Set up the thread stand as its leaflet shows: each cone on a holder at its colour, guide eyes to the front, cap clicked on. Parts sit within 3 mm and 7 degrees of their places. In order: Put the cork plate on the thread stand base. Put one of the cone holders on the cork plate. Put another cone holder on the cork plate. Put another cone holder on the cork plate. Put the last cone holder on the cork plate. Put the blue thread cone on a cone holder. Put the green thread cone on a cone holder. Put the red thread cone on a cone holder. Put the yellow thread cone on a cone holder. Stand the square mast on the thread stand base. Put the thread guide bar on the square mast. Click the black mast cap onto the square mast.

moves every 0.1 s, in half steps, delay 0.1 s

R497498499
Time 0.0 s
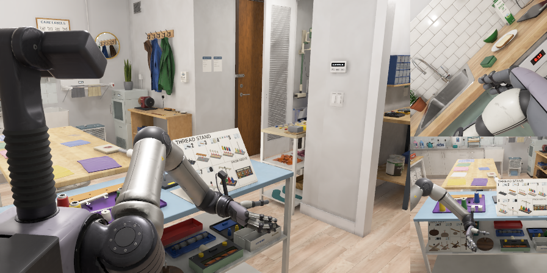C513 R544599457600499502502512401080t513490603i518589604m503590605r489590602e468546441

R497492499
R497480499e500482500
R497460499e500462500
R497442499e500446500
R497432499e499438498
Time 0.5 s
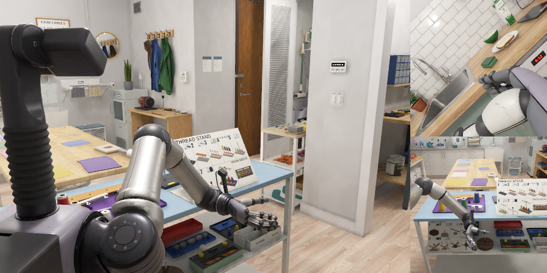C513 R544596457600499502502512401080t513490603i518589604m503590605r489590602e468544441

R497432499e498438496
R499438498e499442498
R498454496e502452504
R499472498e502468506
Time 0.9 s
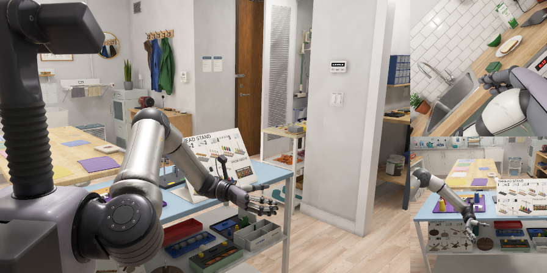C513 R544586457600499502502512401080t513490603i518589604m503590605r489590602e467533440

R497488499
hold
hold
hold
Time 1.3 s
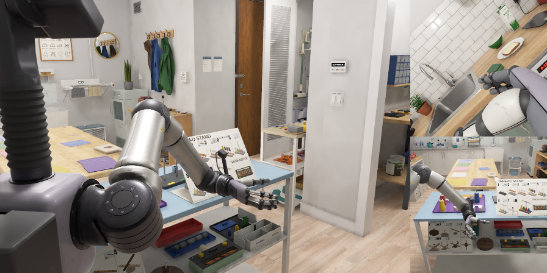C513 R544583457600499502502512401080t513490603i518589604m503590605r489590602e468530441

hold
R502498504503496501500
R512498517506488504500
R527498538510476509500e517488493
R543498564516462513500e529482487
R555498592521448517500e540474483
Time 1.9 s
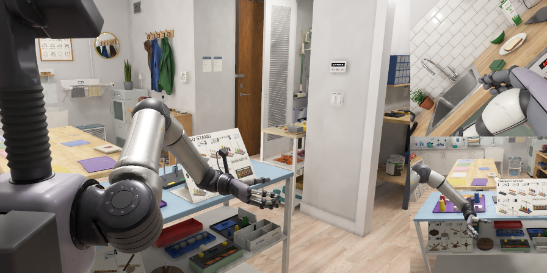C513 R546583459600500508507515401080t513490603i518589604m503590605r489590602e468529440

R558494619525434522500e549470477
R555484644529420527500e556464469
R542472663530408530500e564460462
R525458674531400532500e569458453
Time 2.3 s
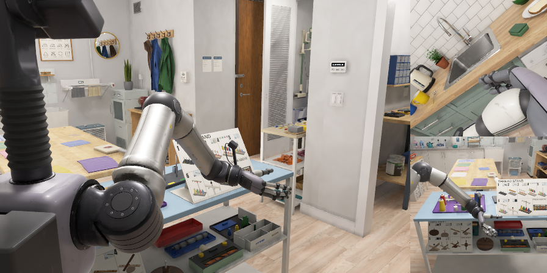C513 R555583478591508540536530412080t513490603i518589604m503590605r489590602e476525437

R501444674527392532500e573458447
R476430663522388530500e575462442
R453420640516386528500
R438414609510388524500
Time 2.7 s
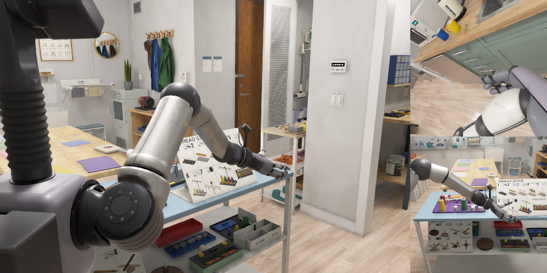C513 R556575508552512584570551450080t513490603i518589604m503590605r489590602e487518430

R430412576505392517500
R429418542498400512500
R436428512493410505500e564492436
R445442489490422502500e555496441
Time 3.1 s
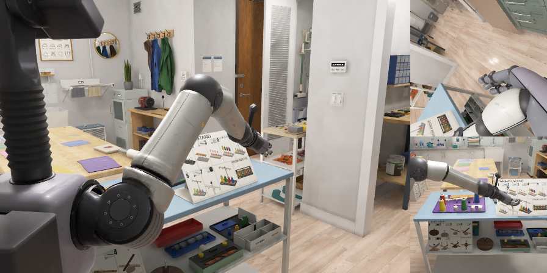C513 R544562524494511599579561498080t513490603i518589604m503590605r489590602e499514419

R456456473487434499500e551502446
R469470463486448497500e543504453
R479478466485460496500e534504463
R487486471489472496500e524504475
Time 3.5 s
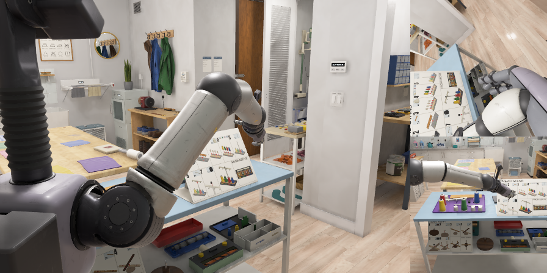C513 R535554521456517588574563525080t513490603i518589604m503590605r489590602e507514410

R492492482492482497500e515504485
hold
hold
hold
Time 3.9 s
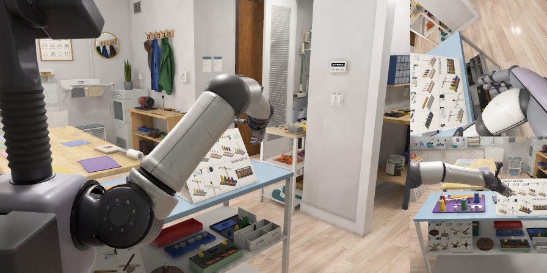C513 R534553517445522581571563531080t513490603i518589604m503590605r489590602e510514407

hold
hold
hold
R495496498
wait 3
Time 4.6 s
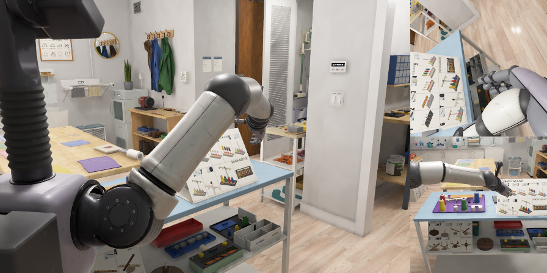C513 R534553517445522580571563532080t513490603i518589604m503590605r489590602e510514407

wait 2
Ri499500500m500489500r500496501
Ri497500500m500467492r500476499
Ri496500500m501453473r501450481
Ri496500500m502462461r502451459
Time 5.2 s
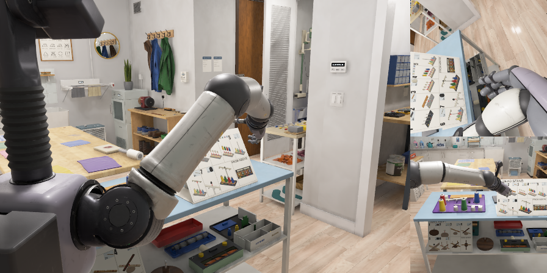C513 R533553517445522580571563532075t513490603i516589604m503565601r489573603e510514407

Rm502481467r502473456
Rm501495483
Rr500499493
Rr500500498
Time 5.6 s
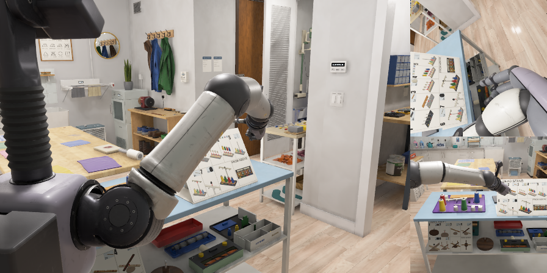C513 R533553517445522580571563532060t513490603i513588604m505537563r491534557e510514407

B500499501
B502497506
B505492514
B508487524
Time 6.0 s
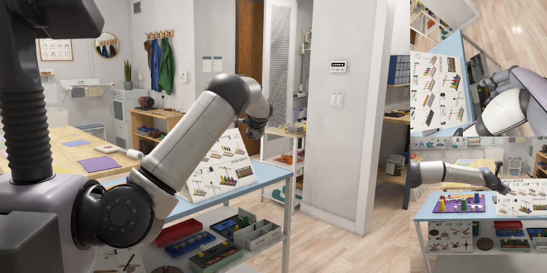C513 R532552518444522580571563532060t513489603i513588604m505537563r491534556e511514407

B511481533
B514477541
B517473548
B520469555
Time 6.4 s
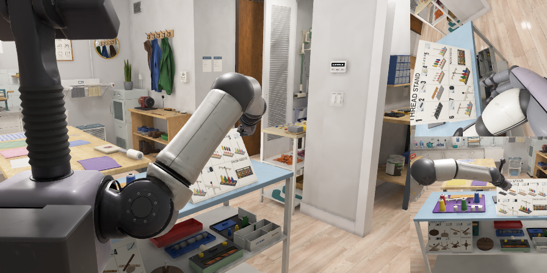C513 R526552532436522574567563539060t513489603i513588604m505537563r491534556e514514418

B523465562
B525462569
B526460574
B528458578
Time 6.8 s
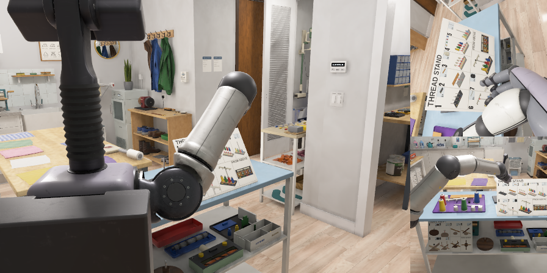C513 R509553556424522561559563551060t513489603i513588604m505537563r491534556e519514440

B530456581
B531454584
B532453586
B532453587
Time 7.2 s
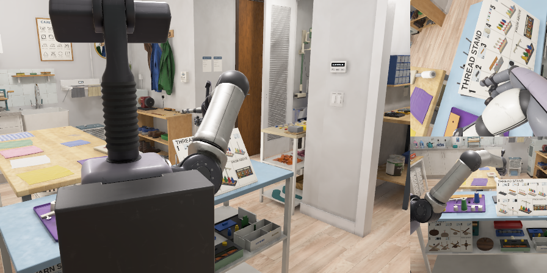C513 R482553581412522541545563563060t513489603i513588604m505537563r491534556e518514470

B532453587
B531454585
B531455583
B529457580
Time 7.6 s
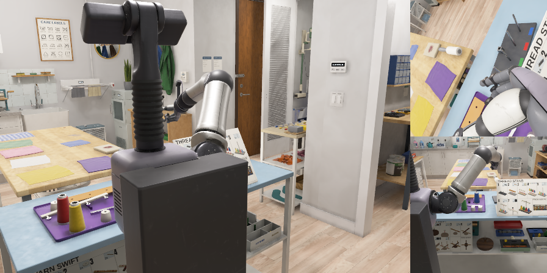C513 R448553599404522518528563572060t513489603i513588604m505537563r491534556e510514501

B528458577
B526461572
B524464566
B521467560
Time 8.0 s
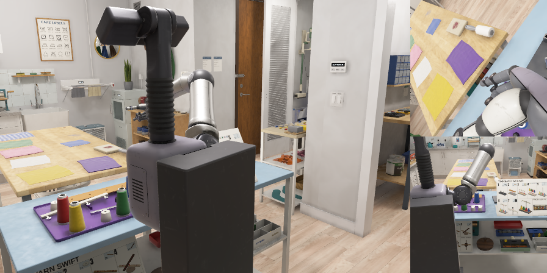C513 R414553608403522497512563577060t513489603i513588604m505537563r491534556e497514527

B518470553
B516475545
B513479537
B510484529
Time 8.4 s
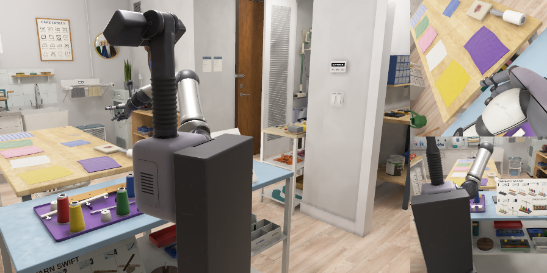C513 R392553610404522482500563578060t513489603i513588604m505537563r491534556e484514542

B506488521
B504494512
B501497506
B497497507
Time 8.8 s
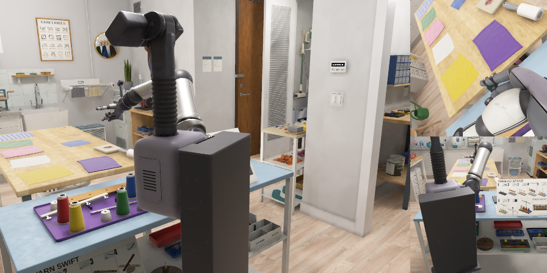C513 R383553610405522477496563578060t513489603i513588604m505537563r491534556e478514548

B493493514
B489488524
B486483533
B482478542
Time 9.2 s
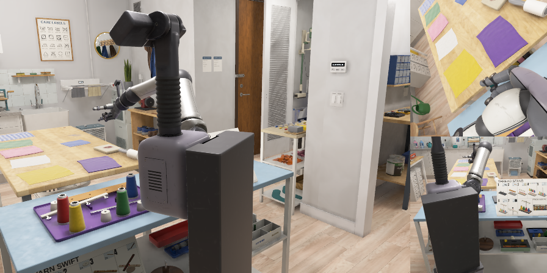C513 R380553606406522473492563577060t513489603i513588604m505537563r491534556e478514549

B479474550
B477471557
B475468563
B472465569
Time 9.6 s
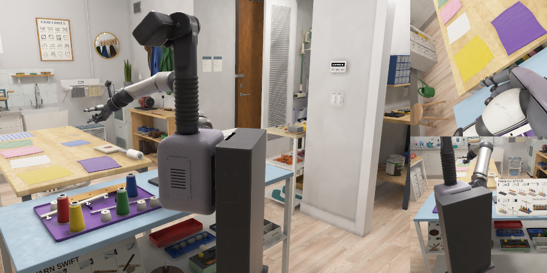C513 R372553594412522459481563575060t513489603i513588604m505537563r491534556e477514553

B470462574
B468459578
B467457582
B467456584
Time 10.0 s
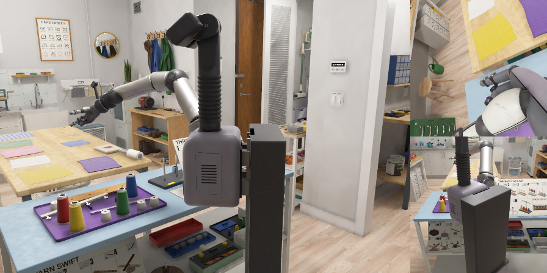C513 R363553575422522441465563569060t513489603i513588604m505537563r491534556e475514557

B467455586
B466455587
B465455587
B466456585
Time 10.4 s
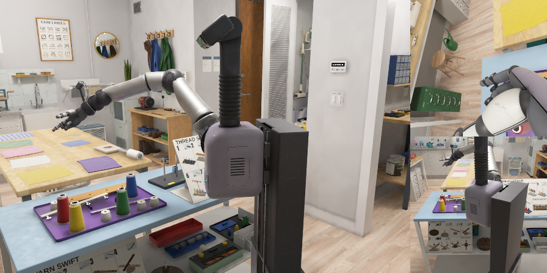C513 R358553552440522423449563559060t513489603i513588604m505537563r491534556e471514562

B467457582
B469458579
B470460576
B472463571
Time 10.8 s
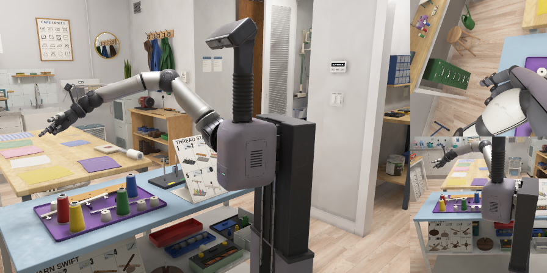C513 R359552529459522411437563545060t513489603i513588604m505537563r491534556e466514565

B473467565
B476471558
B479474552
B482478544
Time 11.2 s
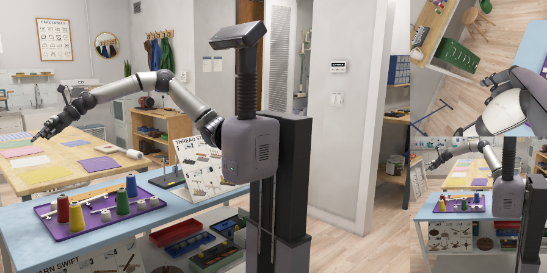C513 R363552512476522405429563533060t513489603i513588604m505537563r491534556e462514567

B485482536
B488486527
B492491519
B496495510
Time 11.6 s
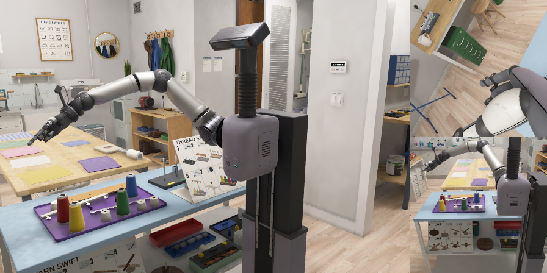C513 R366553503485522404427563526060t513489603i513588604m505537563r491534556e459514568

hold
hold
hold
hold
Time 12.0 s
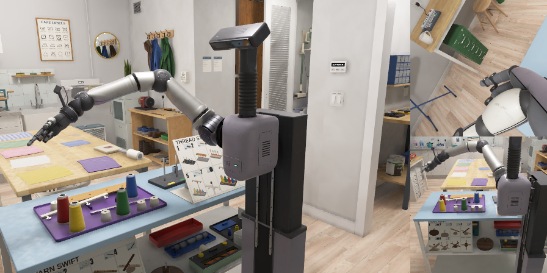C513 R367553502486522403426563525060t513489603i513588604m505537563r491534556e458514568

Rt500501500i500499500
R503504507504500498500t500503501i500497501
R503512518508500499500t500512503i500490503m500500498r500500498
R506526539516500497500t500502501i500502500m500500499r501500500
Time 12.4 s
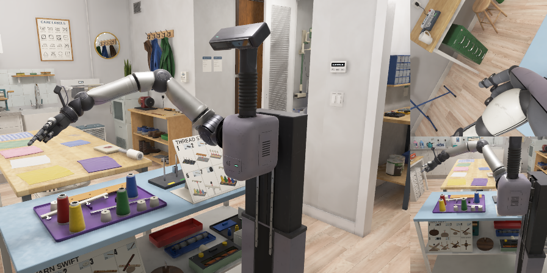C513 R367553503486523404427563525056t513491604i513584605m505537563r491534556e458514568

R506540560526498495500t500499500
R508554584535498491500t500496499m500500501
R508564599541498489500
R508572605545498489500
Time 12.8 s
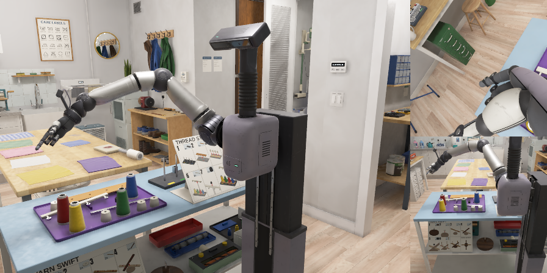C513 R367561513488537408428561534056t513493604i513586605m505536562r492534556e459513568

R510576609547498488500
R508578610547498488500
R508578610547500488500
R508576610547498488500
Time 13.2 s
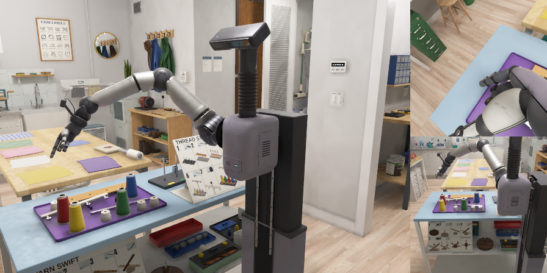C513 R368574531492560421432555548056t513492604i513586605m505537562r492534556e460513568

R508576610547498488500
R507576608547498488500
R507578608548498490500
R507578608548498490500
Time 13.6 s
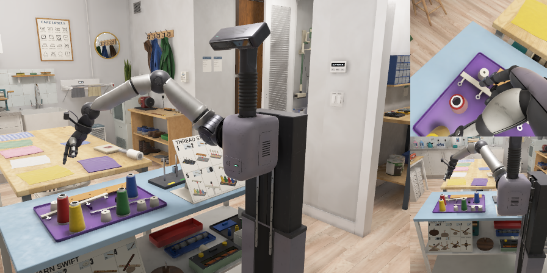C513 R369588550498579439434545561056t513492604i513586605m505537562r492534556e457515566

R509578607548500490500
R509578607547500488500
R507580608549498488500
R507580608549498488500
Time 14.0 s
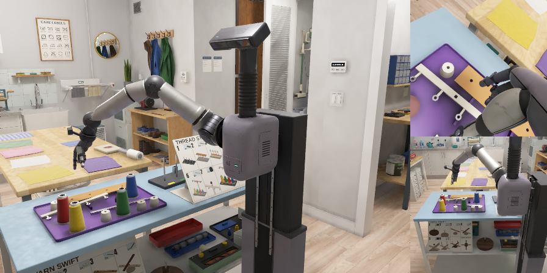C513 R370601569503593462436531570056t513492604i513586605m505537562r492534556e453520562

R507582608547498488500
R507580608548498490500
R508580605546498491500
R508572595544498490500
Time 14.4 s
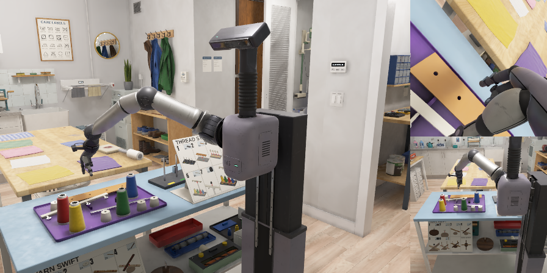C513 R371615588510599489437515576056t513492604i513586605m505537562r492534556e447530558

R508562584538500492500
R505546563528500494500
R506532543520500496500
R503516523
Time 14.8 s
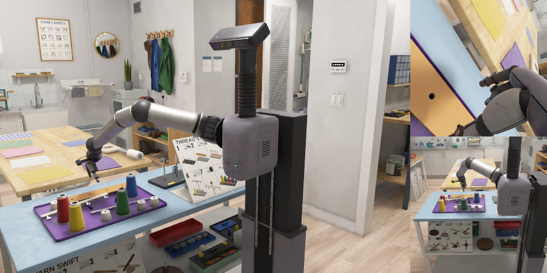C513 R372625602515599509437502577056t513492604i513586605m505537562r492534556e442542556

hold
hold
hold
R506506498
R509516496
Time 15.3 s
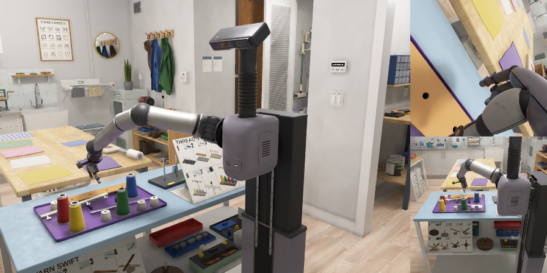C513 R372627604515598512437500577056t513492604i513586605m505537562r492534556e441545556

R513536494
R515554496501500502500
R514564498
R514564503t500505501i500494501
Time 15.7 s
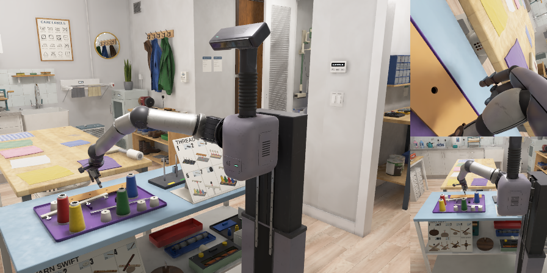C513 R374633603515598512437500577056t513492604i513586605m505537562r492534556e440548555

R511550504i500493501
R509536505t500505500i500494500
R505520502i500496500
Rt500502499i500498500
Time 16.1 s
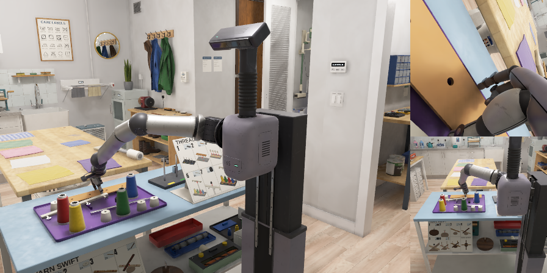C513 R375642604515598512436500577048t513498605i513579605m505537562r492534556e439554554

Rt500502501i500496501r499500499
Rt500507502i500491501m500500498r499500498
Rt500512502i500488501m500500497r500500497
hold
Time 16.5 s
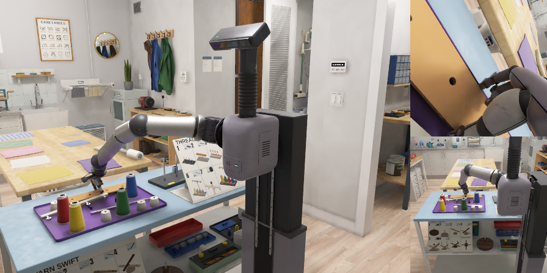C513 R375643604515598512437500577047t513497605i513578606m505537561r491534554e439555554

Rm500500497r500500498
Rr500500498
Rt501511501m500500497r500500498
Rr500500498
R503492501
R503480501m500500498r500500498
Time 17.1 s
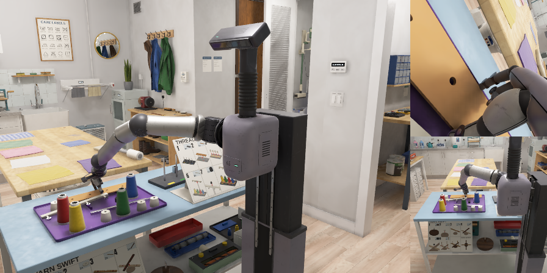C513 R375643604515598512437500577046t513498605i512578606m505537556r492534550e439555554

R502458499
R502428499
R504398498t500511501i501489501m500501498r500501498
R504374498
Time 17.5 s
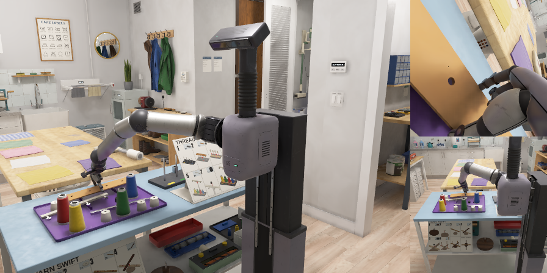C513 R375636604515598512437500577046t513498605i512578606m505537555r492534549e440551554

R504358498e528402510
R504352500500502500500
R511352504500510500500m500500499r500501500
R522360510500522500500
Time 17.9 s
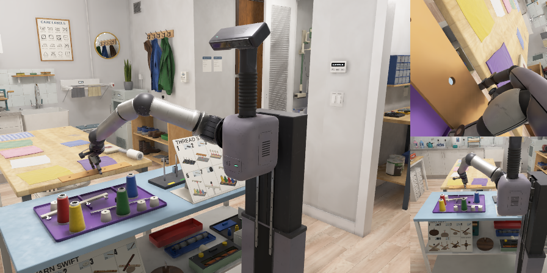C513 R375613604515598512437500577047t513498605i513578606m505538553r492535547e444535554

R531382517500534500500
R539416520499544498500
R543450523502548499500
R543474523502550499500
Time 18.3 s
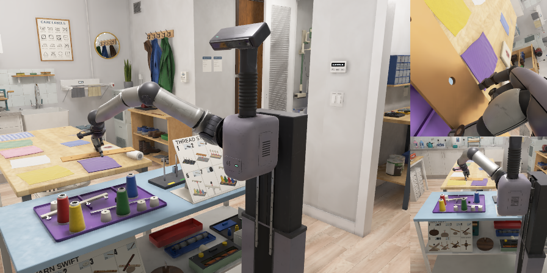C513 R380595607517598509453500588047t513498605i513578606m505538552r492536547e450525554

R543486523502550499500
R543488523500552500500
R545490524500552500500
R546490526500552500500
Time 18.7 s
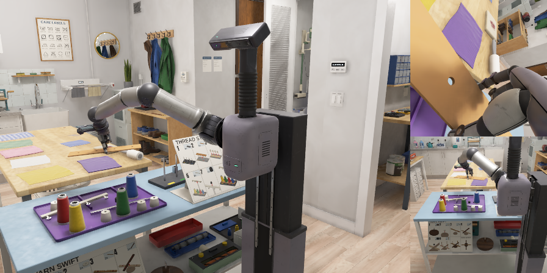C513 R387593611519598504480500598047t513498605i513578606m505538552r492536547e449526553

R546492526500550500500
R546492526500550500500
R545492524500550500500
R545492524500550500500
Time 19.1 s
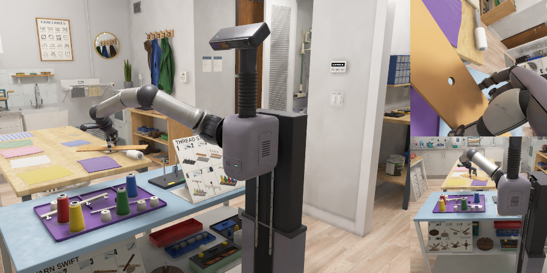C513 R394592615519598498509500600047t513498605i513578606m505538552r492536547e448527555

R545492524500552500500
R545494524500552500500
R545494524500552500500
R547496523500550500500
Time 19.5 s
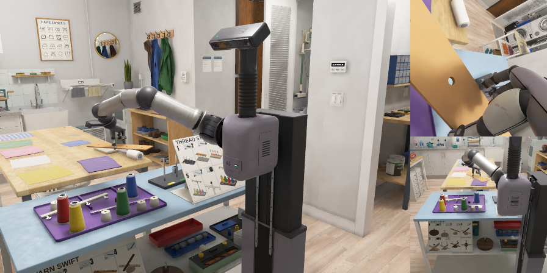C513 R401591619518598493537500593047t513498605i513578606m505538552r492536547e447529558

R545496524500550500500
R547496523500550500500
R545496524499550498500
R546498526499550498500
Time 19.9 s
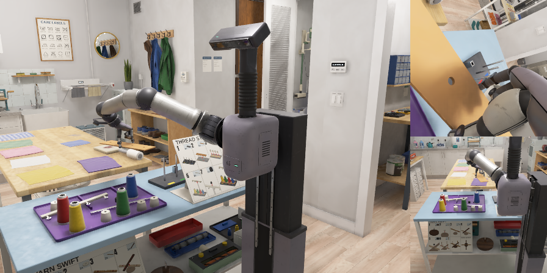C513 R408590623515598488562500578047t513498605i513578606m505538552r492536547e446531562

R545498524500552500500
R547500523500552500500
R547500523500552500500
R547502523500550500500
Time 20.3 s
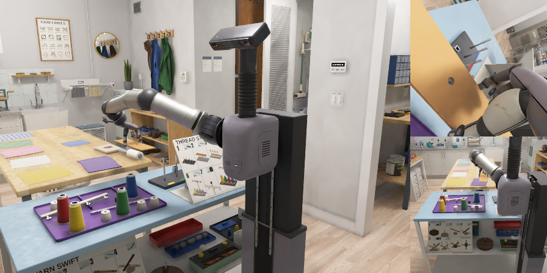C513 R415590627511598484582500557047t513498605i513578606m505538552r492536547e446532568

R547502523500550500500
R547504523500550500500
R547504523500550500500
R547506523500550500500
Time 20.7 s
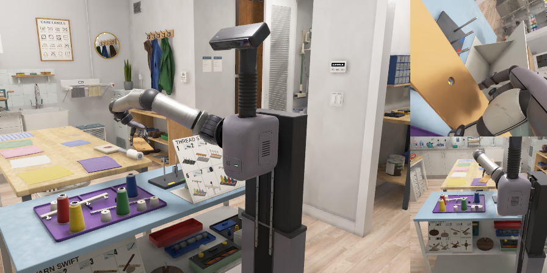C513 R422591631506598482595500531047t513498605i513578606m505538552r492536547e447533574

R546508521500552500500
R544510522500552500500
R545512524500552500500
R547514523500550500500
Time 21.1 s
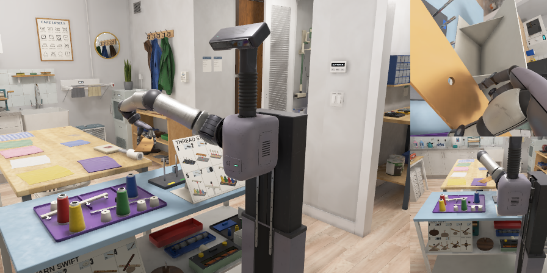C513 R429593635500598481600500502047t513498605i513578606m505538552r492536547e448534581

R546516521500550500500
R546518521500550500500
R546520521500550500500
R546524521500550500500
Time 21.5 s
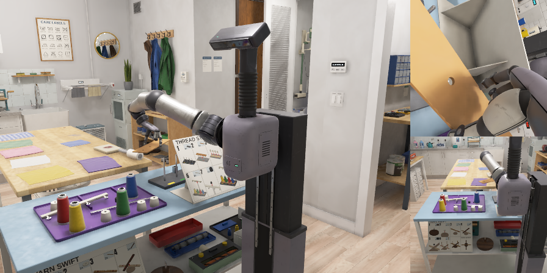C513 R436596639495598481596500474047t513498605i513578606m505538552r492536547e450536587

R546528521500550500500
R546534521500552500500
R544538520500550500500
R538540518500544500500
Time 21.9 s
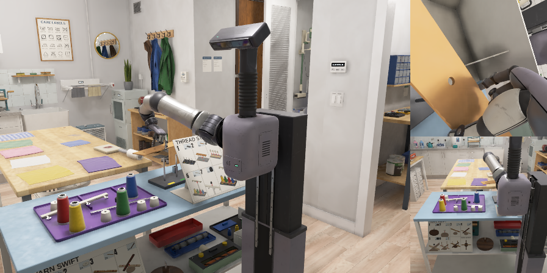C513 R443601643489598483585500447047t513498605i513578606m505538552r492536547e453538593

R532536514500536500500
R524528509502526499500
R515518504502516499500
hold
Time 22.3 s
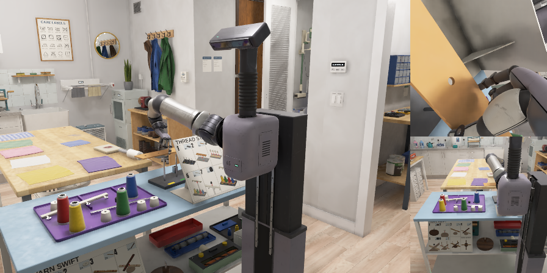C513 R448607646487598486572500431047t513498605i513578606m505538552r492536547e455541598

hold
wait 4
R500498496
hold
hold
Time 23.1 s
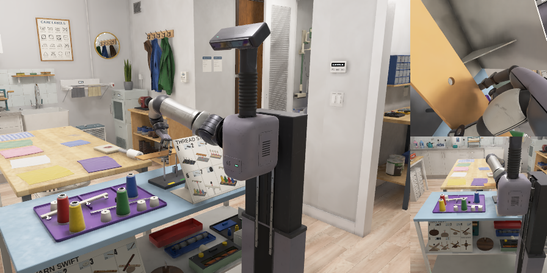C513 R449608646487598487571500430047t513498605i513578606m505538552r492536547e455541599

hold
B499500500
B491500500
B476500500
B460501500
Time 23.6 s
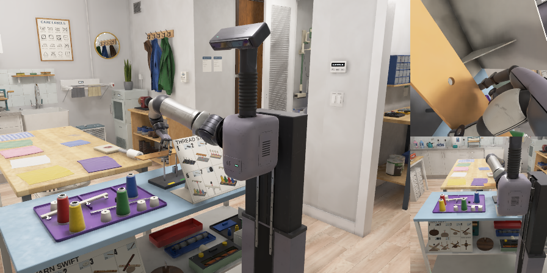C513 R449608646487598487571500430047t513498605i513578606m505538552r492536547e456541600

B451501500
B451501500
B461501500
R492498492500500500500 B477501500
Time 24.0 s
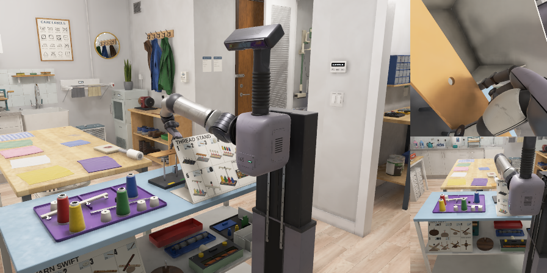C513 R464608658486598486571500430047t513498605i513578606m505538552r492536547e470541611

hold
hold
hold
R504498500
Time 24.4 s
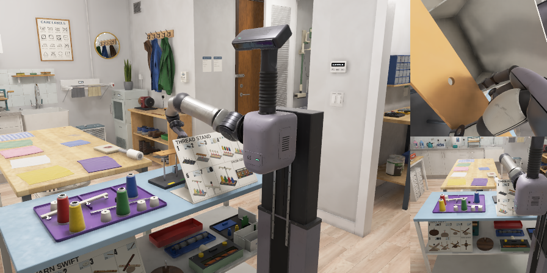C513 R468608661486598486571500430047t513498605i513578606m505538552r492536547e474541614

hold
hold
hold
hold
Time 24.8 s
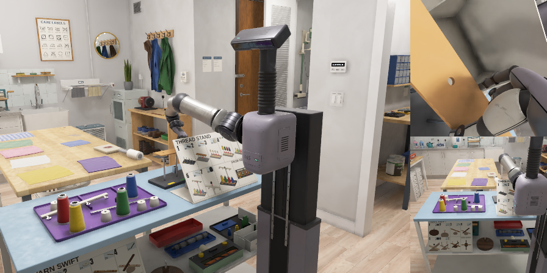C513 R468607662486598486571500430047t513498605i513578606m505538552r492536547e474541614

R501502497503500497500
R501508497505500496500
R501516497507500495500
R501524497
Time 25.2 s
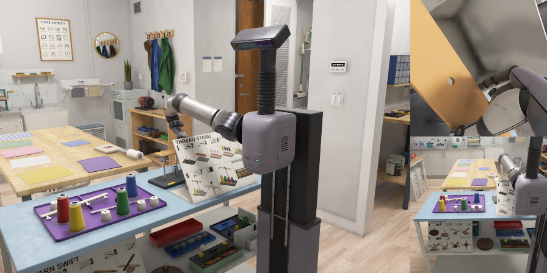C513 R468608661488598487571500430047t513498605i513578606m505538552r492536547e474541614

R501528497
R501532497
R501544497
R501558497
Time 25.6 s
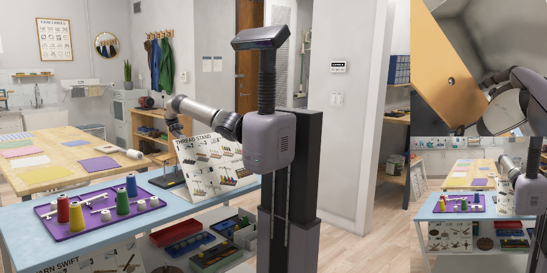C513 R468613661489599489571500430047t513498605i513578606m505538552r492536547e474543614

R502574499
R500584500
R501588497
R501584497
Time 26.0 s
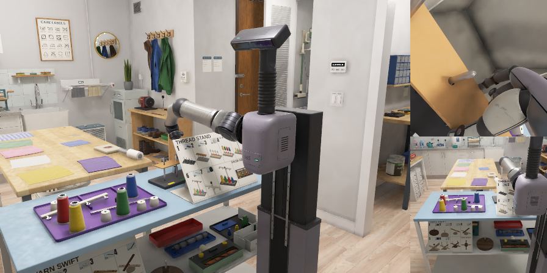C513 R468624662489599489571500430047t513498605i513578606m505538552r492536547e475548617

R501574497502502499500
R501560497
R501546497
R501532497t499508501i500492501
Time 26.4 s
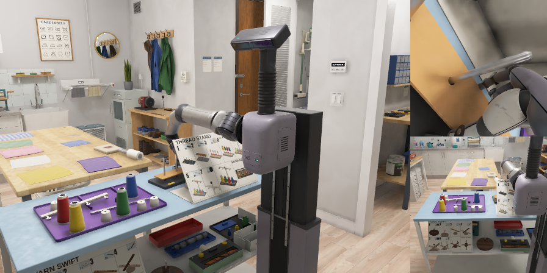C513 R468637661489599489571500429047t513498605i513578606m505538552r492536547e477555622

R501520497t500503500i500497500
R503508497t500499500i500501500
Rt500498500i500502500
R502498495t500498500i500502500
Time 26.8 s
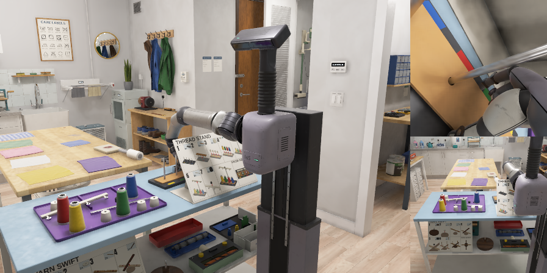C513 R468642662489599490571500429048t513497605i513579605m505538552r492536547e478558623

R502498495
Ri500503500m500499503r500499502
Rm500500505r500499504
Rt500499500i500502500m500500505r500498505
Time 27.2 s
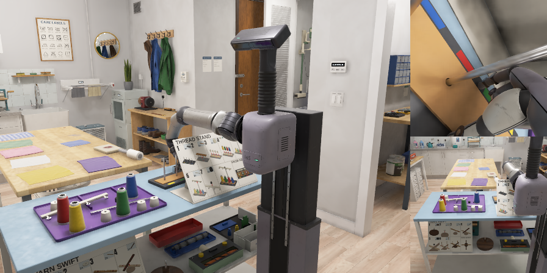C513 R469642661489599490571500429052t513495605i513582606m505537553r492535548e478557623

Rm500500505r500499505
Rm500500505r500500504
R501492497m500499504
R501482497r500500501
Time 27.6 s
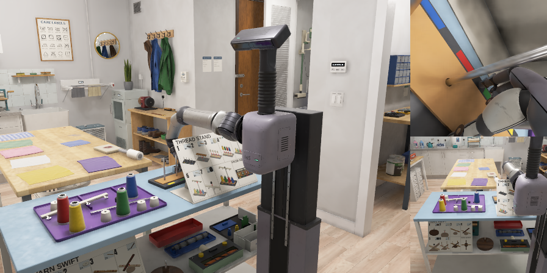C513 R469642661489599490571500429053t513495605i513584605m505537560r492534554e478557623

R501462497
R501436497
R501408497
R501384497
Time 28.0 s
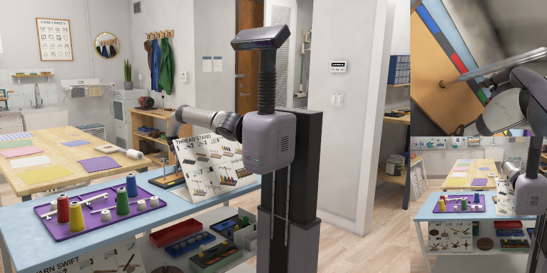C513 R469637661489599490571500429053t513495605i513584605m505536562r492534555e476555621

R501368497t500499500e487438464
R498362496
R500382496r500500501
R501424497e508462494
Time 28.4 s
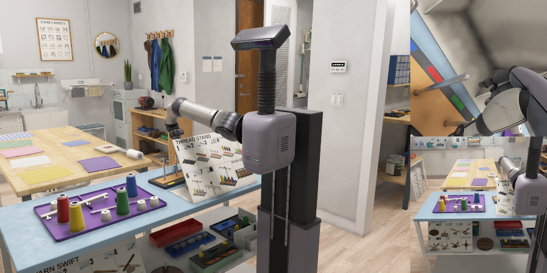C513 R468617661489599490571501429053t513494605i513584605m505536562r492534555e474545615

Re519470509
Re526474519
Re527478521
R498476496500498500500t500508500i500493500
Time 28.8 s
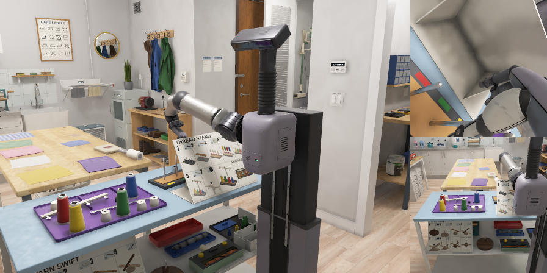C513 R468608661489599490571500429054t512494605i513584605m505536562r492534556e476538614

R491434493502496499500t500511500i500489500
R469414483506488499500t500510499i500490499
R439426470511476500500t500500499i500500499
R415462454514466498500t500507500i500493500m500500499r500500498
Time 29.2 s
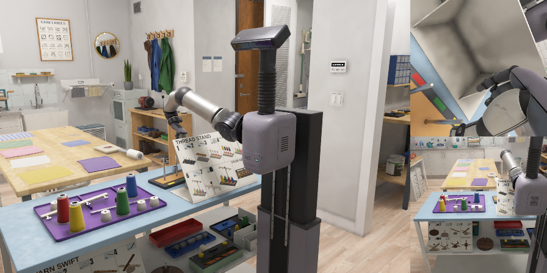C513 R467600661490599490572501431038t513504605i513573605m505536562r492534556e478533613

R401494442516460497500t500503500i500497500m500501500r500500499
R403514435519458498500t500507500i500493500m500500499
R413522429521456498500t500499500i500502500m500500501r500500501
R425524421521456498500t500499500
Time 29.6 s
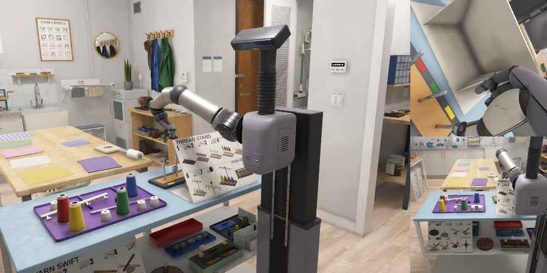C513 R452597653492600497585505447032t513508604i513569605m505537562r492534555e473531604

R437526414519456498500t500498500
R447526407519456498500
R458526403519456498500
R468526396519456498500
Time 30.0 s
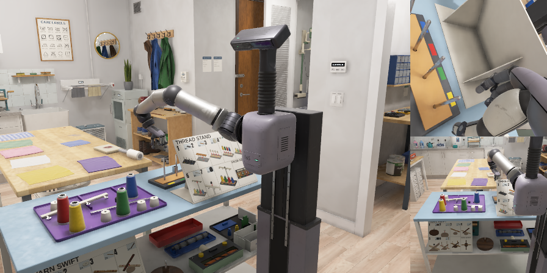C513 R441601640493599507595509471034t513507604i513572605m505536563r492534555e468531590

R478526392519456498500
R488524386519456498500
R498524383521456498500
R508524377519456498500e531488375
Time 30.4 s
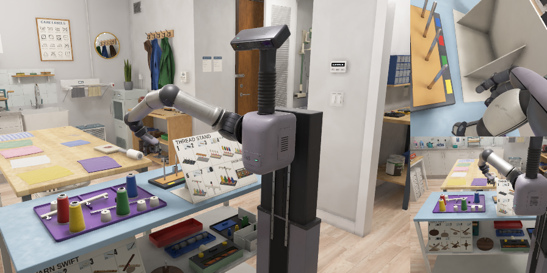C513 R436606623491598516599510497034t513507604i513572605m505536563r492534555e467529570

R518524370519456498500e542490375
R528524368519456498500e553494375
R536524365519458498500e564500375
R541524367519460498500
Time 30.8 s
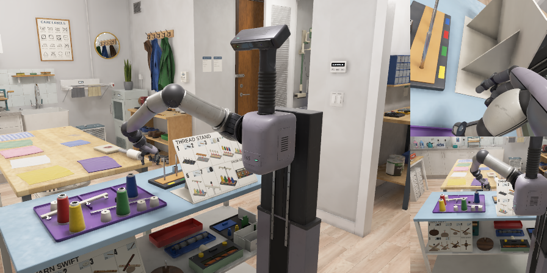C513 R437610603487596524597508523034t513507604i513572605m505536563r492534555e473527549

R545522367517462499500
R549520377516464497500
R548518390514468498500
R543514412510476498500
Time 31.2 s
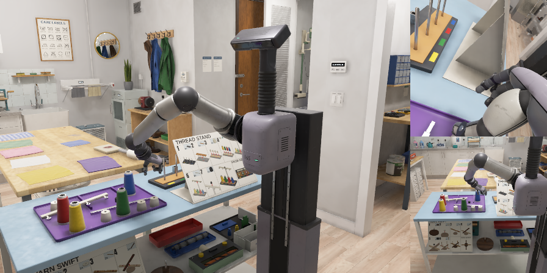C513 R444614581481593531589504545034t513507604i513572605m505536563r492534555e486529530

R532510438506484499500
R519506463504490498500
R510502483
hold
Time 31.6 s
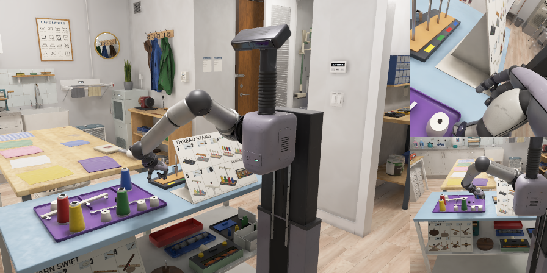C513 R450616569478592533583500555034t513507604i513572605m505536563r492534555e496531521

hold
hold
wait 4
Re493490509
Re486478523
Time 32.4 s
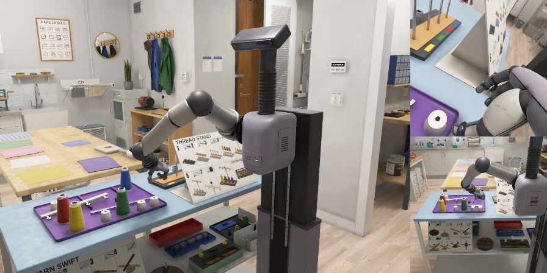C513 R450616568478592533583500556034t513507604i513572605m505536563r492534555e496531521

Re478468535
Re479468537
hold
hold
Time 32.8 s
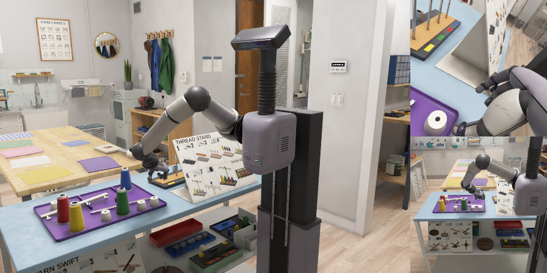C513 R450616569478592533583499556034t513507604i513572605m505536563r492534555e494527525

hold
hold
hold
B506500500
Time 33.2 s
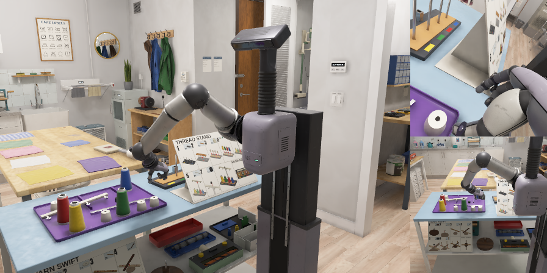C513 R450616568478592533583500556034t513507604i513572605m505536563r492534555e493525527

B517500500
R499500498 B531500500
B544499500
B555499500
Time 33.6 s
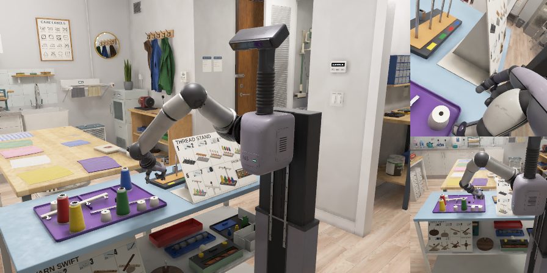C513 R446615565478592533583500556034t513507604i513572605m505536563r492534555e488525523

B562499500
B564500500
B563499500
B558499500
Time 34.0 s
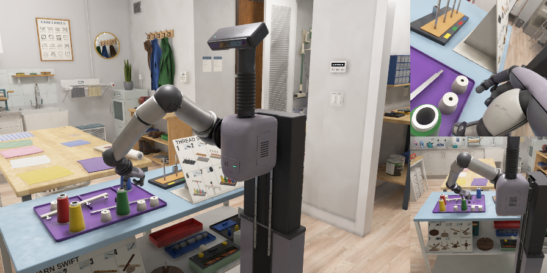C513 R426616549478592533583500556034t513507604i513572605m505536563r492534555e469525508

B550499500
B539500500
B526500500
B512500500
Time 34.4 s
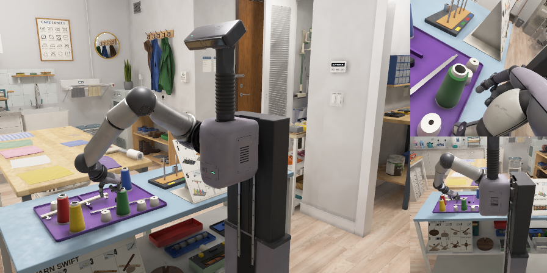C513 R409616536478592533583499556034t513507604i513572605m505536563r492534555e452525494

hold
hold
hold
hold
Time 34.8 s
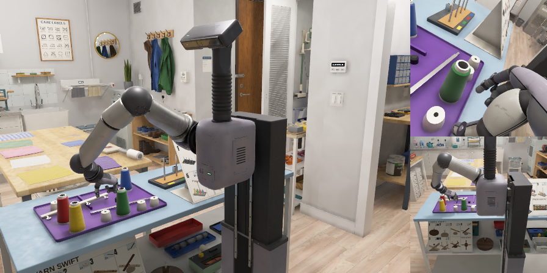C513 R407616535478592533583500556034t513507604i513572605m505536563r492534555e450525492

hold
hold
hold
hold
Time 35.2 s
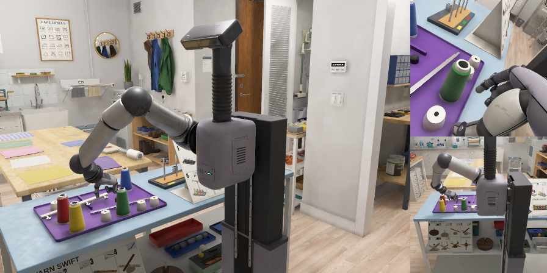C513 R407616534478592533583499556034t513507604i513572605m505536563r492534555e450525492

R501506502
R498518505
R495540513
R490560522
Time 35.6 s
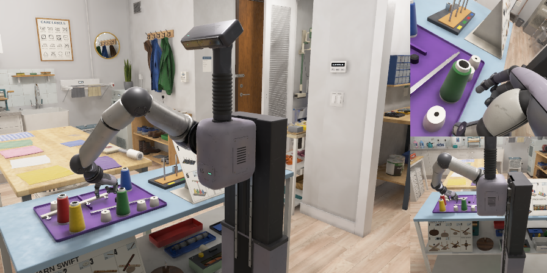C513 R407617534478592533583500556034t513507604i513572605m505536563r492534555e449526492

R486580528
R483590531
R482588529
R485576526t500505500i500496500e465568500
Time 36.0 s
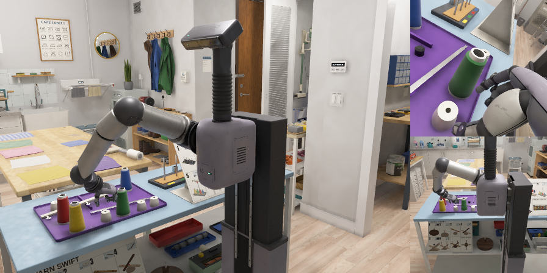C513 R404629538478592533583499556034t513507604i513572605m505536563r492534555e442534493

R489556520i500495500e481554495
R493538514t500505500i500495500e489544494
R497520508t500504500i500495500e496524495
Rt500504500i500495500
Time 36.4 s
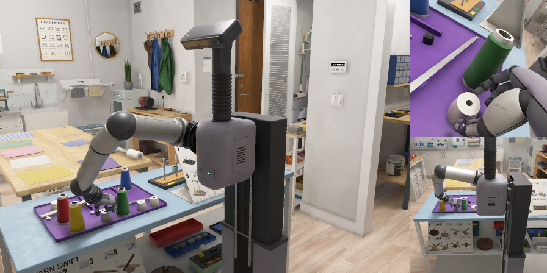C513 R402640542478592533583499556027t513512605i513567605m505536563r492534555e437544493

Rt500504500i500495500
Rt500504500i500495500
Rt500504500i500495500
Rt500502500i500497500
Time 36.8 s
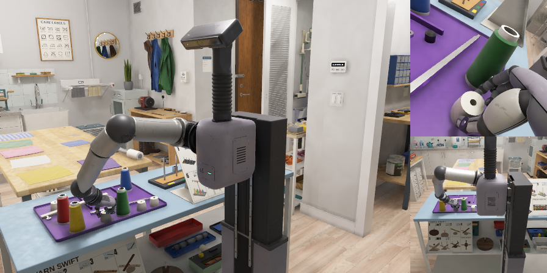C513 R402641543478592533583500556021t513515605i513562605m505536563r492534555e437546492

Rt500507499i501493499m500500498r500500498
Rt500511498i501489498m500500497
Rt501511498r500500497
Rt501513497i501487497m500500497
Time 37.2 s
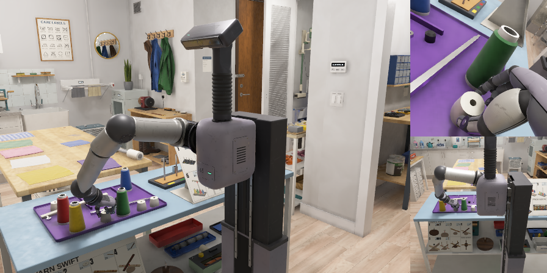C513 R402641543478592533583500556019t512516605i513560606m505536561r492534554e437546492

R502492499r500500498
R502482499m500500497r500500498
R503458501r500500498
R504430500
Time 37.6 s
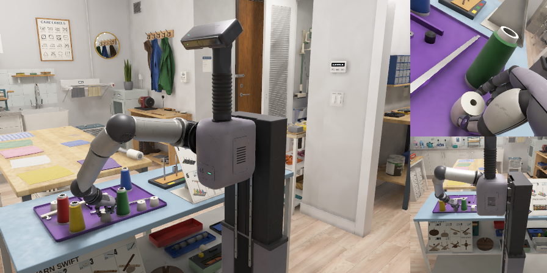C513 R402640543478592533583500556018t512517604i512560606m505536558r492534551e437545492

R503400501t501512498m500500497r500500498
R503376501
R501364513
R496360530501502502500m500501499r500501498
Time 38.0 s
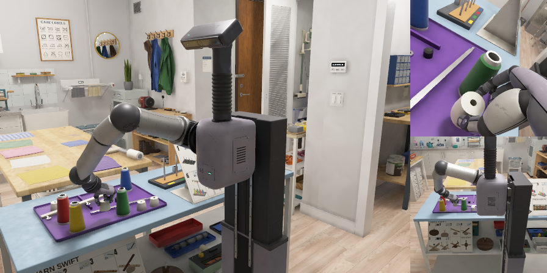C513 R402626543478592533583500556018t512517604i512560605m505536554r492534549e442536492

R490382559501506502500
R483414592500508500500e485454552
R480448622500510500500e458474568
R479468638500512500500m500501499r500501499e444488576
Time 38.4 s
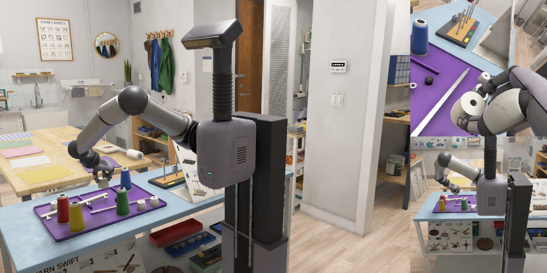C513 R400606551478592533584501554019t512517604i512560605m505537553r492535547e446524496

R482478645502512499500e441498580
R488482644502514499500
R500484646502514499500
R510484644501516502500
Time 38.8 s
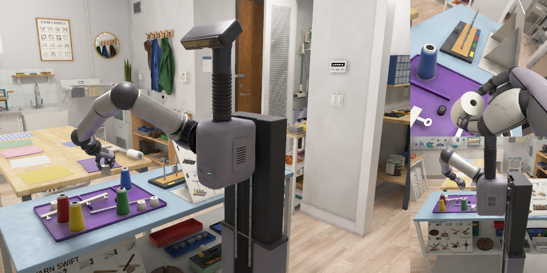C513 R396602574481592534588500548019t512517604i512560605m505538552r492536546e436523510

R520486644501516502500
R530488642501516502500
R544490638503516501500
R558492634502516499500e482502590
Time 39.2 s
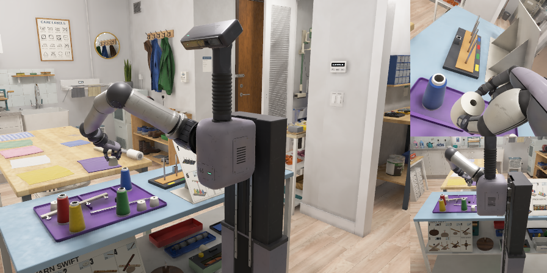C513 R398600598484592536592500540019t512517604i512560605m505538552r492536546e429523524

R573494625502518499500e490500589
R589498616500518500500
R601502604501518502500
R611504592501518502500
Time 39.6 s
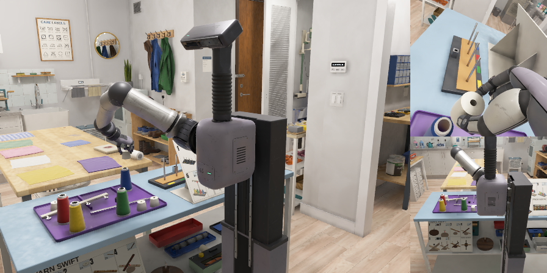C513 R409599619488592537595500531019t512517604i512560605m505538552r492536546e427523538

R621506579502518499500
R629508567502518499500e512494558
R628510554502516499500
R620510542500514500500
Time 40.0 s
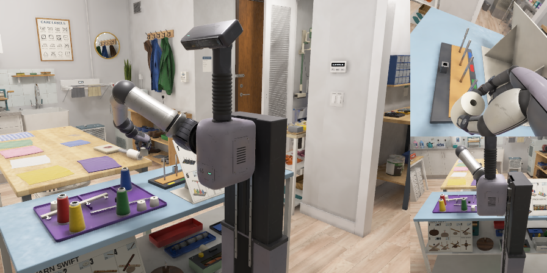C513 R428600634491592539598500521019t512517604i512560605m505538552r492536546e428523549

R600508529500512500500
R572506517
R547504508502506499500
hold
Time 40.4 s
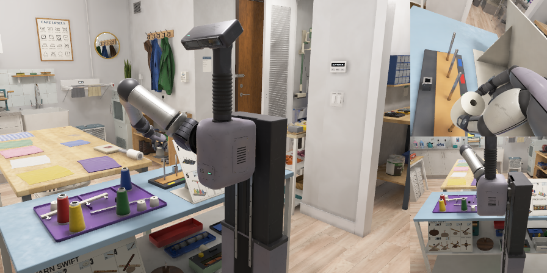C513 R445602640494592539599501514019t512517604i512560605m505538552r492536546e430522555

hold
hold
hold
R499506498499500498500
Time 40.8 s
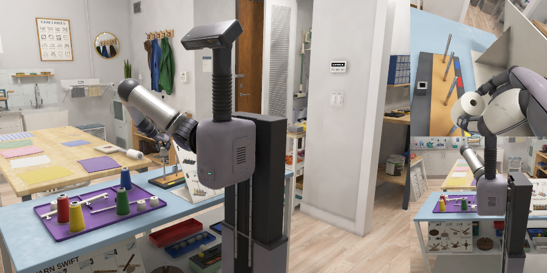C513 R448602641495592540599500513019t512517604i512560605m505538552r492536546e430522556

R498514496
R498524496498500496500
R501528497
R501534497
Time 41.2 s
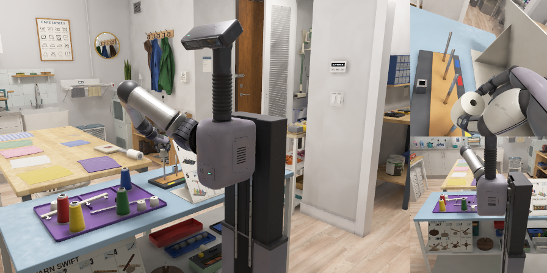C513 R448605640496592539599499513019t512517604i512560605m505538552r492536546e429523557

R501540497
R501556497
R499574498e485542526
R501590497e484552533
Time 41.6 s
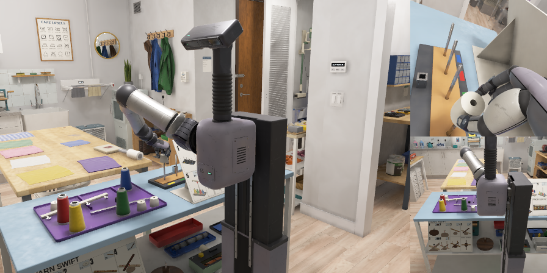C513 R448613640497592539599498513019t512517604i512560605m505538552r492536546e427528558

R499598498
R501594497
R501584497t501509499i502490498
R501564497t500503500i500497500
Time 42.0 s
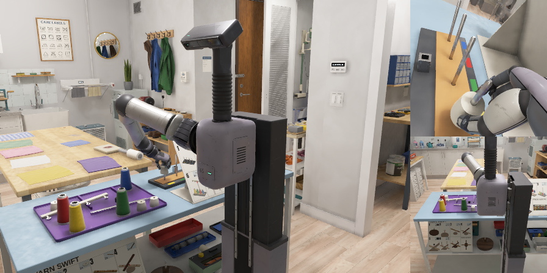C513 R448628640497592539599498513019t512517604i512560605m505538552r492536546e424537564

R501544497t500499500i500501500
R502524499t500498500i500502500
Rt500497500i500503500
Rt500496500i500504500
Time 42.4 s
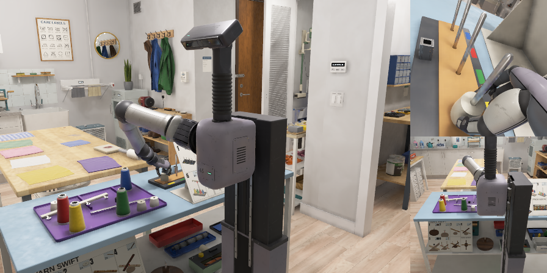C513 R448636641497592539599498513023t512515605i512562606m505538552r492536546e423543566

Rt500493500i500508500m500499504r500499504
R501498497t500495500m500499505r500499505
Rm500500505r500500505
Rm500500505r500499505
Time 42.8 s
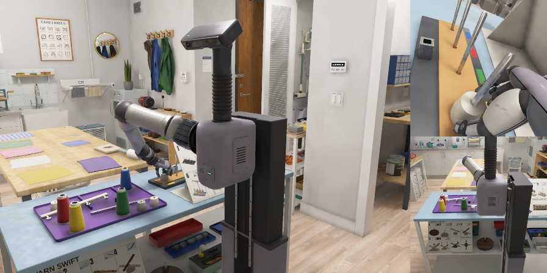C513 R448636641497592539599498513032t512509605i512570606m505537556r492535550e423544566

Rm500500504r500499504
R501492497m500499504
R501482497
R501460497r500500501
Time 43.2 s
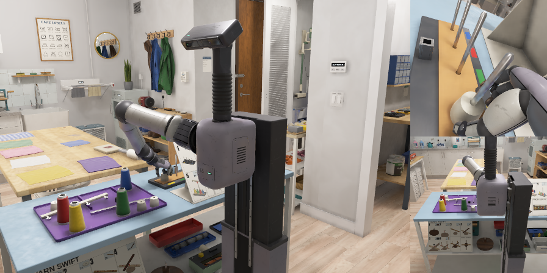C513 R448636640496592539599498513032t512509605i512570606m505537562r492534555e423544566

R501432497
R499404498500498500500
R498380496500496500500e524418466
R493370494498490501500t500498500i500501500
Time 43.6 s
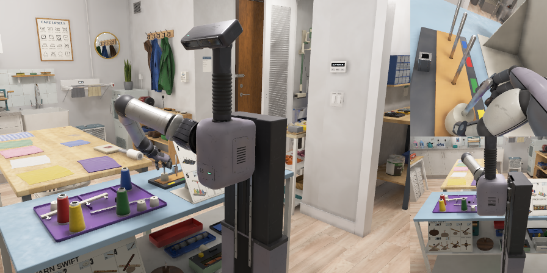C513 R448625640496592539599498513032t512508605i512571606m505536562r492534556e424537563

R486370493494480502500
R480390489492468501500
R472418486488460503500
R467442484487454501500
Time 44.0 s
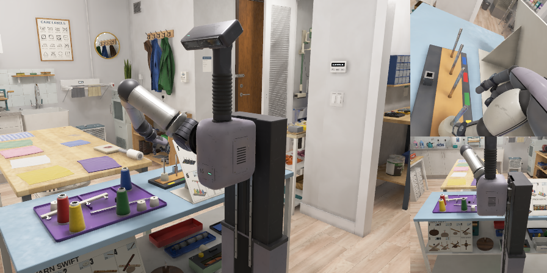C513 R445605639491593535597500525034t512507605i512571606m505536562r492534556e430522556

R462456483487452501500
R462462483487452501500
R462464482488452503500
R462464482486452504500
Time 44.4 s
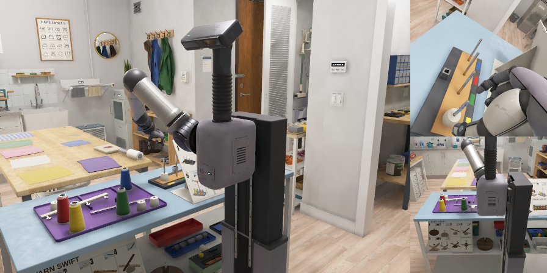C513 R438598636482595524587504550034t512507605i512571606m505536562r492534556e437513552

R462464482486452504500
R459466481488452503500
R456468480488452503500e544468501
R454470479488452503500e534476498
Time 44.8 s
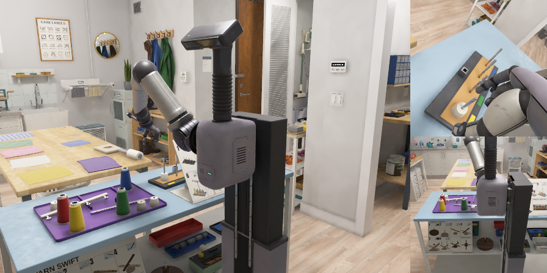C513 R432592633475596511570510571034t512507605i512571606m505536562r492534556e446505552

R453470477488452503500e530480498
R451470477488452503500e529484501
R450472476488452503500e528486505
R448474475488452503500e525488509
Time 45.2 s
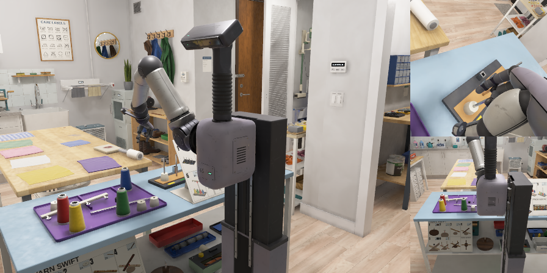C513 R424588629473596497548516586034t512507605i512571606m505536562r492534556e451502551

R444478472488452503500e523490512
R440482471489452505500e516494513
R436486469491450504500e513498514
R430490465492450506500e504502515
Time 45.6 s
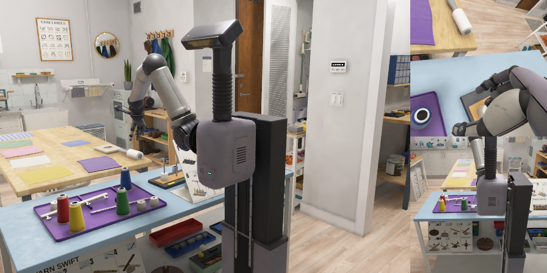C513 R414584625474595484523523595034t512507605i512571606m505536562r492534556e455500553

R424496461492450506500e498506516
R415504454492452508500e484510513
R403518446495452509500e469518509
R397526442498452510500e460524508
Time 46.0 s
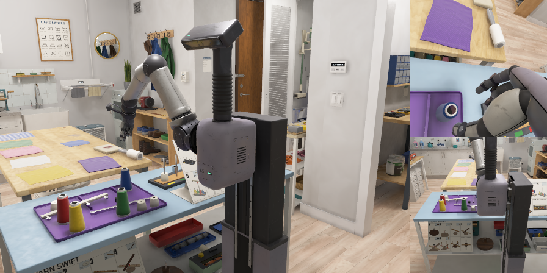C513 R402584618477593472495527596034t512507605i512571606m505536562r492534556e455501555

R395532443498452510500e458528514
R407528451499452509500e466528521
R420522460499452509500e472526527
R435514471499450509500e481522532
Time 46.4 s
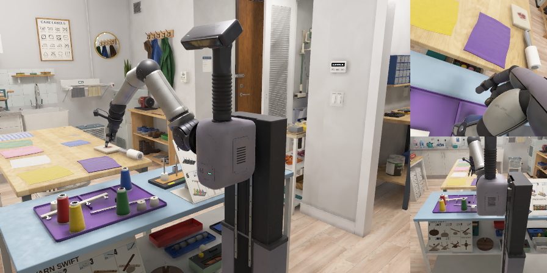C513 R385589609481592465468527591034t512507605i512571606m505536562r492534556e449505556

R449506478499450509500e489520535
R461498486499450509500e493518535
R472492495501452508500e498518536
R481486502501450508500e497516534
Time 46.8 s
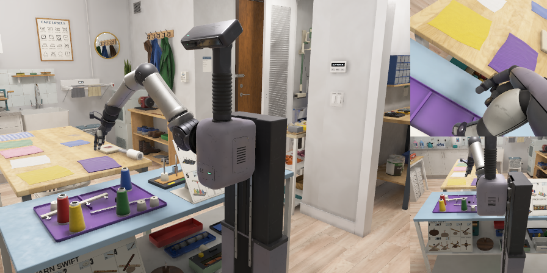C513 R376590605488591461443526578034t512507605i512571606m505536562r492534556e446508561

R488484507501450508500e498516531
R493480509501450508500e495518528
R498482510501452508500e493520525
R493488503501452508500e488524523
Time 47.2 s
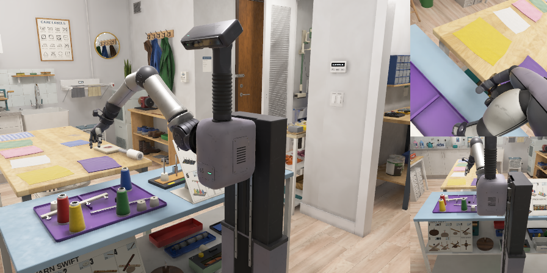C513 R374588607495591459422522559034t512507605i512571606m505536562r492534556e446510566

R482500495502452510500e478530520
R463520475501454513500e466538512
R443544455501458517500e451548503
R427564436499466518500e442556492
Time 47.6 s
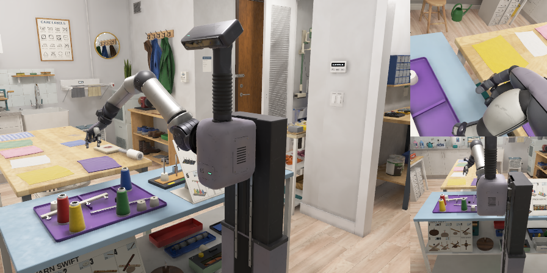C513 R371589605501591459408517536034t512507605i512571606m505536562r492534556e443515569

R420578426497476519500e441560490
R419584422497488519500e450560495
R420586421496496517500
R425582426496500517500
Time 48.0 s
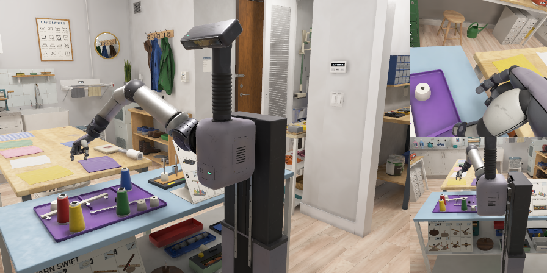C513 R358601594497591458403508523034t512507605i512571606m505536562r492534556e434524568

R433574431496502515500
R445560443
R462542457497504508500
R478524475
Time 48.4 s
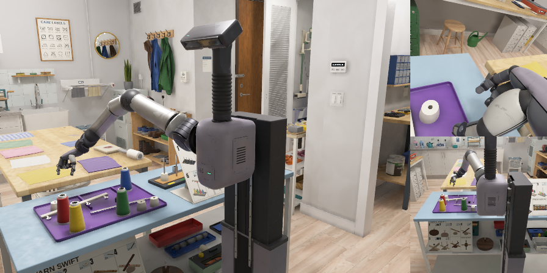C513 R346613583491589456403502523034t512507605i512571606m505536562r492534556e429533569

R490510487
hold
hold
hold
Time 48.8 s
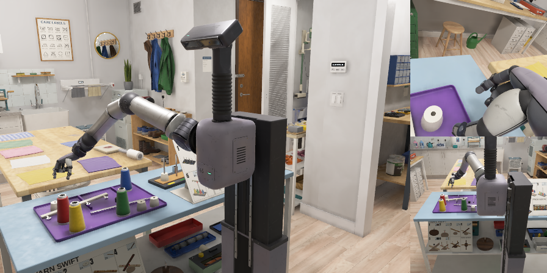C513 R344616581489589455403500524034t512507605i512571606m505536562r492534556e427536570

R501506493
R500518489
R497540477
R495560467
R491580458
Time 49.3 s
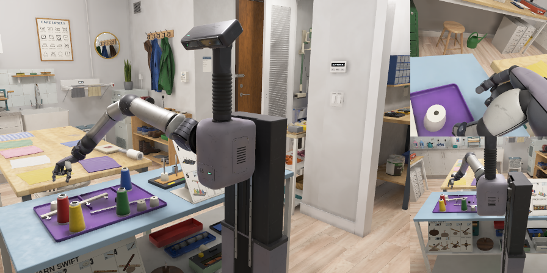C513 R344620579489589455403500524034t512507605i512571606m505536562r492534556e427537570

R490590452
R491586454
R492574460t501503500i501498500
R496556469t501504500
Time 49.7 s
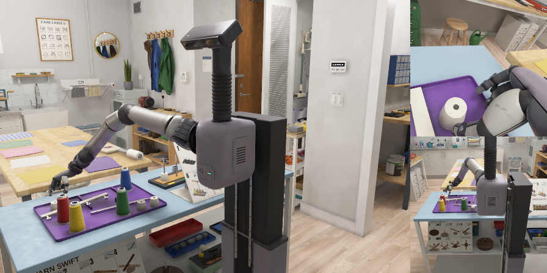C513 R342634571489589455403500524034t512507605i512571606m505536562r492534556e425547571

R498538479t500504500i500497500
R501520487t500504500i500496500
R502508495t500504500
Rt500504500i500495500
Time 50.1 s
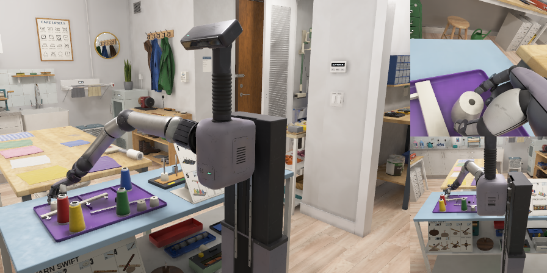C513 R341640568489589455403500524028t513512605i513567606m505536562r492534556e423553571

Rt500504500i500495500
Rt500504500i500494500
Rt500504500i500493500
Rt500501499i500497499
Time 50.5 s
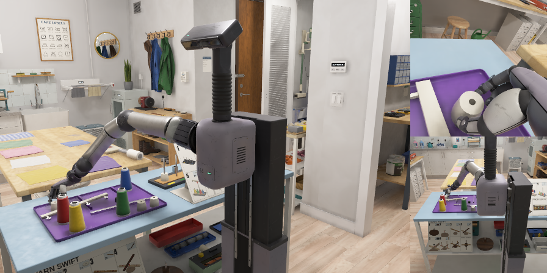C513 R341641568489589455403500524021t513515605i513562606m505536562r492534556e423554571

Rt500505499i500494499m500500499r500500499
Rt500510498i501490498m500500497r500500497
Rt501513498i502489497
R502492499t501512498m500500497r500500498
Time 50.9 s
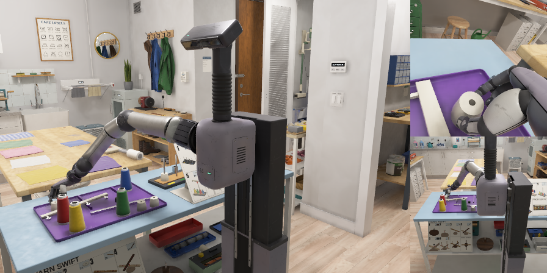C513 R341641568489589455403500524020t512516604i513560606m506537560r492534554e423554571

R502482499t501513498i501488497m500500497r500500498
R501460497500498500500r500500498
R500436496501496502500t502513498m500500497r500500498
R498422496499488503500
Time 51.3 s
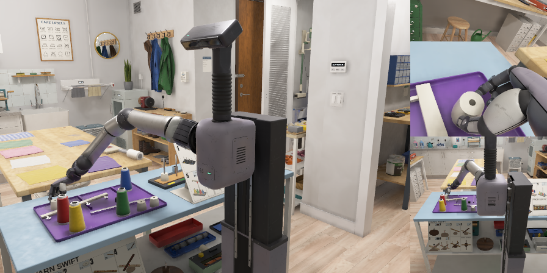C513 R341637568489589455403500524019t512517604i512560605m506537557r492534551e424552571

R497424499497474508500m500500497r500500498
R509436516493466509500
R531450546490466511500
R559468577486476508500t501512498m500501499r500501498
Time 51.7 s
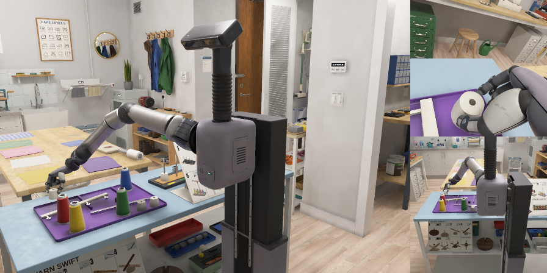C513 R341626569492587452401497510019t513517604i512560605m506537554r492534549e425546571

R579486597485492504500e539498561
R591504605486504502500e537496551
R593514606487514499500e529496538
R595518605488518497500m500500499r500501499e520500526
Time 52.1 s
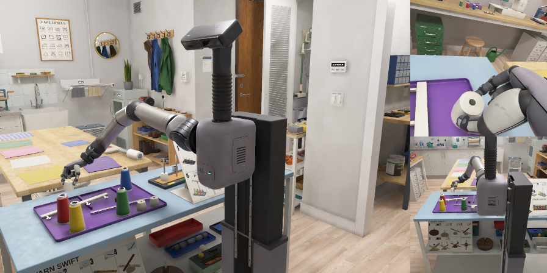C513 R353624584492583445400494506019t513517605i512560605m506538553r492535547e431545580

R594514608489518496500e509504511
R594502608494514496500e506506508
R593486606498510496500
R589460595506500498500
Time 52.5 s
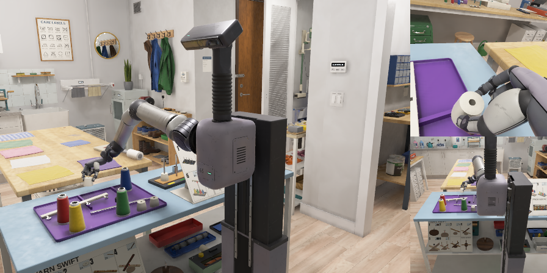C513 R368626602488580441401497515019t513517605i512560605m506538552r492536547e433545583

R580430579512488497500
R580410559519478498500
R587404541523476497500e497452473
R603414527520478496500e494452466
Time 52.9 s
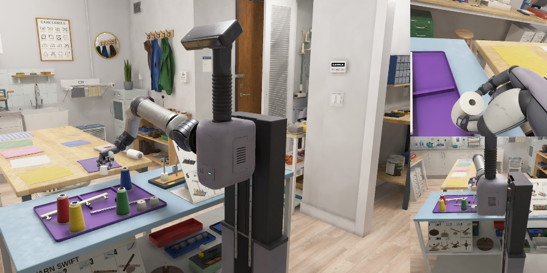C513 R382615616493584446400497509019t513517605i512560605m506538552r492536547e435541584

R618430521515486496500e496458469
R622450515509492496500
R617466513505496496500
R597480508503498497500
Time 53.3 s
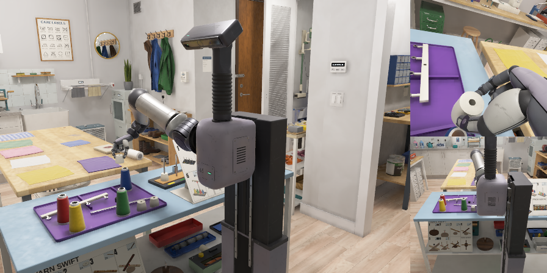C513 R400604620498588453400498501019t513517605i512560605m506538552r492536547e434533578

R570488505501500497500
R544494501
hold
hold
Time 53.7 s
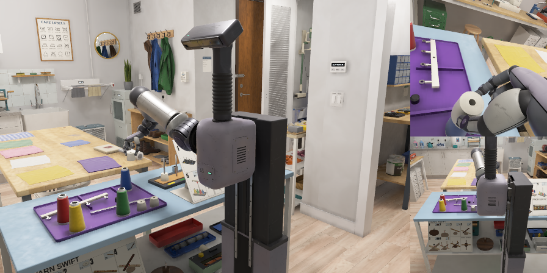C513 R412602621499589454400499501019t513517605i512560605m506538552r492536547e436531578

hold
Rt500512498
hold
hold
hold
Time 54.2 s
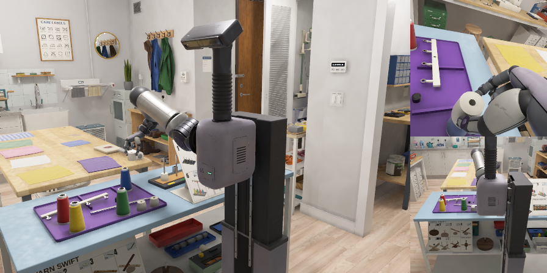C513 R412602621499589454400500501019t512517605i512560605m506538552r492536547e436531578

B498500500
B491500500
B481500500
B470500500
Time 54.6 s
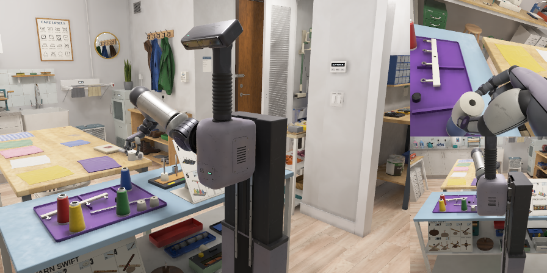C513 R413602621500589454400500501019t512517605i512560605m506538552r492536547e437531579

B460500500
R508498503 B451501500
B444501500
B439500500
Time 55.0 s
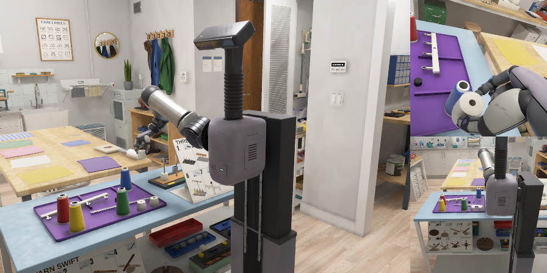C513 R425602631500589454400500501019t512517605i512560605m506538552r492536547e448531589

B434500500
B430500500
B428501500
B429501500
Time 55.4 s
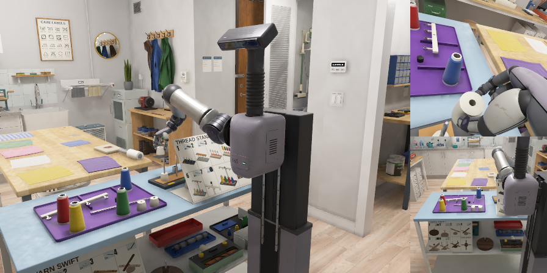C513 R446602648500589454400500501019t512517605i512560605m506538552r492536547e469531606

B431501500
B433500500
B437500500
B443500500
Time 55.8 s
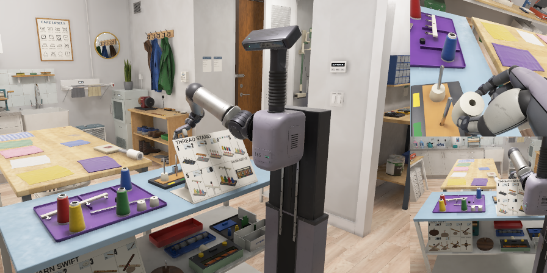C513 R469602667499589454400500501019t512517605i512560605m506538552r492536547e492531624

B451500500
B460500500
B469501500
B478501500
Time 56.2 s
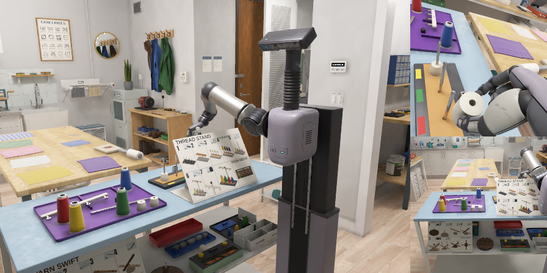C513 R485602681499589454400500501019t512517605i512560605m506538552r492536547e508531637

B488500500
hold
hold
Rt502513497
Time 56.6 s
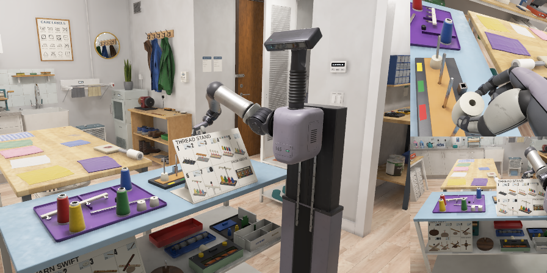C513 R490602684499589454400500501019t512517605i512560605m506538552r492536547e513530641

hold
hold
hold
hold
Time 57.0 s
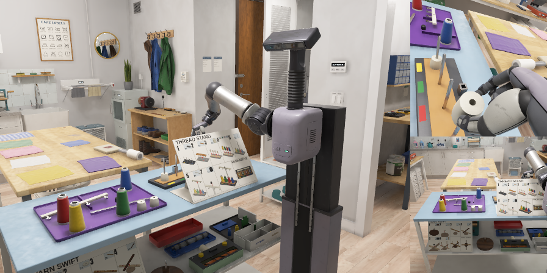C513 R490602684499589454400500501019t512517604i512560605m506538552r492536547e513531641

hold
R499506498499500498500
R499514498
R499524498
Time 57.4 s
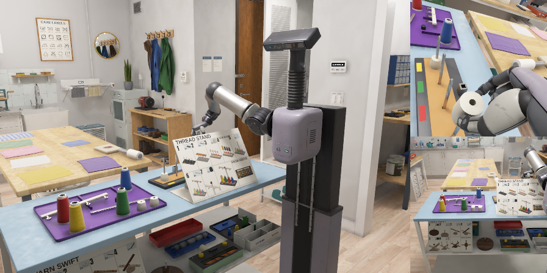C513 R490602684500589454400500501019t512517604i512560605m506538552r492536547e513531641

R501528497
R501534497
R501540497
R501556497
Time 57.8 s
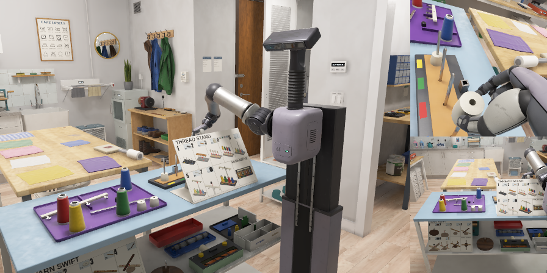C513 R490607684500588453400501501019t512517604i512560605m506538552r492536547e513533643

R499574498
R501592497e496556526
R499600498e497564528
R502594499e498564527
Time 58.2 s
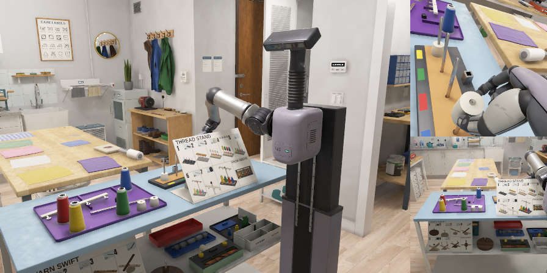C513 R490618684500588453400501501019t512517604i512560605m506538552r492536547e513538646

R502584499t501509499i501491499
R501562497t500503500i500497500
R501544497t500499500i500501500
R501524497t500498500i500502500
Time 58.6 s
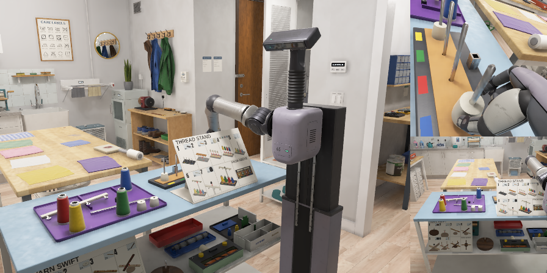C513 R490633684500588453400501501020t512517605i512561606m506538552r492536547e513548651

Rt500497500i500503500
Rt500496500i500504500
Rt500494500i500507500m500499504r500499504
Rm500499505
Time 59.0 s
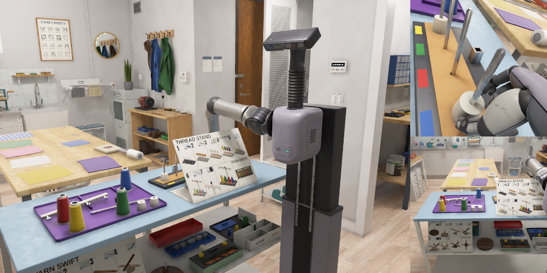C513 R490636684500588453400501501025t512513605i512564606m506538552r492536547e514550652

Ri501504500m500500505r500499504
Rm500500505r500499505
Rm500500505
Rr500499503
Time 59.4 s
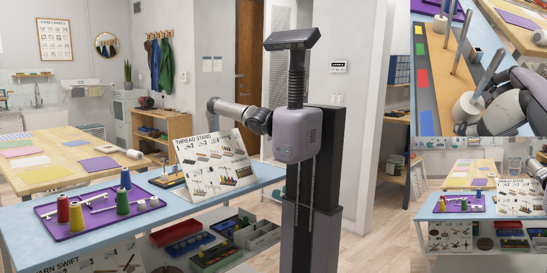C513 R490636684500588453400501501032t512509605i513570606m506537558r492534552e514550652

Rr500500502
R498498496
hold
hold
hold
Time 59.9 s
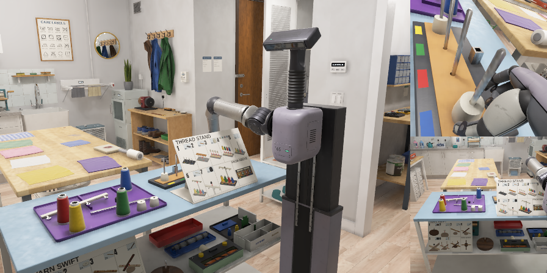C513 R489636684500588453400501501032t512509605i513570606m506537562r492534555e514549652

R501498497
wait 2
R501488497
R501474497
R501448497
R501424497
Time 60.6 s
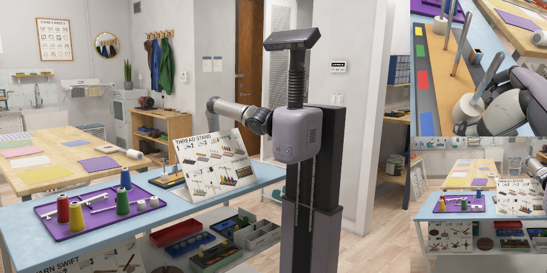C513 R490635684500588453400501501032t512509605i513570606m506537562r492534556e514549651

R498398494
R493380490498502501500t501498500i500501500
R482380473496510502500
R469392454495518504500
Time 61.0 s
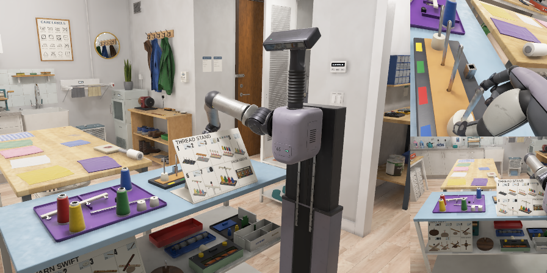C513 R489620684500588453400501501032t512508605i513570606m506537562r492534556e512540646

R448422429492528508500
R433450409491534510500
R421470397490536513500
R417476394490538513500
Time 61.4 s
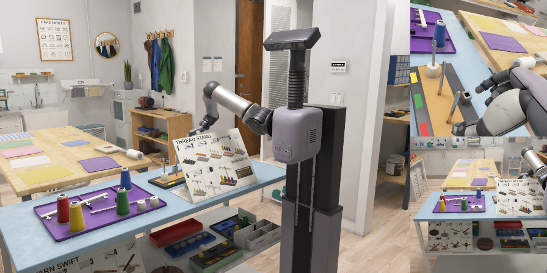C513 R482606674490587451401497515034t513507605i513571606m506537562r492534556e510528634

R416476395491536510500
R416474395492534508500e504454409
R412472396494530507500e505462406
R410470397498528505500
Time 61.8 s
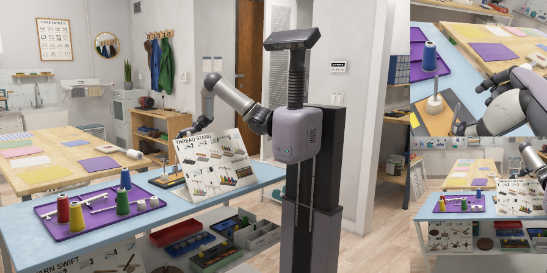C513 R467602657475583451407492535034t513507605i513571606m506537562r492534556e511518620

R407466401499524503500
R405462406502518499500
R406456408505512496500
R406452408506508493500
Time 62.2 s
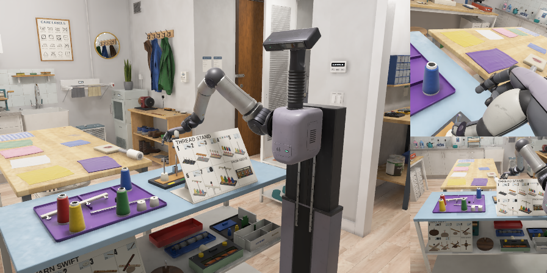C513 R452597641466582454413491548034t513507605i513571606m506537562r492534556e512513605

R417448398508506492500
R433448390509506492500
R466450380509506492500
R498456373509504492500e556482408
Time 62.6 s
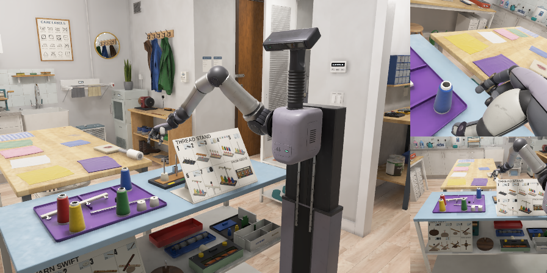C513 R437589625468585459415493552034t513507605i513571606m506537562r492534556e516511591

R525462370507500491500e569482412
R539468372506494489500e572484419
R539476383508488488500
R533484399507486486500
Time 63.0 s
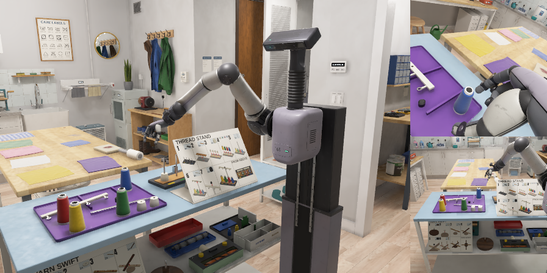C513 R439583605473589463415495552034t513507605i513571606m506537562r492534556e526508577

R524490424504486489500
R516494447503488492500
R509496470
hold
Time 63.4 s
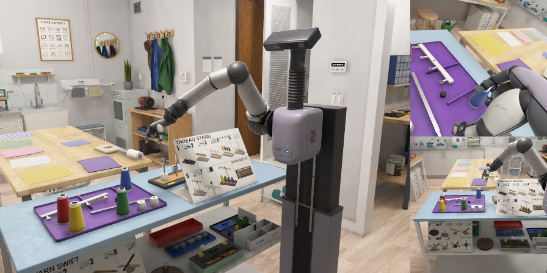C513 R443581590481591464411499545034t513507605i513571606m506537562r492534556e533508570

hold
hold
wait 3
R504498500
hold
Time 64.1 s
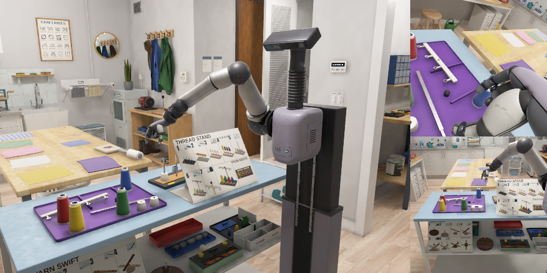C513 R444581589482592464410500544034t513507605i513571606m506537562r492534556e534508569

hold
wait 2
R500506496
R498520490
R494544481
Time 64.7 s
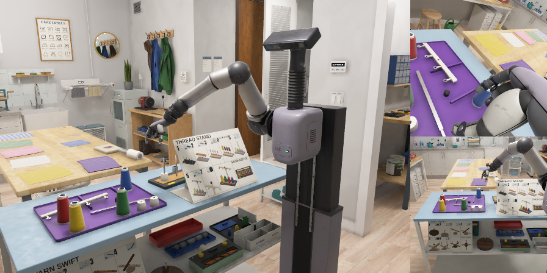C513 R444581589482592464410500544034t513507605i513571606m506537562r492534556e534508569

R488568472e467528490
R483594461e456546478
R480612454e448568461
R479622450e447586449
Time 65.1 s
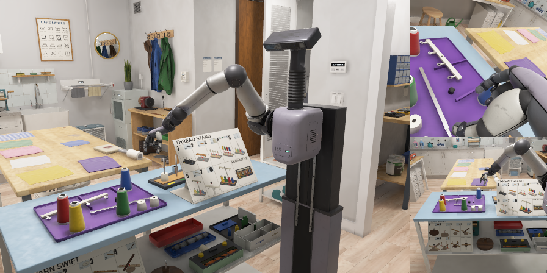C513 R442591585482592464410500544034t513507605i513571606m506537562r492534556e529512568

R478626449500500500500
R480628448
R480628448
R481624450
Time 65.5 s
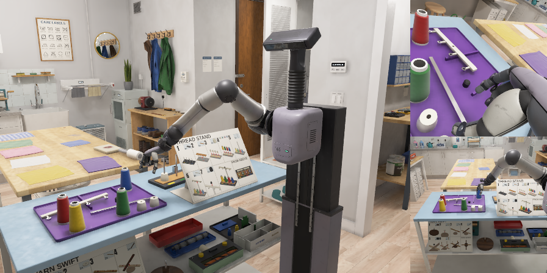C513 R438611577483592464410500544034t513507605i513571606m506537562r492534556e521527559

R482618453
R484604459
R487586464t500504500i500497500
R491564473t500505500i500496500
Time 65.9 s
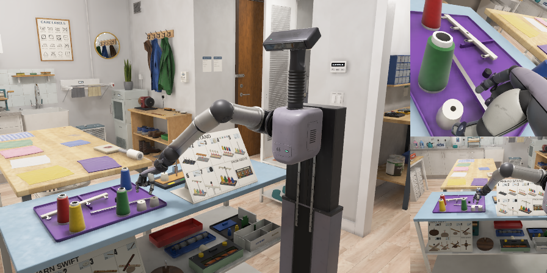C513 R434631569483592464410500544034t513507605i513571606m506537562r492534556e516545554

R494542481t500505500
R498522490t500504500i500495500
R500508496t500504500i500495500
Rt500504500i500495500
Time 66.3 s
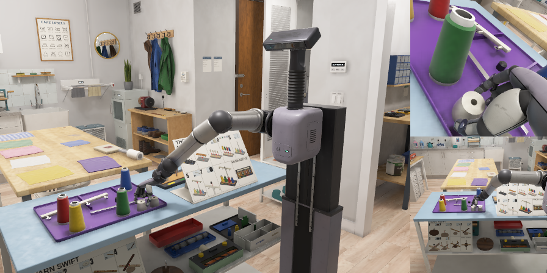C513 R433641566483592464410500544027t513512605i513567606m506537562r492534556e515553553

Rt500504500i500494500
Rt500504500i500494500
Rt500501500i500496500
Rt499504499i500495499
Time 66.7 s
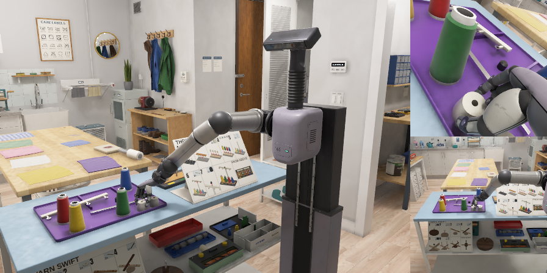C513 R433641566483592464410500544020t513516605i513561606m506537562r492534556e515553553

Rt500509499i501492498m500500498r500500498
Rt500512498i501489497m500500497
Rt501512498r500500497
R502492499t501513497i501488497m500500497
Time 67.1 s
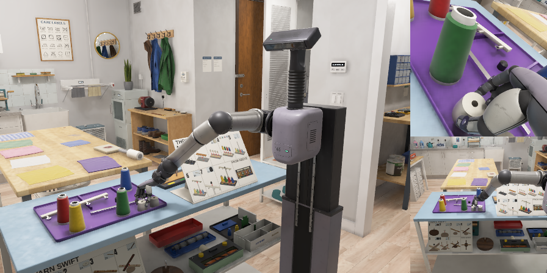C513 R433641566483592464410500544019t513516605i513559605m506537560r492534554e515553553

R502482499r500500498
R502460499m500500497r500500498
R503432501
R498404505501494502500m500500497r500500498
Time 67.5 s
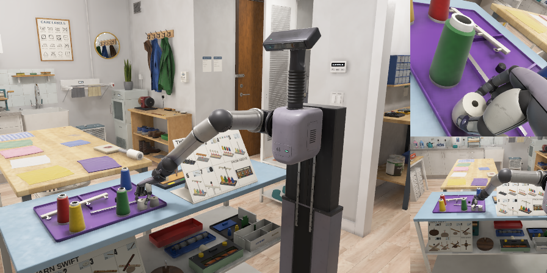C513 R432638566483592464410500544018t513517604i512559605m506537556r492534551e515551553

R491382515503486503500e504396540
R481370528506478504500t500512498m500500498r500500498e498394555
R475368543508470503500
R474374561508466503500
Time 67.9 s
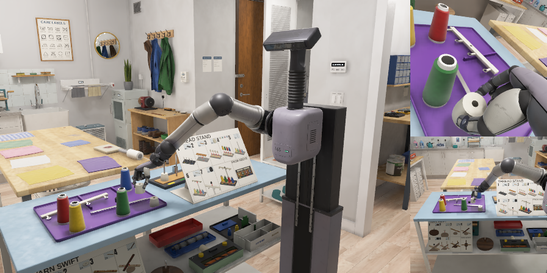C513 R430619568484592465407498537018t513517604i512559605m506537554r492534549e516537558

R476384580508464503500m500501499r500501499
R484406598507468501500
R493432616507472497500
R506458630506476493500t500513497r500501499
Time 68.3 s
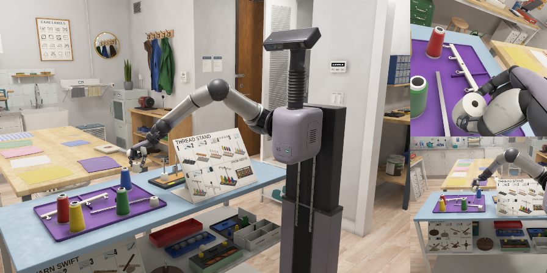C513 R426601581489594466402495518019t513517604i512559605m506538553r492535548e514524571

R518474638504480494500e474488581
R531478637503482497500
R546476633504484498500
R562470624503482501500
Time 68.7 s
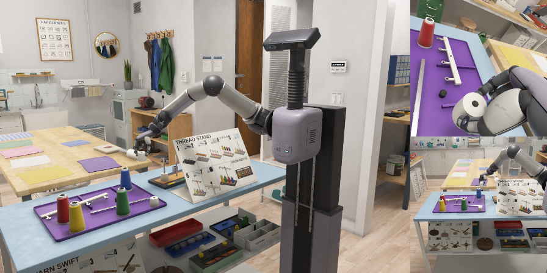C513 R429597604496595468400498506019t513517604i512559605m506538553r492536547e510520584

R576464615502480504500e515464574
R586470609500478504500e518466577
R590484609497476503500e513478581
R590500609496472502500e506492591
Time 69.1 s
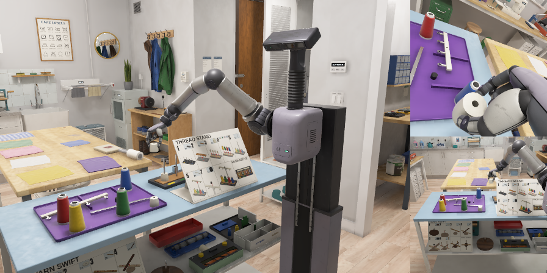C513 R441592623498595468400496495019t512517604i512559605m506538553r492536547e512515597

R589514612497470497500
R585520612496470495500
R585526612496470495500
R585530612495468493500e493540601
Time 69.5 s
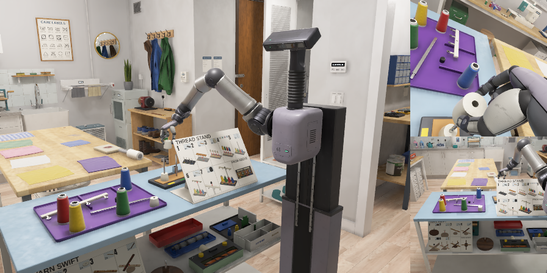C513 R455594642504594466402497479019t512517604i512559605m506538553r492536547e512514612

R584532610495468493500e494552598
R580532605495470493500e496558593
R571530594495474493500e500558585
R558524575498478494500
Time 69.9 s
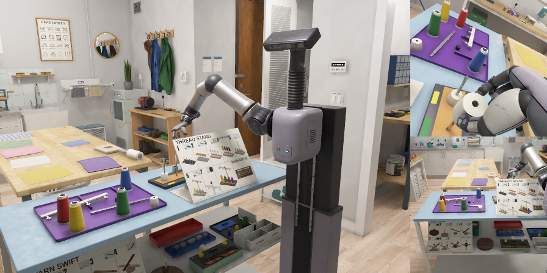C513 R468599660513593464408499462019t512517604i512559605m506538553r492536547e512521628

R543518554498484496500
R527512532499490498500
hold
hold
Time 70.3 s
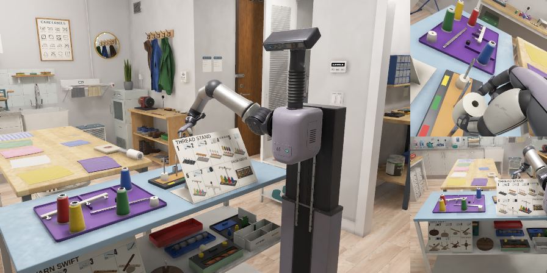C513 R475602669518592464411500454019t512517604i512559605m506538553r492536547e512528638

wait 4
R498498496
hold
hold
hold
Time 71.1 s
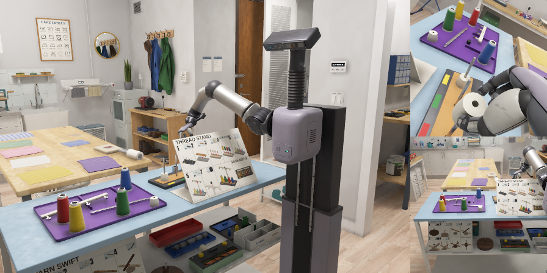C513 R475602669518592465412500453019t512517604i512559605m506538553r492536547e512528638

hold
R501506497502500499500
R503514497
R503524497
R503530497
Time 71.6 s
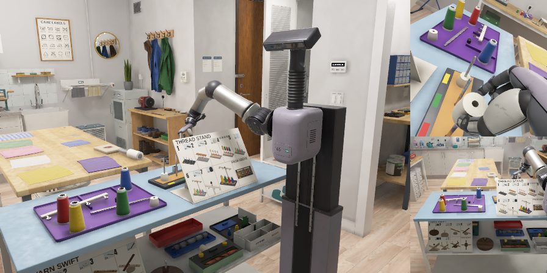C513 R475604669519592465412500453019t512517604i512559605m506538553r492536547e512529638

R501534497
R501540497
R501556497
R501572497
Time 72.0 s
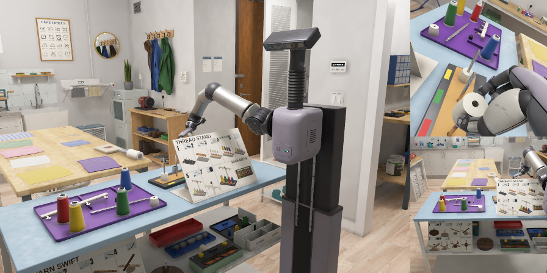C513 R475610669519592465412500453019t512517604i512559605m506538553r492536547e512531640

R501590497
R502600499
R502596499
R502584499t500509498i502491498
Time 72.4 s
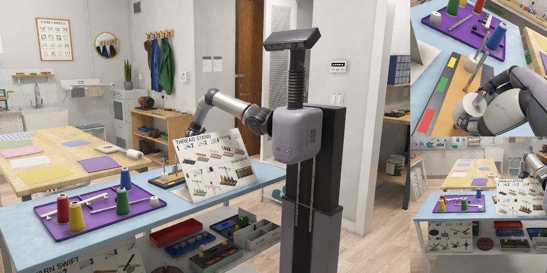C513 R476625669519592465412501453019t512517604i512559605m506538553r492536547e511538644

R501564497t500503500i501497500
R501544497t500499500i500501500
R501524497t500498500i499502500
Rt500497500i499503500
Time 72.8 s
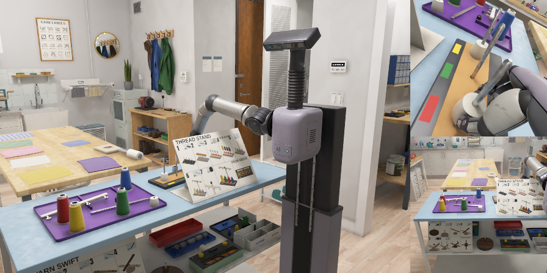C513 R476635669519592465412500453021t512515604i512560606m506538553r492536547e512546649

Rt500496500i500504500
Rt500494500i500509500m500499504r500499504
Rm500500505
Rm500500506r500499505
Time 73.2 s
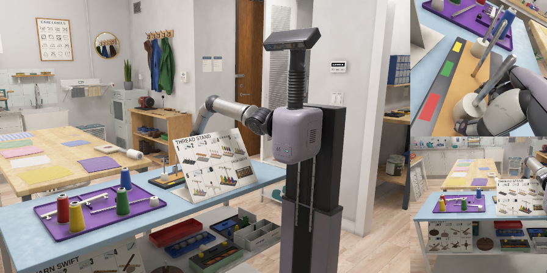C513 R476636669519592465412500453029t512510604i512567606m506537555r492535549e512547649

Ri501501500m500500505r500499504
Rm500499504r500499504
R501492497
R501482497m500500502
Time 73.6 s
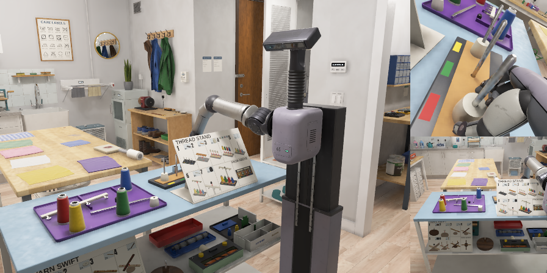C513 R476636669519592465412500453032t512508604i513570606m506536561r492534554e512547649

R501460497
R501432497
R498402496
R497378493
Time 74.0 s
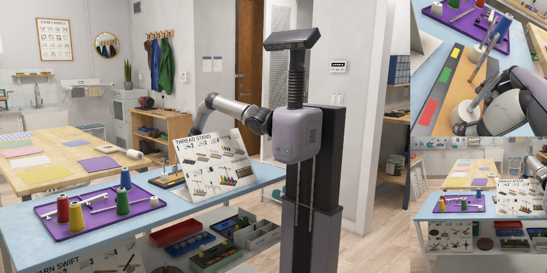C513 R476629669519592465411501453032t512508604i513570606m506537562r492534555e512544647

R489370479500504500500t500499500i500502500e495424443
R474376459501510502500
R454396435502516504500
R436418412503520507500
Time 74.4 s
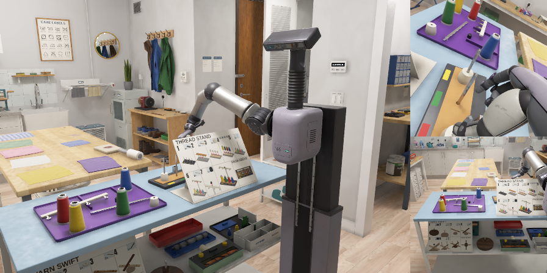C513 R473609666517592465410500456034t512508604i513571606m506537562r492534555e511531639

R426434399503524507500
R421444392503528507500e502444408
R418448391502530506500e501454406
R416452390500530504500e502466408
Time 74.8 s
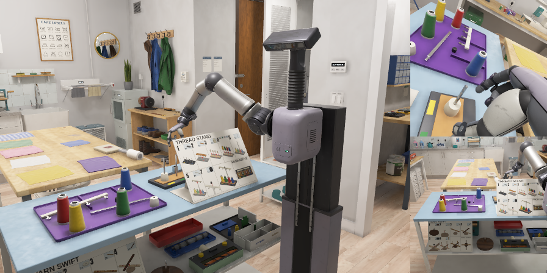C513 R460598650509593465405497469034t512507604i513572606m506537562r492534555e512519625

R414458391496532502500e502476414
R412464392493534499500e498488420
R414472396487536495500e493498429
R419484398480536493500e488508438
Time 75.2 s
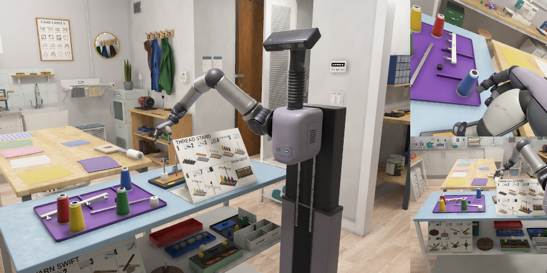C513 R446592632502593463401497487034t512507604i513572606m506537562r492534555e512514610

R436490392480536493500
R459488378484534498500
R484478366493530505500
R506470356502526510500e557468390
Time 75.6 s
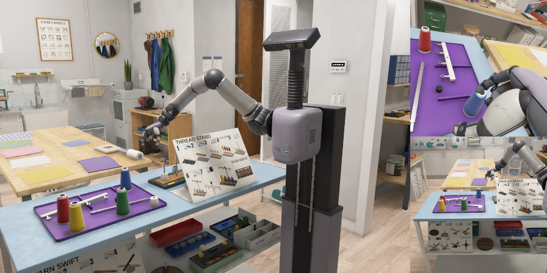C513 R435589614496588453400500507034t512507604i513572606m506537562r492534555e512514599

R520470354509524511500e572474378
R530482357514526512500e579486370
R535510369512530508500e576506374
R540546391510538502500e563528379
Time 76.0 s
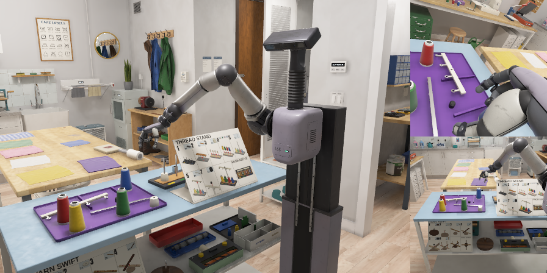C513 R437585590484590459403492522034t512507604i513572606m506537563r492534555e522510579

R543582423506544498500e540544400
R541610454501548491500e515556419
R538620482497546488500e495564437
R532616499495540489500e482566449
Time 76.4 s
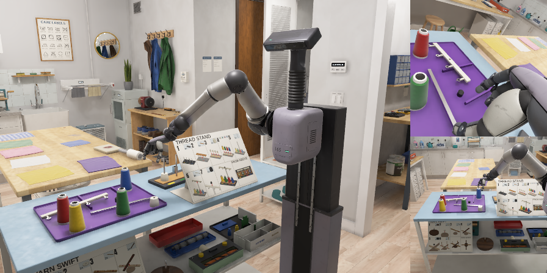C513 R443599578476591467411493545034t512507604i513572606m506537562r492534555e530516562

R525596507496532491500e480558463
R519570509495522493500e483544477
R511542506496514495500e488528488
hold
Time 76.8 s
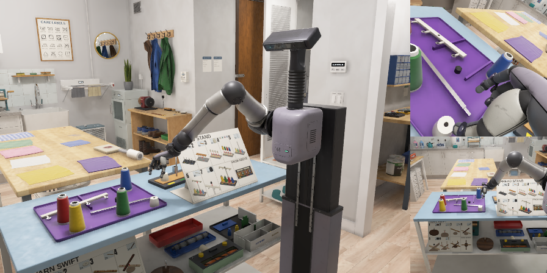C513 R447614579475592469420499560034t512507604i513572606m506537562r492534555e528525555

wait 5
R503498501
hold
hold
hold
R502506499
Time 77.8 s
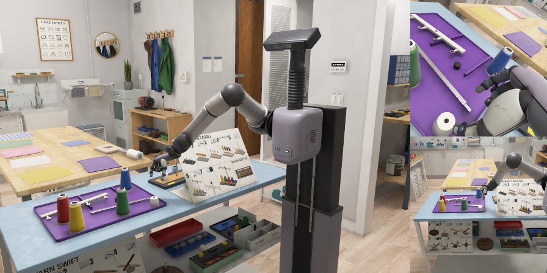C513 R448616579476592468421500561034t512507604i513572606m506537563r492534555e527527554

R501518497
R499538492
R495558489
R491580484
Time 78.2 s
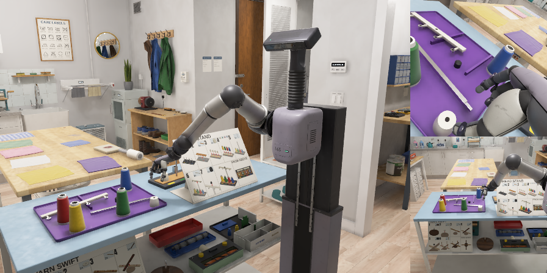C513 R447619579476592468421500561034t512507604i513572606m506537562r492534555e526530553

R489592485
R491590484
R494576485t500505500i500497500
R495556489i500496500
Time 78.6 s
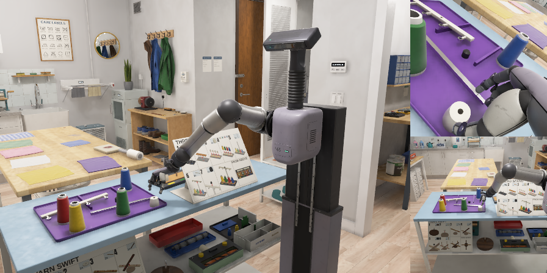C513 R446633577476592468421500561034t512507604i513572606m506537562r492534555e523544548

R497538493t500505500i500496500
Rt500504500i500496500
R502508499t500504500i500495500
Rt500504500i500495500
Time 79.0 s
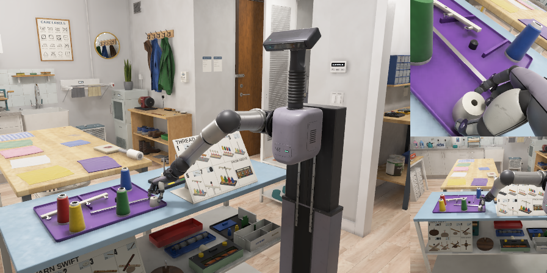C513 R444641575476592468421500561026t512513604i513567606m506537562r492534555e522552547

Rt500504500i500494500
Rt500504500i500494500
R502498499t500504500i500494500
Rt500503500i500496499
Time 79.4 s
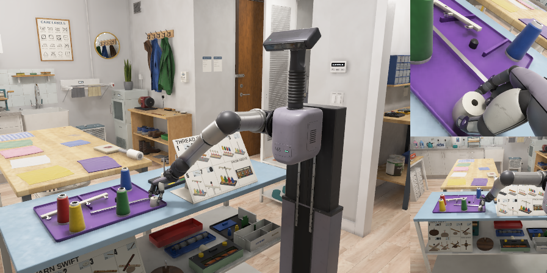C513 R445641575476592468421500561020t513517605i513561606m506537562r492534555e522552547

Rt501507499i501492498m500500498r500500499
Rt501512497i502489497m500500497r500500497
hold
R502492499t500513497i501488497m500500497r500500498
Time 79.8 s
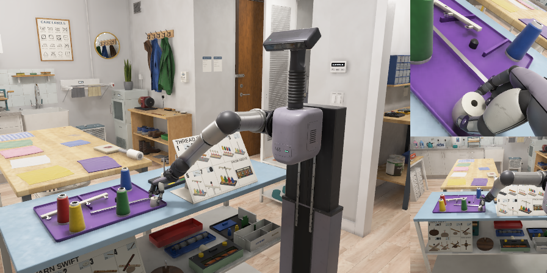C513 R445641575476592468421500561018t513517605i513559605m506537561r492534554e522552547

R502482499r500500498
R502462499t501512498m500500497r500500498e499460509
R500438500
R489412500501494502500m500500497r500500498
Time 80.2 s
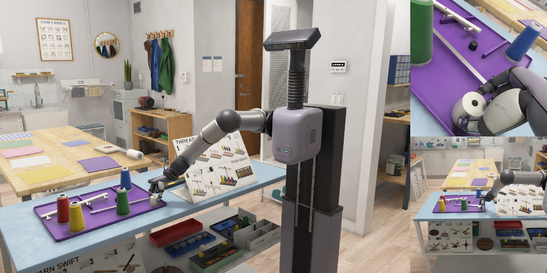C513 R444639575476592468421500562018t512518604i512559605m506537558r492534551e522550547

R474392500503484503500
R458380503503476503500
R449374507504470505500m500500498r500501498e483392581
R446372517502466506500e480392600
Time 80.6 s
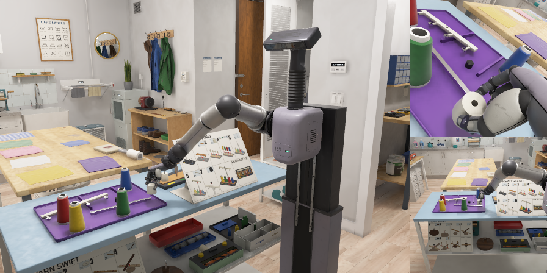C513 R441623575477592468417499556018t513517604i512559605m506537555r492534549e522536552

R449372528502462506500
R455380543502458504500
R464394563502456504500t500512498m500501499r499501499
R480420585501454502500
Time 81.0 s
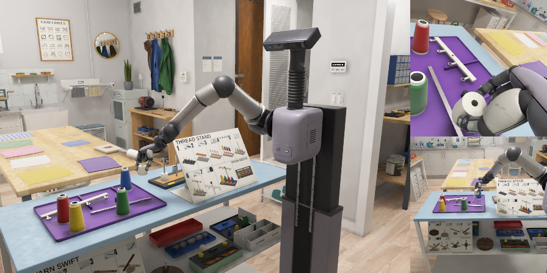C513 R432603579481592465408496538018t513517604i512559605m506537553r492535548e519518570

R498452607500454500500
R517480621499454498500
R529502629499456498500e473504605
R541512630498458496500
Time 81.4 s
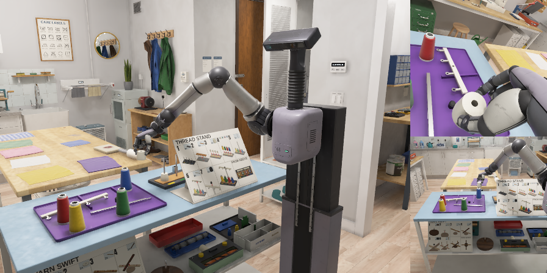C513 R430593594490592461401495513018t512517605i512559605m506538552r491536547e515512590

R551514628500458496500
R564508618500458496500
R579502608500456496500e500510581
R587502602500456496500e502512575
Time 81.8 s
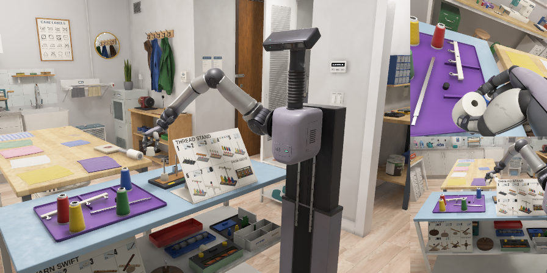C513 R437595615502592460401497489018t512517605i512559605m506538552r491536547e512514607

R584508603500456496500e498522577
R573518610501456497500e492534584
R565526616501458497500e490548587
R557530613502462499500e490556583
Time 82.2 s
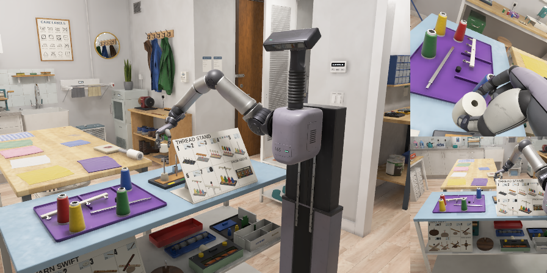C513 R451596633514591462407499464018t512517605i512559605m506538552r491536547e512517619

R548528601502466499500
R538524579502472499500
R526516556502480499500
R517510534
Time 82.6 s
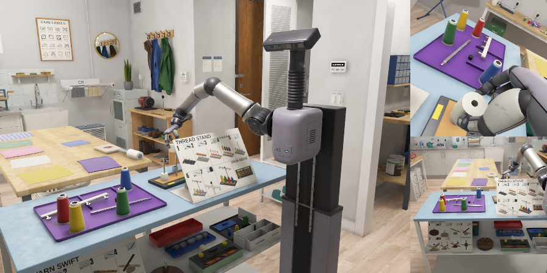C513 R459601651521592466416500446018t512517605i512559605m506538552r491536547e511525632

hold
R504500505500498500500
R502498499
hold
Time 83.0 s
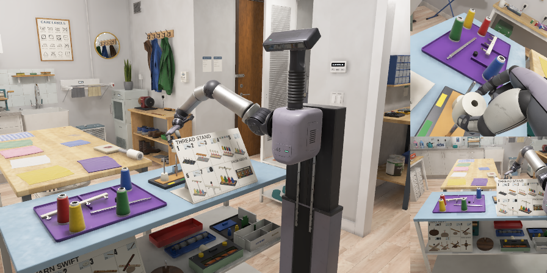C513 R461602655523592467418500442018t512517605i512559605m506538552r491536547e511528635

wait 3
R500500496
hold
hold
R501498497
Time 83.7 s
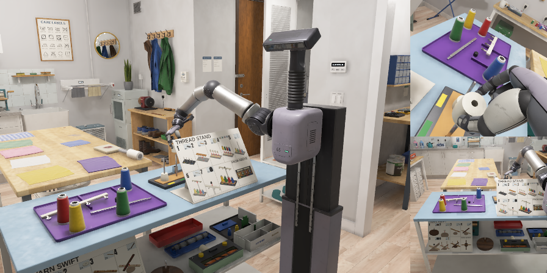C513 R461603655523592467419500442018t512517605i512559605m506538552r491536547e511528635

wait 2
R502506499502500499500
R504514498503500497500
R504524498
R503528497
R501534497
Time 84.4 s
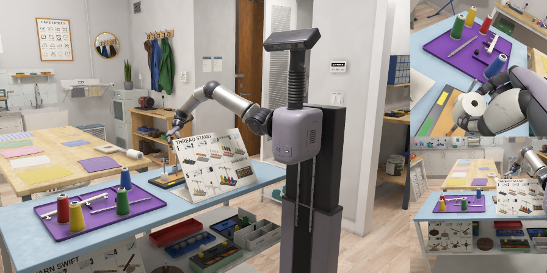C513 R461604655525592468419502442018t512517605i512559605m506538552r491536547e510529635

R501540497
R502556499
R501574497
R502592499
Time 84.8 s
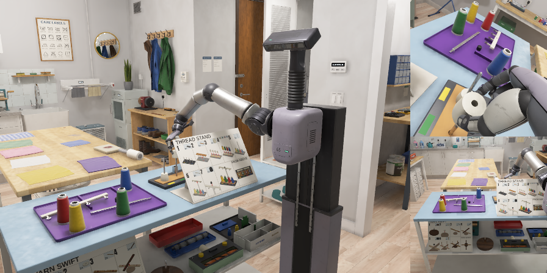C513 R461611655525592468419502442018t512517605i512559605m506538552r491536547e509533637

R502598499
R502594499
R502582499t500510498i501491498
R502562499t500503500i501497500
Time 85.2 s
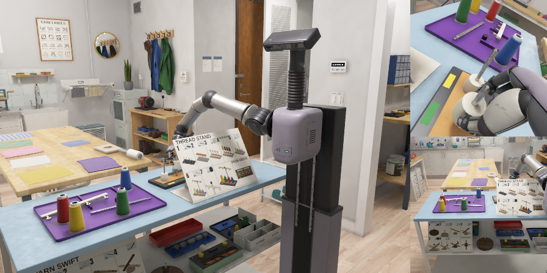C513 R462627655525591468419502442018t512517605i512559605m506538552r491536547e508542642

R502544499t500499500i500501500
R501524497t500498500i500502500
Rt500497500i500503500
Rt500496500i500504500
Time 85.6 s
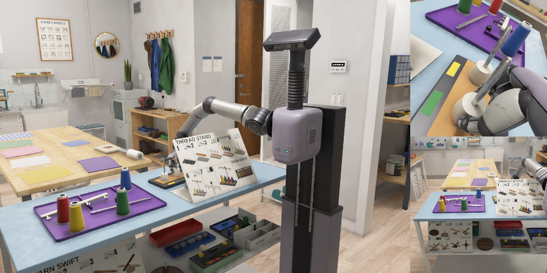C513 R462636655525591468419502442021t512516605i512561605m506538552r491536547e509548645

Rt500493500i500508500m500499504r500499504
Rm500498506r501498505
Rm500499507r501498506
Rm499500505r500499505
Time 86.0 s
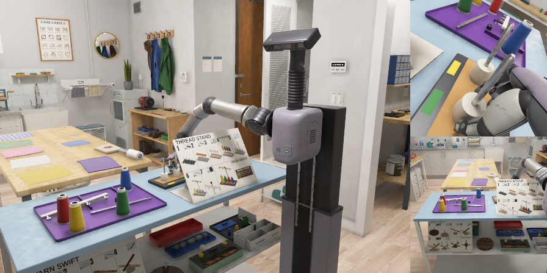C513 R462636655525592468419502442030t512510605i512569605m506537556r491534550e509549645

Rm499501504
R501492497
R501480497
R501458497r500500501
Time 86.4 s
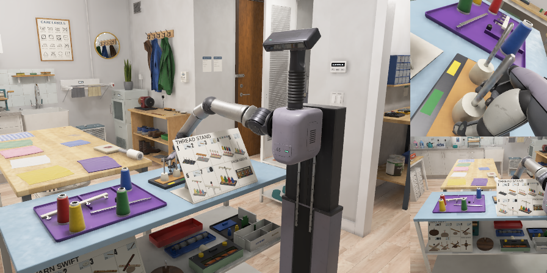C513 R461636655525592468419502442032t512508605i512570605m505537562r491533555e509549645

R502430499e493456473
R501400497
R501376497
R492368497497506499500t500496500i500504500
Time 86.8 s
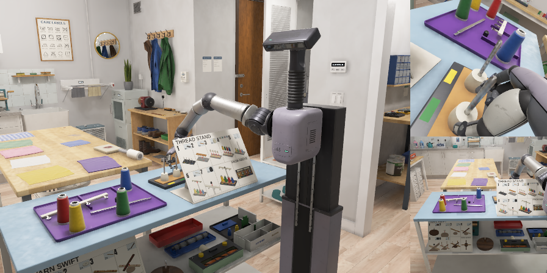C513 R461627655525592468419502442033t512508605i512570605m505537562r491533556e508542641

R478378501494514501500
R457410501491524499500
R435450502488534498500
R419484500486542497500
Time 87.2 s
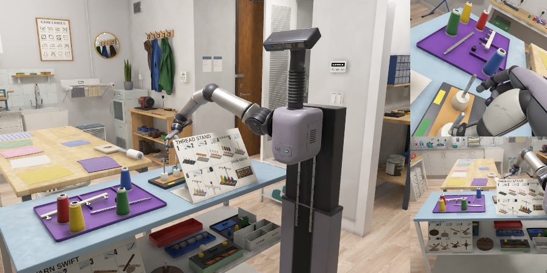C513 R458607655522591465415501447038t512505605i512573605m505537562r491533556e509532637

R410506497487548499500
R404520489491550499500
R398532476500550500500t501500500
R397536457504550498500e469526463
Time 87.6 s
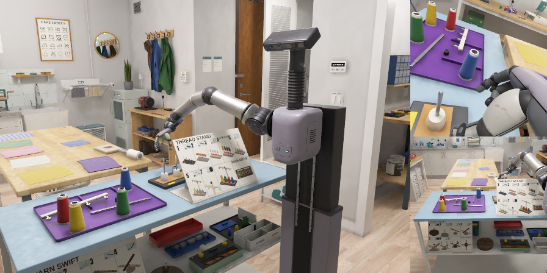C513 R444606655514588454405499470038t512504605i512574605m505537562r491533556e508537638

R394528435506550498500
R395512419503552497500
R402492409499552498500
R415482413497552499500
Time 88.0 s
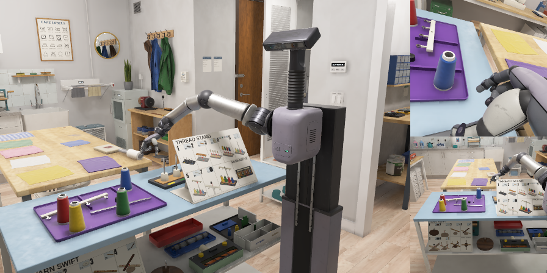C513 R426611646502588453400501497038t513504605i512574605m505537562r491533556e503540631

R427480422498550501500
R442486436501548502500
R454492448503544503500
R466496462503536503500
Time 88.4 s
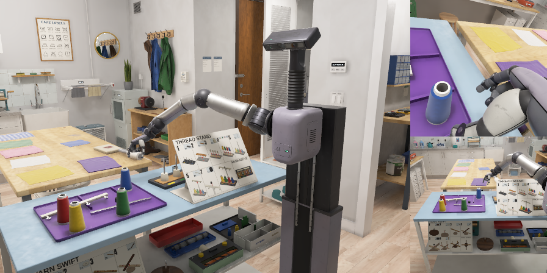C513 R412608633489588454403502526038t513504605i512574605m505537562r491533556e499537619

R478498475503526501500
R487498486503516501500
hold
hold
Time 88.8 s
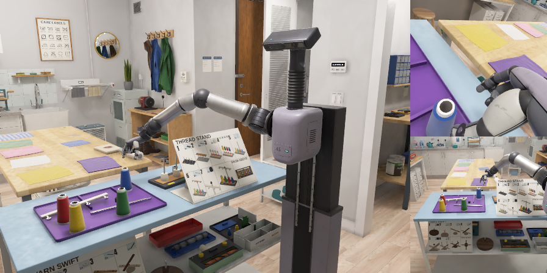C513 R407608628481589458409501542038t513504605i512574605m505537562r491533556e498536611

hold
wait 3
R504498500
hold
hold
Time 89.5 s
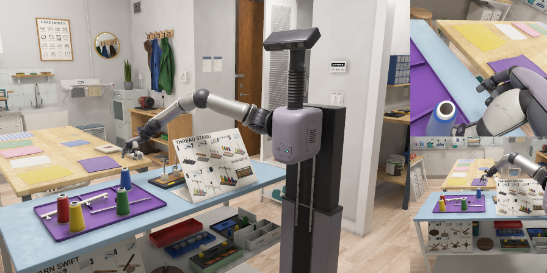C513 R407608628480589459410500543038t513504605i512574605m505537562r491533556e498536611

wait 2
R500506496
R498516490e492518492
R494538481
R490556472
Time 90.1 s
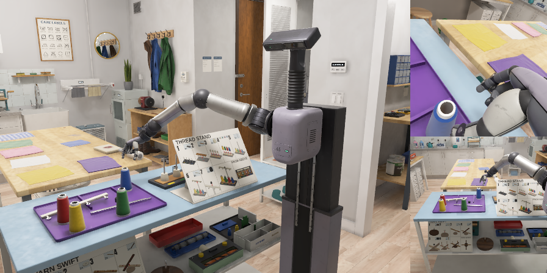C513 R407609628480589459410500543038t513504605i512574605m505537562r491533556e498537611

R488566466
R487566469t500503500i500496500
R489552474t500504500
R494538481i500495500
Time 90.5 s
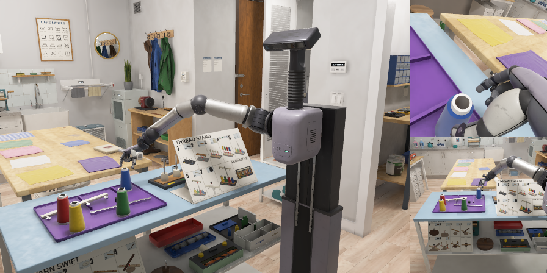C513 R404619623480589459410500543037t513505605i512573605m505537562r491533556e495544609

R499520487t500503500i500495500
Rt500503500i500495500
Rt500503500i500495500
Rt500504500i500495500
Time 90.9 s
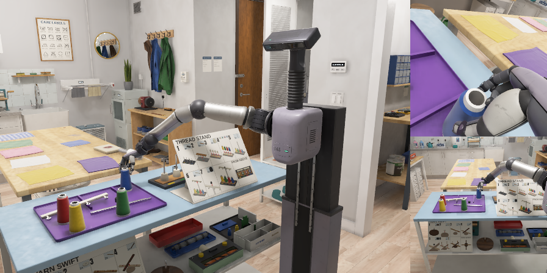C513 R403624621480589459410500544030t513509605i512567605m505537562r491533556e494548609

Rt500504500i500501500
Rt500504500i500501500
Rt500504500
R502498499t500504500
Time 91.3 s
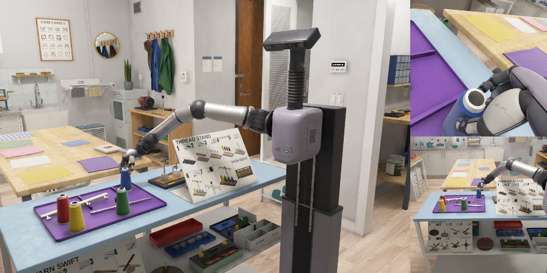C513 R403624621480589459410500544025t513513605i512566606m505537562r491533556e494548609

Rt500505500
Rt500503499i501495499
Rt500507499i501491499m500500498r500501498
R502492499t500510498i501487498m500500497r500500497
R504482498t500511498
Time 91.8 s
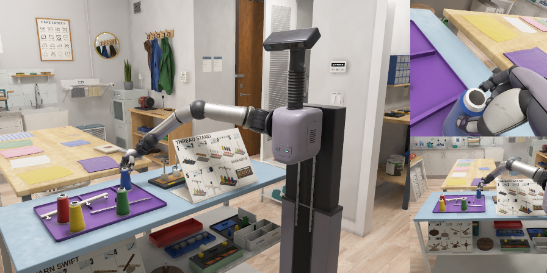C513 R403625621480589459410500543022t513516605i513565605m505537561r491534554e494549609

R504460500i501490499m501500497r500500498
R505434502t501506499i501494499r500500498
R520418515t501505499i501495499m500500497r500500498
R545418539i500494499r500501498e527420512
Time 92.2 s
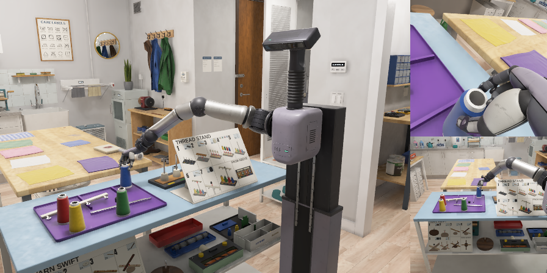C513 R403618621480589459410500543022t513516604i513565605m506537557r491534552e495545608

R571428563t501507499i500493499m500500498e538410534
R589438581497500499500t500509499i500492499r500501498e547412547
R599446588t501510499i501491499m500500498e552420556
R602452591499498498500t501511498i501490499r500501498e554430555
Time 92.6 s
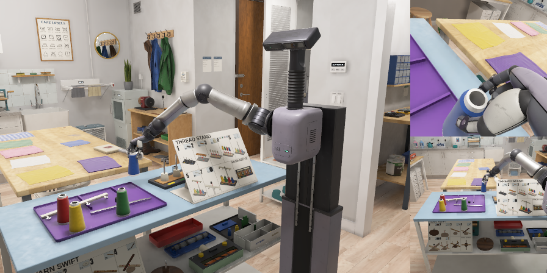C513 R414607631480589458410500544022t513516604i512565605m505537555r491535549e501531612

R601454589500496500500t501512498i501488499m500501498e554438551
R601454589502492499500i501488498r500501498
R602452585504488500500t501511498
R601450583508480499500e535468515
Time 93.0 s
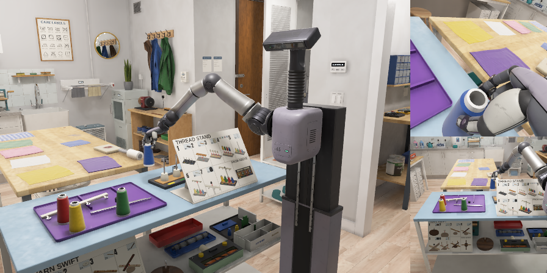C513 R430599646481589458409500541022t513516604i512564605m505538553r491536547e510520621

R599448579509478501500e520478496
R599444579508482499500e506488484
R599442577504488500500e506488489
R602444576e506492498
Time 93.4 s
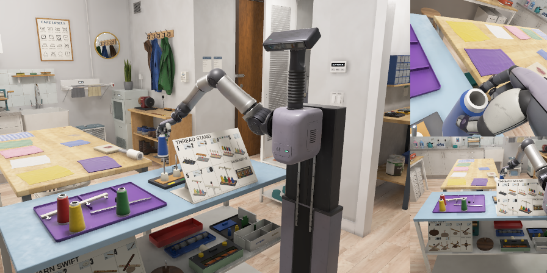C513 R446591660485590460405499531022t513516604i512564605m505538553r491536547e515515622

R609450575499496498500e503498507
R614464573497494499500e498508516
R621478568497492497500e500514530
R624492560496490500500e497524538
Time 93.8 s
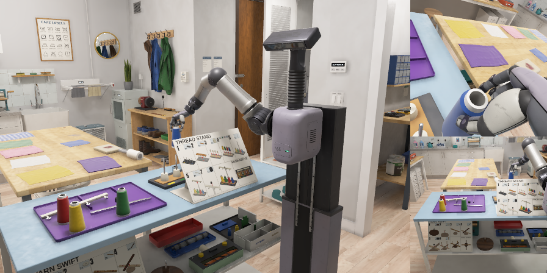C513 R464584672487590459404499528022t513516605i512564605m505538553r491536547e516514622

R621502553496488500500e495530544
R610510544496488500500e489536546
R589512534496490500500e494532542
R564510523497492499500
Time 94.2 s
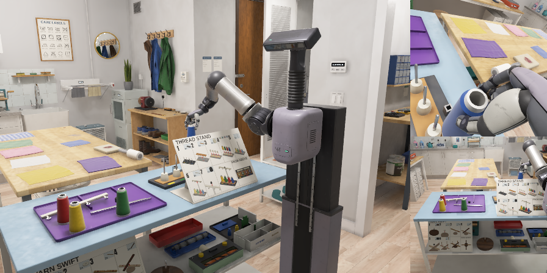C513 R483584681490589456403500522022t513516605i512564605m505538553r491536547e515518629

R540506511
hold
R508500499
hold
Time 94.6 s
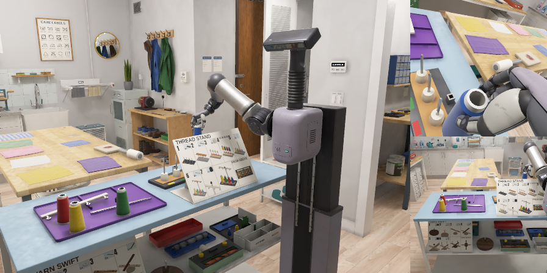C513 R490585684491589455402500520022t513516605i512564605m505538553r491536547e515520633

hold
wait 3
R498498496
hold
hold
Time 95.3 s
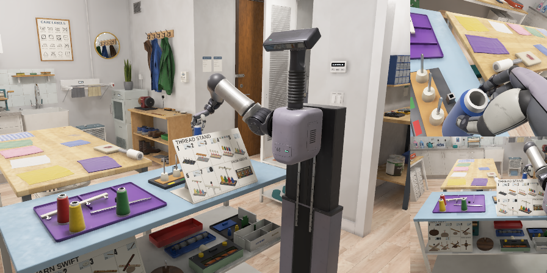C513 R490586684491589455402500520022t513516605i512564605m505538553r491536547e515520633

hold
hold
R501508497501500502500
R502520495503500501500
R502544495
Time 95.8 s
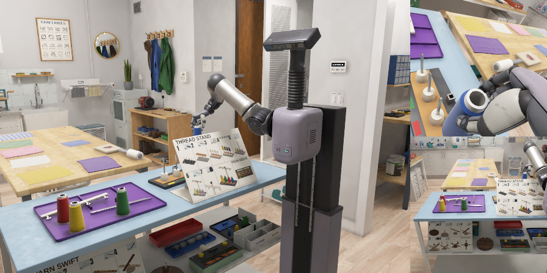C513 R490586684491589455402500520022t513516605i512564605m505538553r491536547e515520633

R502566495503500501500
R501588497e488536529
R501602497e478556529
R502602499e478560529
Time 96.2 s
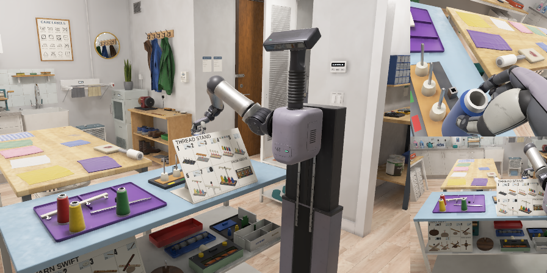C513 R490597683491589456402499519022t513516604i512564605m505538553r491536547e514523635

R501592497
R501578497
R503568497t500509499i501491499
R501554497t500503500i500497500
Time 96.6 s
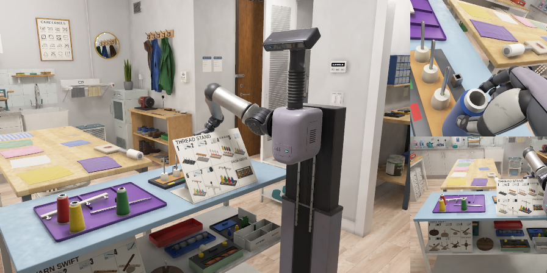C513 R490613683491589456402499519022t513516605i512564605m505538553r491536547e512532640

R501540497t500499500i500501500
R501522497t500498500i500502500
R501510497t500497500i500503500
Rt500496500i500504500
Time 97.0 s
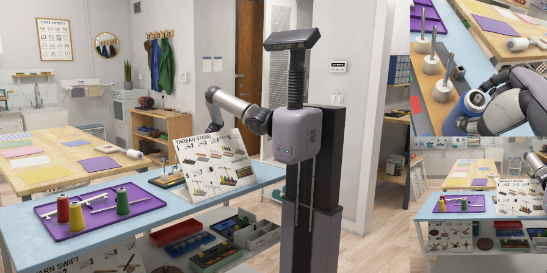C513 R490620683490589456402499520025t513514605i512566605m505538553r491536547e512536643

Rt500492500i500508500m500499504r500499504
Ri500505500m500498506
Rm500499506r500499504
Rm500500505r500499504
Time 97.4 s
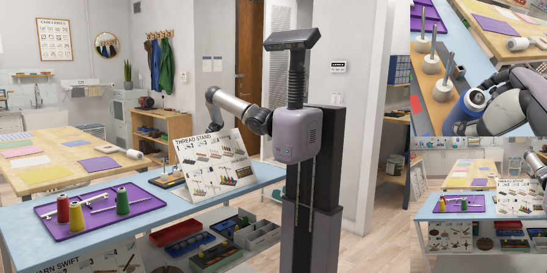C513 R490620683490589456402499520035t513507605i512573605m505536557r491535550e512536643

Rm500500504r500499504
R501492497r500499504
R501482497
R501462497t500499500i501501500
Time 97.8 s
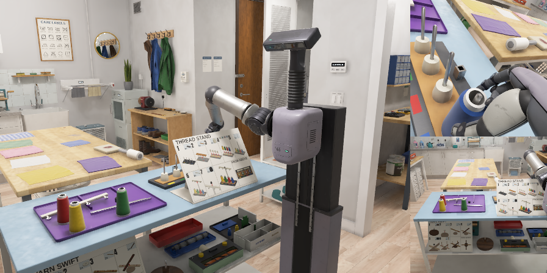C513 R490619683490589456402499520036t513506605i512573605m505536562r491534555e512536643

R498438496
R484428478502502499500i500501500
R461432449502506499500
R436448421502508499500
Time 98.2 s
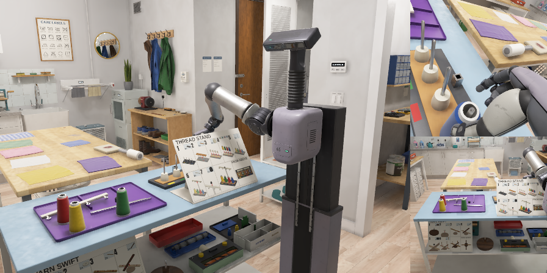C513 R489610682490590457402499520037t513505605i513574605m505536562r491534556e512531640

R419464402502510499500e486448406
R413472394501512497500e485456400
R412478392501514497500e488462396
R411478390501514497500e495468398
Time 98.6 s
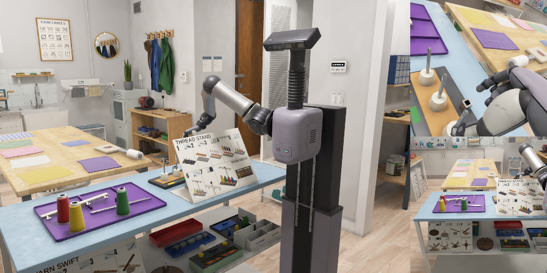C513 R476604667489590458403500526037t513505605i512574605m505536562r491534556e510522625

R414478391501514497500e500474398
R414476391500514496500
R414476391500514496500
R415476388498516496500
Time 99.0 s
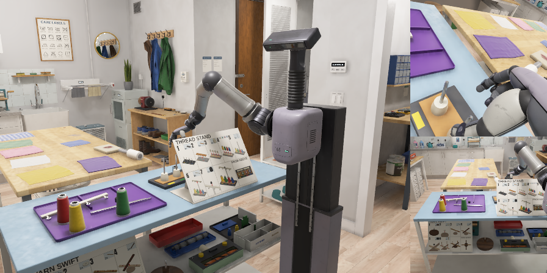C513 R461601650487591460406502534037t513505605i512574605m505536562r491534556e509517608

R417474388498516496500
R421474386497516497500e513502408
R424474385498514496500e512508412
R427476381499512498500e514512416
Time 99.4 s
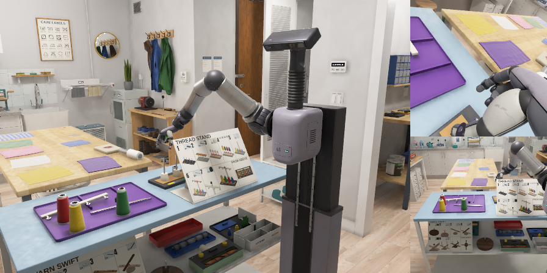C513 R447597631486591460409504542037t513505605i512574605m505536562r491534556e511516593

R431476380499508498500e517514423
R434476378497506499500e515518428
R438478376497504499500e515524433
R441478373e514526435
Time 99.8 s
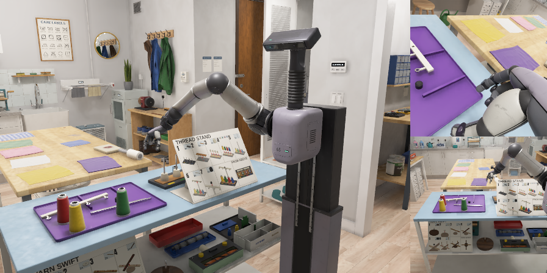C513 R436593612485591460412506546037t513505605i512574605m505536562r491534556e514518579

R445480371501502502500e514532435
R450482369503500503500e516534436
R458486366503498503500e516538436
R466488371506496504500e519538442
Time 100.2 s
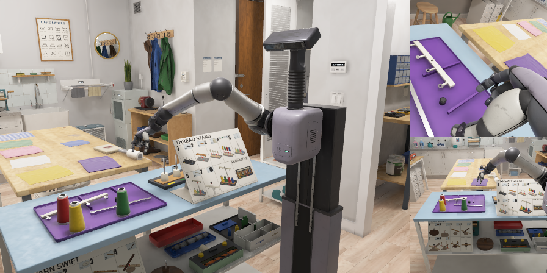C513 R426590591485591461412505547037t513505605i512574605m505536562r491534556e516523568

R478492383507494506500e521534447
R488496405505494507500e519528457
R497498432504496505500e515520470
R500498459502496504500e509514481
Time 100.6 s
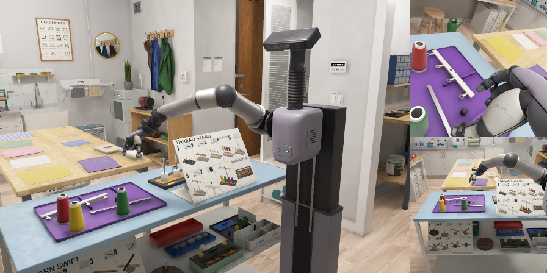C513 R422590573484592464410502545037t513505605i512574605m505536562r491534556e520529559

R501498478e507506491
Re503502497
hold
hold
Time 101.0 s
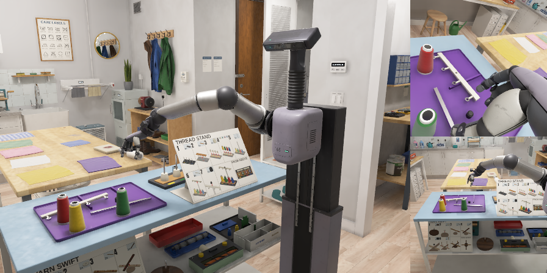C513 R422590569483592464410500543037t513505605i512574605m505536562r491534556e521530557

hold
hold
R505496502
hold
R505496502
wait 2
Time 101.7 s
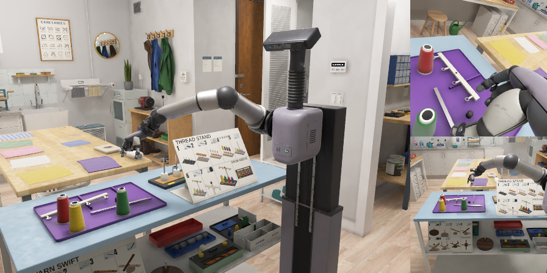C513 R422589569483592464410500543037t513505605i512574605m505536562r491534556e521530557

hold
R501506497
R499518492
R496540485
R492560475
R486584467
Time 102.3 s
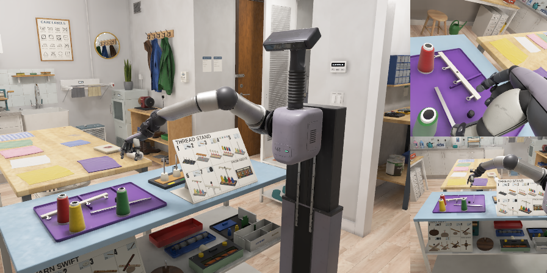C513 R422592568483592464410500543037t513505605i512574605m505536562r491534556e520531557

R483600460
R482608458e473572492
R484606457
R486594462
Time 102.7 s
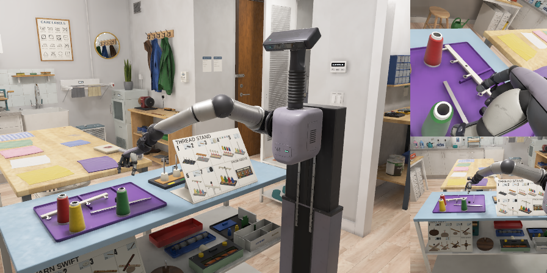C513 R419607562483592464410500543037t513505605i512574605m505536562r491534556e516539556

R488578468t500503500i500497500
R492556477i500496500
R495538483t500503500i500496500
R498520490t500503500i500496500
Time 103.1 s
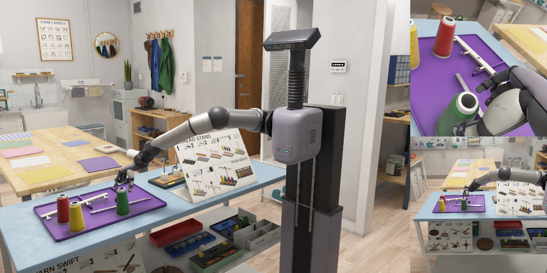C513 R416622557483592464410500543034t513507605i512572605m505536562r491534556e513550556

Rt500503500i500495500
Rt500503500i500495500
Rt500503500i500495500
Rt500504500i500495500
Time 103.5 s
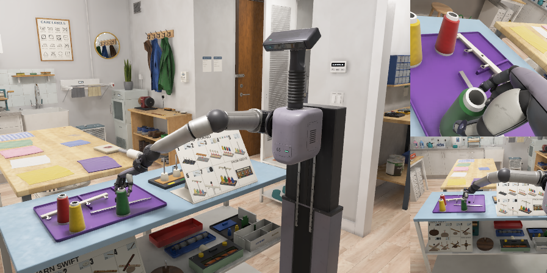C513 R416625556483592464410500543028t513510605i513566605m505536562r491534556e512552556

Rt500504500i500494500
Rt500504500i500499500
Rt500503499i501496499
Rt500507499i501492499m500500499r500500498
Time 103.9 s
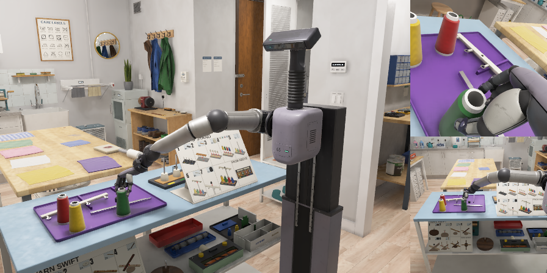C513 R416625556483592464410500543024t513513605i512563606m505536562r491534556e512552556

Rt500511498i501487497m500500497
R504490498r500500497
R504480500t501513498i501488497m500500497
R504458500m500500497r500500498
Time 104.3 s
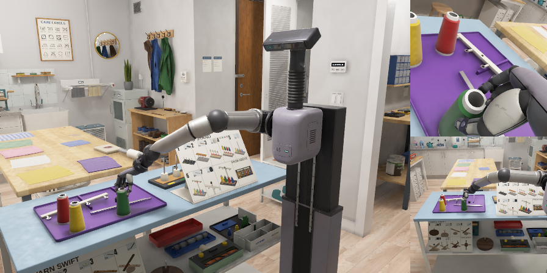C513 R416625555483592464410500543023t513513604i512561605m505536560r491534553e512552556

R503430501r500500498
R502402504m500500497r500500498e520458491
R501376506e523452492
R499376529504498498500m500500497r500501498
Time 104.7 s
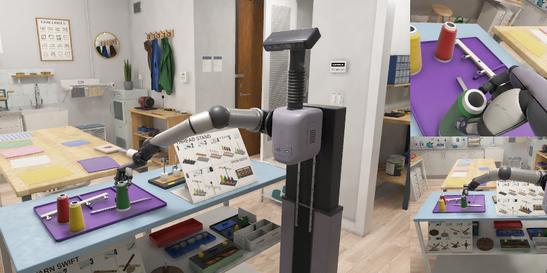C513 R416616555483592464410500543023t513513604i512561605m505536557r491534551e514547555

R494394566506494498500
R492418603505490496500
R497434625505488496500m500501499r500501498
R513444632503488497500e482438564
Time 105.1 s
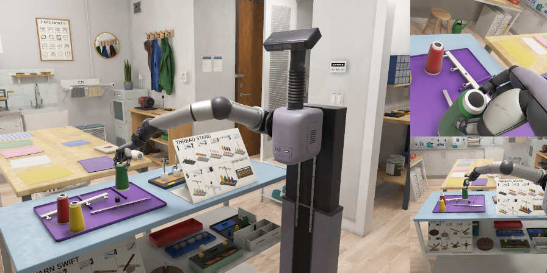C513 R414598564485593465409500541023t513513604i512561605m505536554r491535549e514538559

R532450630504490498500e494436557
R552452626502492499500e506432554
R567452619500494500500e516428552
R577450613497494499500e525426552
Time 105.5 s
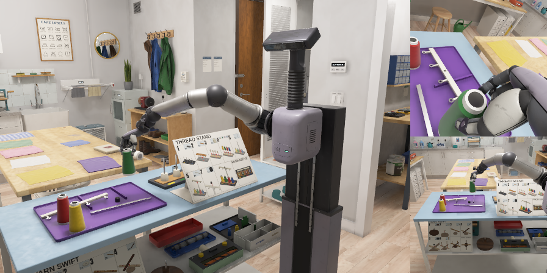C513 R418590585488593466406501535023t513513604i512561605m505537553r491536547e512528568

R583446608497494497500e530428555
R588446604494492496500e532432558
R591452605495490498500e529438564
R588468608495486498500e524448572
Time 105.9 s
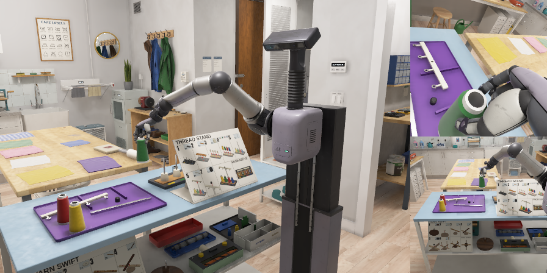C513 R430581604490593464405503532023t513513604i512561605m505537553r491536547e517516577

R584484614496484500500e517458584
R579500618498482501500e508470595
R576512622499480503500e502480601
R573520623499478503500e497490606
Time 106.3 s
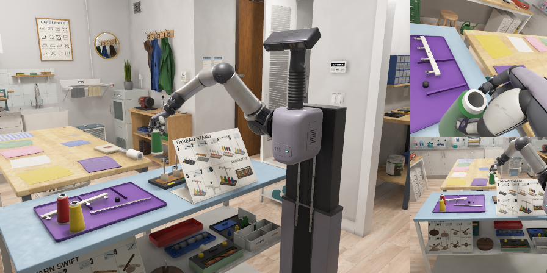C513 R444578622494592461403504524023t513513604i512561605m505537553r491536547e520508590

R570526622499478503500e495500611
R563528617502480504500e493510605
R557528606502482504500e484522585
R545524585502486504500e479528561
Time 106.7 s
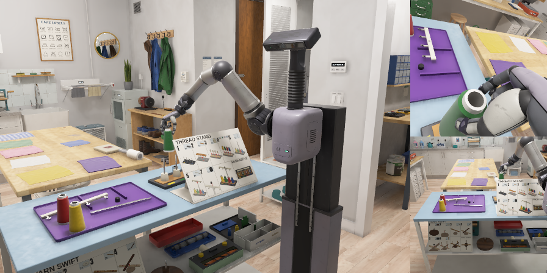C513 R455582642497591460401502512023t513513604i512561605m505537553r491536547e520507608

R534518559501490502500
R521510534
hold
R506500504502498499500
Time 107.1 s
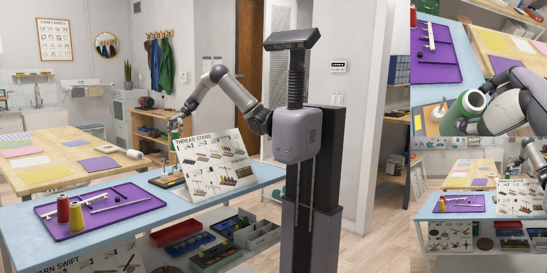C513 R461585655498592460400500505023t513513604i512561605m505537553r491536547e517510617

hold
R502498499
R500498500500500500500
hold
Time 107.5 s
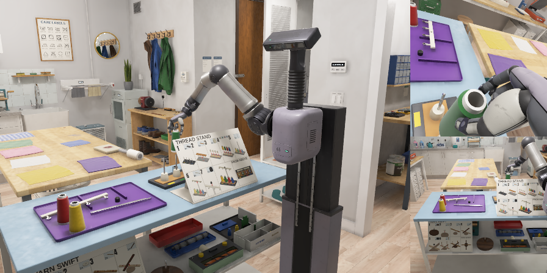C513 R462586655499592460400500504023t513513604i512561605m505537553r491536547e517511617

hold
hold
hold
R500498496
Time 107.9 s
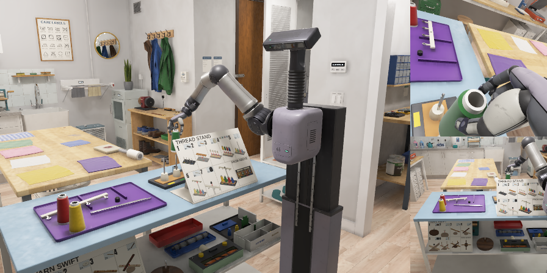C513 R462586656499592460400500505023t513513604i512561605m505537553r491536547e517511618

hold
hold
hold
hold
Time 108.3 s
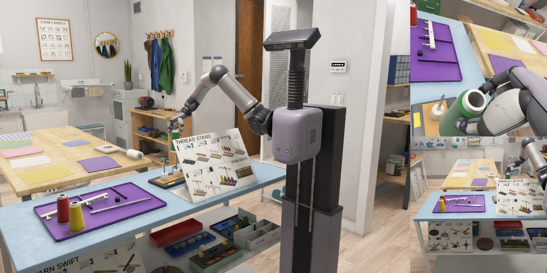C513 R462586655499592460400500505023t513513604i512561605m505537553r491536547e517511617

R501506497
R499520498
R499544498
R498568501
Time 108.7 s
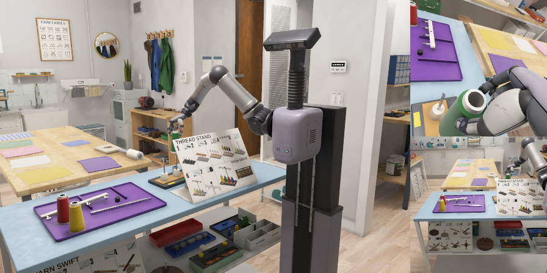C513 R461587655499592460400500504023t513513604i512561605m505537553r491536547e517511618

R500590500e476538534
R500604500
R502602499
R501592497
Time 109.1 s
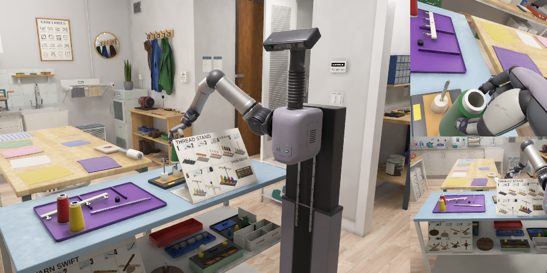C513 R461602656499592460400501504023t513513604i512561605m505537553r491536547e514516623

R503578497
R503568497500500500500t500510499i501491499r500501500
R504554498t500503500i500497500r500501500
R502540499t500499500i500501500r500499500
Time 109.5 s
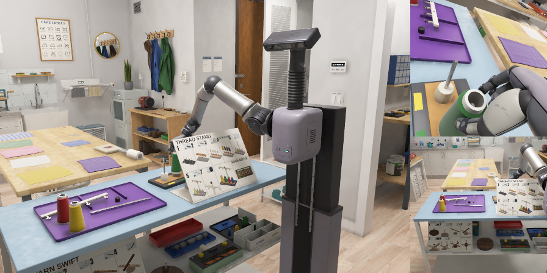C513 R461616655499592460400501504023t513513604i512562605m505537553r491536547e511523629

R502522499t500498500i500502500r500499500
Rt500497500i500503500
R501500497t500496500i500504500
Rt500494500i500508500m500499504r500499504
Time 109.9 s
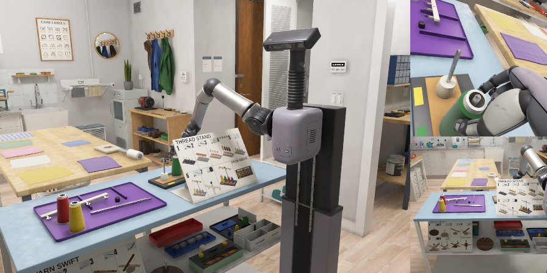C513 R461620656499592460400501504028t512511605i512565605m505537553r491535547e510526632

Rt500496500m500500505
Ri501505500m500500505r500499505
Rm500500505r500500505
Rm500500504r500500504
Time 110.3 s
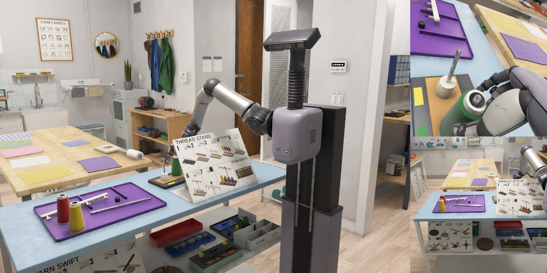C513 R461620655499592460400501504036t512506605i512572605m505537558r491534552e510526632

R501492497m500499503
R501484497m500500502
R501464497t500499500i500502500
R501440497
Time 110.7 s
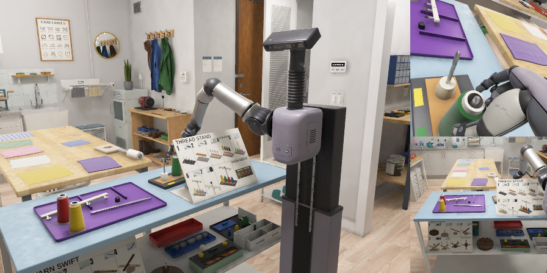C513 R461619655499592460400501504036t512506605i513573605m505536562r491534555e511525631

R483426486497504499500e503468457
R454428463493510494500
R426440440491516493500
R407450425488520492500
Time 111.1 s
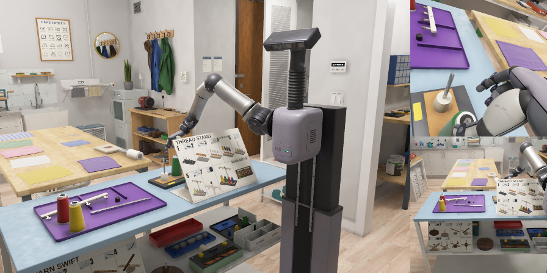C513 R457608652499591458400502507038t512505605i513574605m505537562r491534555e511520626

R402456418491522493500
R400458414491524495500e481502430
R403458411497526497500e482504423
R404460408501528502500e485506415
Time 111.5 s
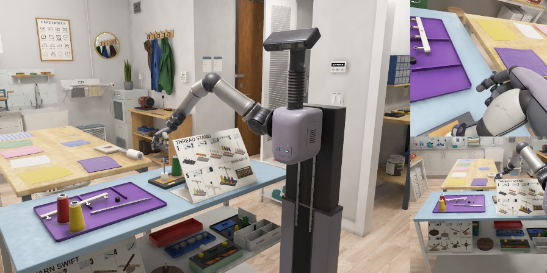C513 R441601639497589454402507520038t512505605i513574605m505537562r491534555e509519615

R410462402503530503500e491506408
R422462394503530503500e495506402
R437464383503528501500e503506394
R453468375503526501500e512508390
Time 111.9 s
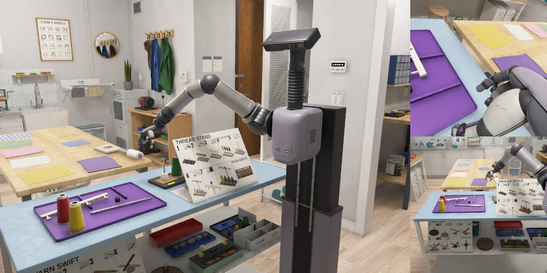C513 R426594624489589456407506536038t512505605i513574605m505537562r491534555e507520601

R464474370503526501500e518516385
R467480368505528502500
R468484375508528503500
R469488387510528502500
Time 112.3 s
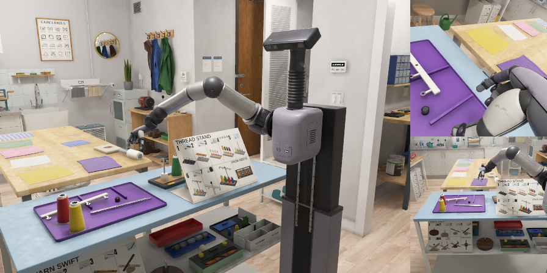C513 R419590603482590460413505549038t512505605i513574605m505537562r491534555e510522582

R474492409510524502500
R480494434508518503500
R489496459
hold
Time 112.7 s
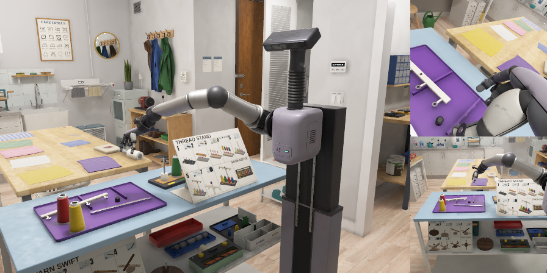C513 R414590588477592468420501560038t512505605i513574605m505537562r491534555e512530566

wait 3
R504498498
hold
R504498500
hold
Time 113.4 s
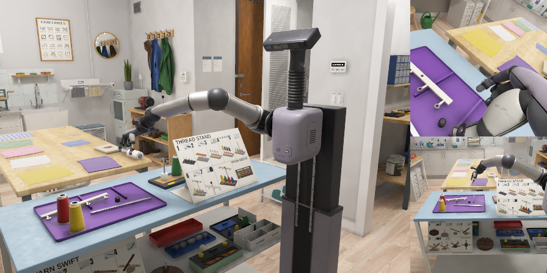C513 R414590587476592469421500561038t512505605i513574605m505537562r491534555e513532564

hold
hold
B501500500
B508500500
R504498498500502500500 B520500500
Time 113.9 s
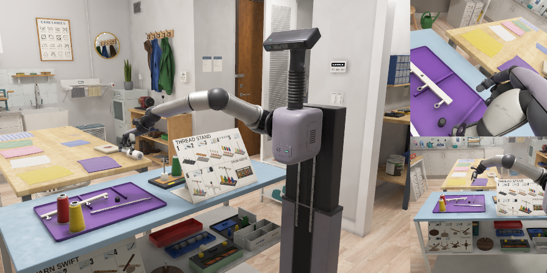C513 R414590587476592469421500561038t512505605i513574605m505537562r491534555e513532564

B534500500
B547499500
B557499500
B562499500
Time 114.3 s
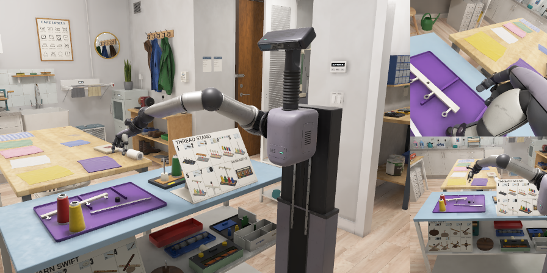C513 R405589580475592468421500562038t512505605i513574605m505537562r491534555e503532556

B563500500
B561500500
B556500500
B547500501
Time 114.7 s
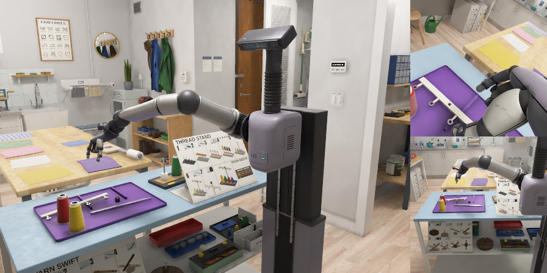C513 R384590563476592469421500562038t512505605i513574605m505537562r491534555e483532540

B535500501
B520500500
hold
hold
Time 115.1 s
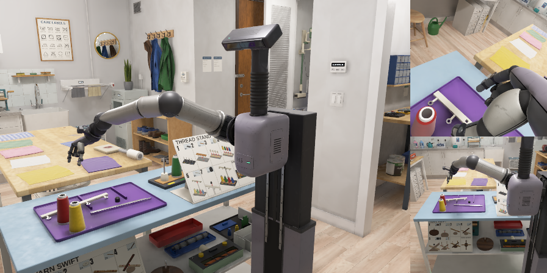C513 R371590552476592469421500562038t512505605i513574605m505537562r491534555e471532530

hold
hold
hold
hold
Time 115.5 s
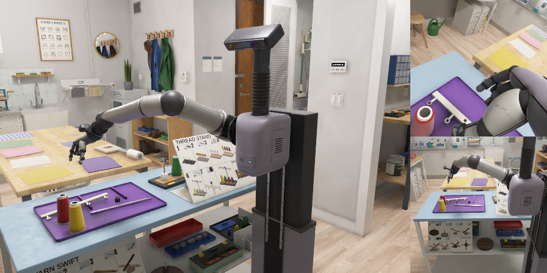C513 R373589553476592469421500562038t512505605i513574605m505537562r491534555e472532530

hold
hold
R501504497
R497518493
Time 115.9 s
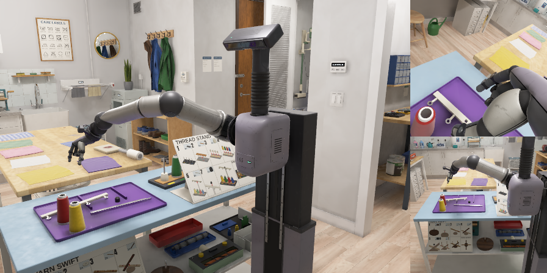C513 R372590553476592469421500562038t512505605i513574605m505537562r491534555e471532530

R489540485
R484560478
R477582471
R474598465
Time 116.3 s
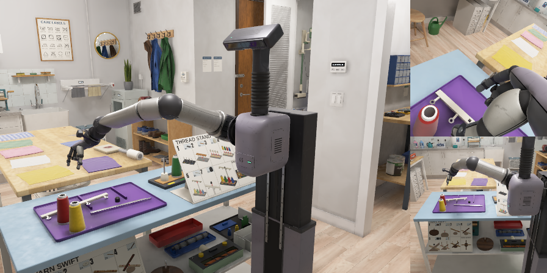C513 R371595551476592469421500562038t512505605i513574605m505537562r491534555e470535530

R472606464
R473604464499500503500e474588500
R478592468
R482576473t500503500i500496500
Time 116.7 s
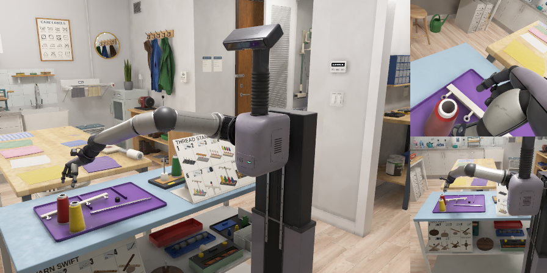C513 R366612545476592469421500562038t512505605i513574605m505537562r491534555e465547530

R487556480t500504500i500495500
R492538486i500495500
R497520493t501504500i500495500
Ri500495500
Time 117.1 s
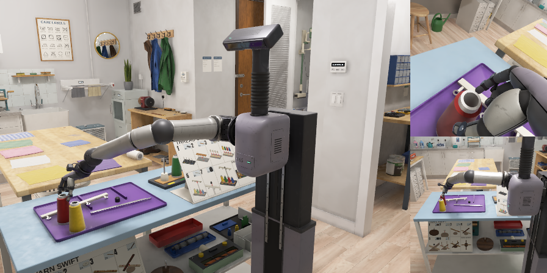C513 R363623542475592469421500562032t512508605i513570605m505537562r491534555e463558531

Rt500504500i500495500
Rt500504500i500495500
Rt500504500i500495500
Rt500504500i500500499
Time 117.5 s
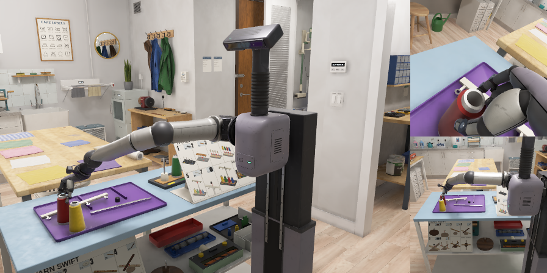C513 R363624541475592469421500562025t513512605i513564605m505537562r491534555e463559531

Ri500496499
Rt500507499i501491499m500500498r500500498
Rt500509499i501488499m500500497
Rr500500498
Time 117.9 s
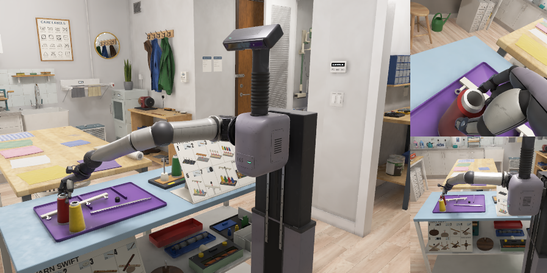C513 R363624541475592468421500562023t513514605i512563605m505537562r491534555e463559531

Rt501511498i501488498m500500497r500500498
R504496498t501512498r500500498
R504486498m500500497r500500498
R502472499t501512498r500500498
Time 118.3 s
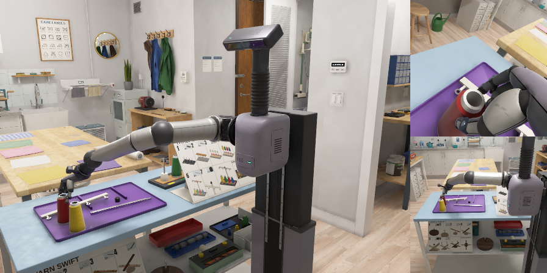C513 R363624541475592468421500562023t513514605i512562605m506537558r491534552e463559531

R503444503m500500497r500500498
R507422512r500501498
R523422544500504500500
R539434581499508498500m500501498r500501498e510424509
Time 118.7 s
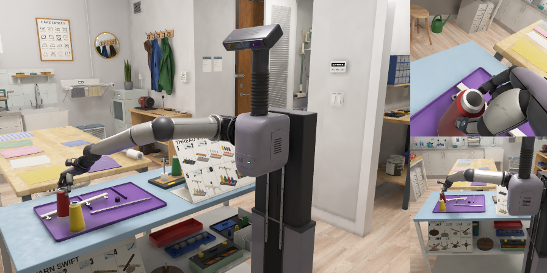C513 R363616542475591468421500562023t513514605i512562605m506537555r491535549e463554530

R554454610499512498500e508422518
R560466624498514496500
R565474627499514498500
R569476625498512496500
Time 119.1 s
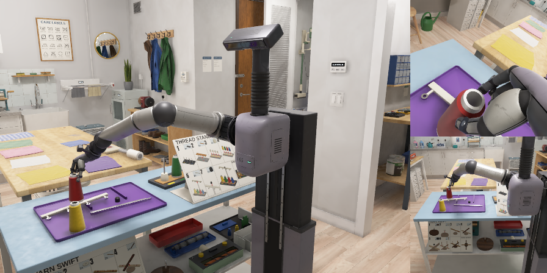C513 R370608559474592469425501567023t513514605i512562605m506538553r491535548e465541533

R573476623499512498500e507424558
R576474622499512498500e509432557
R582474619501512497500e514440553
R588474614502510499500e517446549
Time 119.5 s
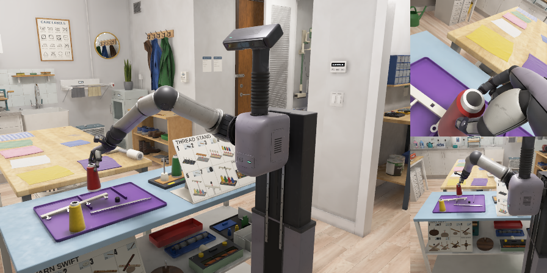C513 R382604580473592470430502572023t513514605i512562605m506538553r491535548e466528542

R598474606502508499500e520452537
R605472598503506501500e522458525
R609470592503502503500e521464519
R611468587503498503500e518470521
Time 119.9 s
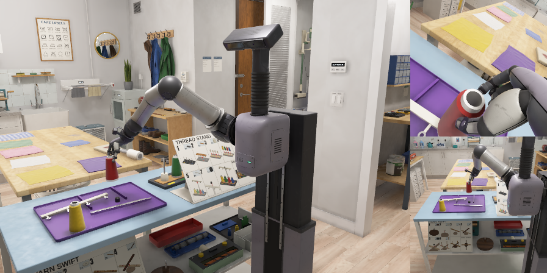C513 R397600598471592472434502575023t513514605i512562605m506538553r491535548e469520549

R609464590504488505500
R604462595504478505500
R599460599502470504500
R598462602501464502500
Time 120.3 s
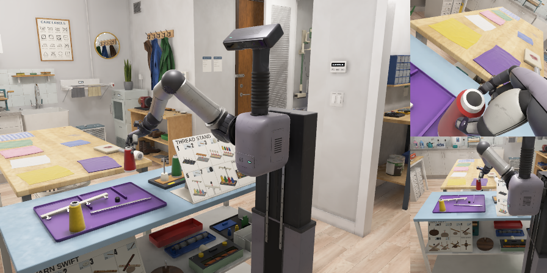C513 R414595613471592472429499570023t513514605i512562605m506538553r491535548e472515554

R598462602500462500500
R597464600499462498500
R590468592501466497500e512496599
R578472580500472496500e510504585
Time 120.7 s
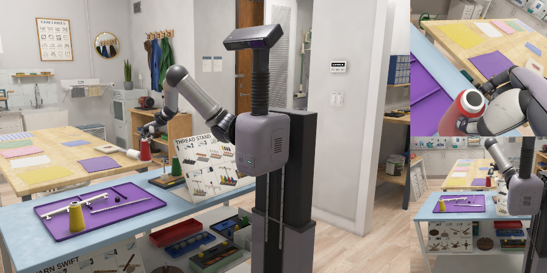C513 R430589630477591466415498553023t513514605i512562605m506538553r491535548e474510571

R559480557501478497500e507508562
R540484537499486498500
R523490518
R510494509t500512498i502488498r500501499
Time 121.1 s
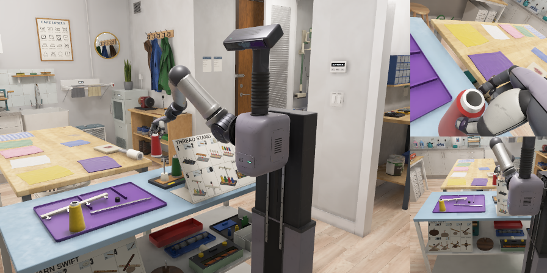C513 R439586639483592464410500543023t513514605i512562605m506538553r491535548e476511582

hold
hold
hold
hold
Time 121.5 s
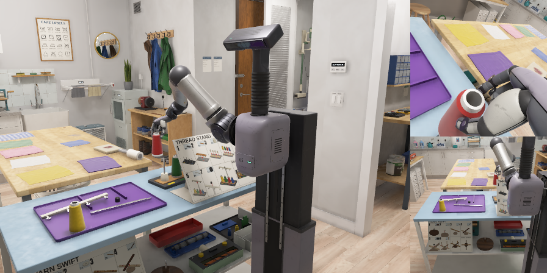C513 R440585640483592464409500542023t512514605i513562606m506538553r491536547e476511584

hold
R500498496
hold
hold
hold
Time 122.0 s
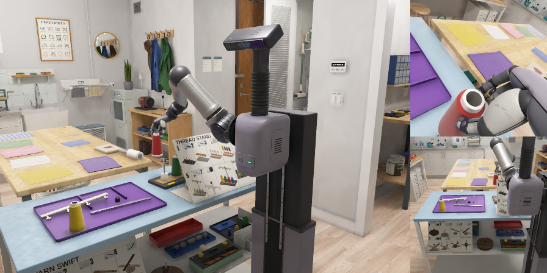C513 R440585640483592464409500542023t512514605i513562606m506538553r491536547e476511584

hold
B496500500
B486500500
B471500500
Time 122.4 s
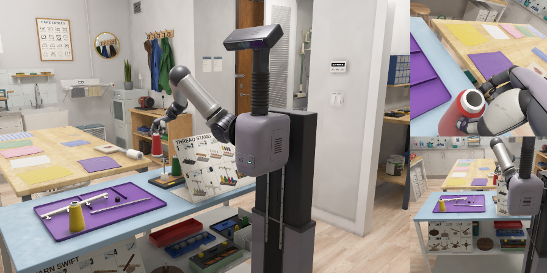C513 R440585640483592464409500542023t512514605i513562606m506538553r491536547e476511584

B456500500
B445500500
R509498505 B439501500
B438501500
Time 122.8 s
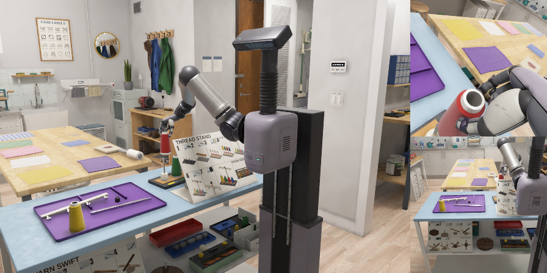C513 R452585650483592464409500542023t512514605i513562606m506538553r491536547e489511594

B442500500
Rt502512498 B450500500
B461500500
B474500500
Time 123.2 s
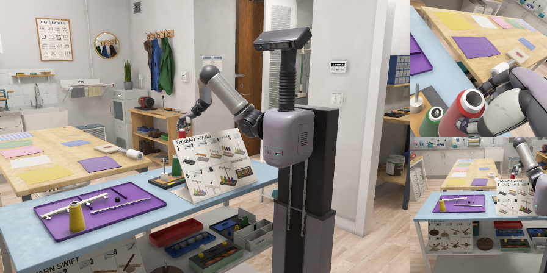C513 R472585666483591464409500542023t512514605i513562606m506538553r491536547e507511609

hold
hold
hold
hold
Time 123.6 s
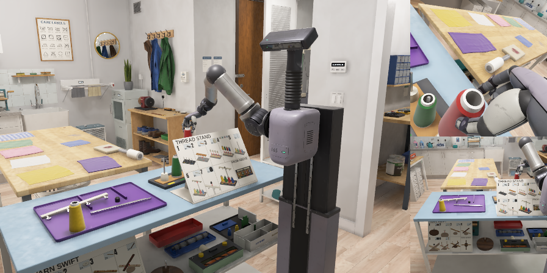C513 R477585670483591464409500542023t513514605i513562606m506538553r491536547e512511613

hold
hold
hold
hold
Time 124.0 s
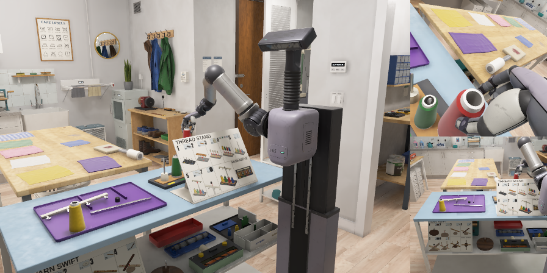C513 R476585670483592464409500542023t513514605i513562606m506538553r491536547e512511613

hold
R499508498
R500520500498500501500
R500544500
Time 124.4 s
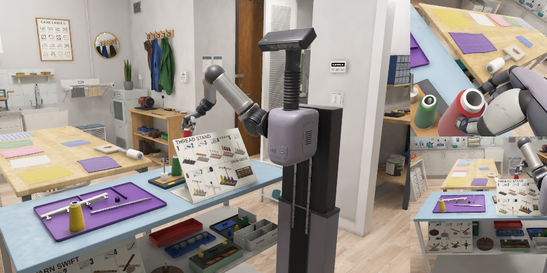C513 R476586670483592464409500542023t513514605i513562606m506538553r491536547e512511614

R498566501499500503500
R497588499e481534543
R499602498e466554538
R502600499e463558535
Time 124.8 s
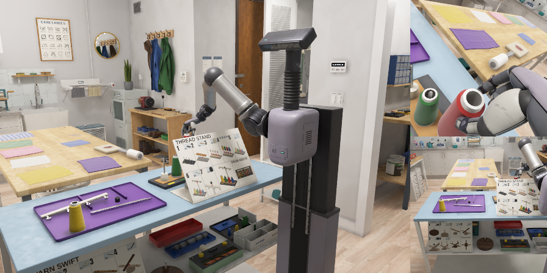C513 R476595670482591463409499542023t513514605i513562606m506538553r491536547e511514619

R502590499
R502576499
R503568497t501509499i500491498
R503554497t500503500i500497500
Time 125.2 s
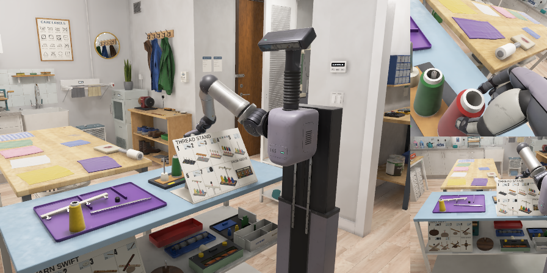C513 R476611670482591463409499542023t513514605i513562606m506538553r491536547e506522625

R501540497t500499500i500501500
R501522497t500498500i501502500
Rt500497500i501503500
Rt500496500i500504500
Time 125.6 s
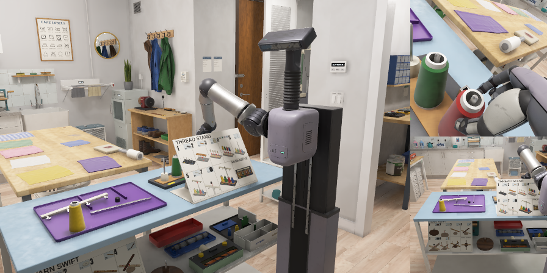C513 R476619670482591463409499542026t512512605i513564606m506538553r491536547e505526629

Rt500493500i500508500m500499504r500499504
Rt500495500m500499506r500498505
Rm500499506r500498506
Rm500500505r500499504
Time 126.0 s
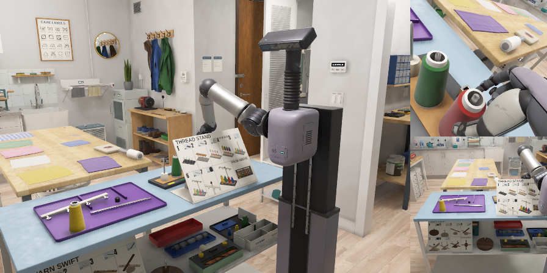C513 R476619670482591463409499542035t512507605i513571606m506537557r491535550e505526629

Rr500499503
R501492497m500500502r500500502
R501482497
R499462498t500499500i500501500
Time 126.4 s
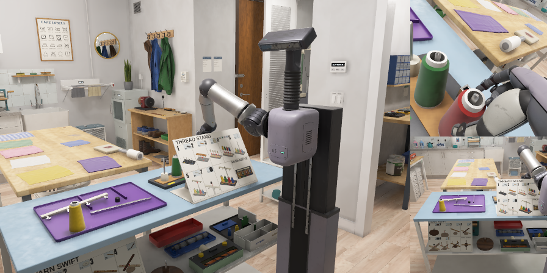C513 R476619670482591463409499542036t512506605i513573606m506537561r491534554e505526629

R498436494
R484424474
R463432440
R442448410500502500500
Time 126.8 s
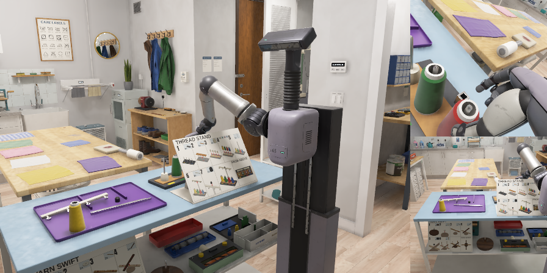C513 R475611669482591463409499542037t512505605i513573606m506536562r491534555e506522624

R427460390500504500500e503462401
R421464386500506500500e504468398
R420466384500506500500e506476397
R419466387500508500500
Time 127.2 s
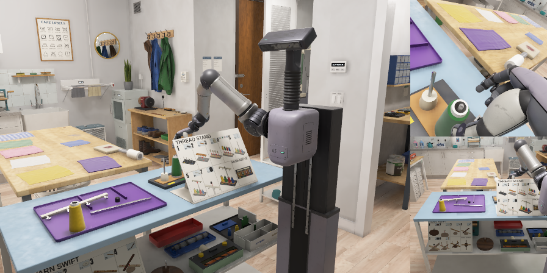C513 R464603654481591464410499544037t512505605i513573606m506536562r491534555e507515609

R417466388500510500500
R413466389503514501500
R408466393503518501500
R408468393505518502500
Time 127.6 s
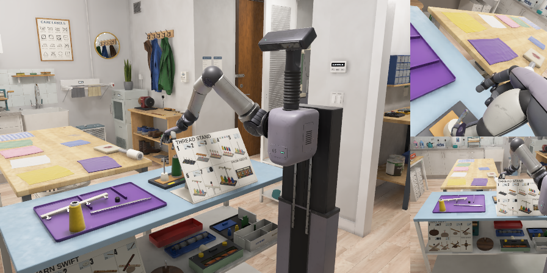C513 R451598636479591465413499549037t512505605i513573606m506536562r491534555e509512593

R408468393505518502500
R413472389505512502500e512514432
R422474383505504502500e511516441
R432480377505494502500e508518447
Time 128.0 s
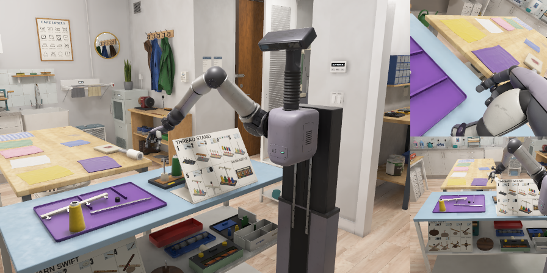C513 R435593619476592470418497557037t512505605i513573606m506536562r491534555e512512579

R442484370503486501500e508520449
R453488366500484500500e508524447
R460492362497484499500e508530442
R467492362497486497500e509536440
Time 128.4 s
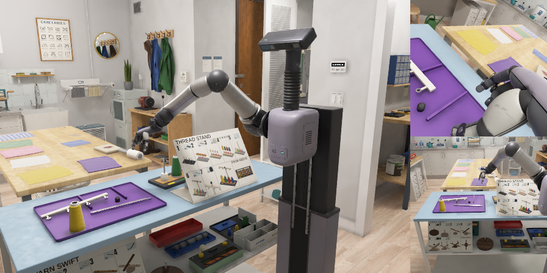C513 R425591598477593471415496553037t512505605i513573606m506536562r491534555e514516570

R470494360495488498500e510540437
R475494367495490498500e510542441
R479496381495492498500e508542449
R484496402495494498500
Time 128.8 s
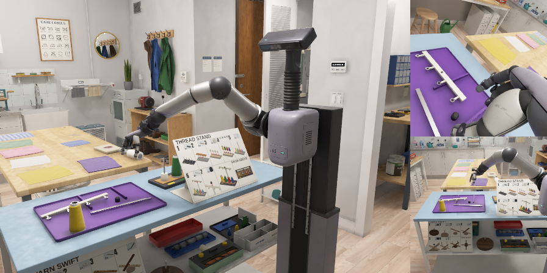C513 R419590575481592467412498547037t512505605i513573606m506536562r491534555e515522560

R490496430
R496496456
hold
hold
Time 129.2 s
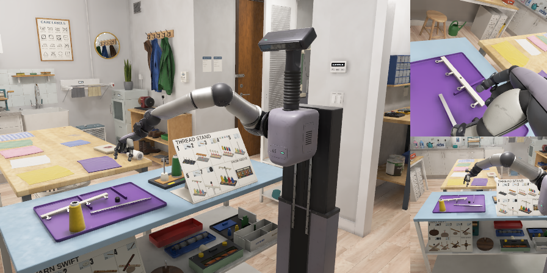C513 R417590562483592465410500544037t512505605i513573606m506536562r491534555e516527555

hold
R503498501500498500500
hold
hold
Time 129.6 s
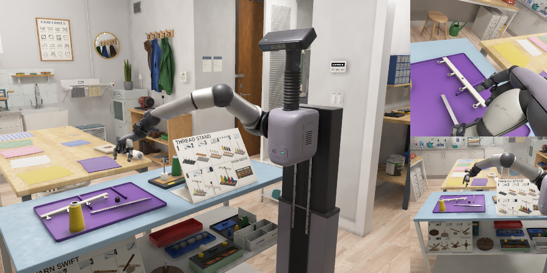C513 R417590561483592465410500544037t512505605i513573606m506536562r491534555e516527554

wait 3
R503496501
R503494501
hold
hold
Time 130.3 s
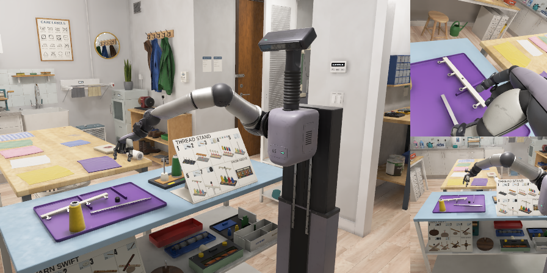C513 R417590561483592465410500544037t512505605i513573606m506536562r491534555e516527555

hold
hold
B504500500
B515500500
B531500500
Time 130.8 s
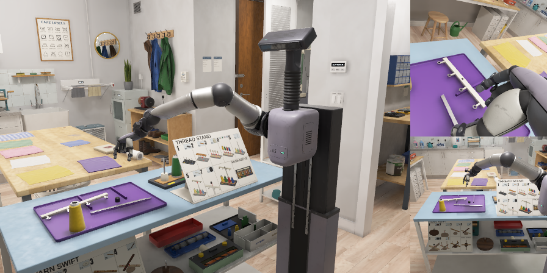C513 R416589561483592464410500544037t512505605i513573606m506536562r491534555e516527554

B546500500
B556499500
B559499500
B555500500
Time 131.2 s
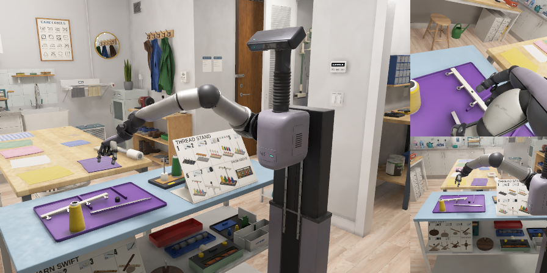C513 R401589548483592465410500544037t512505605i513573606m506536562r491534555e503527544

B546500500
B532500500
B516500500
hold
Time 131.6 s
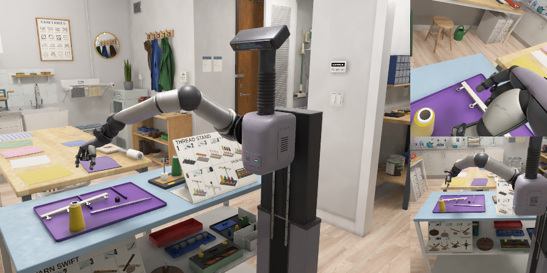C513 R387590537483592465410500544037t512505605i513573606m506536562r491534555e488527531

hold
hold
hold
hold
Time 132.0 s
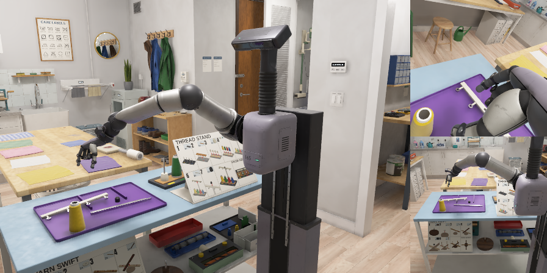C513 R388589538483592464410500544037t512505605i513573606m506536562r491534555e487527531

hold
hold
hold
R503506497
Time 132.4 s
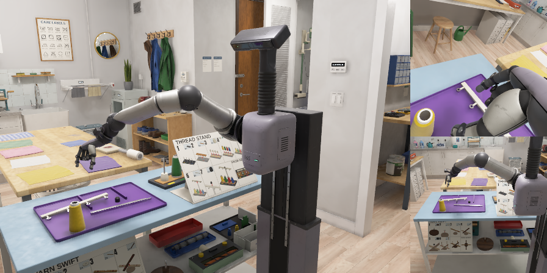C513 R387589537483592465410500544037t512505605i513573606m506536562r491534555e487527531

R499518492
R495540483
R492558475
R489582465
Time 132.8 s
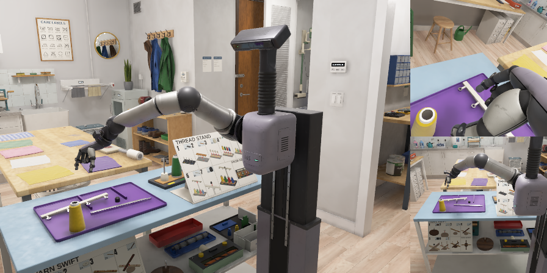C513 R387593536483592465410500544037t512505605i513573606m506536562r491534555e486528531

R484598459
R483608455e469574489
R484606457499500503500e472576490
R486594462
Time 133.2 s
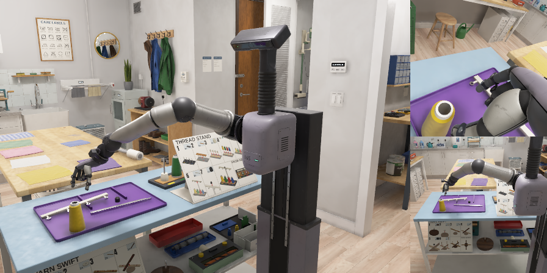C513 R384609529483592465410500544037t512505605i513573606m506536562r491534555e482537529

R488576468t500503500i500497500
R492554477t500504500
R496538485i500497500
R499520492t501503500i500496500
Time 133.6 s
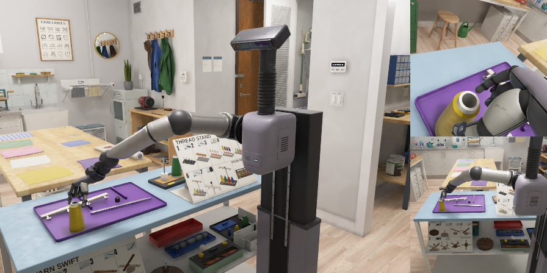C513 R382622524482592464410500544033t512508605i513571606m506536562r491534555e478548528

R502508495500500500500t501503500
Rt500503500i500496500
Rt500504500i500495500
Rt500504500i500495500
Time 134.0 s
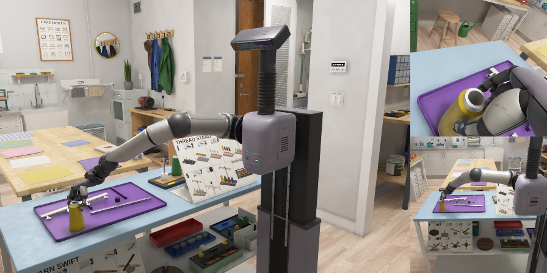C513 R381624524482592464410500544028t513511605i513567606m506536562r491534555e477551528

Rt500504500i500494500
Rt500504500i500494500
Rt500502499i500497499
Rt500506499i500493498m500500499r500500499
Rt500511498i501489497m500500497r500500497
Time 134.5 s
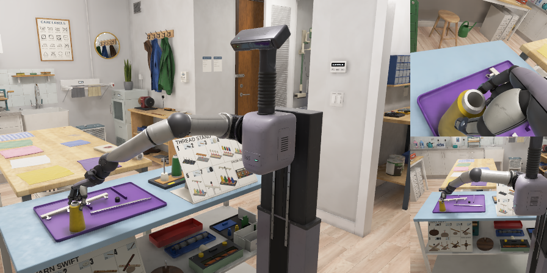C513 R381624524482592464410500544023t513513605i513563606m506536562r491534555e477551528

R502490499t500512498i501489498
R503480501t501513498i502489498m500500497r500500498
R503458503m500500497r500500498
R504430505t501512498r500500498
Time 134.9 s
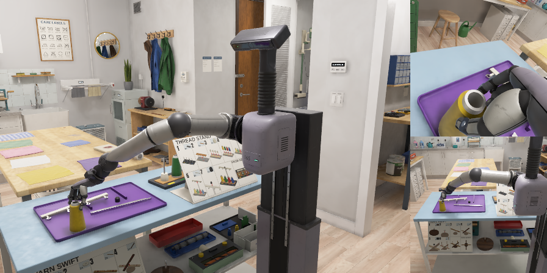C513 R381623524482592464410500544022t512514604i513562605m506536559r491534552e478550528

R508420529500504500500m500500497r500500498
R515432570498508501500e507438517
R521456611497512499500m500500498r500501498
R527476634497512499500
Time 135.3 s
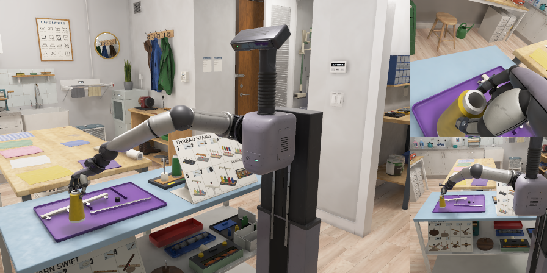C513 R382613527482592464411500545022t512514604i513562605m506537555r491534550e480543529

R530484642497512499500m500501498r500501498e484430568
R535486642497512499500e484440568
R537484641e487454560
R540482639499508498500
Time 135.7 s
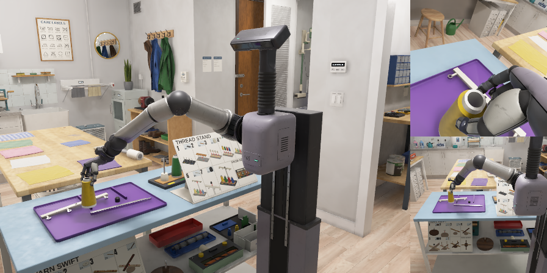C513 R386609550479591464414501551022t512514604i513562605m506537553r491535548e477531539

R544478638499502498500
R551474635497496499500
R563464625497486499500
R576452615496480502500e508454564
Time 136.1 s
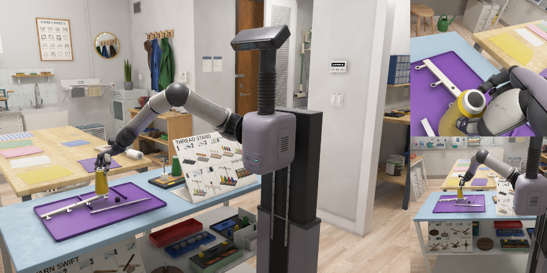C513 R392606573480591463415502553022t512514604i513562605m506538553r491535548e476525548

R584442605497476503500e516450563
R589438601495480504500t502512498i500488498r500501499e521450565
R589436601495484504500e525450568
R587438602495488504500e527454569
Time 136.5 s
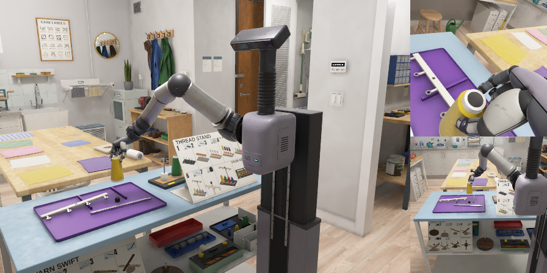C513 R405598591483590459410502543022t513515604i513562605m506538553r491536547e478517558

R588442604496490506500e527462569
R588450604498490505500e523470569
R592460607502488504500e519478570
R593472606504488500500e516486574
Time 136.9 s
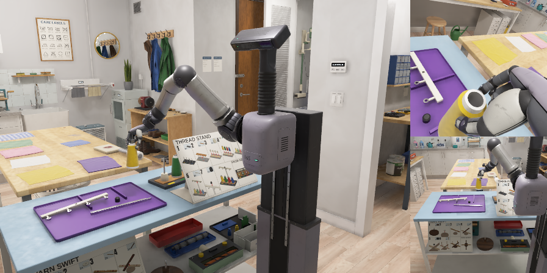C513 R418589608483588456407500537022t513514604i512562605m506538553r491536547e482510569

R596480607506486499500e513492575
R598488606507486497500e512498578
R594494601509486496500e500510570
R584500590509486496500e486522558
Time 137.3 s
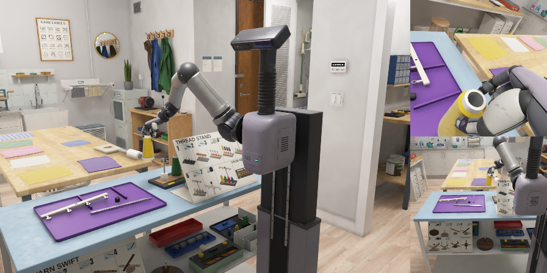C513 R434585626486589457405499530022t514514604i512562605m506538553r491536547e485508581

R568500573507488497500e483524547
R550500550506490498500t499511498
R532500530504494498500
hold
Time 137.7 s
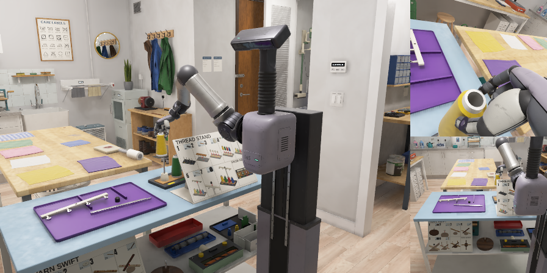C513 R446585640490591460403500523022t513514604i512562605m506538553r491536547e483511590

R508498503502500499500
R502498499
hold
hold
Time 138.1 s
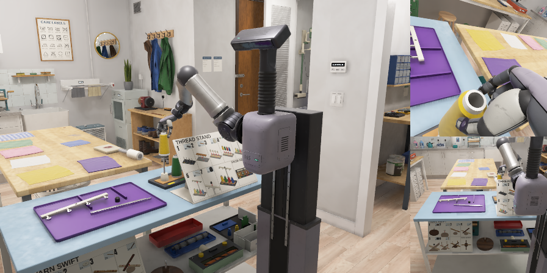C513 R448585642491592461402500522022t512514604i512562605m506538553r491536547e483511592

hold
hold
R498498496
hold
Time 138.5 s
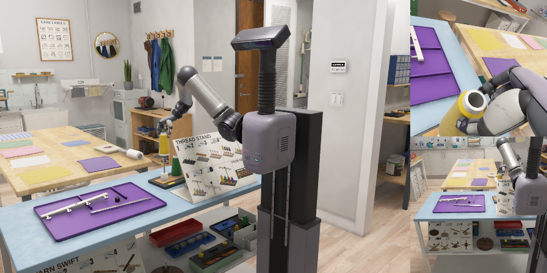C513 R448585642491592461402500522022t512514604i512562605m506538553r491536547e483511592

hold
hold
R501498497
hold
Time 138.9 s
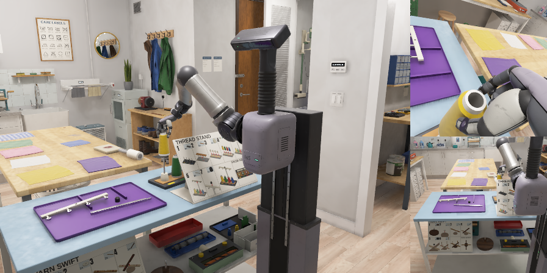C513 R448585642491592461402500522022t512514604i512562605m506538553r491536547e483511592

hold
R500508496
R500520496
R498544496498500501500
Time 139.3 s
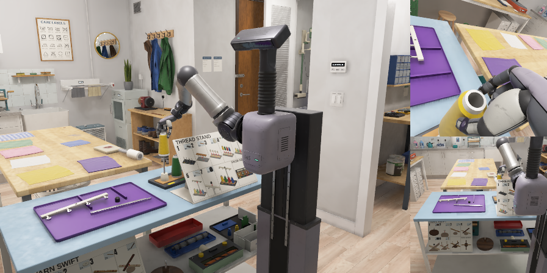C513 R448586641491592461402500522022t512514604i512562605m506538553r491536547e483511592

R498566496
R499590498e480536539
R499602498e465554535
R501600497e464558533
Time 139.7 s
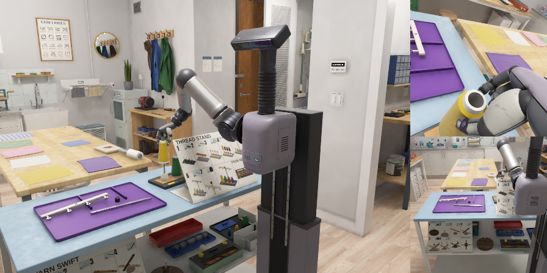C513 R447597641491591460402500522022t512514604i512562605m506538553r491536547e482514596

R501590497e473552533
R501578497e485542535
R504568498t501509499i502491498e490536533
R503554497t500503500i501497500
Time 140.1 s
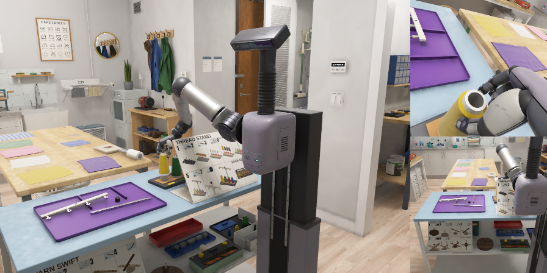C513 R447613641491591460402500522022t512514604i512562605m506538553r491536547e477523601

R502540499t500499500i500501500
R501522497t500498500i499502500
Rt500497500i499503500
Rt500496500i500504500
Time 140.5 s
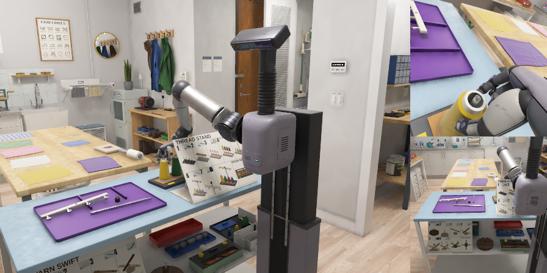C513 R447619641491591460402500522026t512512604i512564605m506538553r491536547e476527605

Rt500493500i500509500m500499504r500499504
Rt501495500i501507500m500499506r500497505
Rm500499507r500498506
Rm500500505r500499505
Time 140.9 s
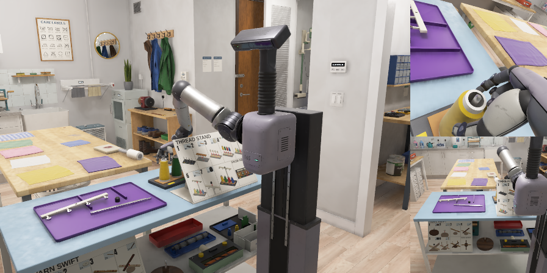C513 R447619641491591460402500522035t512506604i512572606m506536557r491534551e476527605

Rm500500503
R499494498m500500502r500500502
R499484498
R501468497
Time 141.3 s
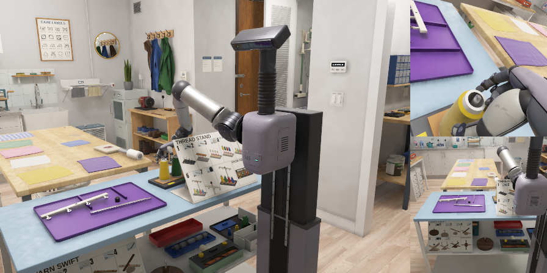C513 R447619641491591460402500522036t513506604i512572606m506536562r491534555e476527605

R501448497
R501440497
R501446497
R501462497
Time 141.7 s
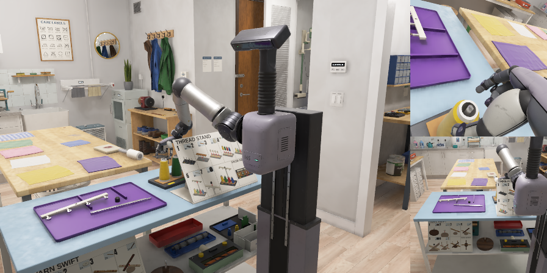C513 R447611641491591460402500522036t513506604i512572606m506536562r491534555e477523602

hold
hold
hold
hold
Ri501501500m500500501
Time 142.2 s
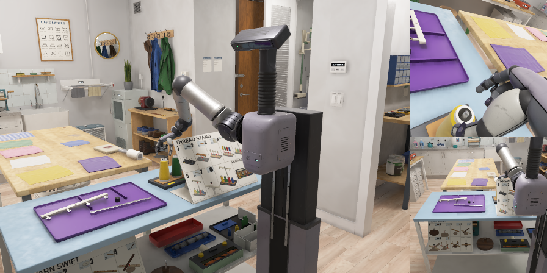C513 R447608641491591460402500522036t513506604i512572606m506536562r491534555e477521600

Rt500496500i502505500m499501510
Rt500491500i504509500m498509527
Rt500486499i505514499m499532539
Rt500488499i505510500m500550531
Ri504506499m501538514
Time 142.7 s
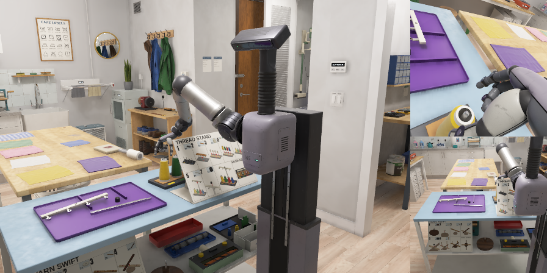C513 R447608641491591460402500522055t513497604i516582606m504546591r491534555e477521600

Ri502502499m502523501
Rm501510499
hold
Rt500503501i500498500m500496500
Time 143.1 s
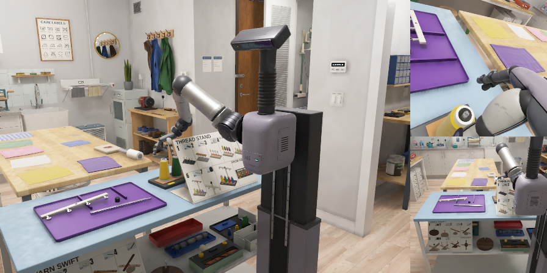C513 R447608641491591460402500522080t513490603i520586605m505587605r491534555e477521600

R498496496501496502500t500511501i500490500m500488500
R498494494501492502500m500488500
R491492489502482504500t500512500i500494499m500488500
R485490485502474504500t500511500i500492499m500488500
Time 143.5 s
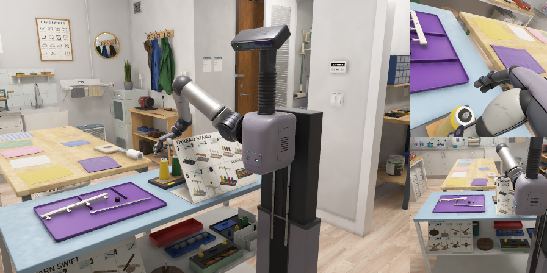C513 R447608641491591460402499520066t513499605i520576606m505578605r491534555e477521600

R477486477504464505500t500512500i500490500m500488500
R474484474505458507500t500512500i500489500m500488500
R472484471506454508500t500510500i500490500m500495500
R471486469504452509500t500503500i500494500m500496500
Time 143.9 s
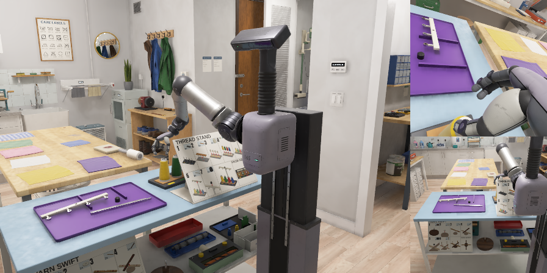C513 R444606638496592461400496503040t513512605i520566606m505564605r491534555e477521600

R472488471504450509500t500503500e492514506
R472488471504450509500t500502499i500498499m500497499
R472490471504452509500t500502500i500499500m500499500
R471492469504452509500
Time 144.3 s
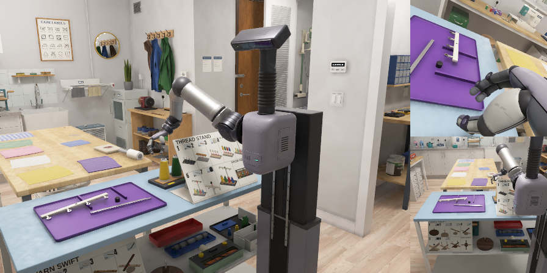C513 R439604634502593463404492475029t513518605i519560605m505560605r491534555e476523601

R474494470504452509500
R474496470505452511500
R477500471505452511500
R477506471505452511500
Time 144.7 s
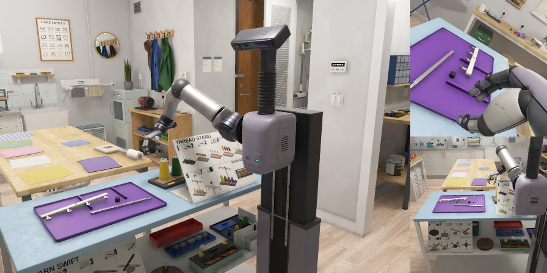C513 R435603629507594466415488449028t513519605i520559606m505559605r491534555e475525602

R480512469505452511500
R482518469506452513500
R486522467506452515500e486526502
R488526466506452515500e484526498
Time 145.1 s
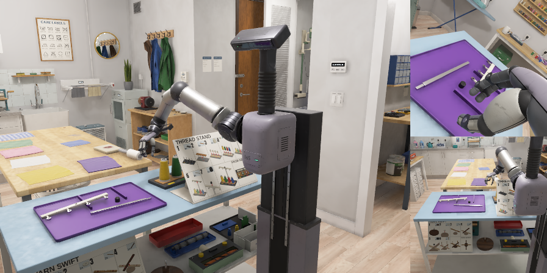C513 R431605625509595471433485428028t513519605i520559606m505559605r491534555e474528604

R490530461506452515500
R494532455504454515500
R497536451504454515500
R499538448505454517500
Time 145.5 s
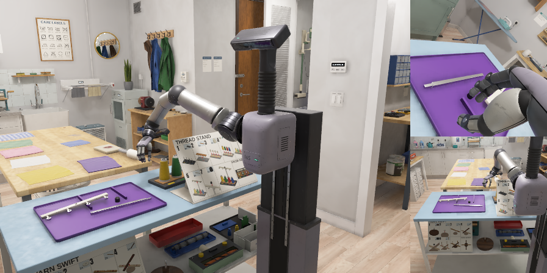C513 R429610619509597477456483412028t513519605i520559606m505559605r491534555e472532603

R503542442505454517500
R505544437505454517500
R504542433505454517500
R499538433508454518500e484508468
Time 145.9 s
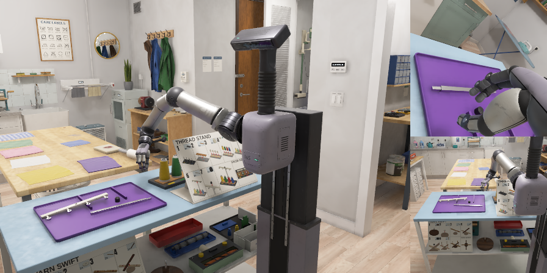C513 R429617610505598481482482403028t513519605i519559606m505559605r491534555e470533601

R494534431508454518500e482510464
R489530429507454517500e483510460
R483526429507454517500
R478522429509454516500
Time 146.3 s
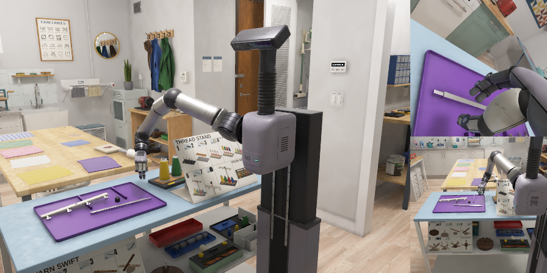C513 R428624599499599486510486402028t513519605i519559606m505559605r491534555e467535595

R474518429509454516500
R471514428511454515500
R470512430509458516500
R471508438508462514500
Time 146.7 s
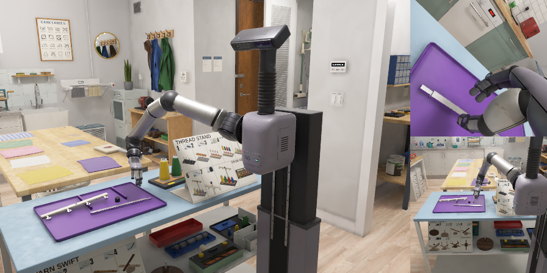C513 R424627588494599490536493407028t513519605i520559606m505559605r491534555e465537588

R478506453507472510500
R485502470505480507500e492512471
R493500483
hold
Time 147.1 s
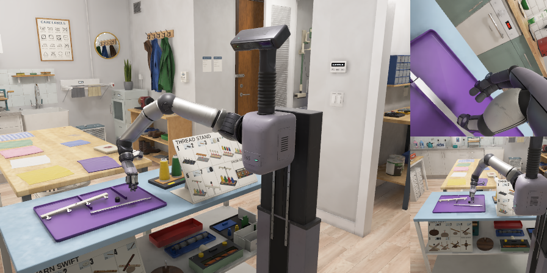C513 R419629579489599492553499415028t513519605i520559606m505559605r491534555e463539582

R501498497501498502500
hold
hold
hold
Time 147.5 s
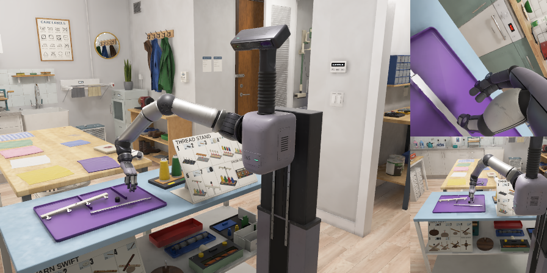C513 R419629578488599493555500417028t513519605i519559606m505559605r491534555e463539581

hold
hold
R504498498
hold
hold
R503498501
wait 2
R502506499
R501518497
R498540496
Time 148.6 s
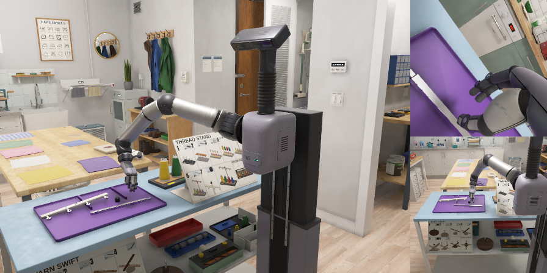C513 R419629579488599493555500417028t513519605i520559606m505559605r491534555e463539581

R494556496
R493566494
R493566494t500505500i500495500m500496500
R496554495i500494500m500495500
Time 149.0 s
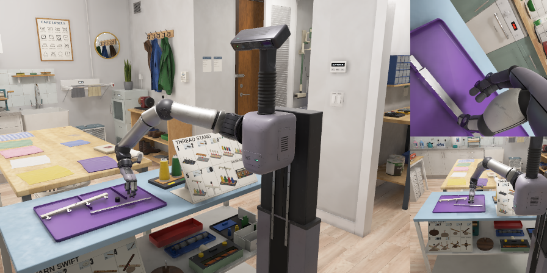C513 R418637578488599493555500417028t513519605i519559606m505559605r491534555e461545581

R498538496t500505500i500494500m500495500
R499520498t500505500i500494500m500495500
Rt500505500i500494500m500495500
Rt500505500i500494500m500495500
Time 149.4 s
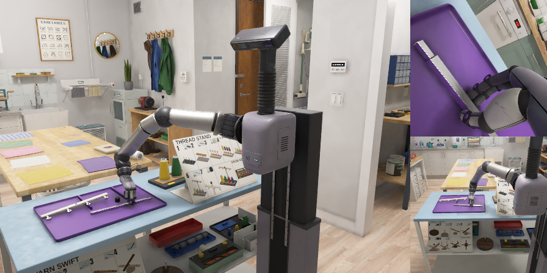C513 R417645577488599493555500417016t513525605i520552606m505554605r491534555e459552582

Rt500505500i500493500m500495500
Rt500501500i500498499m500495500
Rt500504499i500496499m500499500
Rt500509497i499495498m500498498
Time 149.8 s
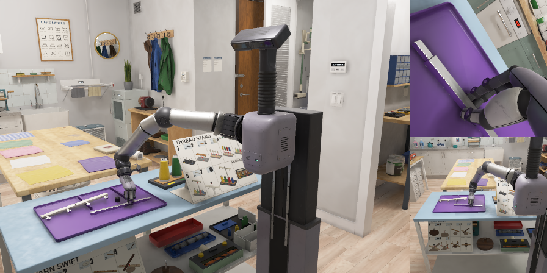C513 R417645577488599493555500417009t513526605i520548607m505548606r491534555e459552582

Rt501513496i499493498m500497498r500500497
hold
Rt501511497
R504494498r500500498
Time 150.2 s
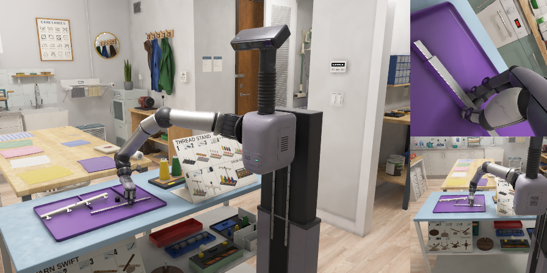C513 R417645578488599493555500417008t513528605i521547606m505549605r491534553e459552582

R504484498
R502460499r500500498e504472494
R502430499498502501500e508452492
R501414502496508495500m499495498r500501498e512446503
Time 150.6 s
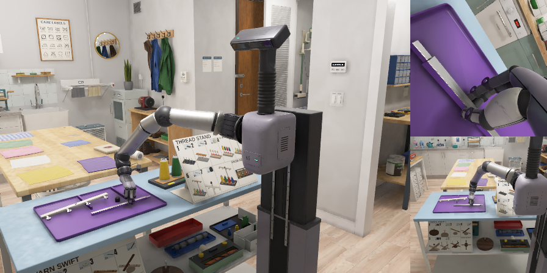C513 R417643578488599493555500417008t512528605i521547606m506549606r491534551e460550582

R498412505489516490500e513458514
R495428513484526483500
R492450517481532480500t502511497r500501498
R491468519479536476500
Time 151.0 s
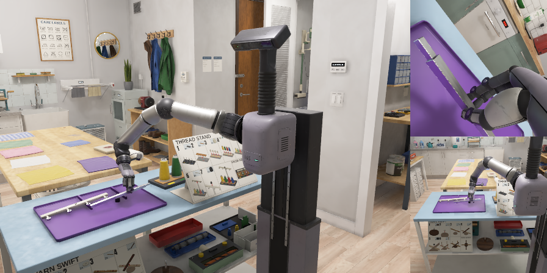C513 R417630578492599489549494413008t512528605i521547606m505549606r491535549e462543583

R491478519479538476500
R492480521476538475500
R492482521477538477500
R492480523477538477500
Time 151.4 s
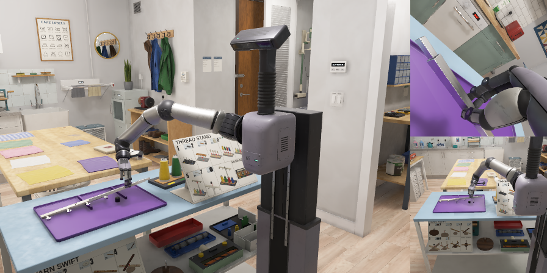C513 R415625581502597478528478406008t512528605i521547606m505549606r491536547e462546590

R492480523477538477500
R493480525477538477500
R494480527477538477500
R497480528477536477500
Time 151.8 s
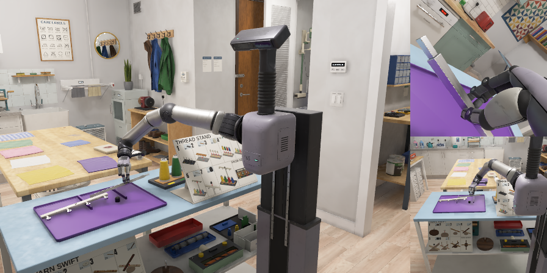C513 R413622585508593464503464407008t513528605i521547606m505548606r491536547e463551597

R497478529475538478500
R497478529475538478500
R499478533475538478500
R500476535475538478500
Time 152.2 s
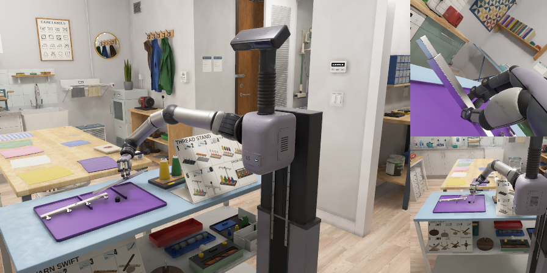C513 R413619589511586450478453415008t513527605i521547606m505548606r491536547e465553604

R501476539475538478500e515502530
R501474543475538478500e518500531
R503472549476538480500e518496531
R506470554474538481500t503511497i498493498r500501500
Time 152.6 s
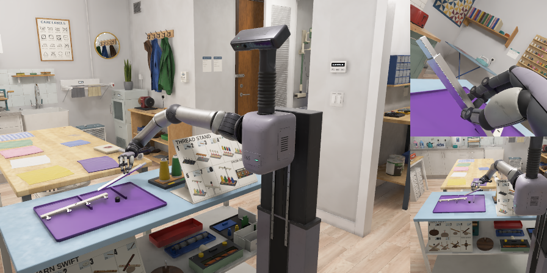C513 R412615595509576436455446429008t513527605i521547606m505548606r491536547e468553610

R511468561474538481500
R512468562472538481500
R514470564472538481500
R515472559473538483500
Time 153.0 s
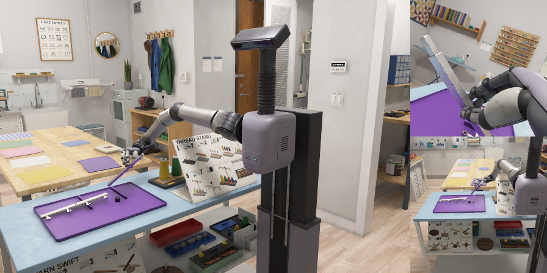C513 R413610604502565424435443449008t514527605i520548607m505548605r491536547e472551615

R516474558473538483500
R515476555473538483500
R516480552472538481500
R516484548472538481500t500511497i498492497m500497498
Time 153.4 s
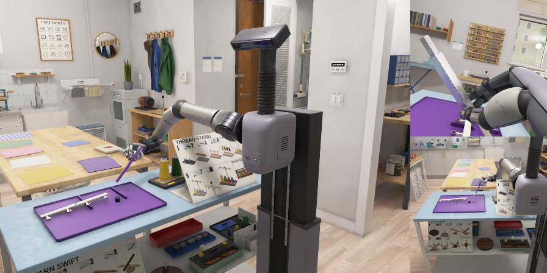C513 R414605614490553416421445474008t514527605i520548607m505548605r491536547e474549618

R517486545472538481500
R518486542473538483500
R518486542473538483500
R518484542473536483500
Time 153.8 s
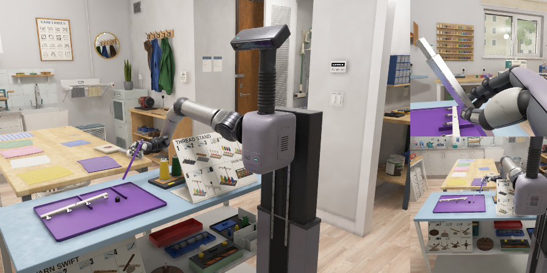C513 R416602622477542412412452501008t513527605i520547606m505548605r491536547e476546618

R517482540472536481500
R517480539472536481500
R517480539471536482500
R517478539471536482500
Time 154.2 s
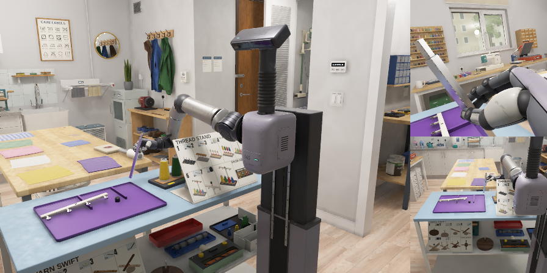C513 R419600629462531413411463526008t513527605i520547606m505548605r491536547e477542618

R517478539471536482500
R517476539471536482500e498474481
R517476539471536482500e491478473
R516476537472534481500
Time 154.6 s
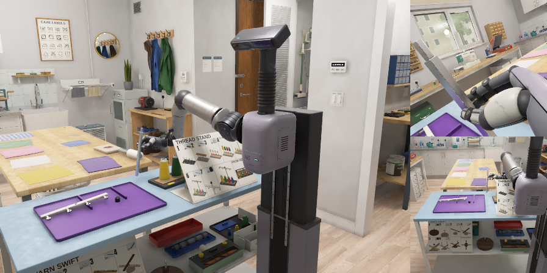C513 R421596636447521418415479549008t513527605i520547606m505548605r491536547e477537616

R512476534473530483500
R511480526479524487500
R508484518483518492500
R506490508491512495500
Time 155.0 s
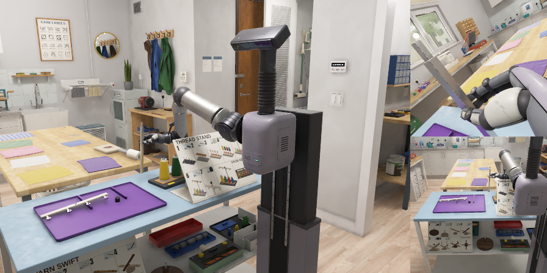C513 R422592643435515426424495565008t512527605i520547606m505548605r491536547e476533612

R502494504
hold
hold
R501498497500500500500
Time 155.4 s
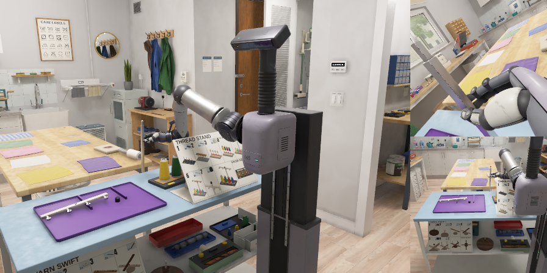C513 R423591644431514429428500569008t512527605i520547606m505548605r491536547e477532611

hold
B499500500
B492500500
B479500500
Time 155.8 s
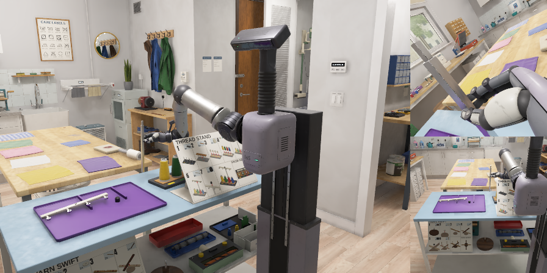C513 R423591644431514429428500569008t512527605i520547606m505548605r491536547e477532612

B464500500
B451501500
R511496506 B442501500
B438501500
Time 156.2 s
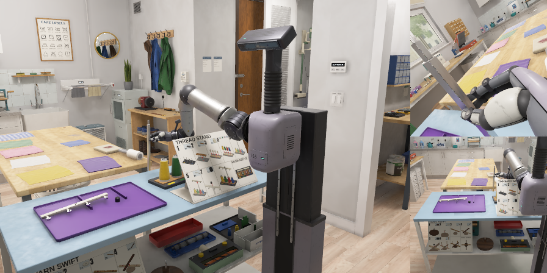C513 R432591652431514429428500569008t512527605i520547606m505548605r491536547e487532620

B439500500
Rt502512496m500498499 B444500500
B453500500
B465501500
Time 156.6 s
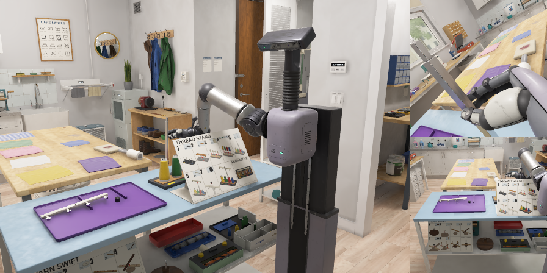C513 R453591669431514429428500569008t512527605i520547606m505548605r491536547e506532635

B480500500
hold
hold
hold
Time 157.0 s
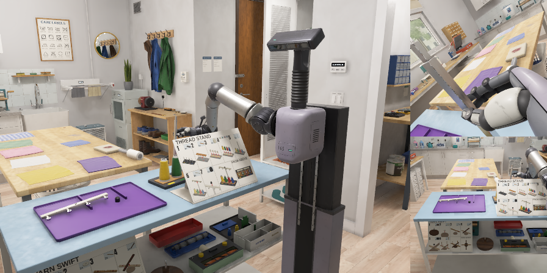C513 R461591675431514429428500569007t512528605i520547606m505549605r491536547e514532642

hold
hold
hold
hold
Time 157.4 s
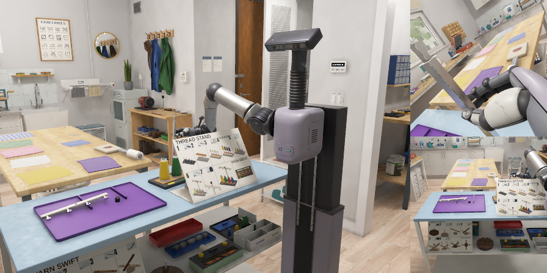C513 R460591674431514429428500569007t512528605i520547606m505549605r491536547e514532642

hold
R499500498499502498500t503511497m500496499
R501502497498504496500
R499504498496510491500
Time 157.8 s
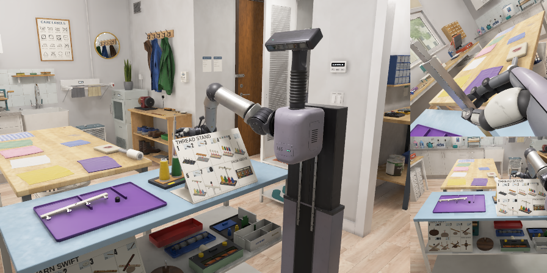C513 R460591674431514429428500569008t512528605i520547606m505549605r491536547e514532642

R498508496495512489500
R497512497495510489500
R498518496497508493500
R499520498
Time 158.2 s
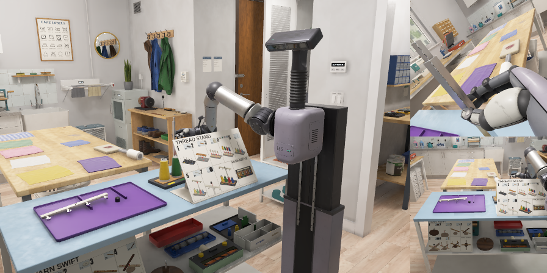C513 R459593674428516432432505573008t513527605i520547606m505548605r491536547e514530640

R502520499
hold
hold
R499506498
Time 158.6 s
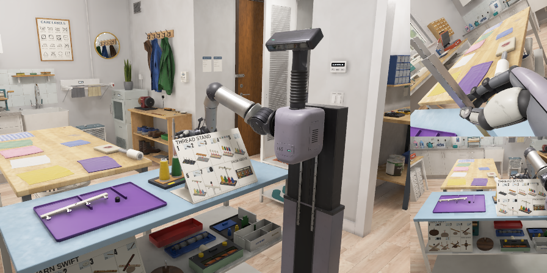C513 R459595674427516434434507575008t515527605i520547606m505549606r491536547e513531641

hold
Rt498511497
hold
R501500497t496511497
R501492497
R501484497
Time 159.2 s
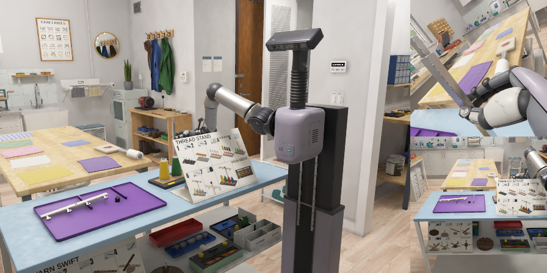C513 R459596675427516434434507575008t516527605i520547606m505549606r491536547e513532641

R499478498
R501476497
hold
hold
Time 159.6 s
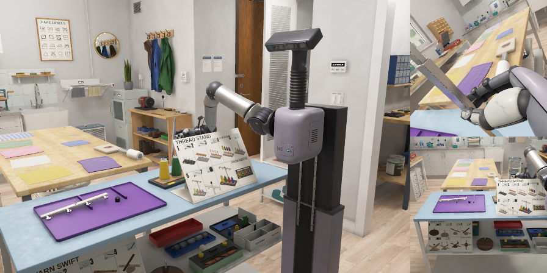C513 R459593675427517434434507575008t513527605i520546606m505549606r491536547e514530639

hold
R499498498
hold
hold
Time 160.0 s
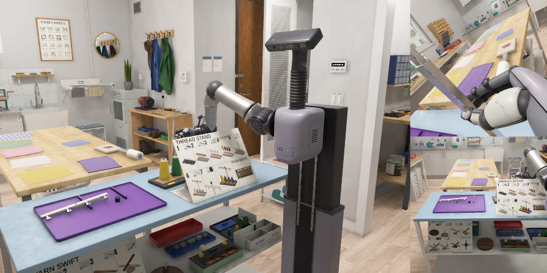C513 R459592675427517434434507574008t512527605i520546606m505549606r491536547e514529639

hold
R500498496
hold
hold
Ri499494498m500495498
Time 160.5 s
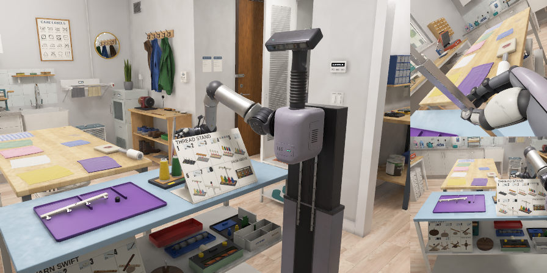C513 R459592674427517434434507574008t512527605i520546606m505549606r491536547e514529639

hold
hold
R501500497499500498500
R502500499498498494500
R503502501494498487500
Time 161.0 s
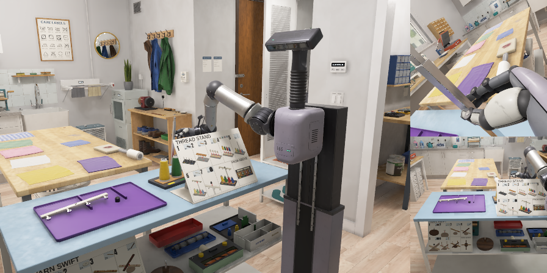C513 R459592674427517434434507574008t513527605i520546606m506549606r491536547e514529639

R503504503491498484500
R503510501492500486500
R502516499493500490500
R501518497498500494500
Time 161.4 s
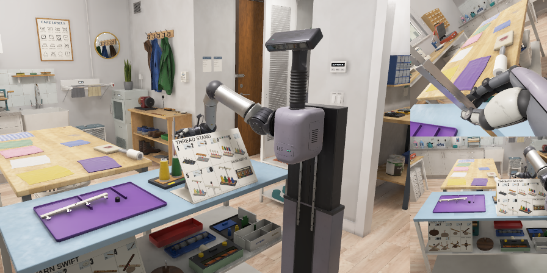C513 R459593675429519432434515573008t513527605i520546606m506549606r491536547e513529638

R501520497
hold
hold
hold
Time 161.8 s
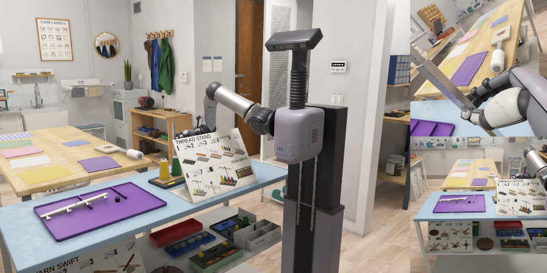C513 R459597675430520432434518573008t513527605i520546606m506549606r491536547e513530639

hold
R502506499t501511497i499495498m499495497
R502512499
R502524499500498500500
R502530499t501509497i499496498m500496498
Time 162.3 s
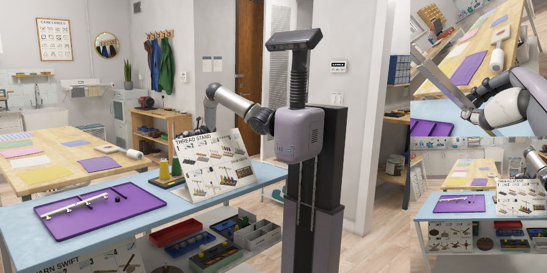C513 R459598675430520432434517573008t513527605i520547606m505549605r491536547e513531640

R501530497t500503500i500499500m500499500
R499524498t500499500i500501500m500501500
R501514497t500498500i500502500m500502500
Rt500497500i500503500m500503500
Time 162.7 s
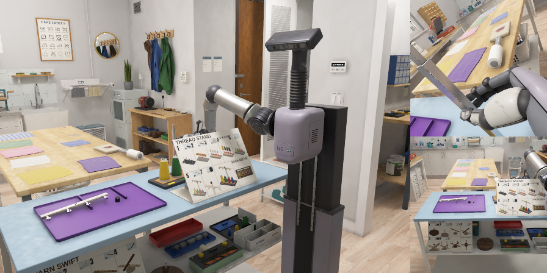C513 R459603675430520431433518573011t513526605i520548606m505550606r491536547e513534642

R505498502t500496500i500504500m500504500
R512494508t500490500i500513500m500511500r500499503
R521484517t500493499i500512499m500509499r500499504
R531476526m500506500r500499504
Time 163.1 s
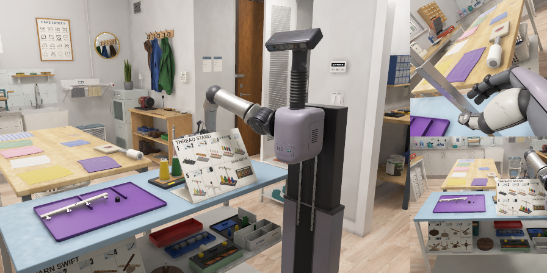C513 R460603676430520431433517573026t513519605i520557606m505558606r491536549e513535643

R535466531r500499504
R535464531i500501500r500499504
R528468525r500499503
R520476515
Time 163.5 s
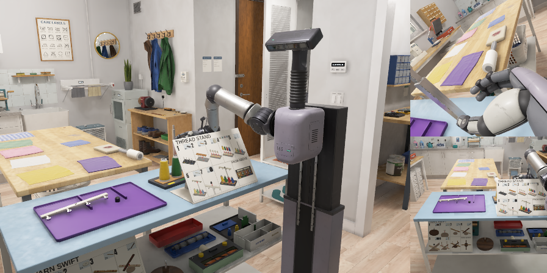C513 R465598681430520431434518573032t513517604i520562605m505562606r491534554e513534643

R510486509
Rr500500501
hold
hold
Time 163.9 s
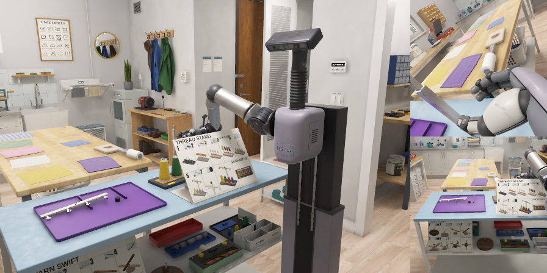C513 R467596683430520431434518573033t512517604i520562605m505562606r491534555e514534643

R501498497
Rt500497501i499504501m500496498
Rt500489502i498513502m499485489
Rt500480500i496520500m499476472
Rt500478498i494519498m500481465
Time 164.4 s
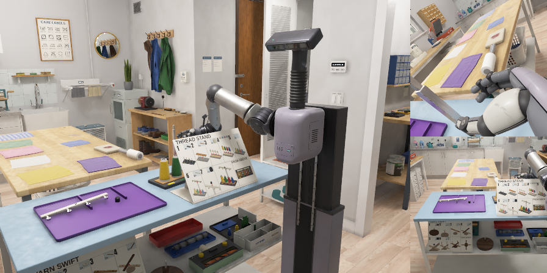C513 R467596683430520431434518573036t512512606i519568607m505556602r491534556e514534643

Rt500484497i495514497m501491471
Rm501498488
Rm501499495
Rt500498500m500500497
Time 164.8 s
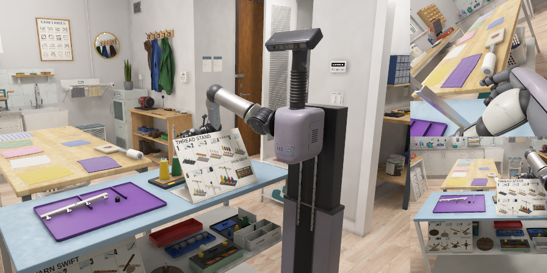C513 R467596683430520431434518573058t512491604i513588604m505536565r491534556e514534643

hold
hold
R501488497
R501472497
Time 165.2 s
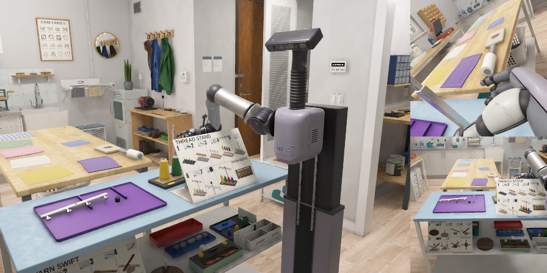C513 R467596683430520431434518573061t512489603i513588604m505536563r491534556e514534643

R501446497
R498420494502500499500t500506501i500496501
R485400491507498497500t500514501i500488501
R469390483515498496500i500488501
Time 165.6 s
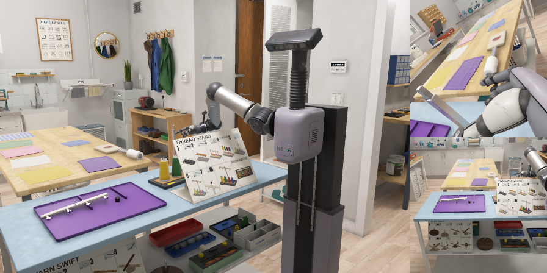C513 R467590683430520431434518573059t512490603i513587605m505536562r491534556e514530640

R446402471529496492500i500490500e489456420
R424420459538496488500t501505500i500491499e481468410
R406440449543498484500t500502499i500490500e476482404
R397454442544500481500t500503499i500495500e474492400
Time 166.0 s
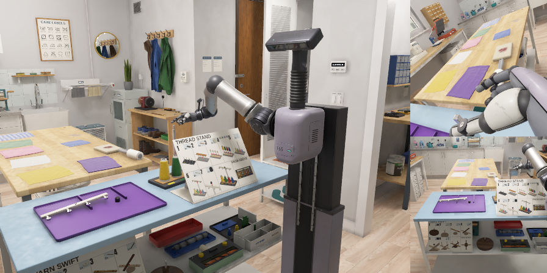C513 R460574680433532434433511573037t513505606i513572606m505536562r491534556e513522628

R392476436541504478500t500509500i500495500e473506396
R389498430535510476500e471520397
R396532425525518472500t500499500i500497500e470534400
R409560419518524471500t500503499i500492499m500500498r500500498
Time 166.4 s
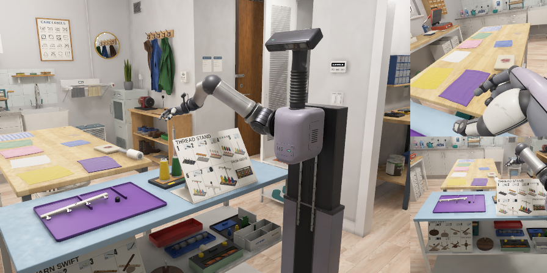C513 R443570670437555445434501576026t513512605i513564605m505536562r491534556e509522611

R426578410517522469500t500499500i500499500m500501500r501500500
R442582401522518469500t500506499i500497499m500500499r500500499
R455576391530510468500t500503500i500504500m500500501r500500501
R465568382534502468500e502554393
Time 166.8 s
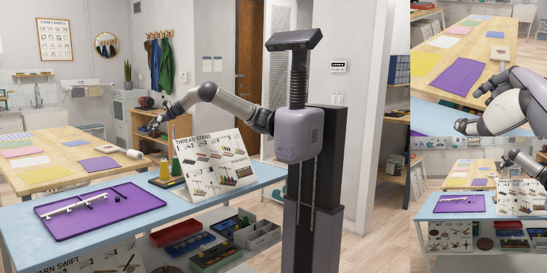C513 R429581657442570459444503583023t513513605i513561605m505537562r492534555e505529595

R478560377533494466500e510552398
R490554376531488467500e518548405
R501544386526484469500e523538421
R510534402520484472500
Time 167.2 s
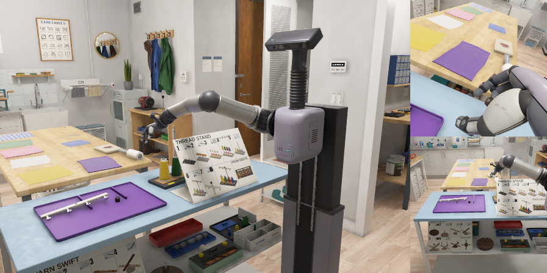C513 R424593638457586473444498583022t513515605i513564605m505537562r492534556e506537578

R512520427515486478500
R512510451509490485500
R508504473505494491500
hold
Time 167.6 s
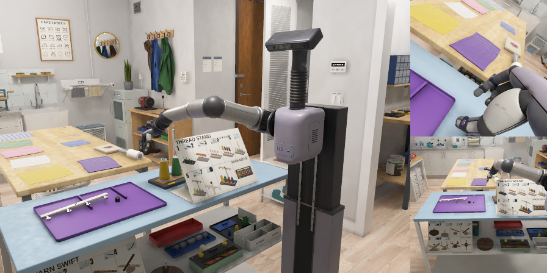C513 R426598624472594479437498578022t513515605i513564605m505537562r492534556e510540569

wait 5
R503496501
hold
hold
B503500500
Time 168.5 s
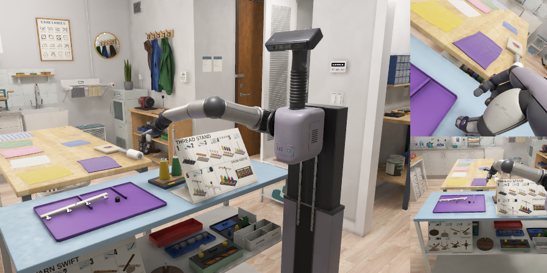C513 R427598623474594480436499577022t513515605i513564605m505537562r492534556e510541568

R504498500 B512500500
B524500500
B537500500
B549500500
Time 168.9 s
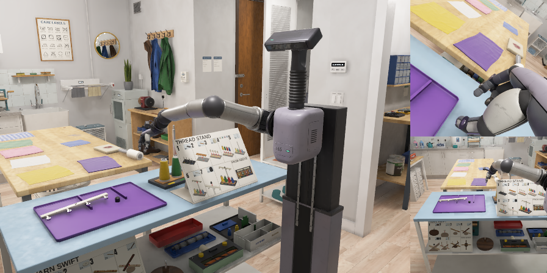C513 R424597621473594479436499577022t513515605i513564605m505537562r492534556e507541565

B558499500
B563499500
B566500500
B567500500
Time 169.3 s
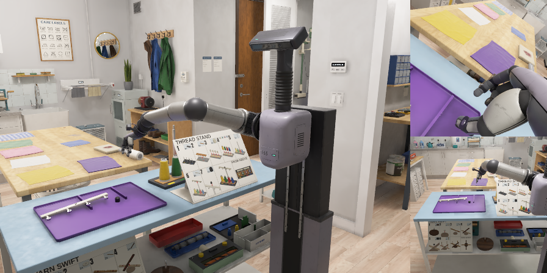C513 R406598606474594480436499577022t513515605i513564605m505537562r492534556e489541551

B565500500
B559499500
B551500500
B541500500
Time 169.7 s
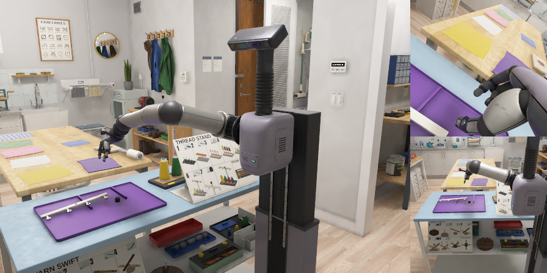C513 R385598588474594480436499577022t513515605i513564605m505537562r492534556e469541534

B530500500
R507494501 B517499500
hold
hold
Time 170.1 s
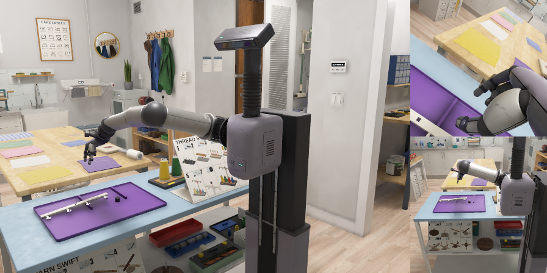C513 R374598580474594480436499577022t513515605i513564605m505537562r492534556e458540525

hold
hold
hold
hold
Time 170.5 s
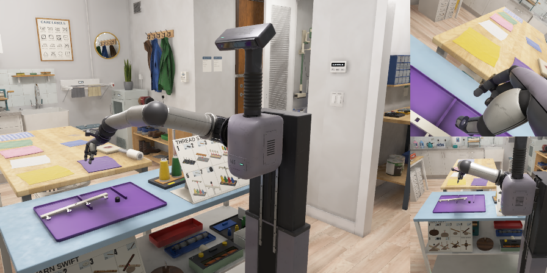C513 R375598581473594480436499577022t513515605i513564605m505537562r492534556e458541526

hold
hold
R501506497
R498518494
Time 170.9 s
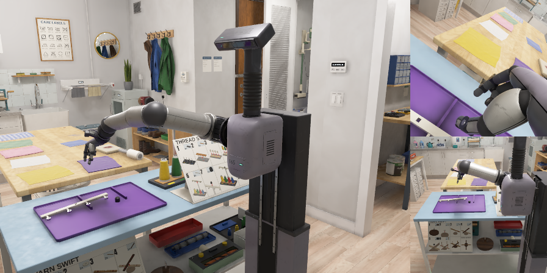C513 R374598581474594480436499577022t513515605i513564605m505537562r492534556e458541525

R492538491
R486558487
R478582479e481550506
R473602477e479566507
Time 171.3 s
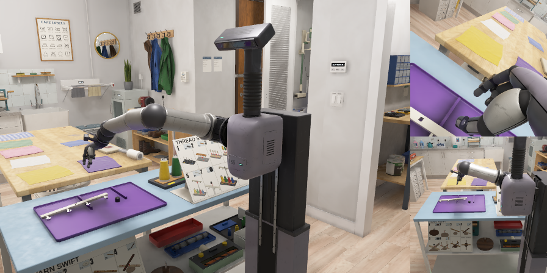C513 R373603579474594480436499577022t513515605i513564605m505537562r492534556e457543526

R469614474e477574512
R468618472e477582517
R471614473e480580519
R472606475e485580522
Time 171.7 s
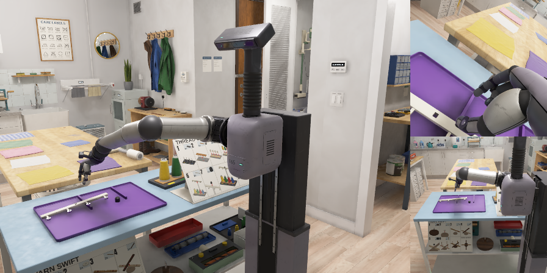C513 R368621575474594480436499577022t513515605i513564605m505537562r492534556e453554527

R478592479e486572523
R481576482t500505500i500497500e492562521
R488556488i500496500e495548518
R492538491t500505500i500496500e496532515
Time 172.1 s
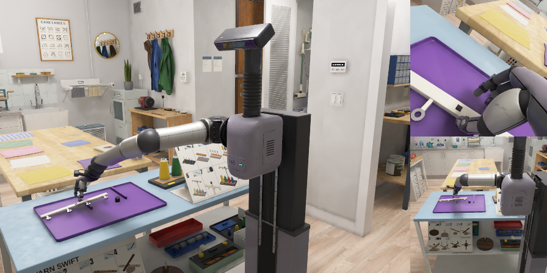C513 R363637572474594480436499577021t513516605i513563605m505537562r492534556e451566531

Rt499505500i499496500e499520507
R499508498t499505500i499496500
Rt500505500i500496500
Rt500504500i500496500
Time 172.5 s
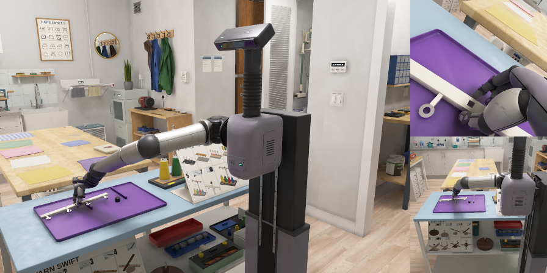C513 R362642571474594480436499577012t513523605i512558605m505537562r492534556e451571532

Rt500505500i500496500
Rt500501500i500499500
Rt500505498i501496499r500500499
Rt501509497i502491498m500500498r500500497
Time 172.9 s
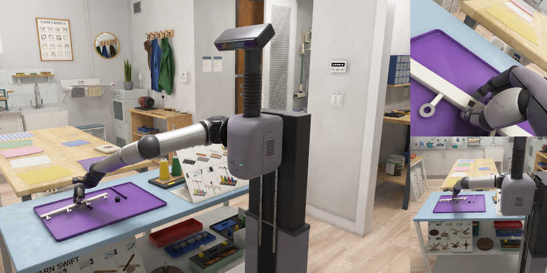C513 R362642571474594480436499577008t513526605i513556605m505537562r492534556e451571532

Rt501511496i502489497m500500497
Rr500500498
R504490498t501511497i501489497m500500497r500500498
R504480498r500500498
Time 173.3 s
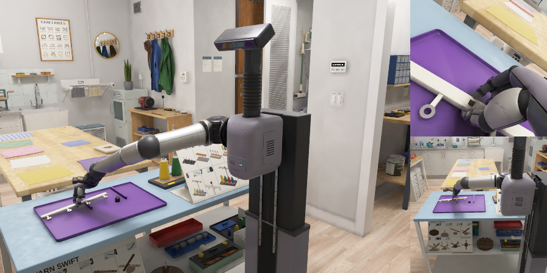C513 R362643571474594480436499577006t513527604i514555605m505537559r492534553e451571532

R503458503t501510497m500500497r500500498
R504432509498498501500
R508406525m500500497r500500498e499440494
R514386542
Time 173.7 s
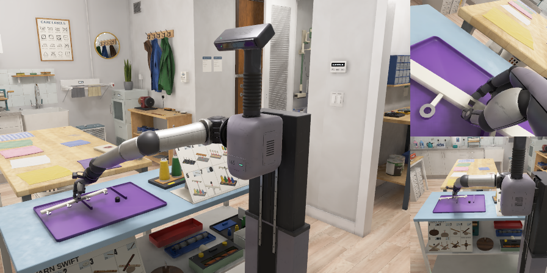C513 R362636571474594479436499577006t513527604i513555605m505537556r492534550e451567531

R522376556498498501500
R525372563499498503500m500501498r500501498
R530374570e503418518
R533376573499498503500e506420524
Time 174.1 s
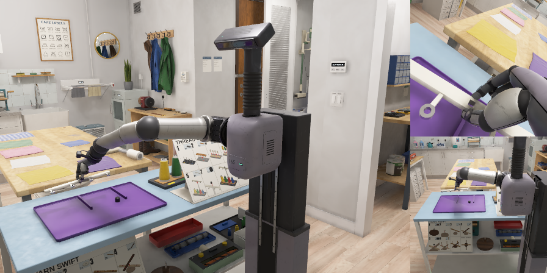C513 R365616580473594478435499576006t513527604i513555605m505537553r492535548e451554532

R539378575498498501500e506424530
R544382577496496502500r500501499e510424533
R550386581e511428536
R557392582497496503500e513430540
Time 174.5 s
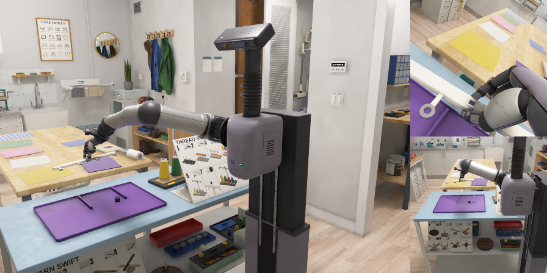C513 R370597592473593476434499575006t513527604i513555605m505538553r492536547e452541536

R563400586e515432546
R573408588497496503500e517436549
R581418592e518440553
R590430594496496502500e520442557
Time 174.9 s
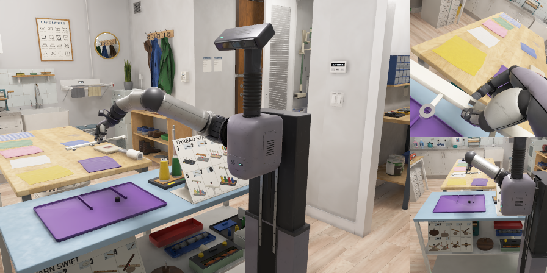C513 R380581607472592475432499573006t513527604i513555605m505538553r492536547e455529543

R593446589496498502500e520448557
R591464581496498502500e519456555
R578478565e515468546
R557488545499498503500e511480535
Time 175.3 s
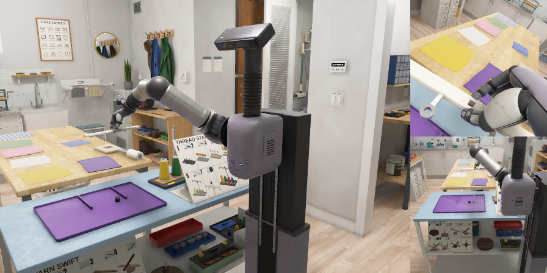C513 R395572621471592472431500573006t513527604i513555605m505538553r492536547e458520551

R535496526
R518498512
hold
hold
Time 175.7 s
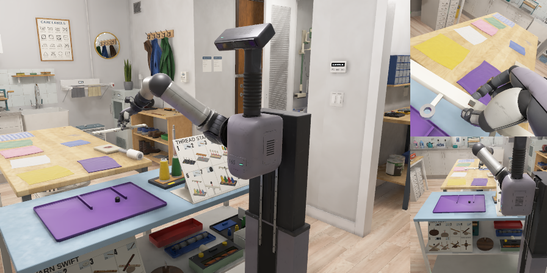C513 R401572626470591472431500572006t513527604i513555605m505538553r492536547e460518556

hold
B499500500
B494500500
B483500500
R504496500 B470500500
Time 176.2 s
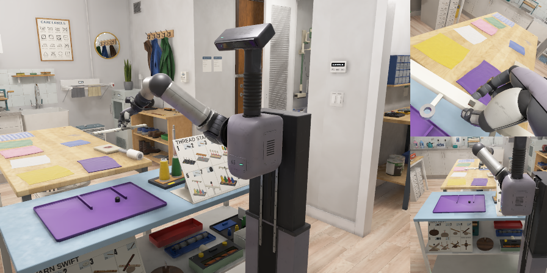C513 R401572627471591472431500572006t513527604i513555605m505538553r492536547e460518556

B458500500
B449501500
B441501501
B435500501
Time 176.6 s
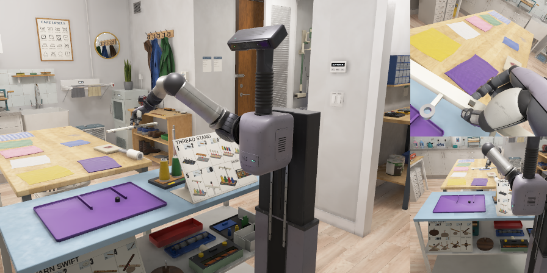C513 R416572639470591472431500572006t513527604i513555605m505538553r492536547e472517566

B432500500
B432501500
B434501500
B438500500
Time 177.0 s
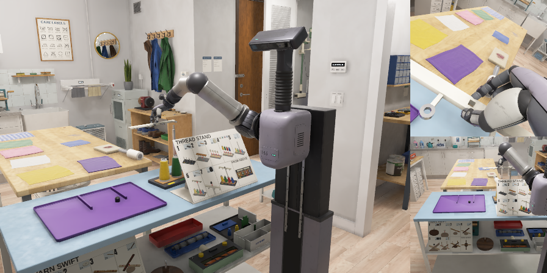C513 R438572656470591471430500572006t513527604i513555605m505538553r492536547e494518584

B444500500
B453500500
B463500500
B475500500
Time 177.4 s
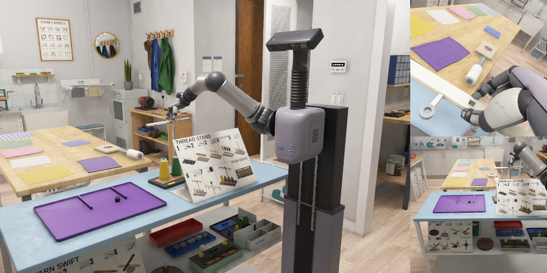C513 R455571671470591471430500572006t513527604i513555605m505538553r492536547e512518599

B488500501
hold
hold
hold
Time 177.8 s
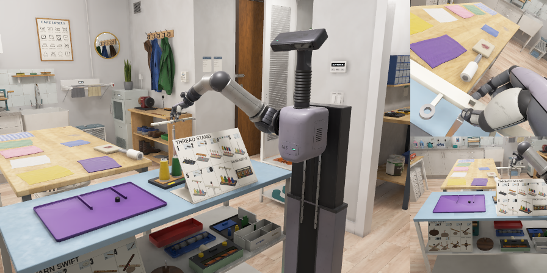C513 R458571673470591471430500572006t513527604i513555605m505538553r492536547e517518603

hold
hold
hold
hold
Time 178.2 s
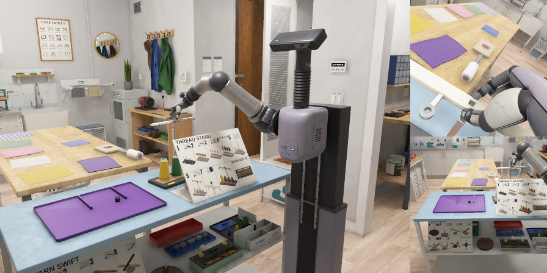C513 R458571673470591471430500572006t513527604i513555605m505538553r492536547e517518603

hold
hold
hold
R504504500t502510497
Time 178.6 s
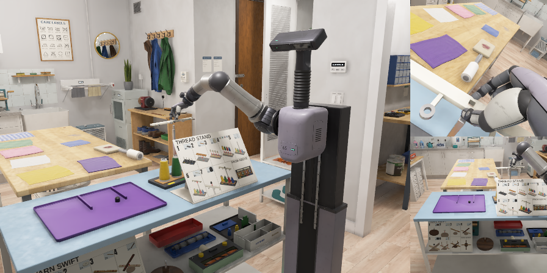C513 R458571673470591472430500572006t513527604i513555605m505538553r492536547e517518603

R506510499503500501500
R508518499
R506522499
R506522498502500499500
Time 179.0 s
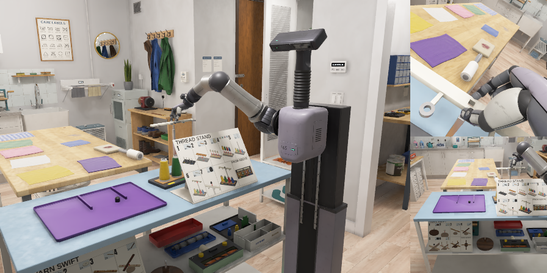C513 R459573673470591472430499572006t514527604i513555605m505538553r492536547e517518603

R504520498
hold
hold
R502500499
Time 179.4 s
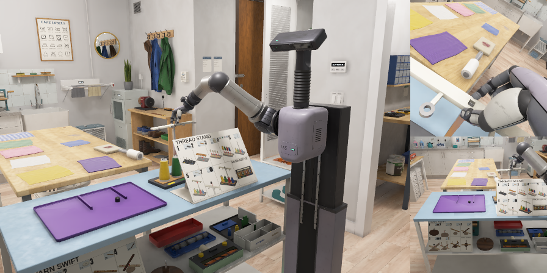C513 R459577673470592473430499572006t514527604i513555605m505538553r492536547e517518603

hold
hold
hold
R502504499503500501500
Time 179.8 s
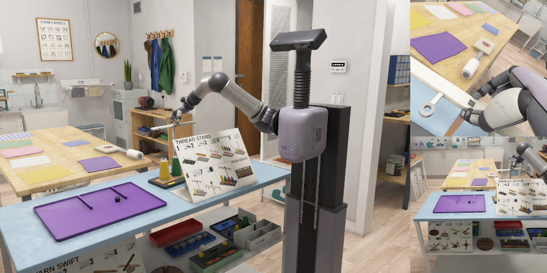C513 R459577673471592473430499572006t514527604i513555605m505538553r492536547e516518603

R502512499503498501500t501507498i501491497
R502518499503496501500t500503499i500497499
R502518499503496501500t500499500i500501500
R502512499t500498500i500502500
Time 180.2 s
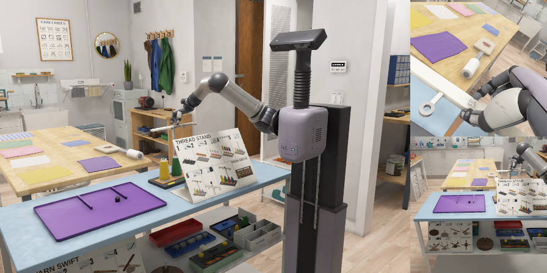C513 R459579673470592474429498571008t514526604i513555605m505538553r492536547e516519603

Rt500497500i500503500
R503492497t500496500i500504500
R503480497t500492500i500506500m500499504r500499504
R501460497t499493500m500500505e505496496
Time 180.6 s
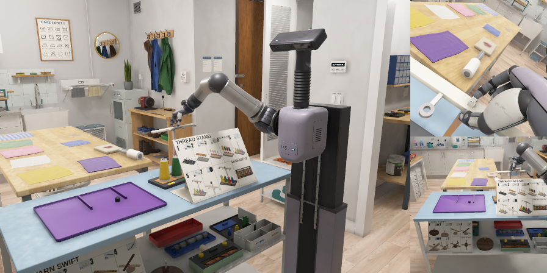C513 R459580673471592474429497570013t513522604i513559605m505538553r492536547e516519604

R502448499t499495500m500500505r500499504e507492495
R502448499m500500505r500499505e507492495
R502458499m500499504e506492498
Rt500499500m500499503r500499503e502496499
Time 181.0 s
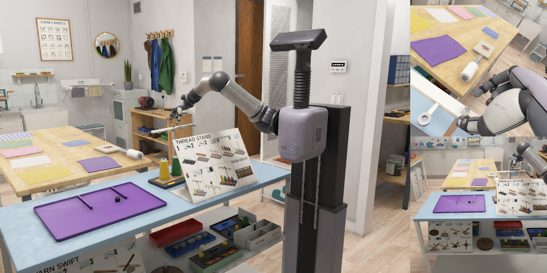C513 R459573673470592474429497570021t513516604i513563605m505537560r492534553e517517603

Rm500500502r500500502
R501494497
hold
hold
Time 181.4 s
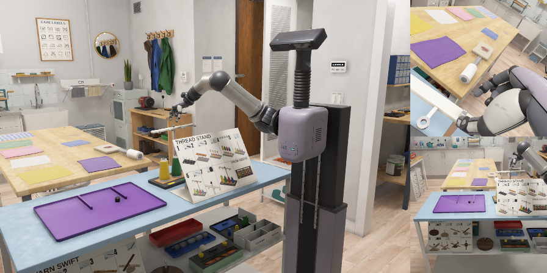C513 R459571673470592474429497570021t513516604i513563605m505537562r492534555e518517602

R504498498
B504500500
B515500500
B530500500
B545500500
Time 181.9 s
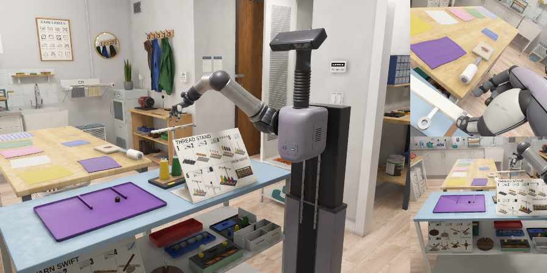C513 R458570673470592474429497570021t513516604i513563605m505537562r492534556e516517601

B555499500
B559499500
B558500501
B551500501
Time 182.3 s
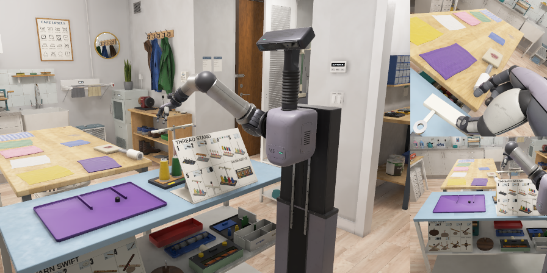C513 R441571658471592474429497570021t513516604i513563605m505537562r492534556e500517587

B540500500
B525500500
hold
hold
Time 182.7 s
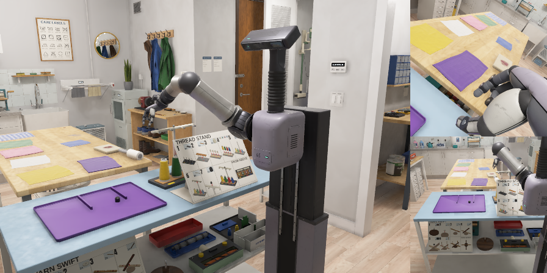C513 R427571646471592474429497570021t513516604i513563605m505537562r492534556e486517576

hold
hold
R495500493500498500500
hold
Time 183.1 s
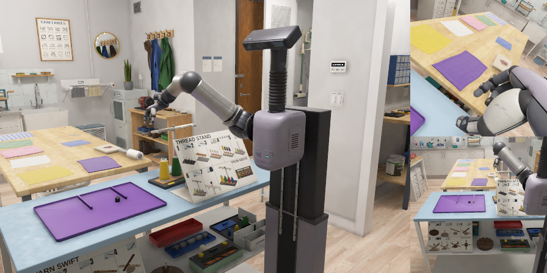C513 R428570648470592474429497570021t513516604i513563605m505537562r492534556e486517576

hold
hold
R501504491t500498500i500501500
R493516479
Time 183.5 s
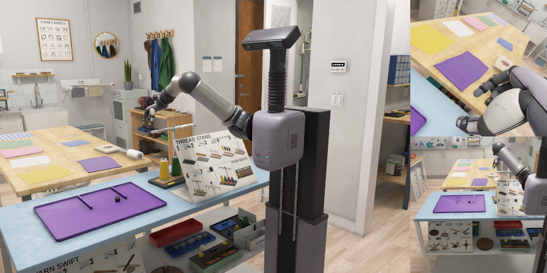C513 R427571647471592474428497570021t513516604i513563605m505537562r492534556e486517577

R482534458i500501500
R474552439500498500500
R463570420501496502500e489526455
R460584406501494502500e487534449
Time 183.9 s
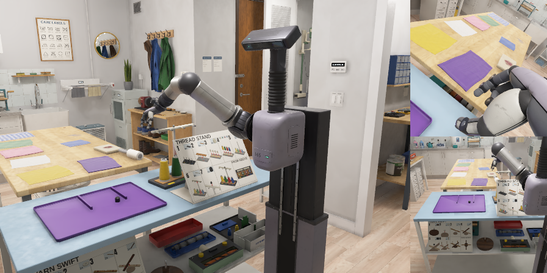C513 R425575642471592473428497569024t513514604i513564605m505537562r492534556e486518573

R457592399503492501500e485540445
R458594396504492498500e487544445
R457594394502494499500e489548444
R457592394e490552446
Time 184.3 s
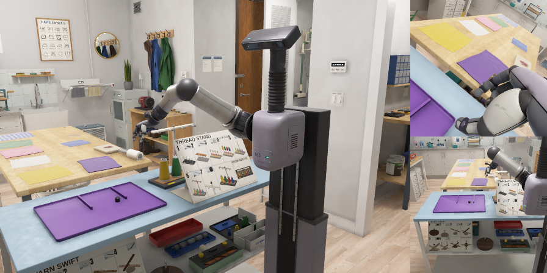C513 R418589626471592473425496566024t513514604i513564605m505537562r492534556e484524564

R459592394498496501500e490554447
R464594396497496499500e491556454
R474592404495494498500e491556463
R484584418493494499500
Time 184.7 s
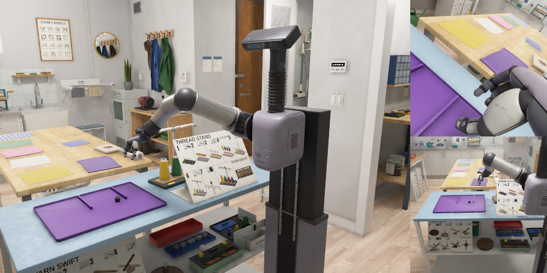C513 R411605609472592472424496565024t513514604i513564605m505537562r492534556e482532556

R494564440493494499500
R500544461494494501500
R502524480
hold
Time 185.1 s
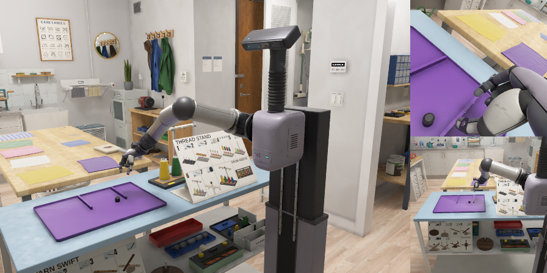C513 R408617598474591468422499562024t513514604i513564605m505537562r492534556e481539551

hold
hold
hold
R501506497
R497516493
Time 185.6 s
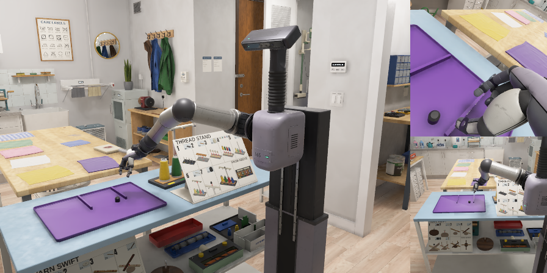C513 R408619597474591467421500561024t513514604i513564605m505537562r492534556e481541551

R491538484
R483558477
R478580470
R477592466
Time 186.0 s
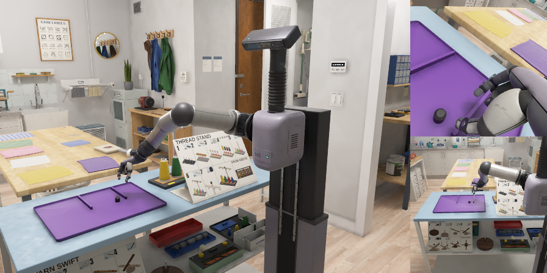C513 R406626594474591467421500561024t513514604i513564605m505537562r492534556e480544551

R478588468
R481576471t500505500i500496500
R487556480
R491540484t500505500i500495500
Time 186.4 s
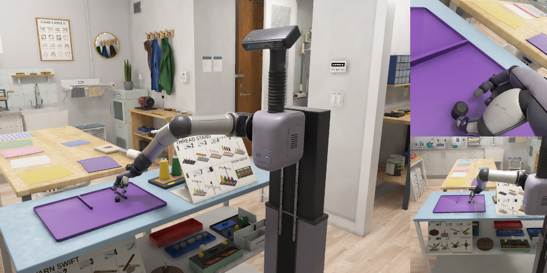C513 R402640589474591467421500561021t513516605i513562605m505537562r492534556e478556550

Rt500505500i500496500
R500508496t500504500i500496500
Rt500504500i500496500
Rt500504500i500496500
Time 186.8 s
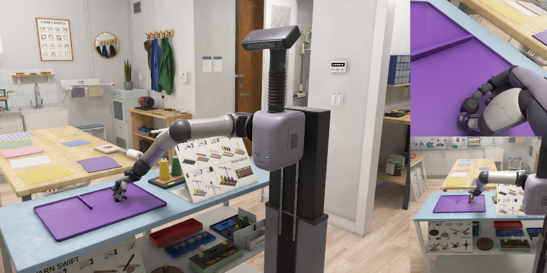C513 R401644588474591467421500562013t513522605i513558605m505537562r492534556e478560550

Rt500504500i500496500
Rt500500499i500499500
Rt501506498i501494498m500500499r500500499
Rt501512496i502488496m500500497r500500497
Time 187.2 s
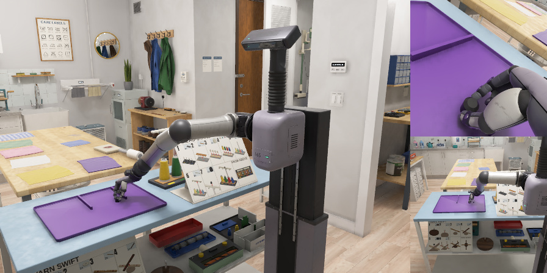C513 R401644588474591467421500561010t513523604i513556605m505537562r492534556e478561550

Rt501517495i502484495
Rm500500497r500500498
R502492499m500500497r500500498
R502482499r500500498
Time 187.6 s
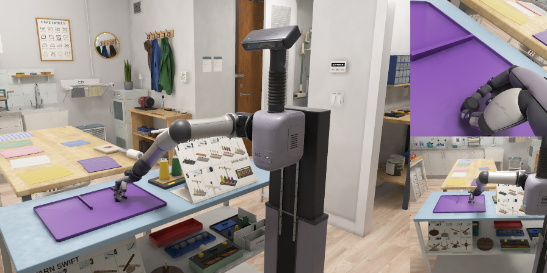C513 R401644588474591467421500561008t513525604i513554605m505537559r492534553e478561550

R502460499t502515495m500500497r500500498
R502434499
R505404502500502500500m500500498r500500498
R511380504500504500500m500500498
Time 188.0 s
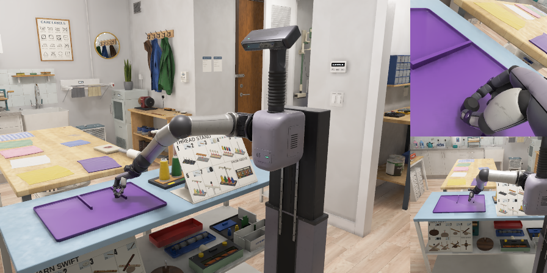C513 R401637587474591467421500561008t513525604i513554605m506537556r492534550e478556550

R527372517499510498500
R548378531497520497500m500501498r500501498
R571388548495528498500
R583396556495534498500
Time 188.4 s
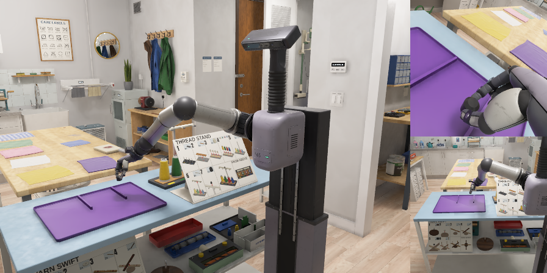C513 R406617591472591468426501567008t513525604i513554605m506538553r492535548e482539550

R588402562495536498500
R588404567495538498500r500501499
R587408571495540498500e565404535
R586410574497540497500e569412538
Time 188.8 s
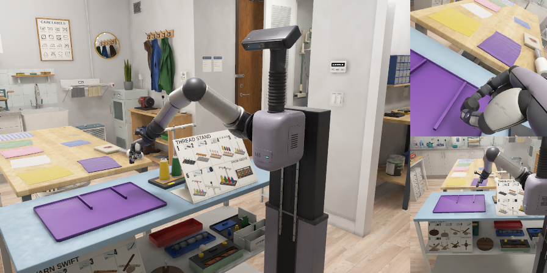C513 R419601601467590472441504581008t513525604i513554605m506538553r492536547e491522552

R584414579497540497500e563432525
R583420586499542498500e547460504
R579428592499544498500e529490481
R577432593500546500500e511510469
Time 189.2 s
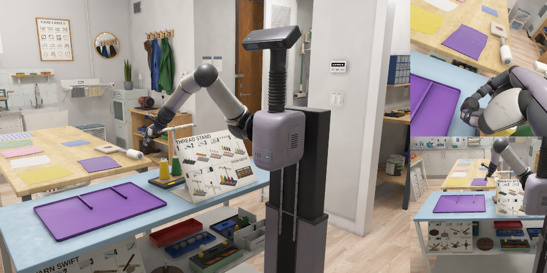C513 R432587615462590478461506592008t513525604i513554605m506538553r492536547e502509557

R572438587501548502500e501520467
R569440579501550506500e496522469
R563446575501550508500e488524477
R560452574499548509500e478526485
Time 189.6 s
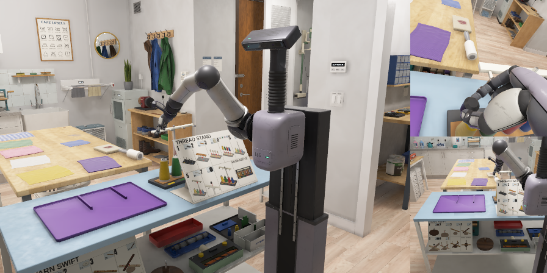C513 R444577630456589489487506599008t513525604i513554605m506538553r492536547e504511552

R553460584501548506500
R549468599502548504500
R543478614504548498500
R538486625506546493500
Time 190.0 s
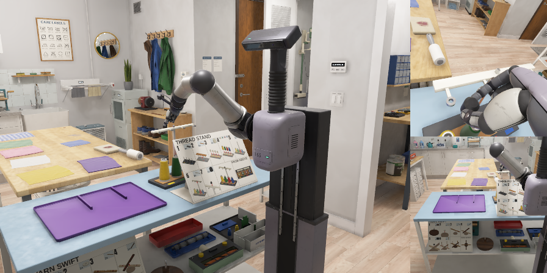C513 R452571645452587502514506599008t513525604i513554605m506538553r492536547e499515551

R534492625504542489500
R527494614503536488500
R522496593504528489500
R516498567503520492500
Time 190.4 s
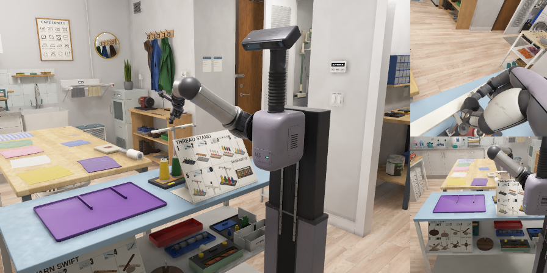C513 R457570665459590514537503593008t513525604i513554605m506538553r492536547e486521562

R511500541503512497500
hold
R504498505502502499500
hold
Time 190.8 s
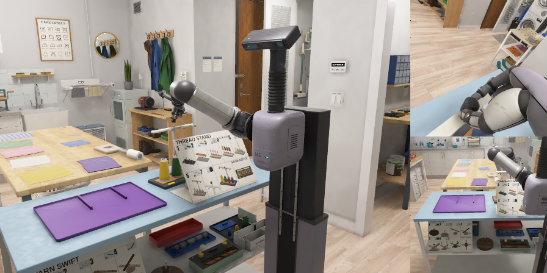C513 R459570673462591518543500590008t513525604i513554605m506538553r492536547e482525569

hold
hold
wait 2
R501500497t501514496i503484494
hold
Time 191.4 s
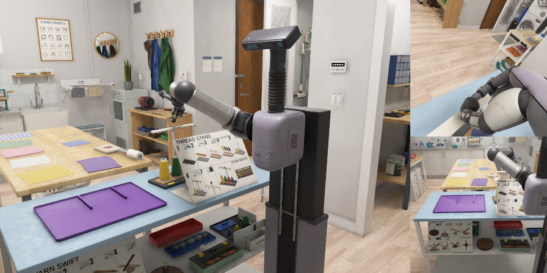C513 R459570673462591518543500590008t513525604i513554605m506538553r492536547e481525569

hold
R499506498502500499500
R499512498504500498500
R499520498
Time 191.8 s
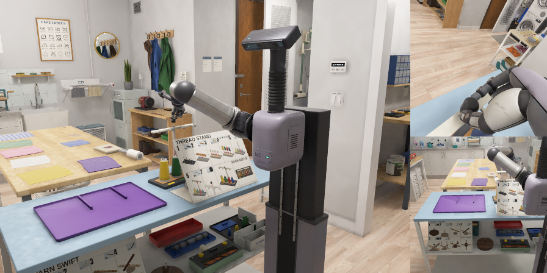C513 R459570672462591518543500590008t512524604i513553605m506538553r492536547e481525569

R500524500504502498500e490518498
R501524497e490516498
R502520499e491514499
Re496506500
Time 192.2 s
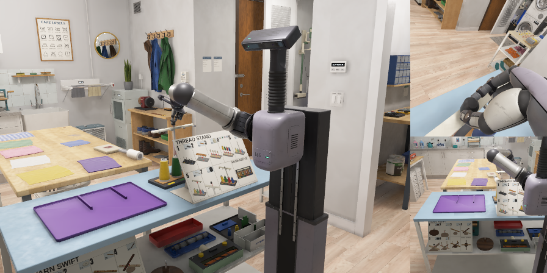C513 R458574673463591520544498590008t512524604i513553605m506538553r492536547e480528569

hold
Rt502516495i502486495
hold
hold
R502500499499498503500
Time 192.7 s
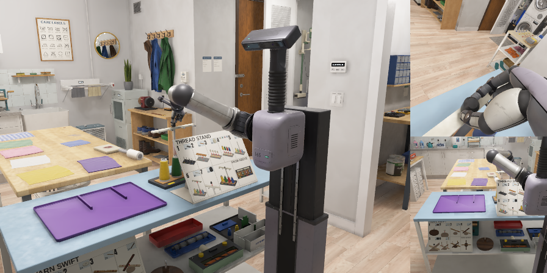C513 R459576673464591521544497590008t512524604i513553605m506538553r492536547e480528568

R502502499495498504500
R503504501490498507500
R503504501485498506500
R503506501485498506500
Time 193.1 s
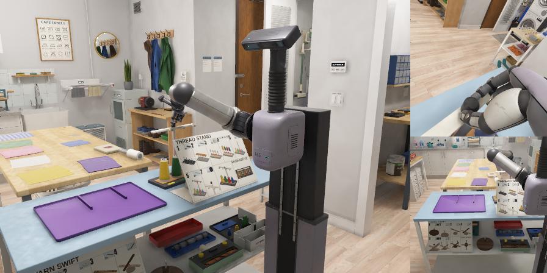C513 R458576673461591517543501590008t512524604i513553605m506538553r492536547e480527570

R503508501489498505500
R500512500
R497518499496500502500
R496520500
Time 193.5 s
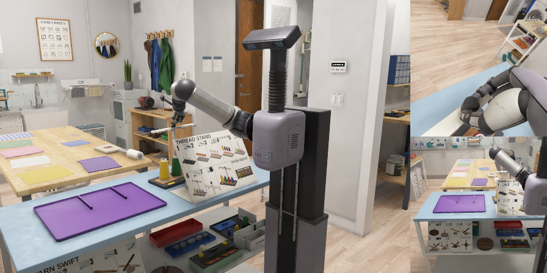C513 R459577673459590512542508590008t513525604i514552604m506538553r492536547e482524573

R496522500
R496520502
hold
R498512501t501516495i501488496
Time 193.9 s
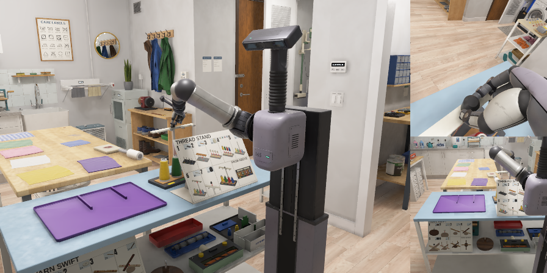C513 R458578673458590512542508590008t514524604i514552604m506538553r492536547e481524574

R499506498
R503498497
R505492496
R506486498
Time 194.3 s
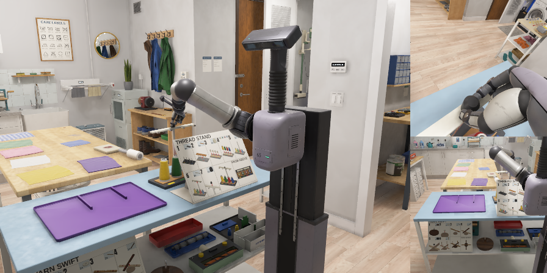C513 R458578673458590511542508590008t514524604i513552604m506538553r492536547e481524574

R504484498
hold
hold
hold
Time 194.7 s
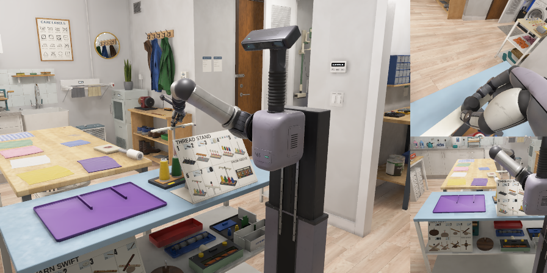C513 R458576673459590511542508590008t512525604i513552604m506538553r492536547e482523573

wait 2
R503500497
R503502497
R503506497
R501506497t502512496i501491497
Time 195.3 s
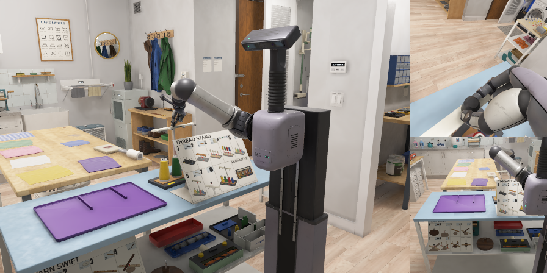C513 R459576673459590511542508590008t512525604i513552604m506538553r492536547e482523573

Rt501504499i501497499
Rt500499500i500501500
Rt500498500i500502500
Rt500497500i500503500
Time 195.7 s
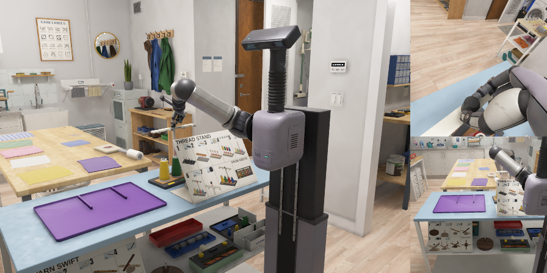C513 R458577673459590511542508590010t512523604i513554604m506538553r492536547e482523573

Rt501496500i500504500
Rt501493500i500507501m500499504r500499504
Rm500500505
Rm500500505r500499504
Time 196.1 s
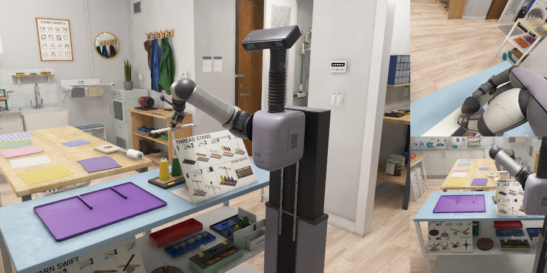C513 R458577673459590511542508590018t513518604i513560605m506537555r492535549e482523573

Ri500502500m500500505r500499505
Rm500499504
Rm500499503r500499503
Rr500500502
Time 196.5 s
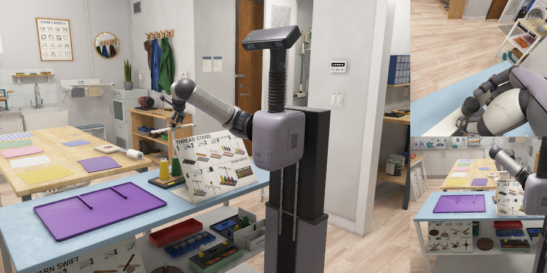C513 R458577673459590511542509590022t513515604i513563605m506537561r492534554e482523573

R502490499
R503480497
R504460494
R512442486t500496500i500505500e509492485
R530436468t500487500i500513500e519486463
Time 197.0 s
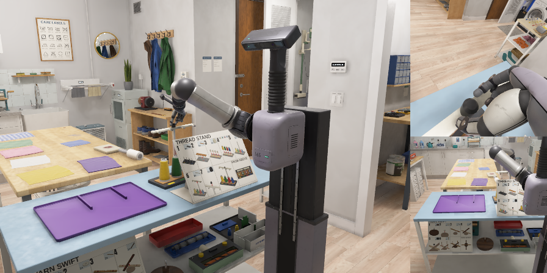C513 R459575673459590511542509590022t513515604i513563605m506536562r492534556e482523573

R551438446t500480500i500520500e530482444
R569450427t500481499i500518499e540478426
R576458417t500486498i500513498e546482419
R572468424e546488424
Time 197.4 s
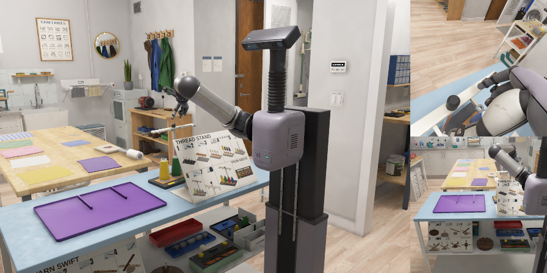C513 R465565666458590511542508590050t513497604i513583605m506536562r492534556e487520565

R561476435e540496435
R545484452
R530488468
R516492482
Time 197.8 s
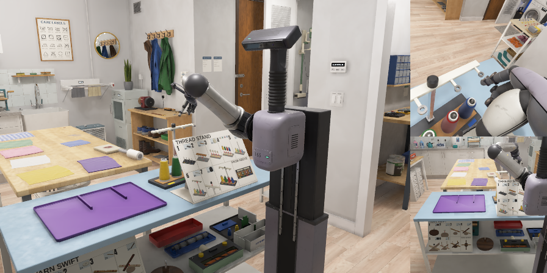C513 R475561655458590511542508590060t513490603i513589604m506536562r492534556e494518553

hold
hold
hold
hold
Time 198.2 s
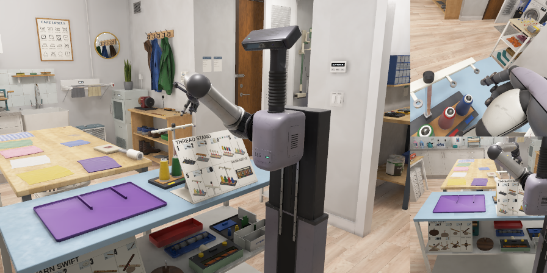C513 R477560652459590511542508590060t513490603i513589604m506536562r492534556e495518551

hold
hold
hold
hold
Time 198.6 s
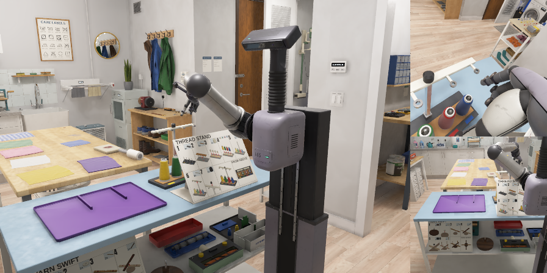C513 R477560652459590511542509590060t513490603i513589604m506536562r492534556e495518551

hold
hold
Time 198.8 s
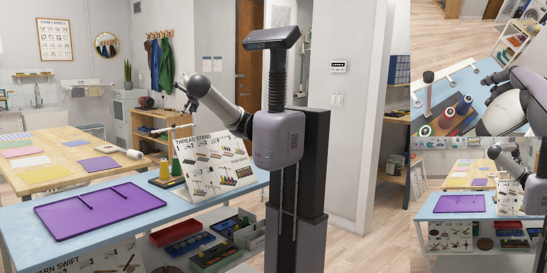C513 R477560653459590511542508590060t513490603i513589604m506536562r492534556e495518551

hold
hold
hold
hold
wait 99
done
